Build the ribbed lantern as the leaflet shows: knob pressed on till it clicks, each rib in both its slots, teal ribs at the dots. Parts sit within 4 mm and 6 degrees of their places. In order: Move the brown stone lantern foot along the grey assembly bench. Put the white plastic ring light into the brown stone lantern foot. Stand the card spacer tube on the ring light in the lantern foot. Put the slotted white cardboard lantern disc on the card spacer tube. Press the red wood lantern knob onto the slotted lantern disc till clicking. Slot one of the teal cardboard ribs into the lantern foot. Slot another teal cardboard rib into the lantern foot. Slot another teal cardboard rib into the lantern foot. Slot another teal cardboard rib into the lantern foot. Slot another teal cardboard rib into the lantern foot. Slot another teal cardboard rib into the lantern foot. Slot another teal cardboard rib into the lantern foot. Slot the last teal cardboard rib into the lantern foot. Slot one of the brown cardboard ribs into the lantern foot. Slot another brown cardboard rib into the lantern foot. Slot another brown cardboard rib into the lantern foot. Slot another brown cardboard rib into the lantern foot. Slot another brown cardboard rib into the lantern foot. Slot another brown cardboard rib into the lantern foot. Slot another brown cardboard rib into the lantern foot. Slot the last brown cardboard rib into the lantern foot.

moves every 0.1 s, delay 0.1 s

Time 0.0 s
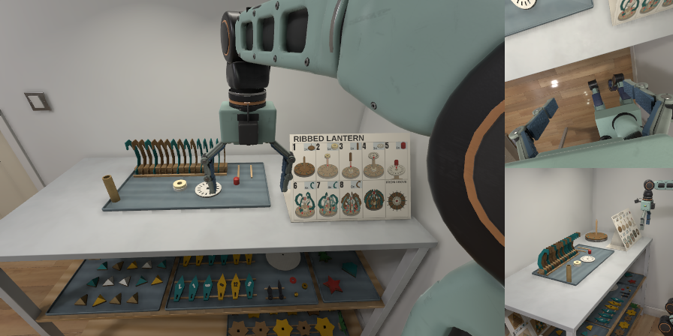C530 R495573342500600500600500505138e529510261

hold
R500499500
R500495500e500495500
R500489500e500488500
R500484500e500483500
R500480500e500481500
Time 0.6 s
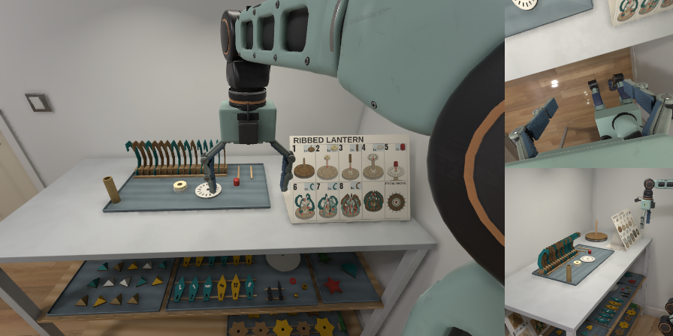C530 R495573342500600500600500505138e529510261

R500476500e500480500
R500475500e500480501
R500478500e500480501
R500480500e500479500
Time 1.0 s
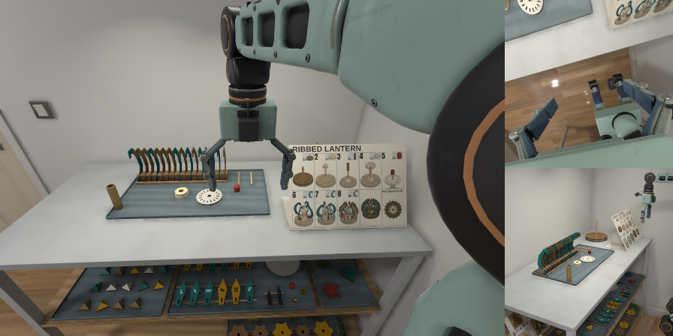C530 R495571342500600500600500505138e529510261

R500480500e500479500
R500479500e500479500
R500480500e500479500
R500480500e500479500
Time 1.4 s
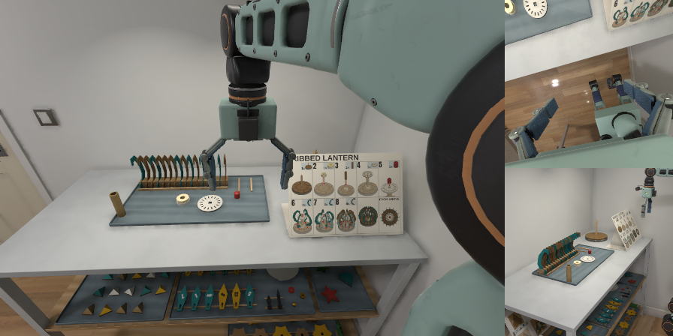C530 R495571342500600500600500505138e529510261

R500479500e500479500
R500478500e500479500
R500479500e500479500
R500480500e500479500
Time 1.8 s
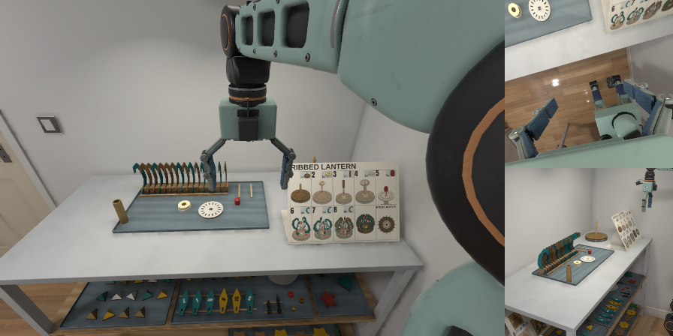C530 R495571342500600500600500505138e529510261

R500480500e500479500
R500479500e500479500
R500479500e500480500
R500480500e500480500
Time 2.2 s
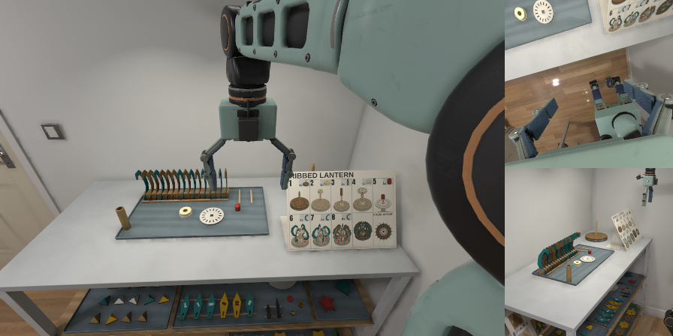C530 R495571342500600500600500505138e529510261

R500481500e500480500
R500481500e500480500
R500483500e500480500
R500487500e500480499
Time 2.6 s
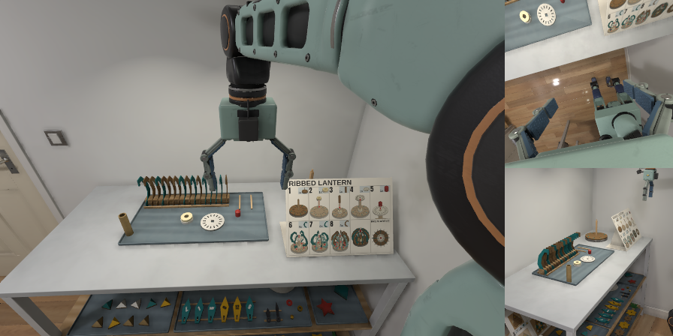C530 R495571342500600500600500505138e529510261

R500493500e500488500
hold
hold
hold
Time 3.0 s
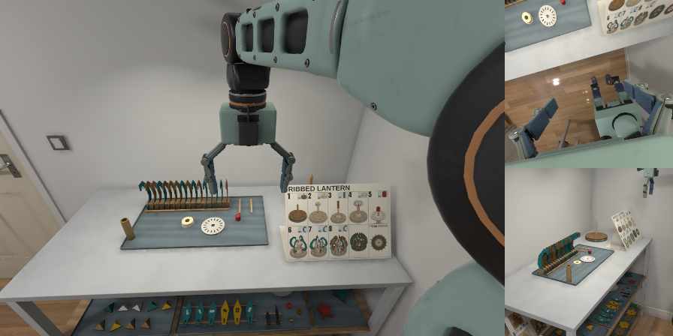C530 R495573342500600500600500505138e529510261

R500499500
hold
B502500500
B512500500
B526500500
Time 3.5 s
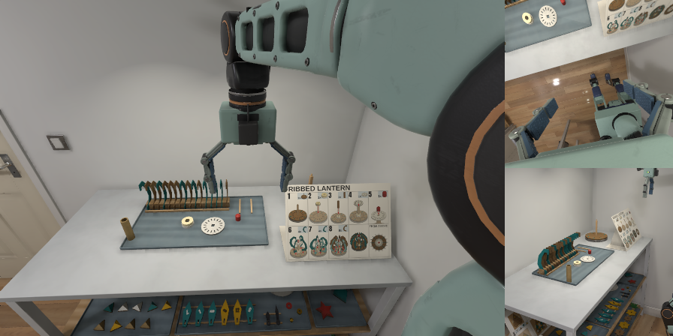C530 R495573342500600501600500505138e529510261

B541500500
B551500500
B557500500
B557499500
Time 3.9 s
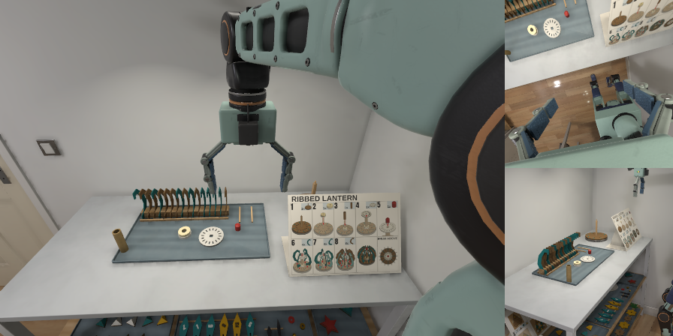C530 R495573342500600501600500505138e529510258

B552499500
B543500500
B532500500
B516500500
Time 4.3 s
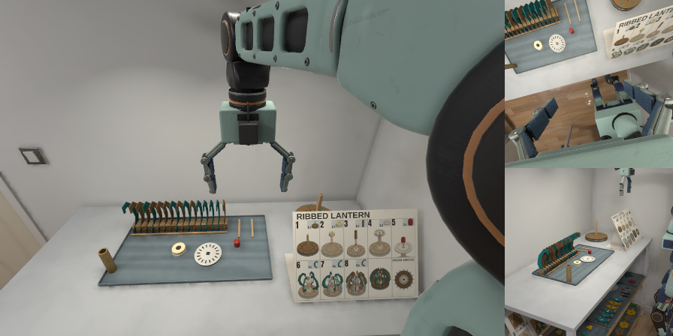C531 R495573342500600500600500505138e529510259

hold
hold
hold
hold
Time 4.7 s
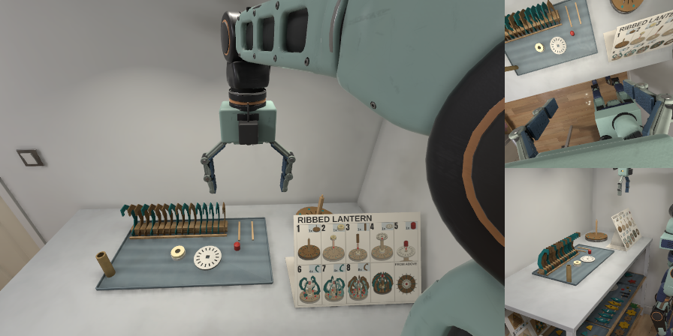C530 R495573342500600500600500505138e529510262

hold
hold
R505505506
R512511513501500500497
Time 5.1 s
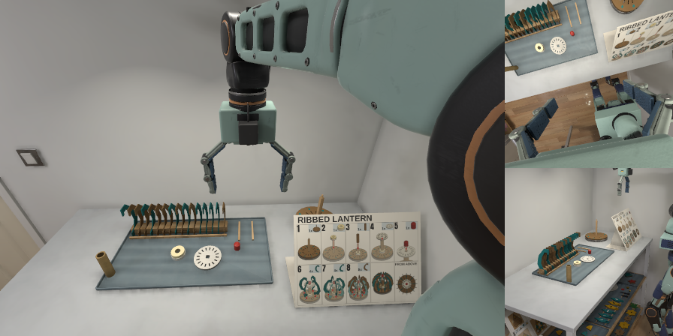C530 R495573343500600501600500505138e529510261

R523518524502499500500
R530523531503498500483
R535528537504498500500
R537530539504497500474
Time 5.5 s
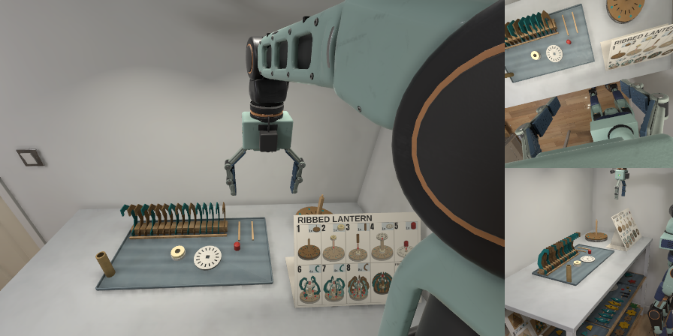C530 R505582354500600503600500507125e528511265

R537529538504497500500
R537528539505498500477
R537529539506498500500
R538530539505497500475
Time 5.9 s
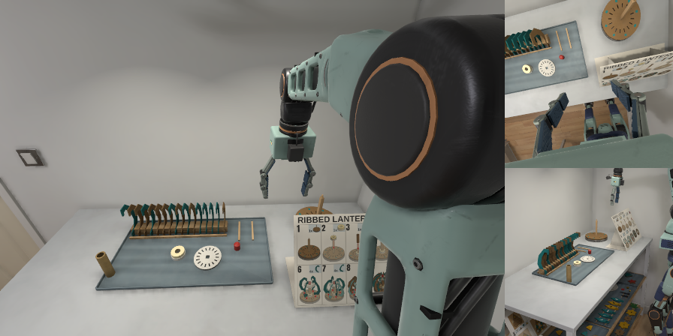C530 R521595371499600509599500511093e527513276

R538529539505497500500
R538529541506498500476
R537529540506498501500
R536529539505497501483
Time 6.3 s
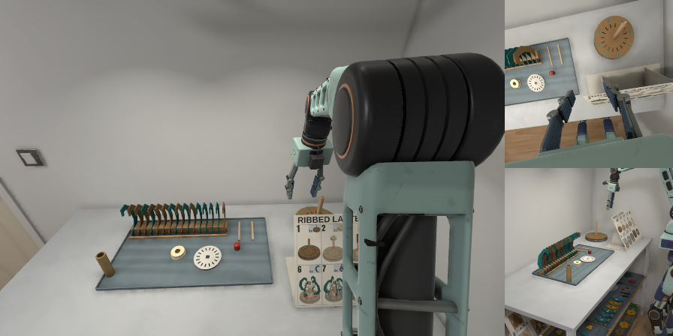C530 R537608388497599515599500515062e528518291

R537529540505497500500
R537529540505498500500
R537530539506498500500
R537530540506497500500
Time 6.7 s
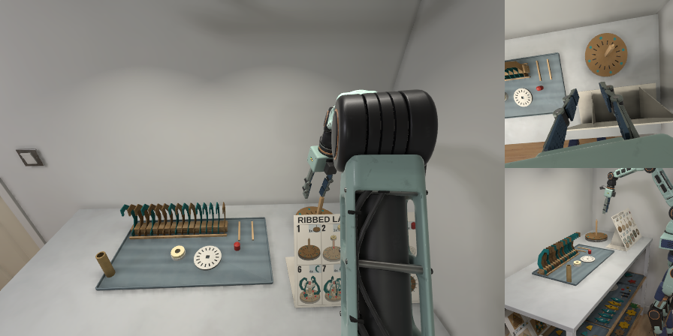C530 R554620406496598521598500519050e534527307

R535529540505497501500
R534530538505498501500
R528531533505498500500
R519529526504499500500
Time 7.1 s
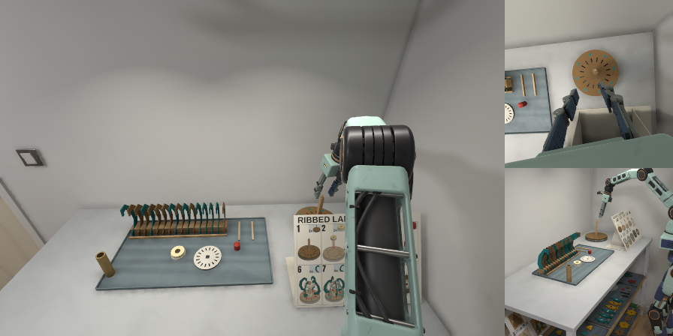C530 R569634422494596526597500522050e544542322

R509524518
R501517510
R498509504
hold
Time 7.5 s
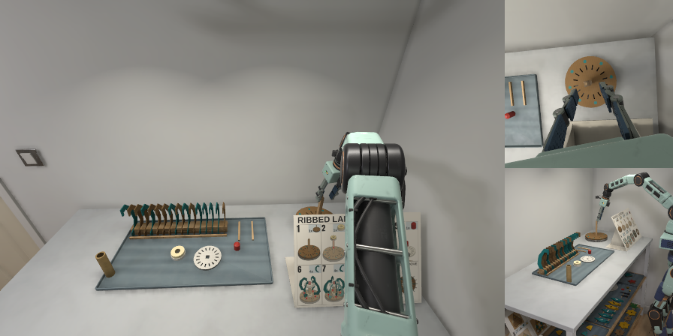C530 R572643429494596528597500523050e549552329

hold
hold
R499506502
R498512505
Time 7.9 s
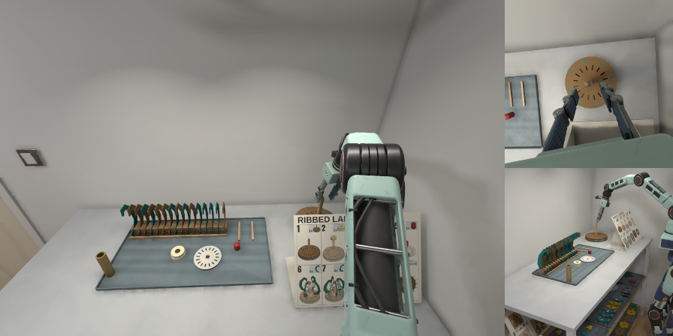C530 R572644429494596529597500523050e549552329

R498517507
R498518507
R499518506
R499517505
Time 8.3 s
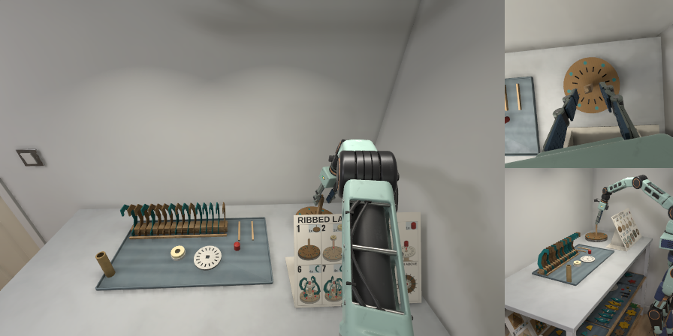C530 R571651431494596528597500523050e549557332

R499514504
R499510503
R500506502
R500502501
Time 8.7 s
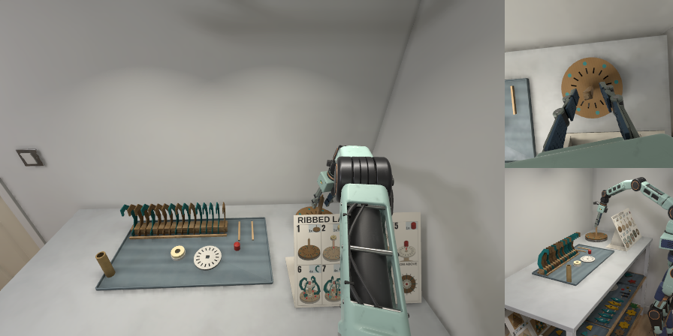C530 R571657433494596529597500523050e549561334

hold
R500499500501500500460
R500500500500500501460
R500500499500500501460
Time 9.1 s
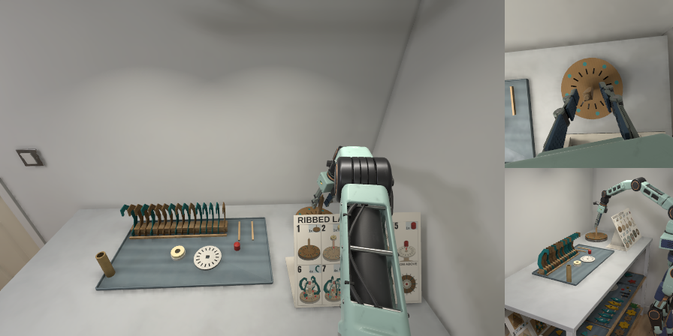C530 R571657433493595529597500523045e549561334

R500500500500500500460
hold
R500500500
hold
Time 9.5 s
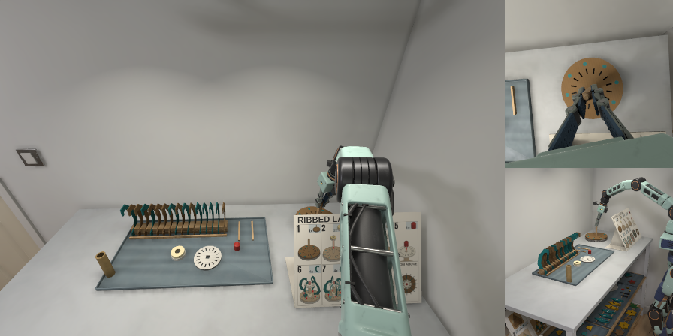C530 R571657433493595529597500523014e550561334

hold
hold
R500497500
R500493500
R500489500
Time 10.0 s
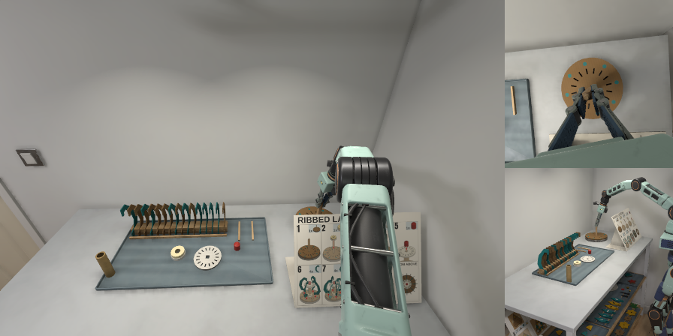C530 R571657433493595529597500523013e550561334

R500485500
R500481500
R500480500
R500480499
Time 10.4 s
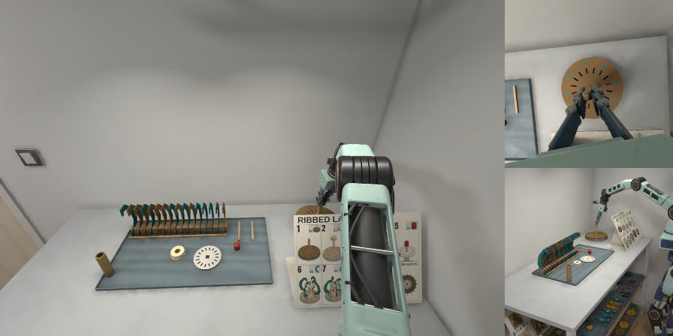C531 R571654433493596528597500523013e549561333

hold
hold
hold
hold
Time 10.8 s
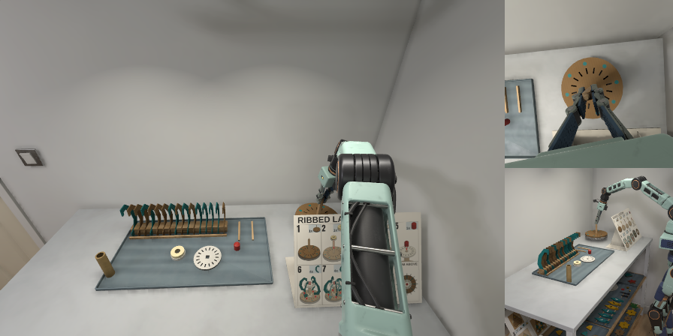C531 R571651433493596528597500523013e549559332

hold
R500492498
R500492497
R500491497
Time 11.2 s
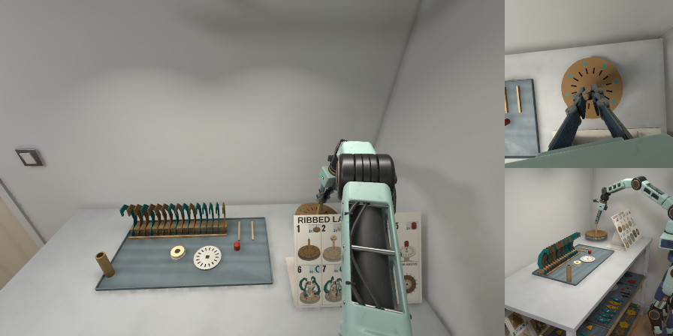C531 R571651433493596528597500523013e549559332

hold
hold
hold
R496486497501499500500
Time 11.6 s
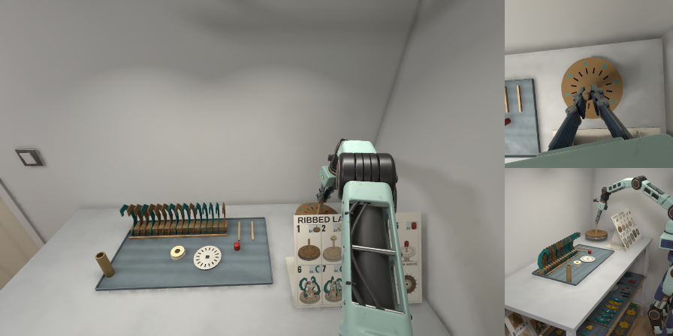C531 R571650432493596529597500523013e549558332

R491477496
R481466494501499500500
R473461492500498500500
R467459491
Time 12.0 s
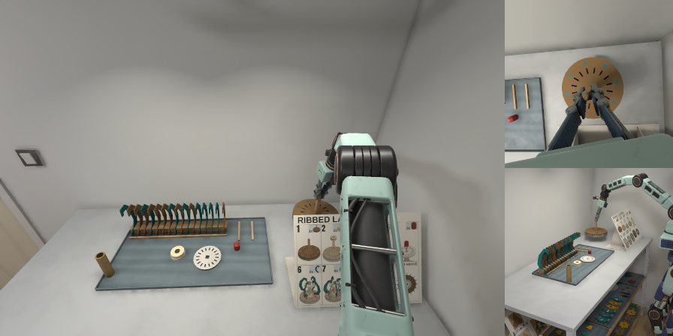C531 R565642431493596529597500524014e546554330

R466461490501498501500e479476488
R464463490501497500500e479477487
R462464489
R460467489501498500500
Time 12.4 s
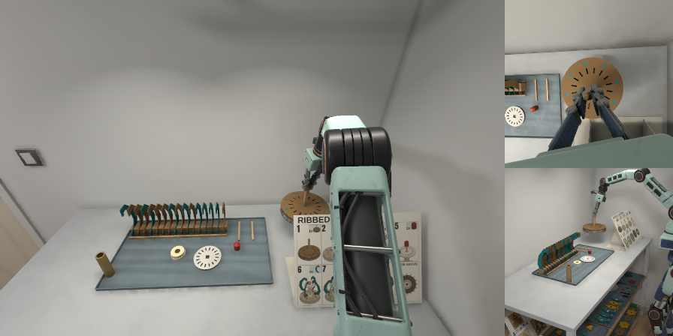C531 R550628427492596528596500528014e538544324

R459469488501497501500
R459471488
R458473486500498500500
R457475484500498500500
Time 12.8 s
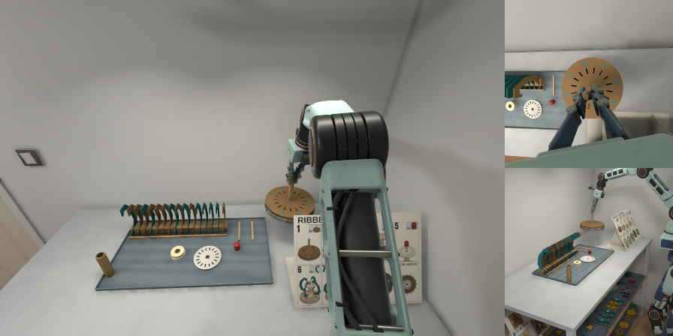C531 R532618423491596528595500530014e530536317

R457476482501497501500
R459477479501497501500
R461478476
R463479473500498500500
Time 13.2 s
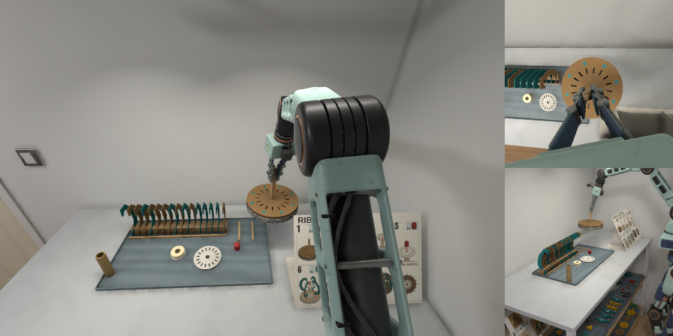C531 R514611415490595528594500533014e523529309

R463480472
R464482469500497501500
R464484467
R466486466500498500500
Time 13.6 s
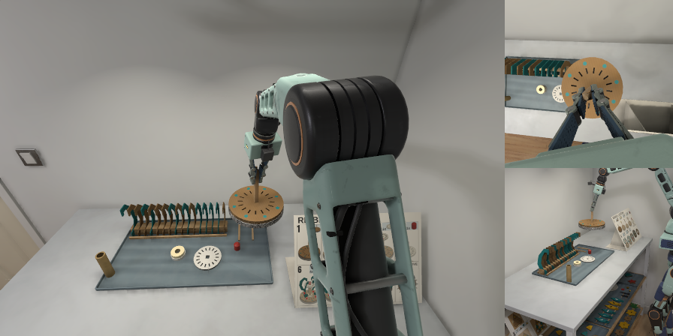C531 R498605402489595528593500536014e519523298

R466488467500498500500
R464491466500497500500
R463495467500497501500
R462500469500498501500
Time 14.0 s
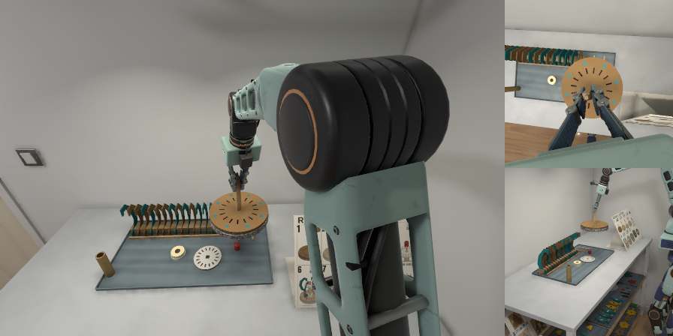C531 R482603388489595528592500539014e517518288

R461503474500498500500
R460507478500497500500
R459509480
R459512481500498501500
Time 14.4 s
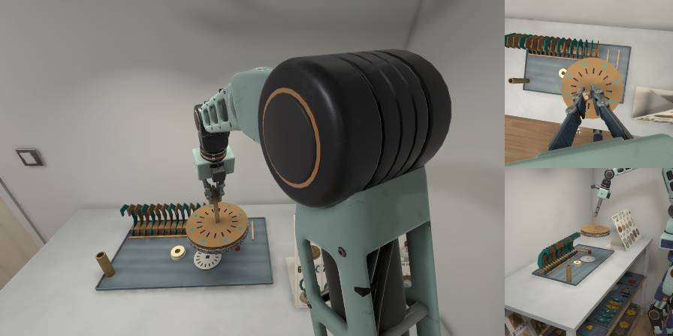C531 R465608378488595527591500542014e513517283

R460511483500497501500
R461509486e480507503
R463507488500498500500
R471502491
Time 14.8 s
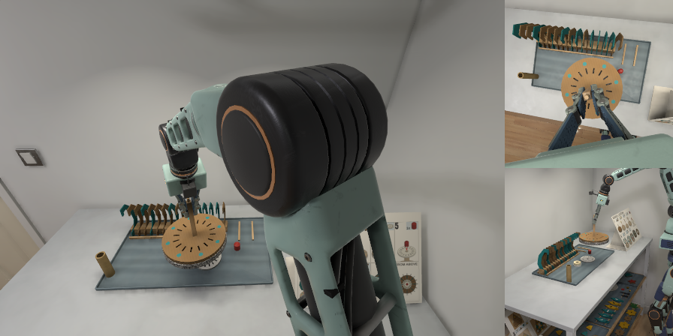C531 R447615371487596526590500544014e506519284

R483497495
R494494498501499501500
hold
hold
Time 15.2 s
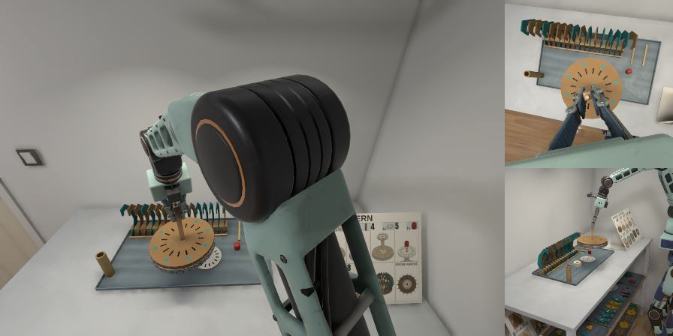C531 R440616369486595526589500546014e501521285

hold
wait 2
R502494499
hold
hold
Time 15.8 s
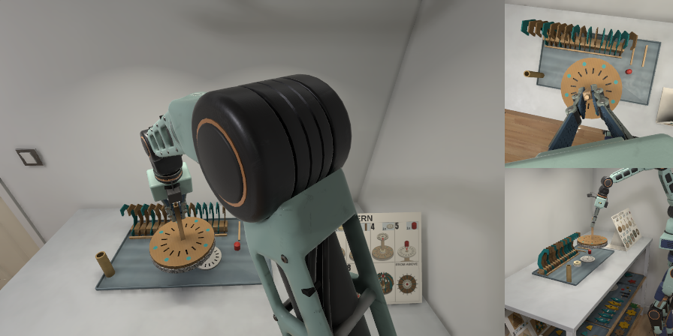C531 R440616370486595526589500546013e502521285

hold
R501494498
B499503500
B499506500
B500509500
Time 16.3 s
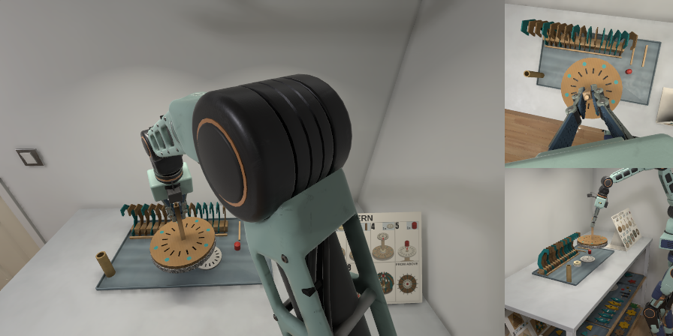C531 R440616370486595526589500546014e502521285

B500511500
B500514500
B500517500
B500520500
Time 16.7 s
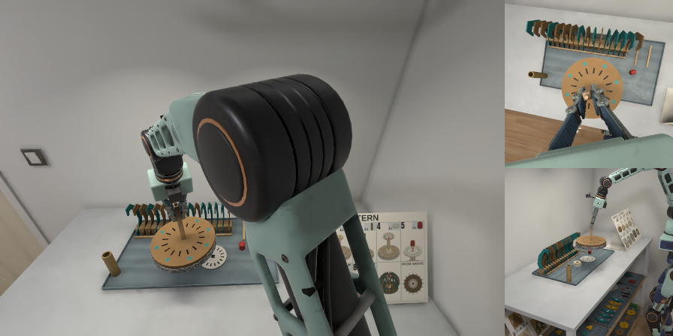C531 R440616370486595526589500546013e502521285

B500523500
B500525500
B500527500
B500528500
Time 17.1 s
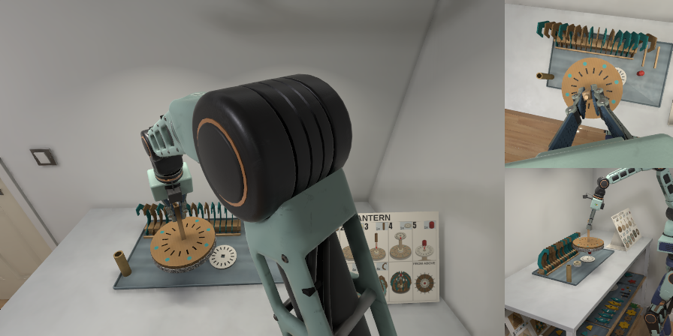C531 R440616370486595526589500546013e503521285

B499530500
B499533500
B500535500
B500536501
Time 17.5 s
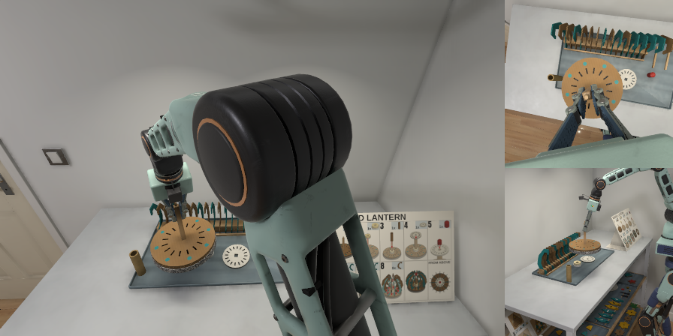C530 R440616370486595526589500546013e504521286

B500537501
R501494498 B500538500
B500539500
B499538500
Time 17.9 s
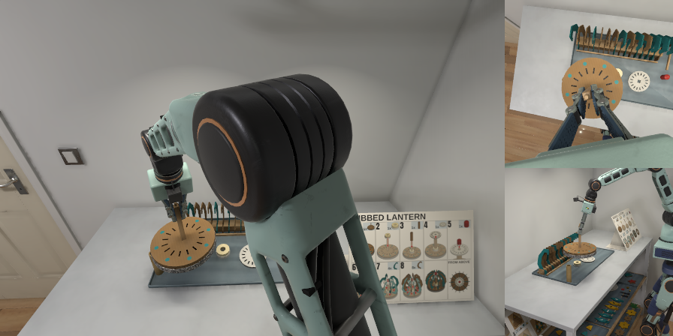C530 R440616370486595526589500546013e504521285

B499539500
B500539500
B500539500
B500538500
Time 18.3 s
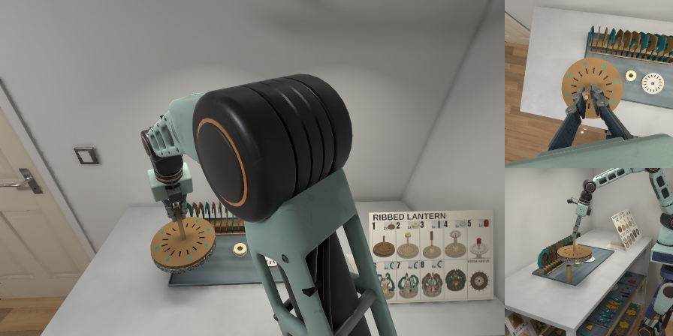C530 R440616370486596526589500546013e504521285

B500538500
B499538500
B499537500
B500535500
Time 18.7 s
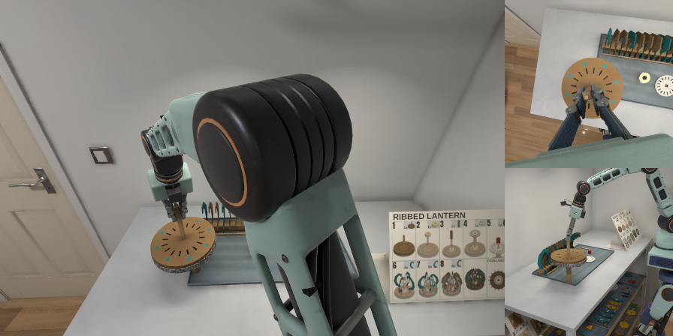C531 R440616370486596526589500546013e504521285

B500534500
B500532500
B500530500
B500528500
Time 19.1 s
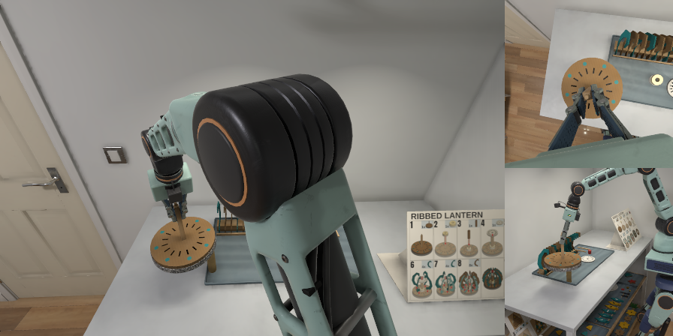C530 R440616370486595526589500546013e503521285

B499525501
B499523501
B500521500
B500519499
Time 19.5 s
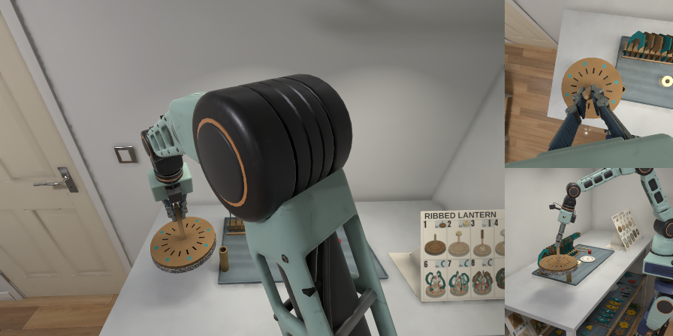C530 R440616370486595526589500546013e503521285

B500516500
B500513500
B500510500
B500507500
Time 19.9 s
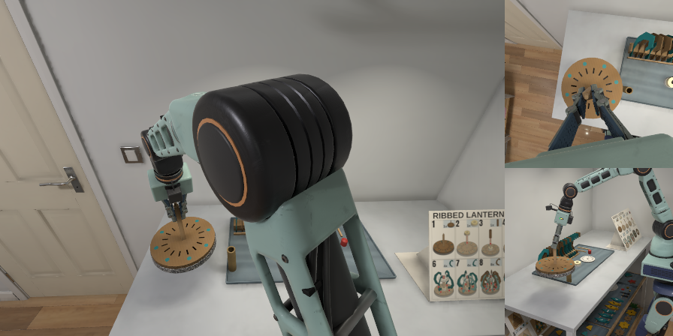C530 R440616370486595526589500546013e502521285

B500504500
hold
hold
hold
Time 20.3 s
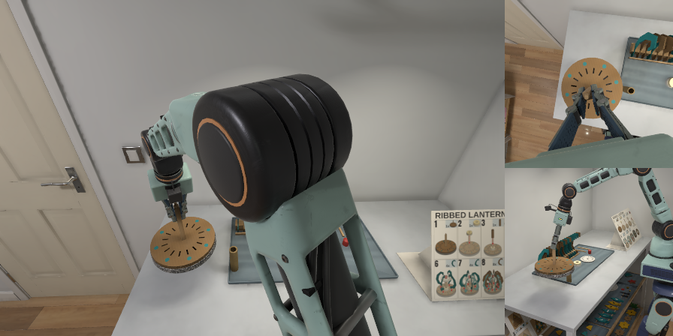C531 R440616370486595526589500546013e502521285

hold
R501503498
R501514499
R501526499
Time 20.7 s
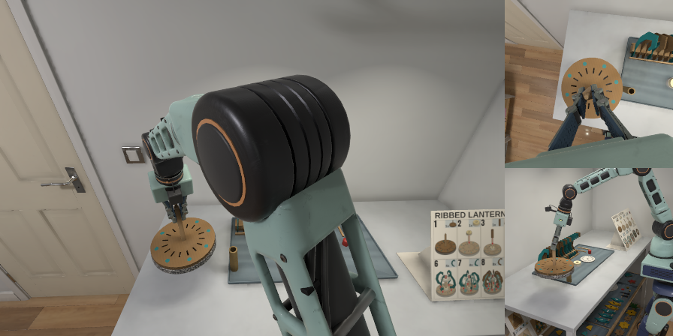C530 R440619370486595526589500546014e501521286

R500533500
R501539500
R501538500500501500500
R501536499
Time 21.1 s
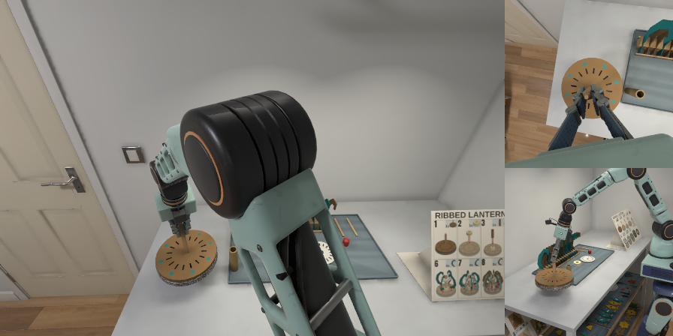C531 R440636370486595526589500546014e497525290

R500533498
R501525497
R501514498
R501506498
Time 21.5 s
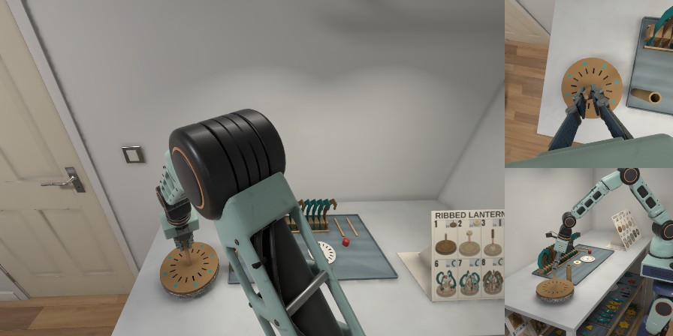C531 R440652370486595526589500545013e492530296

R501503498
R501502498
R501501498
R501498499
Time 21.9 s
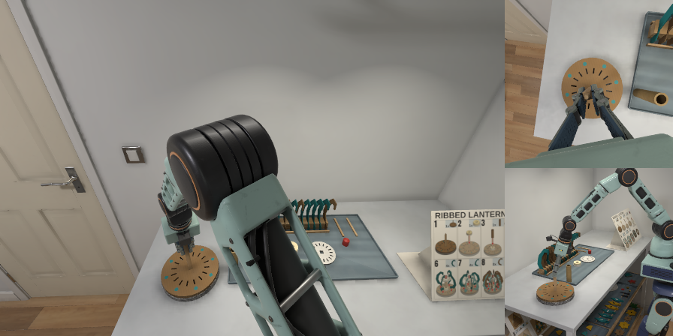C531 R440656370486596526589500545013e491532297

hold
hold
R501501500500500500530
hold
R501502499
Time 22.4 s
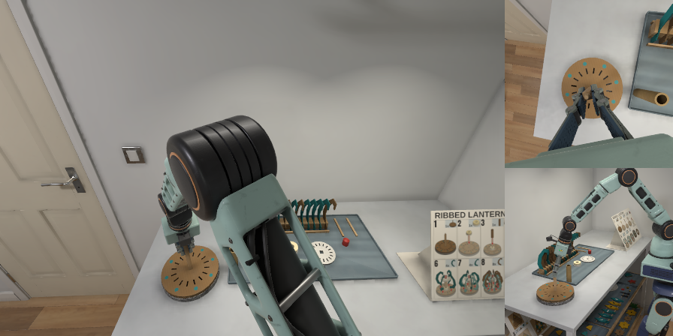C530 R440656371486595526589500545015e490533298

hold
hold
hold
R501496498
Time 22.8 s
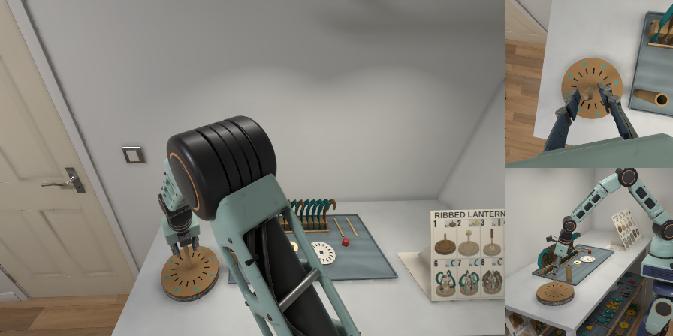C530 R440656371486595526589500545044e490533298

R502488496
R503480494
R505475491500499500500
R509479489500496500500
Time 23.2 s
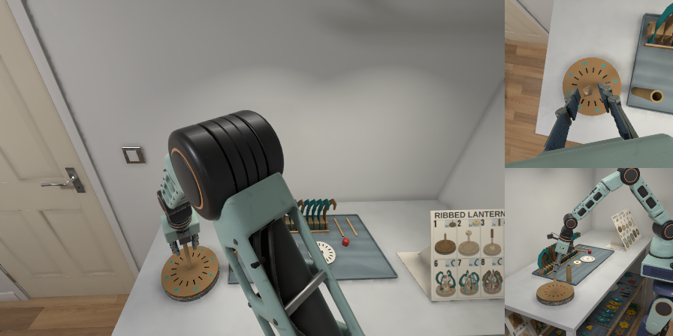C530 R441652369486595526589500545044e492530296

R516490486499493500500
R527499491499491500507
R539502502499491501500
R549502511498491501511
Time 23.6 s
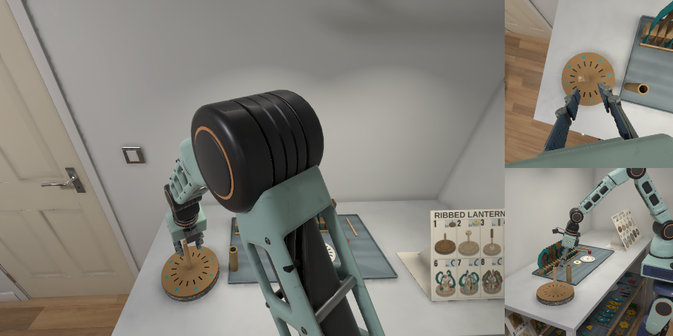C530 R448646364484595525585501553044e500524292

R553502517499492501500
R555503518500492501506
R555504516500491501500
R558507515501492502505
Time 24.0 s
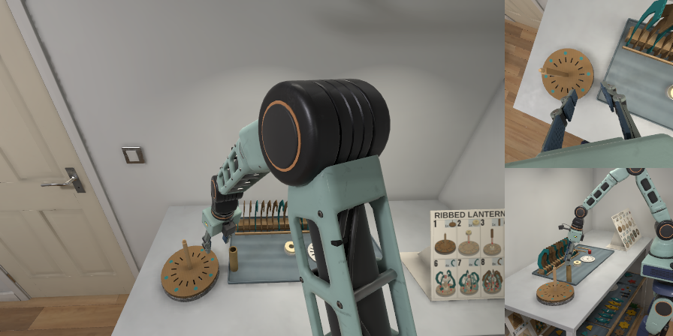C530 R470647371479595522577502563061e516522297

R557509515502493502500
R557510514503493503506
R556510513504494503500
R557512513505496504500
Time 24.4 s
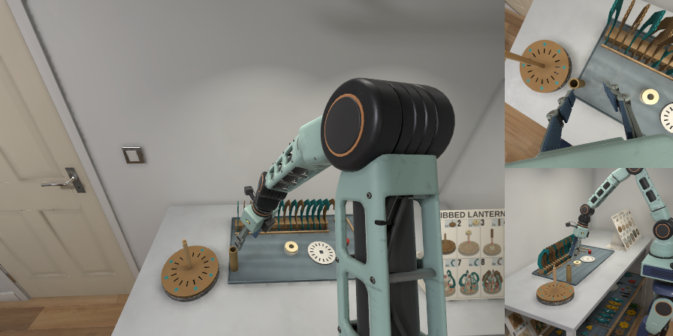C530 R495651378473594522569503572071e534524303

R557513512505496504500
R557514513506496504500
R556515513506496505500
R553515511505497505503e549523501
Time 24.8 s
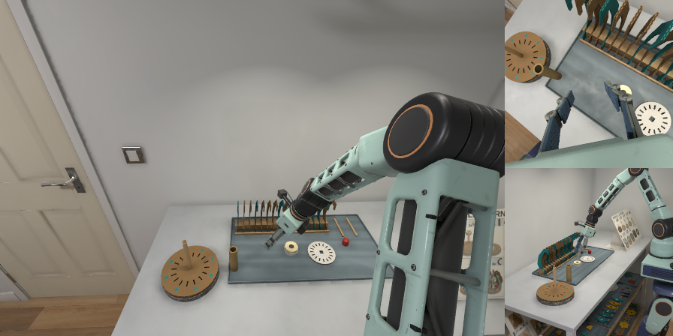C530 R520657384466590527564501577072e556530305

R550514511505497504503
R540515511504497503500
R527517510503498503500
R512518509502499502500
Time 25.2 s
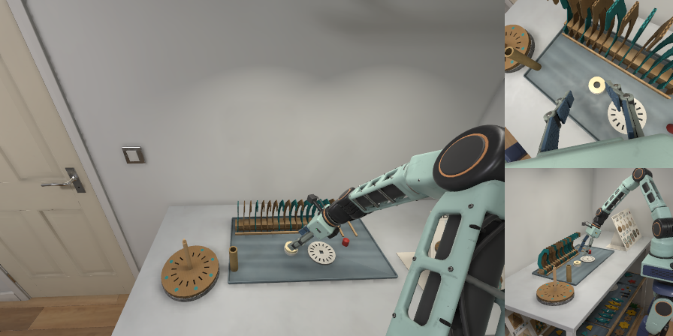C530 R541663389459586531560500580075e575540306

R500515507
R495511504
hold
hold
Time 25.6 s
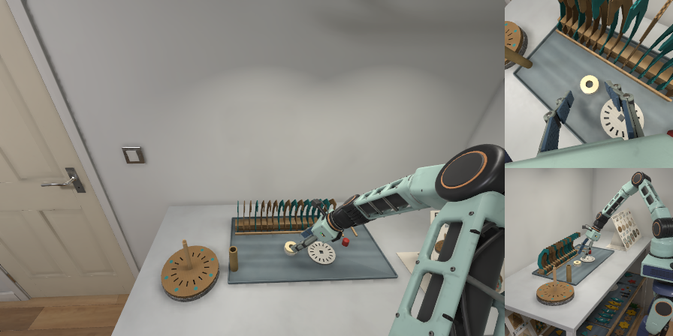C530 R543670392457584532559500581075e580547309

hold
hold
hold
R499501501
R499501502
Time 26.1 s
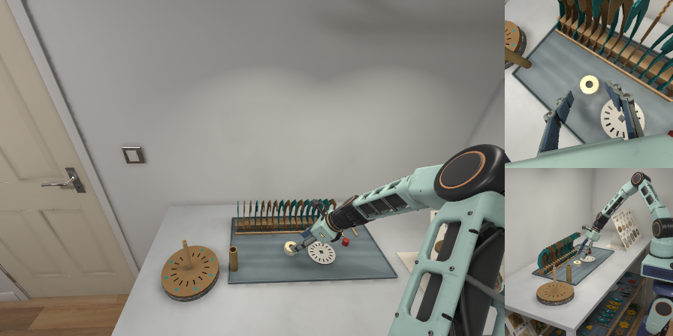C530 R543670392457584532559500581075e580547309

hold
hold
hold
R496507502
R493515505
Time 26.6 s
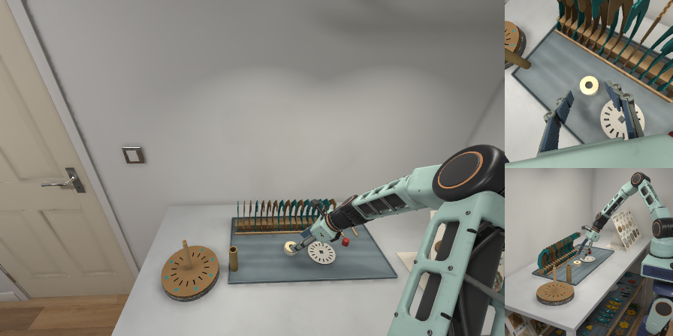C530 R543670393457585532559500581075e579547310

R491519506
R491518507
R492515506
R493513504
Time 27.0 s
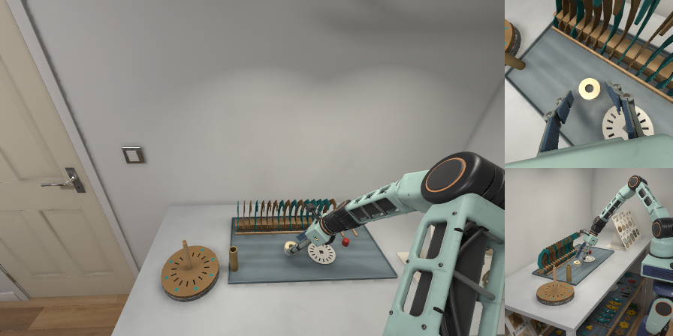C530 R539677395457584532559500581075e579553314

R497507502
R499502501
hold
R500499500500500500460
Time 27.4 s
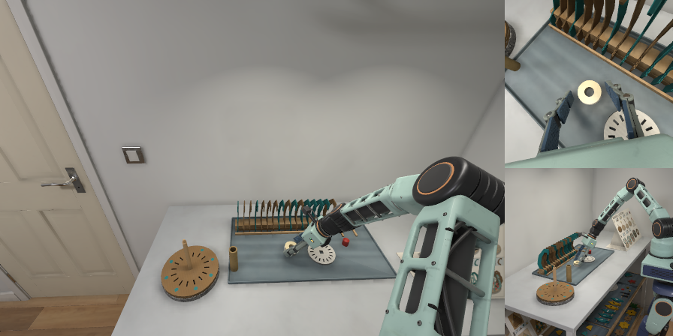C530 R537681396457585532559500581075e579556317

R500499500500500500460
R500500500500500500460
R500500500500500500460
R500500500500500500460
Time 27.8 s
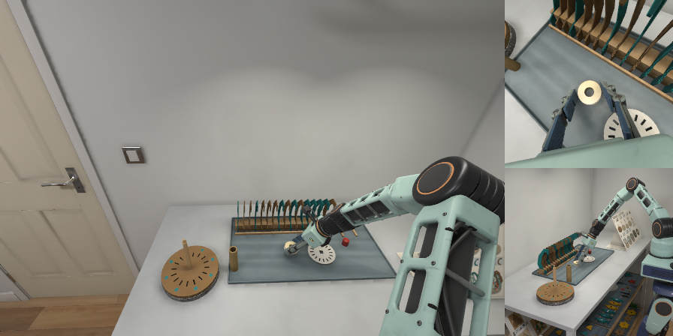C530 R538681396457585532559500581051e579555317

R500500500500500500490
R500499500500500500490
R500492500500500500490
R500485500
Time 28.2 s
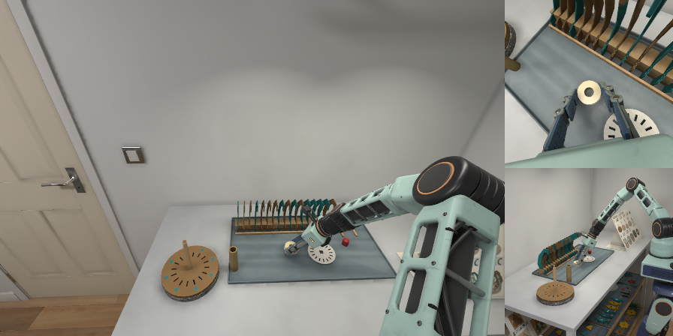C530 R538680396457585532559500581050e579555316

R500482500
R500485500
R500491500
hold
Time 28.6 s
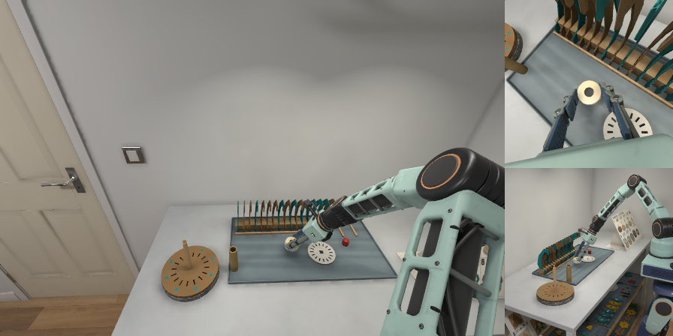C530 R538673396457585532559500580050e577551314

R500500500
hold
R499499500
R496492500500501499500
R490483499499503499500
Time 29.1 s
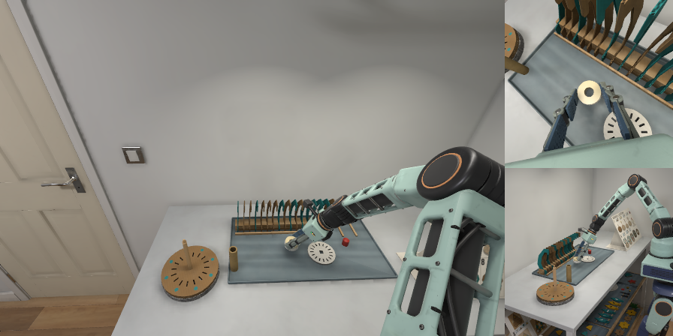C530 R537673396457585532559500580050e577550314

R476474496496506497500
R462468495494510496500
R453466494493512494500
R451467493493513494500
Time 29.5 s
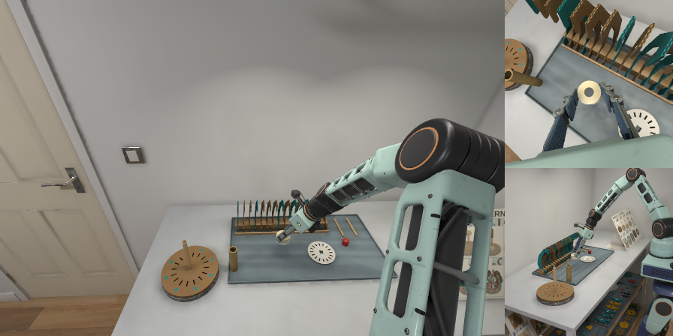C530 R525661395465588531568501573050e563538312

R449467493493515496500
R447468491494516497500
R447472490496517497500
R446475488497519498500
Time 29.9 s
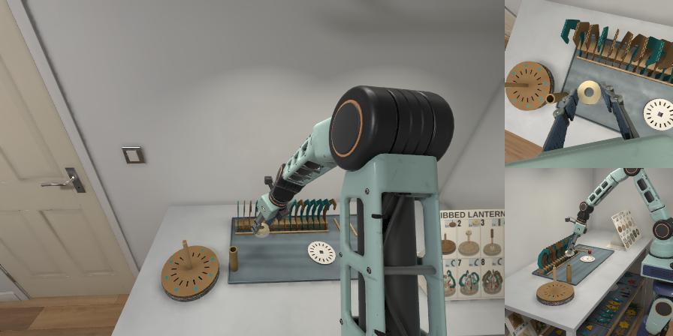C530 R503647390477593530583503556050e534526305

R444477486499521499500
R445479485501522500500
R446482484504521500500
R449485484505520500500
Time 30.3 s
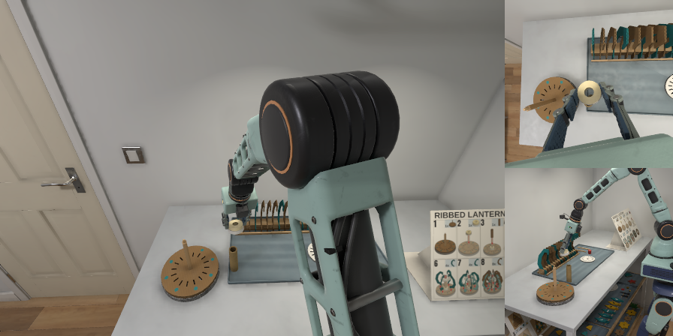C530 R479637384488593535596502527050e513521294

R449487483506520500500
R449489482507521500500
R448490481508521499500
R449490482508520499500
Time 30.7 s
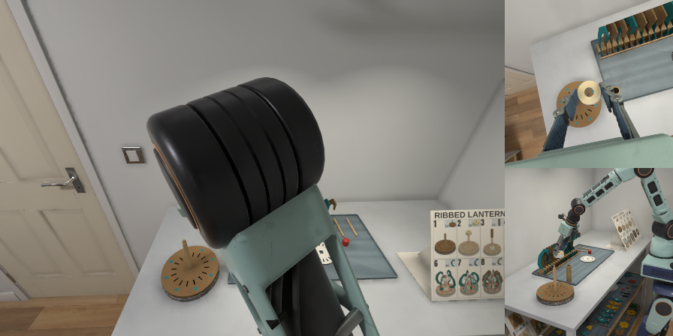C530 R457632376501589545600501496050e495522281

R455494484507518499500
R466502487505514499500
R478510492503509499500e478515495
R492514497e488510502
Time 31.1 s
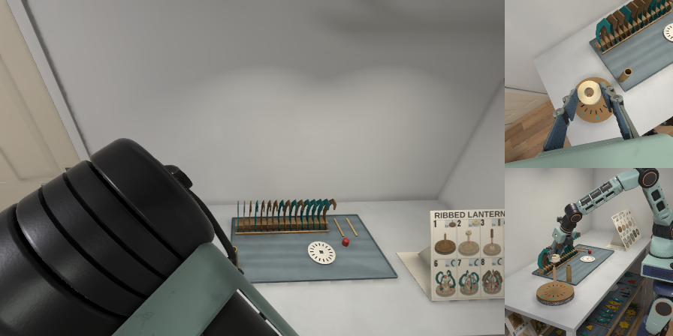C530 R440631370514585551596500473050e478530272

R499513500
hold
hold
hold
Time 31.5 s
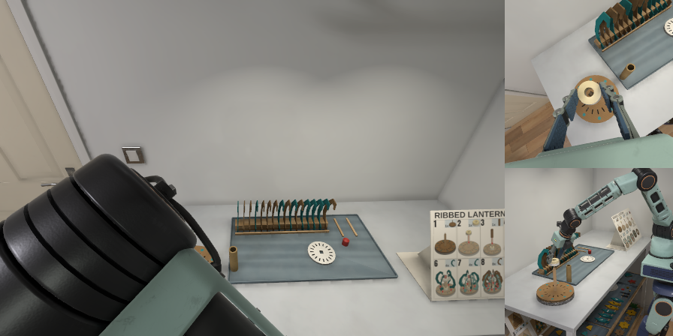C530 R439635369515585551596500471050e474532272

hold
R500501500
R500507500
R500513500
R500518500
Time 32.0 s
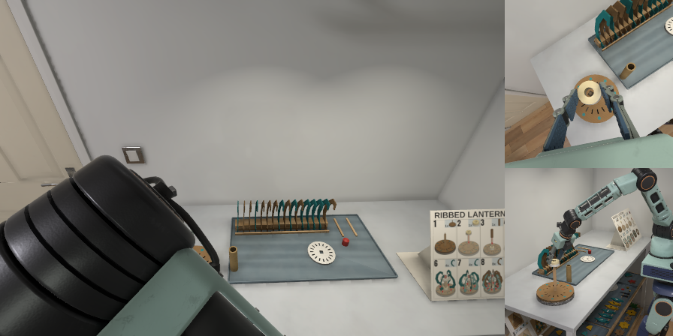C530 R439637369515585551596500471050e473533272

R500522500
R500531500
R500539500
R500545500
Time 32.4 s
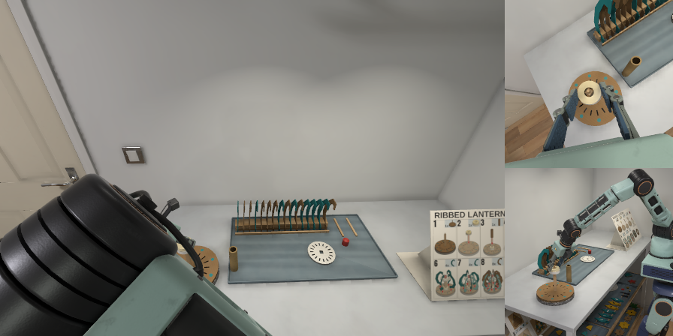C530 R439648369515585551596500471050e469537274

R500547500
R500543499
R500538499
R500528499
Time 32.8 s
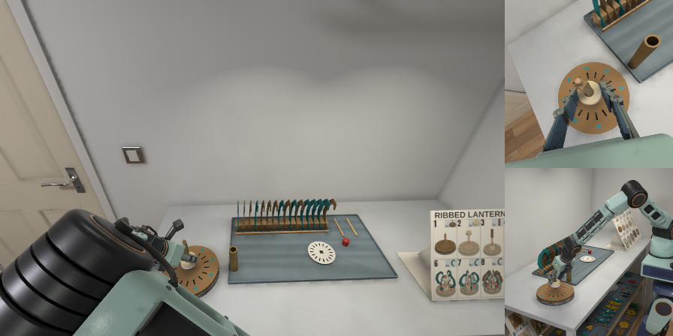C530 R439668369515585551596500471050e460548276

R500518500
R500508500
R500502500
hold
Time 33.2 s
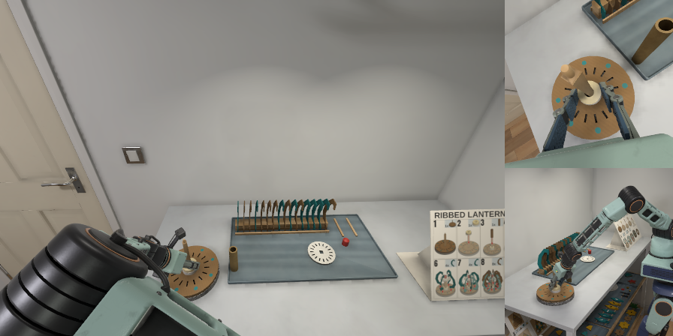C530 R439675369515585551596500471050e457554278

hold
R500501500500500500516
hold
hold
hold
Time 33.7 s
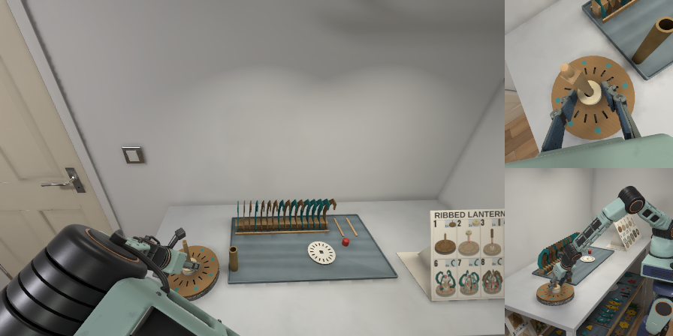C530 R439675369515585551596500471064e457554278

hold
hold
R499496497
R498489493
R499482488499499501500
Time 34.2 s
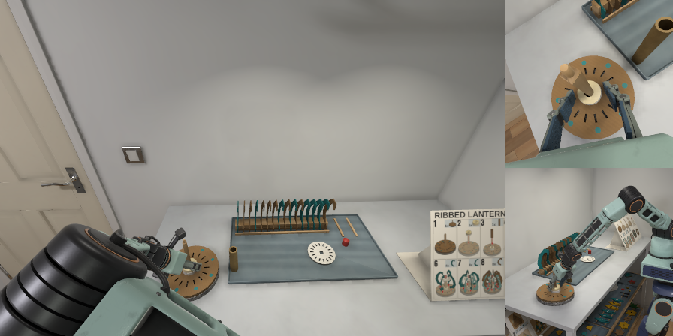C530 R439674369515585551596500471066e457554277

R503476483498498501500
R512474481495496501494
R523475481492493502500
R535476490489492502489
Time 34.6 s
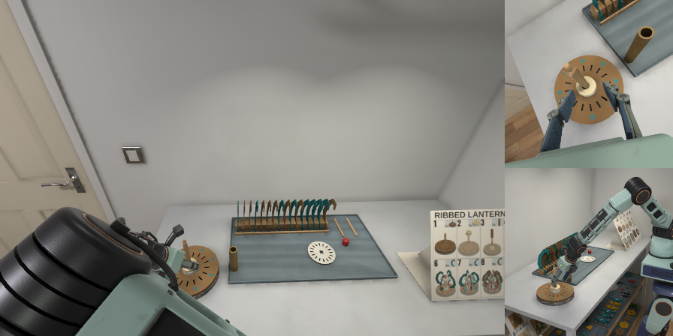C530 R441665362512586549597501475065e464543274

R542476503488493502500
R547475514487493502493
R549474520487493502500
R548476521488494501500
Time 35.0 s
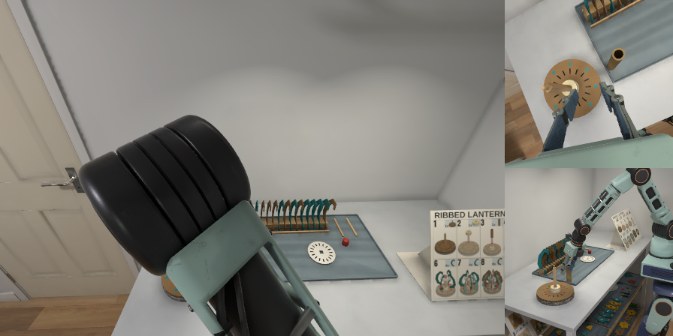C530 R457654362504593535599501486048e487527284

R542480518489495501500
R533489515491496501500
R523500513494497500500
R513510509
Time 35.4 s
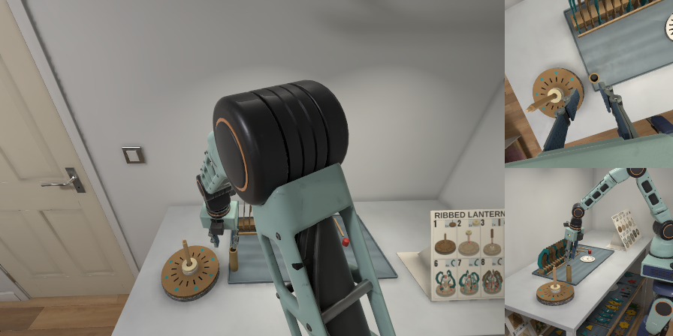C530 R476646370500598520600501494048e504523293

R505515505
R501512502500500500500
R500506501
hold
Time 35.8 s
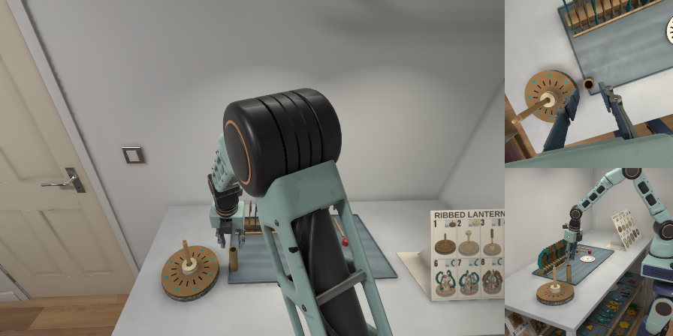C530 R479651373500598518600500496048e504526298

hold
R500508501
R500517503
R501523505
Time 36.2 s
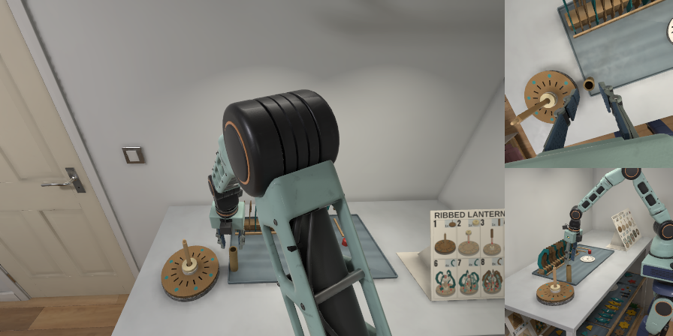C530 R479652373500598518600500496048e504526299

R501523504
R500520503
R500515502
R500508502
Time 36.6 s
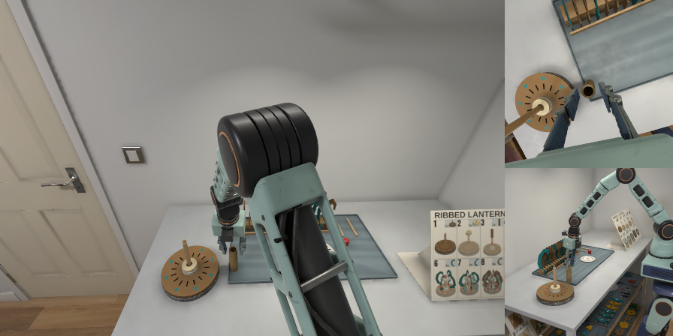C530 R479662375501598518600500496048e501531304

hold
hold
R500499500500500500460
R500499500500500500460
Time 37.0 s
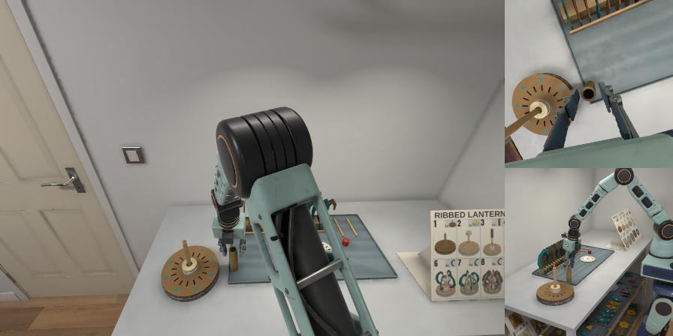C530 R479664375500598518600500495048e501532306

R500500500500500500460
R500500500500500500464
hold
hold
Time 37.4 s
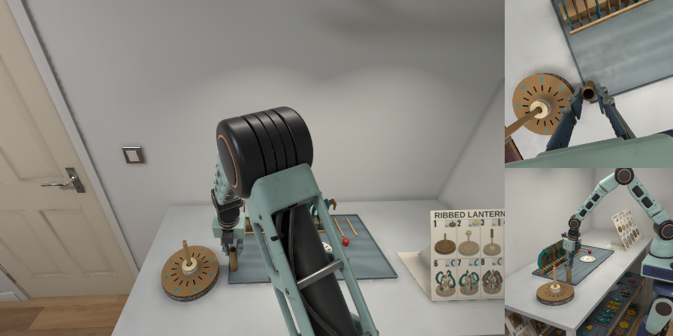C530 R479664375500598518600500495028e501532305

R500499500
R500492500
R500485500
R500483500
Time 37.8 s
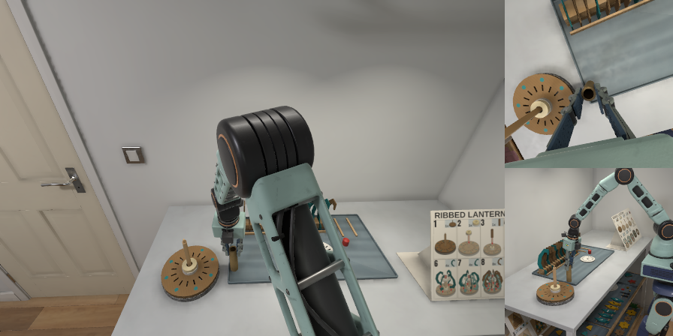C530 R479662375500598518600500495027e501531305

R500485500
R500491500
hold
hold
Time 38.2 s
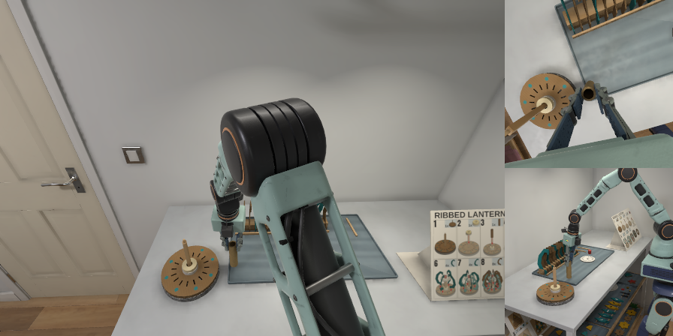C530 R479656375500598518600500496027e503529302

hold
R498491500
R493480499
R481467497500499500500
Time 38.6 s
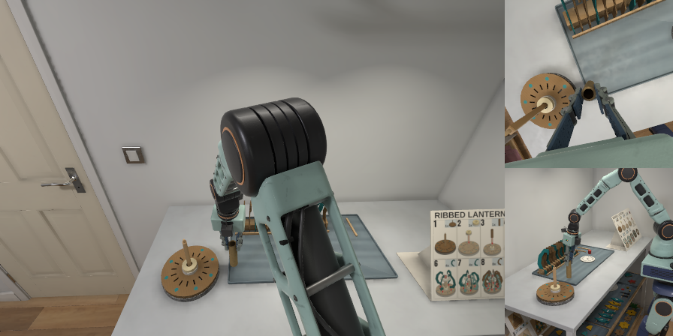C530 R479655375500598518600500496027e503528301

R469460496500498500500
R461455496500497499500
R458455496500497499500
R457455495500497500500
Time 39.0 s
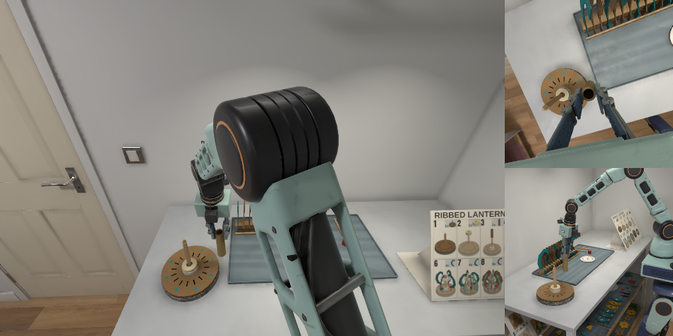C530 R467638374500598518600500498027e502524294

R457455495500497501500
R460459495500497500500
R465467496500497500500
R471480498
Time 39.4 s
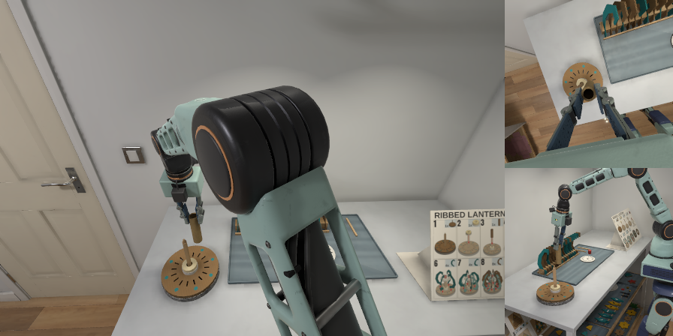C530 R449619371500598518600500503027e499524291

R480494498500499500500
R490507499500499500500
R497513500
R500510500
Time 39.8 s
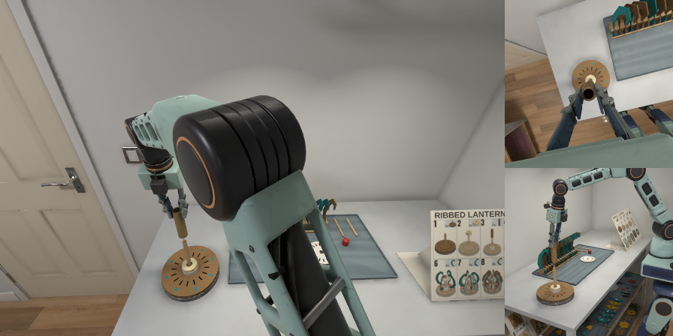C530 R440614370500598518600500505027e495526291

R500504500
hold
hold
R500500500500499500500
R500501500
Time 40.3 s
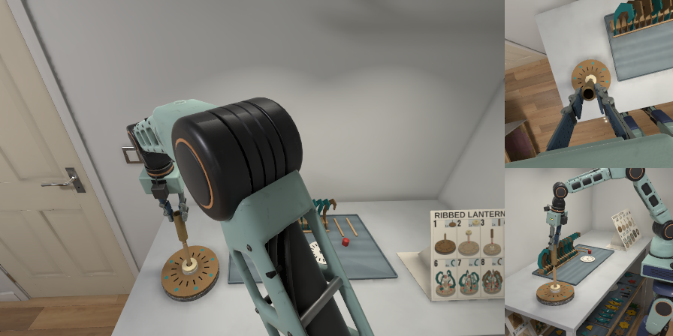C530 R440617370499598518600500505027e495527292

R500507500
R500514500
R500521500
R500527500
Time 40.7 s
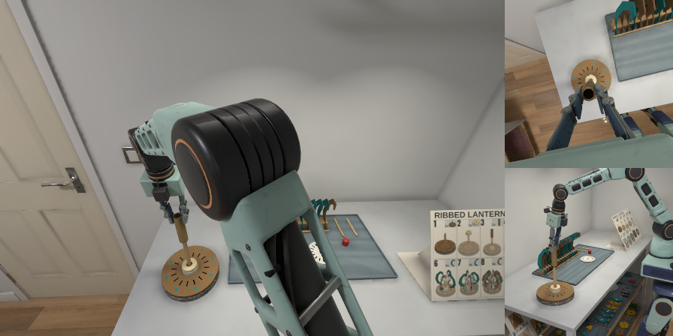C530 R439620370499598518600500506027e494527292

R500536500
R500545500
R500547500
R500543500
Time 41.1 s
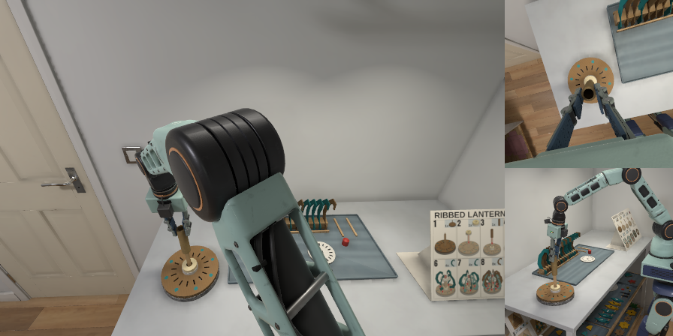C530 R439636370499598518600500506027e491531296

R501533499
R500520500
R500509500
hold
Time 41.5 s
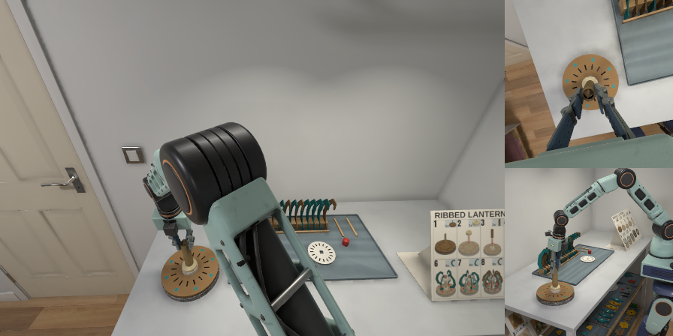C530 R439650370499598518600500506027e487535299

hold
hold
R500500500500500500516
hold
hold
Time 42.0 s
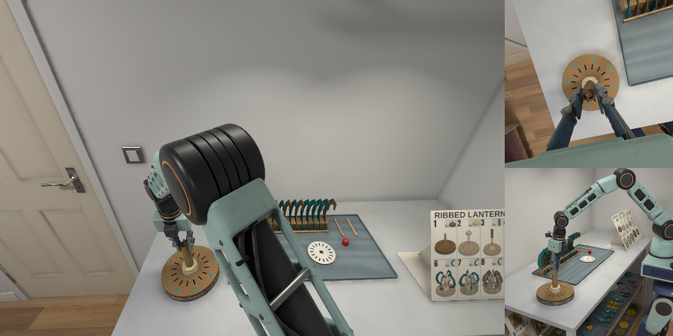C530 R440651370499598518600500506028e487536300

hold
hold
hold
R500495499
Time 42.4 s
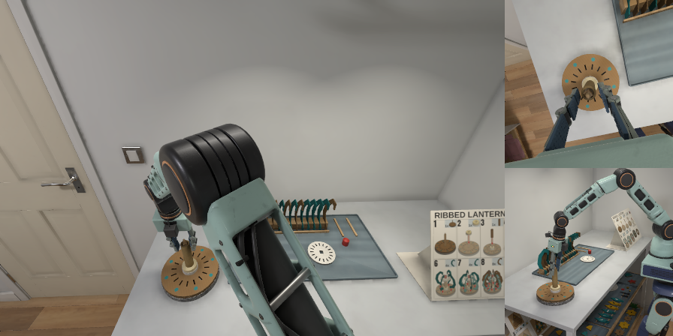C530 R439651370499598518600500506044e487536300

R500486497
R501481493
R502481487499500501500
R509489483498500501508
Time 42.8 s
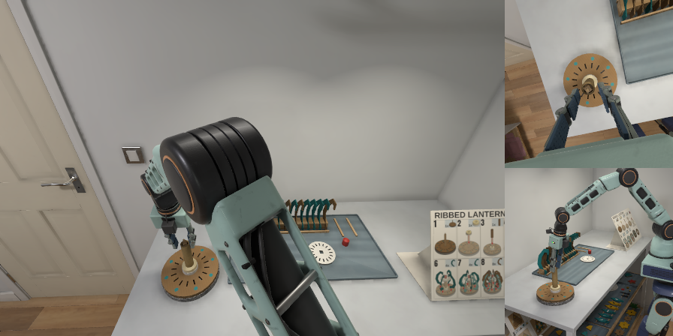C530 R440645368499598518600500506044e489533297

R520498482498501500500
R534504489498502500520
R548507499498504500500
R555508508498505500514
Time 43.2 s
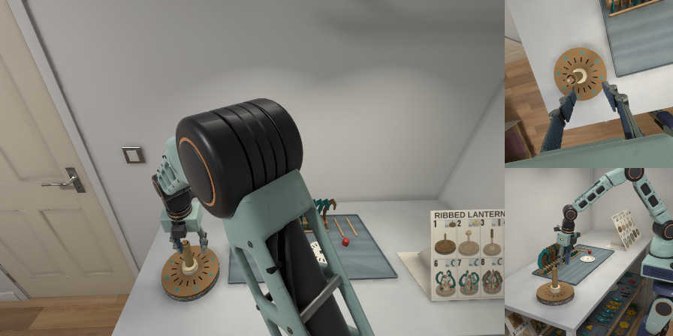C530 R451645363498599516600501504064e495527293

R558510512498505499500
R558511513498505499519
R558513514499505500500
R558513515499505500518
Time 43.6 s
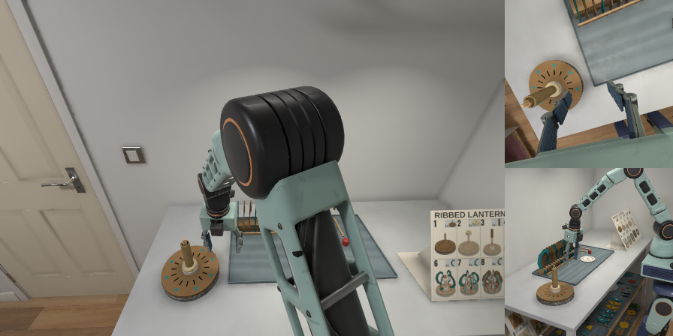C530 R476649368500599513600501496087e504525296

R557513515499505500500
R558513515499506499518
R558513515499506499500
R559512516499506500518
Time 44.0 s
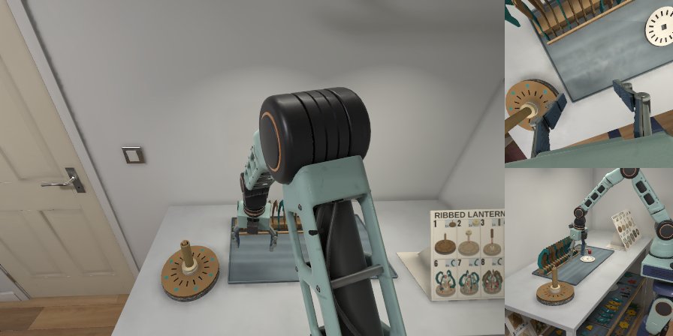C530 R502655375501599512599501488111e513526302

R557512515499505500500
R557512515499505500500
R556513515499505500500
R557514515499506499500
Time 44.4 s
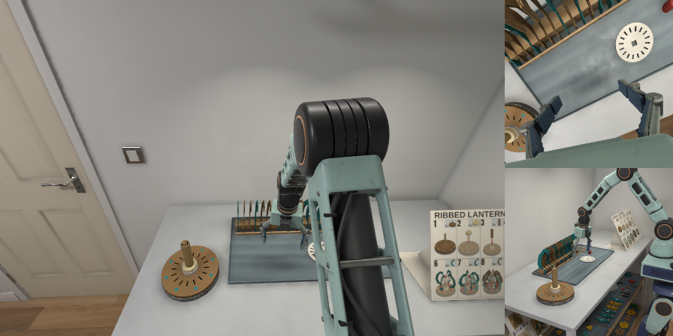C530 R527660382501600510598501480123e524530311

R557514515499506499500
R557514515500505500500
R557514515500505500500
R548516513499505500500
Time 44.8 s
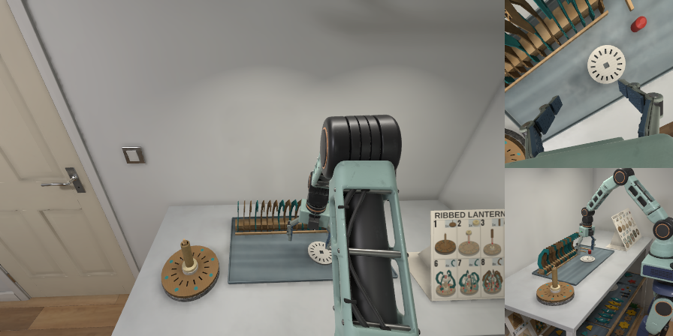C530 R552667389502600508596501472123e535537319

R536519510
R522520507500502499500
R509518504501501499500
R502513501
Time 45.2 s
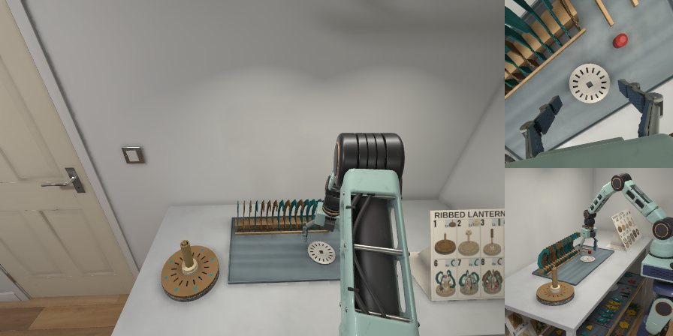C530 R565675393502600506595500468124e544546326

R500506500
hold
hold
R500505500
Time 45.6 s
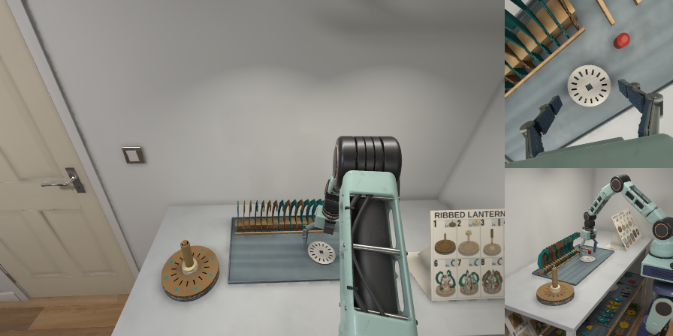C530 R566677393502600507595500468124e544548327

R500511501
R500516501
R500516501
R500514501
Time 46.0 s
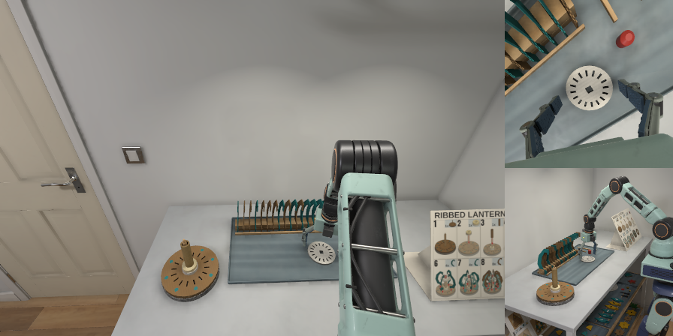C530 R566683394502600507595500468123e545551329

R500511501
hold
R500502500
hold
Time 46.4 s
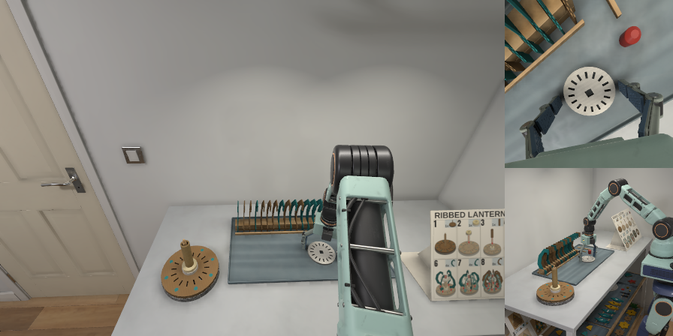C530 R566686394502600507595500468124e545554331

R500500500500500500460
R500500500500500500460
R500500500500500500460
R500500500500500500460
R500500500500500500490
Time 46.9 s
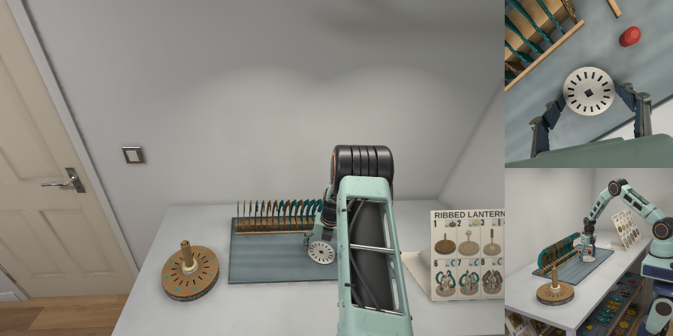C530 R566686394502600507595500468107e545554331

R500500500500500500490
R500496500500500500490
R500488500
R500483500
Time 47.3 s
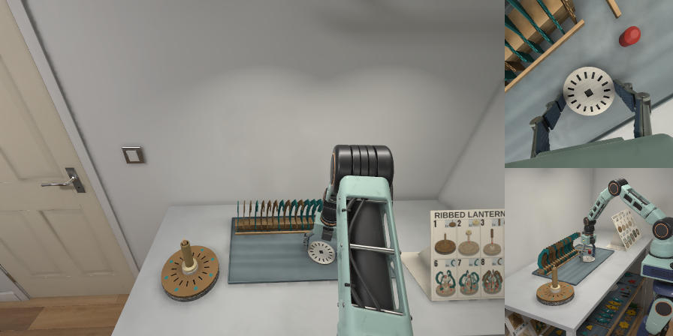C530 R566686394502600507595500468106e545553330

R500483500
R500488500
R500494500
hold
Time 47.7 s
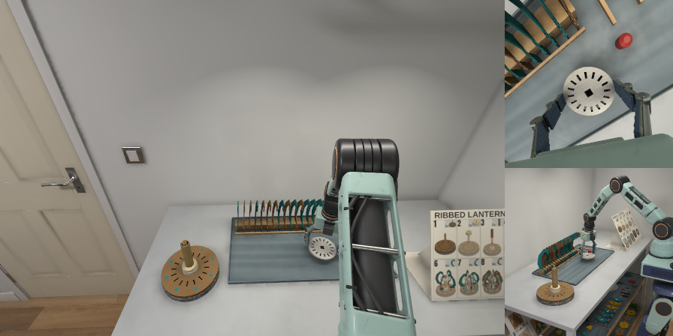C530 R566679394502600507595500468106e544549328

hold
hold
R496493499
R489486498500499500500
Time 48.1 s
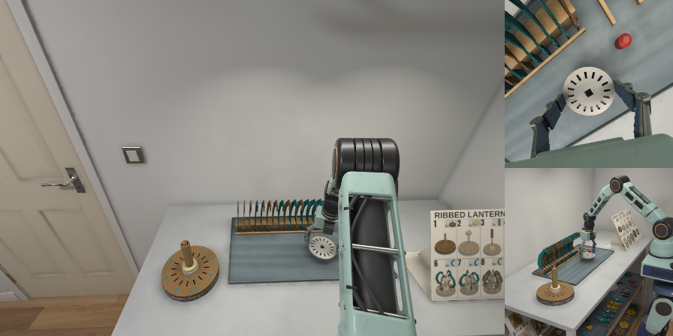C530 R566678394502600507595500468106e544549328

R473481495500497500500
R458480493500495500500
R449480492500494500500
R446480491499494500500
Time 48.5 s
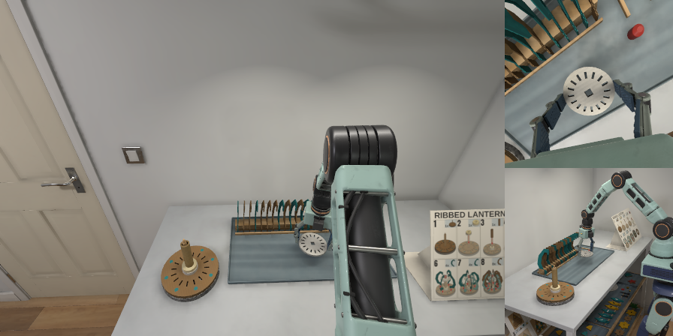C530 R552670391502600508596500473106e538542323

R446481491499494500500
R445481491499494501500
R443481491499493501500
R444482491500493500500
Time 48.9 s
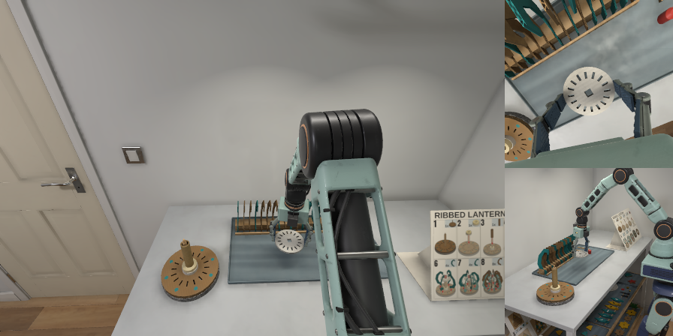C530 R528662387501600507598500482106e527535317

R444483491500494500500
R444482491500494501500
R444482491499494501500
R444481491499493500500
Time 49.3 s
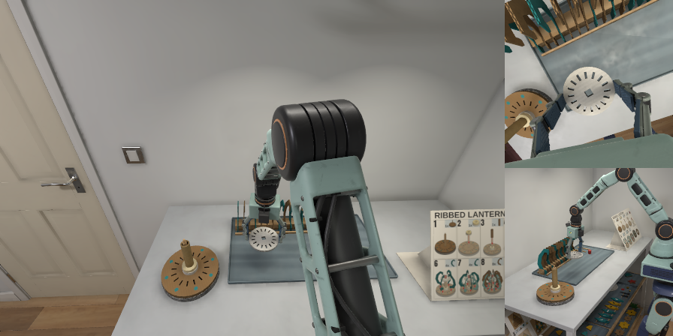C530 R503654383500600508600500492106e517530310

R444482491500493500500
R443482490500494500500
R444482491500494500500
R446483492500494500500
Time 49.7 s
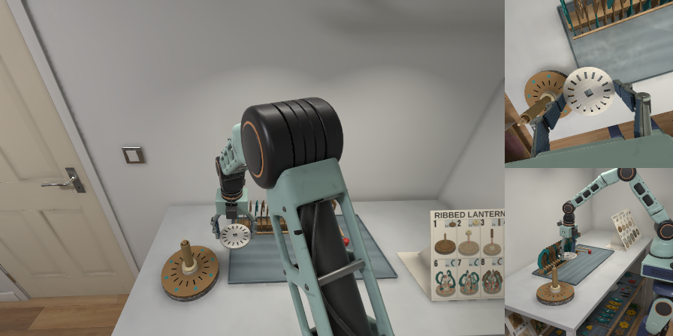C530 R479646378500600507600500501106e508529305

R446483491500494501500e479503493
R445484491500493501500
R447485491500494500500
R453488492500495500500
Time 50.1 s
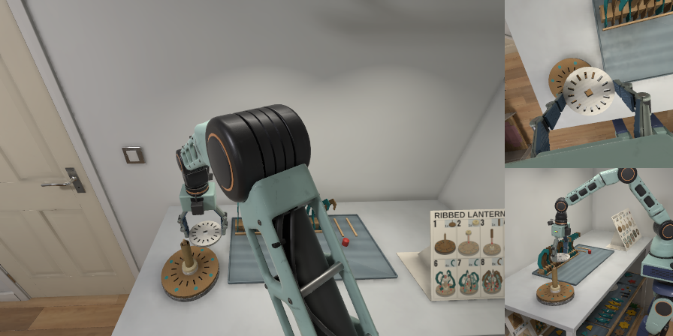C530 R455638374500600507599500511106e499530302

R461494494500495501500
R473504496500496501500
R486511498
R496513500
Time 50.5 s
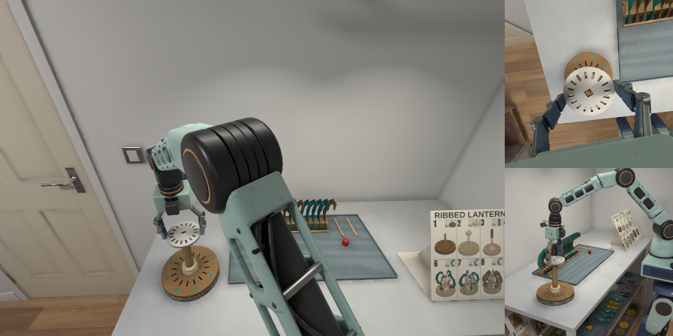C530 R440637371499600507598500517106e492534302

R500509500
hold
hold
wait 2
R500500500499500500500
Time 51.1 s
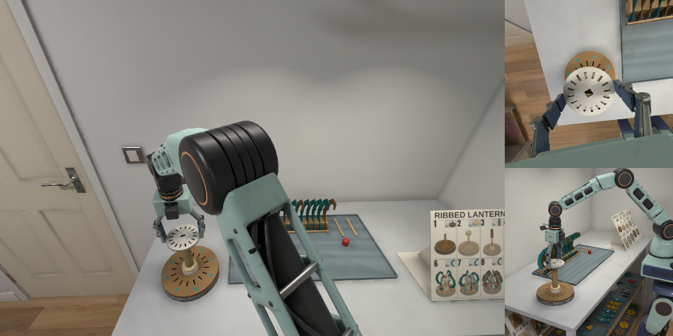C530 R439640371498600507598500517106e491536303

R500504500
R500508500
R500511500
R500511500
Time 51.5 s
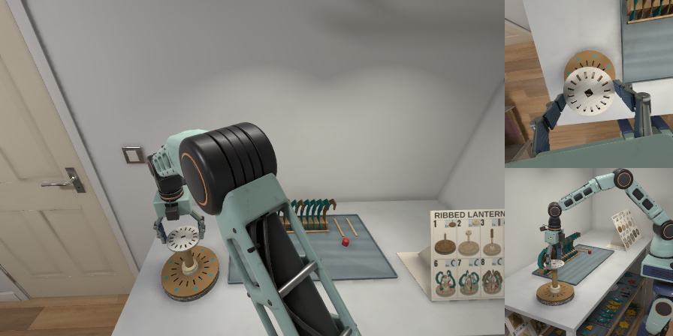C530 R439642371498600506598501517106e491536304

R500510500
R500509500
R500506500
hold
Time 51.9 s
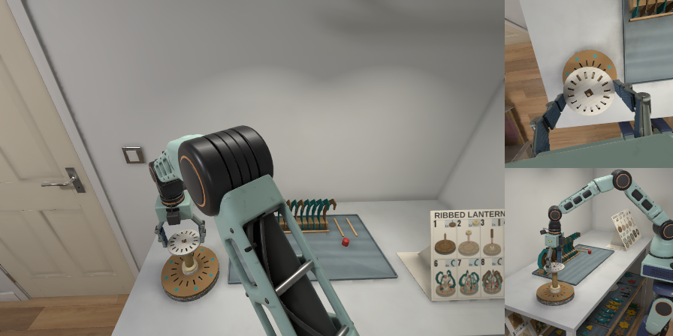C530 R439647371498600506598501517106e490538305

hold
R500500500500500500515
hold
hold
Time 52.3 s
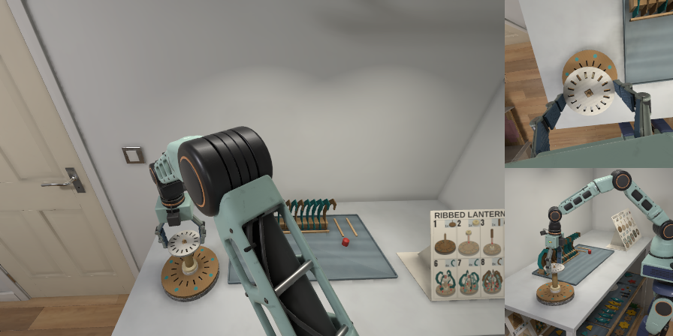C530 R439647371498600506598501517108e490538305

hold
R500499500
R500492499
R502484499
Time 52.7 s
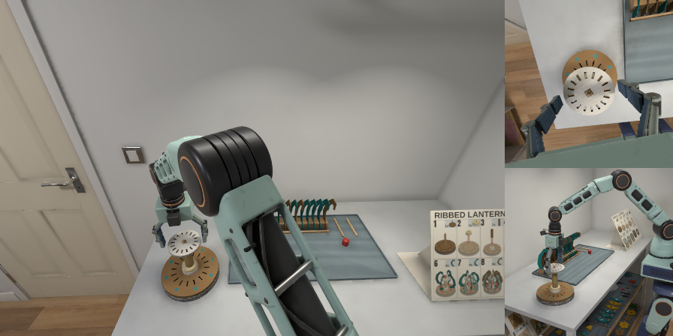C530 R439647371498600506598501517121e490538305

R508481500
R516483502
R531491506
R544499509500500500489
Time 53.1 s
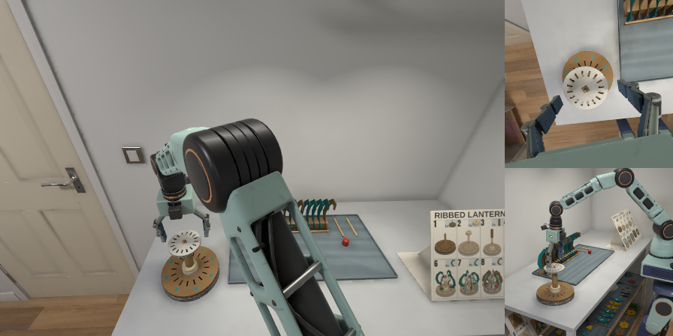C530 R443640371498600506598501517121e493534303

R552505511
R554506511500501500480
R555507511
R557508511500500499489
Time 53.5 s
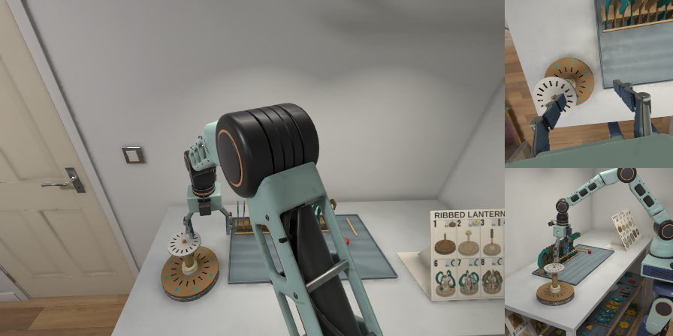C530 R464641376498600507599501517101e503530303

R558509512
R557509512500501500486
R555509511
R557509511500500499486
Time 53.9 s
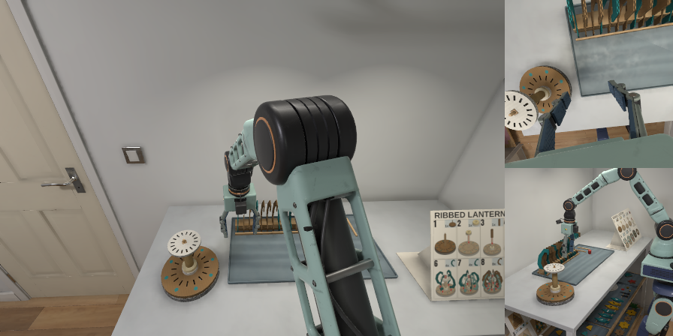C530 R489645381498600507599501517084e513528306

R557509512500500499500
R556509511500500500486
R556509511
R556509511500501499486
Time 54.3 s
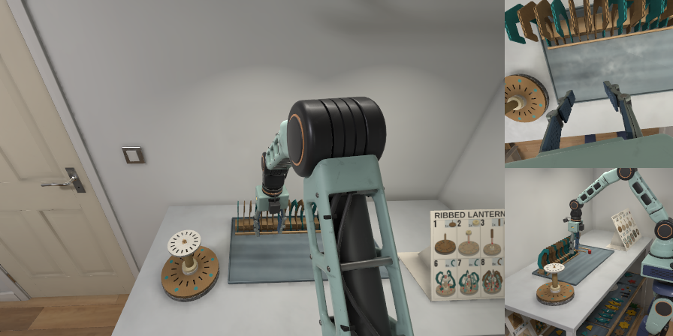C530 R514649387498600507599501516065e523529310

R558510512
R556509512501500500491
R558509512501500500500
R557509511
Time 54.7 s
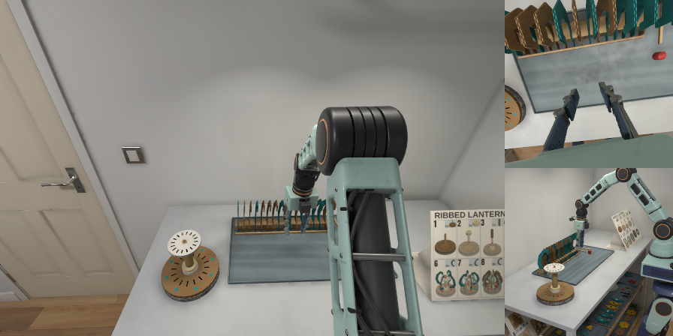C530 R539653392498600507599501516046e534533315

R556510511
R556510512
R556510512
R556511511
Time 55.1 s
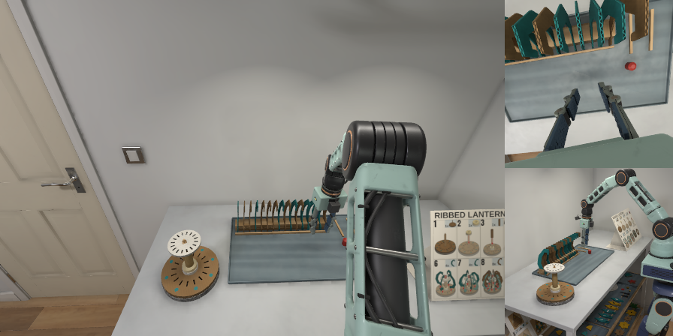C530 R564657398498600507599501516046e546541321

R554511510501501499500
R550511510
R540515509
R527518507
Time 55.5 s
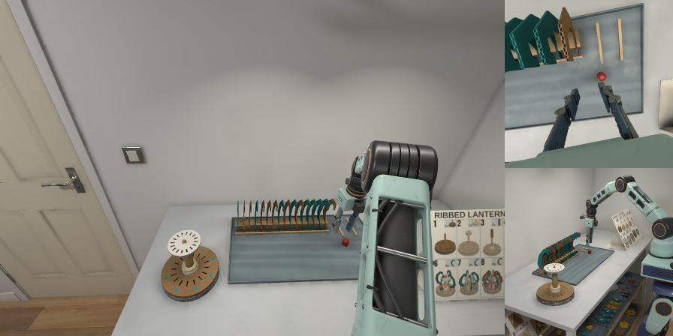C530 R587662403499600507599500515046e558552326

R513518505
R503515502
R499509500
hold
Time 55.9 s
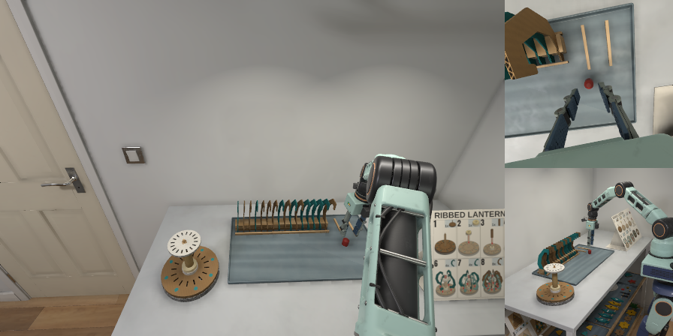C530 R595669405499600507599500515046e563559328

R500500500500500500500
hold
hold
R500509501
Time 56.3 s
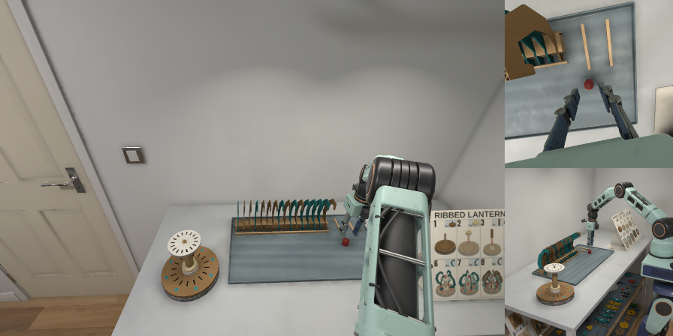C530 R595670405499600507599500515046e563560329

R500518502
R500523502
R500522502
R500519501
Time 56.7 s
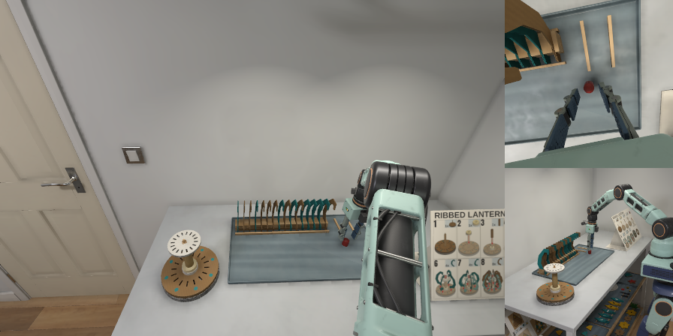C530 R595676405499600507599500515046e564564330

R500515501
R500510501
hold
hold
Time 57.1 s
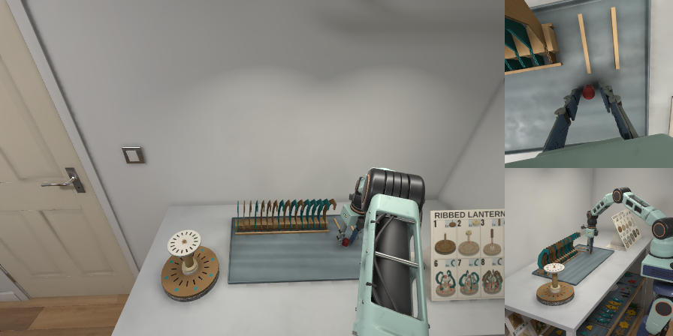C530 R595683406499600507599500515046e565568332

R499499499500500500460
R500500500500500500460
R500500500500500500460
R500500500500500500465
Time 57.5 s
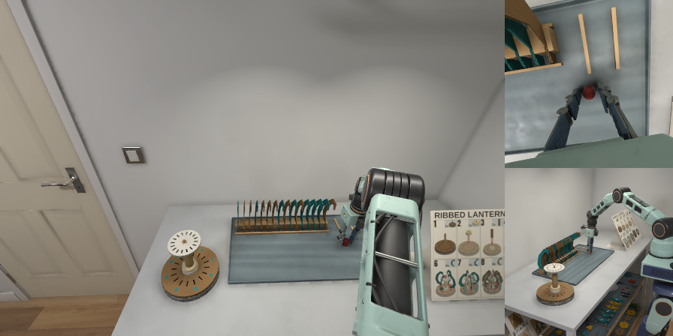C530 R595683406499600507599500515035e565568332

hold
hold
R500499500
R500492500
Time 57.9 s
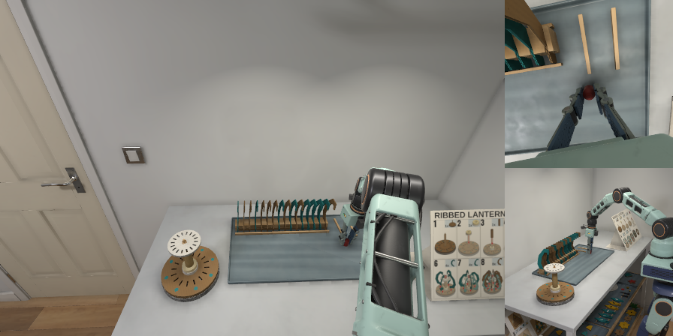C530 R595683406499600507599500515024e565568332

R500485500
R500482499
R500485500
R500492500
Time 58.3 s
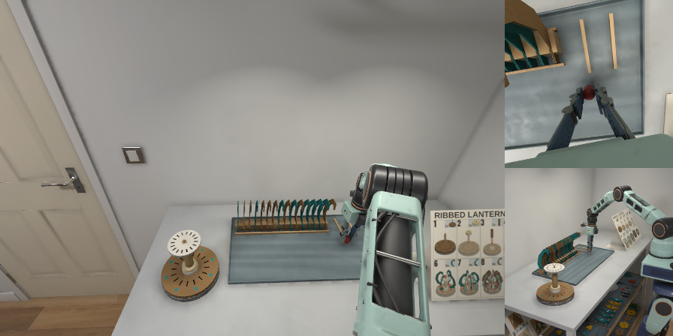C530 R594678406499600508599500515025e564565331

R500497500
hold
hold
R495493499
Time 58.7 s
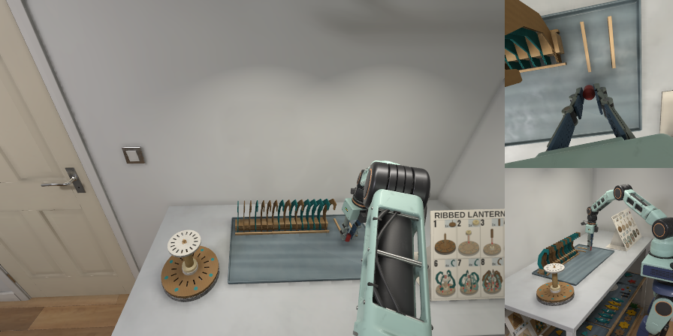C530 R594676406499600507599500515024e564563330

R488486498
R472482495500501500500
R457482491
R447482489499501500500
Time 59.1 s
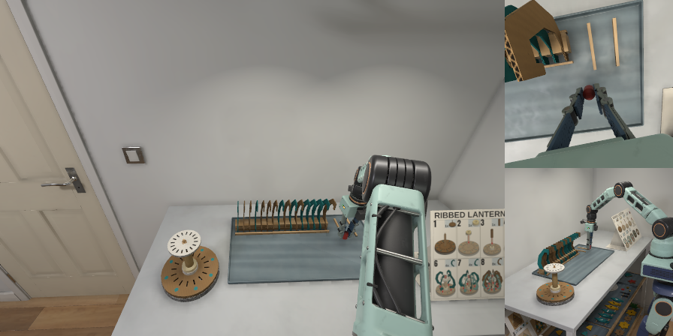C530 R588671405499600508599500514024e560557329

R444483488499501500500
R443484488
R443484488499501501500
R443484488499501501500
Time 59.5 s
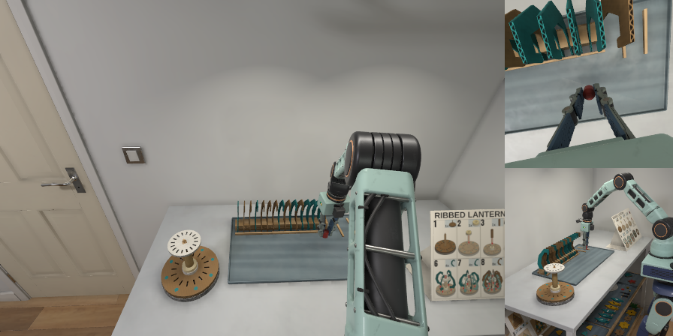C530 R565663399500600508599499513024e547544324

R444484489e467481487
R444485488499501500500e468484486
R442485488e471485485
R443485488500501500500
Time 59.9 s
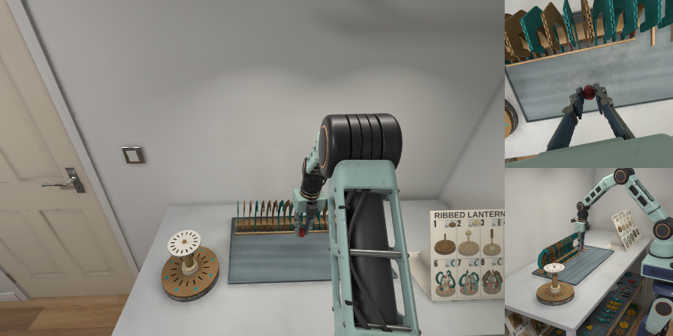C530 R540656394499600508599500511024e533535317

R444485489500501501500
R444485488499501501500
R443485488
R443485489500501500500
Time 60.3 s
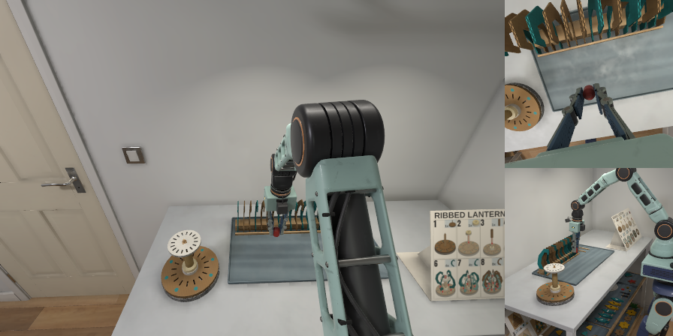C530 R515650388499600507600500510024e521530311

R443485488
R444485489500501500500
R443485489
R444486488500501501500
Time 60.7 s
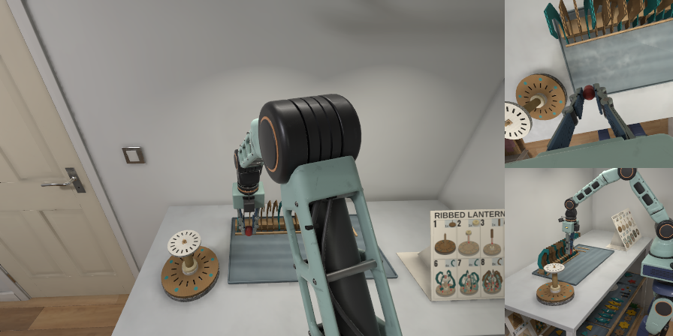C530 R490643383500600508600500508024e511528305

R444486488500501501500
R443486488
R444487489499501500500
R445488489
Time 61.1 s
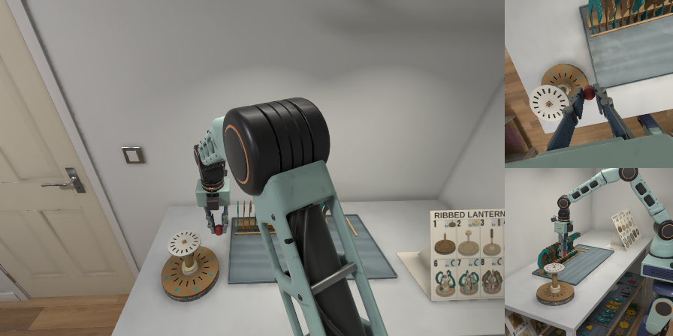C530 R465637377499600507600500507024e502529302

R450490490500501501500
R459496491
R471504494
R484511497
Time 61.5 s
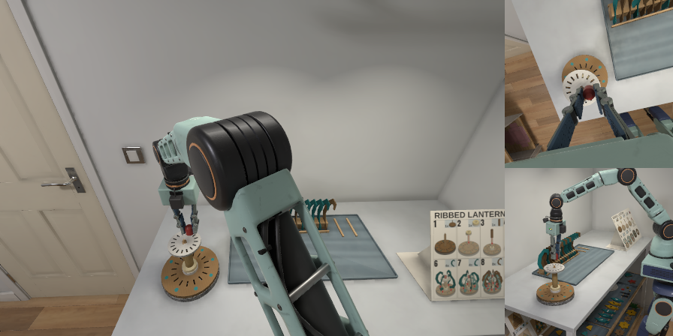C530 R444633372500600507600500506024e493533301

R495514499
R500509500
hold
hold
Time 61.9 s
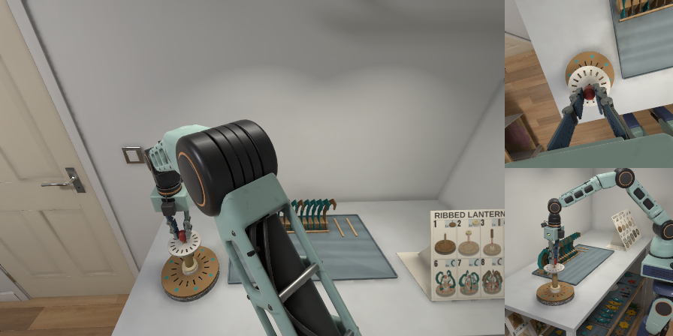C530 R439637371499600507600501506024e491535302

R501500500500501499500
hold
R500504500500500499500
R500508500
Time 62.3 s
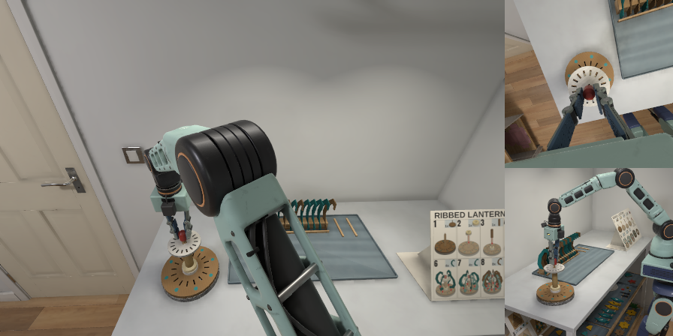C530 R440637371500600507600500505024e490535302

R500510500
R500510500
R500510500
R500510500
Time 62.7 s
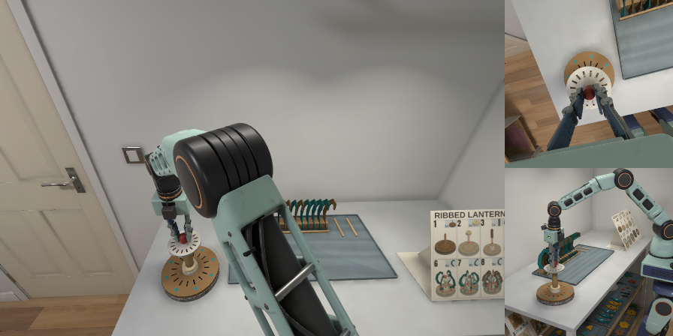C530 R440641371500600507600499505024e489536303

R500511500
R500514500
hold
hold
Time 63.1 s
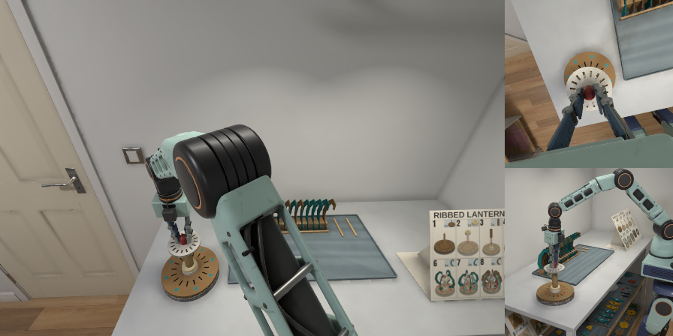C530 R439643372500600508600500505024e489537304

hold
hold
R500503500500500500500
R500498500
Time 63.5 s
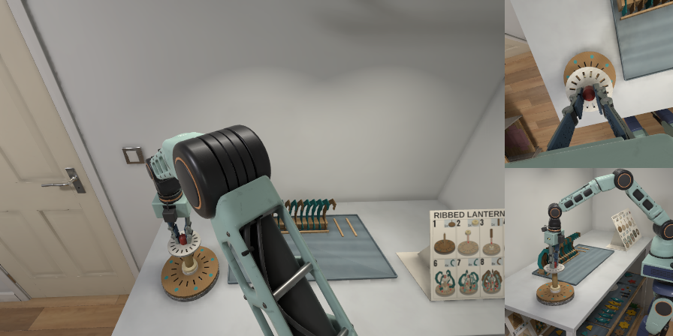C530 R439643372500600507600500505024e489537304

R500497500
hold
hold
R500497500500500500516
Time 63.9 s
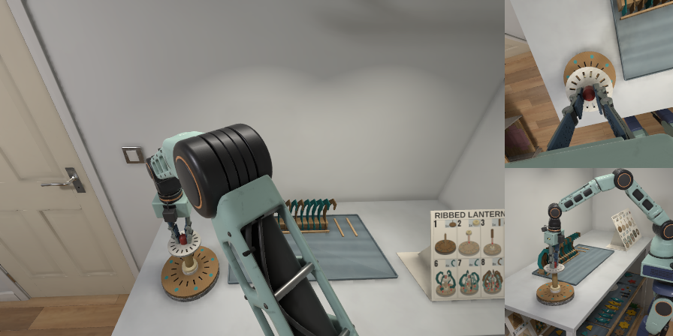C530 R440643371500600507600500505024e489537303

hold
hold
hold
R500496499
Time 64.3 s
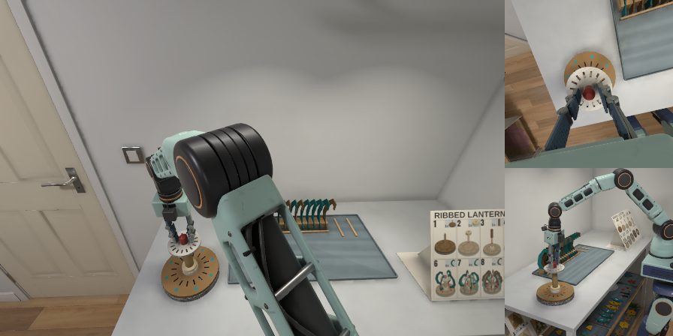C530 R439642371500600507600500505040e489536303

R500488499
R501480500
R504477502501500500500
R511481509502500500496
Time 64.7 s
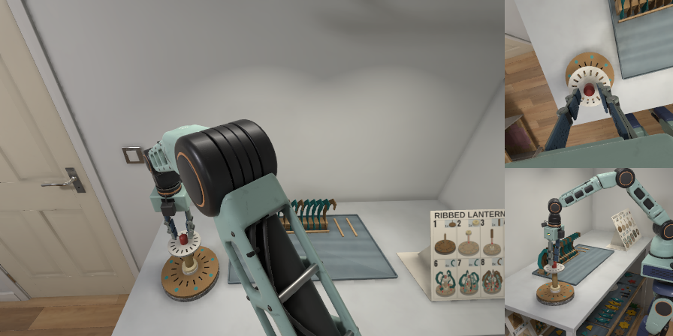C530 R440636371499600508600500505040e490535302

R519488520503501501500
R528495531504501501486
R535498539505500501500
R538499542506500501486
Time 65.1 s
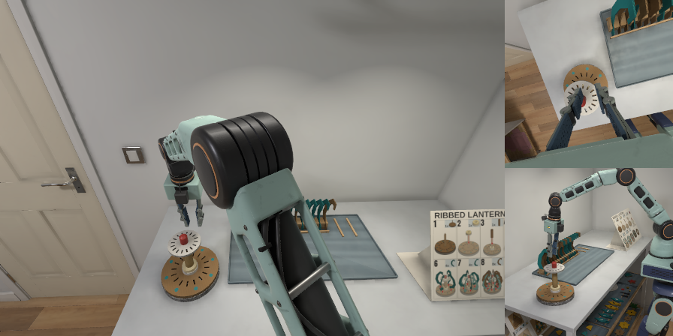C530 R449631381498599513600501504026e495533302

R539499542507500501500
R539500542507500501490
R540500543507500501500
R538501542506500501500
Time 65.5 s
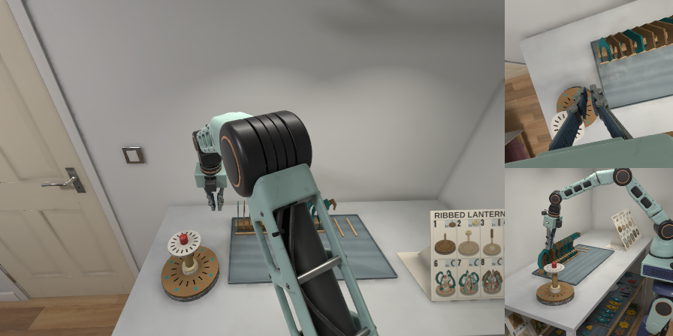C530 R466631400497597522600503504009e501534308

R534502539506499502500
R528506533505500501500
R520510526504500500500
R510514517503500500500
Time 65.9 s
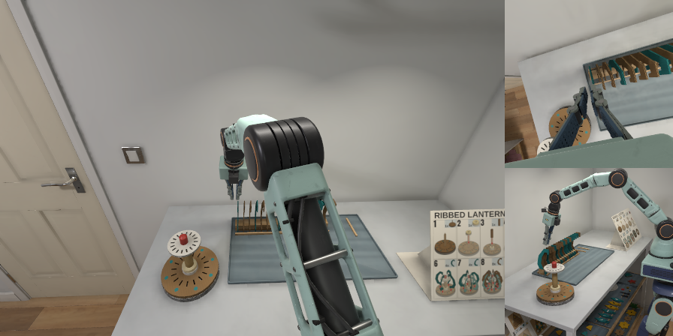C530 R479633416495596529600504505010e508538315

R504515510
R500512504
hold
hold
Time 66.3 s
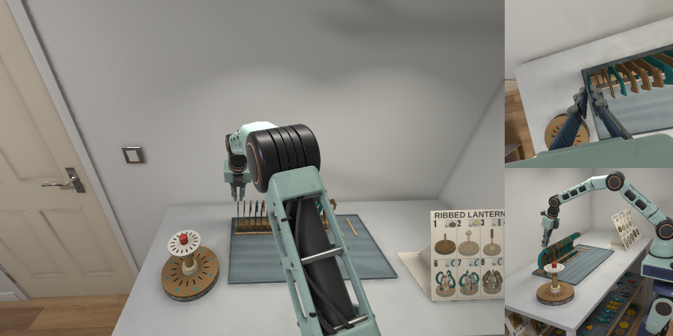C530 R481638420495595531600504505010e508542319

hold
R500506502
R499511504
R499515505
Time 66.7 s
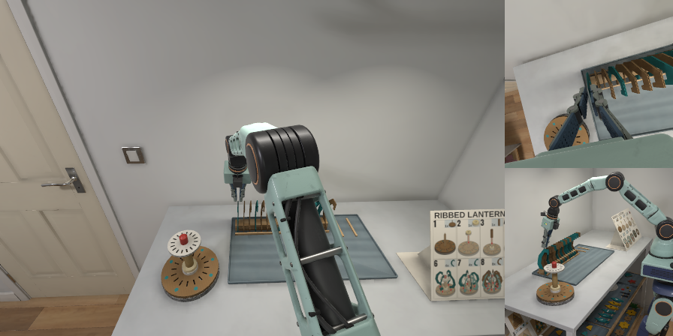C530 R481640421495595531600504505010e508542320

R499514505
R500513504
R500510503
hold
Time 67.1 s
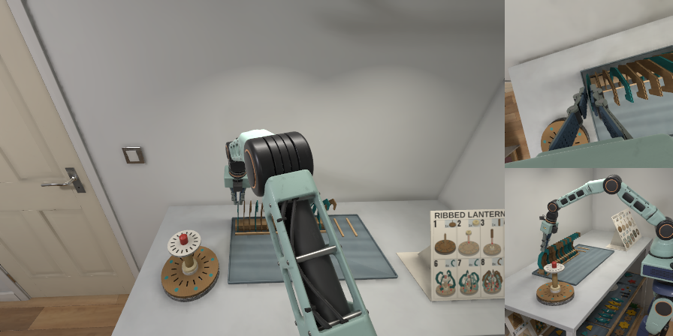C530 R481645423495595531600504505009e507546322

R500502501
R500500500
R500500500500500500491
hold
hold
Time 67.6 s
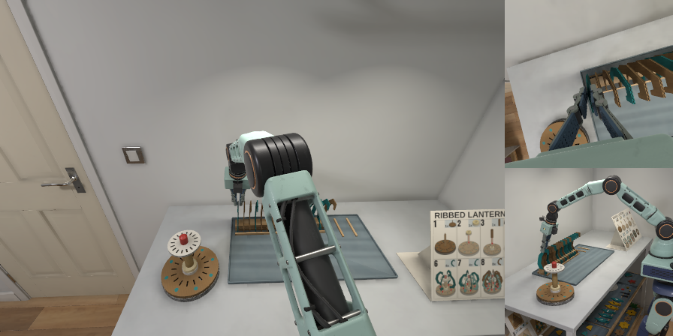C530 R481646423495595531600504505009e507547323

hold
hold
hold
R500497500
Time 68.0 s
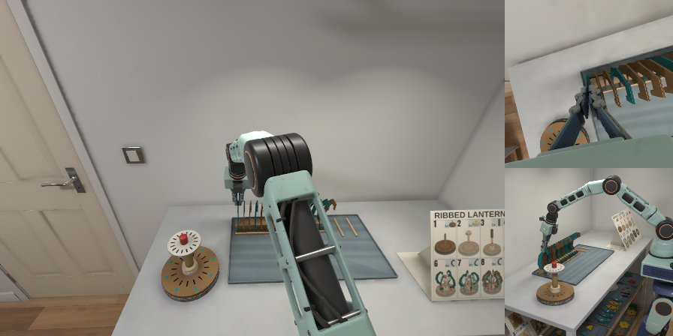C530 R481646423495595531600504505003e507547323

R500491500
R501483500
R501477500
R501477500
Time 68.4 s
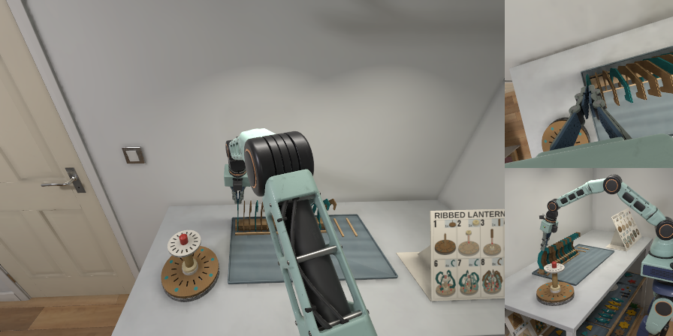C530 R481643423495595531600504505003e508545322

R501483500
R501490500
hold
hold
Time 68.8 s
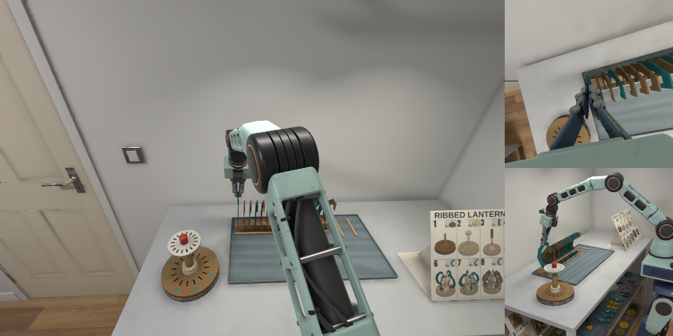C530 R481635423495595531600504505003e509543320

hold
R496494499500499500500
R492488496500498500500
R481489489500496500500
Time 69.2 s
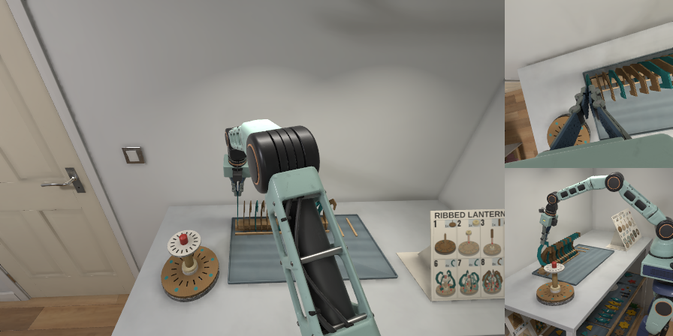C530 R480633423494595531600504506003e509542320

R469495483500493499500
R458499478500491499500
R453501475499490499500
R450502473499489499500
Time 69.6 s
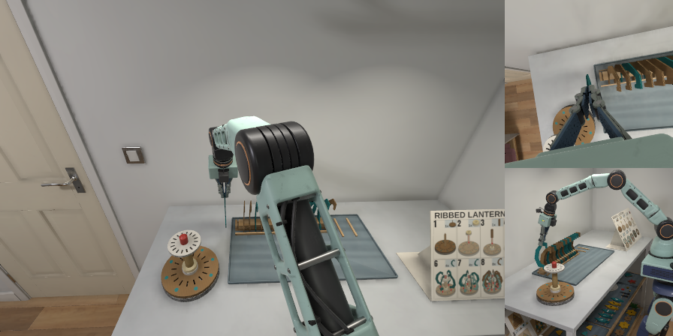C530 R466631414492595530599503517003e505539316

R451503474499489499500
R451503474500489499500
R451503473500488499500
R455503474500489499500
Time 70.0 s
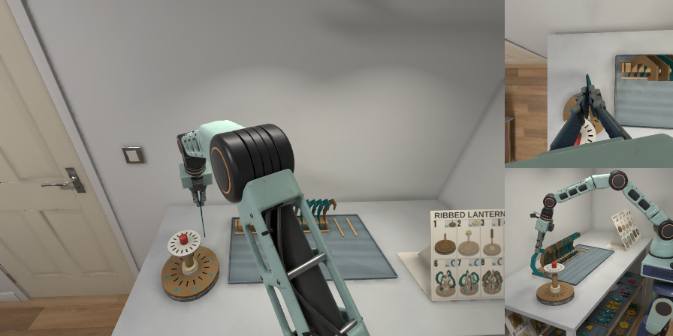C530 R444632403489595528594501533003e497539312

R461504477500491500500
R476507479500494500500
R488511480500496500500
R498512483
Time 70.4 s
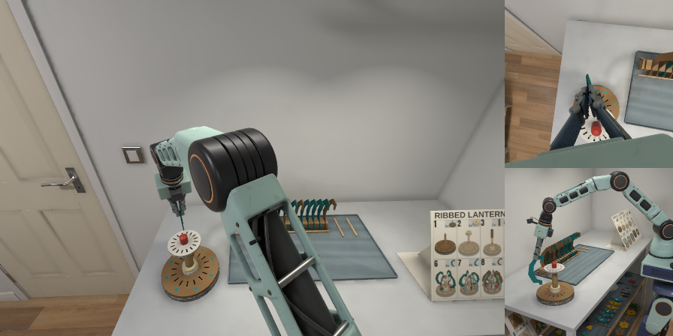C530 R431635392487595527590500544003e492539308

R504512487
R504510492
R502508497
R500504500
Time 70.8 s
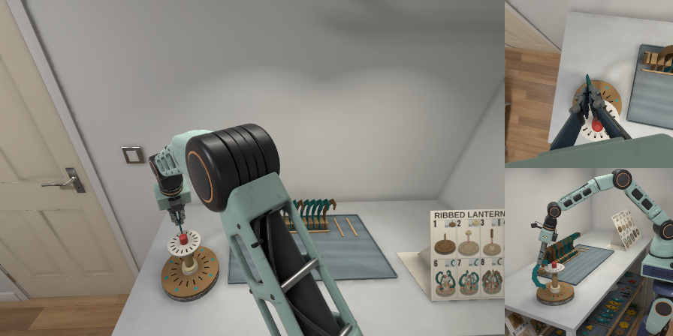C530 R431639387486595527589500545003e492537306

hold
hold
R500502499
R500504499501499500500
R500505499
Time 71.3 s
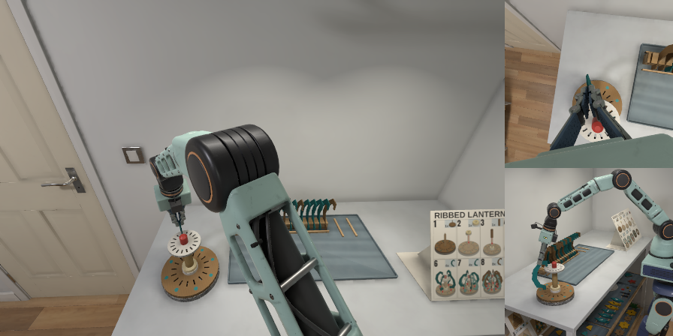C530 R431640387486595527589500545003e492537306

R500505500
R500508501
R500510501
R500507501
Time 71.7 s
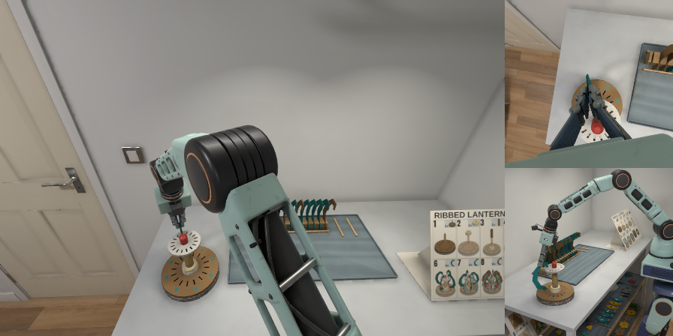C530 R431643387486595527589500546003e491538307

hold
hold
hold
R500503500500500499512
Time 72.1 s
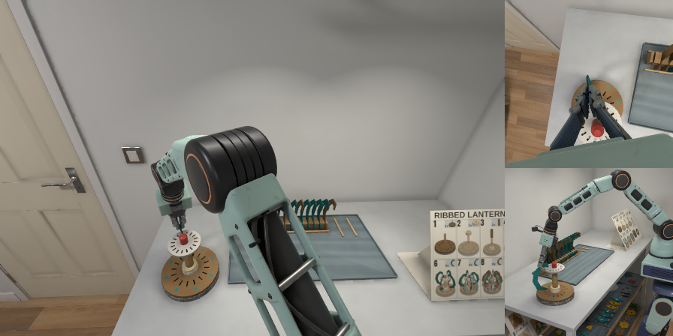C530 R431644387486595528589500546003e491538307

hold
hold
hold
R500496499
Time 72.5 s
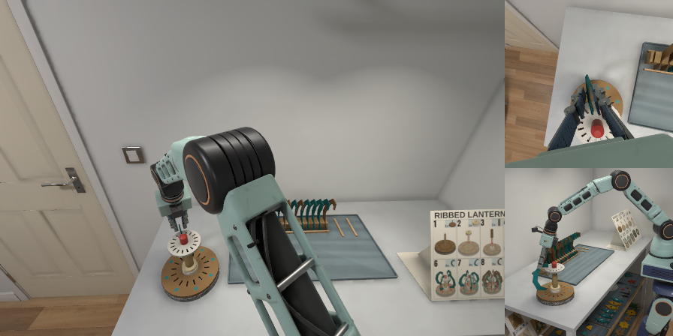C530 R431645387486595527589500546018e491539306

R502488497
R503481495
R503477493
R504475493
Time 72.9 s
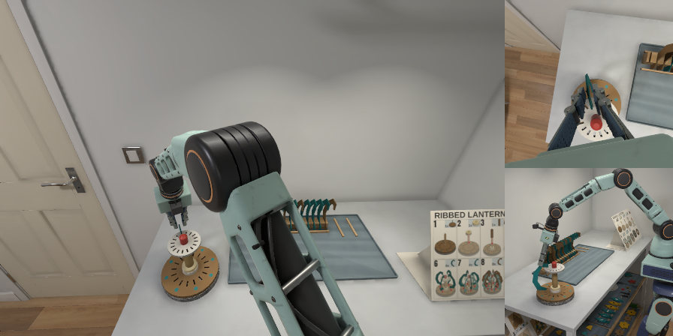C530 R432639385486595528589499546018e492536305

R506476494
R513480499500502500500
R523488507499504501500
R535494516499506501497
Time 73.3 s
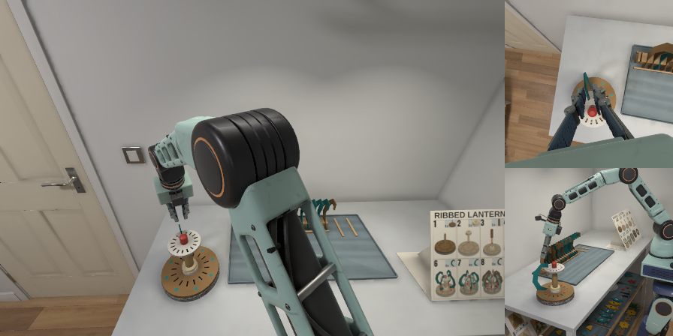C530 R437629384486595528590500544018e496531300

R546498523499508501500
R551501526500509501496
R552502527500509501500
R552502528500510500500
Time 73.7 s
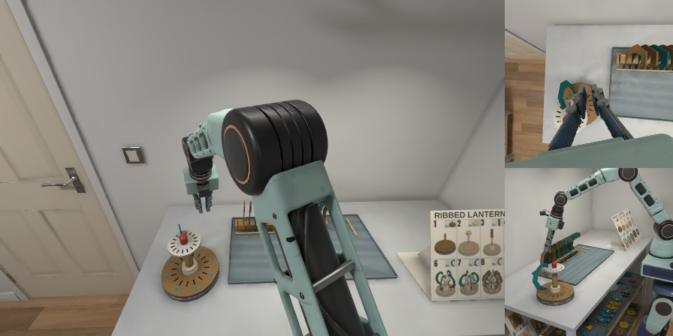C530 R456629394488595529594502533013e503529303

R553502528500510500500
R552503527500509501497
R552503527500509501500e513507513
R551504527500509501500
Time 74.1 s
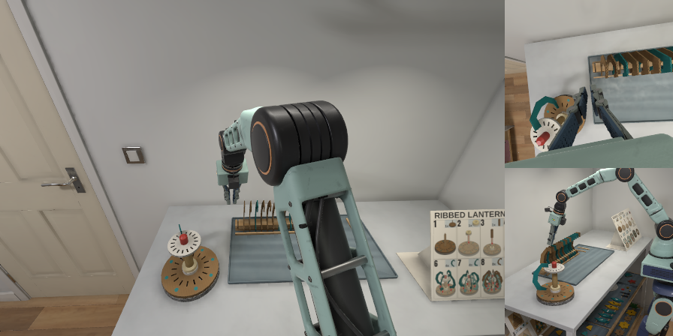C530 R479630407491595530598503519010e511530308

R548504526500509501500
R541507524500508500500
R529512519501506500500
R516515513501503500500
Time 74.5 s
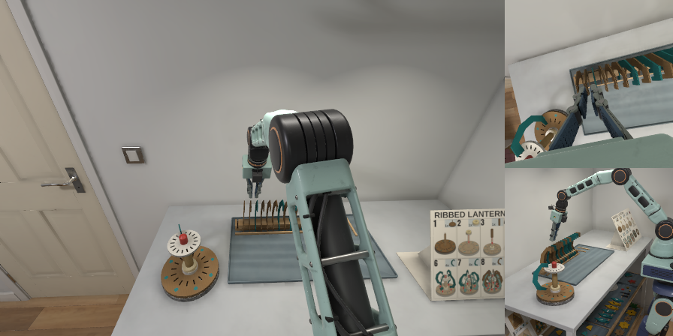C530 R498632418494595530600504507010e516535315

R506515508
R500511505
R499506502
hold
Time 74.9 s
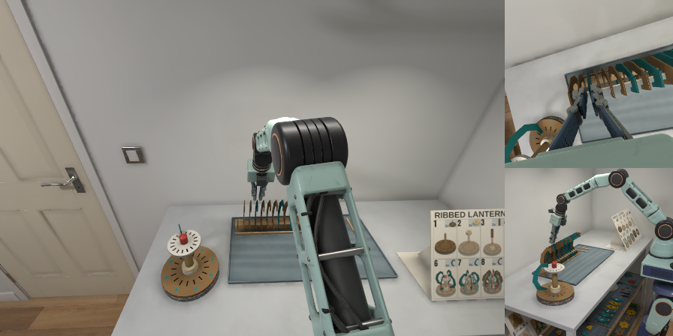C530 R501638421494595531600504505010e517538319

hold
hold
R499506502
R499511504
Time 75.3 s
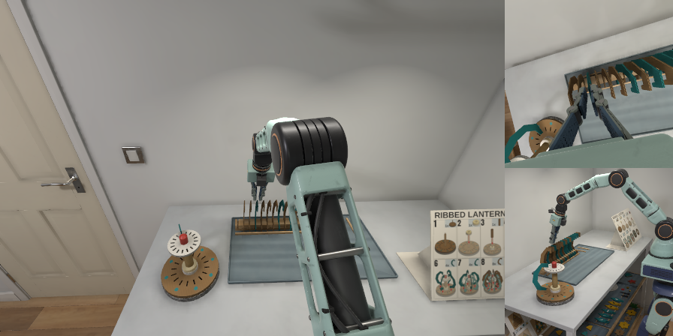C530 R501638422494595531600504505010e517538319

R499515505
R500515505
R500513504
R499510503
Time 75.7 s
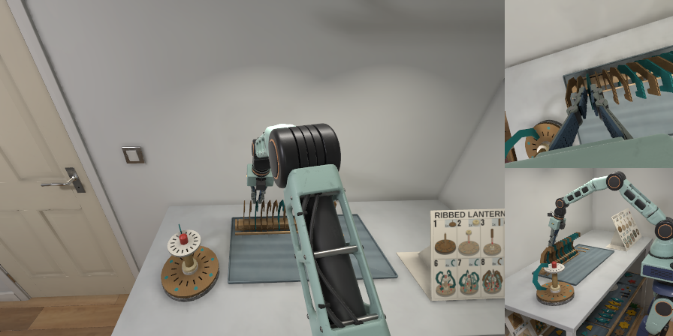C530 R501644424494595531600504505010e517542322

hold
hold
R500500500500500500490
hold
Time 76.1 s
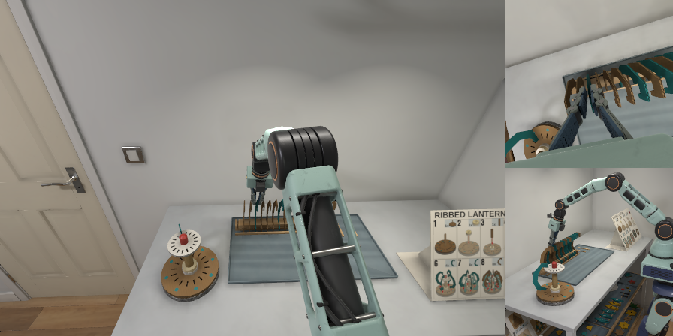C530 R501646424494595531600504505010e517543323

hold
hold
hold
hold
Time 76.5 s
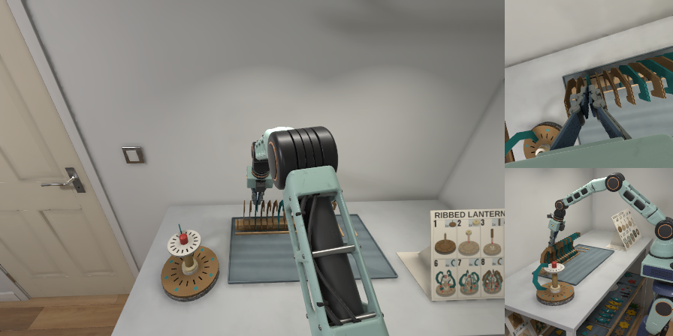C530 R501646424494595531600504505003e517543323

R500499500
R500494500
R501487500
R501480500
R501476500
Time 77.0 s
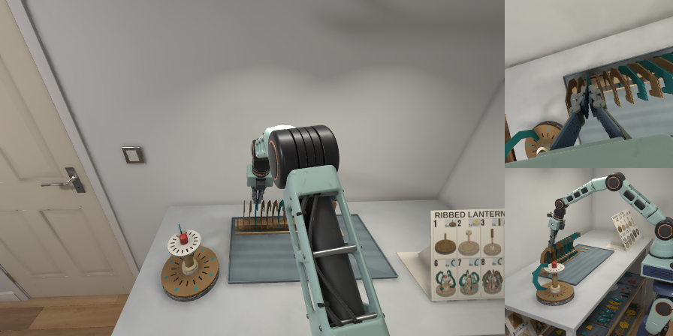C530 R501644424494595531600504505003e517542322

R501480500
R501486500
R501493500
hold
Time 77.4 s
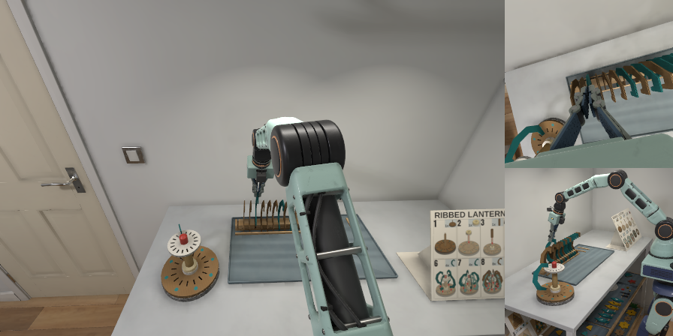C530 R501635424494595531600504505003e517540320

hold
hold
hold
R500491497500499500500
R501481493499498499500
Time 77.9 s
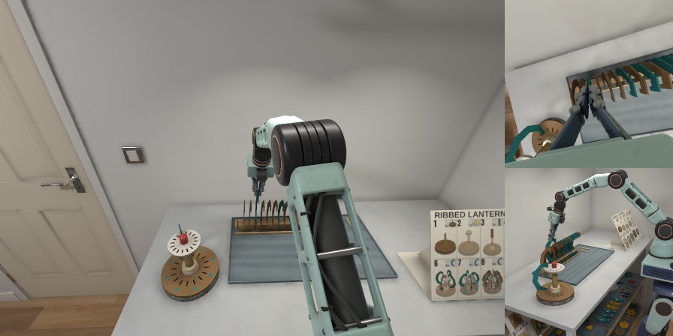C530 R501634424494595531600504505003e517540320

R502469484499494499500
R502461475498490498500
R500457468498487497500
R495458466498484497500
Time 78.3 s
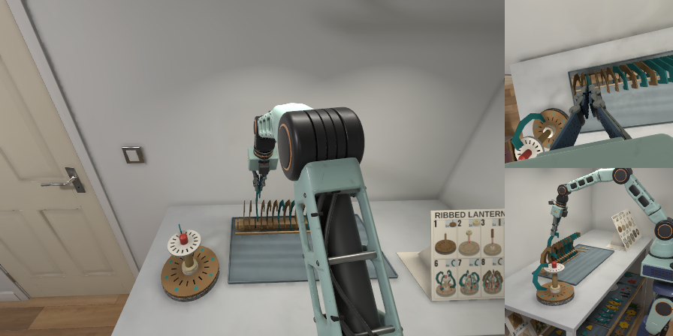C530 R502622417493595530599502514003e520532313

R483461466500479498500
R471467468501477499500
R458476471501476500500
R448483475502475501500
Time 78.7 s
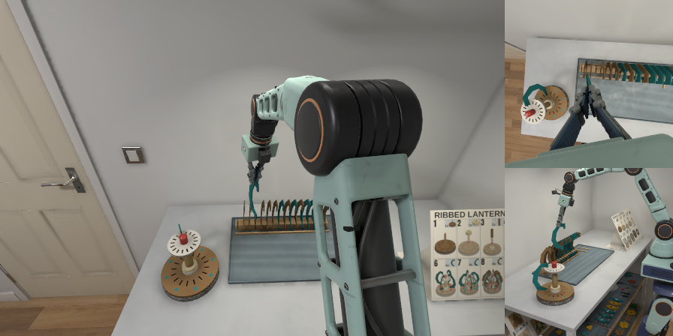C530 R495605403488595528591499542003e522522299

R444488479502475502500
R444490480502476503500
R443490480502476504500
R444490480502477504500
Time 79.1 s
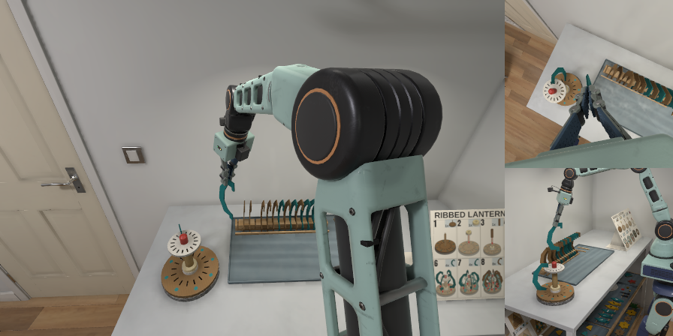C530 R472599392476594525569498572003e521520294

R442492480502476504500
R443495480502476504500
R443501479501476505500
R445507479500476504500
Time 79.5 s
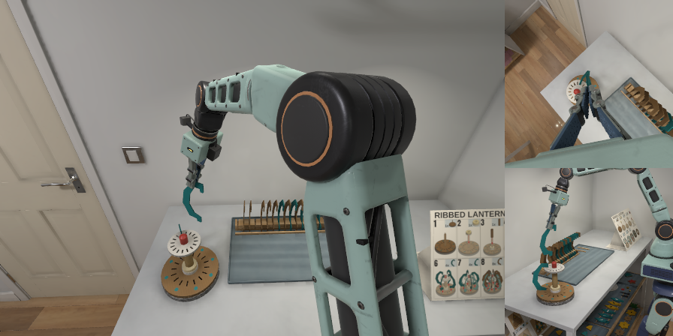C530 R448596383464592517540499592003e518521296

R451517480500476503500
R457527480500475501500
R466538479500475499500
R475546479500476497500
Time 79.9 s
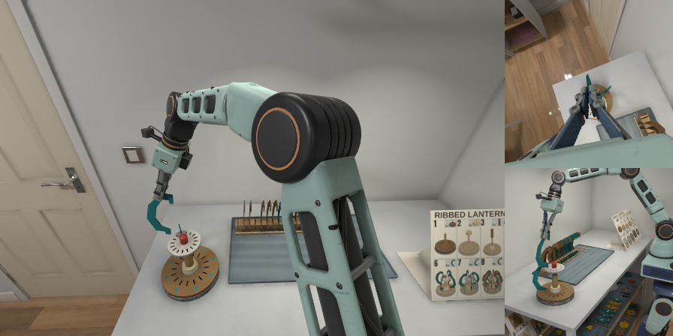C530 R426603373458591501503500600003e511528305

R484551478500476495500
R492552480502478493500
R499546484502481493500
R506538490502486495500
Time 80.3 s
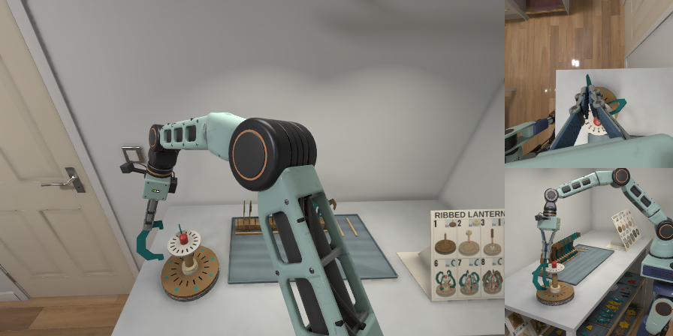C530 R418625364467594488467500594003e504538314

R512528498501493497500
R514518504
R511512505
R504509503500500500500
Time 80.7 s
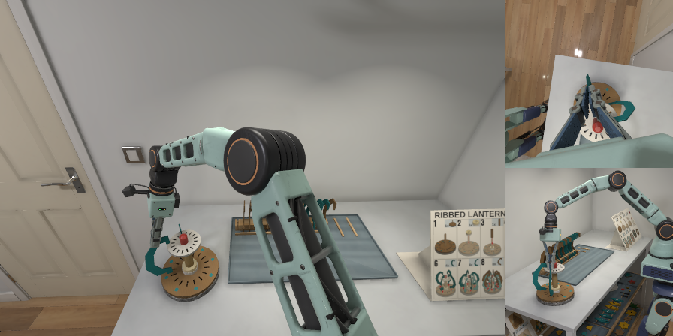C530 R422637363473595486455500589003e503541317

R501505501
hold
hold
hold
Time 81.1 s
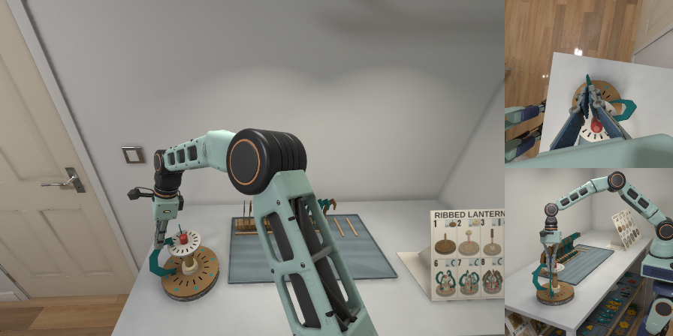C530 R423640363473595486455500589003e503542318

R501500499501500501500
R502500497501500502500
hold
hold
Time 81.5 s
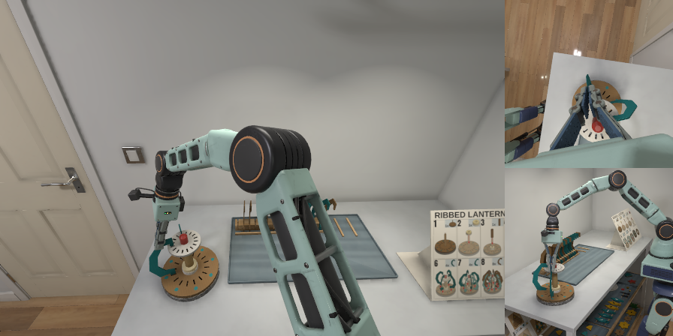C530 R424640363472595487455499589003e504541317

hold
R500501501500499500500
R500503500
R500505500
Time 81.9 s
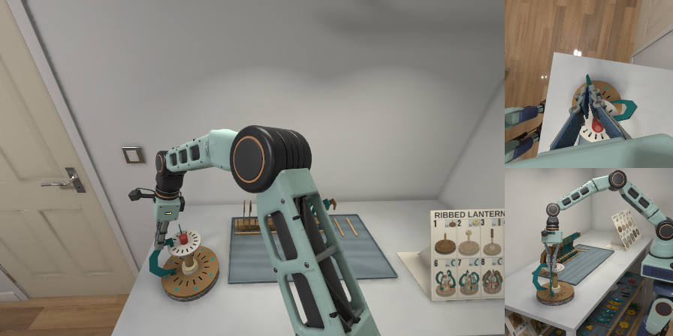C530 R424640363472595487454499589003e504541317

R500506500
R501508500
R501511500
R500510500
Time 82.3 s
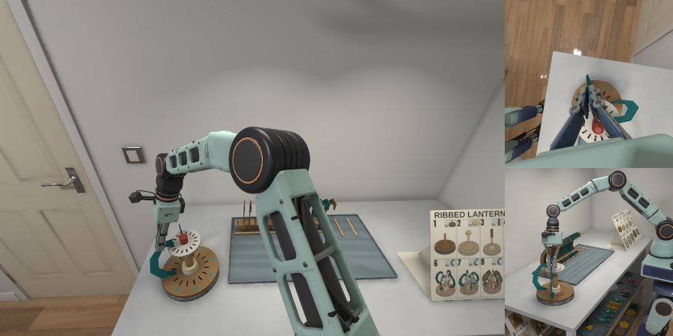C530 R424642363472595487454499589003e504541318

hold
hold
hold
R499502500500500500512
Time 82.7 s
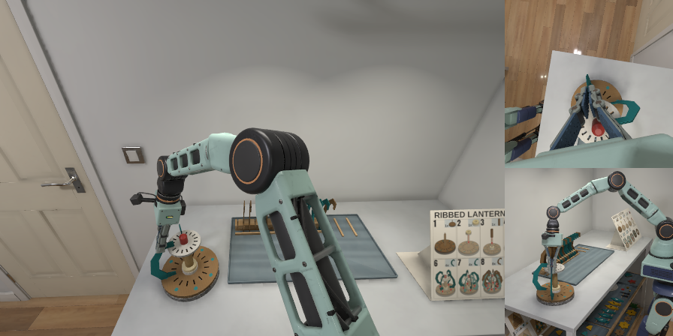C530 R424644363472595487454499589003e504542318

hold
hold
hold
R501495500
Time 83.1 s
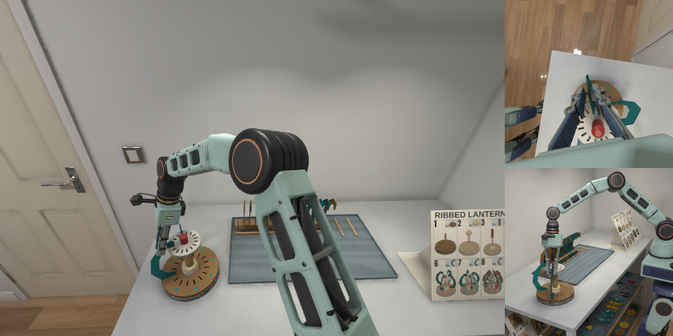C530 R424644363472595487454499589018e504542318

R504488502
R506481503
R507476503
R509475504
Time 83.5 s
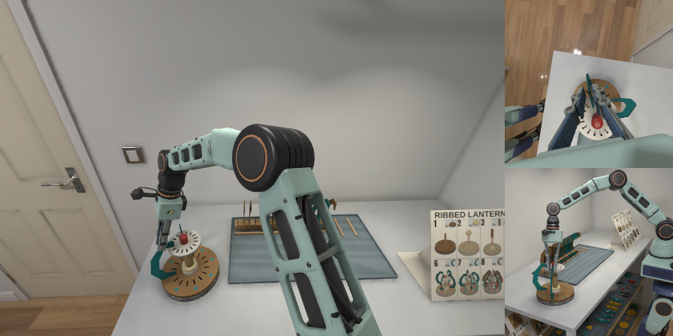C530 R425638363472595487454498589018e505540317

R511475506500502500500
R519481510499508500500
R530489516499516500500e514486490
R541495522499522500500
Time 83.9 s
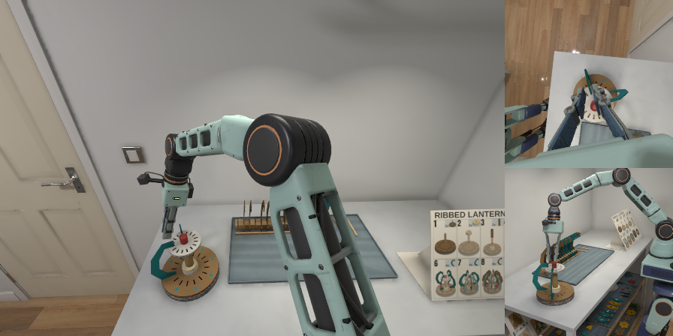C530 R432629367471595489462499593018e510536314

R547498525499526500500
R548500526499527500497
R548501526500527500500
R548501526500528499496
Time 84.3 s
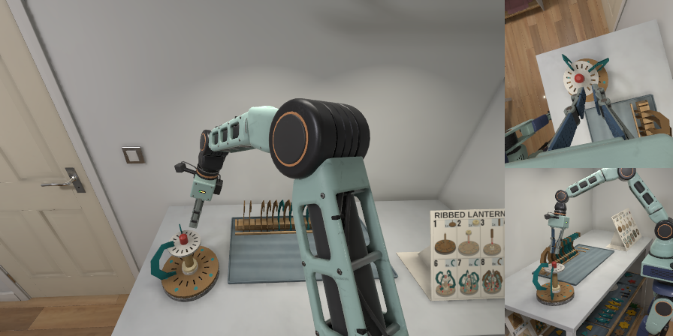C530 R452628378468595500500500600016e518530310

R550502526499529499500
R549502527499528500500
R549502527499528500500
R549501526500528500497
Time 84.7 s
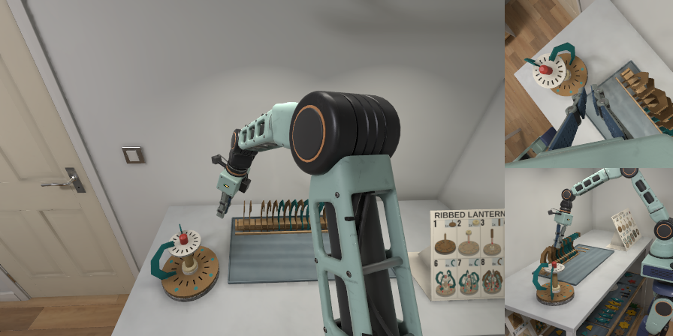C530 R474629390471595512542501591014e523527307

R549501526500528500500
R549502526500528500500
R548502526499527500500
R548502526499527500500
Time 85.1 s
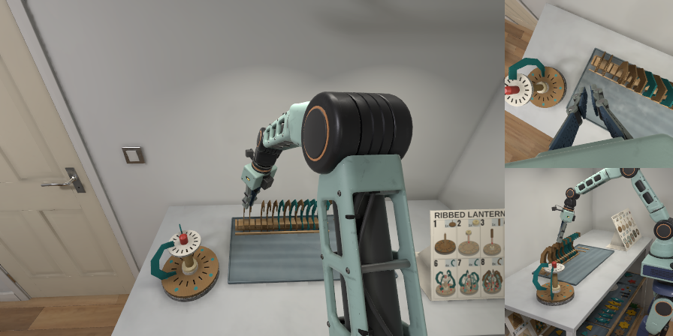C530 R495630402478595522576503565011e526527307

R548503526500528500500
R547503526500528500503
R546503525500527500500
R541506523501523500497
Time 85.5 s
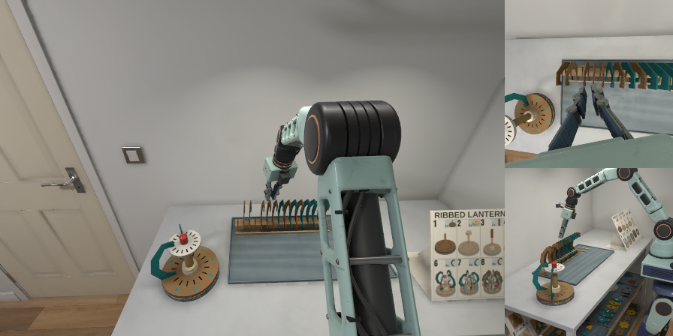C530 R516631414487595528596504529014e528530312

R532511520501518499500
R518514515500511499500
R506516509
R501512505501501500500
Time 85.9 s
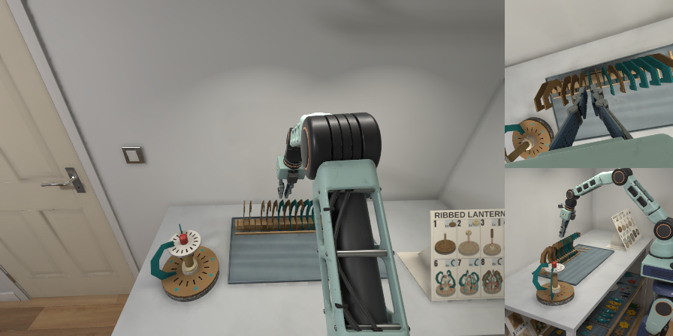C530 R528636422494595530600504506010e528536318

R500505502
hold
hold
hold
R499505501
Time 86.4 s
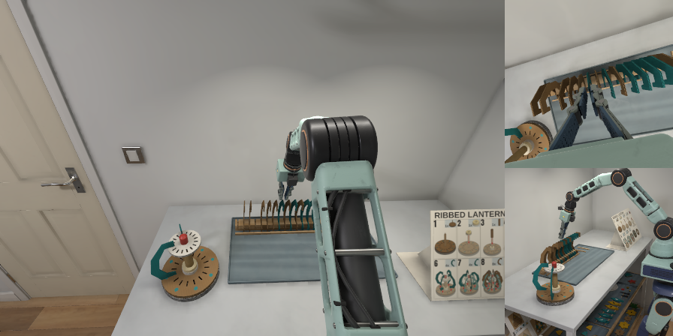C530 R528638423494595531600504505010e528538320

R499511503
R499515505
R500515506
R499513504
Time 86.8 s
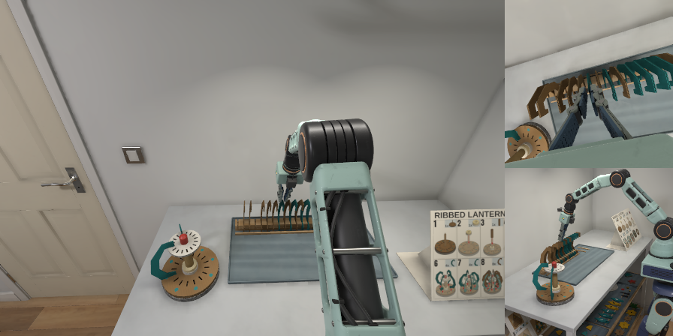C530 R527642424494595531600504505010e528540322

R499510503
hold
R500501501
R500500500500500500490
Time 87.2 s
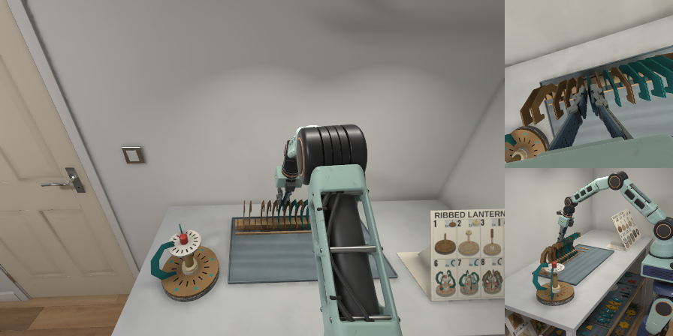C530 R527646425494595531600504505010e528543324

hold
hold
hold
hold
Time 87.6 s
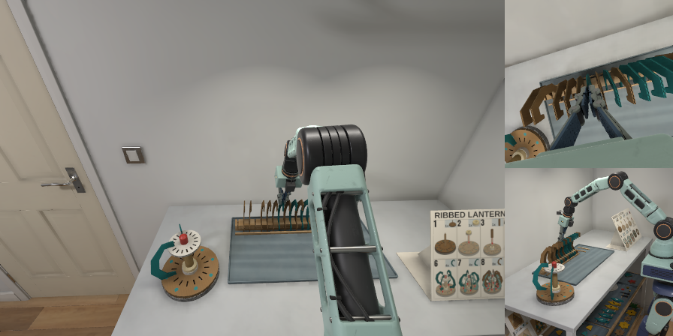C530 R527646425494595531600504505003e528543324

hold
R500499500
R501494500
R501487500
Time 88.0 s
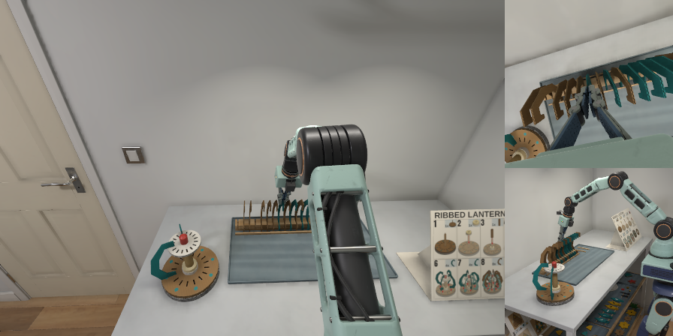C530 R527646425494595531600504505003e528543324

R501479500
R501476500
R501479500
R501486500
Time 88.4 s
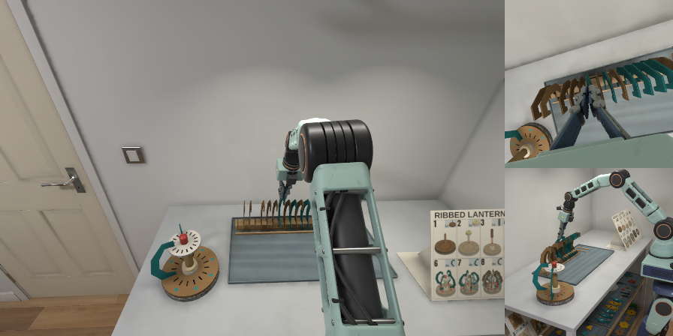C530 R527637425494595531600504506003e528540322

R500494500
hold
hold
hold
R501494494499497500500
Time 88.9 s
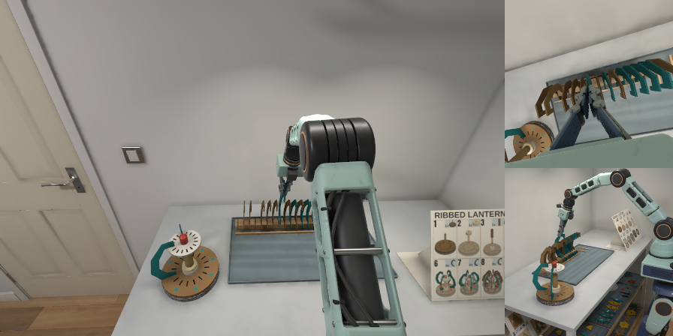C530 R528635425494595531600504505003e528539321

R503489486498493499500
R505488473496487498500
R505493464494481498500
R504496462494476498500e509485484
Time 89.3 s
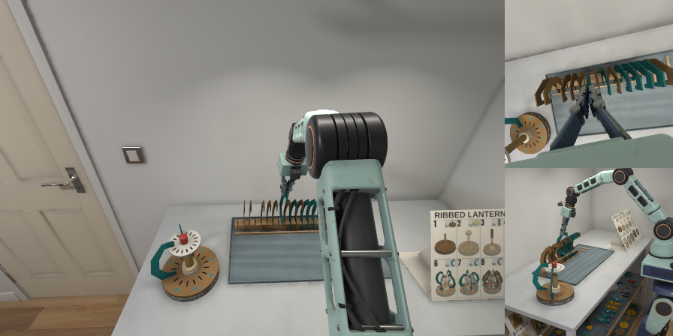C530 R529631419493596528599503516003e530535317

R502498464495474498500
R498499470496474498500
R493500474497473498500
R489501478499472498500
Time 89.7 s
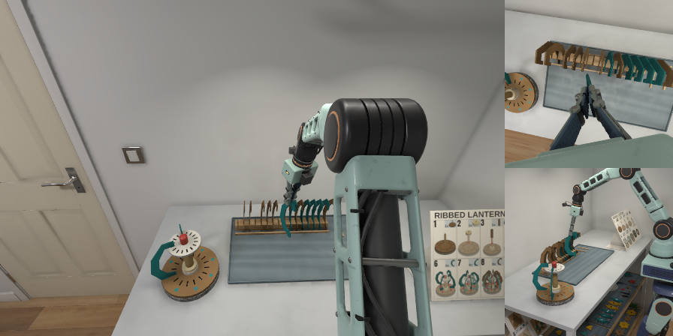C530 R530630404488598518586501551003e534529310

R485501480500472499500
R481500481500472500500
R477500482500472500500
R474501483500472501500
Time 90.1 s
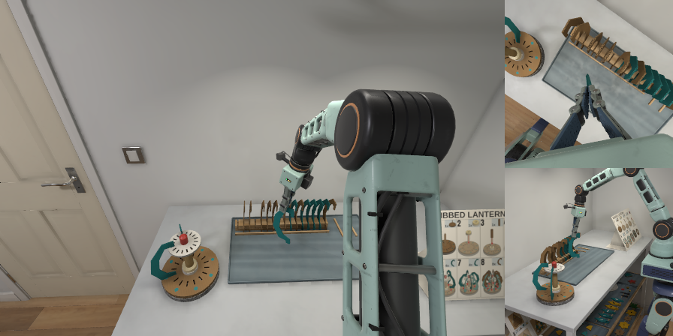C530 R523630395484598512558500582003e536526306

R472501483500472501500
R471501483500471501500
R472501483500472501500
R472502483500472502500
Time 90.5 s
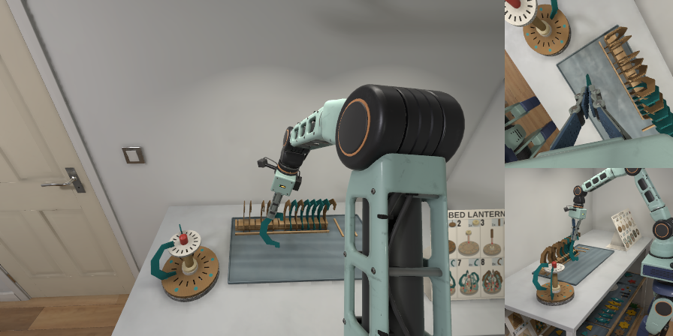C530 R512630387480598504518500598003e536525305

R472501483499472502500
R473501484499472501500
R473501483500471501500
R473501483500472501500
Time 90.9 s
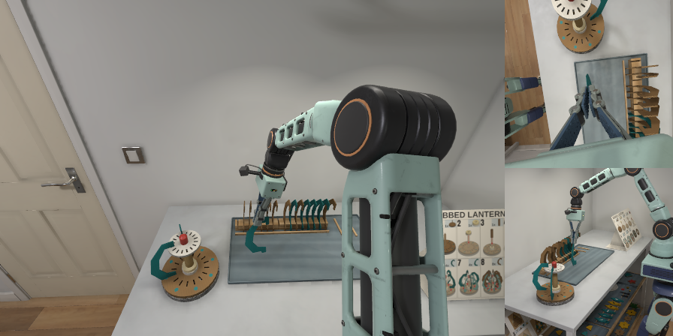C530 R499631379478597494475500597003e535526306

R472501483499472501500
R473501484499473501500
R473501483499472501500
R473501483499472501500
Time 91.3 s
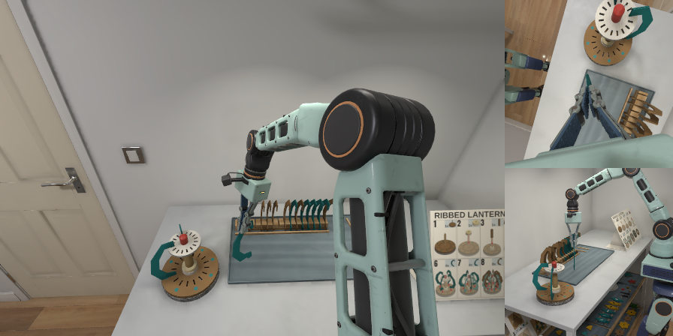C530 R488631372481597485437500578003e532528308

R472501484499471501500
R472502484499471501500
R473502484499472501500
R473501484499472501500
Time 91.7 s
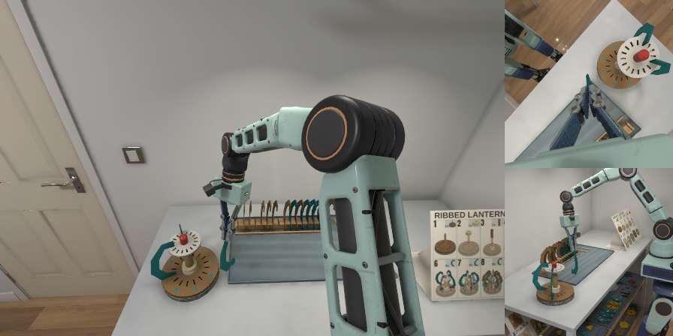C530 R476632364489597477410500544003e528531312

R473501485499473500500
R472502484499473500500
R472502484499472500500
R473502484499472500500
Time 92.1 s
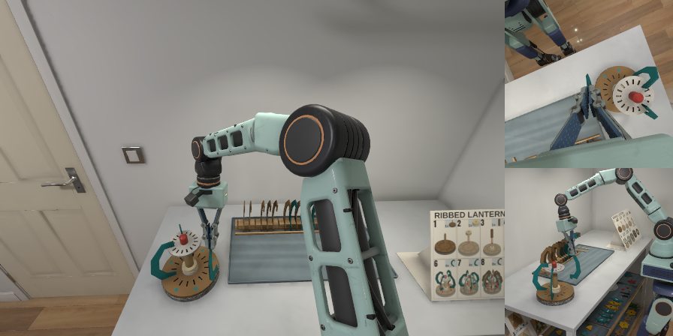C530 R464633357499596473400500503003e521535316

R474503487499473500500
R475505491499477500500
R478508497499482500500
R485511506500490500500
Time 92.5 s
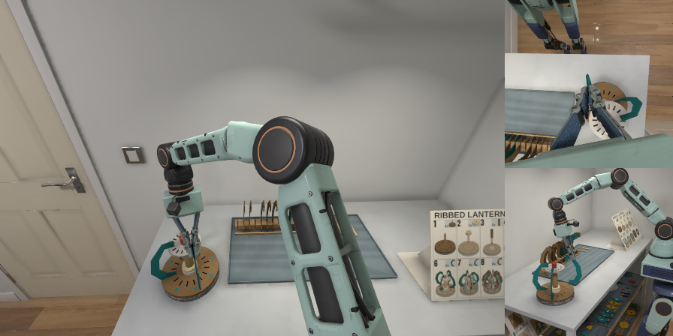C530 R452634351510596473407500463003e512540319

R491514511500496501500
R495513509
R498509505
R499504502
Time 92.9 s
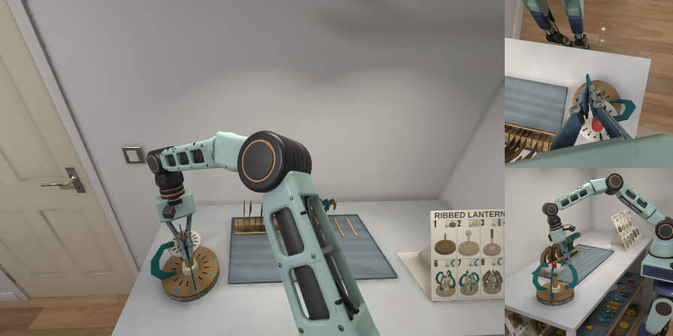C530 R448639354513596474411499455003e507546323

hold
hold
hold
R501501500499500499500
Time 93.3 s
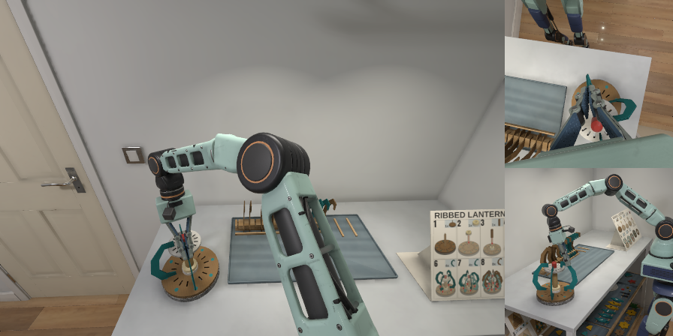C530 R447641355512596474411499455003e507547323

R501502500
R501502500
R501501499
R500503500
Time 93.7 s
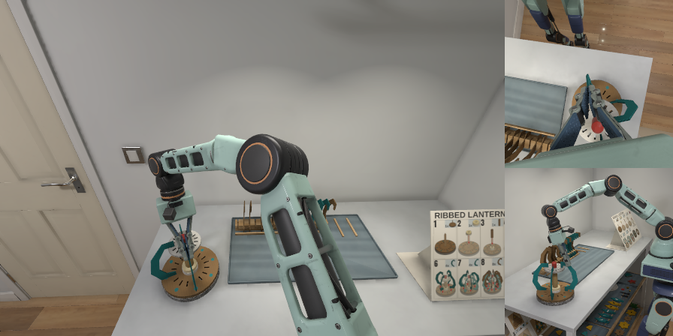C530 R448641355513595473411500455003e506548324

R500505500
R500508500
R500510499
hold
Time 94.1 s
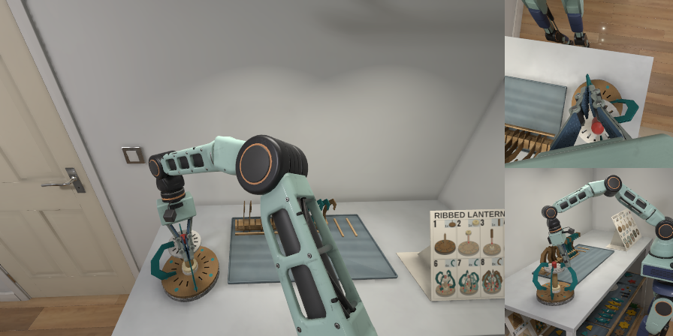C530 R447643355513596474411500455003e506548324

hold
R501503498
hold
R501503499499500499512
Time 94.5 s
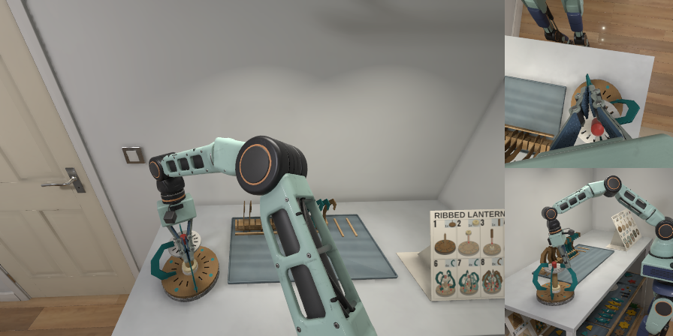C530 R447644355513596474411500455003e506549324

hold
hold
hold
hold
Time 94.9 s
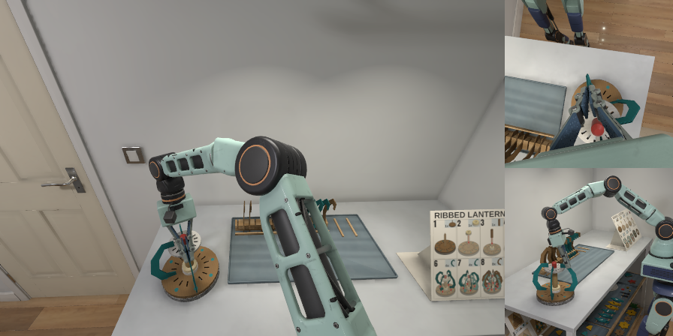C530 R447644355513596474411500455007e506549324

hold
R500499500
R499492502
R497484504
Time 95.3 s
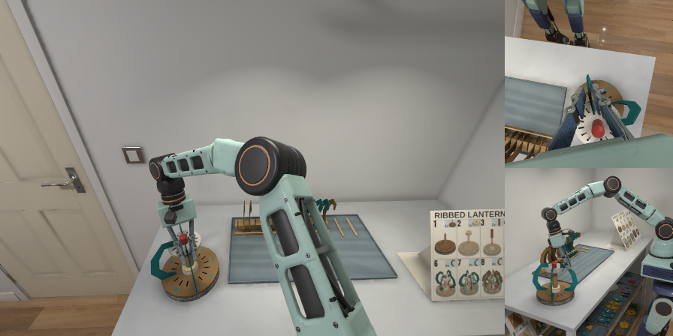C530 R448644355514595473411500455018e506549324

R497478505
R497475507
R499476508500502500500
R502478509500506500500
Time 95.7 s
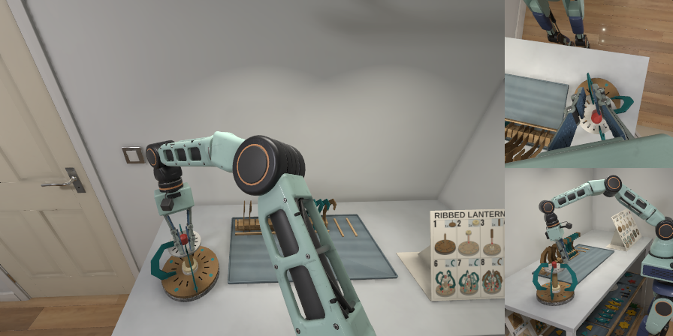C530 R446634358513595473411500455018e505548323

R510485512500513500500
R518491514500520500500
R523497516500525500500
R525499516500528499500
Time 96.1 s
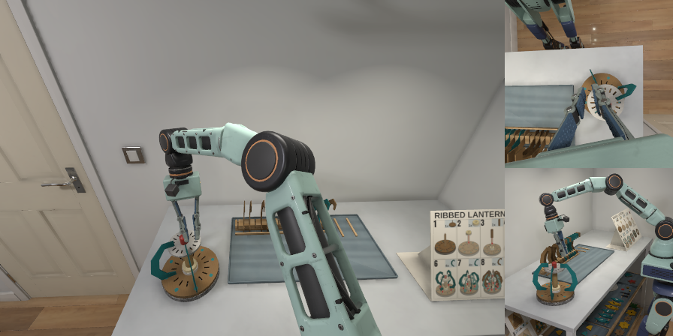C530 R452628363507595471403500477018e508546323

R526500516500528499500
R526500517500528500500
R526500517500528500500
R526500517500528500497
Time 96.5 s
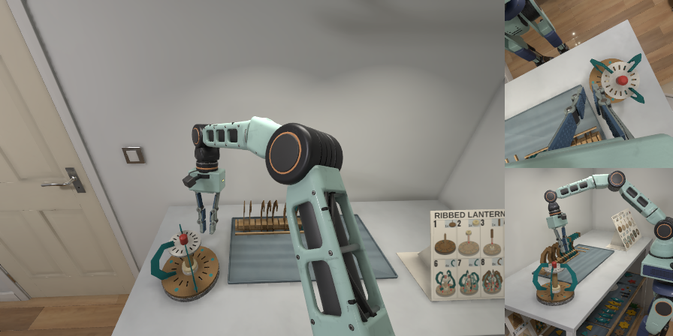C530 R463628371494595470402500519018e518543323

R526501516500528500500
R527500516500528500500
R527501516499528500500e513492493
R526501517499528500500e512493493
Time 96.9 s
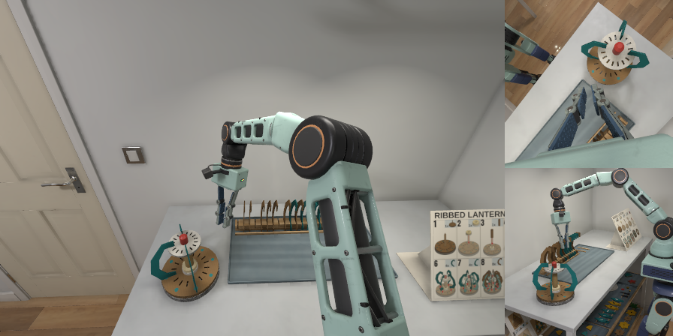C530 R475629378483595475419501559015e526539321

R525501517500527499500
R527501517500528499497
R526501516500528500500
R526501516500528500500
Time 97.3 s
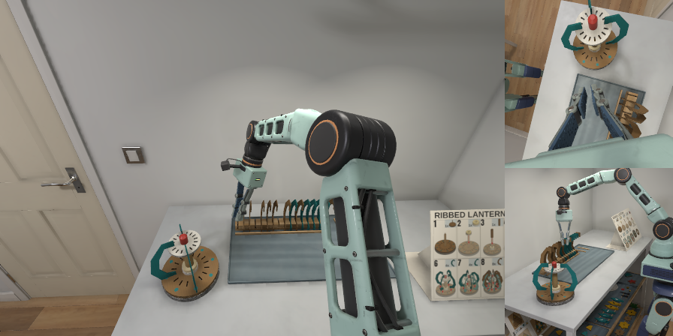C530 R486629386474595483451502587012e532536318

R527500517500528500500
R527501517500528500500
R526501516500527500500
R526501516500527500503
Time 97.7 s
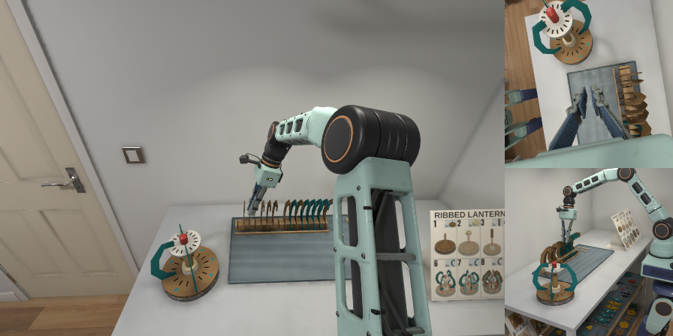C530 R497629393469595495492502600012e536534316

R527501516500528499503
R527501517500528499496
R526500516500528500500
R527501517500528500500
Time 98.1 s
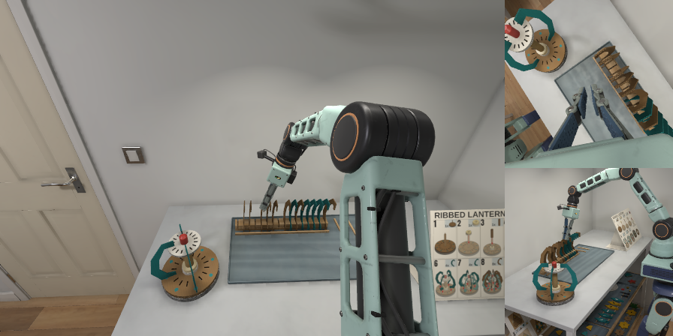C530 R509630401470595508533502594010e538532313

R527501517500528500500
R526502517500528500500
R526502516500527500500
R527502517500528500500
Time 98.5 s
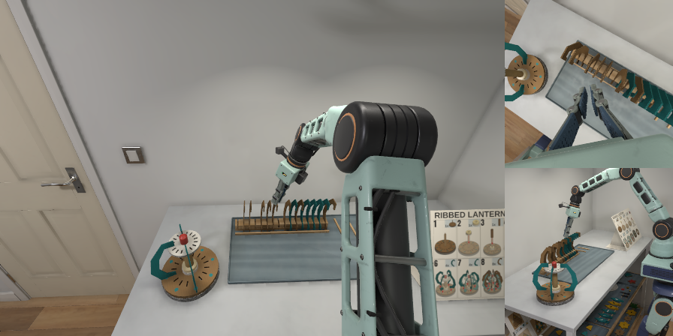C530 R521630408475595519570503572010e538531313

R528502517500528500500
R527502517500528500500
R527502517500528500500
R526503517501527499500
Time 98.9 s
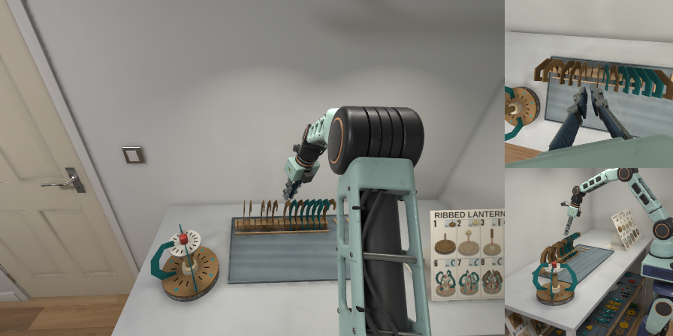C530 R533631416485595527593504537010e537533314

R521507515501523499500
R515511513500517500500
R509514510500510500500
R503515507
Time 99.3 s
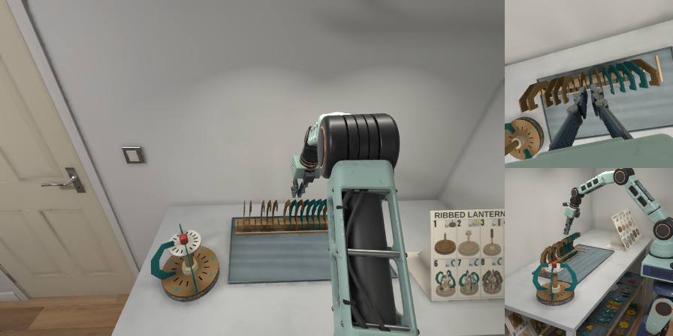C530 R541635422494595531600504507010e534537319

R500509503
hold
hold
R499506502500501500500
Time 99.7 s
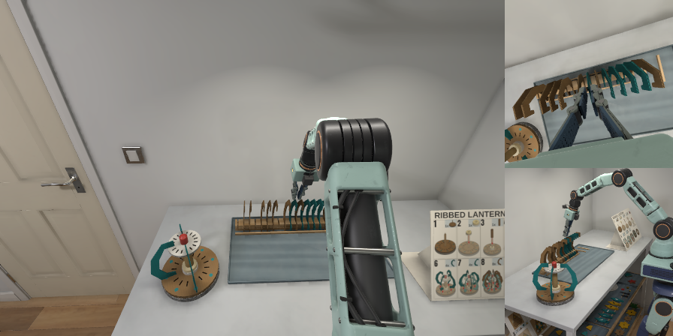C530 R541638423494595531600504506010e534539321

R499512504
R499515505
R499514505
R500512504
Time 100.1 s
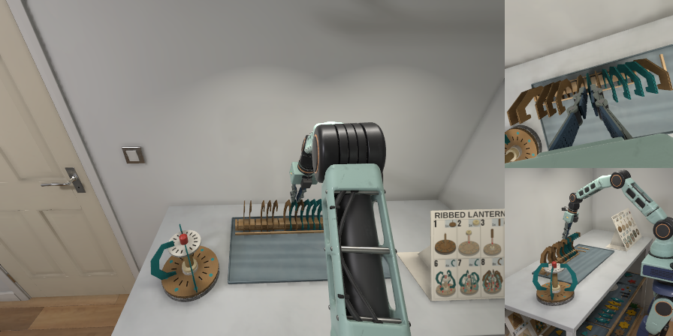C530 R541643425495595531600504505010e534541323

R500510503
R500505502
hold
hold
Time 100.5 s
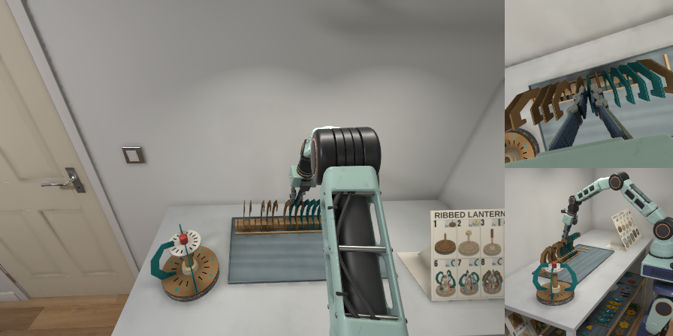C530 R541646426495595531600504505010e534544325

R500501499500500500490
hold
R500500500
hold
hold
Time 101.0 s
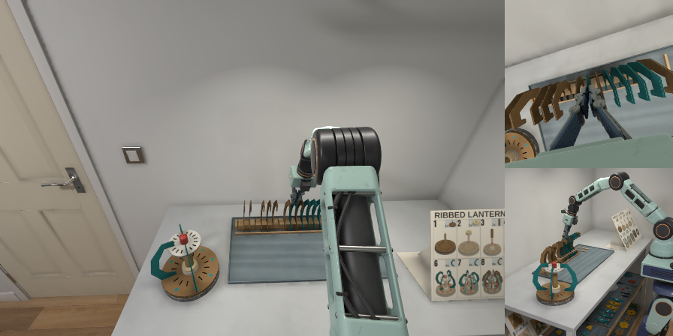C530 R541646426495595531600504505003e534544325

hold
R500499500
R500494500
R500487500
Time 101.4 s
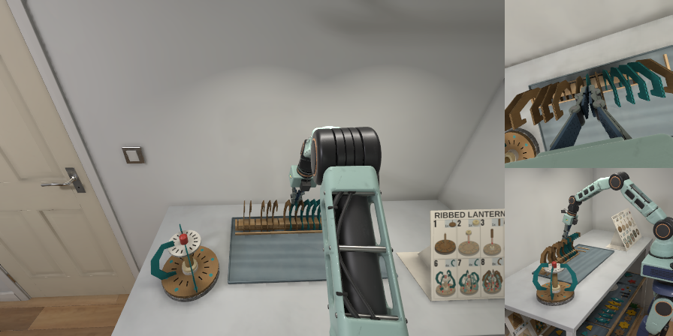C530 R541646426495595531600504505003e534544325

R500479500
R501476500
R501479500
R501486500
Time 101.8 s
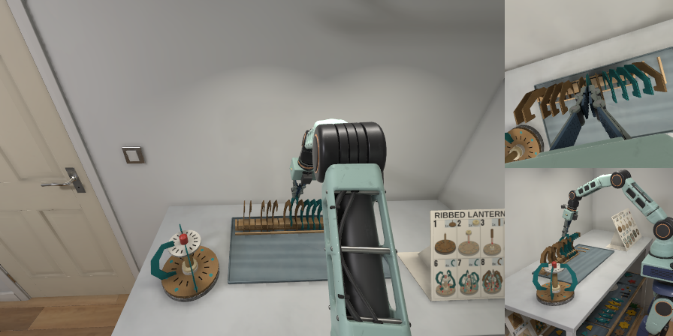C530 R541637426495595531600504505003e534541323

R501493500
hold
hold
hold
R499494495500502499500
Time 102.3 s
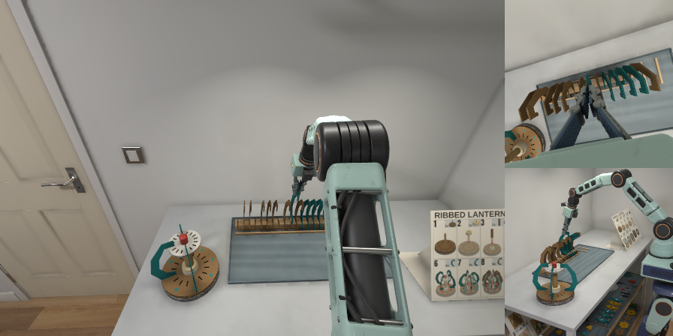C530 R541635426495595531600504505003e534540322

R498488488500506499500
R495489472499514499500
R492495459497521498500
R484498453497524497500
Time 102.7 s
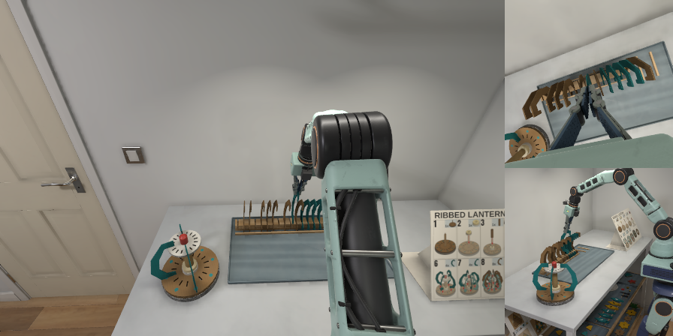C530 R540631420499595531600503494003e530534316

R475500455497524498500
R462501463497523499500
R451502472497521499500e461497483
R443503479498520499500
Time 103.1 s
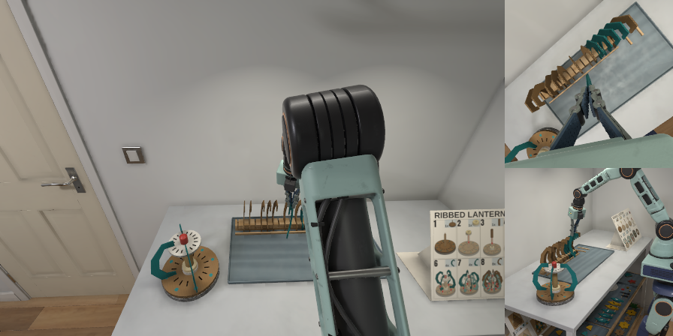C530 R530631401511596527592501460003e517526304

R440502484500518499500
R441502486500517500500
R441502487500517500500
R439503486500517500500
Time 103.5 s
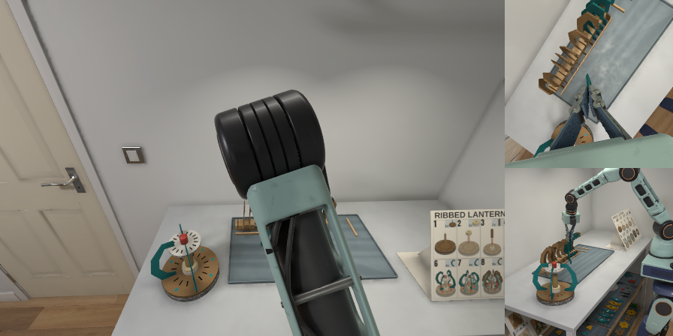C530 R504632392518596522577500436003e500527298

R439502486501516500500
R439502486501516500500
R441503487500516500500
R447507488500513501500
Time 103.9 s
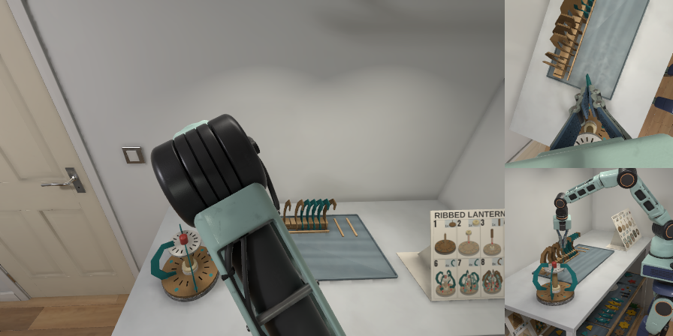C530 R478632386524596517558500419003e486534296

R456510488501509501500
R469512489500505501500
R479514492
R491513496
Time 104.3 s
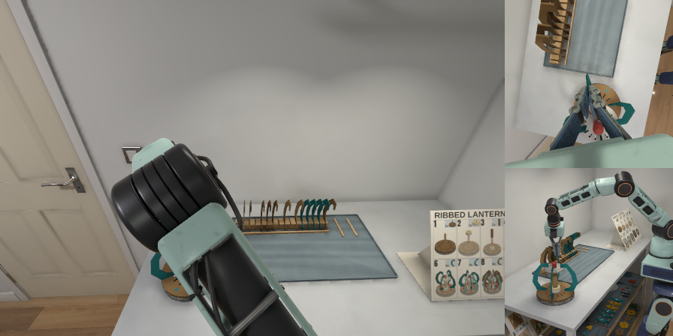C530 R458636380526596514545500411003e476542296

R496509498
R499505499
hold
hold
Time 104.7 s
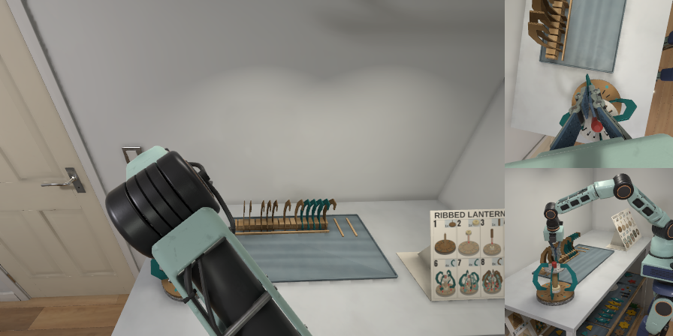C530 R455641379525596513545500411003e474543296

hold
hold
R501502500
R501504500
R500506500
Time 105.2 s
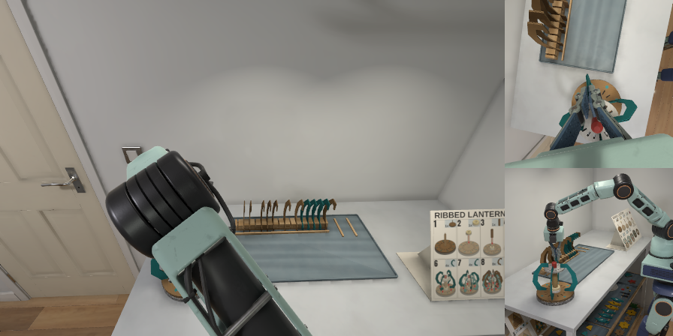C530 R456641379525596513545500411003e474543296

R500508500
R500510500
R500510500
hold
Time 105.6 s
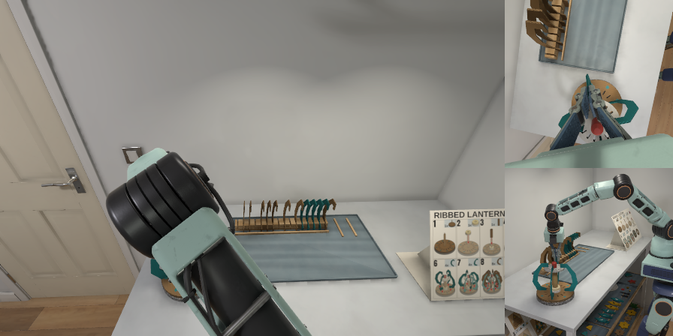C530 R456642379525596514545501411003e474544297

hold
R500504500
R500500500
R500496500
R500492499
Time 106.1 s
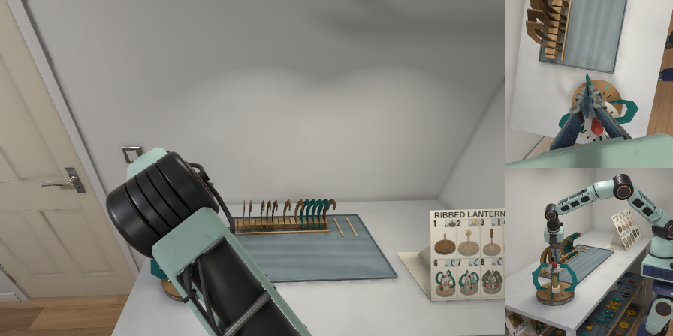C530 R456642379525596513545501411003e474544296

R500494500
R500499500
hold
hold
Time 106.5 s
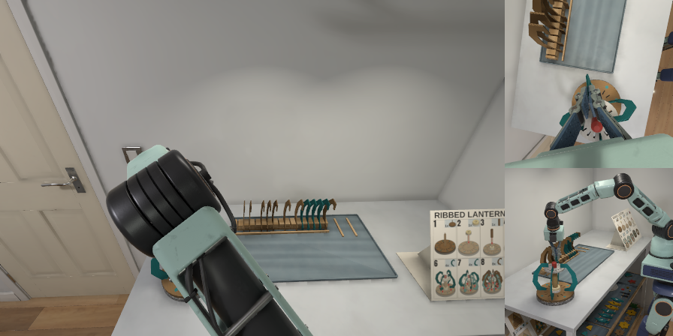C530 R456640379525596513545500411003e474543296

hold
R498502500502501498500
R497503499502501497500
R498505499
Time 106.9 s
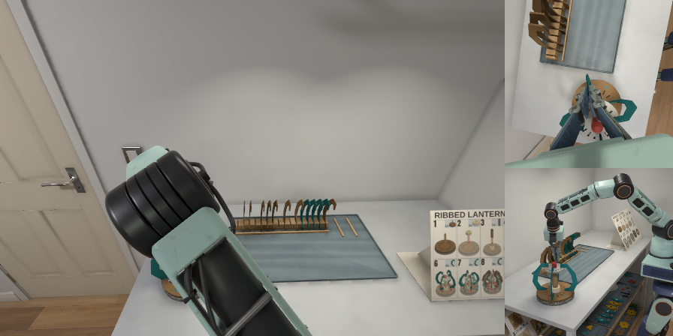C530 R455641379526595514545501411003e474544295

R500506500501500499500
R501508500
R500509500
R500506500
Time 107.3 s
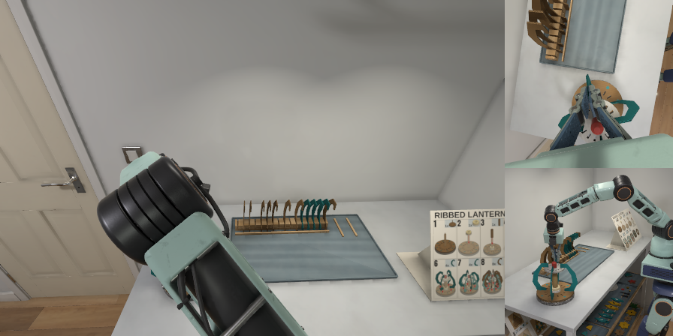C530 R455643379528595515545501411003e472545295

R500503500
hold
hold
R500503501499500500512
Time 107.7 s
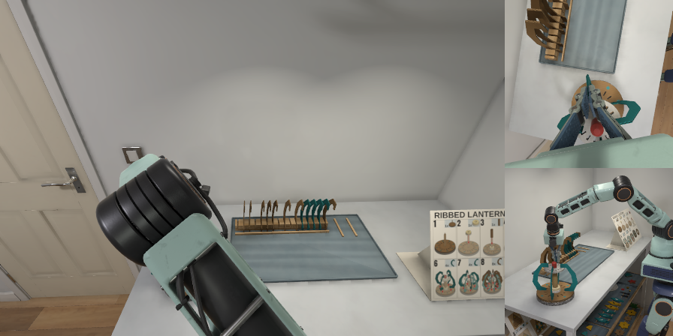C530 R455644379528595516545501411003e472546295

hold
hold
hold
R499495499
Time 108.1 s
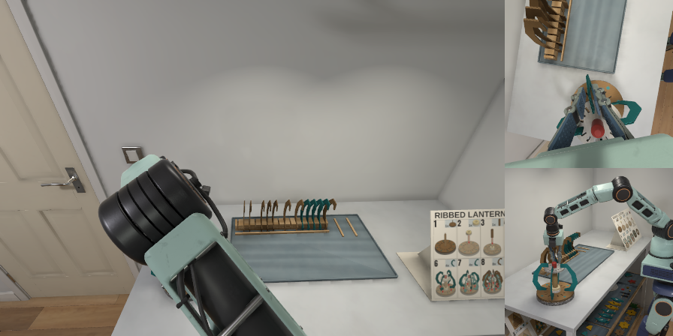C530 R455645379528595515545500411018e472546296

R497489498
R495482497
R493478496
R493476497
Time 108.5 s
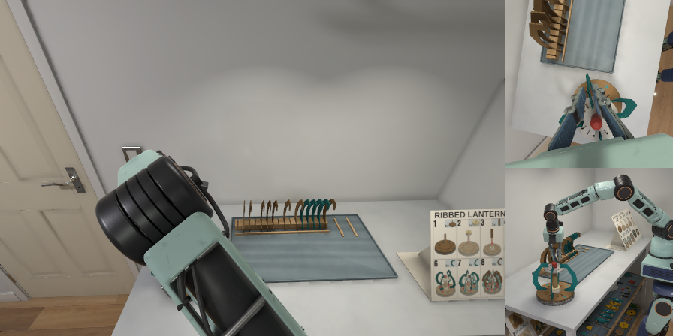C530 R454639378528595515545501411018e472544294

R495476497
R504480501500497500500
R517488507500493500500
R532494514500489500500
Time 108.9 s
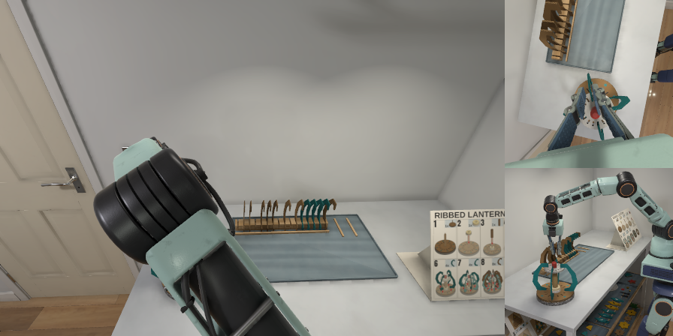C530 R454630378528595516548501412018e475541292

R545497519500486501500
R552499521500484501497e525482502
R553500522501483500500e526484504
R552501522501483500496e528486507
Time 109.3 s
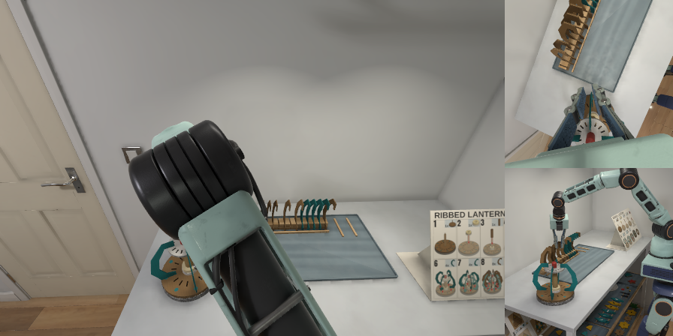C530 R473629386522595522566502425016e484534293

R553501522500483500500
R554501522500483500500
R554501523501483500500
R552501522501484501497
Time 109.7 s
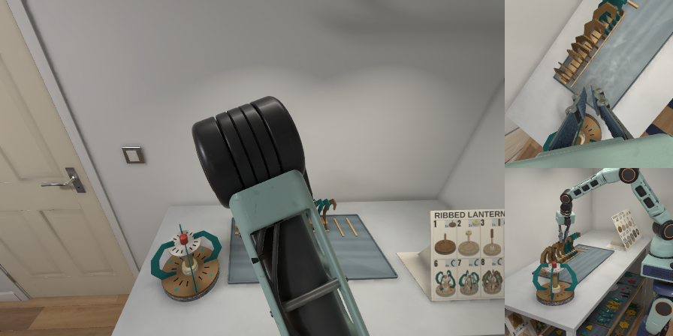C530 R497629397516595527583502444014e497528297

R553501522500483501500
R554502522500483500500
R554501523500483500500
R552502522500483501500
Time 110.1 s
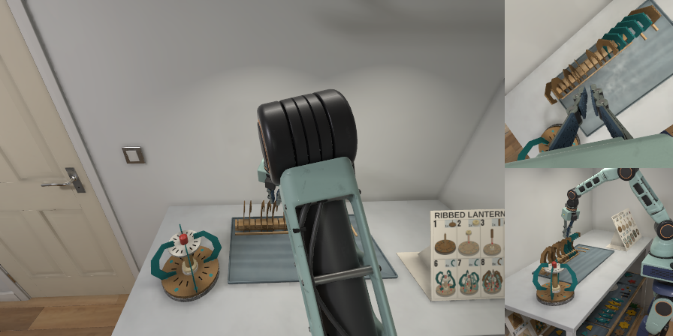C530 R520630407508595530594503467011e512527304

R554503523501482501500
R552503522501483501503
R550503521500484500503
R542506519500486500503
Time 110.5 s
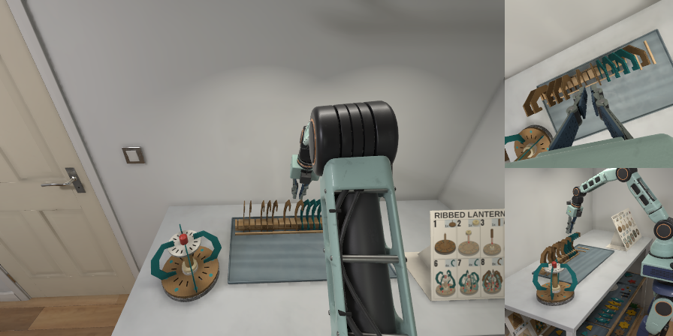C530 R543631417499595531600504492014e529531313

R531511517501490500496
R518514513501494500500
R506515508
R501511504
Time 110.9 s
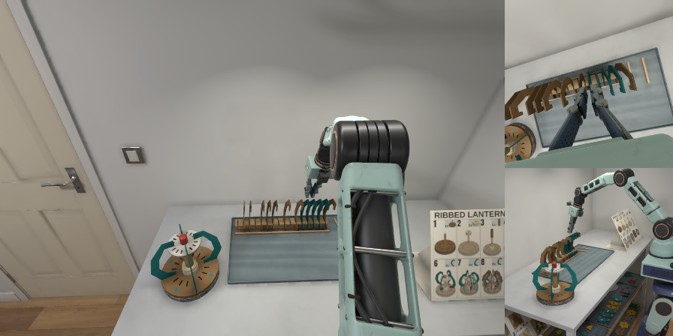C530 R554636423495595531600504505010e540539321

R499505501
hold
hold
hold
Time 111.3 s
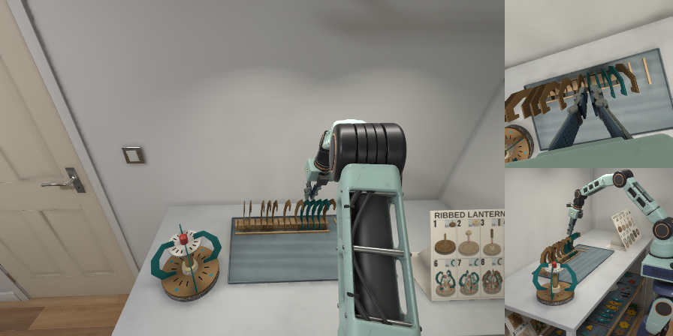C530 R554638424495595531600504505010e540541322

R500505502
R499511504
R499515506
R499515505
R499512504
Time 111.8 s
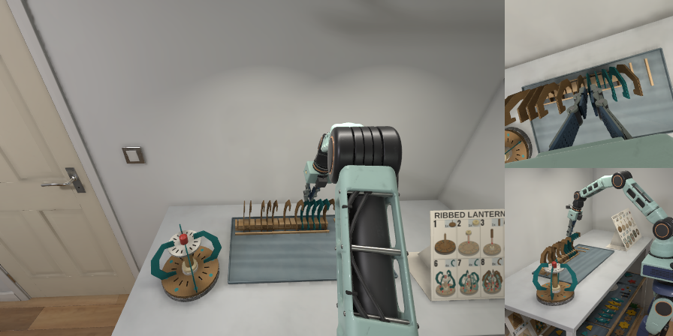C530 R554642426495595531600504505010e540543324

R500510503
R500505502
hold
hold
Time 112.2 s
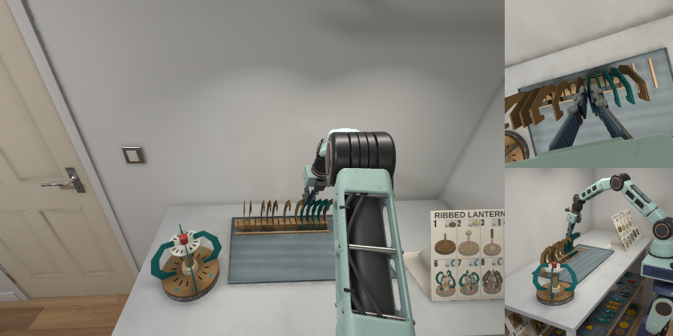C530 R554646427495595531600504505010e540546326

R500500500500500500490
hold
hold
hold
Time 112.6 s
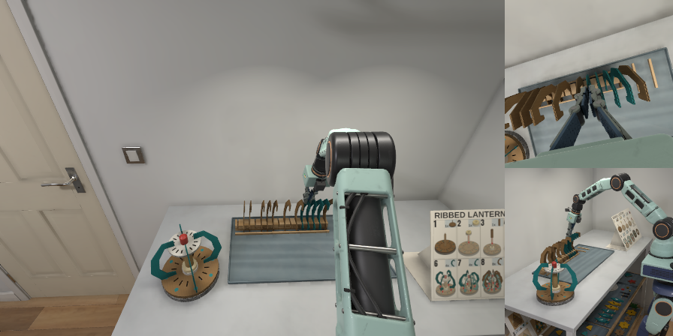C530 R554646427495595531600504505003e540546326

hold
hold
R500497500
R500491500
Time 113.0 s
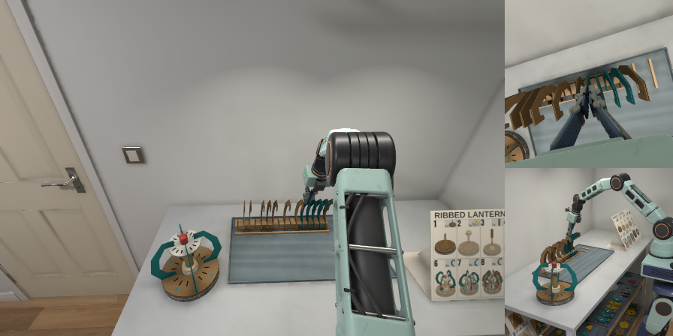C530 R554646427495595531600504505003e540546326

R501483500
R501477500
R501477500
R500483500
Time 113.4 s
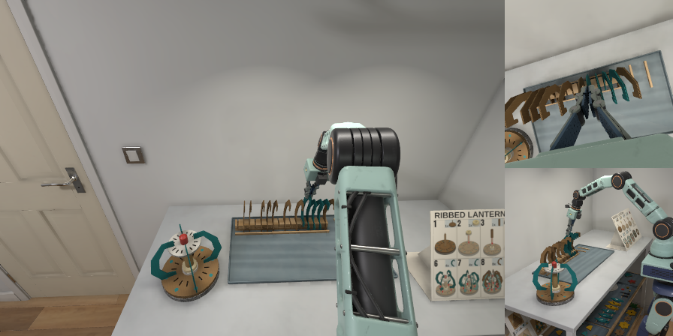C530 R554638427495595531600504505003e540543324

R500490500
R500496500
hold
hold
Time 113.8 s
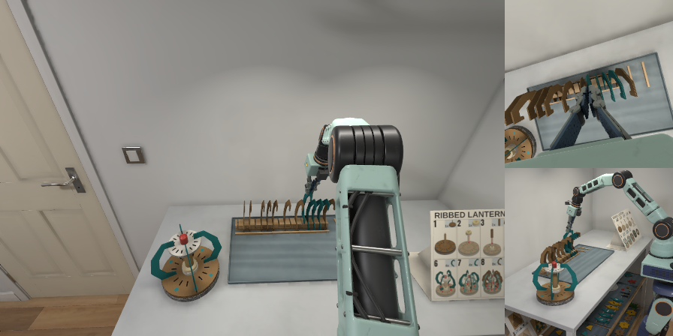C530 R554634427495595531600504505003e540542323

hold
hold
R500492496
R500483491500502500500
R499473477499506498500
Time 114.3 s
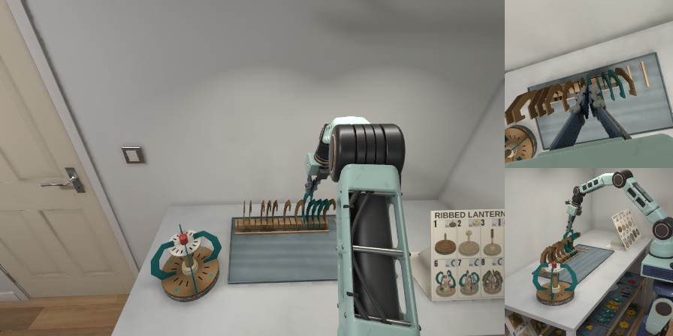C530 R554632426495595531600504504003e540541322

R496468465497509497500
R491466458497510497500
R486469459497510497500
R476478467497509498500
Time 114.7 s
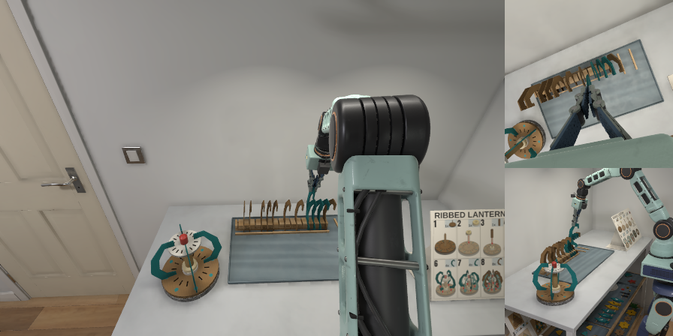C530 R552619411502595530600500491003e534529310

R465487476497507499500
R453498485498505499500
R445506491499504499500
R442510494500503500500
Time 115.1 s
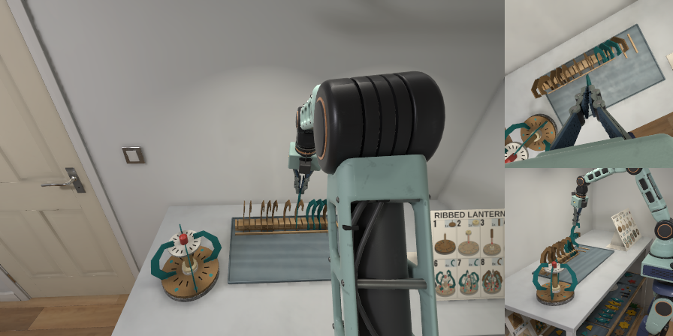C530 R535615401507596527598498482003e526522299

R441511496501503501500
R444511497
R444511497501502501500
R443511497501502501500e473507501
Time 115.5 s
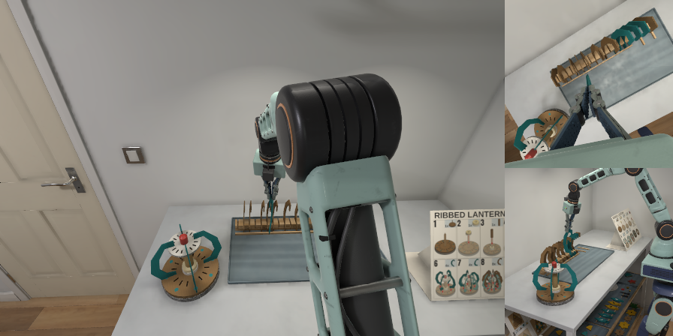C530 R510619399508596528597499478003e516522298

R442511497501502500500e471509502
R441512497501502500500
R443513497501502501500
R442513496501502501500
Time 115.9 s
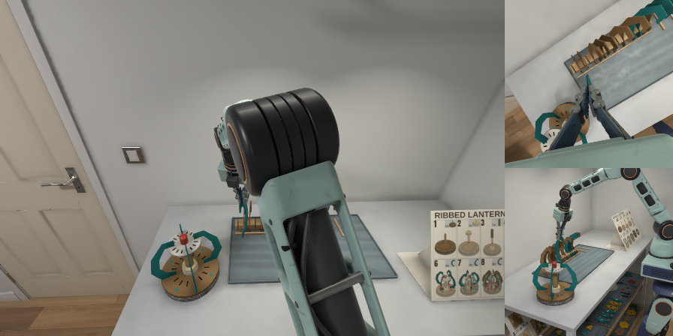C530 R485624397508595529597499474003e505526298

R442513496501502501500
R441513495501502500500
R444513495501502500500
R453514492501502501500
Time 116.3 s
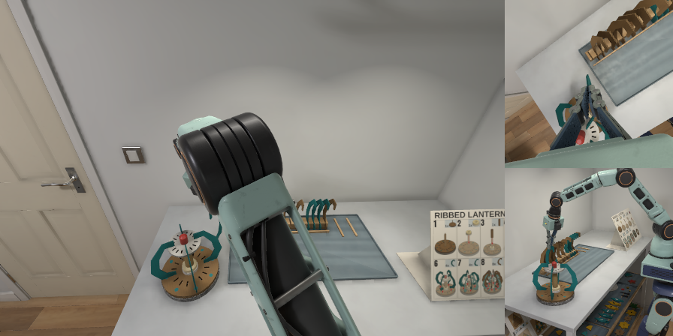C530 R459630395509595529596500471003e492533300

R463515489
R478514487501501501500
R490514486
R497512490
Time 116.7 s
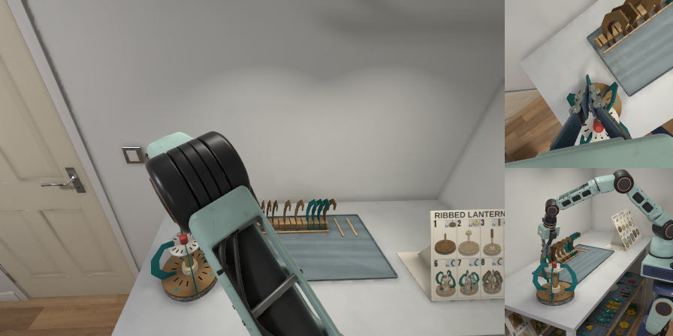C530 R446637390509595530595501469003e483539300

R500508496
R500504500
R500502500
hold
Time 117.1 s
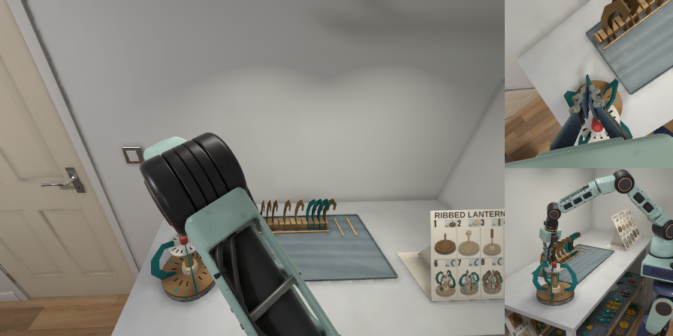C530 R445640388509595530595501469003e482539299

hold
R500501500500499500500
R500503499
R500504499
R500506500
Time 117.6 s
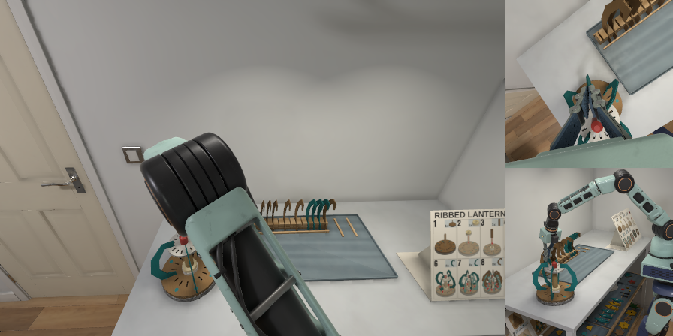C530 R445641388509595530595501470003e482539299

R500508500
R500509500
R500506500
hold
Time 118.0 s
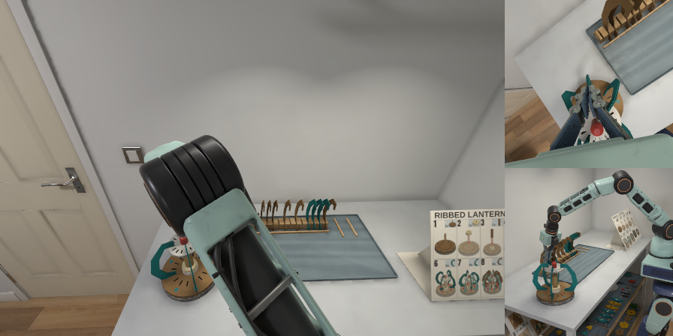C530 R445644388509595530595501470003e481540299

hold
R500501500499500500512
hold
hold
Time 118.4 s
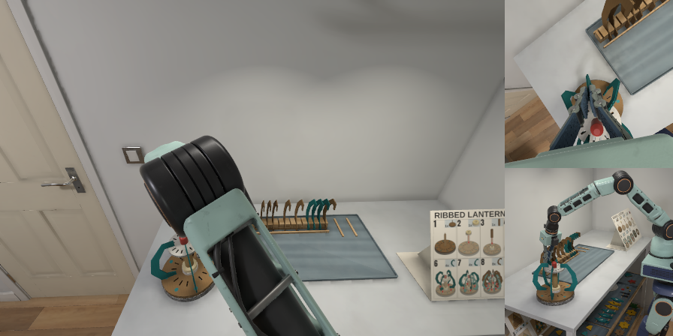C530 R445644388509595530595501470011e481540300

hold
R500496499
R499488497
R498481494
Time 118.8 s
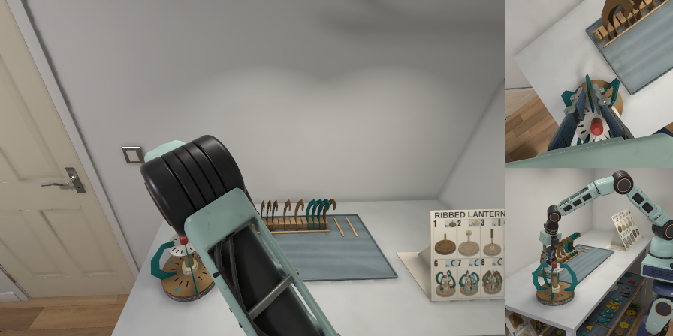C530 R445643387509595529595501470018e482540299

R497476492
R499476492
R502476494
R513481499500499500500
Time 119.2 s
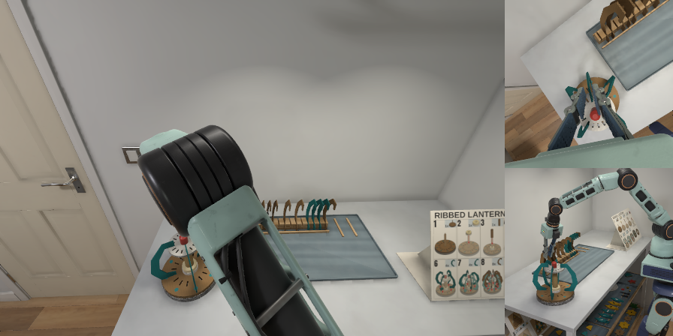C530 R444633384508595530595501470018e484535296

R529488506500497500500
R544495512500496500500
R552498516500495500500
R557500518500495500497
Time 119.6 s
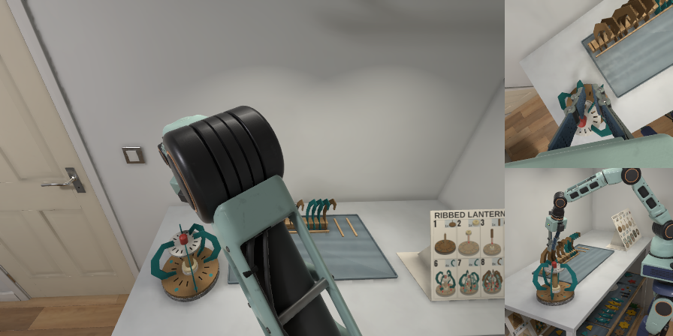C530 R458628387507595530597501474018e491530294

R559501519500495500500
R559501519500495501497
R557501518500495501500
R559502519500495500500
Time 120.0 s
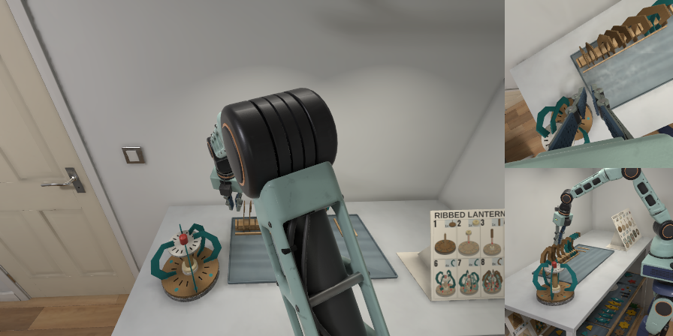C530 R484628396504595531598502482014e504526298

R558502519500495500500
R557501518500495500497
R557501518501495500500
R558502519501495501500
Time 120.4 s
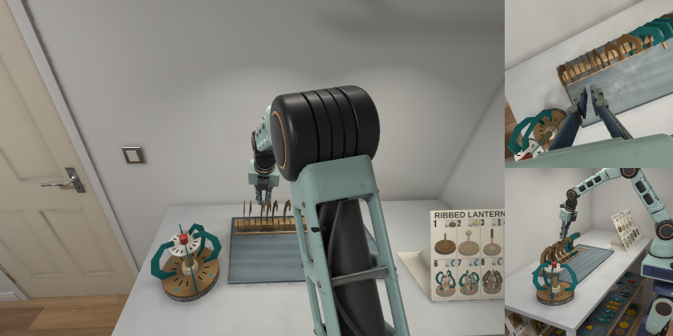C530 R509629405501595531599502490011e516525303

R559502519500495501500
R558502519500495500500
R558503519500495500500
R556504518500495500503
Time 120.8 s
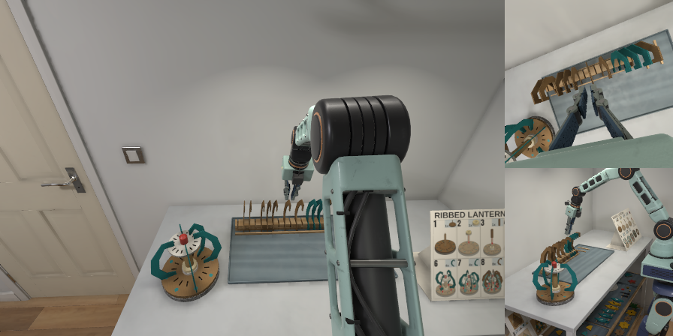C530 R535630413498595531600503498011e528529310

R555504518501496500500
R548506517501496501500
R537510515501497501496
R522514512500498500500
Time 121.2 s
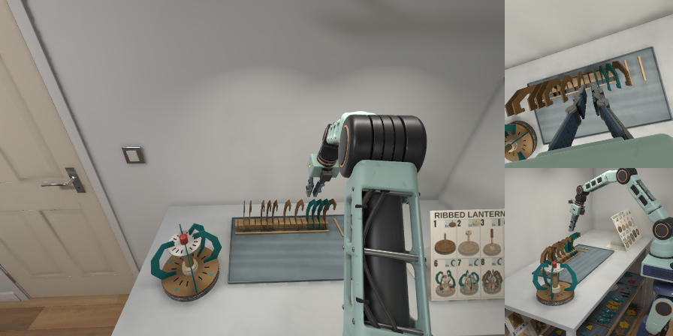C530 R557632421495595531600504504014e542536318

R508516508
R501512504
R500505502
hold
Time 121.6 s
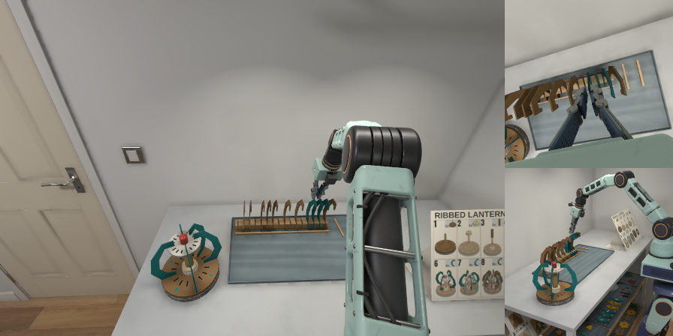C530 R561638424494595530600504506010e546542322

R499500500
hold
hold
R500505502
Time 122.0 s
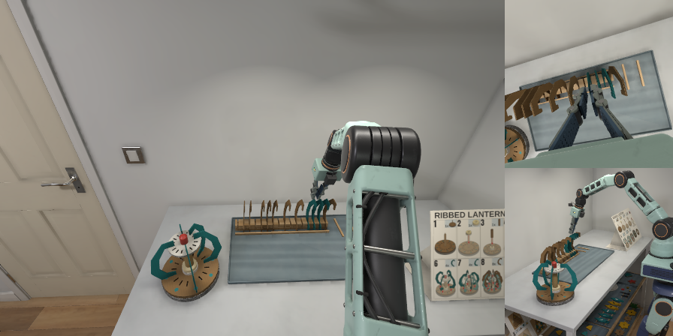C530 R561638425495595531600504505010e545542322

R499511503
R499515504
R499515505
R500513505
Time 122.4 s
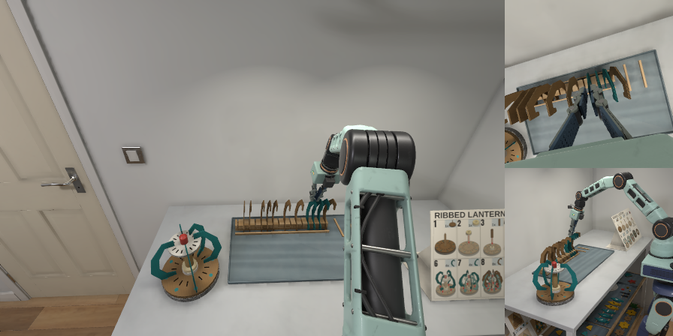C530 R560643426495595531600504505010e546544324

R500509504
R500505501
hold
hold
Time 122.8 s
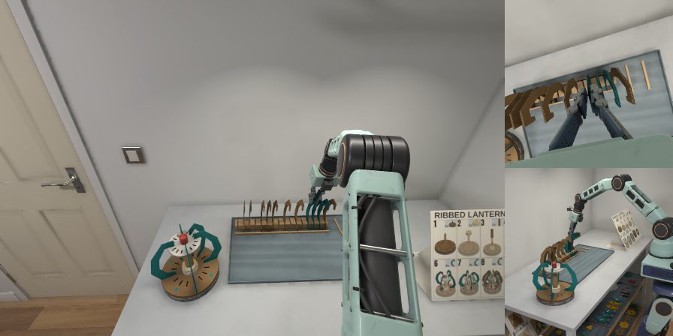C530 R560646427495595531600504505010e546547326

R500500500501500500490
hold
hold
hold
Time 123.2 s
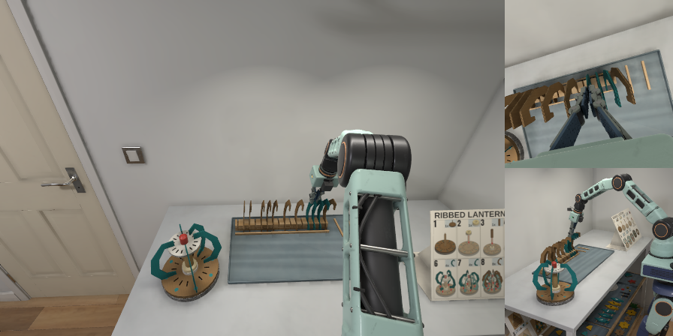C530 R560646427495595532600504505004e546547326

hold
hold
R500499500
R500494500
R500487500
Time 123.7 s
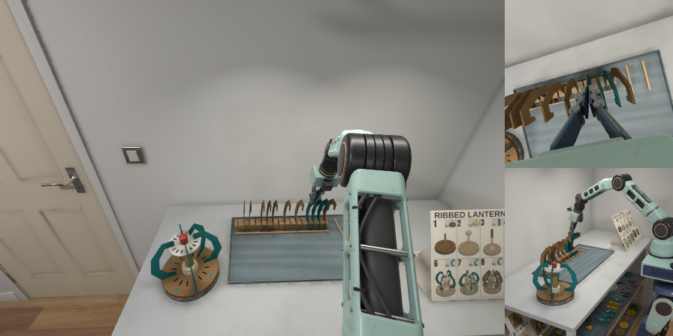C530 R560646427494595532600504505003e546547326

R501480500
R501476500
R501479500
R500487500
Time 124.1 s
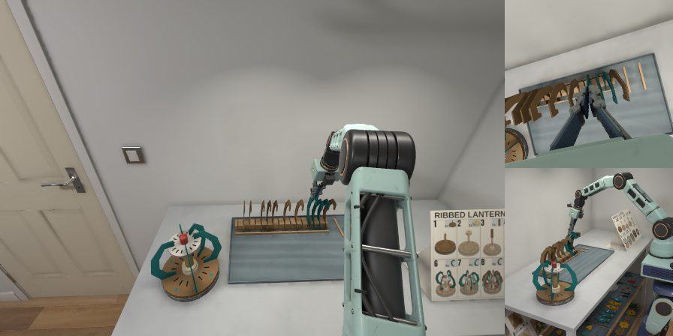C530 R561638427495595532600504505003e546544324

R500494500
hold
hold
hold
R500494494499500500500
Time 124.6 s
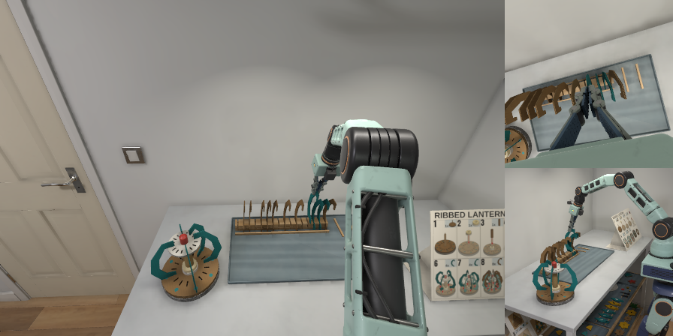C530 R561635427495595532600504505003e545543323

R499489484498499499500
R495487467496497498500
R488490453495496498500
R478493452496494498500
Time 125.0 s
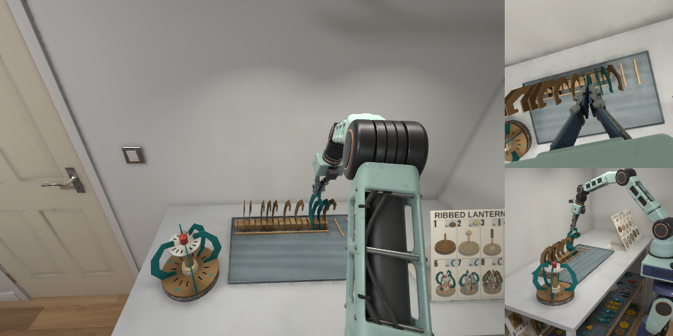C530 R560631420495596529600503507003e544537318

R468495456496491498500
R455497467498490499500
R445497478500489500500
R441497487501488500500
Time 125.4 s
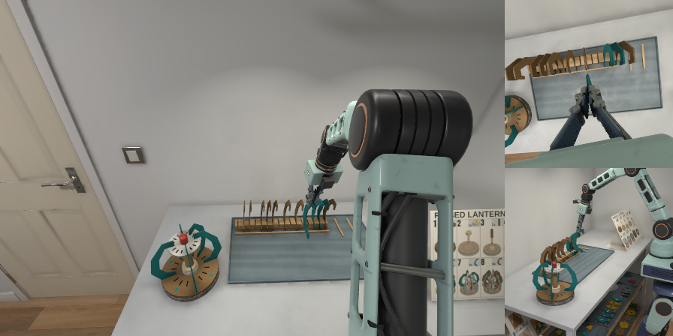C530 R547629401495597526598500519003e538525304

R438496493502488501500
R438497496503489502500
R437497499504488502500
R438498501504488502500e484499498
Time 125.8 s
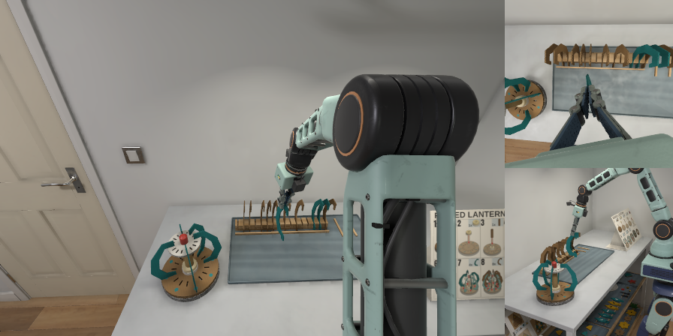C530 R520627397490596528594500535003e531521299

R438497504505489502500
R439497505505489503500
R442497506505489503500
R442498508505490504500
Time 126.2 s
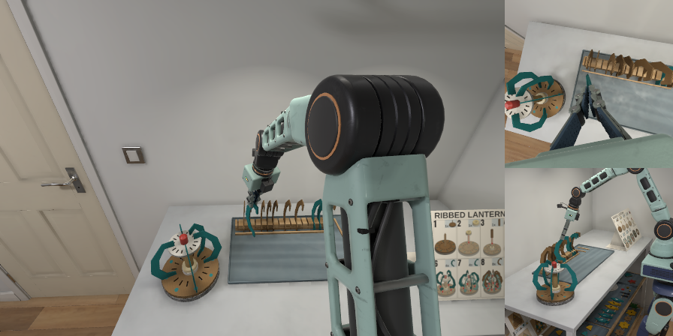C530 R493626398482593531586499551003e525522299

R439498509505490504500
R438498508505489504500
R438497508504489504500
R439498507504489504500
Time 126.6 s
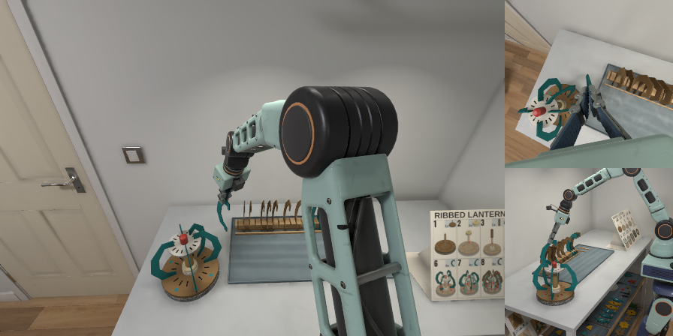C530 R467625401472590534577500564003e519525303

R439499504504489504500
R442500500503489503500
R444501495502488503500
R447505487500487501500
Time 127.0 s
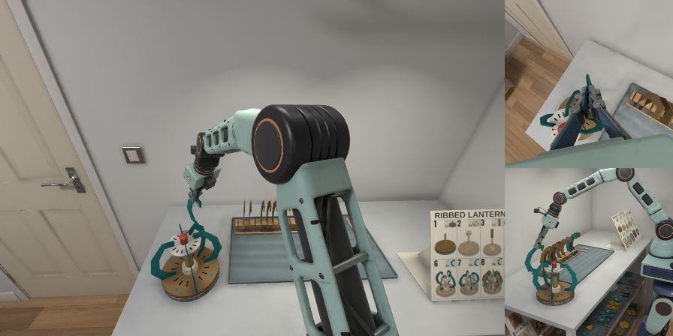C530 R441624402463587533565500576003e511532310

R453508477498486498500
R463511466496484494500
R474515459495482491500
R491518462495485490500
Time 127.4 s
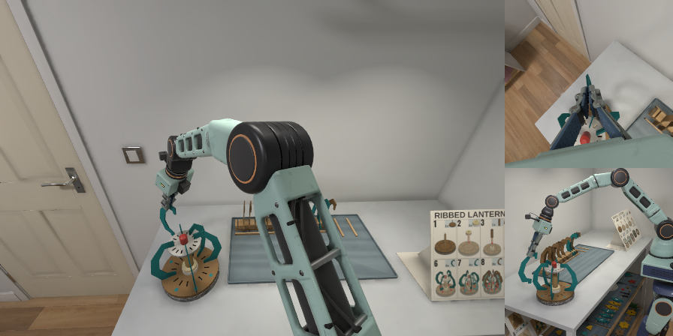C530 R420628392460589521547500588003e502538313

R504519467495489490500
R513518478497494494500
R515516488
R511512496
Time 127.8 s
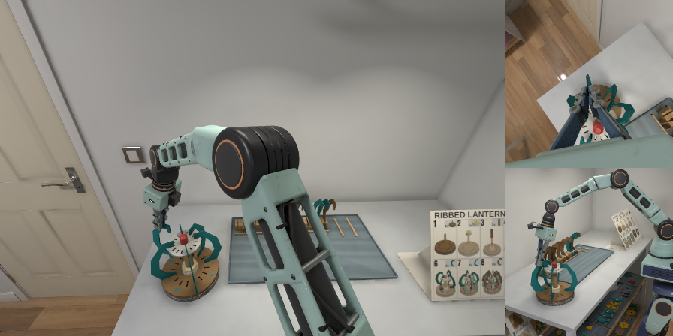C530 R420636378469595510531500595003e500538312

R505509499
hold
R500501500
hold
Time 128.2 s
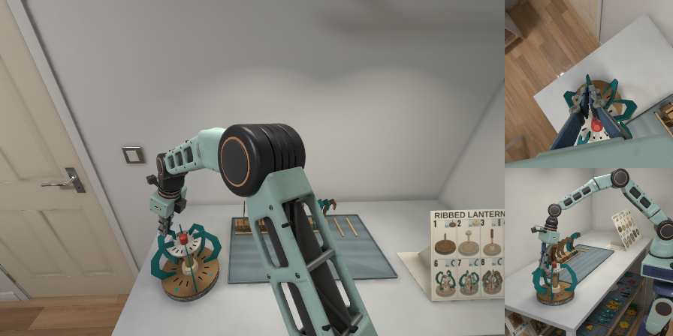C530 R423640377469595509531501595003e501538312

R500500500
hold
R500501500500499499500
R501503499
R501505499
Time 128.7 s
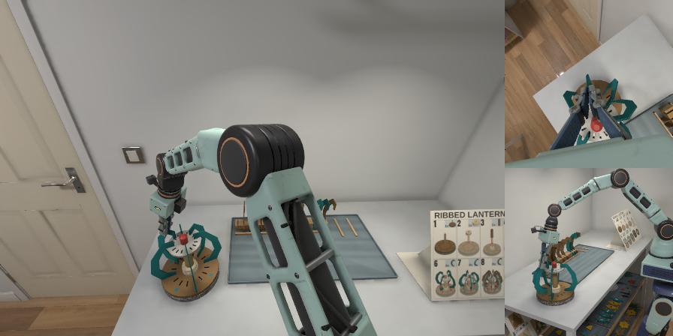C530 R423640377470595509531500595003e501538312

R500506500
R500508500
R500509500
R500506500
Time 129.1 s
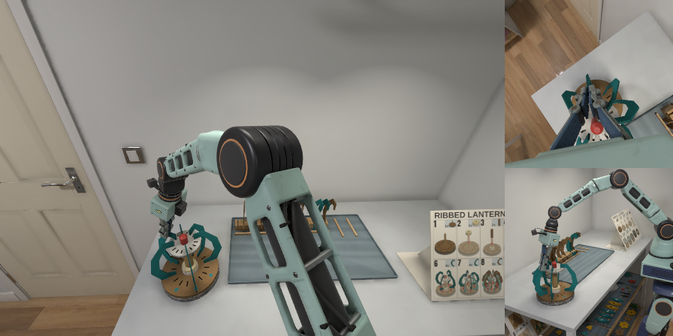C530 R423643376470595509530500595003e500539313

hold
hold
R500502500500500500512
hold
hold
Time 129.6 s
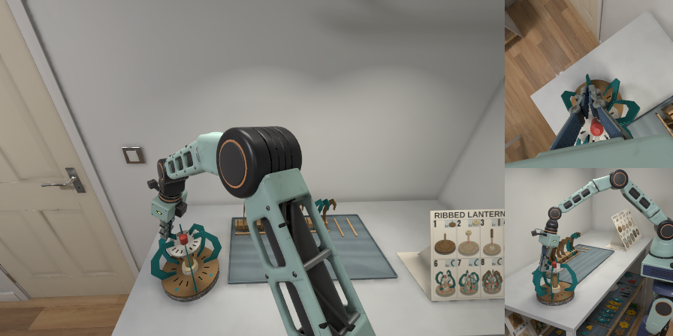C530 R423644377470595510531500595004e500539314

hold
R500499500
R503491499
R505484498
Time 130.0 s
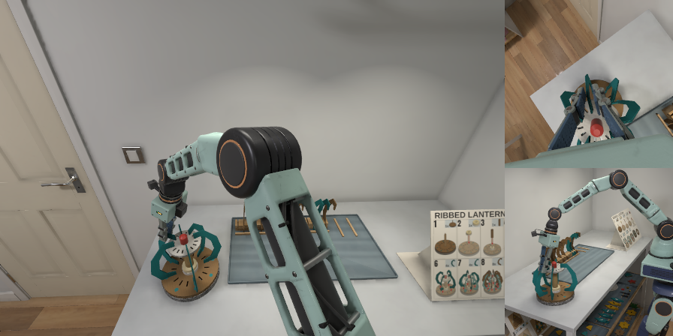C530 R423644377470595509531500595018e500539313

R507478497
R508476498
R511476499
R515478501499502500500
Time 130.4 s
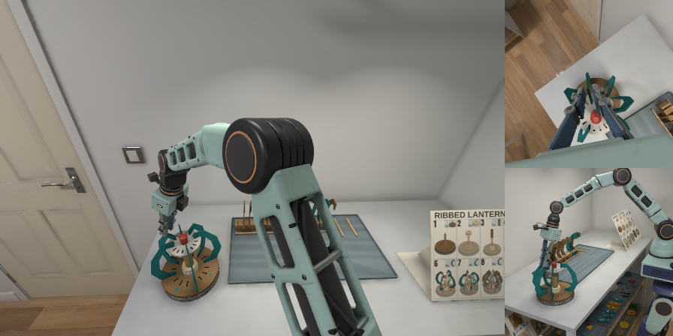C530 R426635376470595510531500595018e503535310

R527485506499506500500
R541491512500509500500
R551497516500512500500
R556499518499514500497
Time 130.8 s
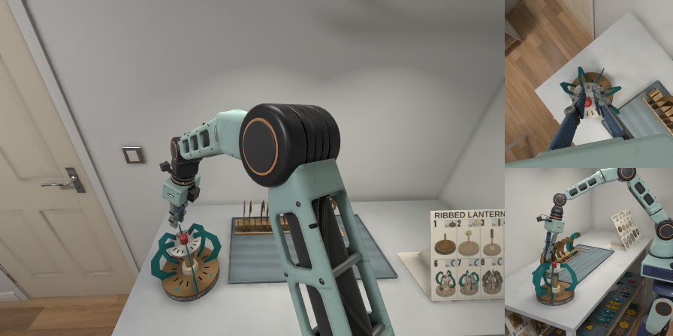C530 R438629378470595512538500593018e510529306

R556500518499514500500
R557501519499514500500
R557501518499514500500
R557501518500514500500
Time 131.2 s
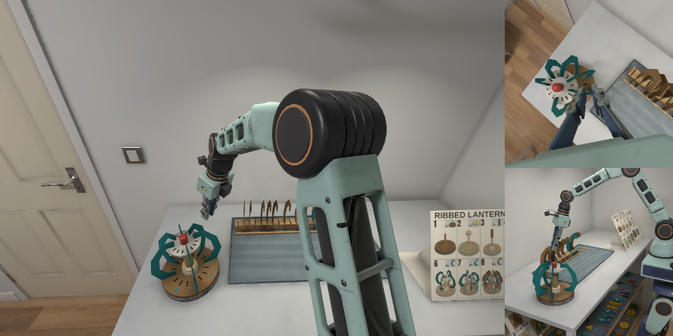C530 R462628387473595517557502582015e519526304

R557501518500514500500
R557501519500514499497
R557502519499514499500
R556502518499514500500
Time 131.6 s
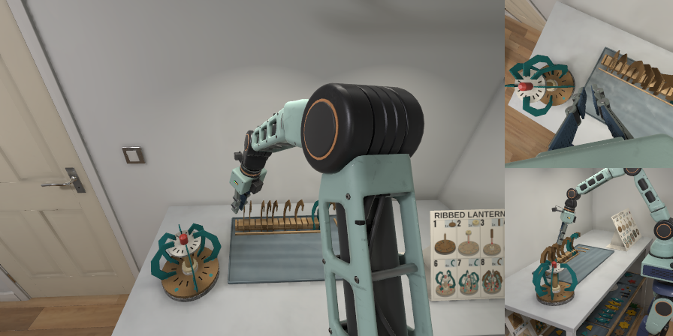C530 R487629395477595522573502569012e526525304

R557502518500515500500e510503505
R558501519500515500500
R556501519500514500500
R556502518500514500503
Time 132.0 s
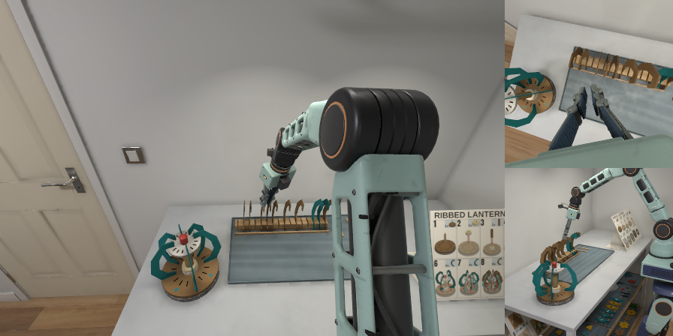C530 R512629404481595526586503551012e532526306

R556502518500514500500
R558502519500514499496
R558503519500514500500
R556503518500514500500
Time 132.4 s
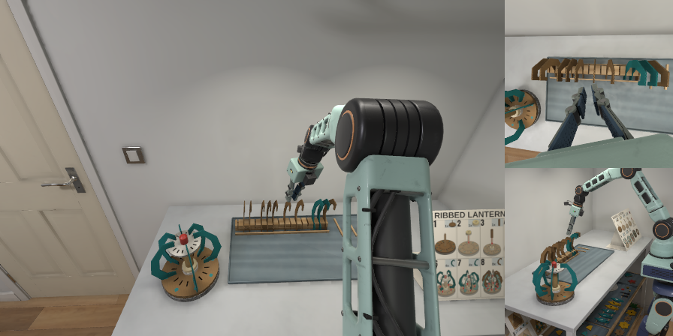C530 R537630412487595528595503532015e538530311

R555503518501514500500
R551505518501513500500
R539509516500510500500
R527512513500507499500
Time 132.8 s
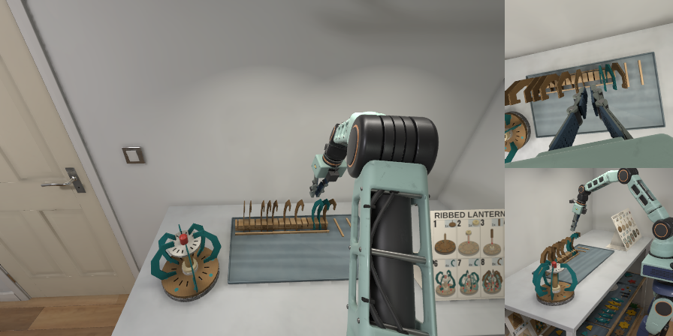C530 R560632420492595530599504512010e546538318

R513514509501504499500
R503514505
R499508503
hold
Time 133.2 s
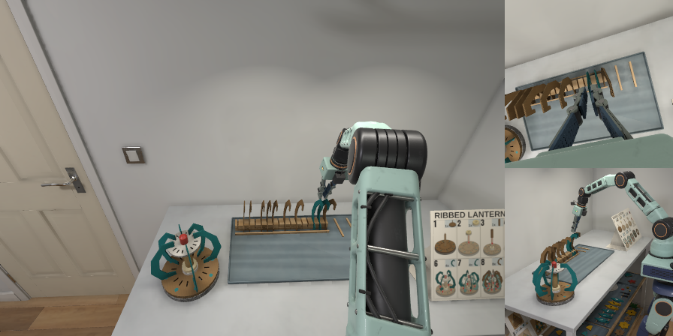C530 R568638424495595531600504505010e548544323

hold
hold
R500506502
R499512503
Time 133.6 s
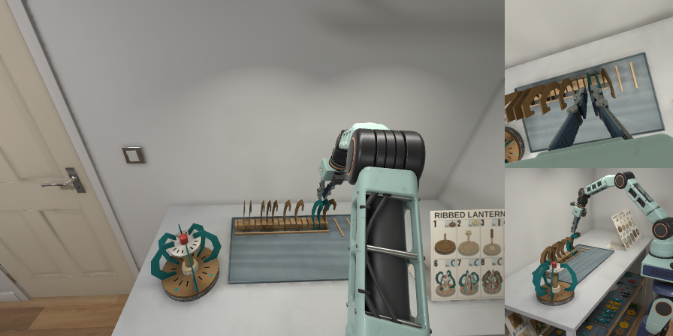C530 R567638425495595531600504505010e548544323

R499515505
R499514505
R499512504
R499510503
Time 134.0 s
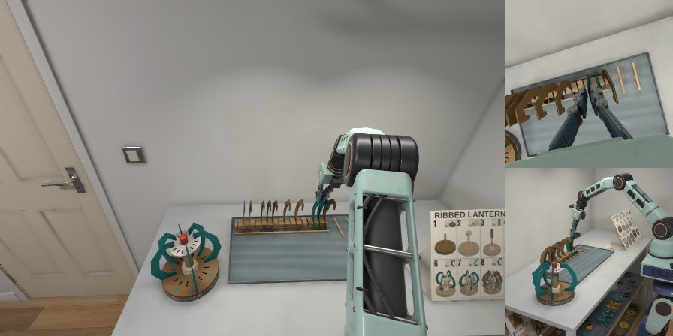C530 R567644427495595531600504505010e549547325

R500505502
hold
hold
R500500500500500500490
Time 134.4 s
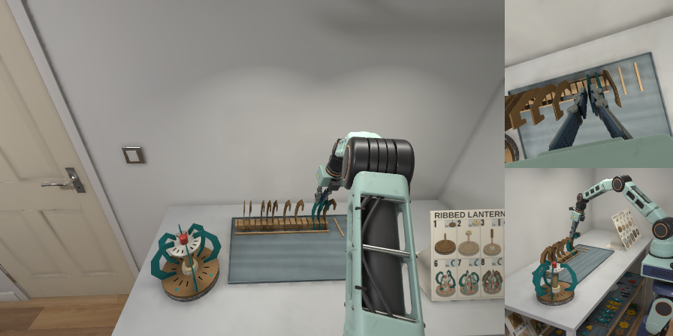C530 R567646428495595531600504505010e549549327

hold
hold
hold
hold
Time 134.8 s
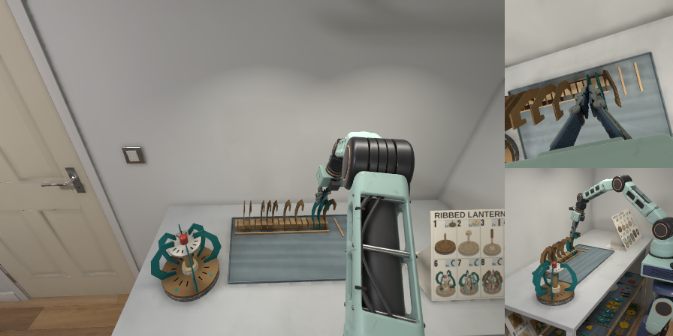C530 R567646428495595531600504505003e549549327

hold
R500499500
R501494500
R501487500
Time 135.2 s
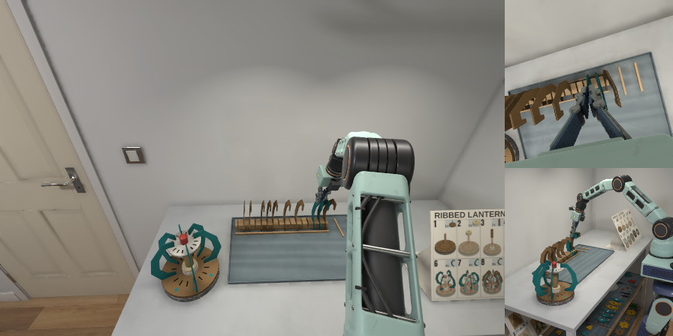C530 R567646428495595531600504505003e549549327

R501480500
R501476500
R501479500
R500486500
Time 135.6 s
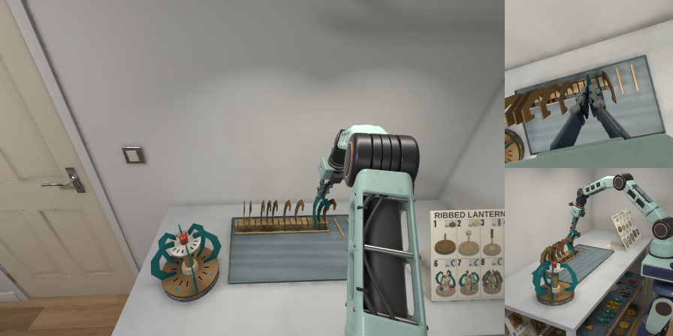C530 R567637428495595531600504505003e548546325

R500494500
hold
hold
R498494494499498500500
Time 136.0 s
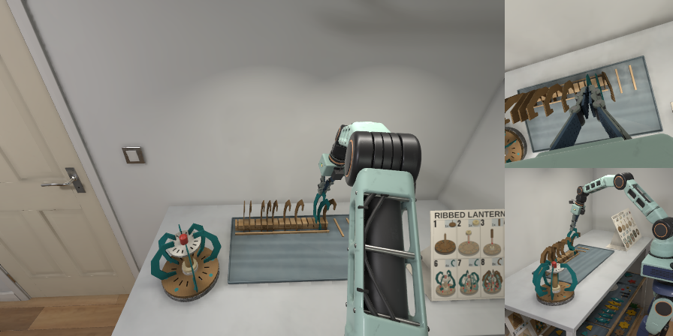C530 R567635427495595531600504505003e548545324

R494489485499494500500
R487489469498488500500
R479494456497482500500
R474496452497479499500
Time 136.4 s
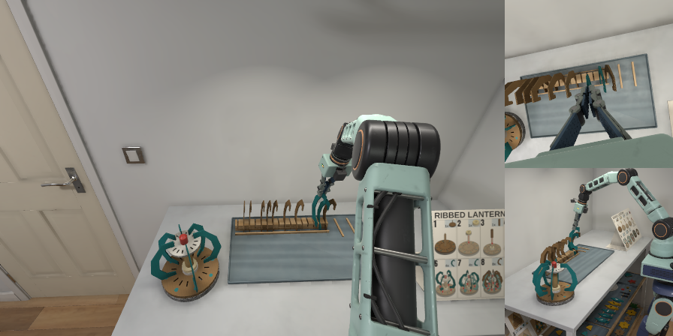C530 R563631418491595529598503518003e548539319

R470498453497477499500
R463500456498475500500
R457500458498473501500
R453499461499472501500
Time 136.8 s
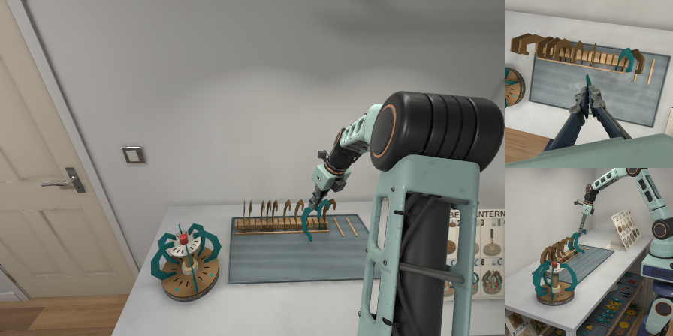C530 R550631398484596523586502551003e546527305

R451499464500471501500
R450500466501471502500
R449500467501471502500
R449501468500472502500
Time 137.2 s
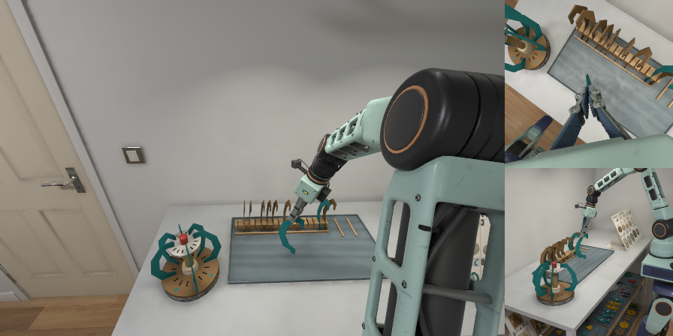C530 R529630382475596515557502582003e544521296

R448501468500471503500
R448500469500471503500
R450500470500472503500
R450500470500473503500
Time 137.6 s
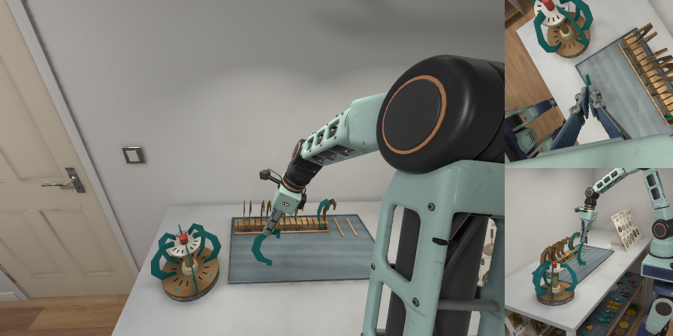C530 R506630368468595503518502598003e540518291

R450500469500472503500
R450500469499472503500
R450500470499472503500
R451500472499472503500
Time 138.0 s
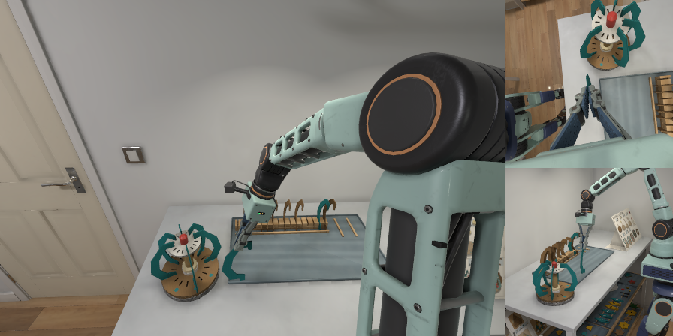C530 R484630354466593489475503597003e537518292

R451501473499473503500
R449501475499473502500e482510518
R448501478500473502500
R451502487501474501500
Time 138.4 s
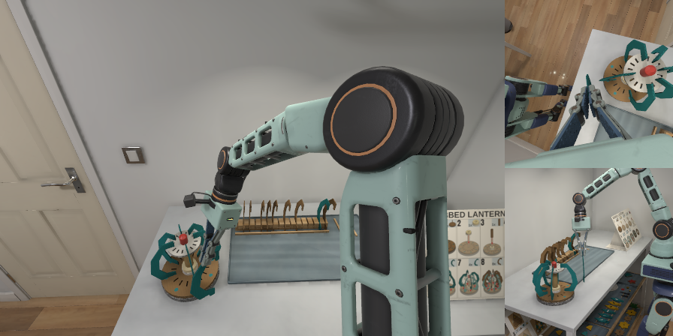C530 R463631342472592474437503578003e531521299

R455503497502475501500
R455504509503475500500
R456505518505476499500
R465508524506480500500
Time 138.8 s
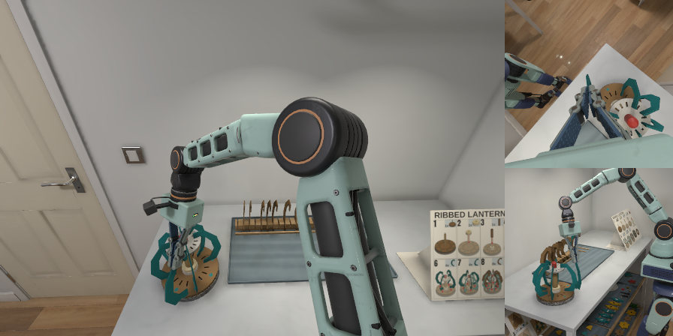C530 R442632342483593468412501548003e519531311

R476510527505485500500
R490512525503493501500
R500514519502498501500
R504512510
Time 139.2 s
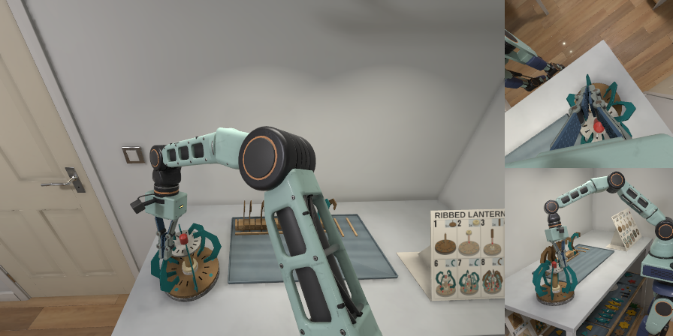C530 R434637352489595470405499531003e508543320

R502508504
R500505501
hold
hold
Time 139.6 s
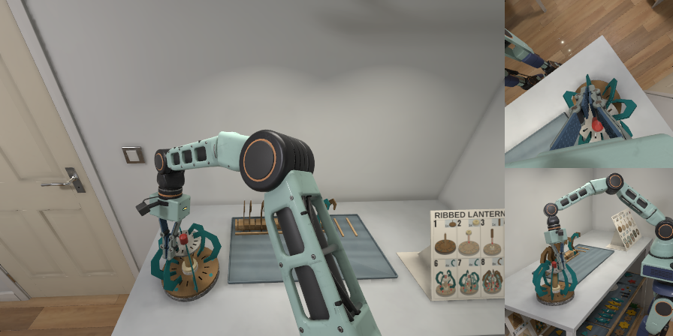C530 R434640354489595471405498531003e508545322

hold
R501500500
R501502500
R501504500
R500506500
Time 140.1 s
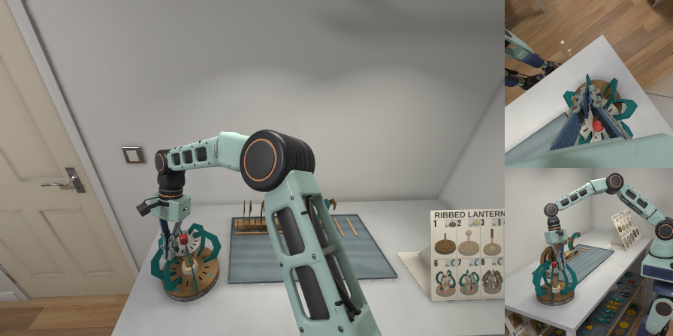C530 R435640354489595471405498531003e508545322

R500508500
R500508500
R500505500
R500502500
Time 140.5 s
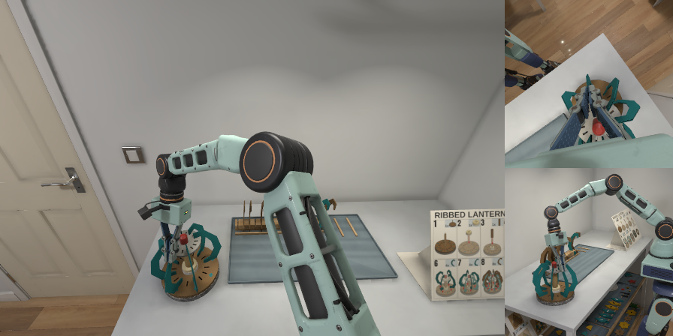C530 R435644354489595471405498531003e508546323

hold
hold
R500501500500500500512
hold
hold
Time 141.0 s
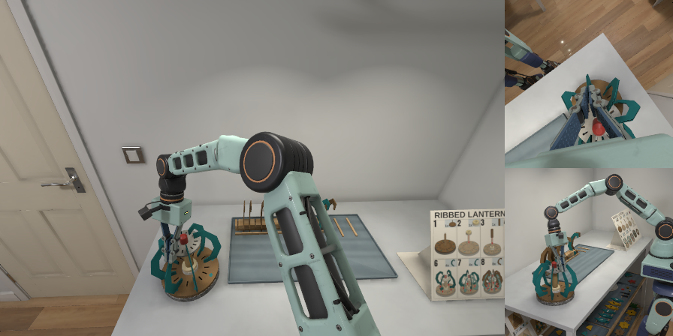C530 R435644354489595471405498531007e508546323

hold
hold
hold
R500496502
R501488504
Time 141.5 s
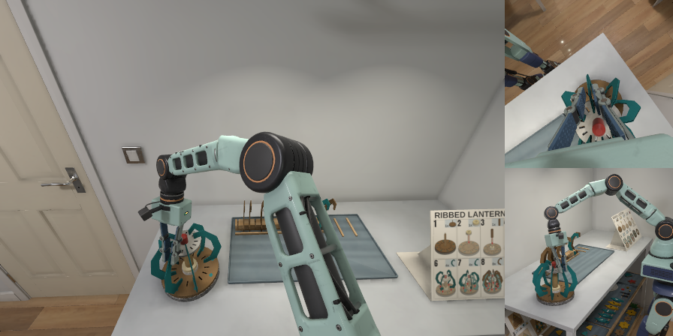C530 R435644354489595471405498531018e508546323

R502481506
R503477507
R504476508500501500500
R506477508500502500500
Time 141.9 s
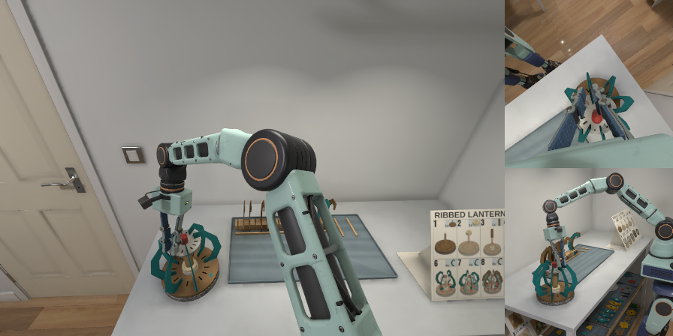C530 R436635357488595472405498531018e508545322

R514481511500507500500
R527487515500514499500
R538494518499520499500
R544498521499525500500
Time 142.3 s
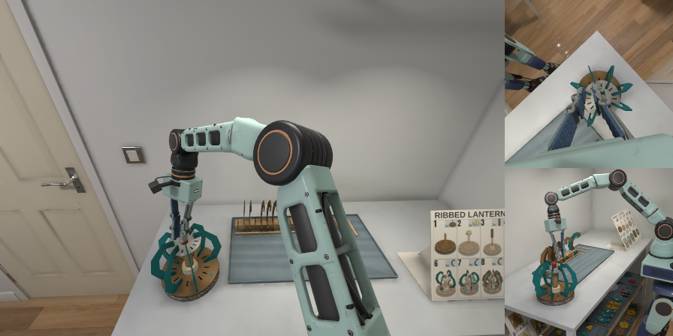C530 R444628363485595474411499546018e513541320

R546500521500527500497
R548500521500528499497
R548500521499528499500
R547501521499527500500
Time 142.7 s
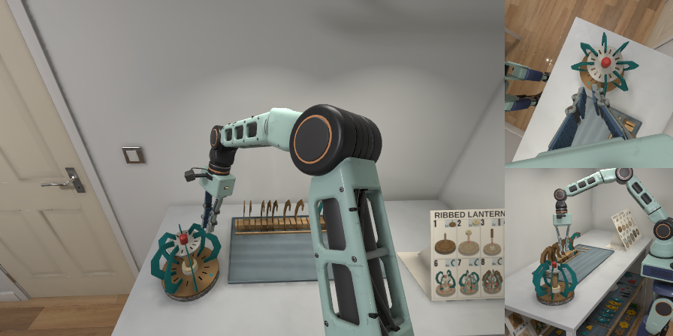C530 R464628372476595481437499577015e526534316

R548501522500527500500
R547501521500526499500
R547501520499527499500
R547501521499528500500
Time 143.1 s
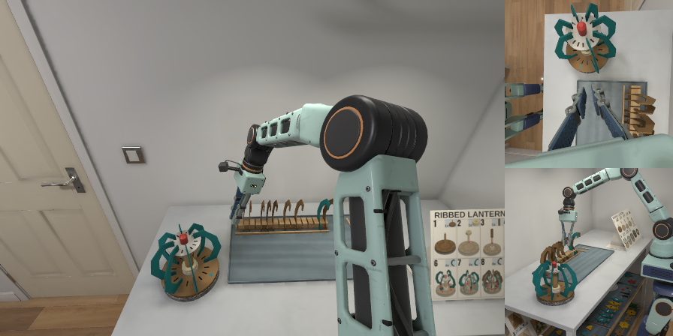C530 R485628382470595492473500596015e535530312

R548501521500527500497
R548501522500527499500
R546501521499527499500
R547501521499527500500
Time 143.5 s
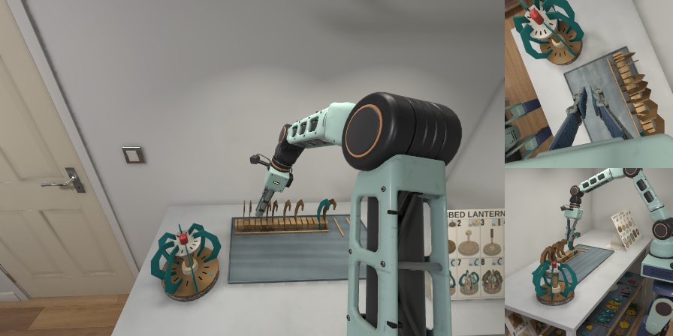C530 R505629391469595503514501599012e540529309

R549502522500527500500
R547502521500527500500
R547502520500527500500
R547501521500527500503
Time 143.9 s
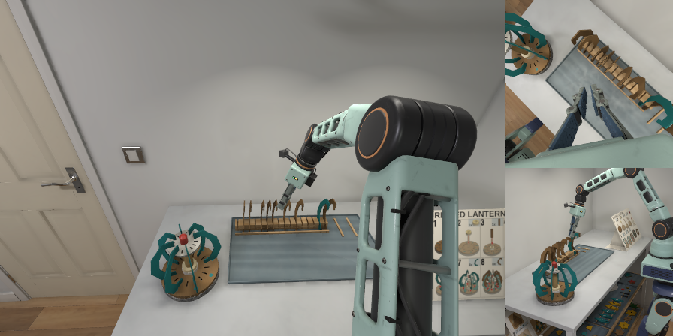C530 R527629401472595515553502585012e545529309

R548501521500527500500
R548502521500528499496
R547503521500527500500
R547502521500527500500
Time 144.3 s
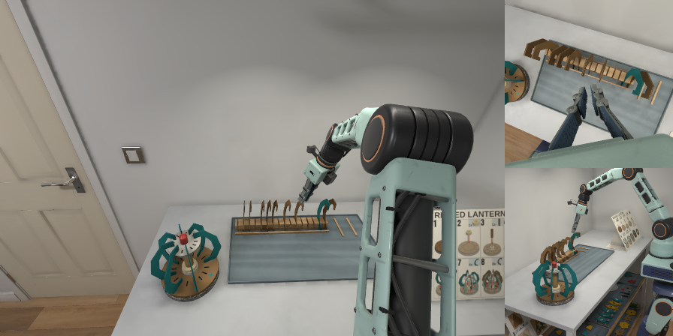C530 R547630411480595524583503556010e548532312

R547503521500527500500
R545503521500526500500
R539506519500523500500
R531510516501518499500
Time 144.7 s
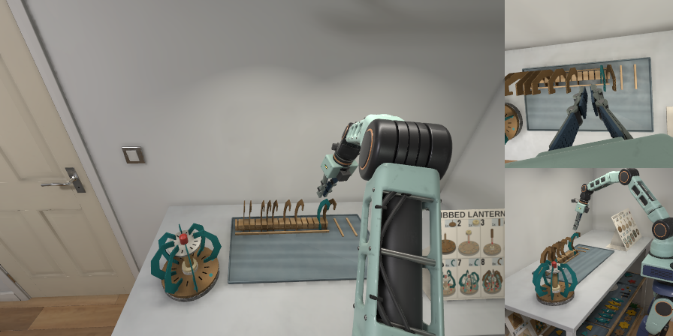C530 R567631420490595529598505519010e550539318

R519514513501511499500
R508515508501505499500
R502512505
hold
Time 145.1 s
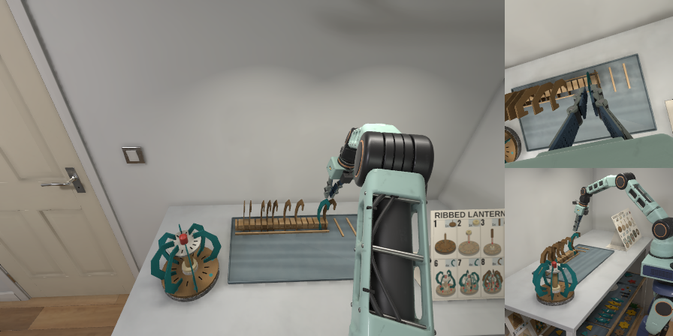C530 R574637425495595531600504505010e552545323

R499501500500500500500
hold
hold
R499505502
R499511503
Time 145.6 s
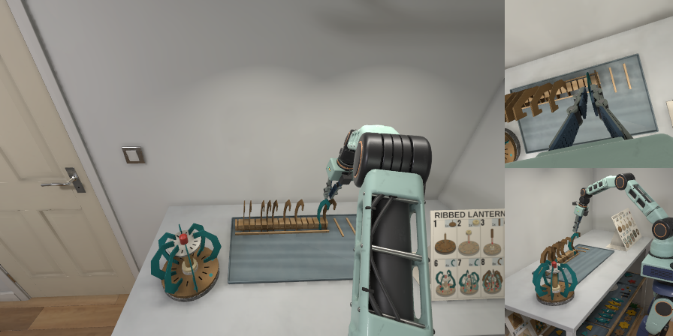C530 R574638425495595531600504505010e552546323

R499515505
R499514505
R499512504
R499510503
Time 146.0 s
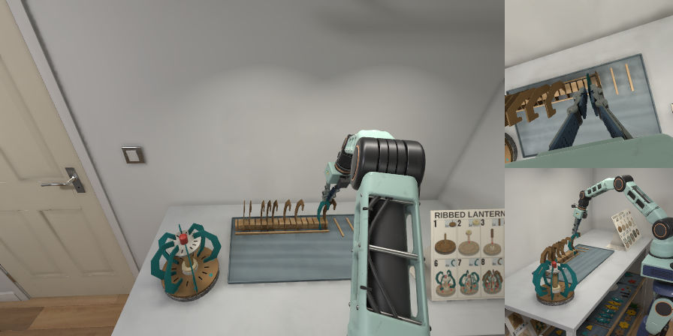C530 R574643427495595531600504505010e552549326

R500506502
R500502501
hold
R500500500500500500490
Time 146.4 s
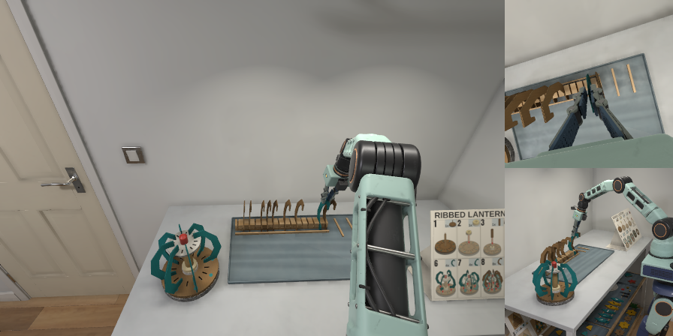C530 R574646428495595531600504505010e552551327

hold
hold
hold
hold
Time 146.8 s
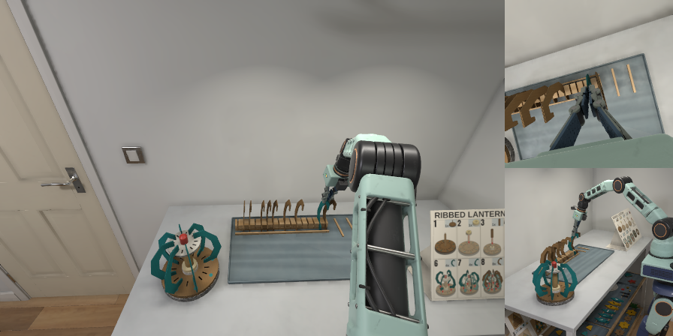C530 R573646428495595531600504505003e552551327

hold
R500498500
R500493500
R501487500
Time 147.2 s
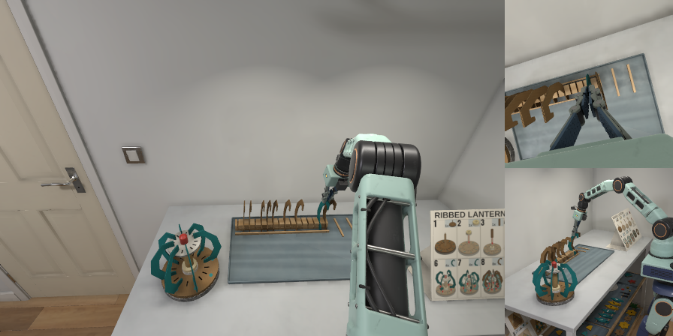C530 R573646428495595531600504505003e552551327

R501480500
R501476500
R501479500
R500486500
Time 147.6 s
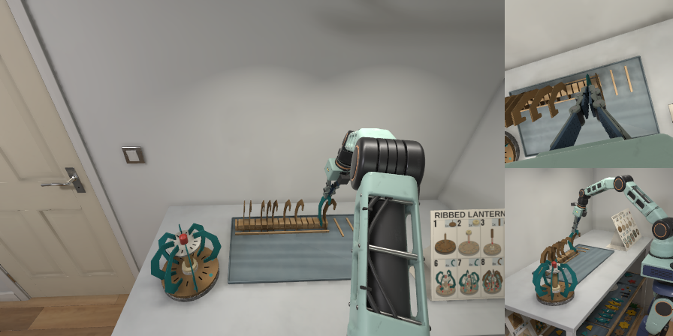C530 R574638428495595531600504505003e552548325

R500494500
hold
hold
R495494497500503500500e491493497
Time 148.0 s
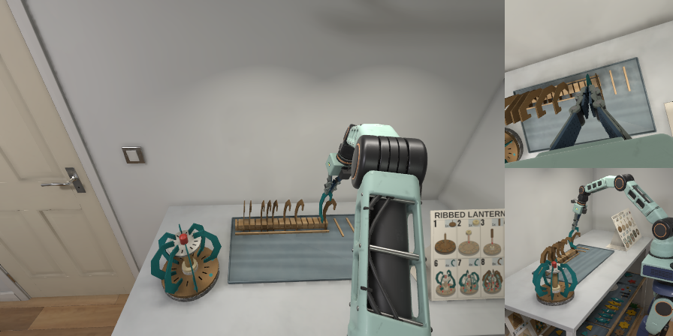C530 R574635428495595531600504505003e552547325

R489488491500507500500
R476489480500514499500
R465494470499521499500
R456497464498526499500
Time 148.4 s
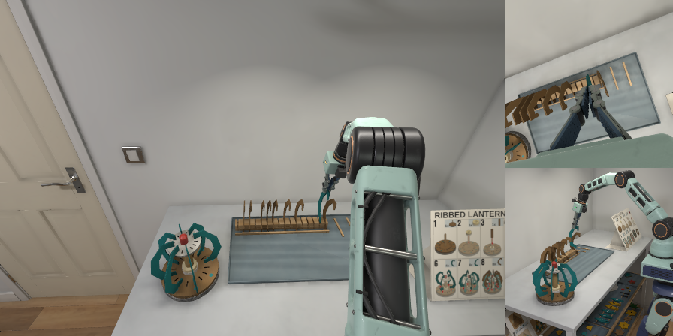C530 R569631424498595532600504494003e545540321

R453499462498529499500
R453501463498528499500
R452501466498527499500
R449501468498527499500
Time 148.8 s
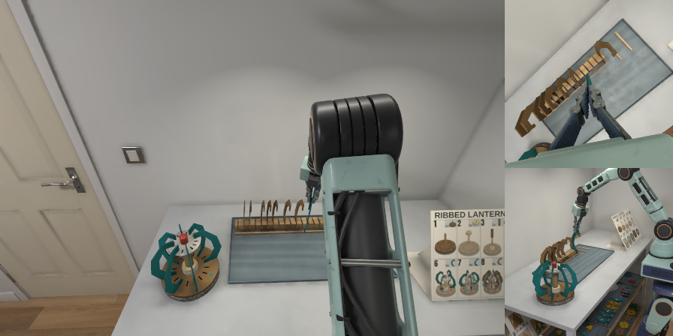C530 R549631407511595529589503455003e525528309

R447501471498526499500
R446501472498526500500
R445502474498526500500
R444502475499526499500
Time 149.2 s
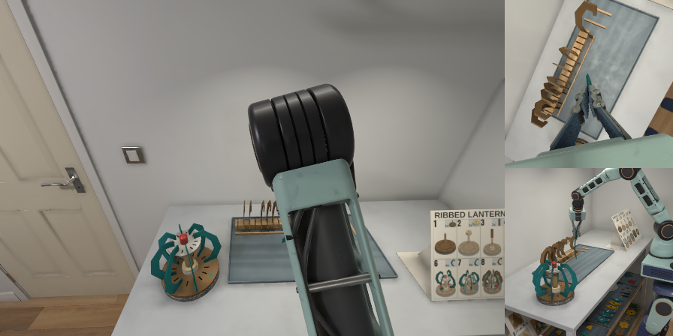C530 R527631394522595521564502423003e508526300

R443502475499526499500
R443501474499526500500
R443501475500526500500
R443502475500526500500e467515493
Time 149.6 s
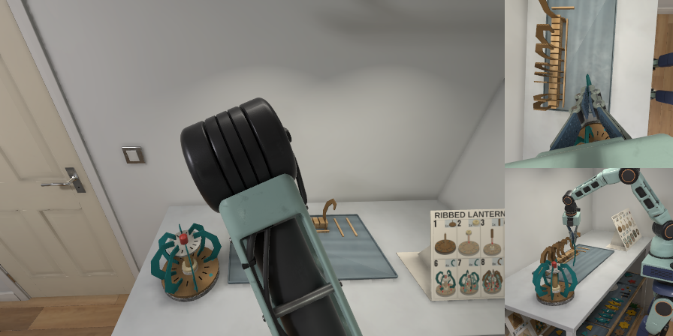C530 R502631382528595510531501405003e494529296

R443503475499525500500
R443503476499525500500
R445503477499524500500
R450506481499521501500
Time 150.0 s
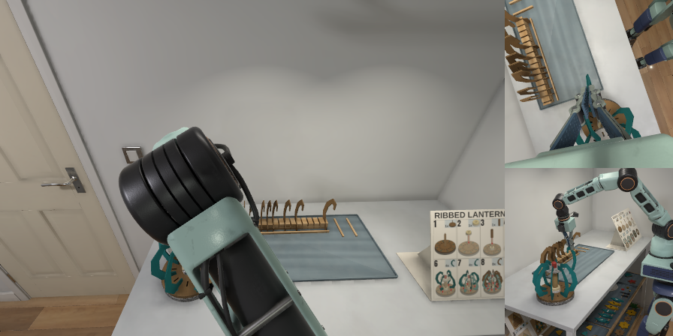C530 R477632371531595498493501400003e480536293

R459509488500515501500
R470512497500508501500
R479514503500503500500
R489513504
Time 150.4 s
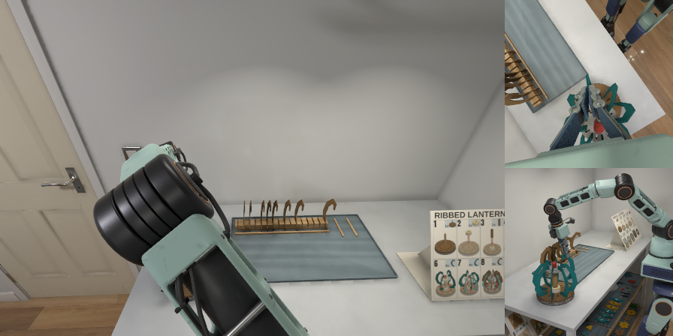C530 R459636365529595491470500405003e472544294

R495510502500500501500
hold
hold
hold
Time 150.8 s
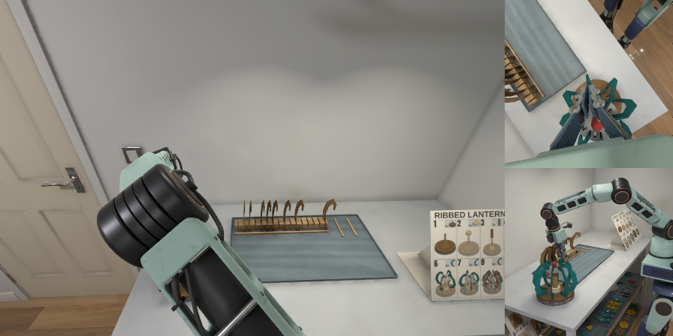C530 R456640366529595490469500405003e470548296

hold
R501502501
R501503501499500500500
R501505501
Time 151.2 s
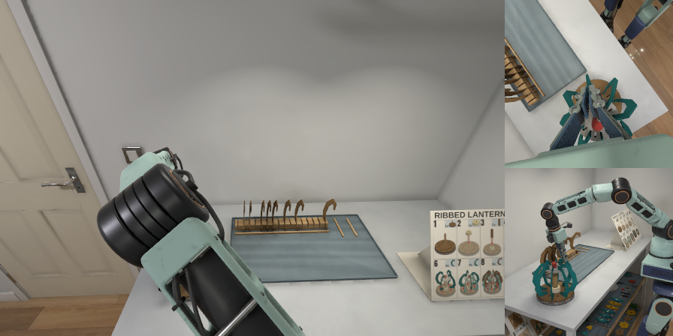C530 R456641366529595491469500405003e470548296

R500506501
R500508500
R500509500
R500506500
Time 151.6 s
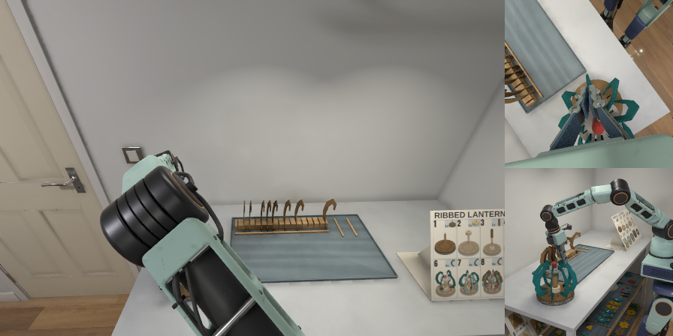C530 R456643366529595490469499405003e470549297

hold
hold
R500501500500500500512
hold
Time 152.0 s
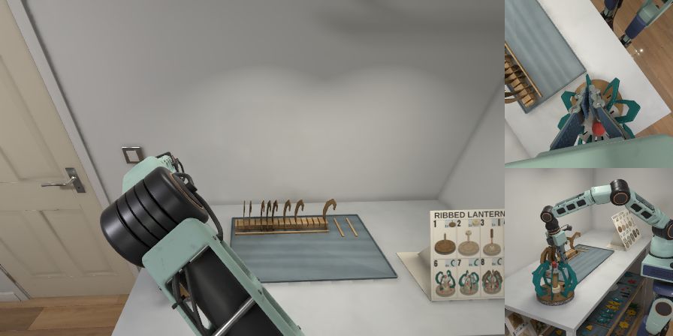C530 R456644366529595490469499405003e470550297

R500502499
hold
R499498500
R498491501
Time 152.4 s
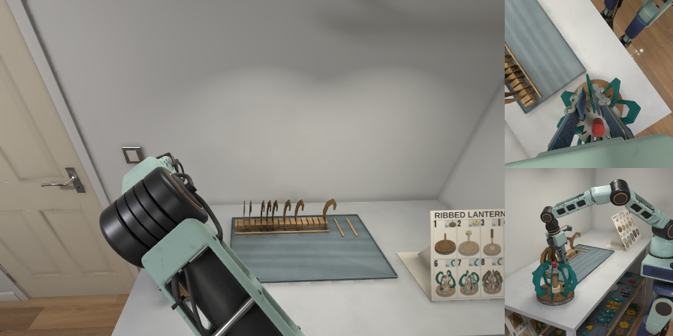C530 R456644366529595490469499405018e470550297

R496484502
R494479503
R493477503
R493475504500499500500
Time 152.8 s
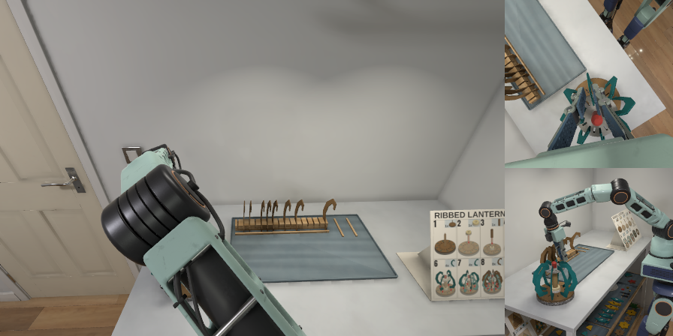C530 R454637367529595490469499405018e470549297

R496477506500496500500
R503484512500489500500
R509492517500483500500
R514498521500478500500
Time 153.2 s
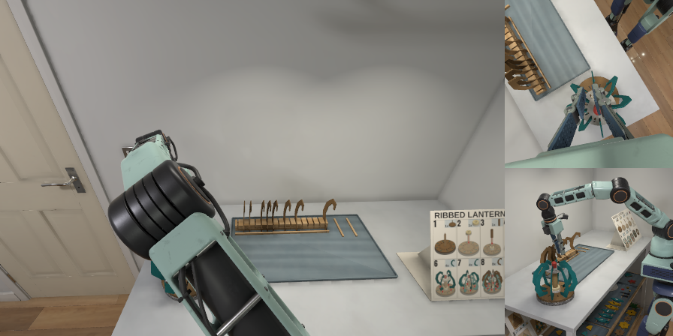C530 R454629371530595494481499402018e472548298

R517500524501474500497
R519501525501472500500
R519500524501473500497
R519501525501473500500
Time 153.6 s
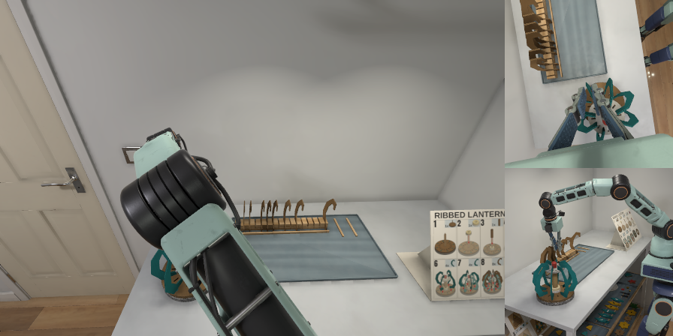C530 R461629381530595506520500402014e476545299

R518501525501473500500
R519502525501472500500
R518502525501472501497
R519501525501472501500
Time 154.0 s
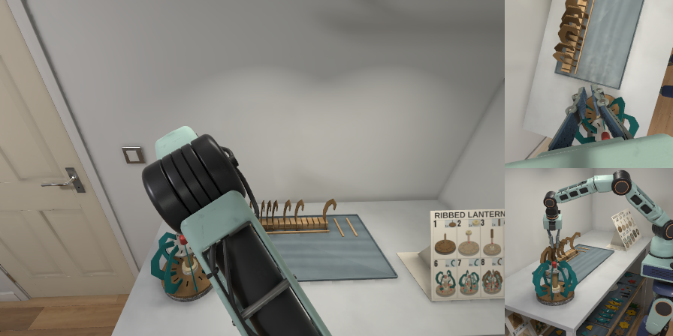C530 R469629392525595518558501418012e482540301

R519501525501473501500
R518501524501473501500
R518502525501472501500
R519502525501472501500
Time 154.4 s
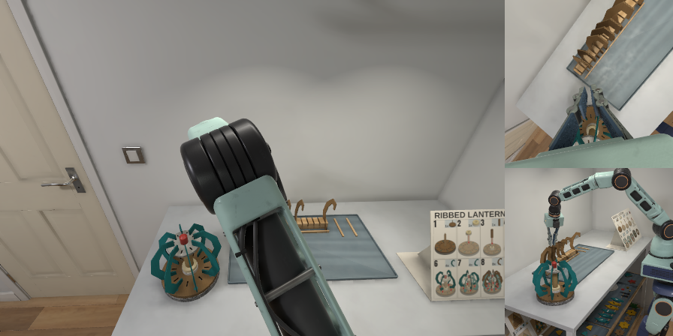C530 R477630404514595528586502449011e491536304

R519503525501473501503
R518503524500473501500
R516504523500475501500
R513509521501480501496
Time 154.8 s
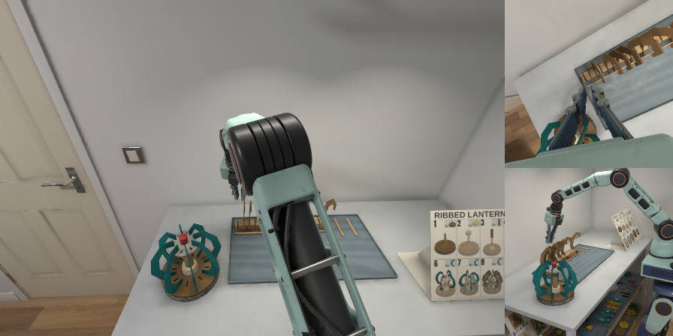C530 R485631414501595531599504487014e503536311

R509514517501485500500
R504515511500492500500
R501513506
R499508502
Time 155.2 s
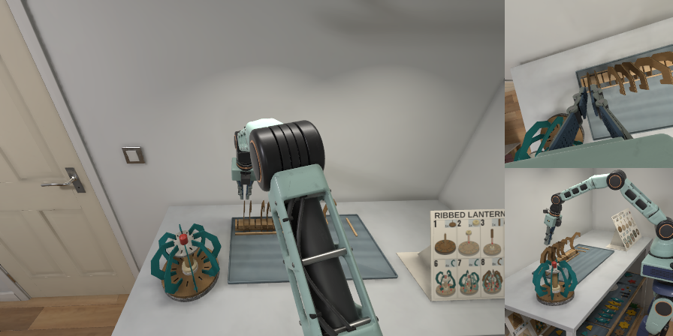C530 R488637421495595530600504505010e510540318

hold
hold
hold
R500506502
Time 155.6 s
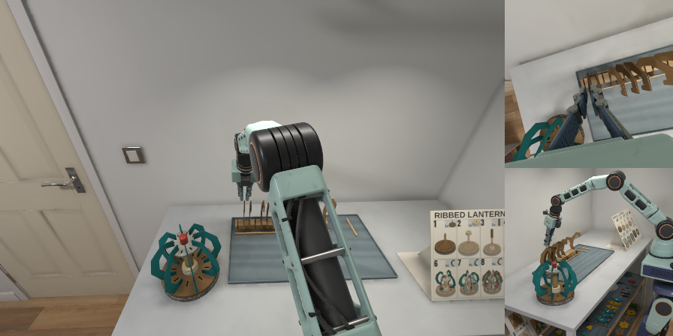C530 R488638421495595531600504505010e509541319

R500511504
R499515505
R499515505
R499513504
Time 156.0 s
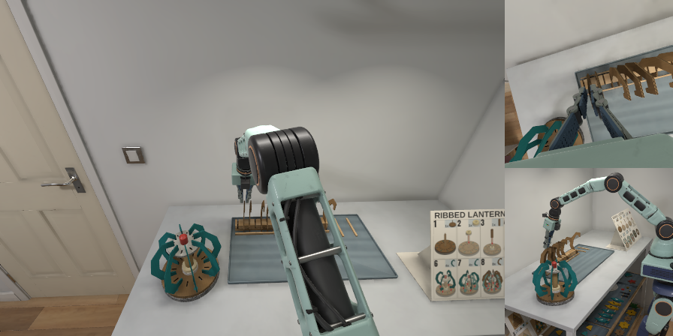C530 R487643423495595531600504505010e509543321

R500510503
R500505502
hold
hold
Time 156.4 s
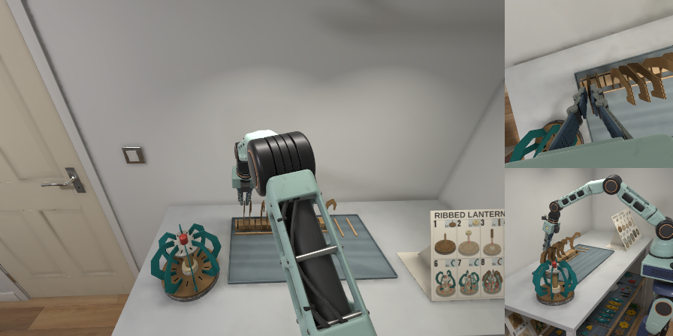C530 R487646424495595531600504505010e509546323

R500500500500500500490
hold
hold
hold
hold
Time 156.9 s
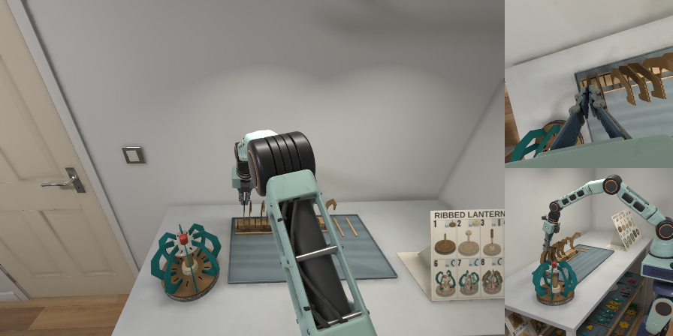C530 R487646424495595531600504505003e509546323

hold
R500499500
R500494500
R501487500
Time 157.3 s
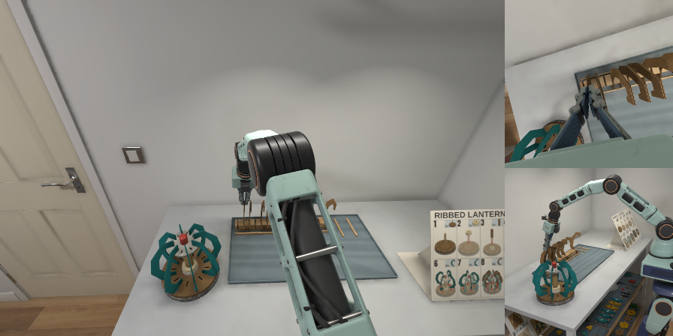C530 R487646424495595531600504505003e509546323

R501479500
R501476500
R501479500
R501486500
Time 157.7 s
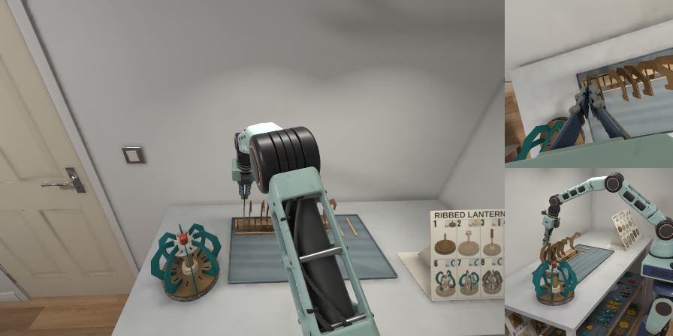C530 R488637424495595531600504505003e509543321

R500494500
R500498500
hold
hold
R495493499
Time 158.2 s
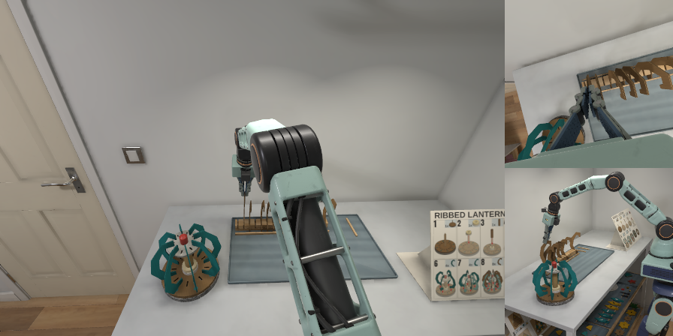C530 R488635424495595531600504505003e510542320

R489487497501500500500
R474489491
R460496486501499499500
R448499484502499498500
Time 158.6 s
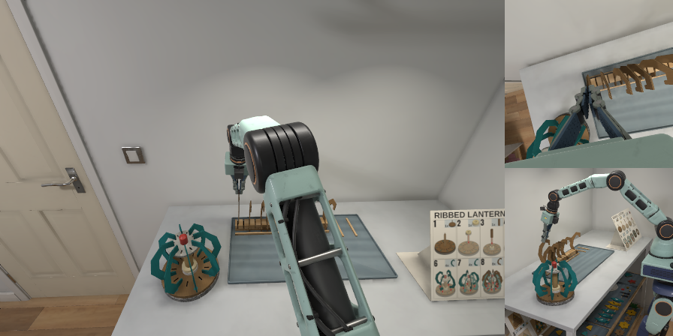C530 R480631421494595532600504505003e507541318

R443500482
R441501480502500499500e467504486
R441502478e468505485
R449503472500499499500
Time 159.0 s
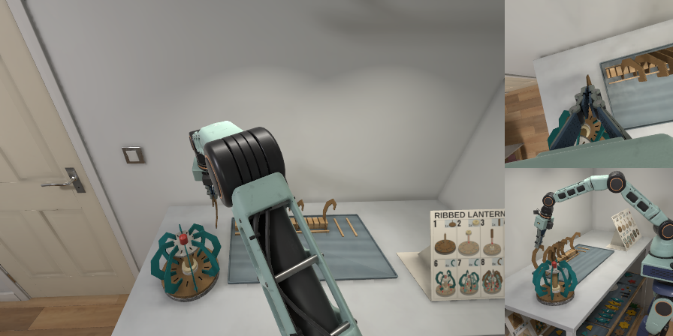C530 R455631412496594534600502506003e495541312

R458505466498499499500
R469507462497499499500
R479510462497499499500
R491513470498499499500
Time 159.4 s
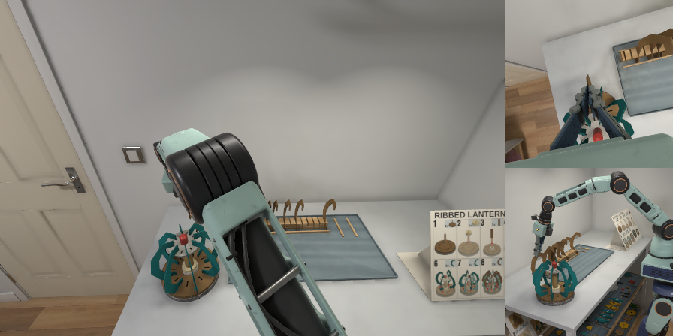C530 R439634397497595532600500507003e486541305

R499514479
R501513489
R500509495
R500505498
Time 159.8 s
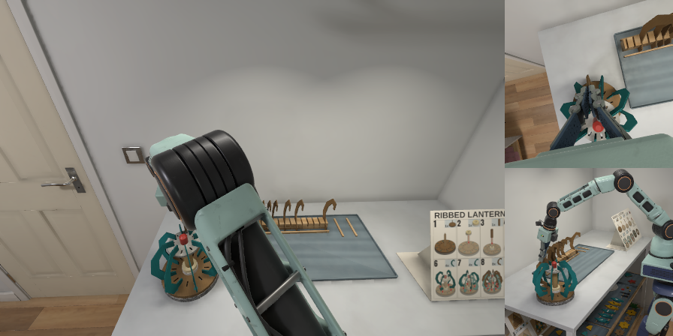C530 R438639389498595531600500508003e484538300

hold
hold
R501501501500501501500
R503502501500501502500
R502502500
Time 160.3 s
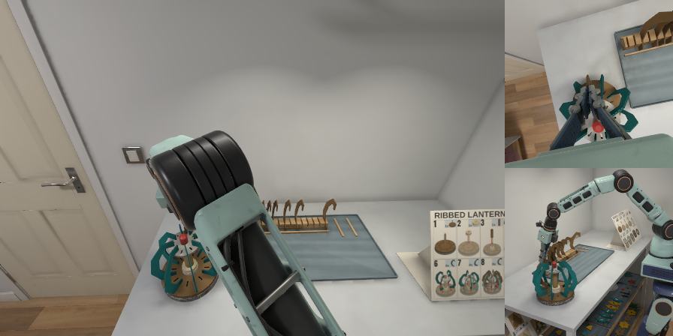C530 R438640389498595531600500507003e484538301

hold
R500503500
R500505500
R500508500
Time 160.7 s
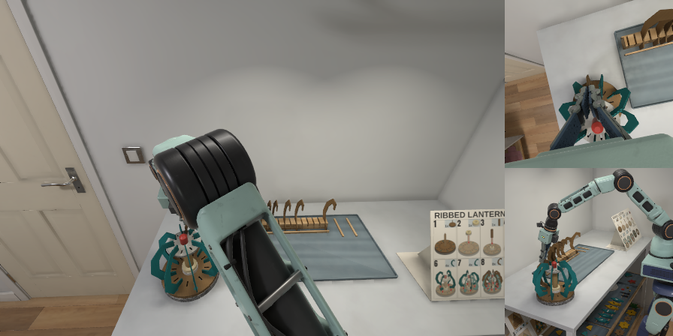C530 R438641389497595531600501507003e485538301

R500508500
R500506500
hold
hold
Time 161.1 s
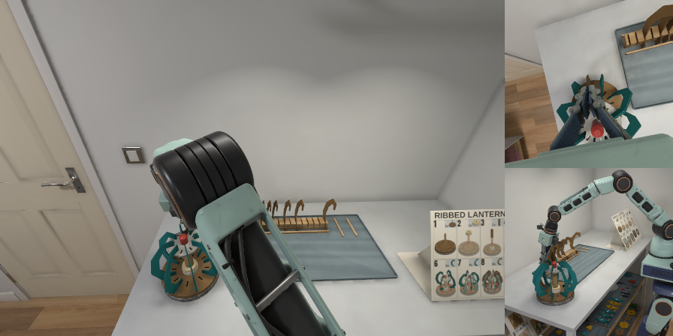C530 R438644389496595531600501507003e484539301

R500501500500500500510
R500501500500500500504
R500500500
R500494498
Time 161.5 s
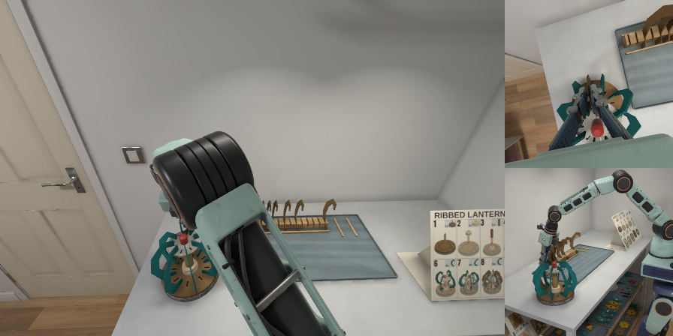C530 R438644389496595531600502507010e484539301

R500485495
R501478493
R501475492
R503475493
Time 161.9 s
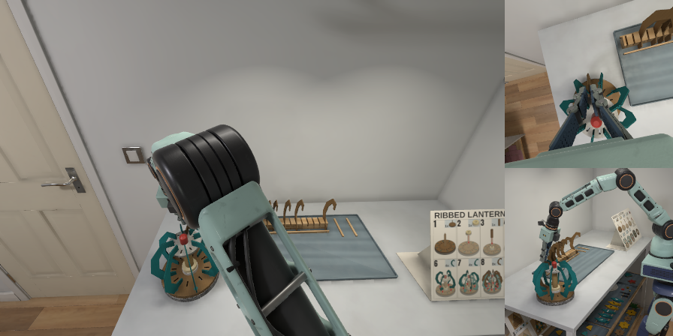C530 R439637387496595531600502507010e486536299

R506477496
R516484505
R528492515
R540499523500501501500
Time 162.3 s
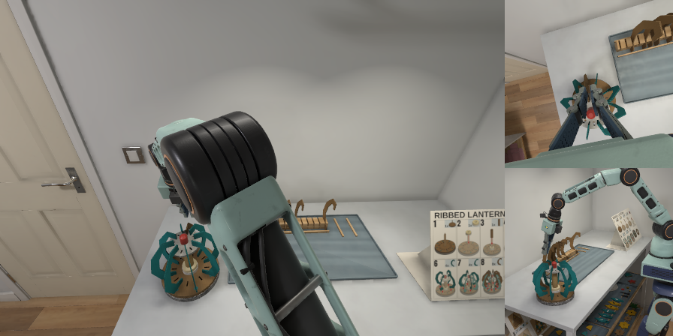C530 R444628387496595531600501507010e490531296

R549501529
R552502531
R550503531
R550503532500500501500
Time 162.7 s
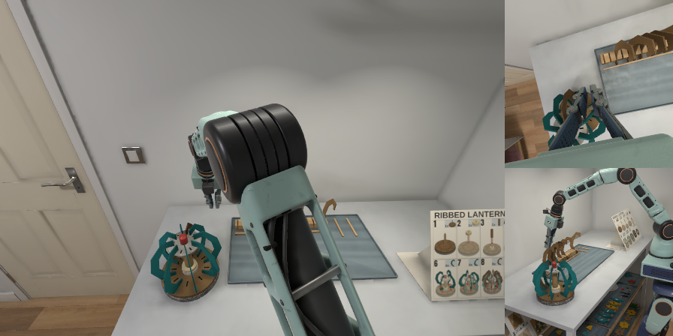C530 R464629400496595531600502506010e498531302

R551503532500501501500
R549504531
R545506529
R534511523
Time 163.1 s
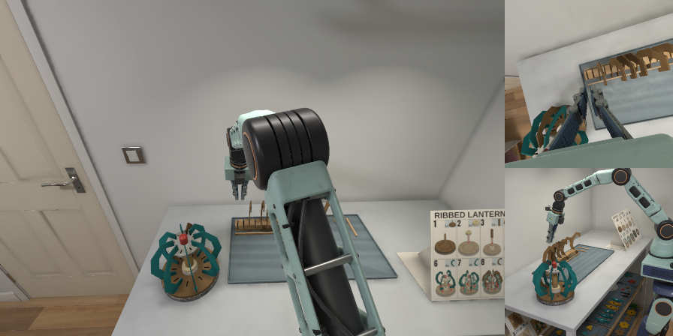C530 R486631414495595531600503505010e508534311

R523514518501500501500
R511515512
R503514507
R499509503
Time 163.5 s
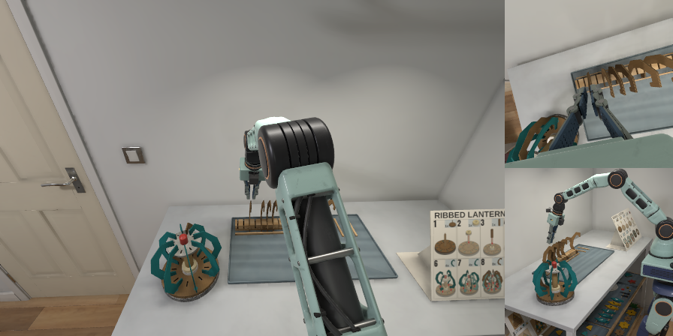C530 R495637421494595531600505506010e512539318

hold
hold
hold
R500505502
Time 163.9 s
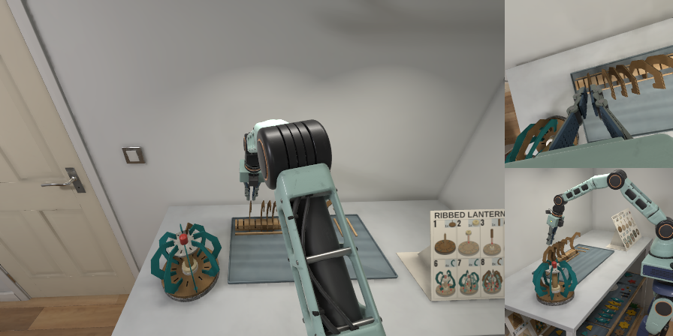C530 R494638422494595531600504506010e512540319

R500511504
R499515505
R499515505
R499513504
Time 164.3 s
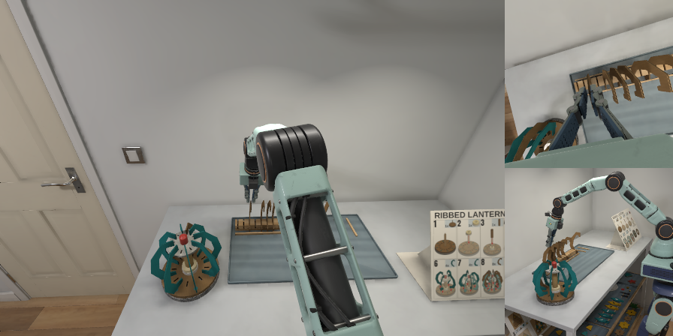C530 R494643423494595531600504505010e512542321

R499509503
R500505501
R500502501
hold
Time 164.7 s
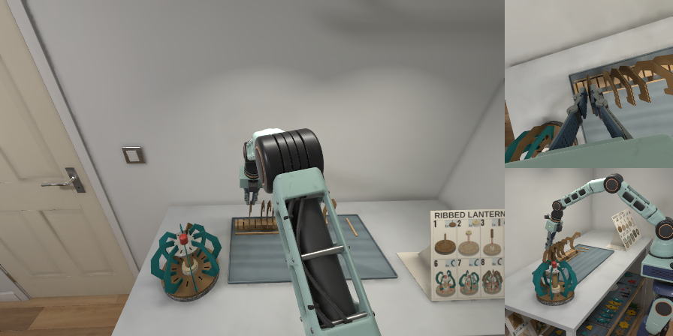C530 R494646424494595531600504505010e512545323

R500500500500500500490
hold
hold
hold
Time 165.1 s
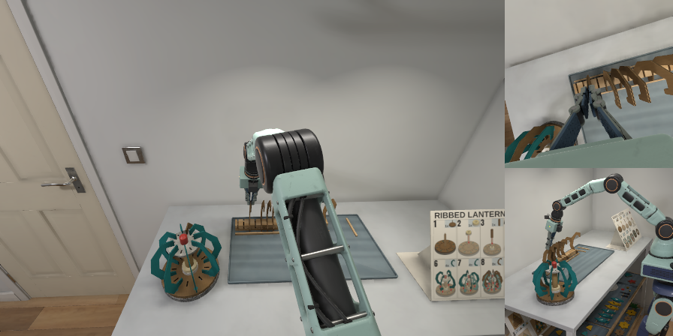C530 R494647424494595531600504505004e512545323

hold
hold
R500499500
R500493500
R500487500
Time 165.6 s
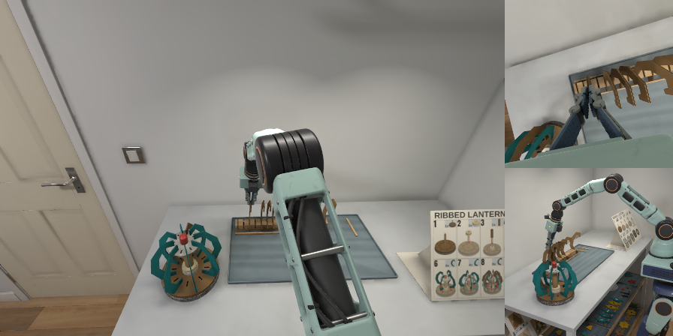C530 R494646424494595531600504505003e512545323

R501479500
R501477500
R501480500
R501486500
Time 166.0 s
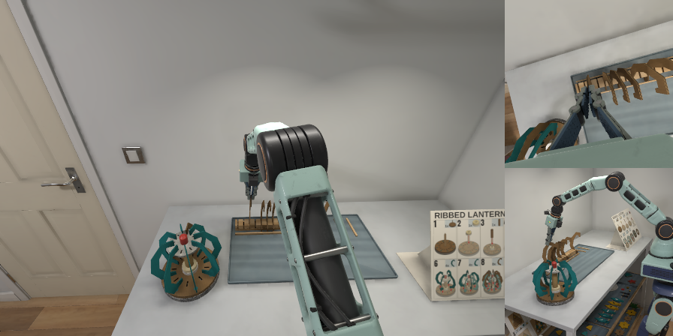C530 R494638424494595531600504506003e512542321

hold
R500498500
hold
hold
R495494499500499500500
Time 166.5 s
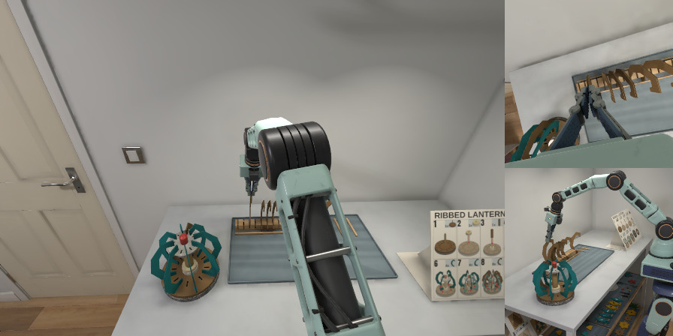C530 R495635424494595531600504505003e513541320

R488488497500497500500
R473489493501494500500
R458494490502491500500
R447497488503488499500
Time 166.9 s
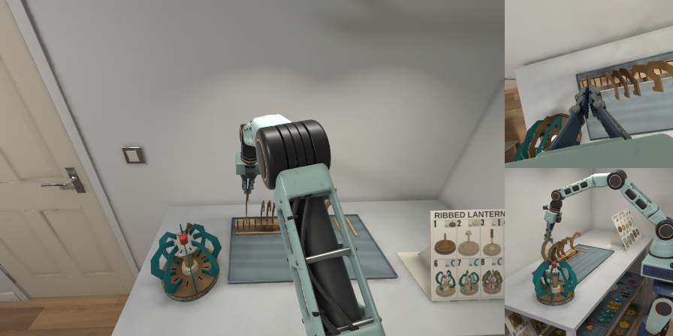C530 R489631423492595531599505510003e511539318

R444498487503486500500
R442498487503485501500
R443498487503486501500e482502494
R443499486503486501500
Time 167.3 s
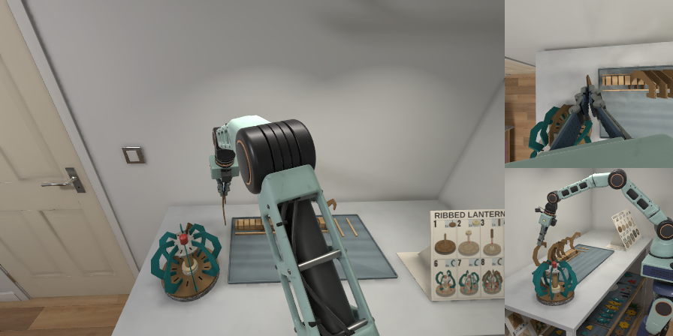C530 R464630417486593534595503530003e504539315

R441500485503486501500
R441500485502485501500
R444500486502486501500
R448501482502486501500
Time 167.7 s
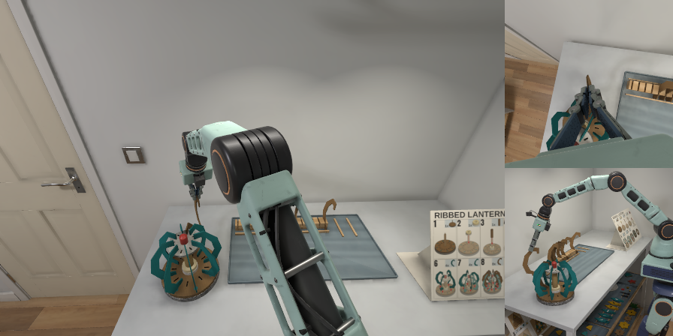C530 R439629410478592533587503550003e496541313

R455503476500486500500
R469505468498486498500
R486508464496486496500
R501510463495488495500
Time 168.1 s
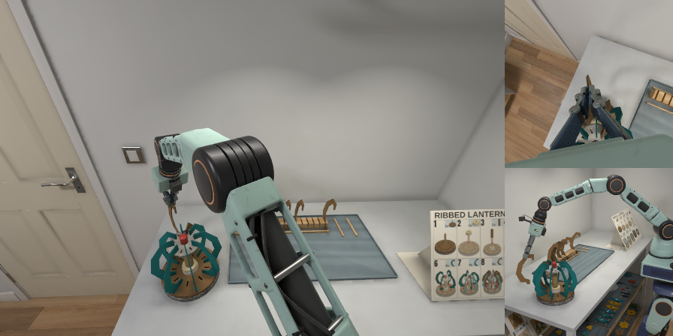C530 R420631399473592528574501567003e491543312

R511513466495492495500
R515515474497496497500
R513514485
R508512493
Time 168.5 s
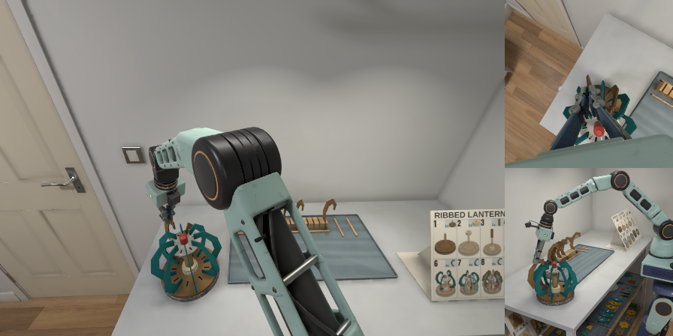C530 R423636385476595520565501576003e493538308

R503509498
R501505499
hold
hold
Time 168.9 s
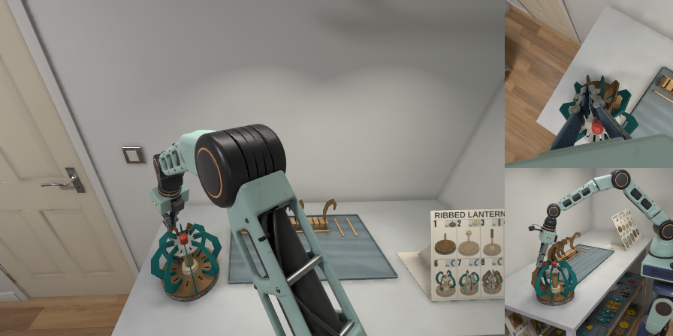C530 R426640383476595519565501576003e494538308

hold
R501501501499500500500
R501503501
R501505501
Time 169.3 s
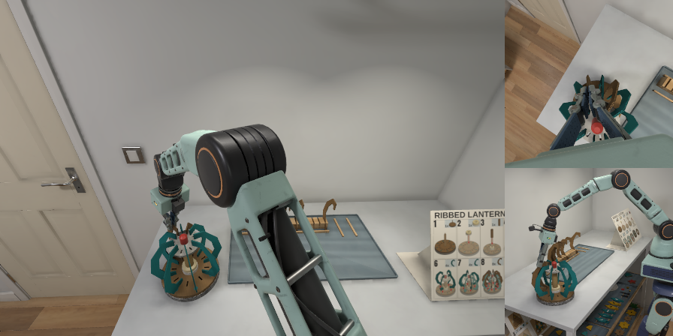C530 R426640384476595519565502576003e494538308

R501506501
R500507500
R500510500
R500509501
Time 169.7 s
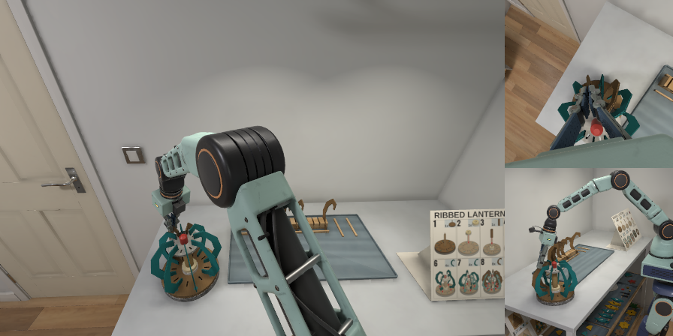C530 R426642384476595519565502576003e494539309

hold
hold
R500503501500500500510
R500503501500500500504
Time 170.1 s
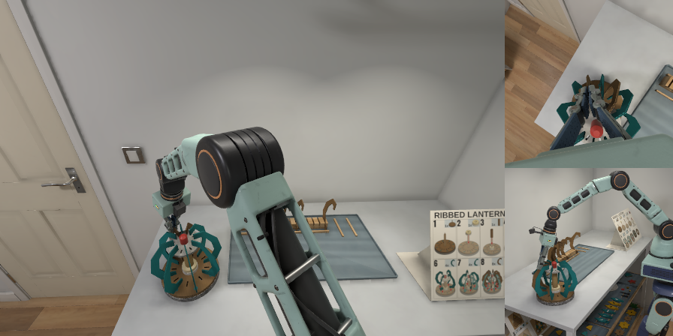C530 R426644384476595519565502576003e494539310

R501499500
R502491499
R504481497
R505477495
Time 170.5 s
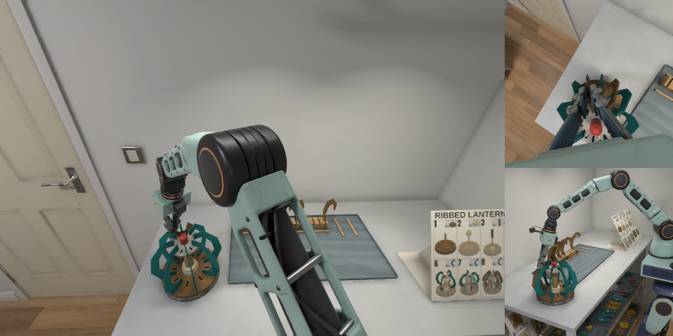C530 R427641383476595519565502576010e494538309

R506476495
R508476496
R514480500500502500500
R524487507499506500500
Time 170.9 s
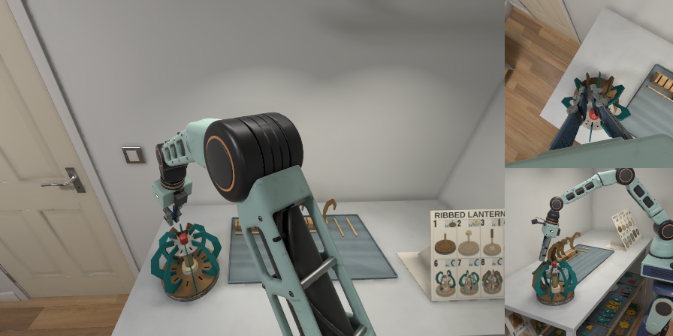C530 R430631381475595519565502576010e498533305

R535493515499510500500
R545497522500513500500
R551500524500515501500
R553501526500516501500
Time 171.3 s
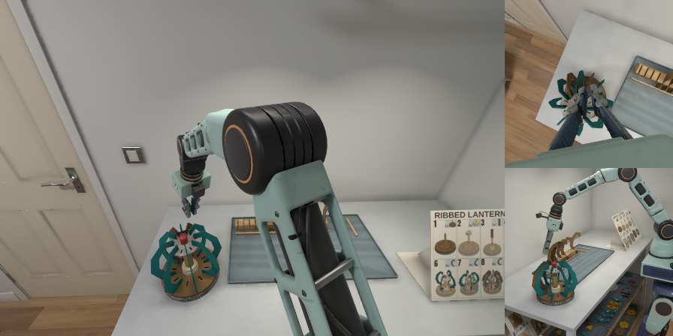C530 R447628389479595523577502564010e504529303

R551502525500515500500
R551502525500515499500
R553502526500516500500
R552502526500516500500
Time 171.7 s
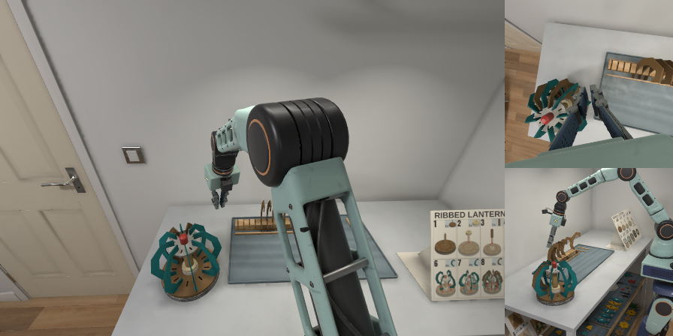C530 R469629400484595527590503544010e510529306

R553503526500516500500
R551503525500515500500
R551504525500515500500
R547504523500514500500e505510513
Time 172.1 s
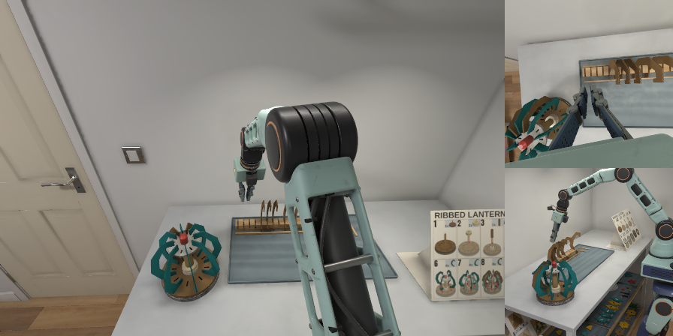C530 R492630412490595529597504522010e515531310

R541507522500512500500
R528511518501509500500
R515515512501505499500
R506515508
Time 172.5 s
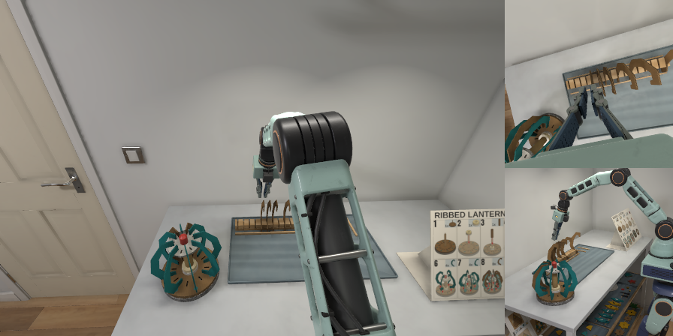C530 R507634420494595530600504506010e517536316

R501511505
R499505502
hold
hold
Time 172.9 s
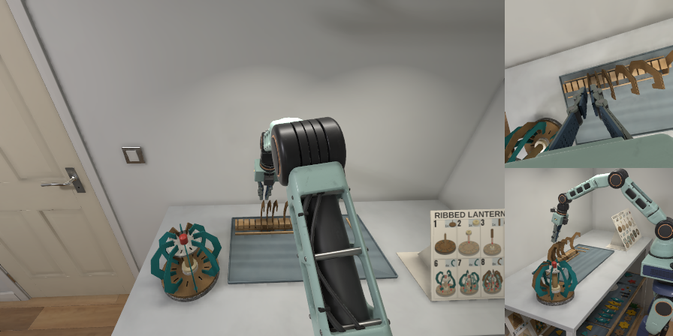C530 R508638422495595531600504506010e517539319

hold
R500506501500501501500
R500511503
R500515505
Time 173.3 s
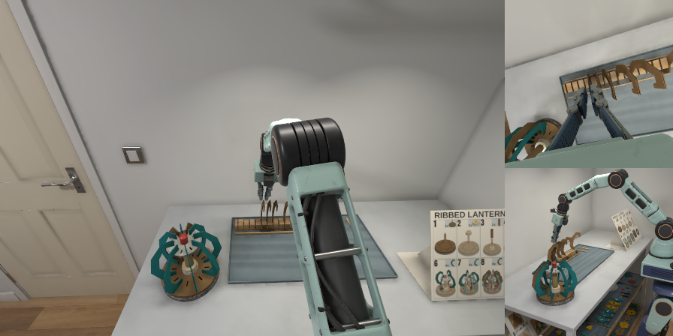C530 R508640423494595531600504505010e517539320

R499515506
R499513504
R499510503
hold
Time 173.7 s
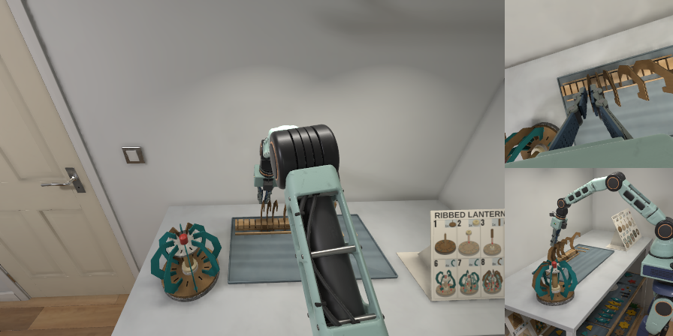C530 R507646425494595531600504505010e517543323

hold
R500500500500500500490
hold
hold
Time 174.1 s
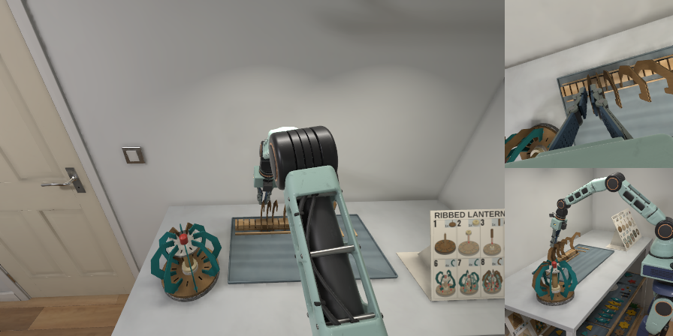C530 R507646425494595531600504505008e517544323

hold
hold
hold
R500499500
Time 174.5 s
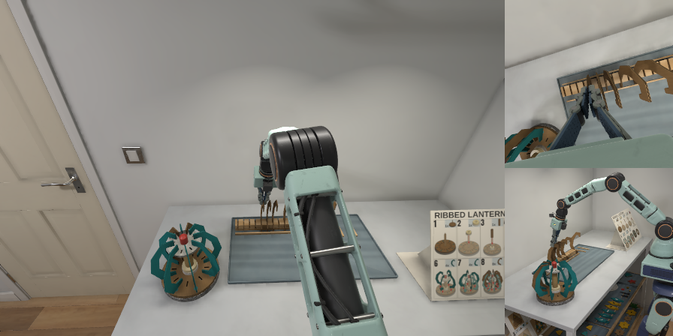C530 R507646425494595531600504505003e517544324

R501494500
R501487500
R501479500
R501476500
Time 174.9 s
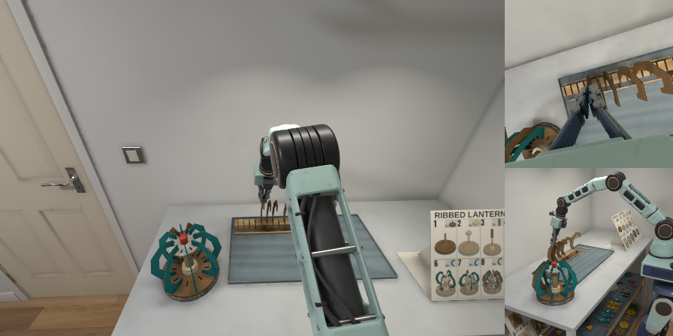C530 R507643425494595531600504505003e517543323

R501479500
R500486500
R500494500
R500498500
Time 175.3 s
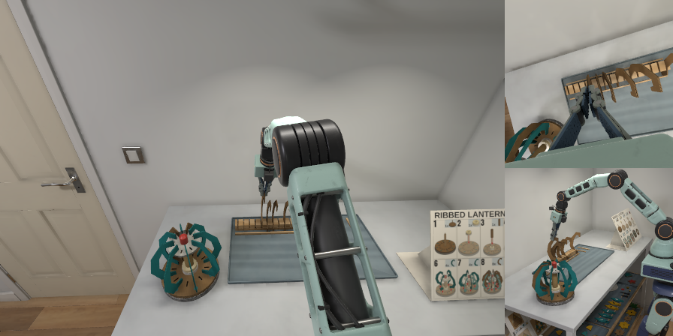C530 R507635425494595531600504505003e518540320

hold
hold
R495494499500498500500
R487488497501496500500
R471487492503491500500
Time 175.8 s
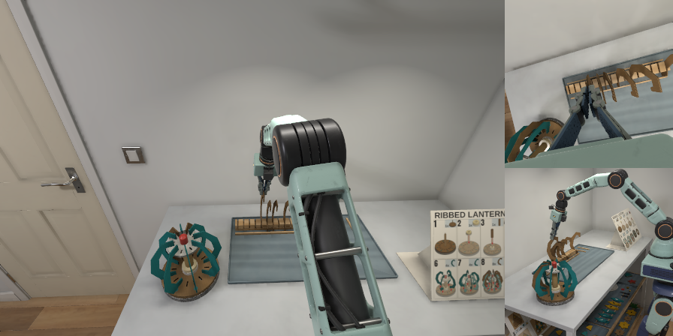C530 R506633425494595531600504507003e518539320

R456491488504486500500
R447493486504483500500
R443494485504482501500
R443495485504481502500
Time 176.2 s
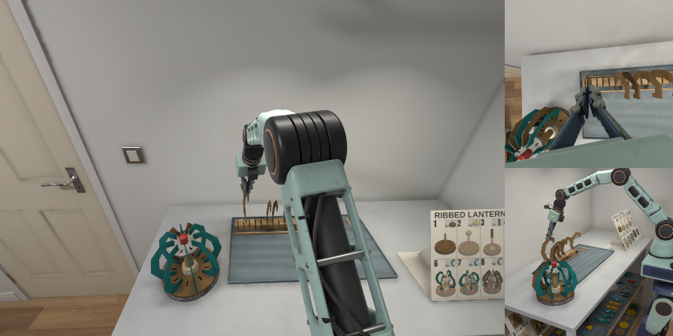C530 R487629419487593534596503528003e515535315

R442495484504481502500
R443496484504481502500
R443497484504482503500
R442496484504481504500
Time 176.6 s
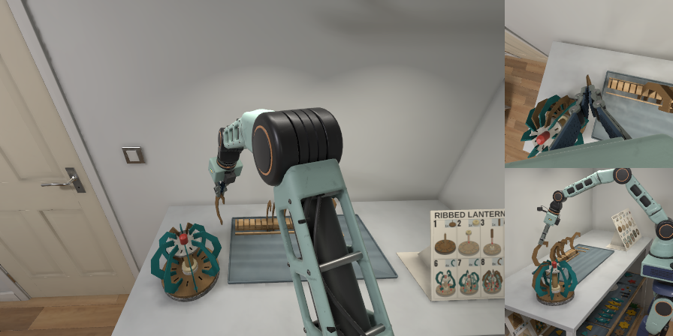C530 R462627412474590535584503554003e511533311

R443496484504481503500
R443497483503481503500
R444498481502481504500
R447498478502481503500
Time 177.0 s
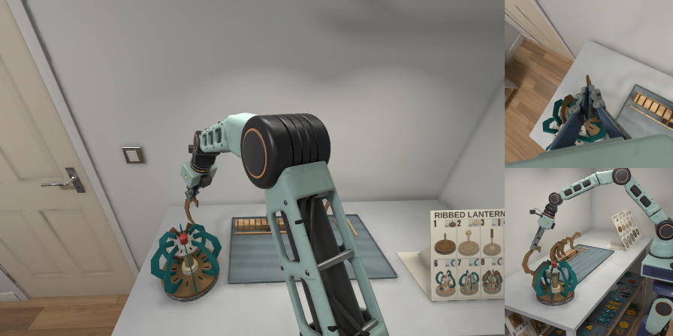C530 R437625404461587530565503576003e508535312

R453499474501482502500
R455500467500481501500
R459502463499480500500
R468506460498478498500
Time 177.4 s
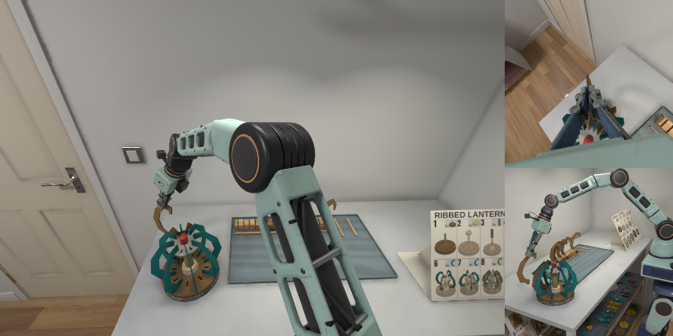C530 R416625391453586518541503591003e504538314

R479508460498477495500
R494511465498477491500
R508513472499479489500
R519516481500483489500
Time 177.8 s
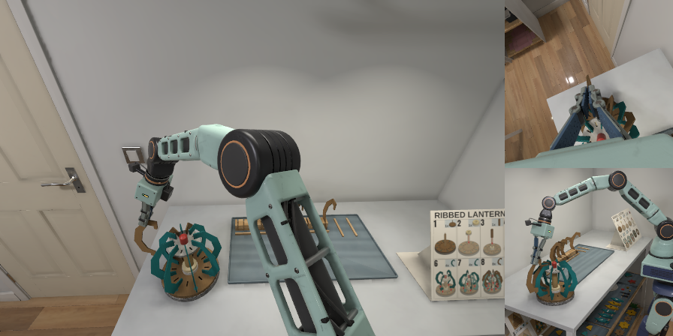C530 R410629375458591501509503600003e500541315

R525519488500487490500
R524518495500493494500
R519515500
R511511500
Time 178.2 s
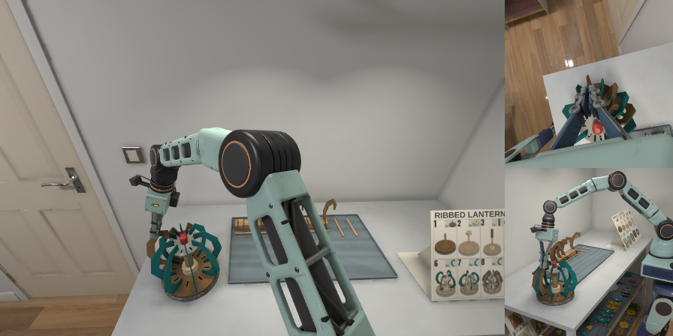C530 R419637370469595496493502600003e501541316

R504508500
R501505500
hold
R500500500
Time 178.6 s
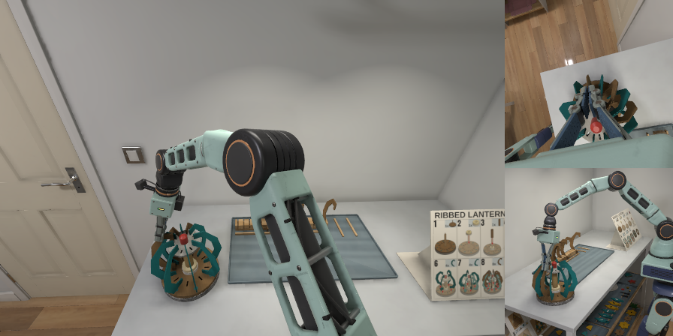C530 R421640371469595496493502600003e502541316

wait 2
R500501500501500500500
R500503499
R500504499501501500500
R500506500
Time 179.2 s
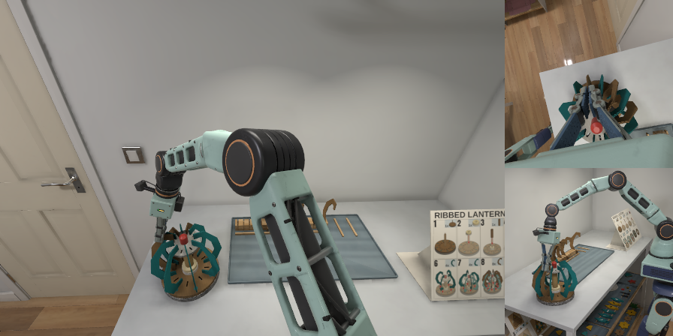C530 R421641370469595497493501600003e502541316

R500508500
R500512500e495503501
hold
hold
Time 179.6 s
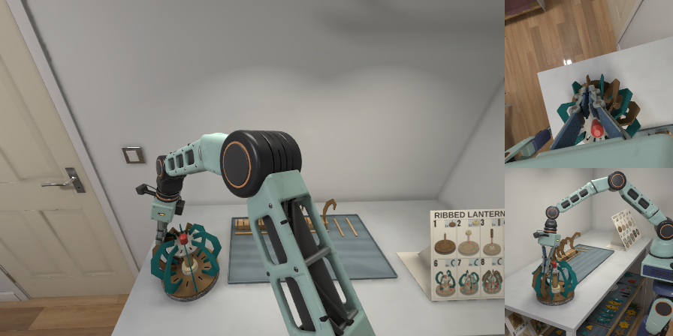C530 R421644370469595497494501600003e501542316

R499502500
hold
R499502500500500500510
R499502500500500500504
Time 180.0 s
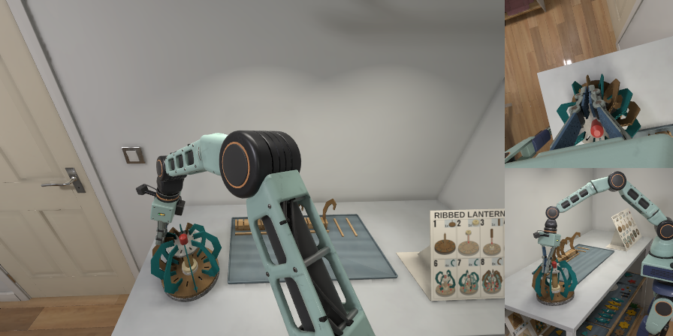C530 R421644370469595497494501600003e500542316

hold
R501498500
R503489501
R506480500
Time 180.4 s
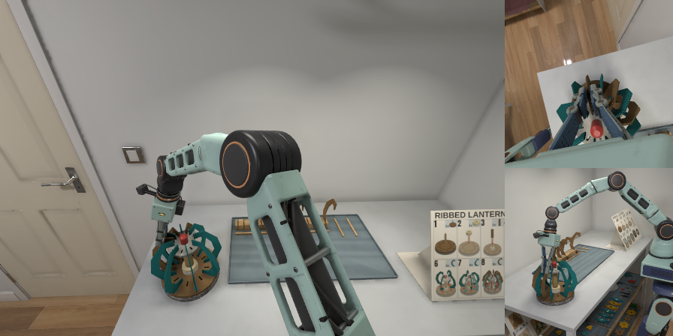C530 R422643370469595497494501600010e501542316

R507477500
R509476501
R510476502
R516480506500505500500
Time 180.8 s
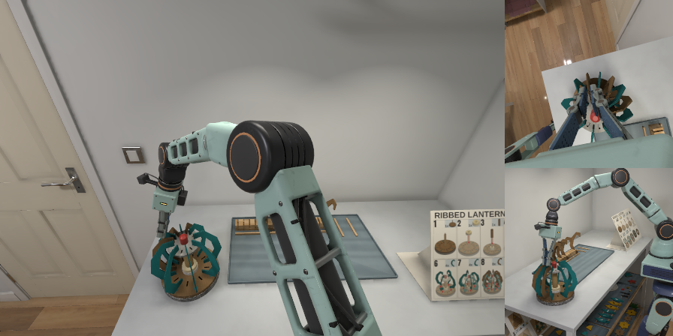C530 R425633371469595497494501600010e504537313

R526488513500512500500
R538494520499518500500
R546498525499522500500
R550500527499525500500
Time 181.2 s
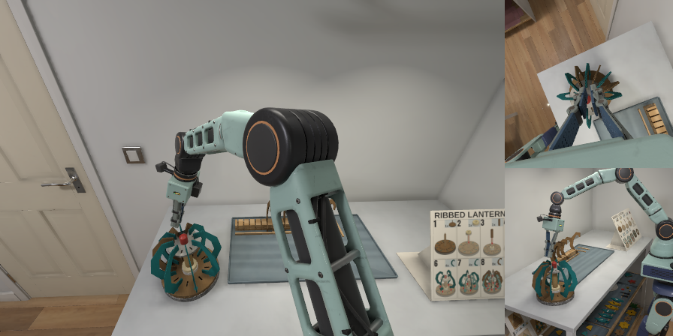C530 R438628377469595503514501599010e509532310

R551501528500526500500
R550501527500526500500
R552502528499527500500
R551502528499526500500
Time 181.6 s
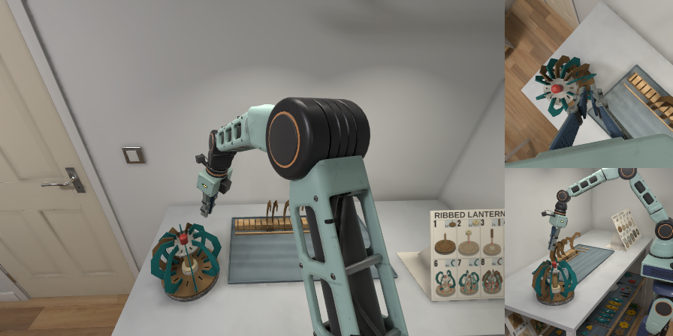C530 R460629390472595514551502586010e516529308

R552503528500526499500
R551502527500526499500
R551502527500527500500
R552503528500527500500
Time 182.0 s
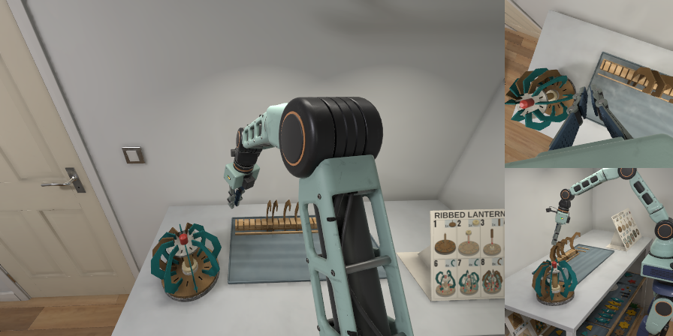C530 R482629402479595523581503559010e520528308

R551503528500526500500
R550503528501525500500
R547504526501524500500
R538507522500520500500
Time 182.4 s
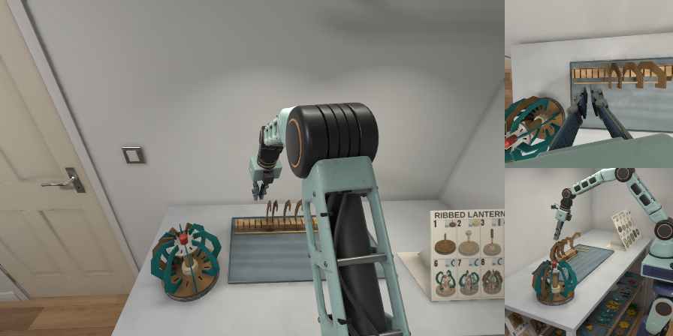C530 R504631415489595529597504524010e522531312

R527512518500515499500
R514515513501508499500
R505515508
R501510504
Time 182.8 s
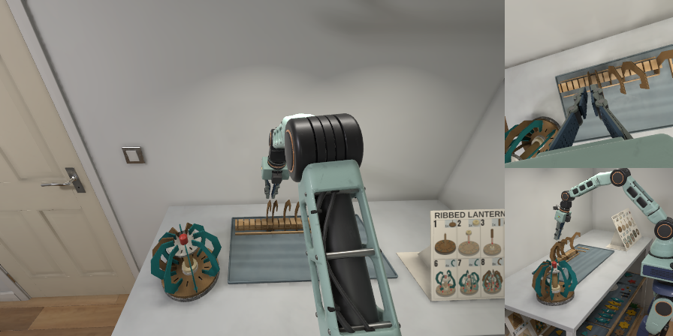C530 R514636422495595531600504505010e522537318

R499505501500500500500
hold
hold
R500500500
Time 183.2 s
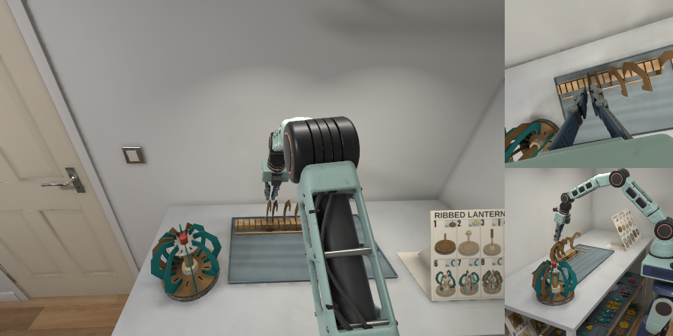C530 R514638423495595531600504505010e522538320

R500505502
R500510504
R499514505
R499515505
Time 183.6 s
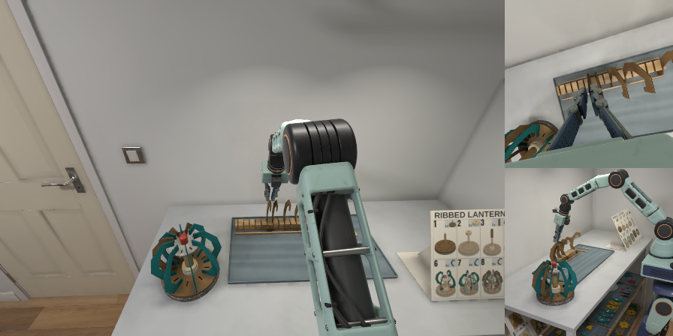C530 R514641424495595531600504505010e522540321

R499513504
R500510503
R500505502
hold
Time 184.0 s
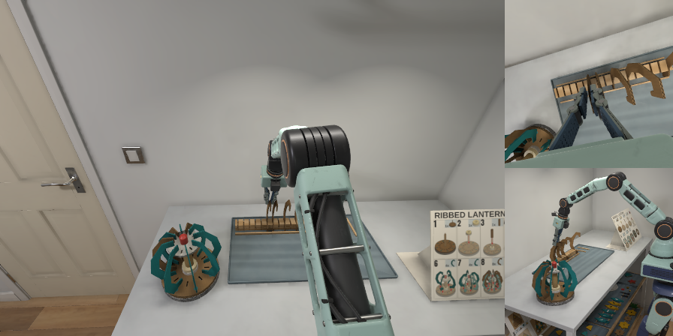C530 R514646425495595531600504505010e521543324

hold
R500500499500500500490
hold
R500500500
hold
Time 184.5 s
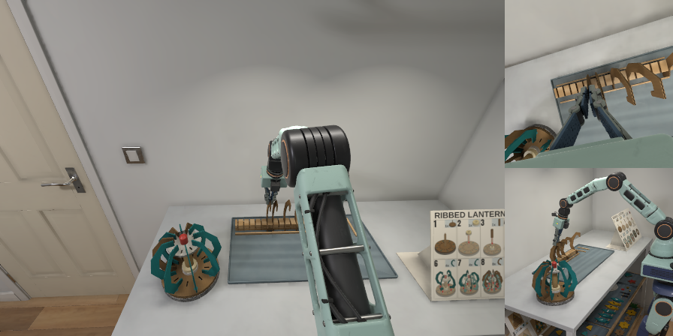C530 R514646425495595531600504505004e521543324

hold
hold
R500497500
R500491500
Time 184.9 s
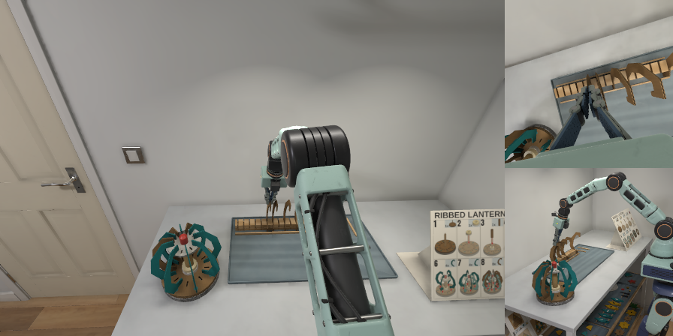C530 R514646425495595531600504505003e521543324

R501483500
R501476500
R501476500
R501483500
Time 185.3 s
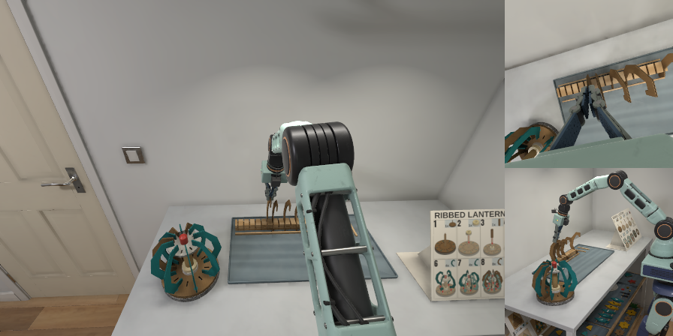C530 R514639425495595531600504505003e522541322

R501490500
hold
R500500500
hold
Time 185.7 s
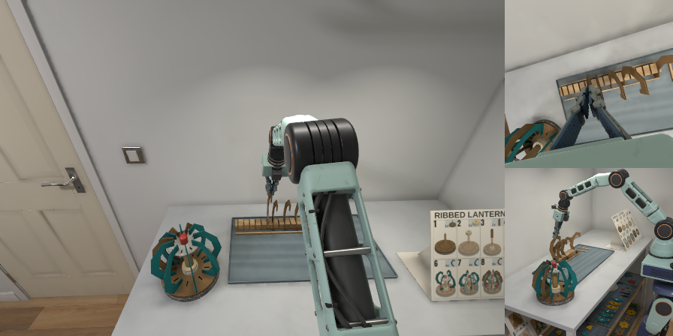C530 R514634425495595531600504505003e522539321

hold
R496492498500498500500
R490483493501494500500
R478476484501486500500
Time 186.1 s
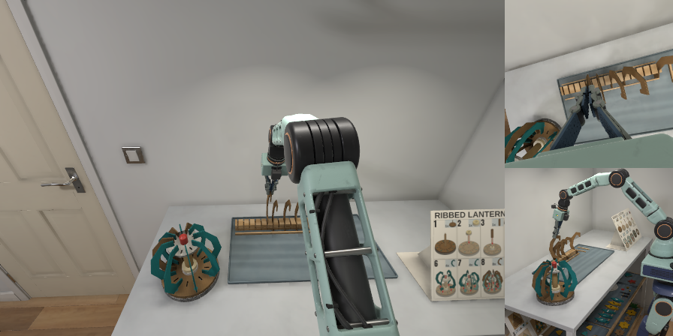C530 R513632424494595531600504507003e522539320

R466473475501478500500
R459472470501473500500
R456473468501472500500
R457474469501472501500
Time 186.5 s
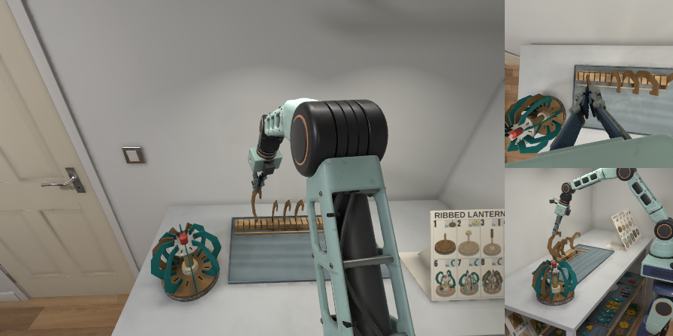C530 R498621413484594530592503540003e523530311

R456474470501472501500
R456474469501471501500
R456474468501472501500
R456476468500472502500
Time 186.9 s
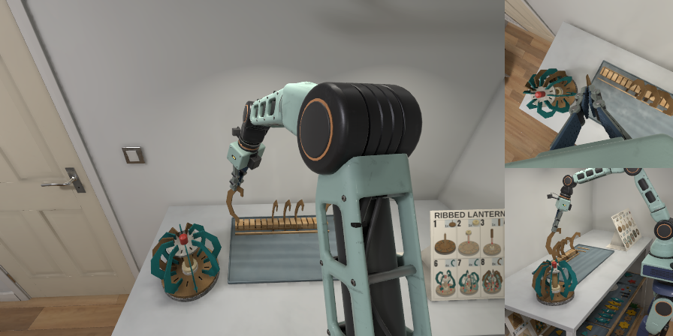C530 R479609399472593523567502575003e524524302

R455477468500471502500
R456479469501472502500
R456480468501472502500
R456483467500473502500e490502501
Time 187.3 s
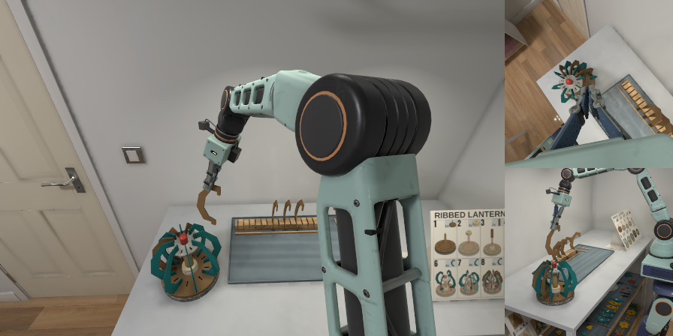C530 R460599385463592510530501595003e523522299

R455486467500473502500
R455492468500473502500
R458499468499473502500
R461512469499473501500
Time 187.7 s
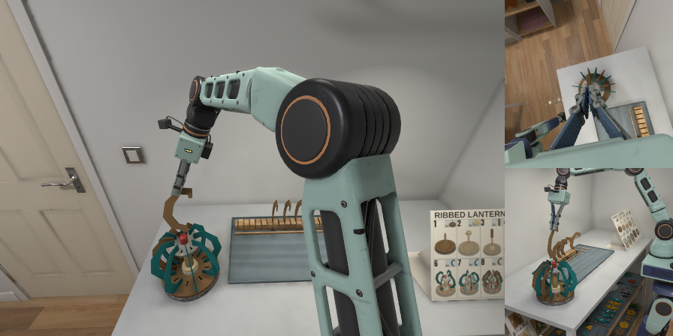C530 R441594370460592495489501599003e519523300

R465525472500474500500
R471538475501475499500
R478548478502474498500
R485555484503476497500
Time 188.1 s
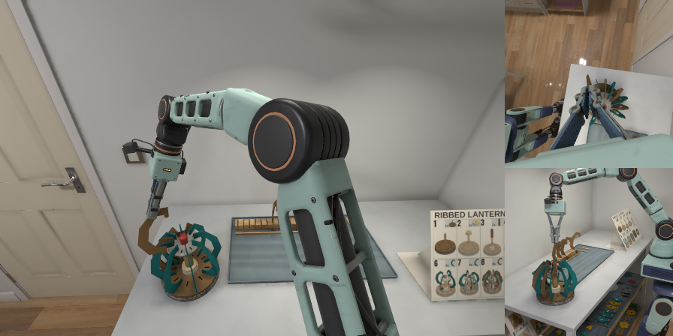C530 R427607358466592480451501587003e511530307

R490558489504478496500
R497553495504482496500
R503544501504487497500
R508532507503493498500
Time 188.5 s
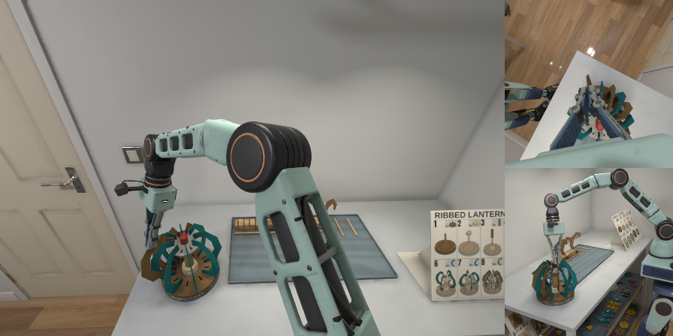C530 R424630354479595476427501568003e504539315

R510521511
R508513509500500500500
R504508504
R501505501
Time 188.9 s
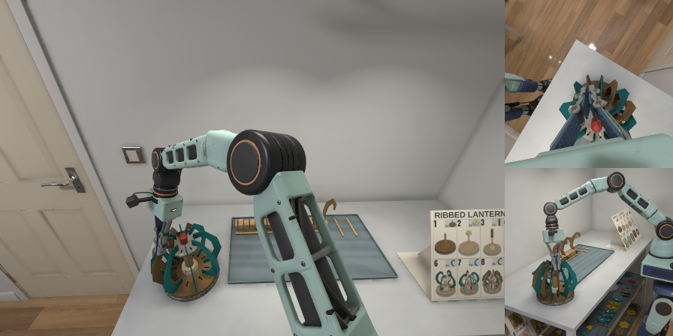C530 R427639358480595477424500565003e503543318

hold
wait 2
R500500499
R501501499
R501502499
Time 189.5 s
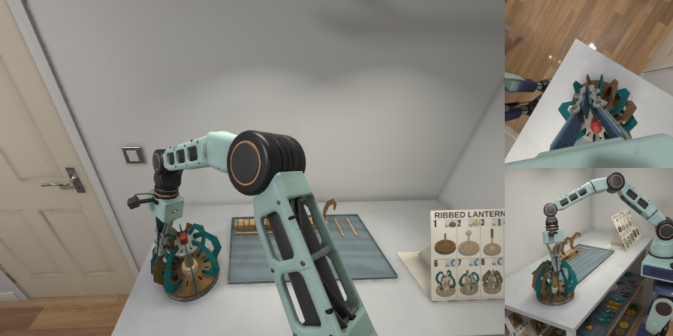C530 R427640358481595477424500565003e503543319

R500502500
R499503500
R500504500
R500507500
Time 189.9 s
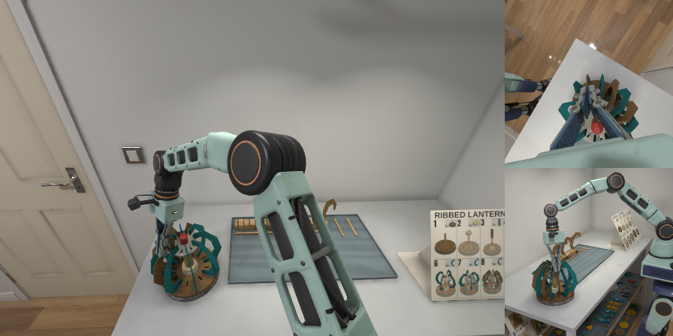C530 R427641357481595477424500565003e503544319

R500509500
hold
R499502499
hold
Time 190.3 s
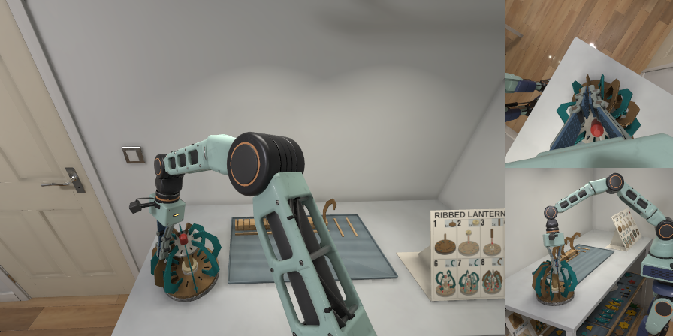C530 R427644357481595477424500565003e503544320

hold
R499502500500500500510
R500502499500500500504
R501497500
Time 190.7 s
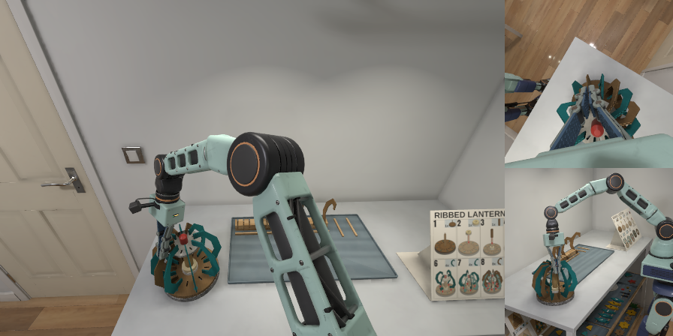C530 R427644358480595477424500565005e503544320

R502490503
R503481505
R505477506
R506476506
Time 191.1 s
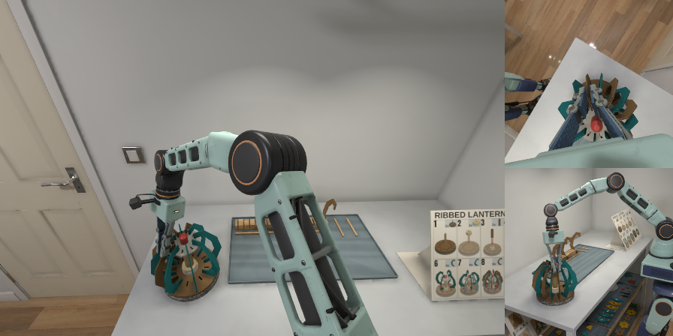C530 R428639358480595477424500565010e504543319

R508476508500502500500
R514480511500508500500
R523488516499515500500
R530494520499521500500
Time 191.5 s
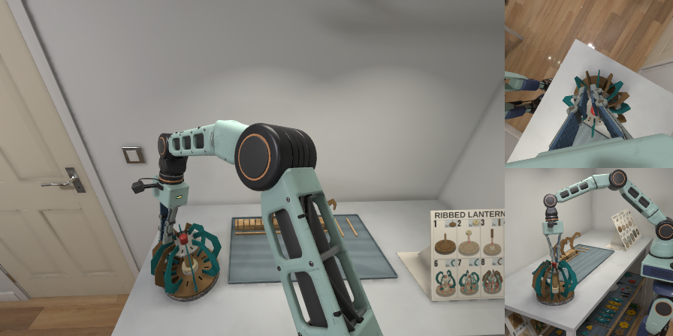C530 R432630362479595478428500569010e507540317

R534498522499525500500
R535500523500527500500
R537500524500528499500
R537500523500527499500
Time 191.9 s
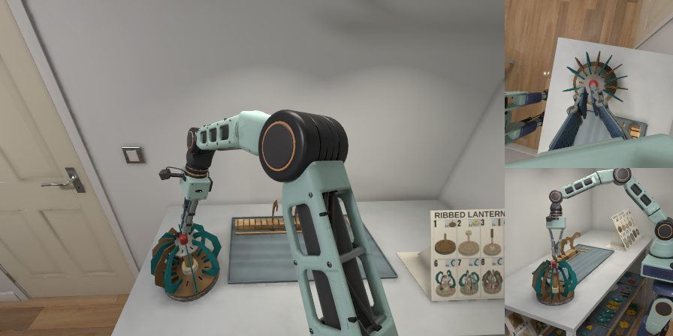C530 R446628372472595486457500590010e516534314

R536501523500527500500
R536501523499527500500
R537502524499528500500
R537502524500527500500
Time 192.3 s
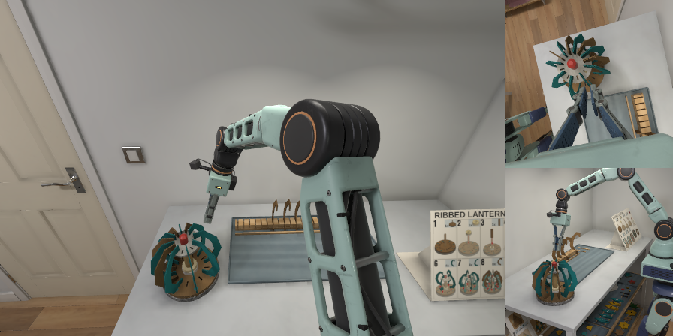C530 R462628382469595498497502600010e522530311

R536502522500526500500
R536501523500528500500
R536501523500527500500
R537501523500527500500
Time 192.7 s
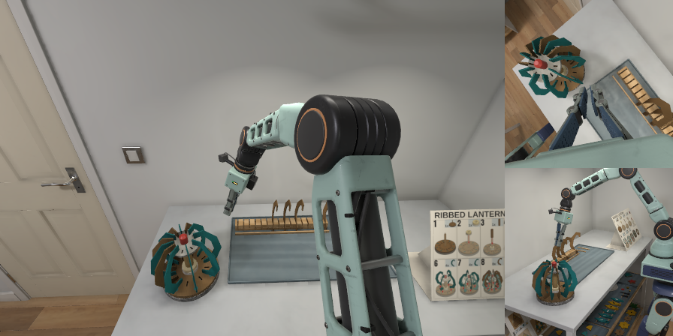C530 R478629393470595510538502592010e525528309

R537501523500527500500e497500500
R537502523500528499500e495501501
R535502523500528499500
R537503523500527500500
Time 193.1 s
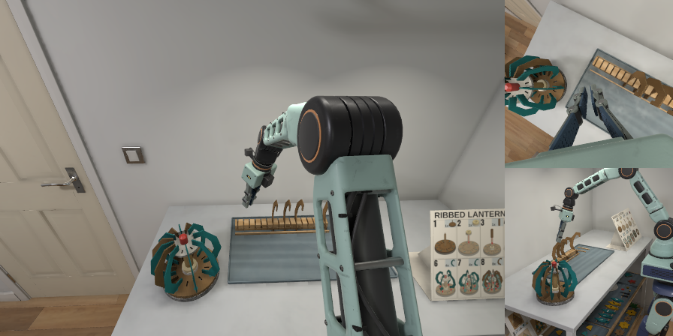C530 R494630403476595520572503569010e525529309

R537502523500527500500
R537503523500527500500
R534503523501526500500
R531506521501524500500
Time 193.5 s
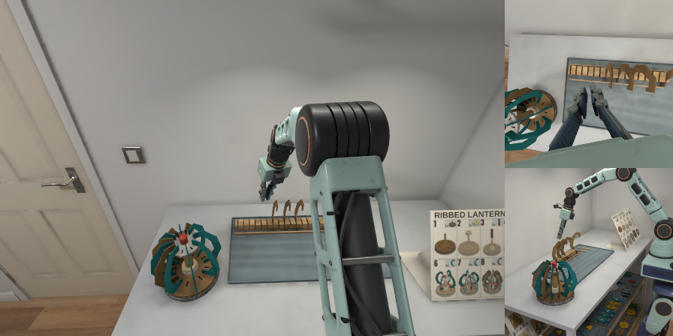C530 R510631413486595527594504534010e525531313

R524510518500519500500
R514514514500511500500
R506515509501505499500
R501512504
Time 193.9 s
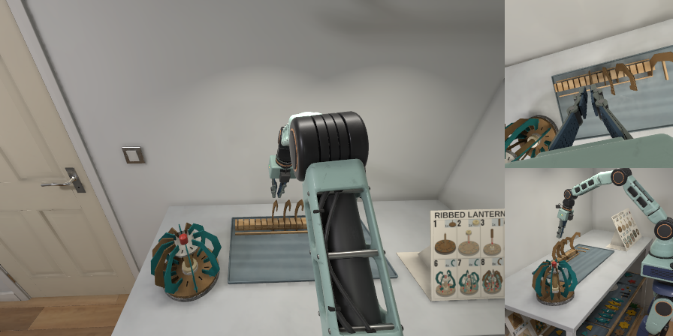C530 R521635422494595530600505506010e523537318

R499506502
hold
hold
hold
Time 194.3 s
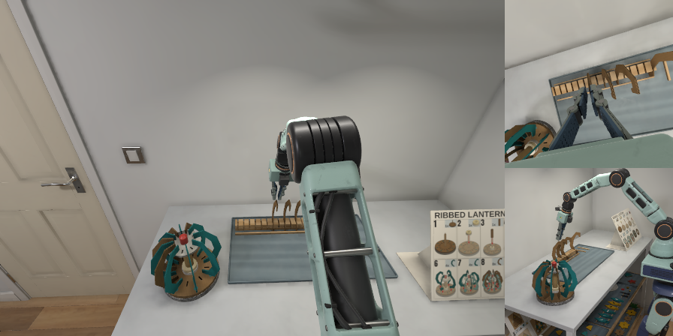C530 R521638423495595531600504505010e523538320

R500505501
R500511503
R500515505
R499515505
R499512504
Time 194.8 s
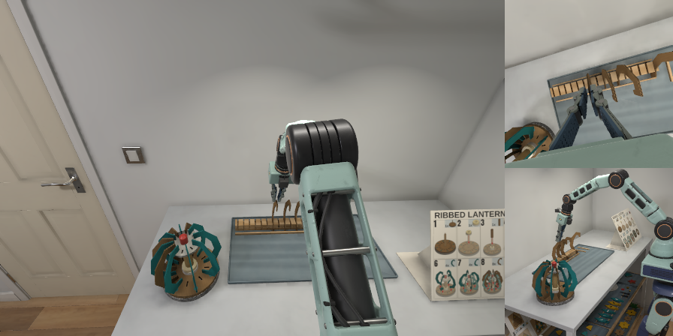C530 R521642424495595531600504505010e523541322

R499510503
R500506502
hold
hold
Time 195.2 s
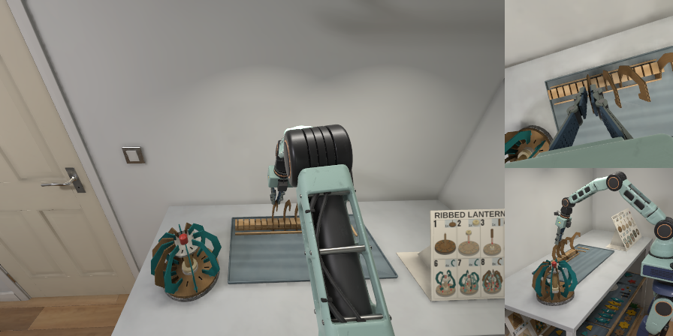C530 R520646425495595531600504505010e523543324

R500499500500500500490
R500500500
hold
hold
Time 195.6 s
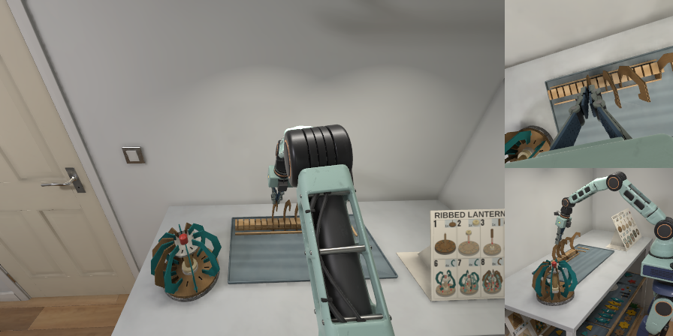C530 R521646426495595531600504505003e523543324

hold
hold
R500499500
R500494500
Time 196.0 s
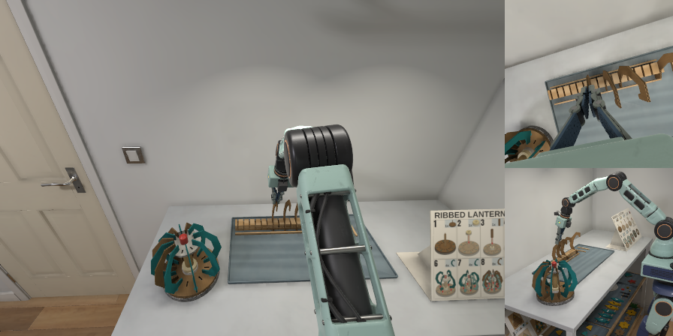C530 R521646426495595531600504505003e523543324

R501487500
R501479500
R501475500
R501480500
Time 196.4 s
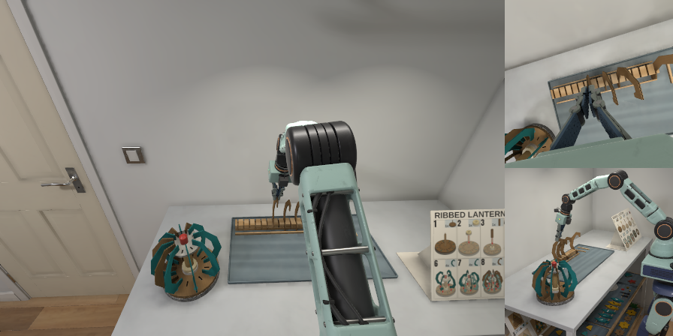C530 R521640426495595531600504505003e523541322

R500486500
R500494500
hold
hold
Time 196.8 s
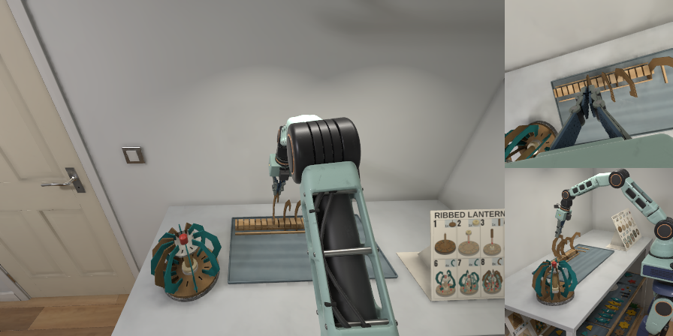C530 R521634426495595531600504505003e523539321

hold
hold
R497494496500496500500
R493488490500491500500
R488488481500484501500
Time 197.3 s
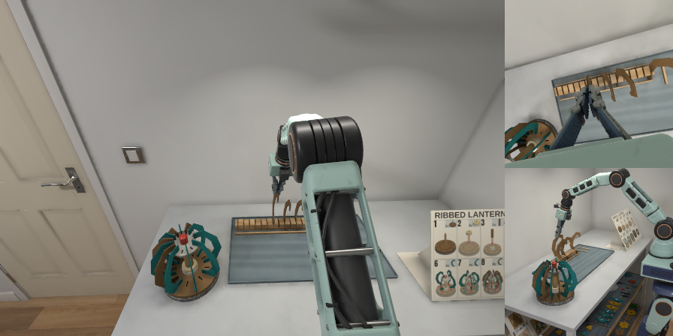C530 R520633424494595531599504509003e523539320

R483492473500478501500
R479495468501474500500
R477497466501471500500
R478498466500471501500
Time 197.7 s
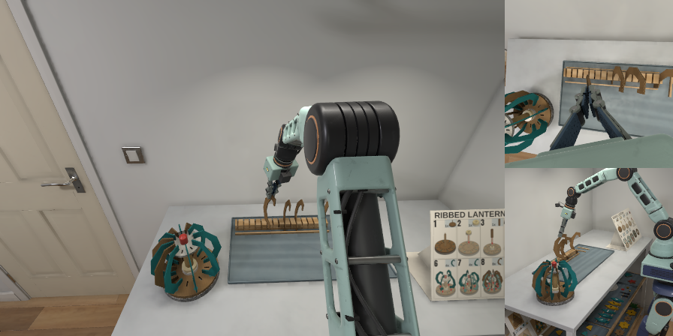C530 R512630412483594529590503543003e527531312

R479497467499472501500
R479497467500472501500
R478498466500471501500
R478498466500471501500
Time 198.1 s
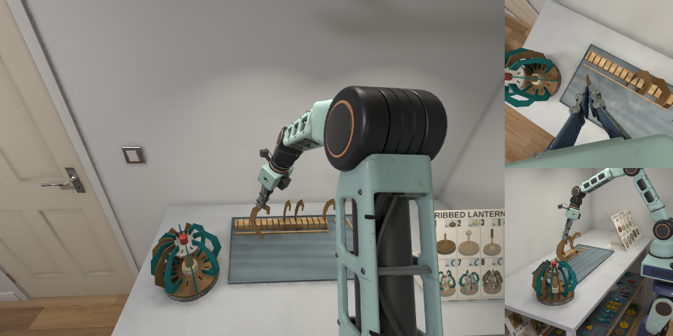C530 R503628397472594520565503576003e532525305

R478499466500471501500
R478499466500471501500
R478498466500472501500
R478499466499472501500
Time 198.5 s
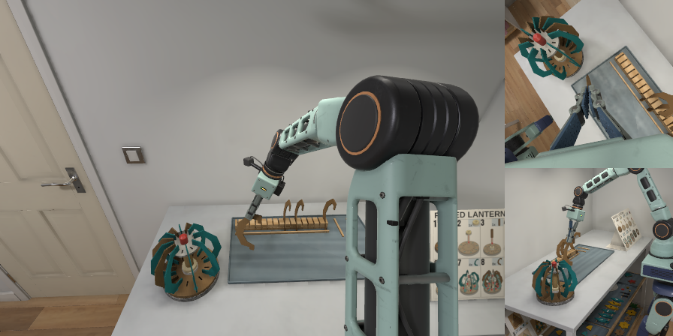C530 R494628382465594507526503597003e535523301

R478499467499472502500e496498497
R478499468499472502500e495499499
R476499468500472501500
R476500469500473501500
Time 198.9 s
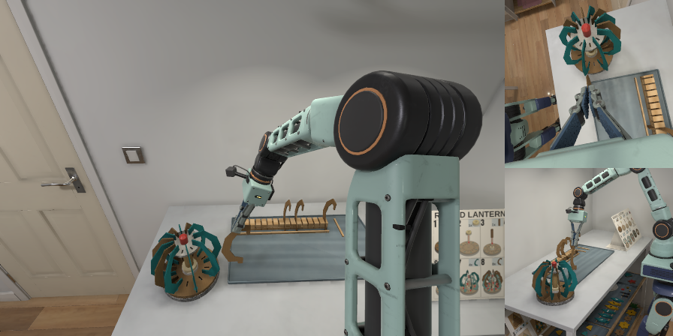C530 R484627368464593491484503599003e534522299

R475501470499473502500
R474502471499473502500
R471502471499472502500
R469502471499472502500
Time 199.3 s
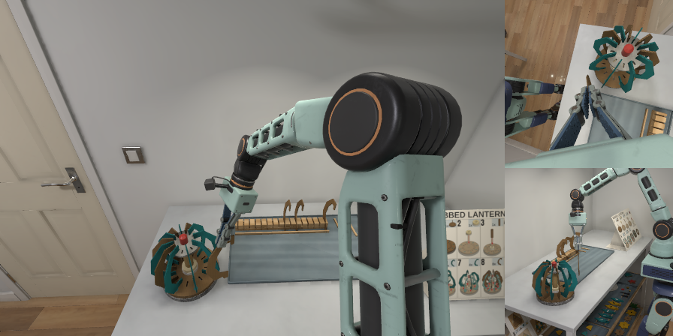C530 R473628354468592477445502584003e531522300

R468503472499472502500
R467503474499472501500
R467504478500473501500
R468505484501473501500
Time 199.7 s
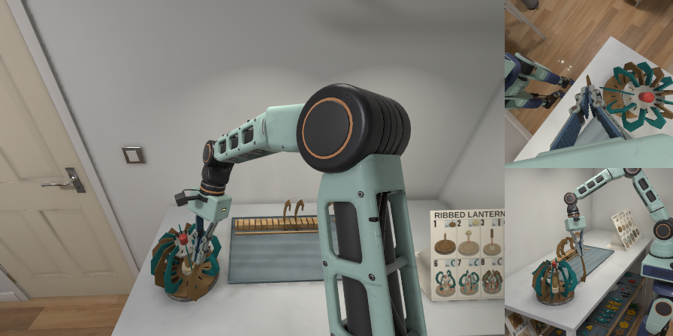C530 R459629342480591464415502553003e525526306

R469505491502474501500
R473505503504475501500
R476506513506475501500
R481509522507478501500
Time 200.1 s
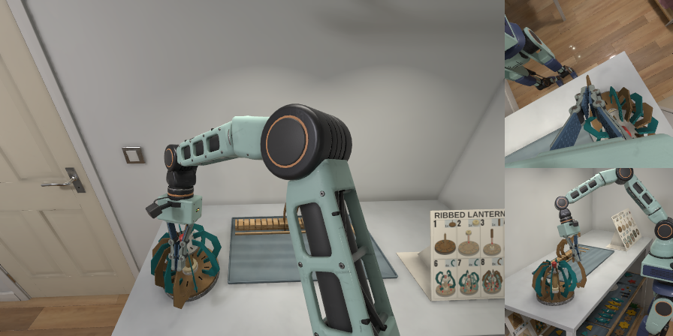C530 R446631340494593463401500515003e516533313

R486512527507482501500
R492514526505489501500
R497515521502496500500
R500512512
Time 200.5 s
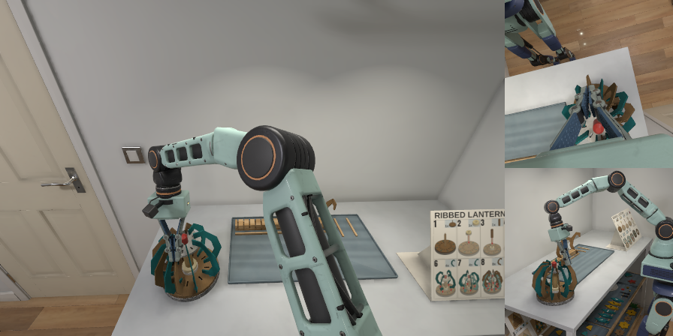C530 R441637351501595469400499493003e507542320

R500509505
R500505501
hold
hold
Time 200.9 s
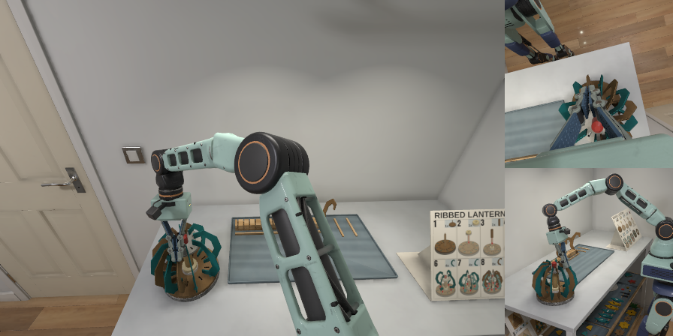C530 R441640353501595470400499493003e506546322

hold
R501500500500499500500
R501501500
R501502500
hold
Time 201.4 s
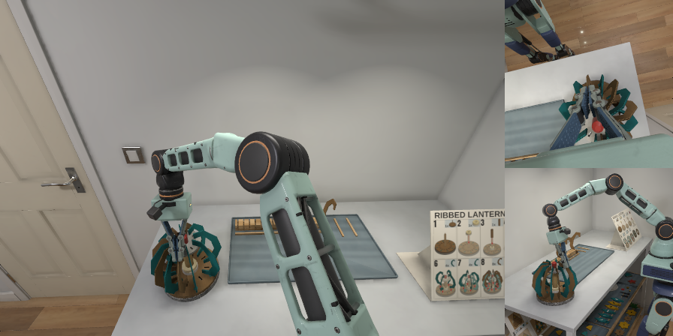C530 R441640353501595470400499492003e506546322

R500503500
R500505500
R500508500
R500508500
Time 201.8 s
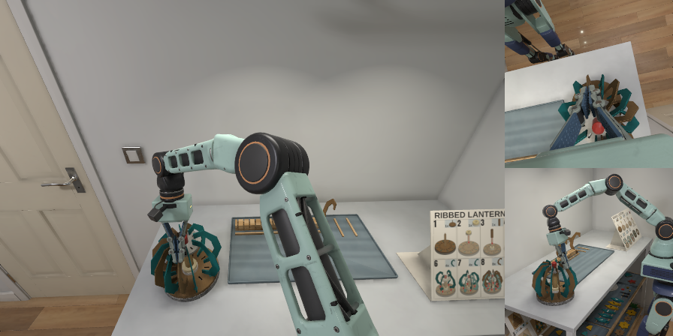C530 R441642353501595470400499492003e506546322

R500505500
R500502499
hold
hold
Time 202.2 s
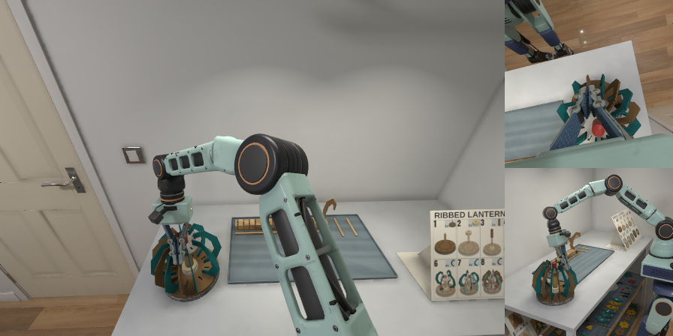C530 R441644353501595470400499492003e506547323

R500501500500500500510
R500501500500500500504
R500500500
R500492502
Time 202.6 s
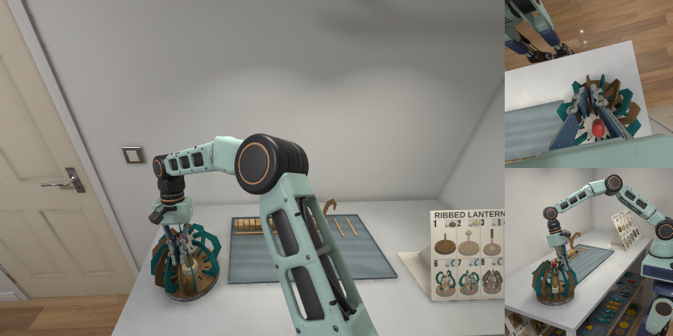C530 R441644353501595470400499492010e506547323

R500484505
R500478507
R500475509
R502475510500502500500
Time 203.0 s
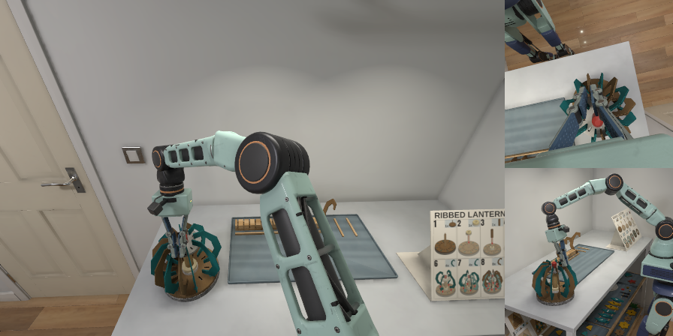C530 R441637355501595470400499492010e506546322

R505477511500506500500
R514485514500514500500
R522493517499521499500
R527497519499525499500
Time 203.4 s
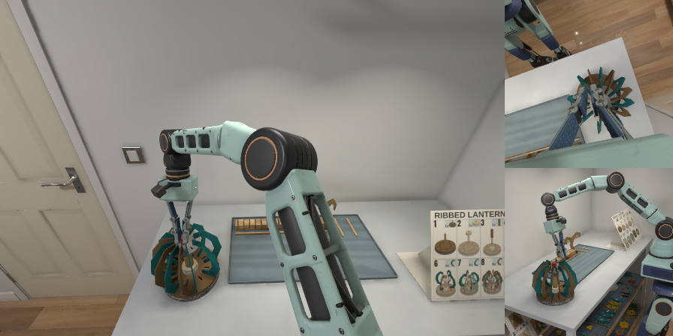C530 R446628361497595470400499507010e508544321

R528499519500527500500
R529500518500528500500
R529500519500528500500
R529501520500529499500
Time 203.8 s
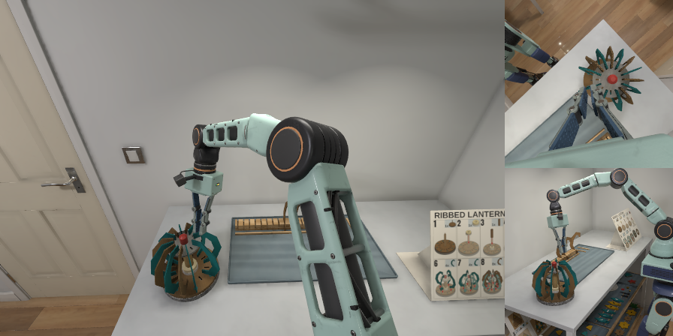C530 R458628369485595473412499547010e518539320

R529501519500528499500
R529500519500528500500
R529501519499528500500
R529501519499528500500
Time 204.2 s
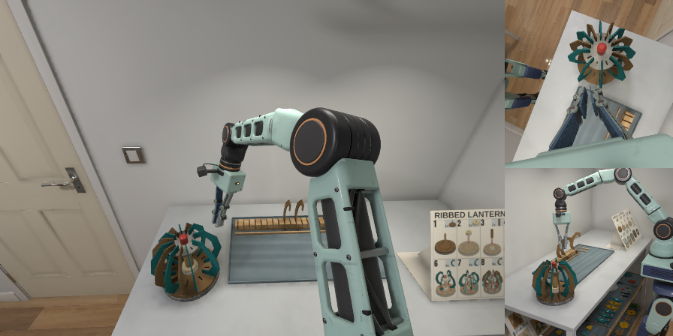C530 R470628378475595481440500580010e526535317

R529502519500528499500
R530501519500528499500
R529501519500528500500
R529501519500528500500
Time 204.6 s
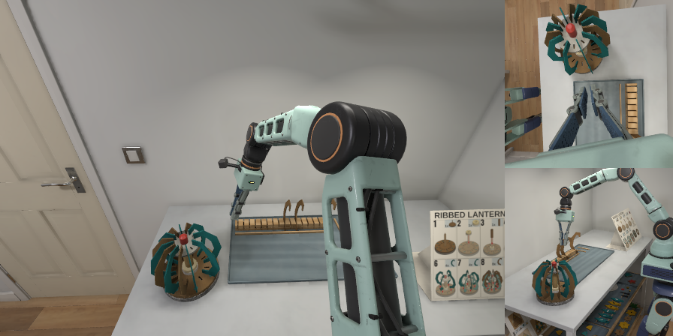C530 R483629387470595492478501598010e531532314

R529501520500529500500
R529501519500528500500
R529501520500528500500
R529501519500528500500
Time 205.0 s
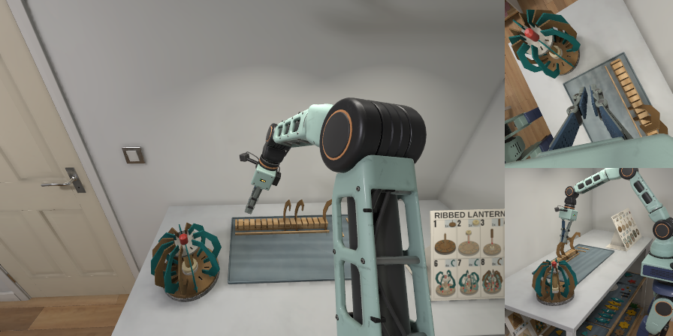C530 R496629395469595505521502598010e534531312

R530501519499529500500
R530501519499529500500
R530502520500528499500
R530502519500528500500
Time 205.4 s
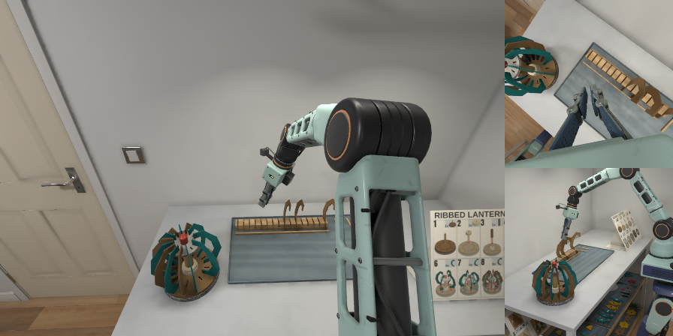C530 R509630404474595517561503579010e535530311

R528502519500528500500
R529502520500528500500e491503504
R529502519500528500500
R529503519500528500500
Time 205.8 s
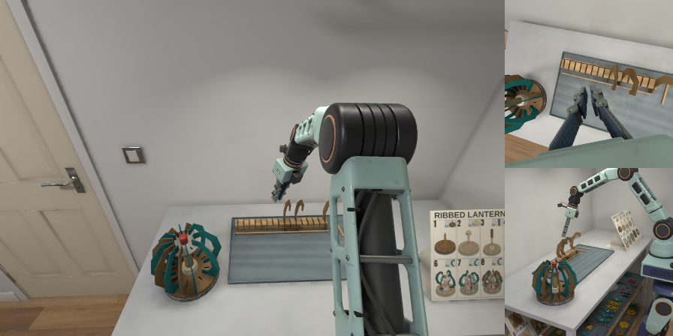C530 R522631413482595526589504546010e533531313

R528504518501526500500
R523507517501522499500
R517511515500518499500
R509514511500510500500
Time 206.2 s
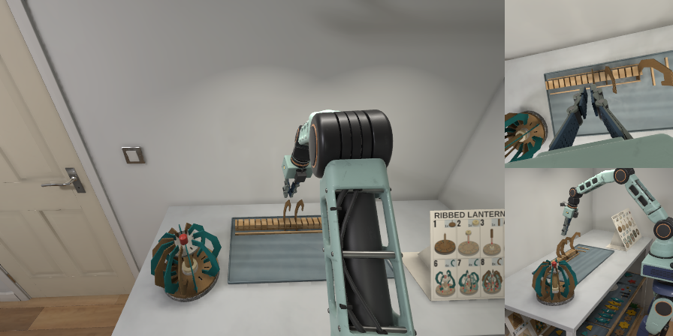C530 R533633421493595530599504511010e530535317

R503515507
R501509503
R500503501
hold
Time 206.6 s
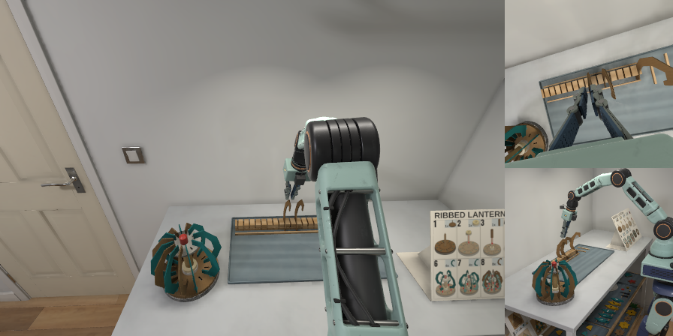C530 R534638424494595531600504506010e530539321

hold
R499506502
R499511504500501500500
R499515505
R499514505
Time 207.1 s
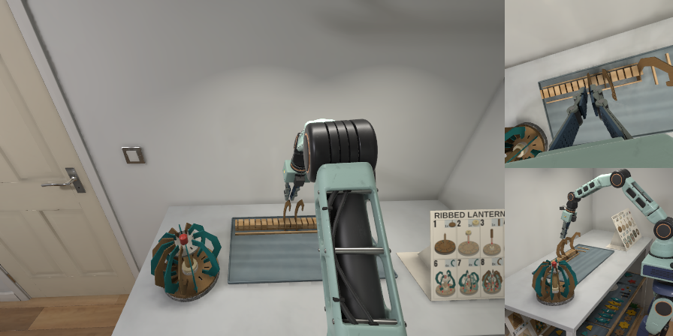C530 R534641424494595531600504505010e530540322

R499512504
R500510503
R500505502
hold
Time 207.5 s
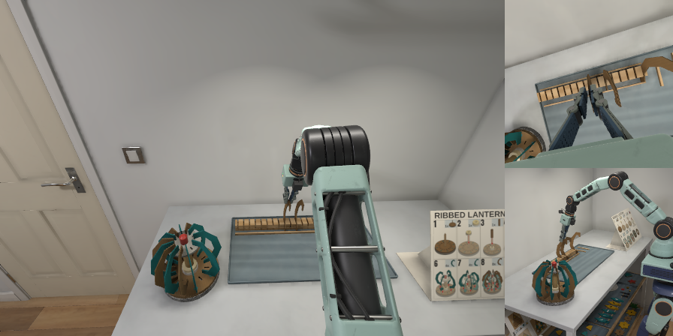C530 R534646426494595531600504505010e529543325

hold
R500500499500500500490
hold
R500500500
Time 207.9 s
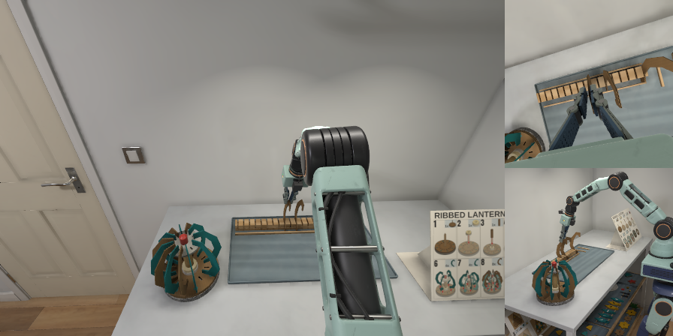C530 R534646426494595531600504505009e529544325

hold
hold
hold
R500499500
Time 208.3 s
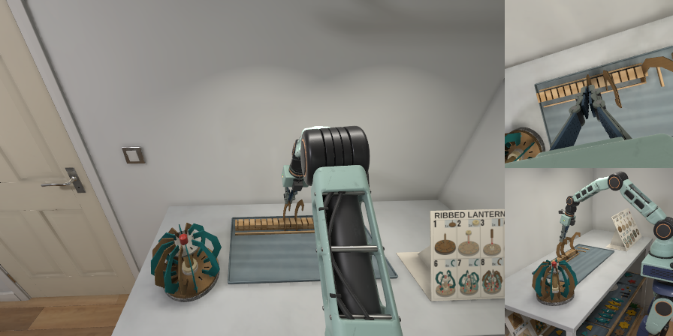C530 R534646426494595531600504505003e530544325

R500494500
R501487500
R501480500
R501476500
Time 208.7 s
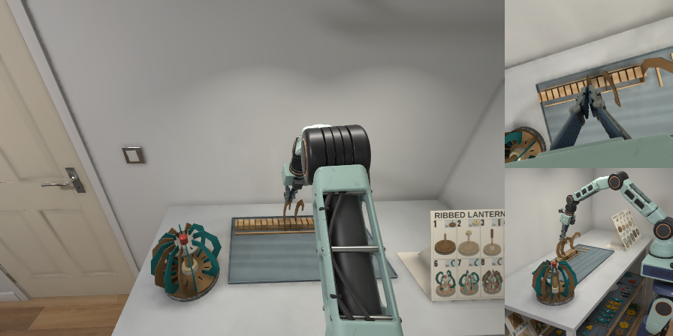C530 R534644426494595531600504505003e530543324

R501479500
R500486500
R500494501
R500498500
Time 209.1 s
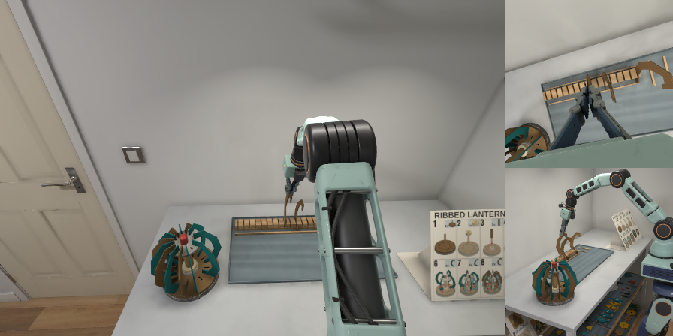C530 R534635426494595531600504505003e530540322

hold
hold
R497494496500503500500
R492489491500507499500
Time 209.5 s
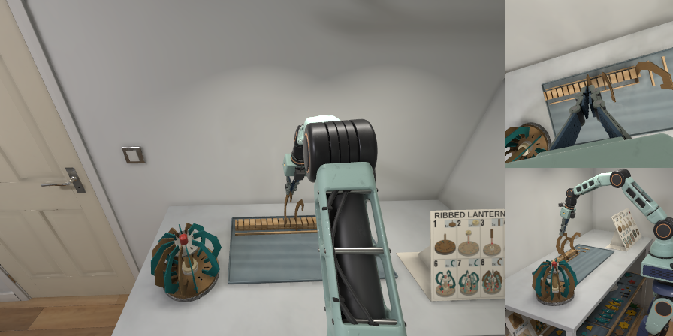C530 R534634426495595531600504504003e530540322

R483489481500515499500
R476494472500522499500
R472497467501526498500
R471498465500528498500
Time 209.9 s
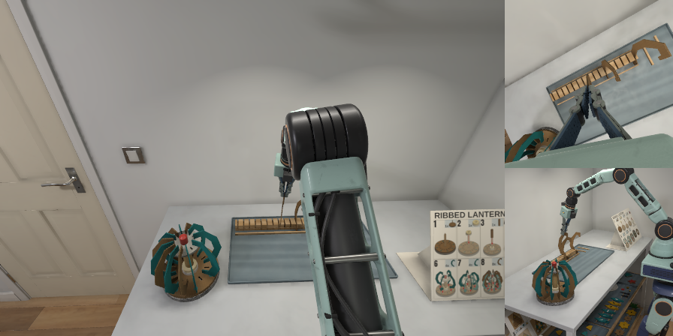C530 R526631417503595532598504479003e521533314

R470499464500529499500
R470500464500529499500
R470500464499529498500
R470500465499529498500
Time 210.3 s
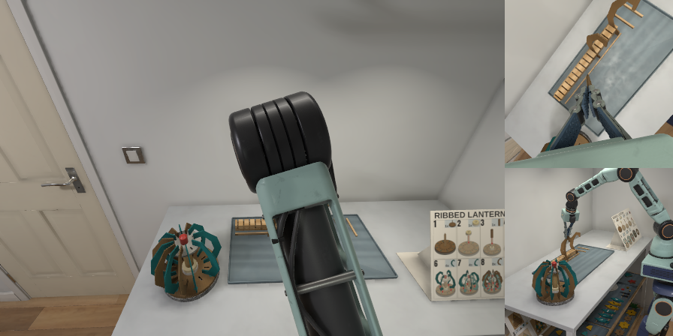C530 R513630401518594529580503440003e505528302

R470501464499529498500
R471501464499529499500
R470501464499529499500
R469501464499529499500e472510487
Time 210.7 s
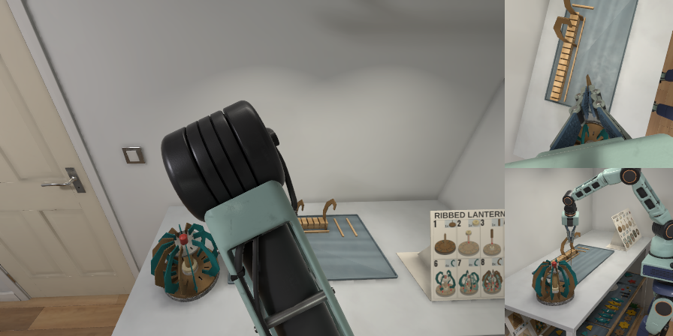C530 R500630384529594517547502412003e492529294

R469500465498528499500
R469501464498529499500
R469501465499529499500
R468502466499529500500
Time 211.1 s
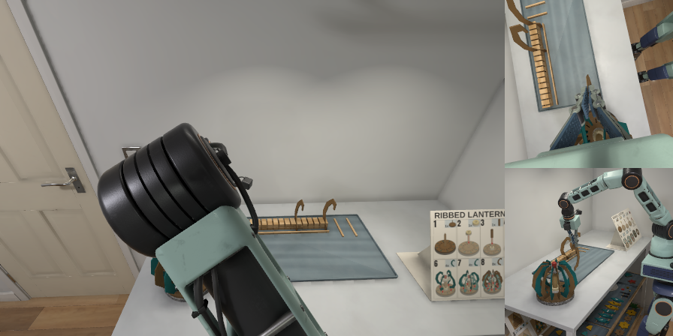C530 R487631368535594502505500400003e481533288

R466502471499528501500
R465503476499527501500
R462504483499528502500
R461505491501527503500
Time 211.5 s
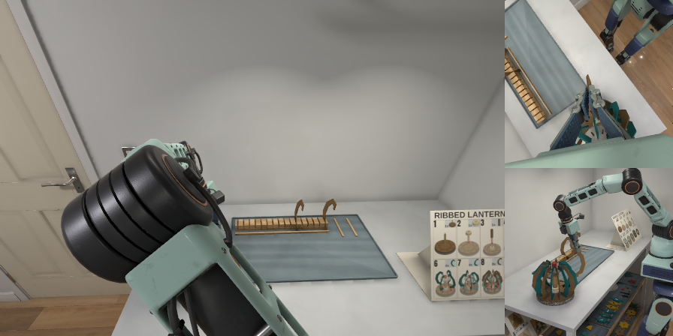C530 R472631356532594487463500407003e474537285

R463508501502523503500
R465511508502518503500
R474514512501511503500
R484515512
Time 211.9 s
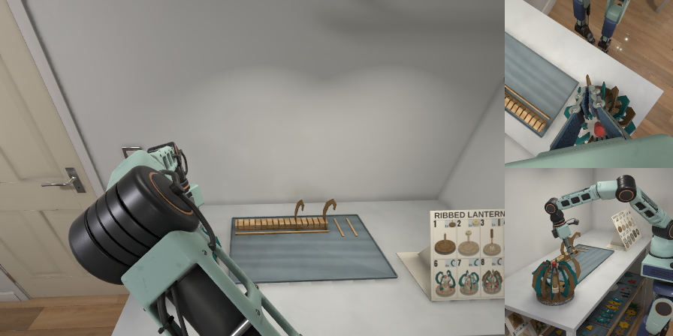C530 R457635357524595480436500423003e469545290

R492513508
R496510504
R499505501501500500500
hold
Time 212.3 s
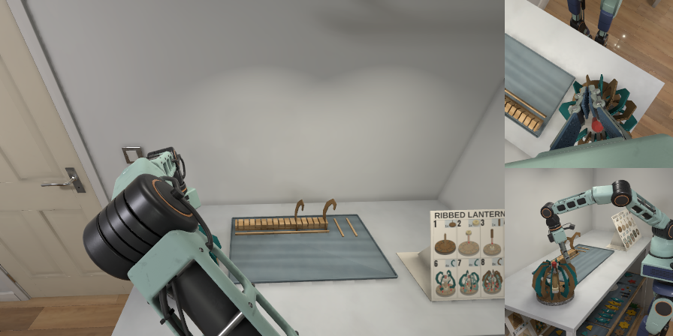C530 R453640359522595480435499424003e467550294

R500500500
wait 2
R500501500499499501500
R501503501
R501504501
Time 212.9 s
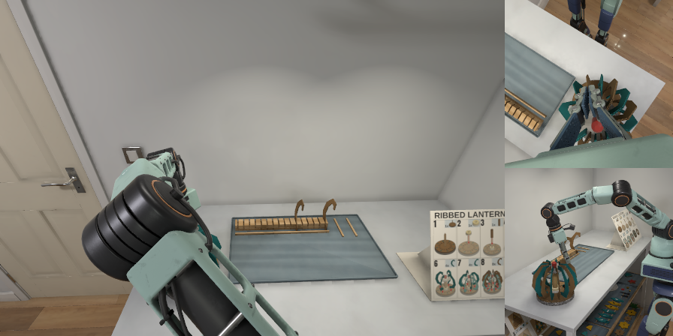C530 R453640359522596480436499424003e467550294

R500506500
R500508500
R500509500
R500506500
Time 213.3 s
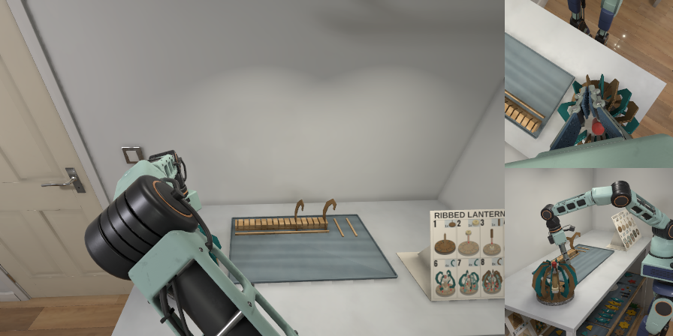C530 R453643360522595480436499423003e467551295

hold
hold
R500503500500500501510
R500503500500500501504
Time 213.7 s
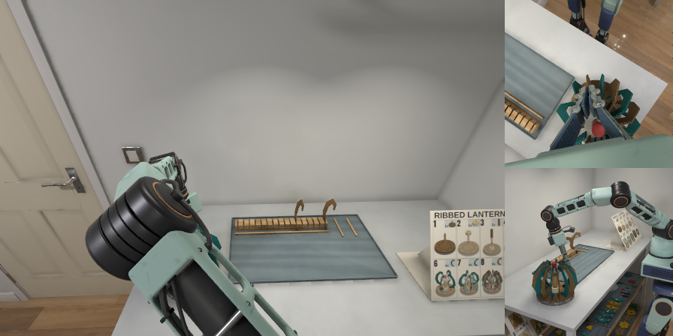C530 R453644360522595480436499423003e466552295

R499497501
R498488503
R496481504
R495477505
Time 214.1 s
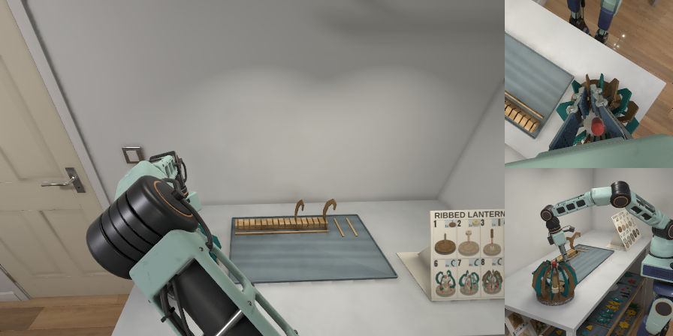C530 R453642360521596480436498423010e467551295

R495476506
R497477507500498500500
R505480510500494499500
R516488514500488499500
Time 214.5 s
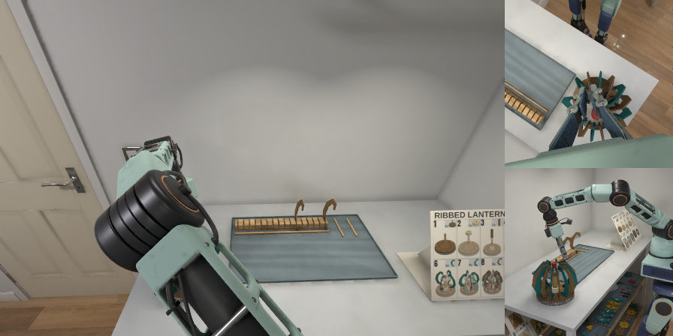C530 R451632362522596480437498423010e469550297

R527494518500481500500
R535498521500476500500
R540499523501473500500e509489499
R540500523501473500500
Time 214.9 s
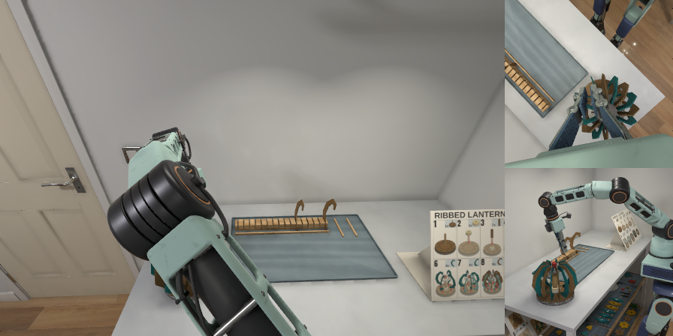C530 R462629370527595487459499409010e473547298

R540500523501473499500
R541500524501472499500
R540501524501473499500
R541502524501472500500
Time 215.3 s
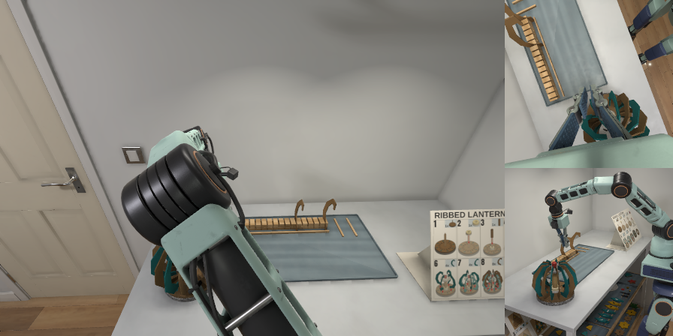C530 R479629381530595500499500400010e478541298

R540502523501473500500
R541501523501473500500
R539501523501473500500
R541501524501472500500
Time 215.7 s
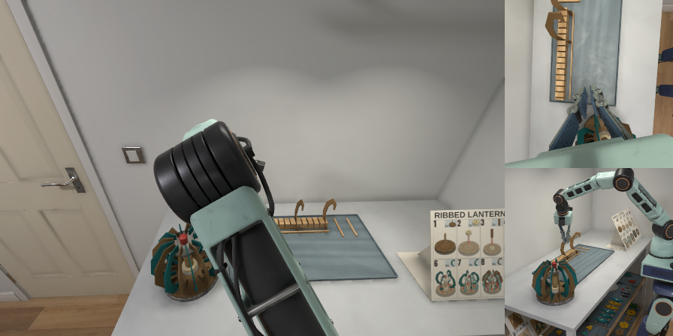C530 R497629392527595513540501408010e488535300

R540501523501472500500
R540500523501472501500
R539501522501473501500
R540501523501473501500
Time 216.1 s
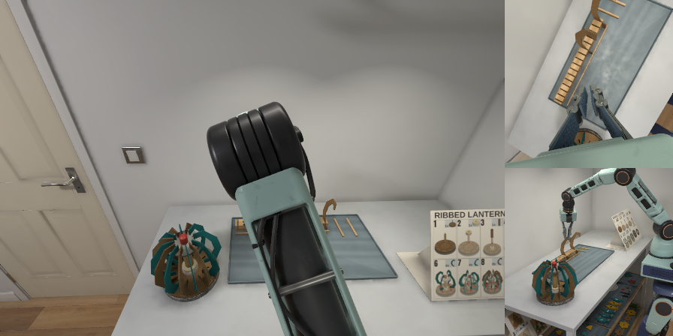C530 R514630402519595523574502433010e501531304

R540502523501473500500
R540502524501473500500
R539503523501473501500
R538503522501473501500
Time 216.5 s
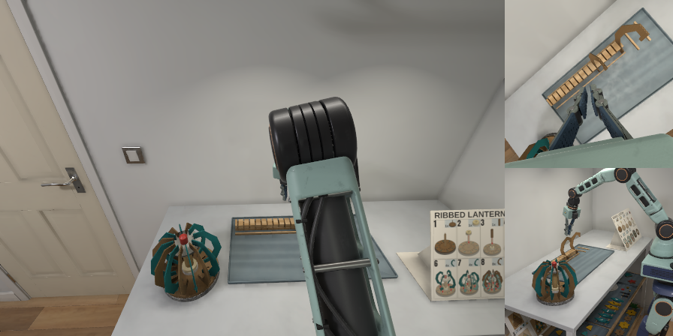C530 R532631413508595530595502468010e518531311

R533506520501477501500
R525510518501482501500
R515514514500489500500
R506515509500495500500
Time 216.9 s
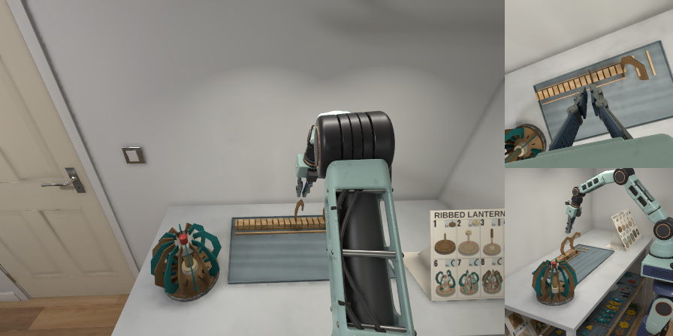C530 R546633422496595531600504501010e533537319

R499512504
hold
hold
hold
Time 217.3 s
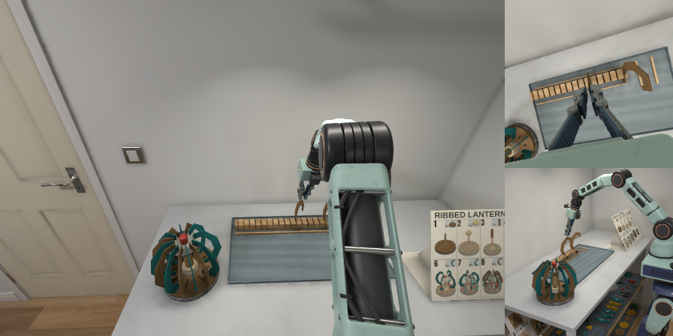C530 R547638424494595530600504506010e536540322

hold
R500506502
R500511504
R500515506
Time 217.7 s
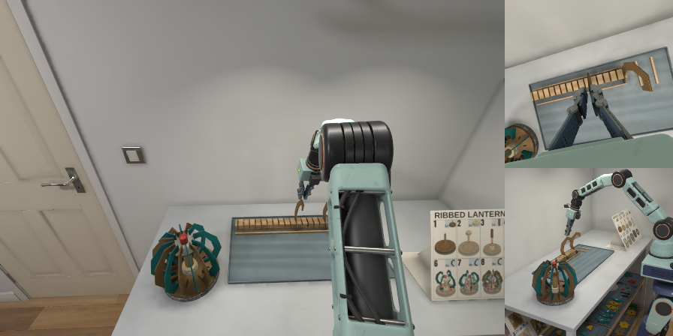C530 R547639425495595531600504505010e536541323

R499515505
R499513504
R499510503
hold
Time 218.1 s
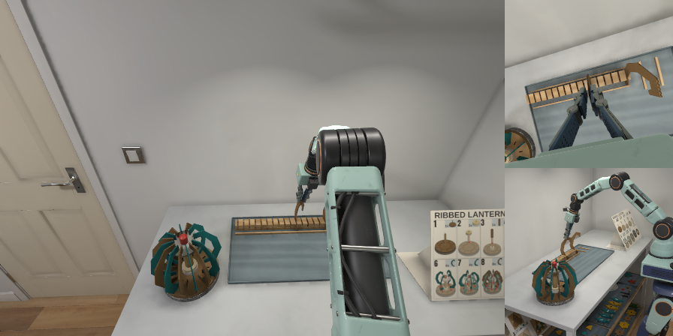C530 R547645427495595531600504505010e536545325

R500501501
R500500500500500500490
hold
hold
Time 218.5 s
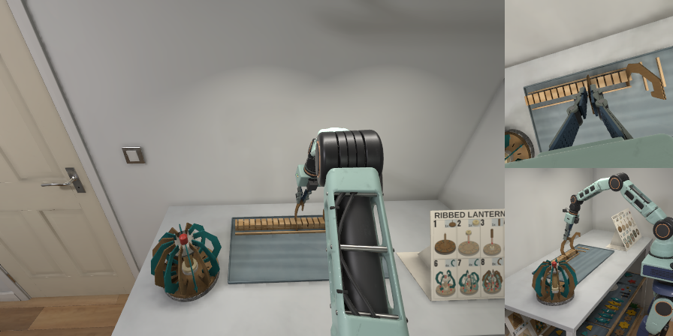C530 R547646427495595531600504505010e536545326

hold
hold
hold
R500499500
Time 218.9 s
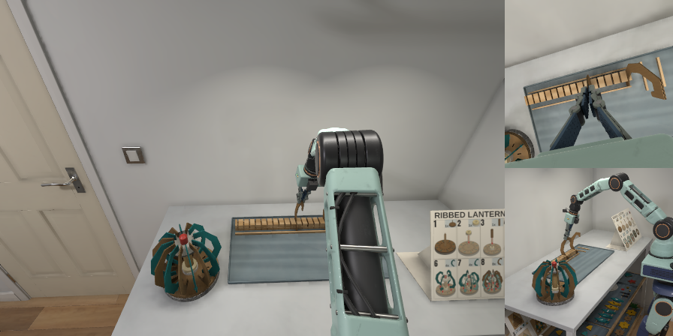C530 R547646427495595531600504505003e536545326

R500494500
R500487500
R501479500
R501475500
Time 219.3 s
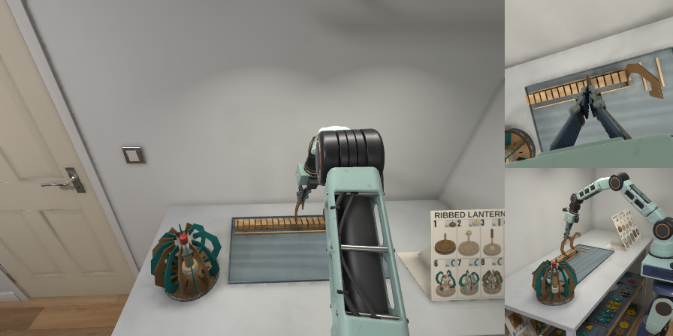C530 R547644427495595531600504505003e536544325

R501480500
R501487500
hold
R500498500
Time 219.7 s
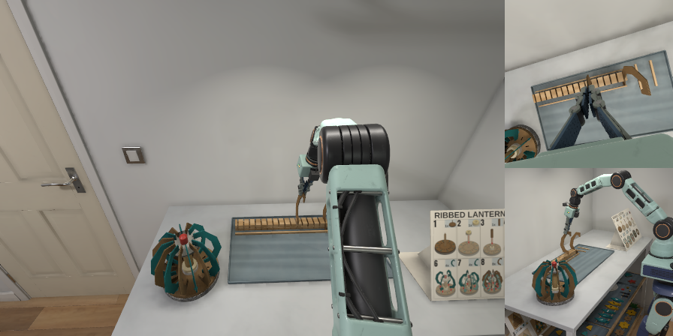C530 R547635427495595531600504505003e536542323

hold
R500500500
R500499499
R496494497501503500500
R489489494500506500500
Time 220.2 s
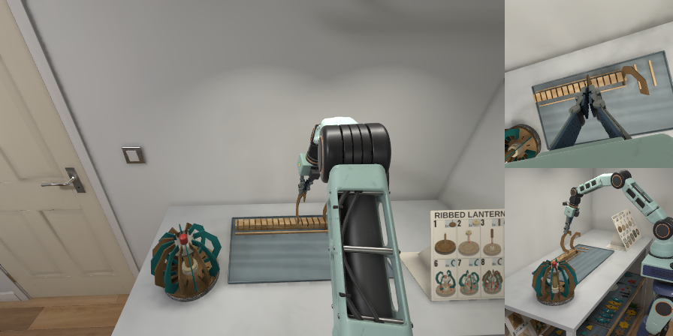C530 R547634427495595531600504505003e536542323

R476490485500512499500
R463494477500519499500
R453497471499524499500e452482477
R450499469499527499500
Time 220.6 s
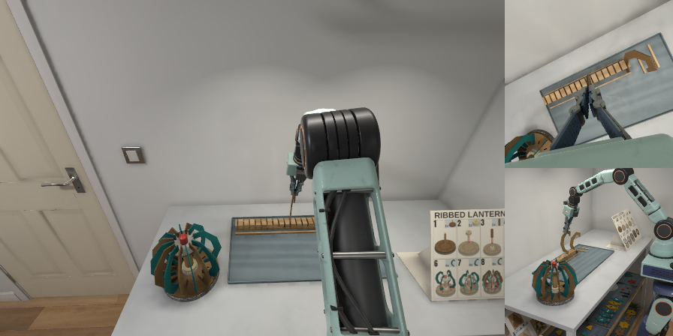C530 R535631419502595532598504483003e527535317

R449501469499528499500
R450501468499527499500
R449502467498527499500
R449502468498527499500
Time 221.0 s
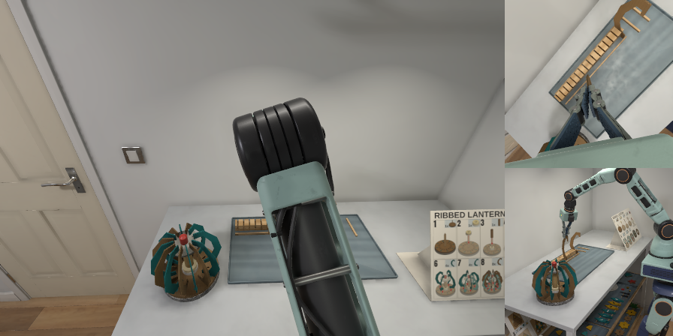C530 R513631405515595528584503445003e506530306

R449502468499528499500
R449502469499527500500
R448502468499527500500
R449503469499527500500
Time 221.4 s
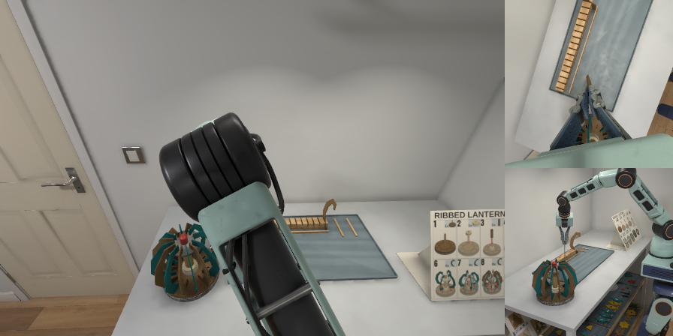C530 R491632391525595518555502416003e489533298

R448503468499528500500
R450504469498526500500
R456506475499521500500
R461510482499515501500
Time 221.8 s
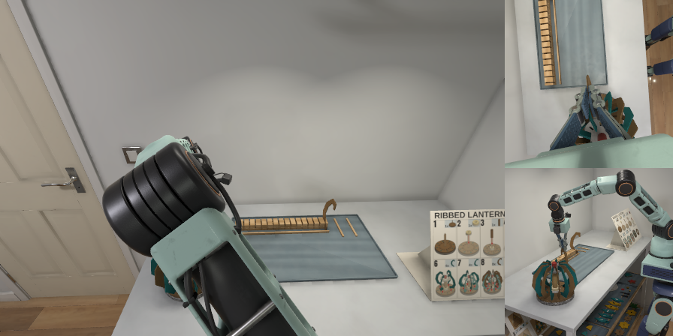C530 R469633377530595506518500402003e476540293

R471513490499508501500
R480514496
R490512499
R496509500
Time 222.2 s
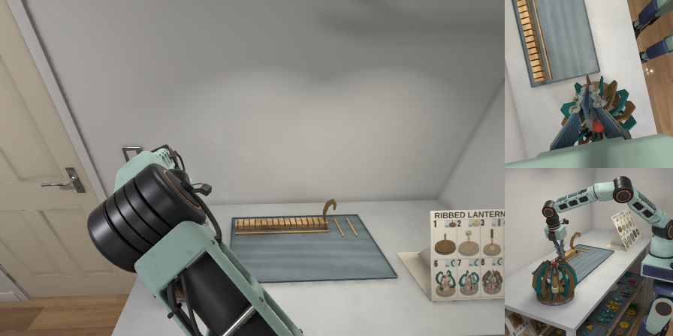C530 R458638372531595502508499400003e470546294

hold
hold
R500500500
hold
hold
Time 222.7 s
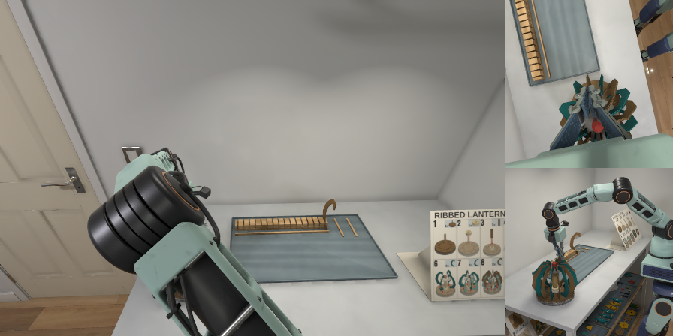C530 R457640372530595502508500400003e469547294

R501501500500501500500
R501502500
R501504500
R500506500
R500508500
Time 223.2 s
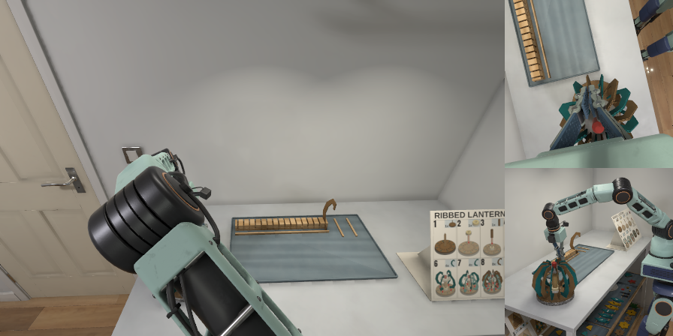C530 R458641372530595502507500400003e469548294

R500509500
R500506500
hold
hold
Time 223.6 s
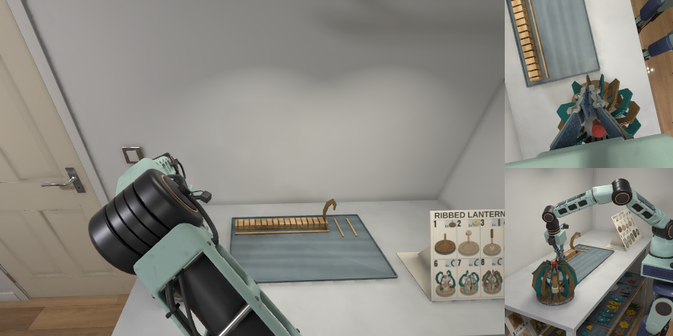C530 R458644373530595502507500400003e469549295

R500502500500500500510
R500502500500500500504
R499497500
R497490500
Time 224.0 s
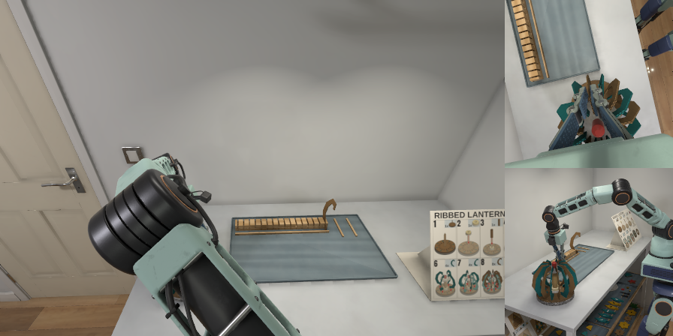C530 R457644372530595502507500400010e469549295

R494480500
R492476500
R493474501
R497476502500499500500e502497497
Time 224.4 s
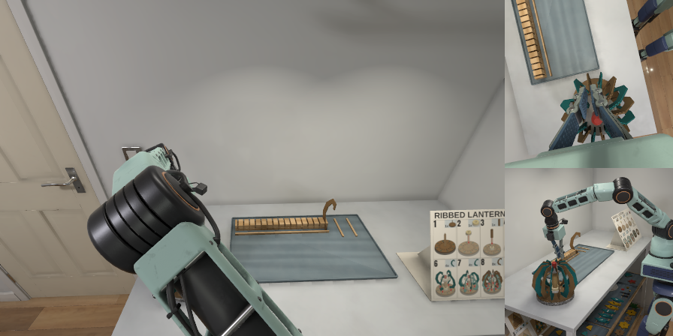C530 R455635372530595502507500400010e469547294

R509482505500495500500
R525489511500490500500
R542494517500485500500
R552498520500482500500
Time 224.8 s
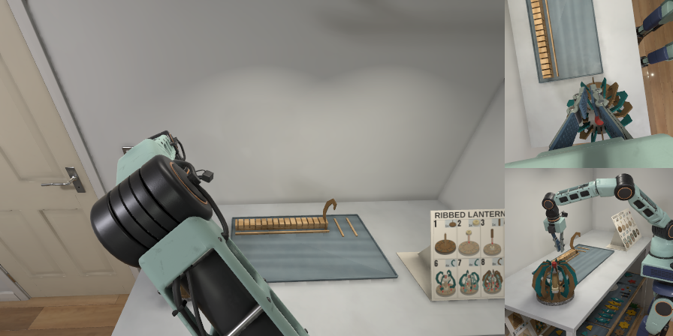C530 R462628376530595506518500402010e473543293

R556500521501481500500
R557500522501480500500
R559500522501480500500
R558501522501480500500
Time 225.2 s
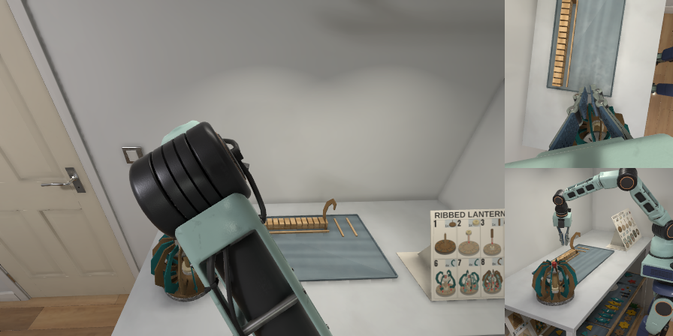C530 R486628386526595515546501411010e484534294

R556501522501480500500
R556501522501480500500
R558502522501480500500
R558501522501480500500
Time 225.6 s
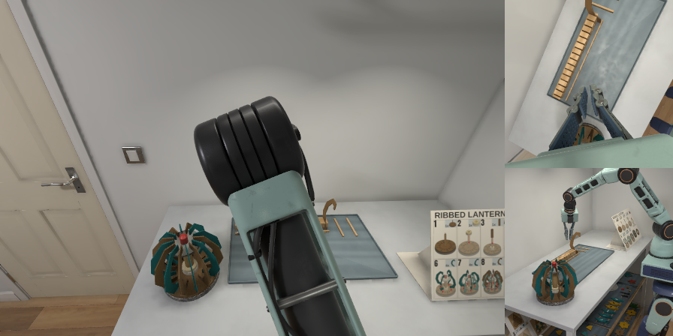C530 R511629396520595523570502429010e498529298

R557501521501480500500
R558501522501480500500
R558501522500480500500
R557502522500480500500
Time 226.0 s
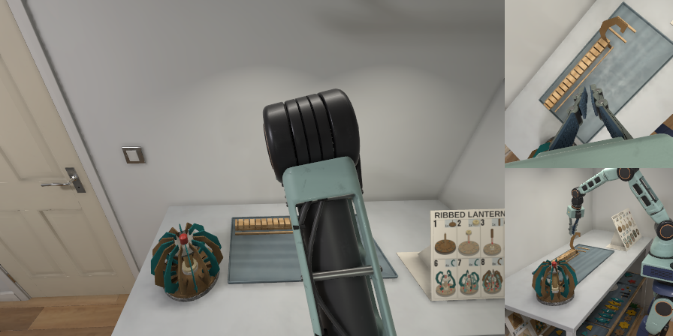C530 R536629406513595528588502453010e514528305

R556502522501480501500
R558503522501480501500
R557503522501480501500
R554503521501481500500
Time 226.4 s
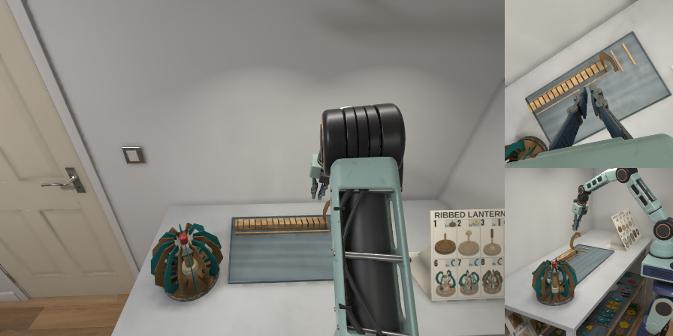C530 R561631416503595530598503481010e533533315

R548506519501483500500
R536511516501487500500
R521514513501492500500
R508515509
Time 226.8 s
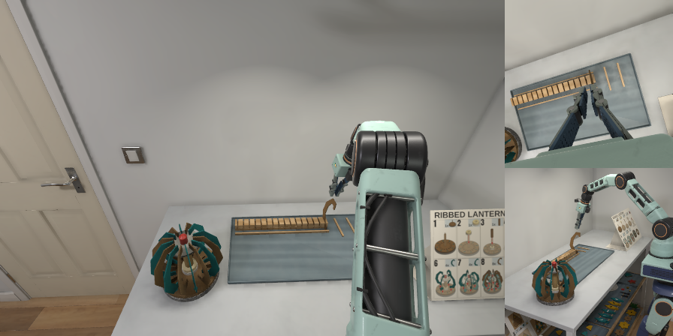C530 R580634424495595531600504504010e550544323

R501512505
hold
hold
hold
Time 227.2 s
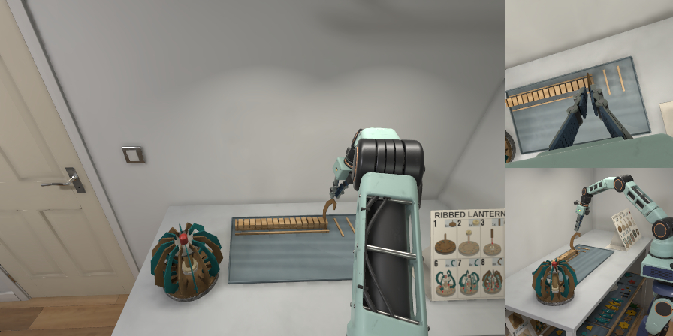C530 R581638426495595531600504505010e552549326

hold
R500506502
R500511504e498507506
R499515505
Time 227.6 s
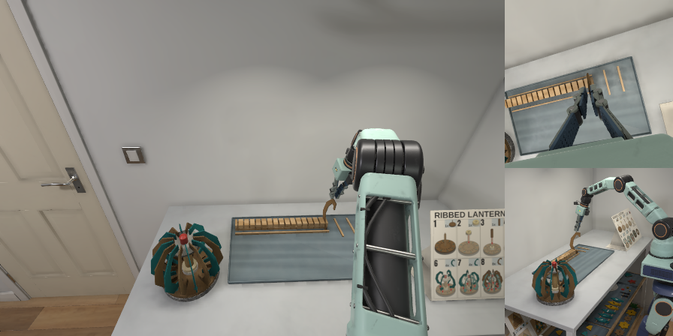C530 R581640427495595531600504505010e552549326

R499515505
R500513504
R500509504
R500505502
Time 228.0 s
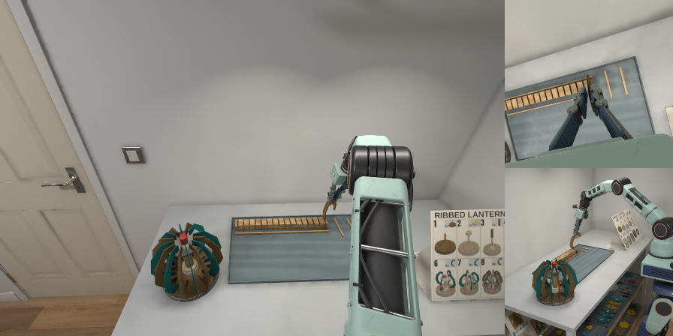C530 R580645429495595531600504505010e552553329

R500502500
hold
R500500500500500500490
R500500500
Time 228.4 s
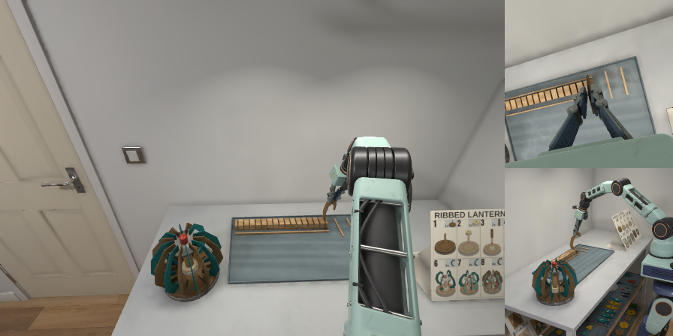C530 R580646429495595531600503505010e552554329

hold
hold
hold
hold
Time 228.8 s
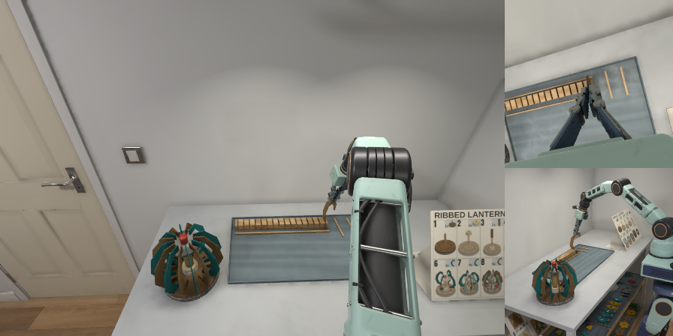C530 R580646429495595531600504505003e552554329

R500499500
R500494500
R501487500
R501480500
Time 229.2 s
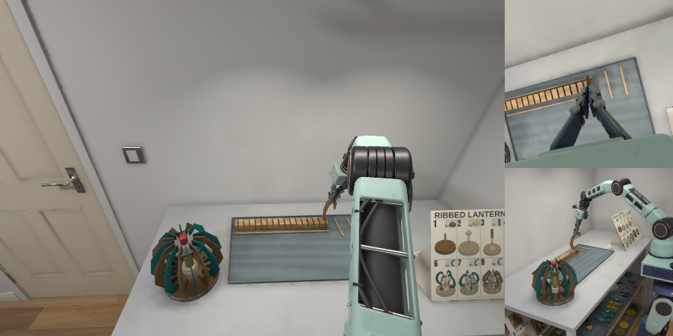C530 R580645429495595531600504505003e552553329

R501476500
R501479500
R500486500
R500494500
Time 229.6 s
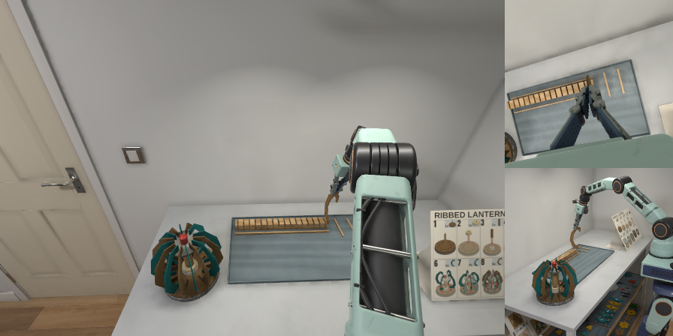C530 R581636429495595531600503505003e552551327

hold
hold
R494494499500501500500
R486489496500502500500
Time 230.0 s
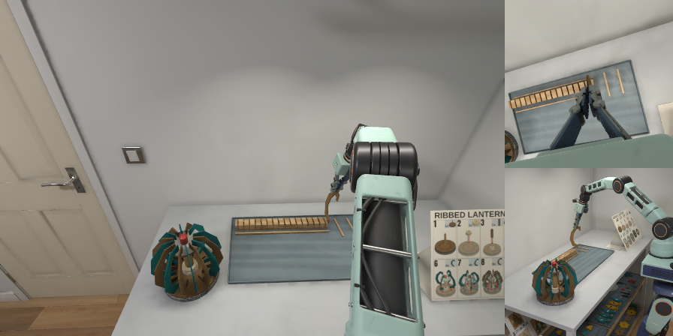C530 R581635429495595531600504505003e552551327

R469489491500505500500
R454494487500508500500
R444497484500510499500
R442499483499510499500
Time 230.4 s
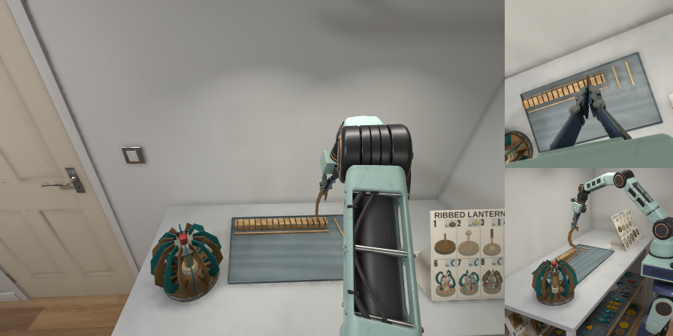C530 R565631424498595532600504496003e543542322

R442500483499510499500
R440500482499510500500
R441500482499510500500
R441501483499511500500
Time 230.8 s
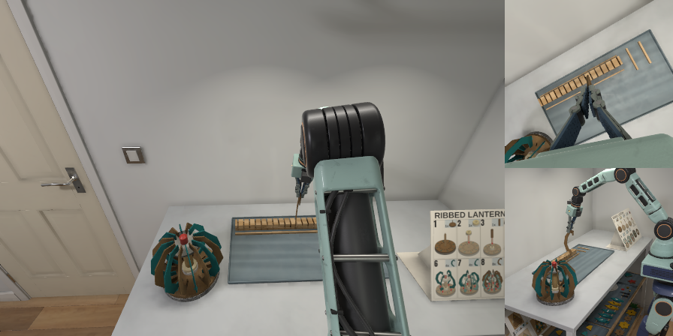C530 R539631416504595532598503480003e526532314

R442502484499510499500e460497486
R441502483499510499500
R441501482499510499500
R440500482499511500500
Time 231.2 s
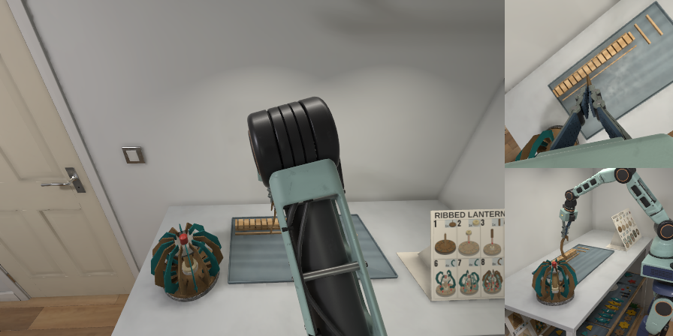C530 R514631408509595530594502465003e510530307

R440501482499511500500
R441502483500510499500
R441503483500510499500
R440502482499510500500
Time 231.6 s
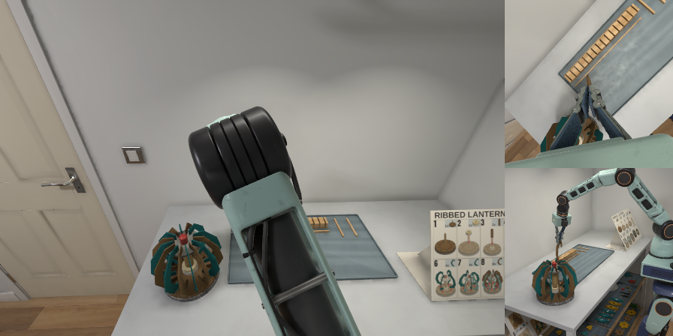C530 R487632400515595528587501451003e495532301

R442502483499510500500
R445503483500510500500
R451506483500508500500
R458509483500506500500
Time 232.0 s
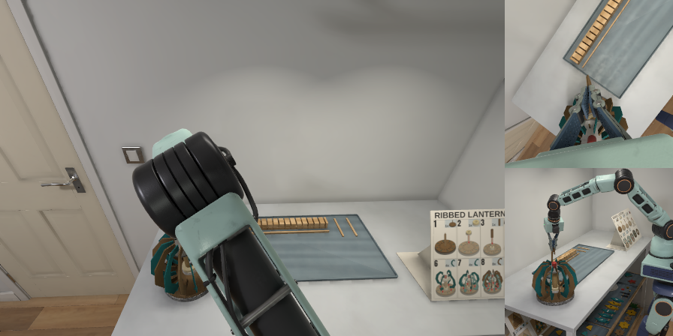C530 R463633392519595525579500438003e481538297

R471512485
R483514487500501501500
R493512491
R497509496
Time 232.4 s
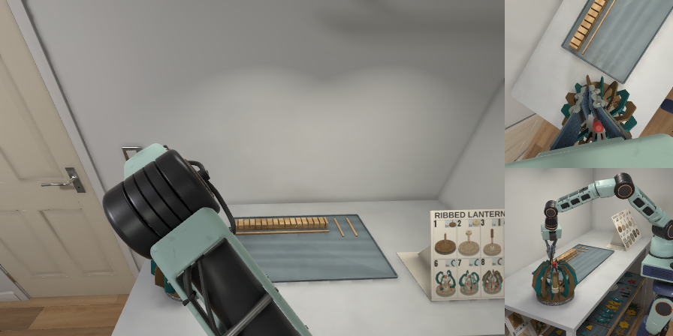C530 R451638385520595524576500435003e474543295

R499505499
hold
hold
R501501500
R501503500500501500500
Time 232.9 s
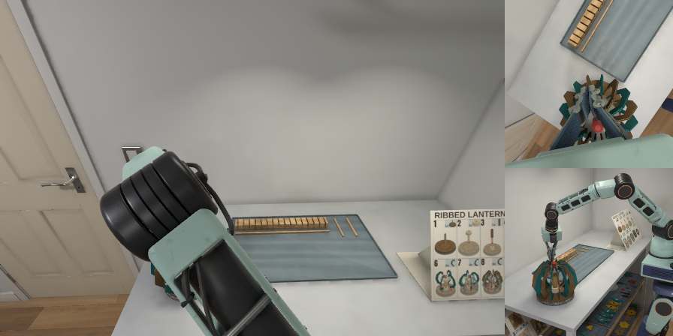C530 R451640385520595524576500435003e474543294

R501505500
R501506501
R500507500
R500508500
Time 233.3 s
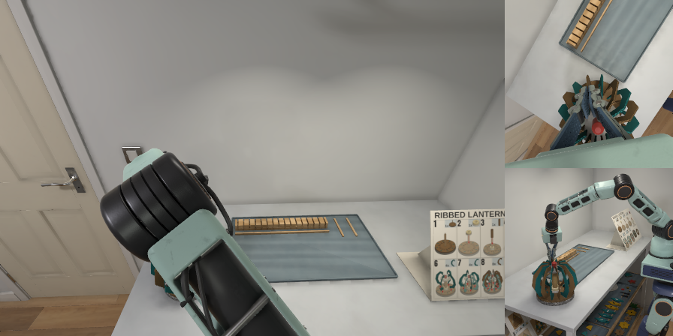C530 R451642385520595523575500434003e473544295

R500506500
hold
hold
R500501500500500500510
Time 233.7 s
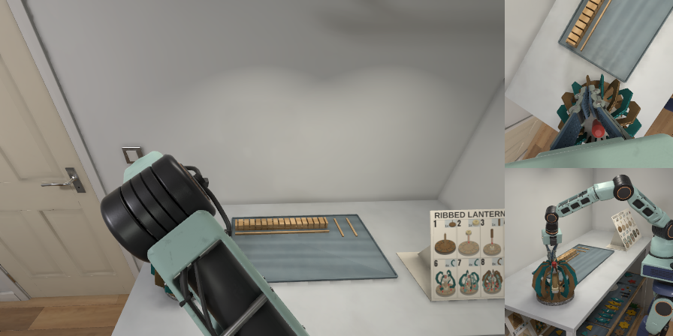C530 R451644385520595524575500434003e473544295

R500501500500500500504
R499497499
R498491497
R496482496
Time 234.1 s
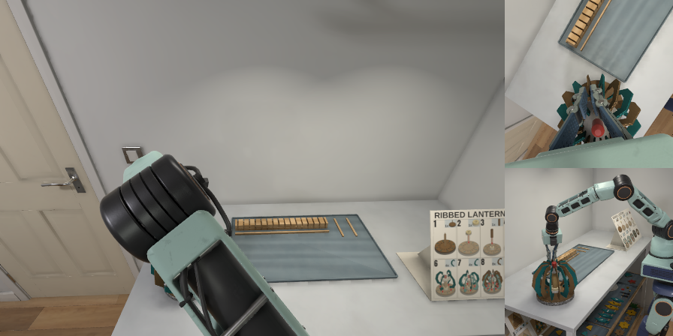C530 R451643384520595524575500434010e473544295

R496476494
R495475493
R494474491
R494479483499500500530e501490485
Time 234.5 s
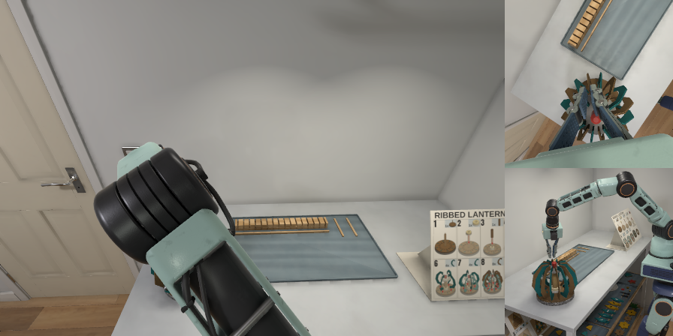C530 R449634382520595524575501434010e475540292

R495486470
R496491456498500501540
R497492446498500502540
R497493445498500502540
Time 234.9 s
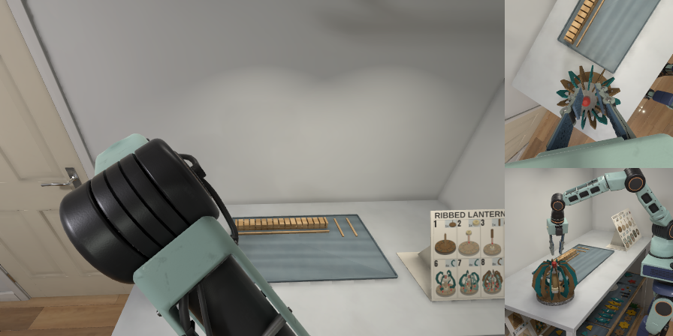C530 R447627369519596522576501435037e477533282

R497494450498500501539
R497495461
R498495474
R498496486
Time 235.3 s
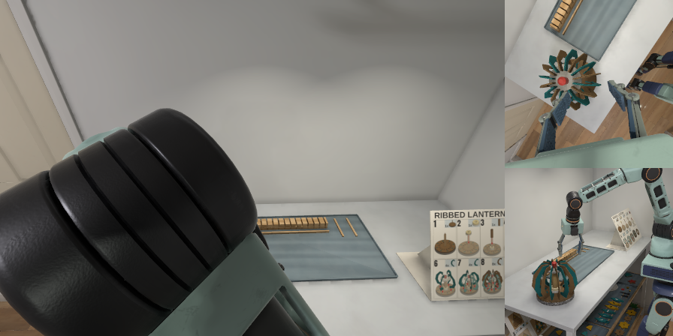C530 R446624349516596521576502435090e485524269

R499498495
hold
hold
R500500500499500500500
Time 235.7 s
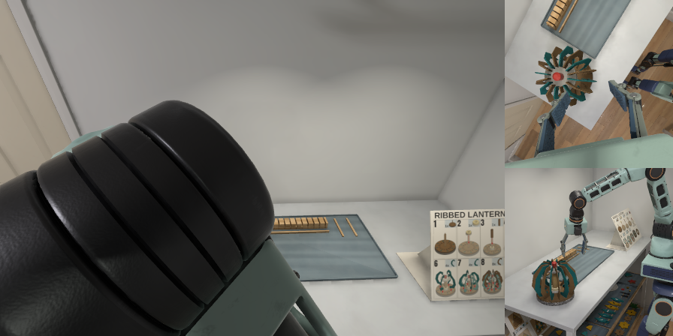C530 R446623345517596521576501435090e486523267

hold
hold
hold
hold
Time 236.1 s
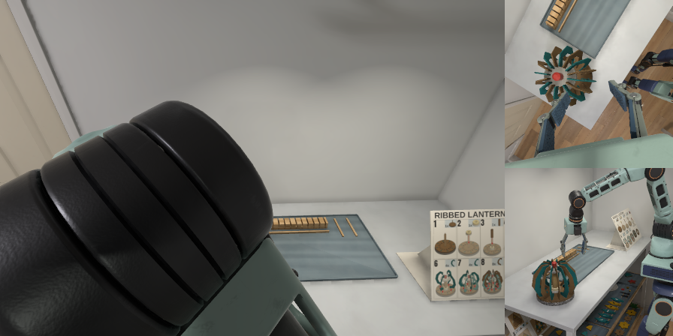C530 R446623345517597520576500435090e486523268

hold
hold
hold
hold
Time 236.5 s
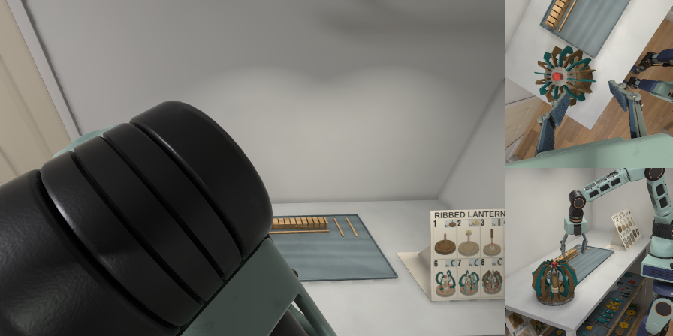C530 R446623345517597520576500435090e486523268

hold
hold
hold
hold
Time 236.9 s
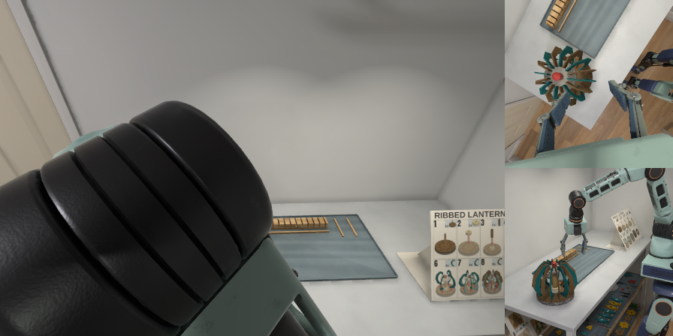C530 R446623345517597520576500435090e486523268

done
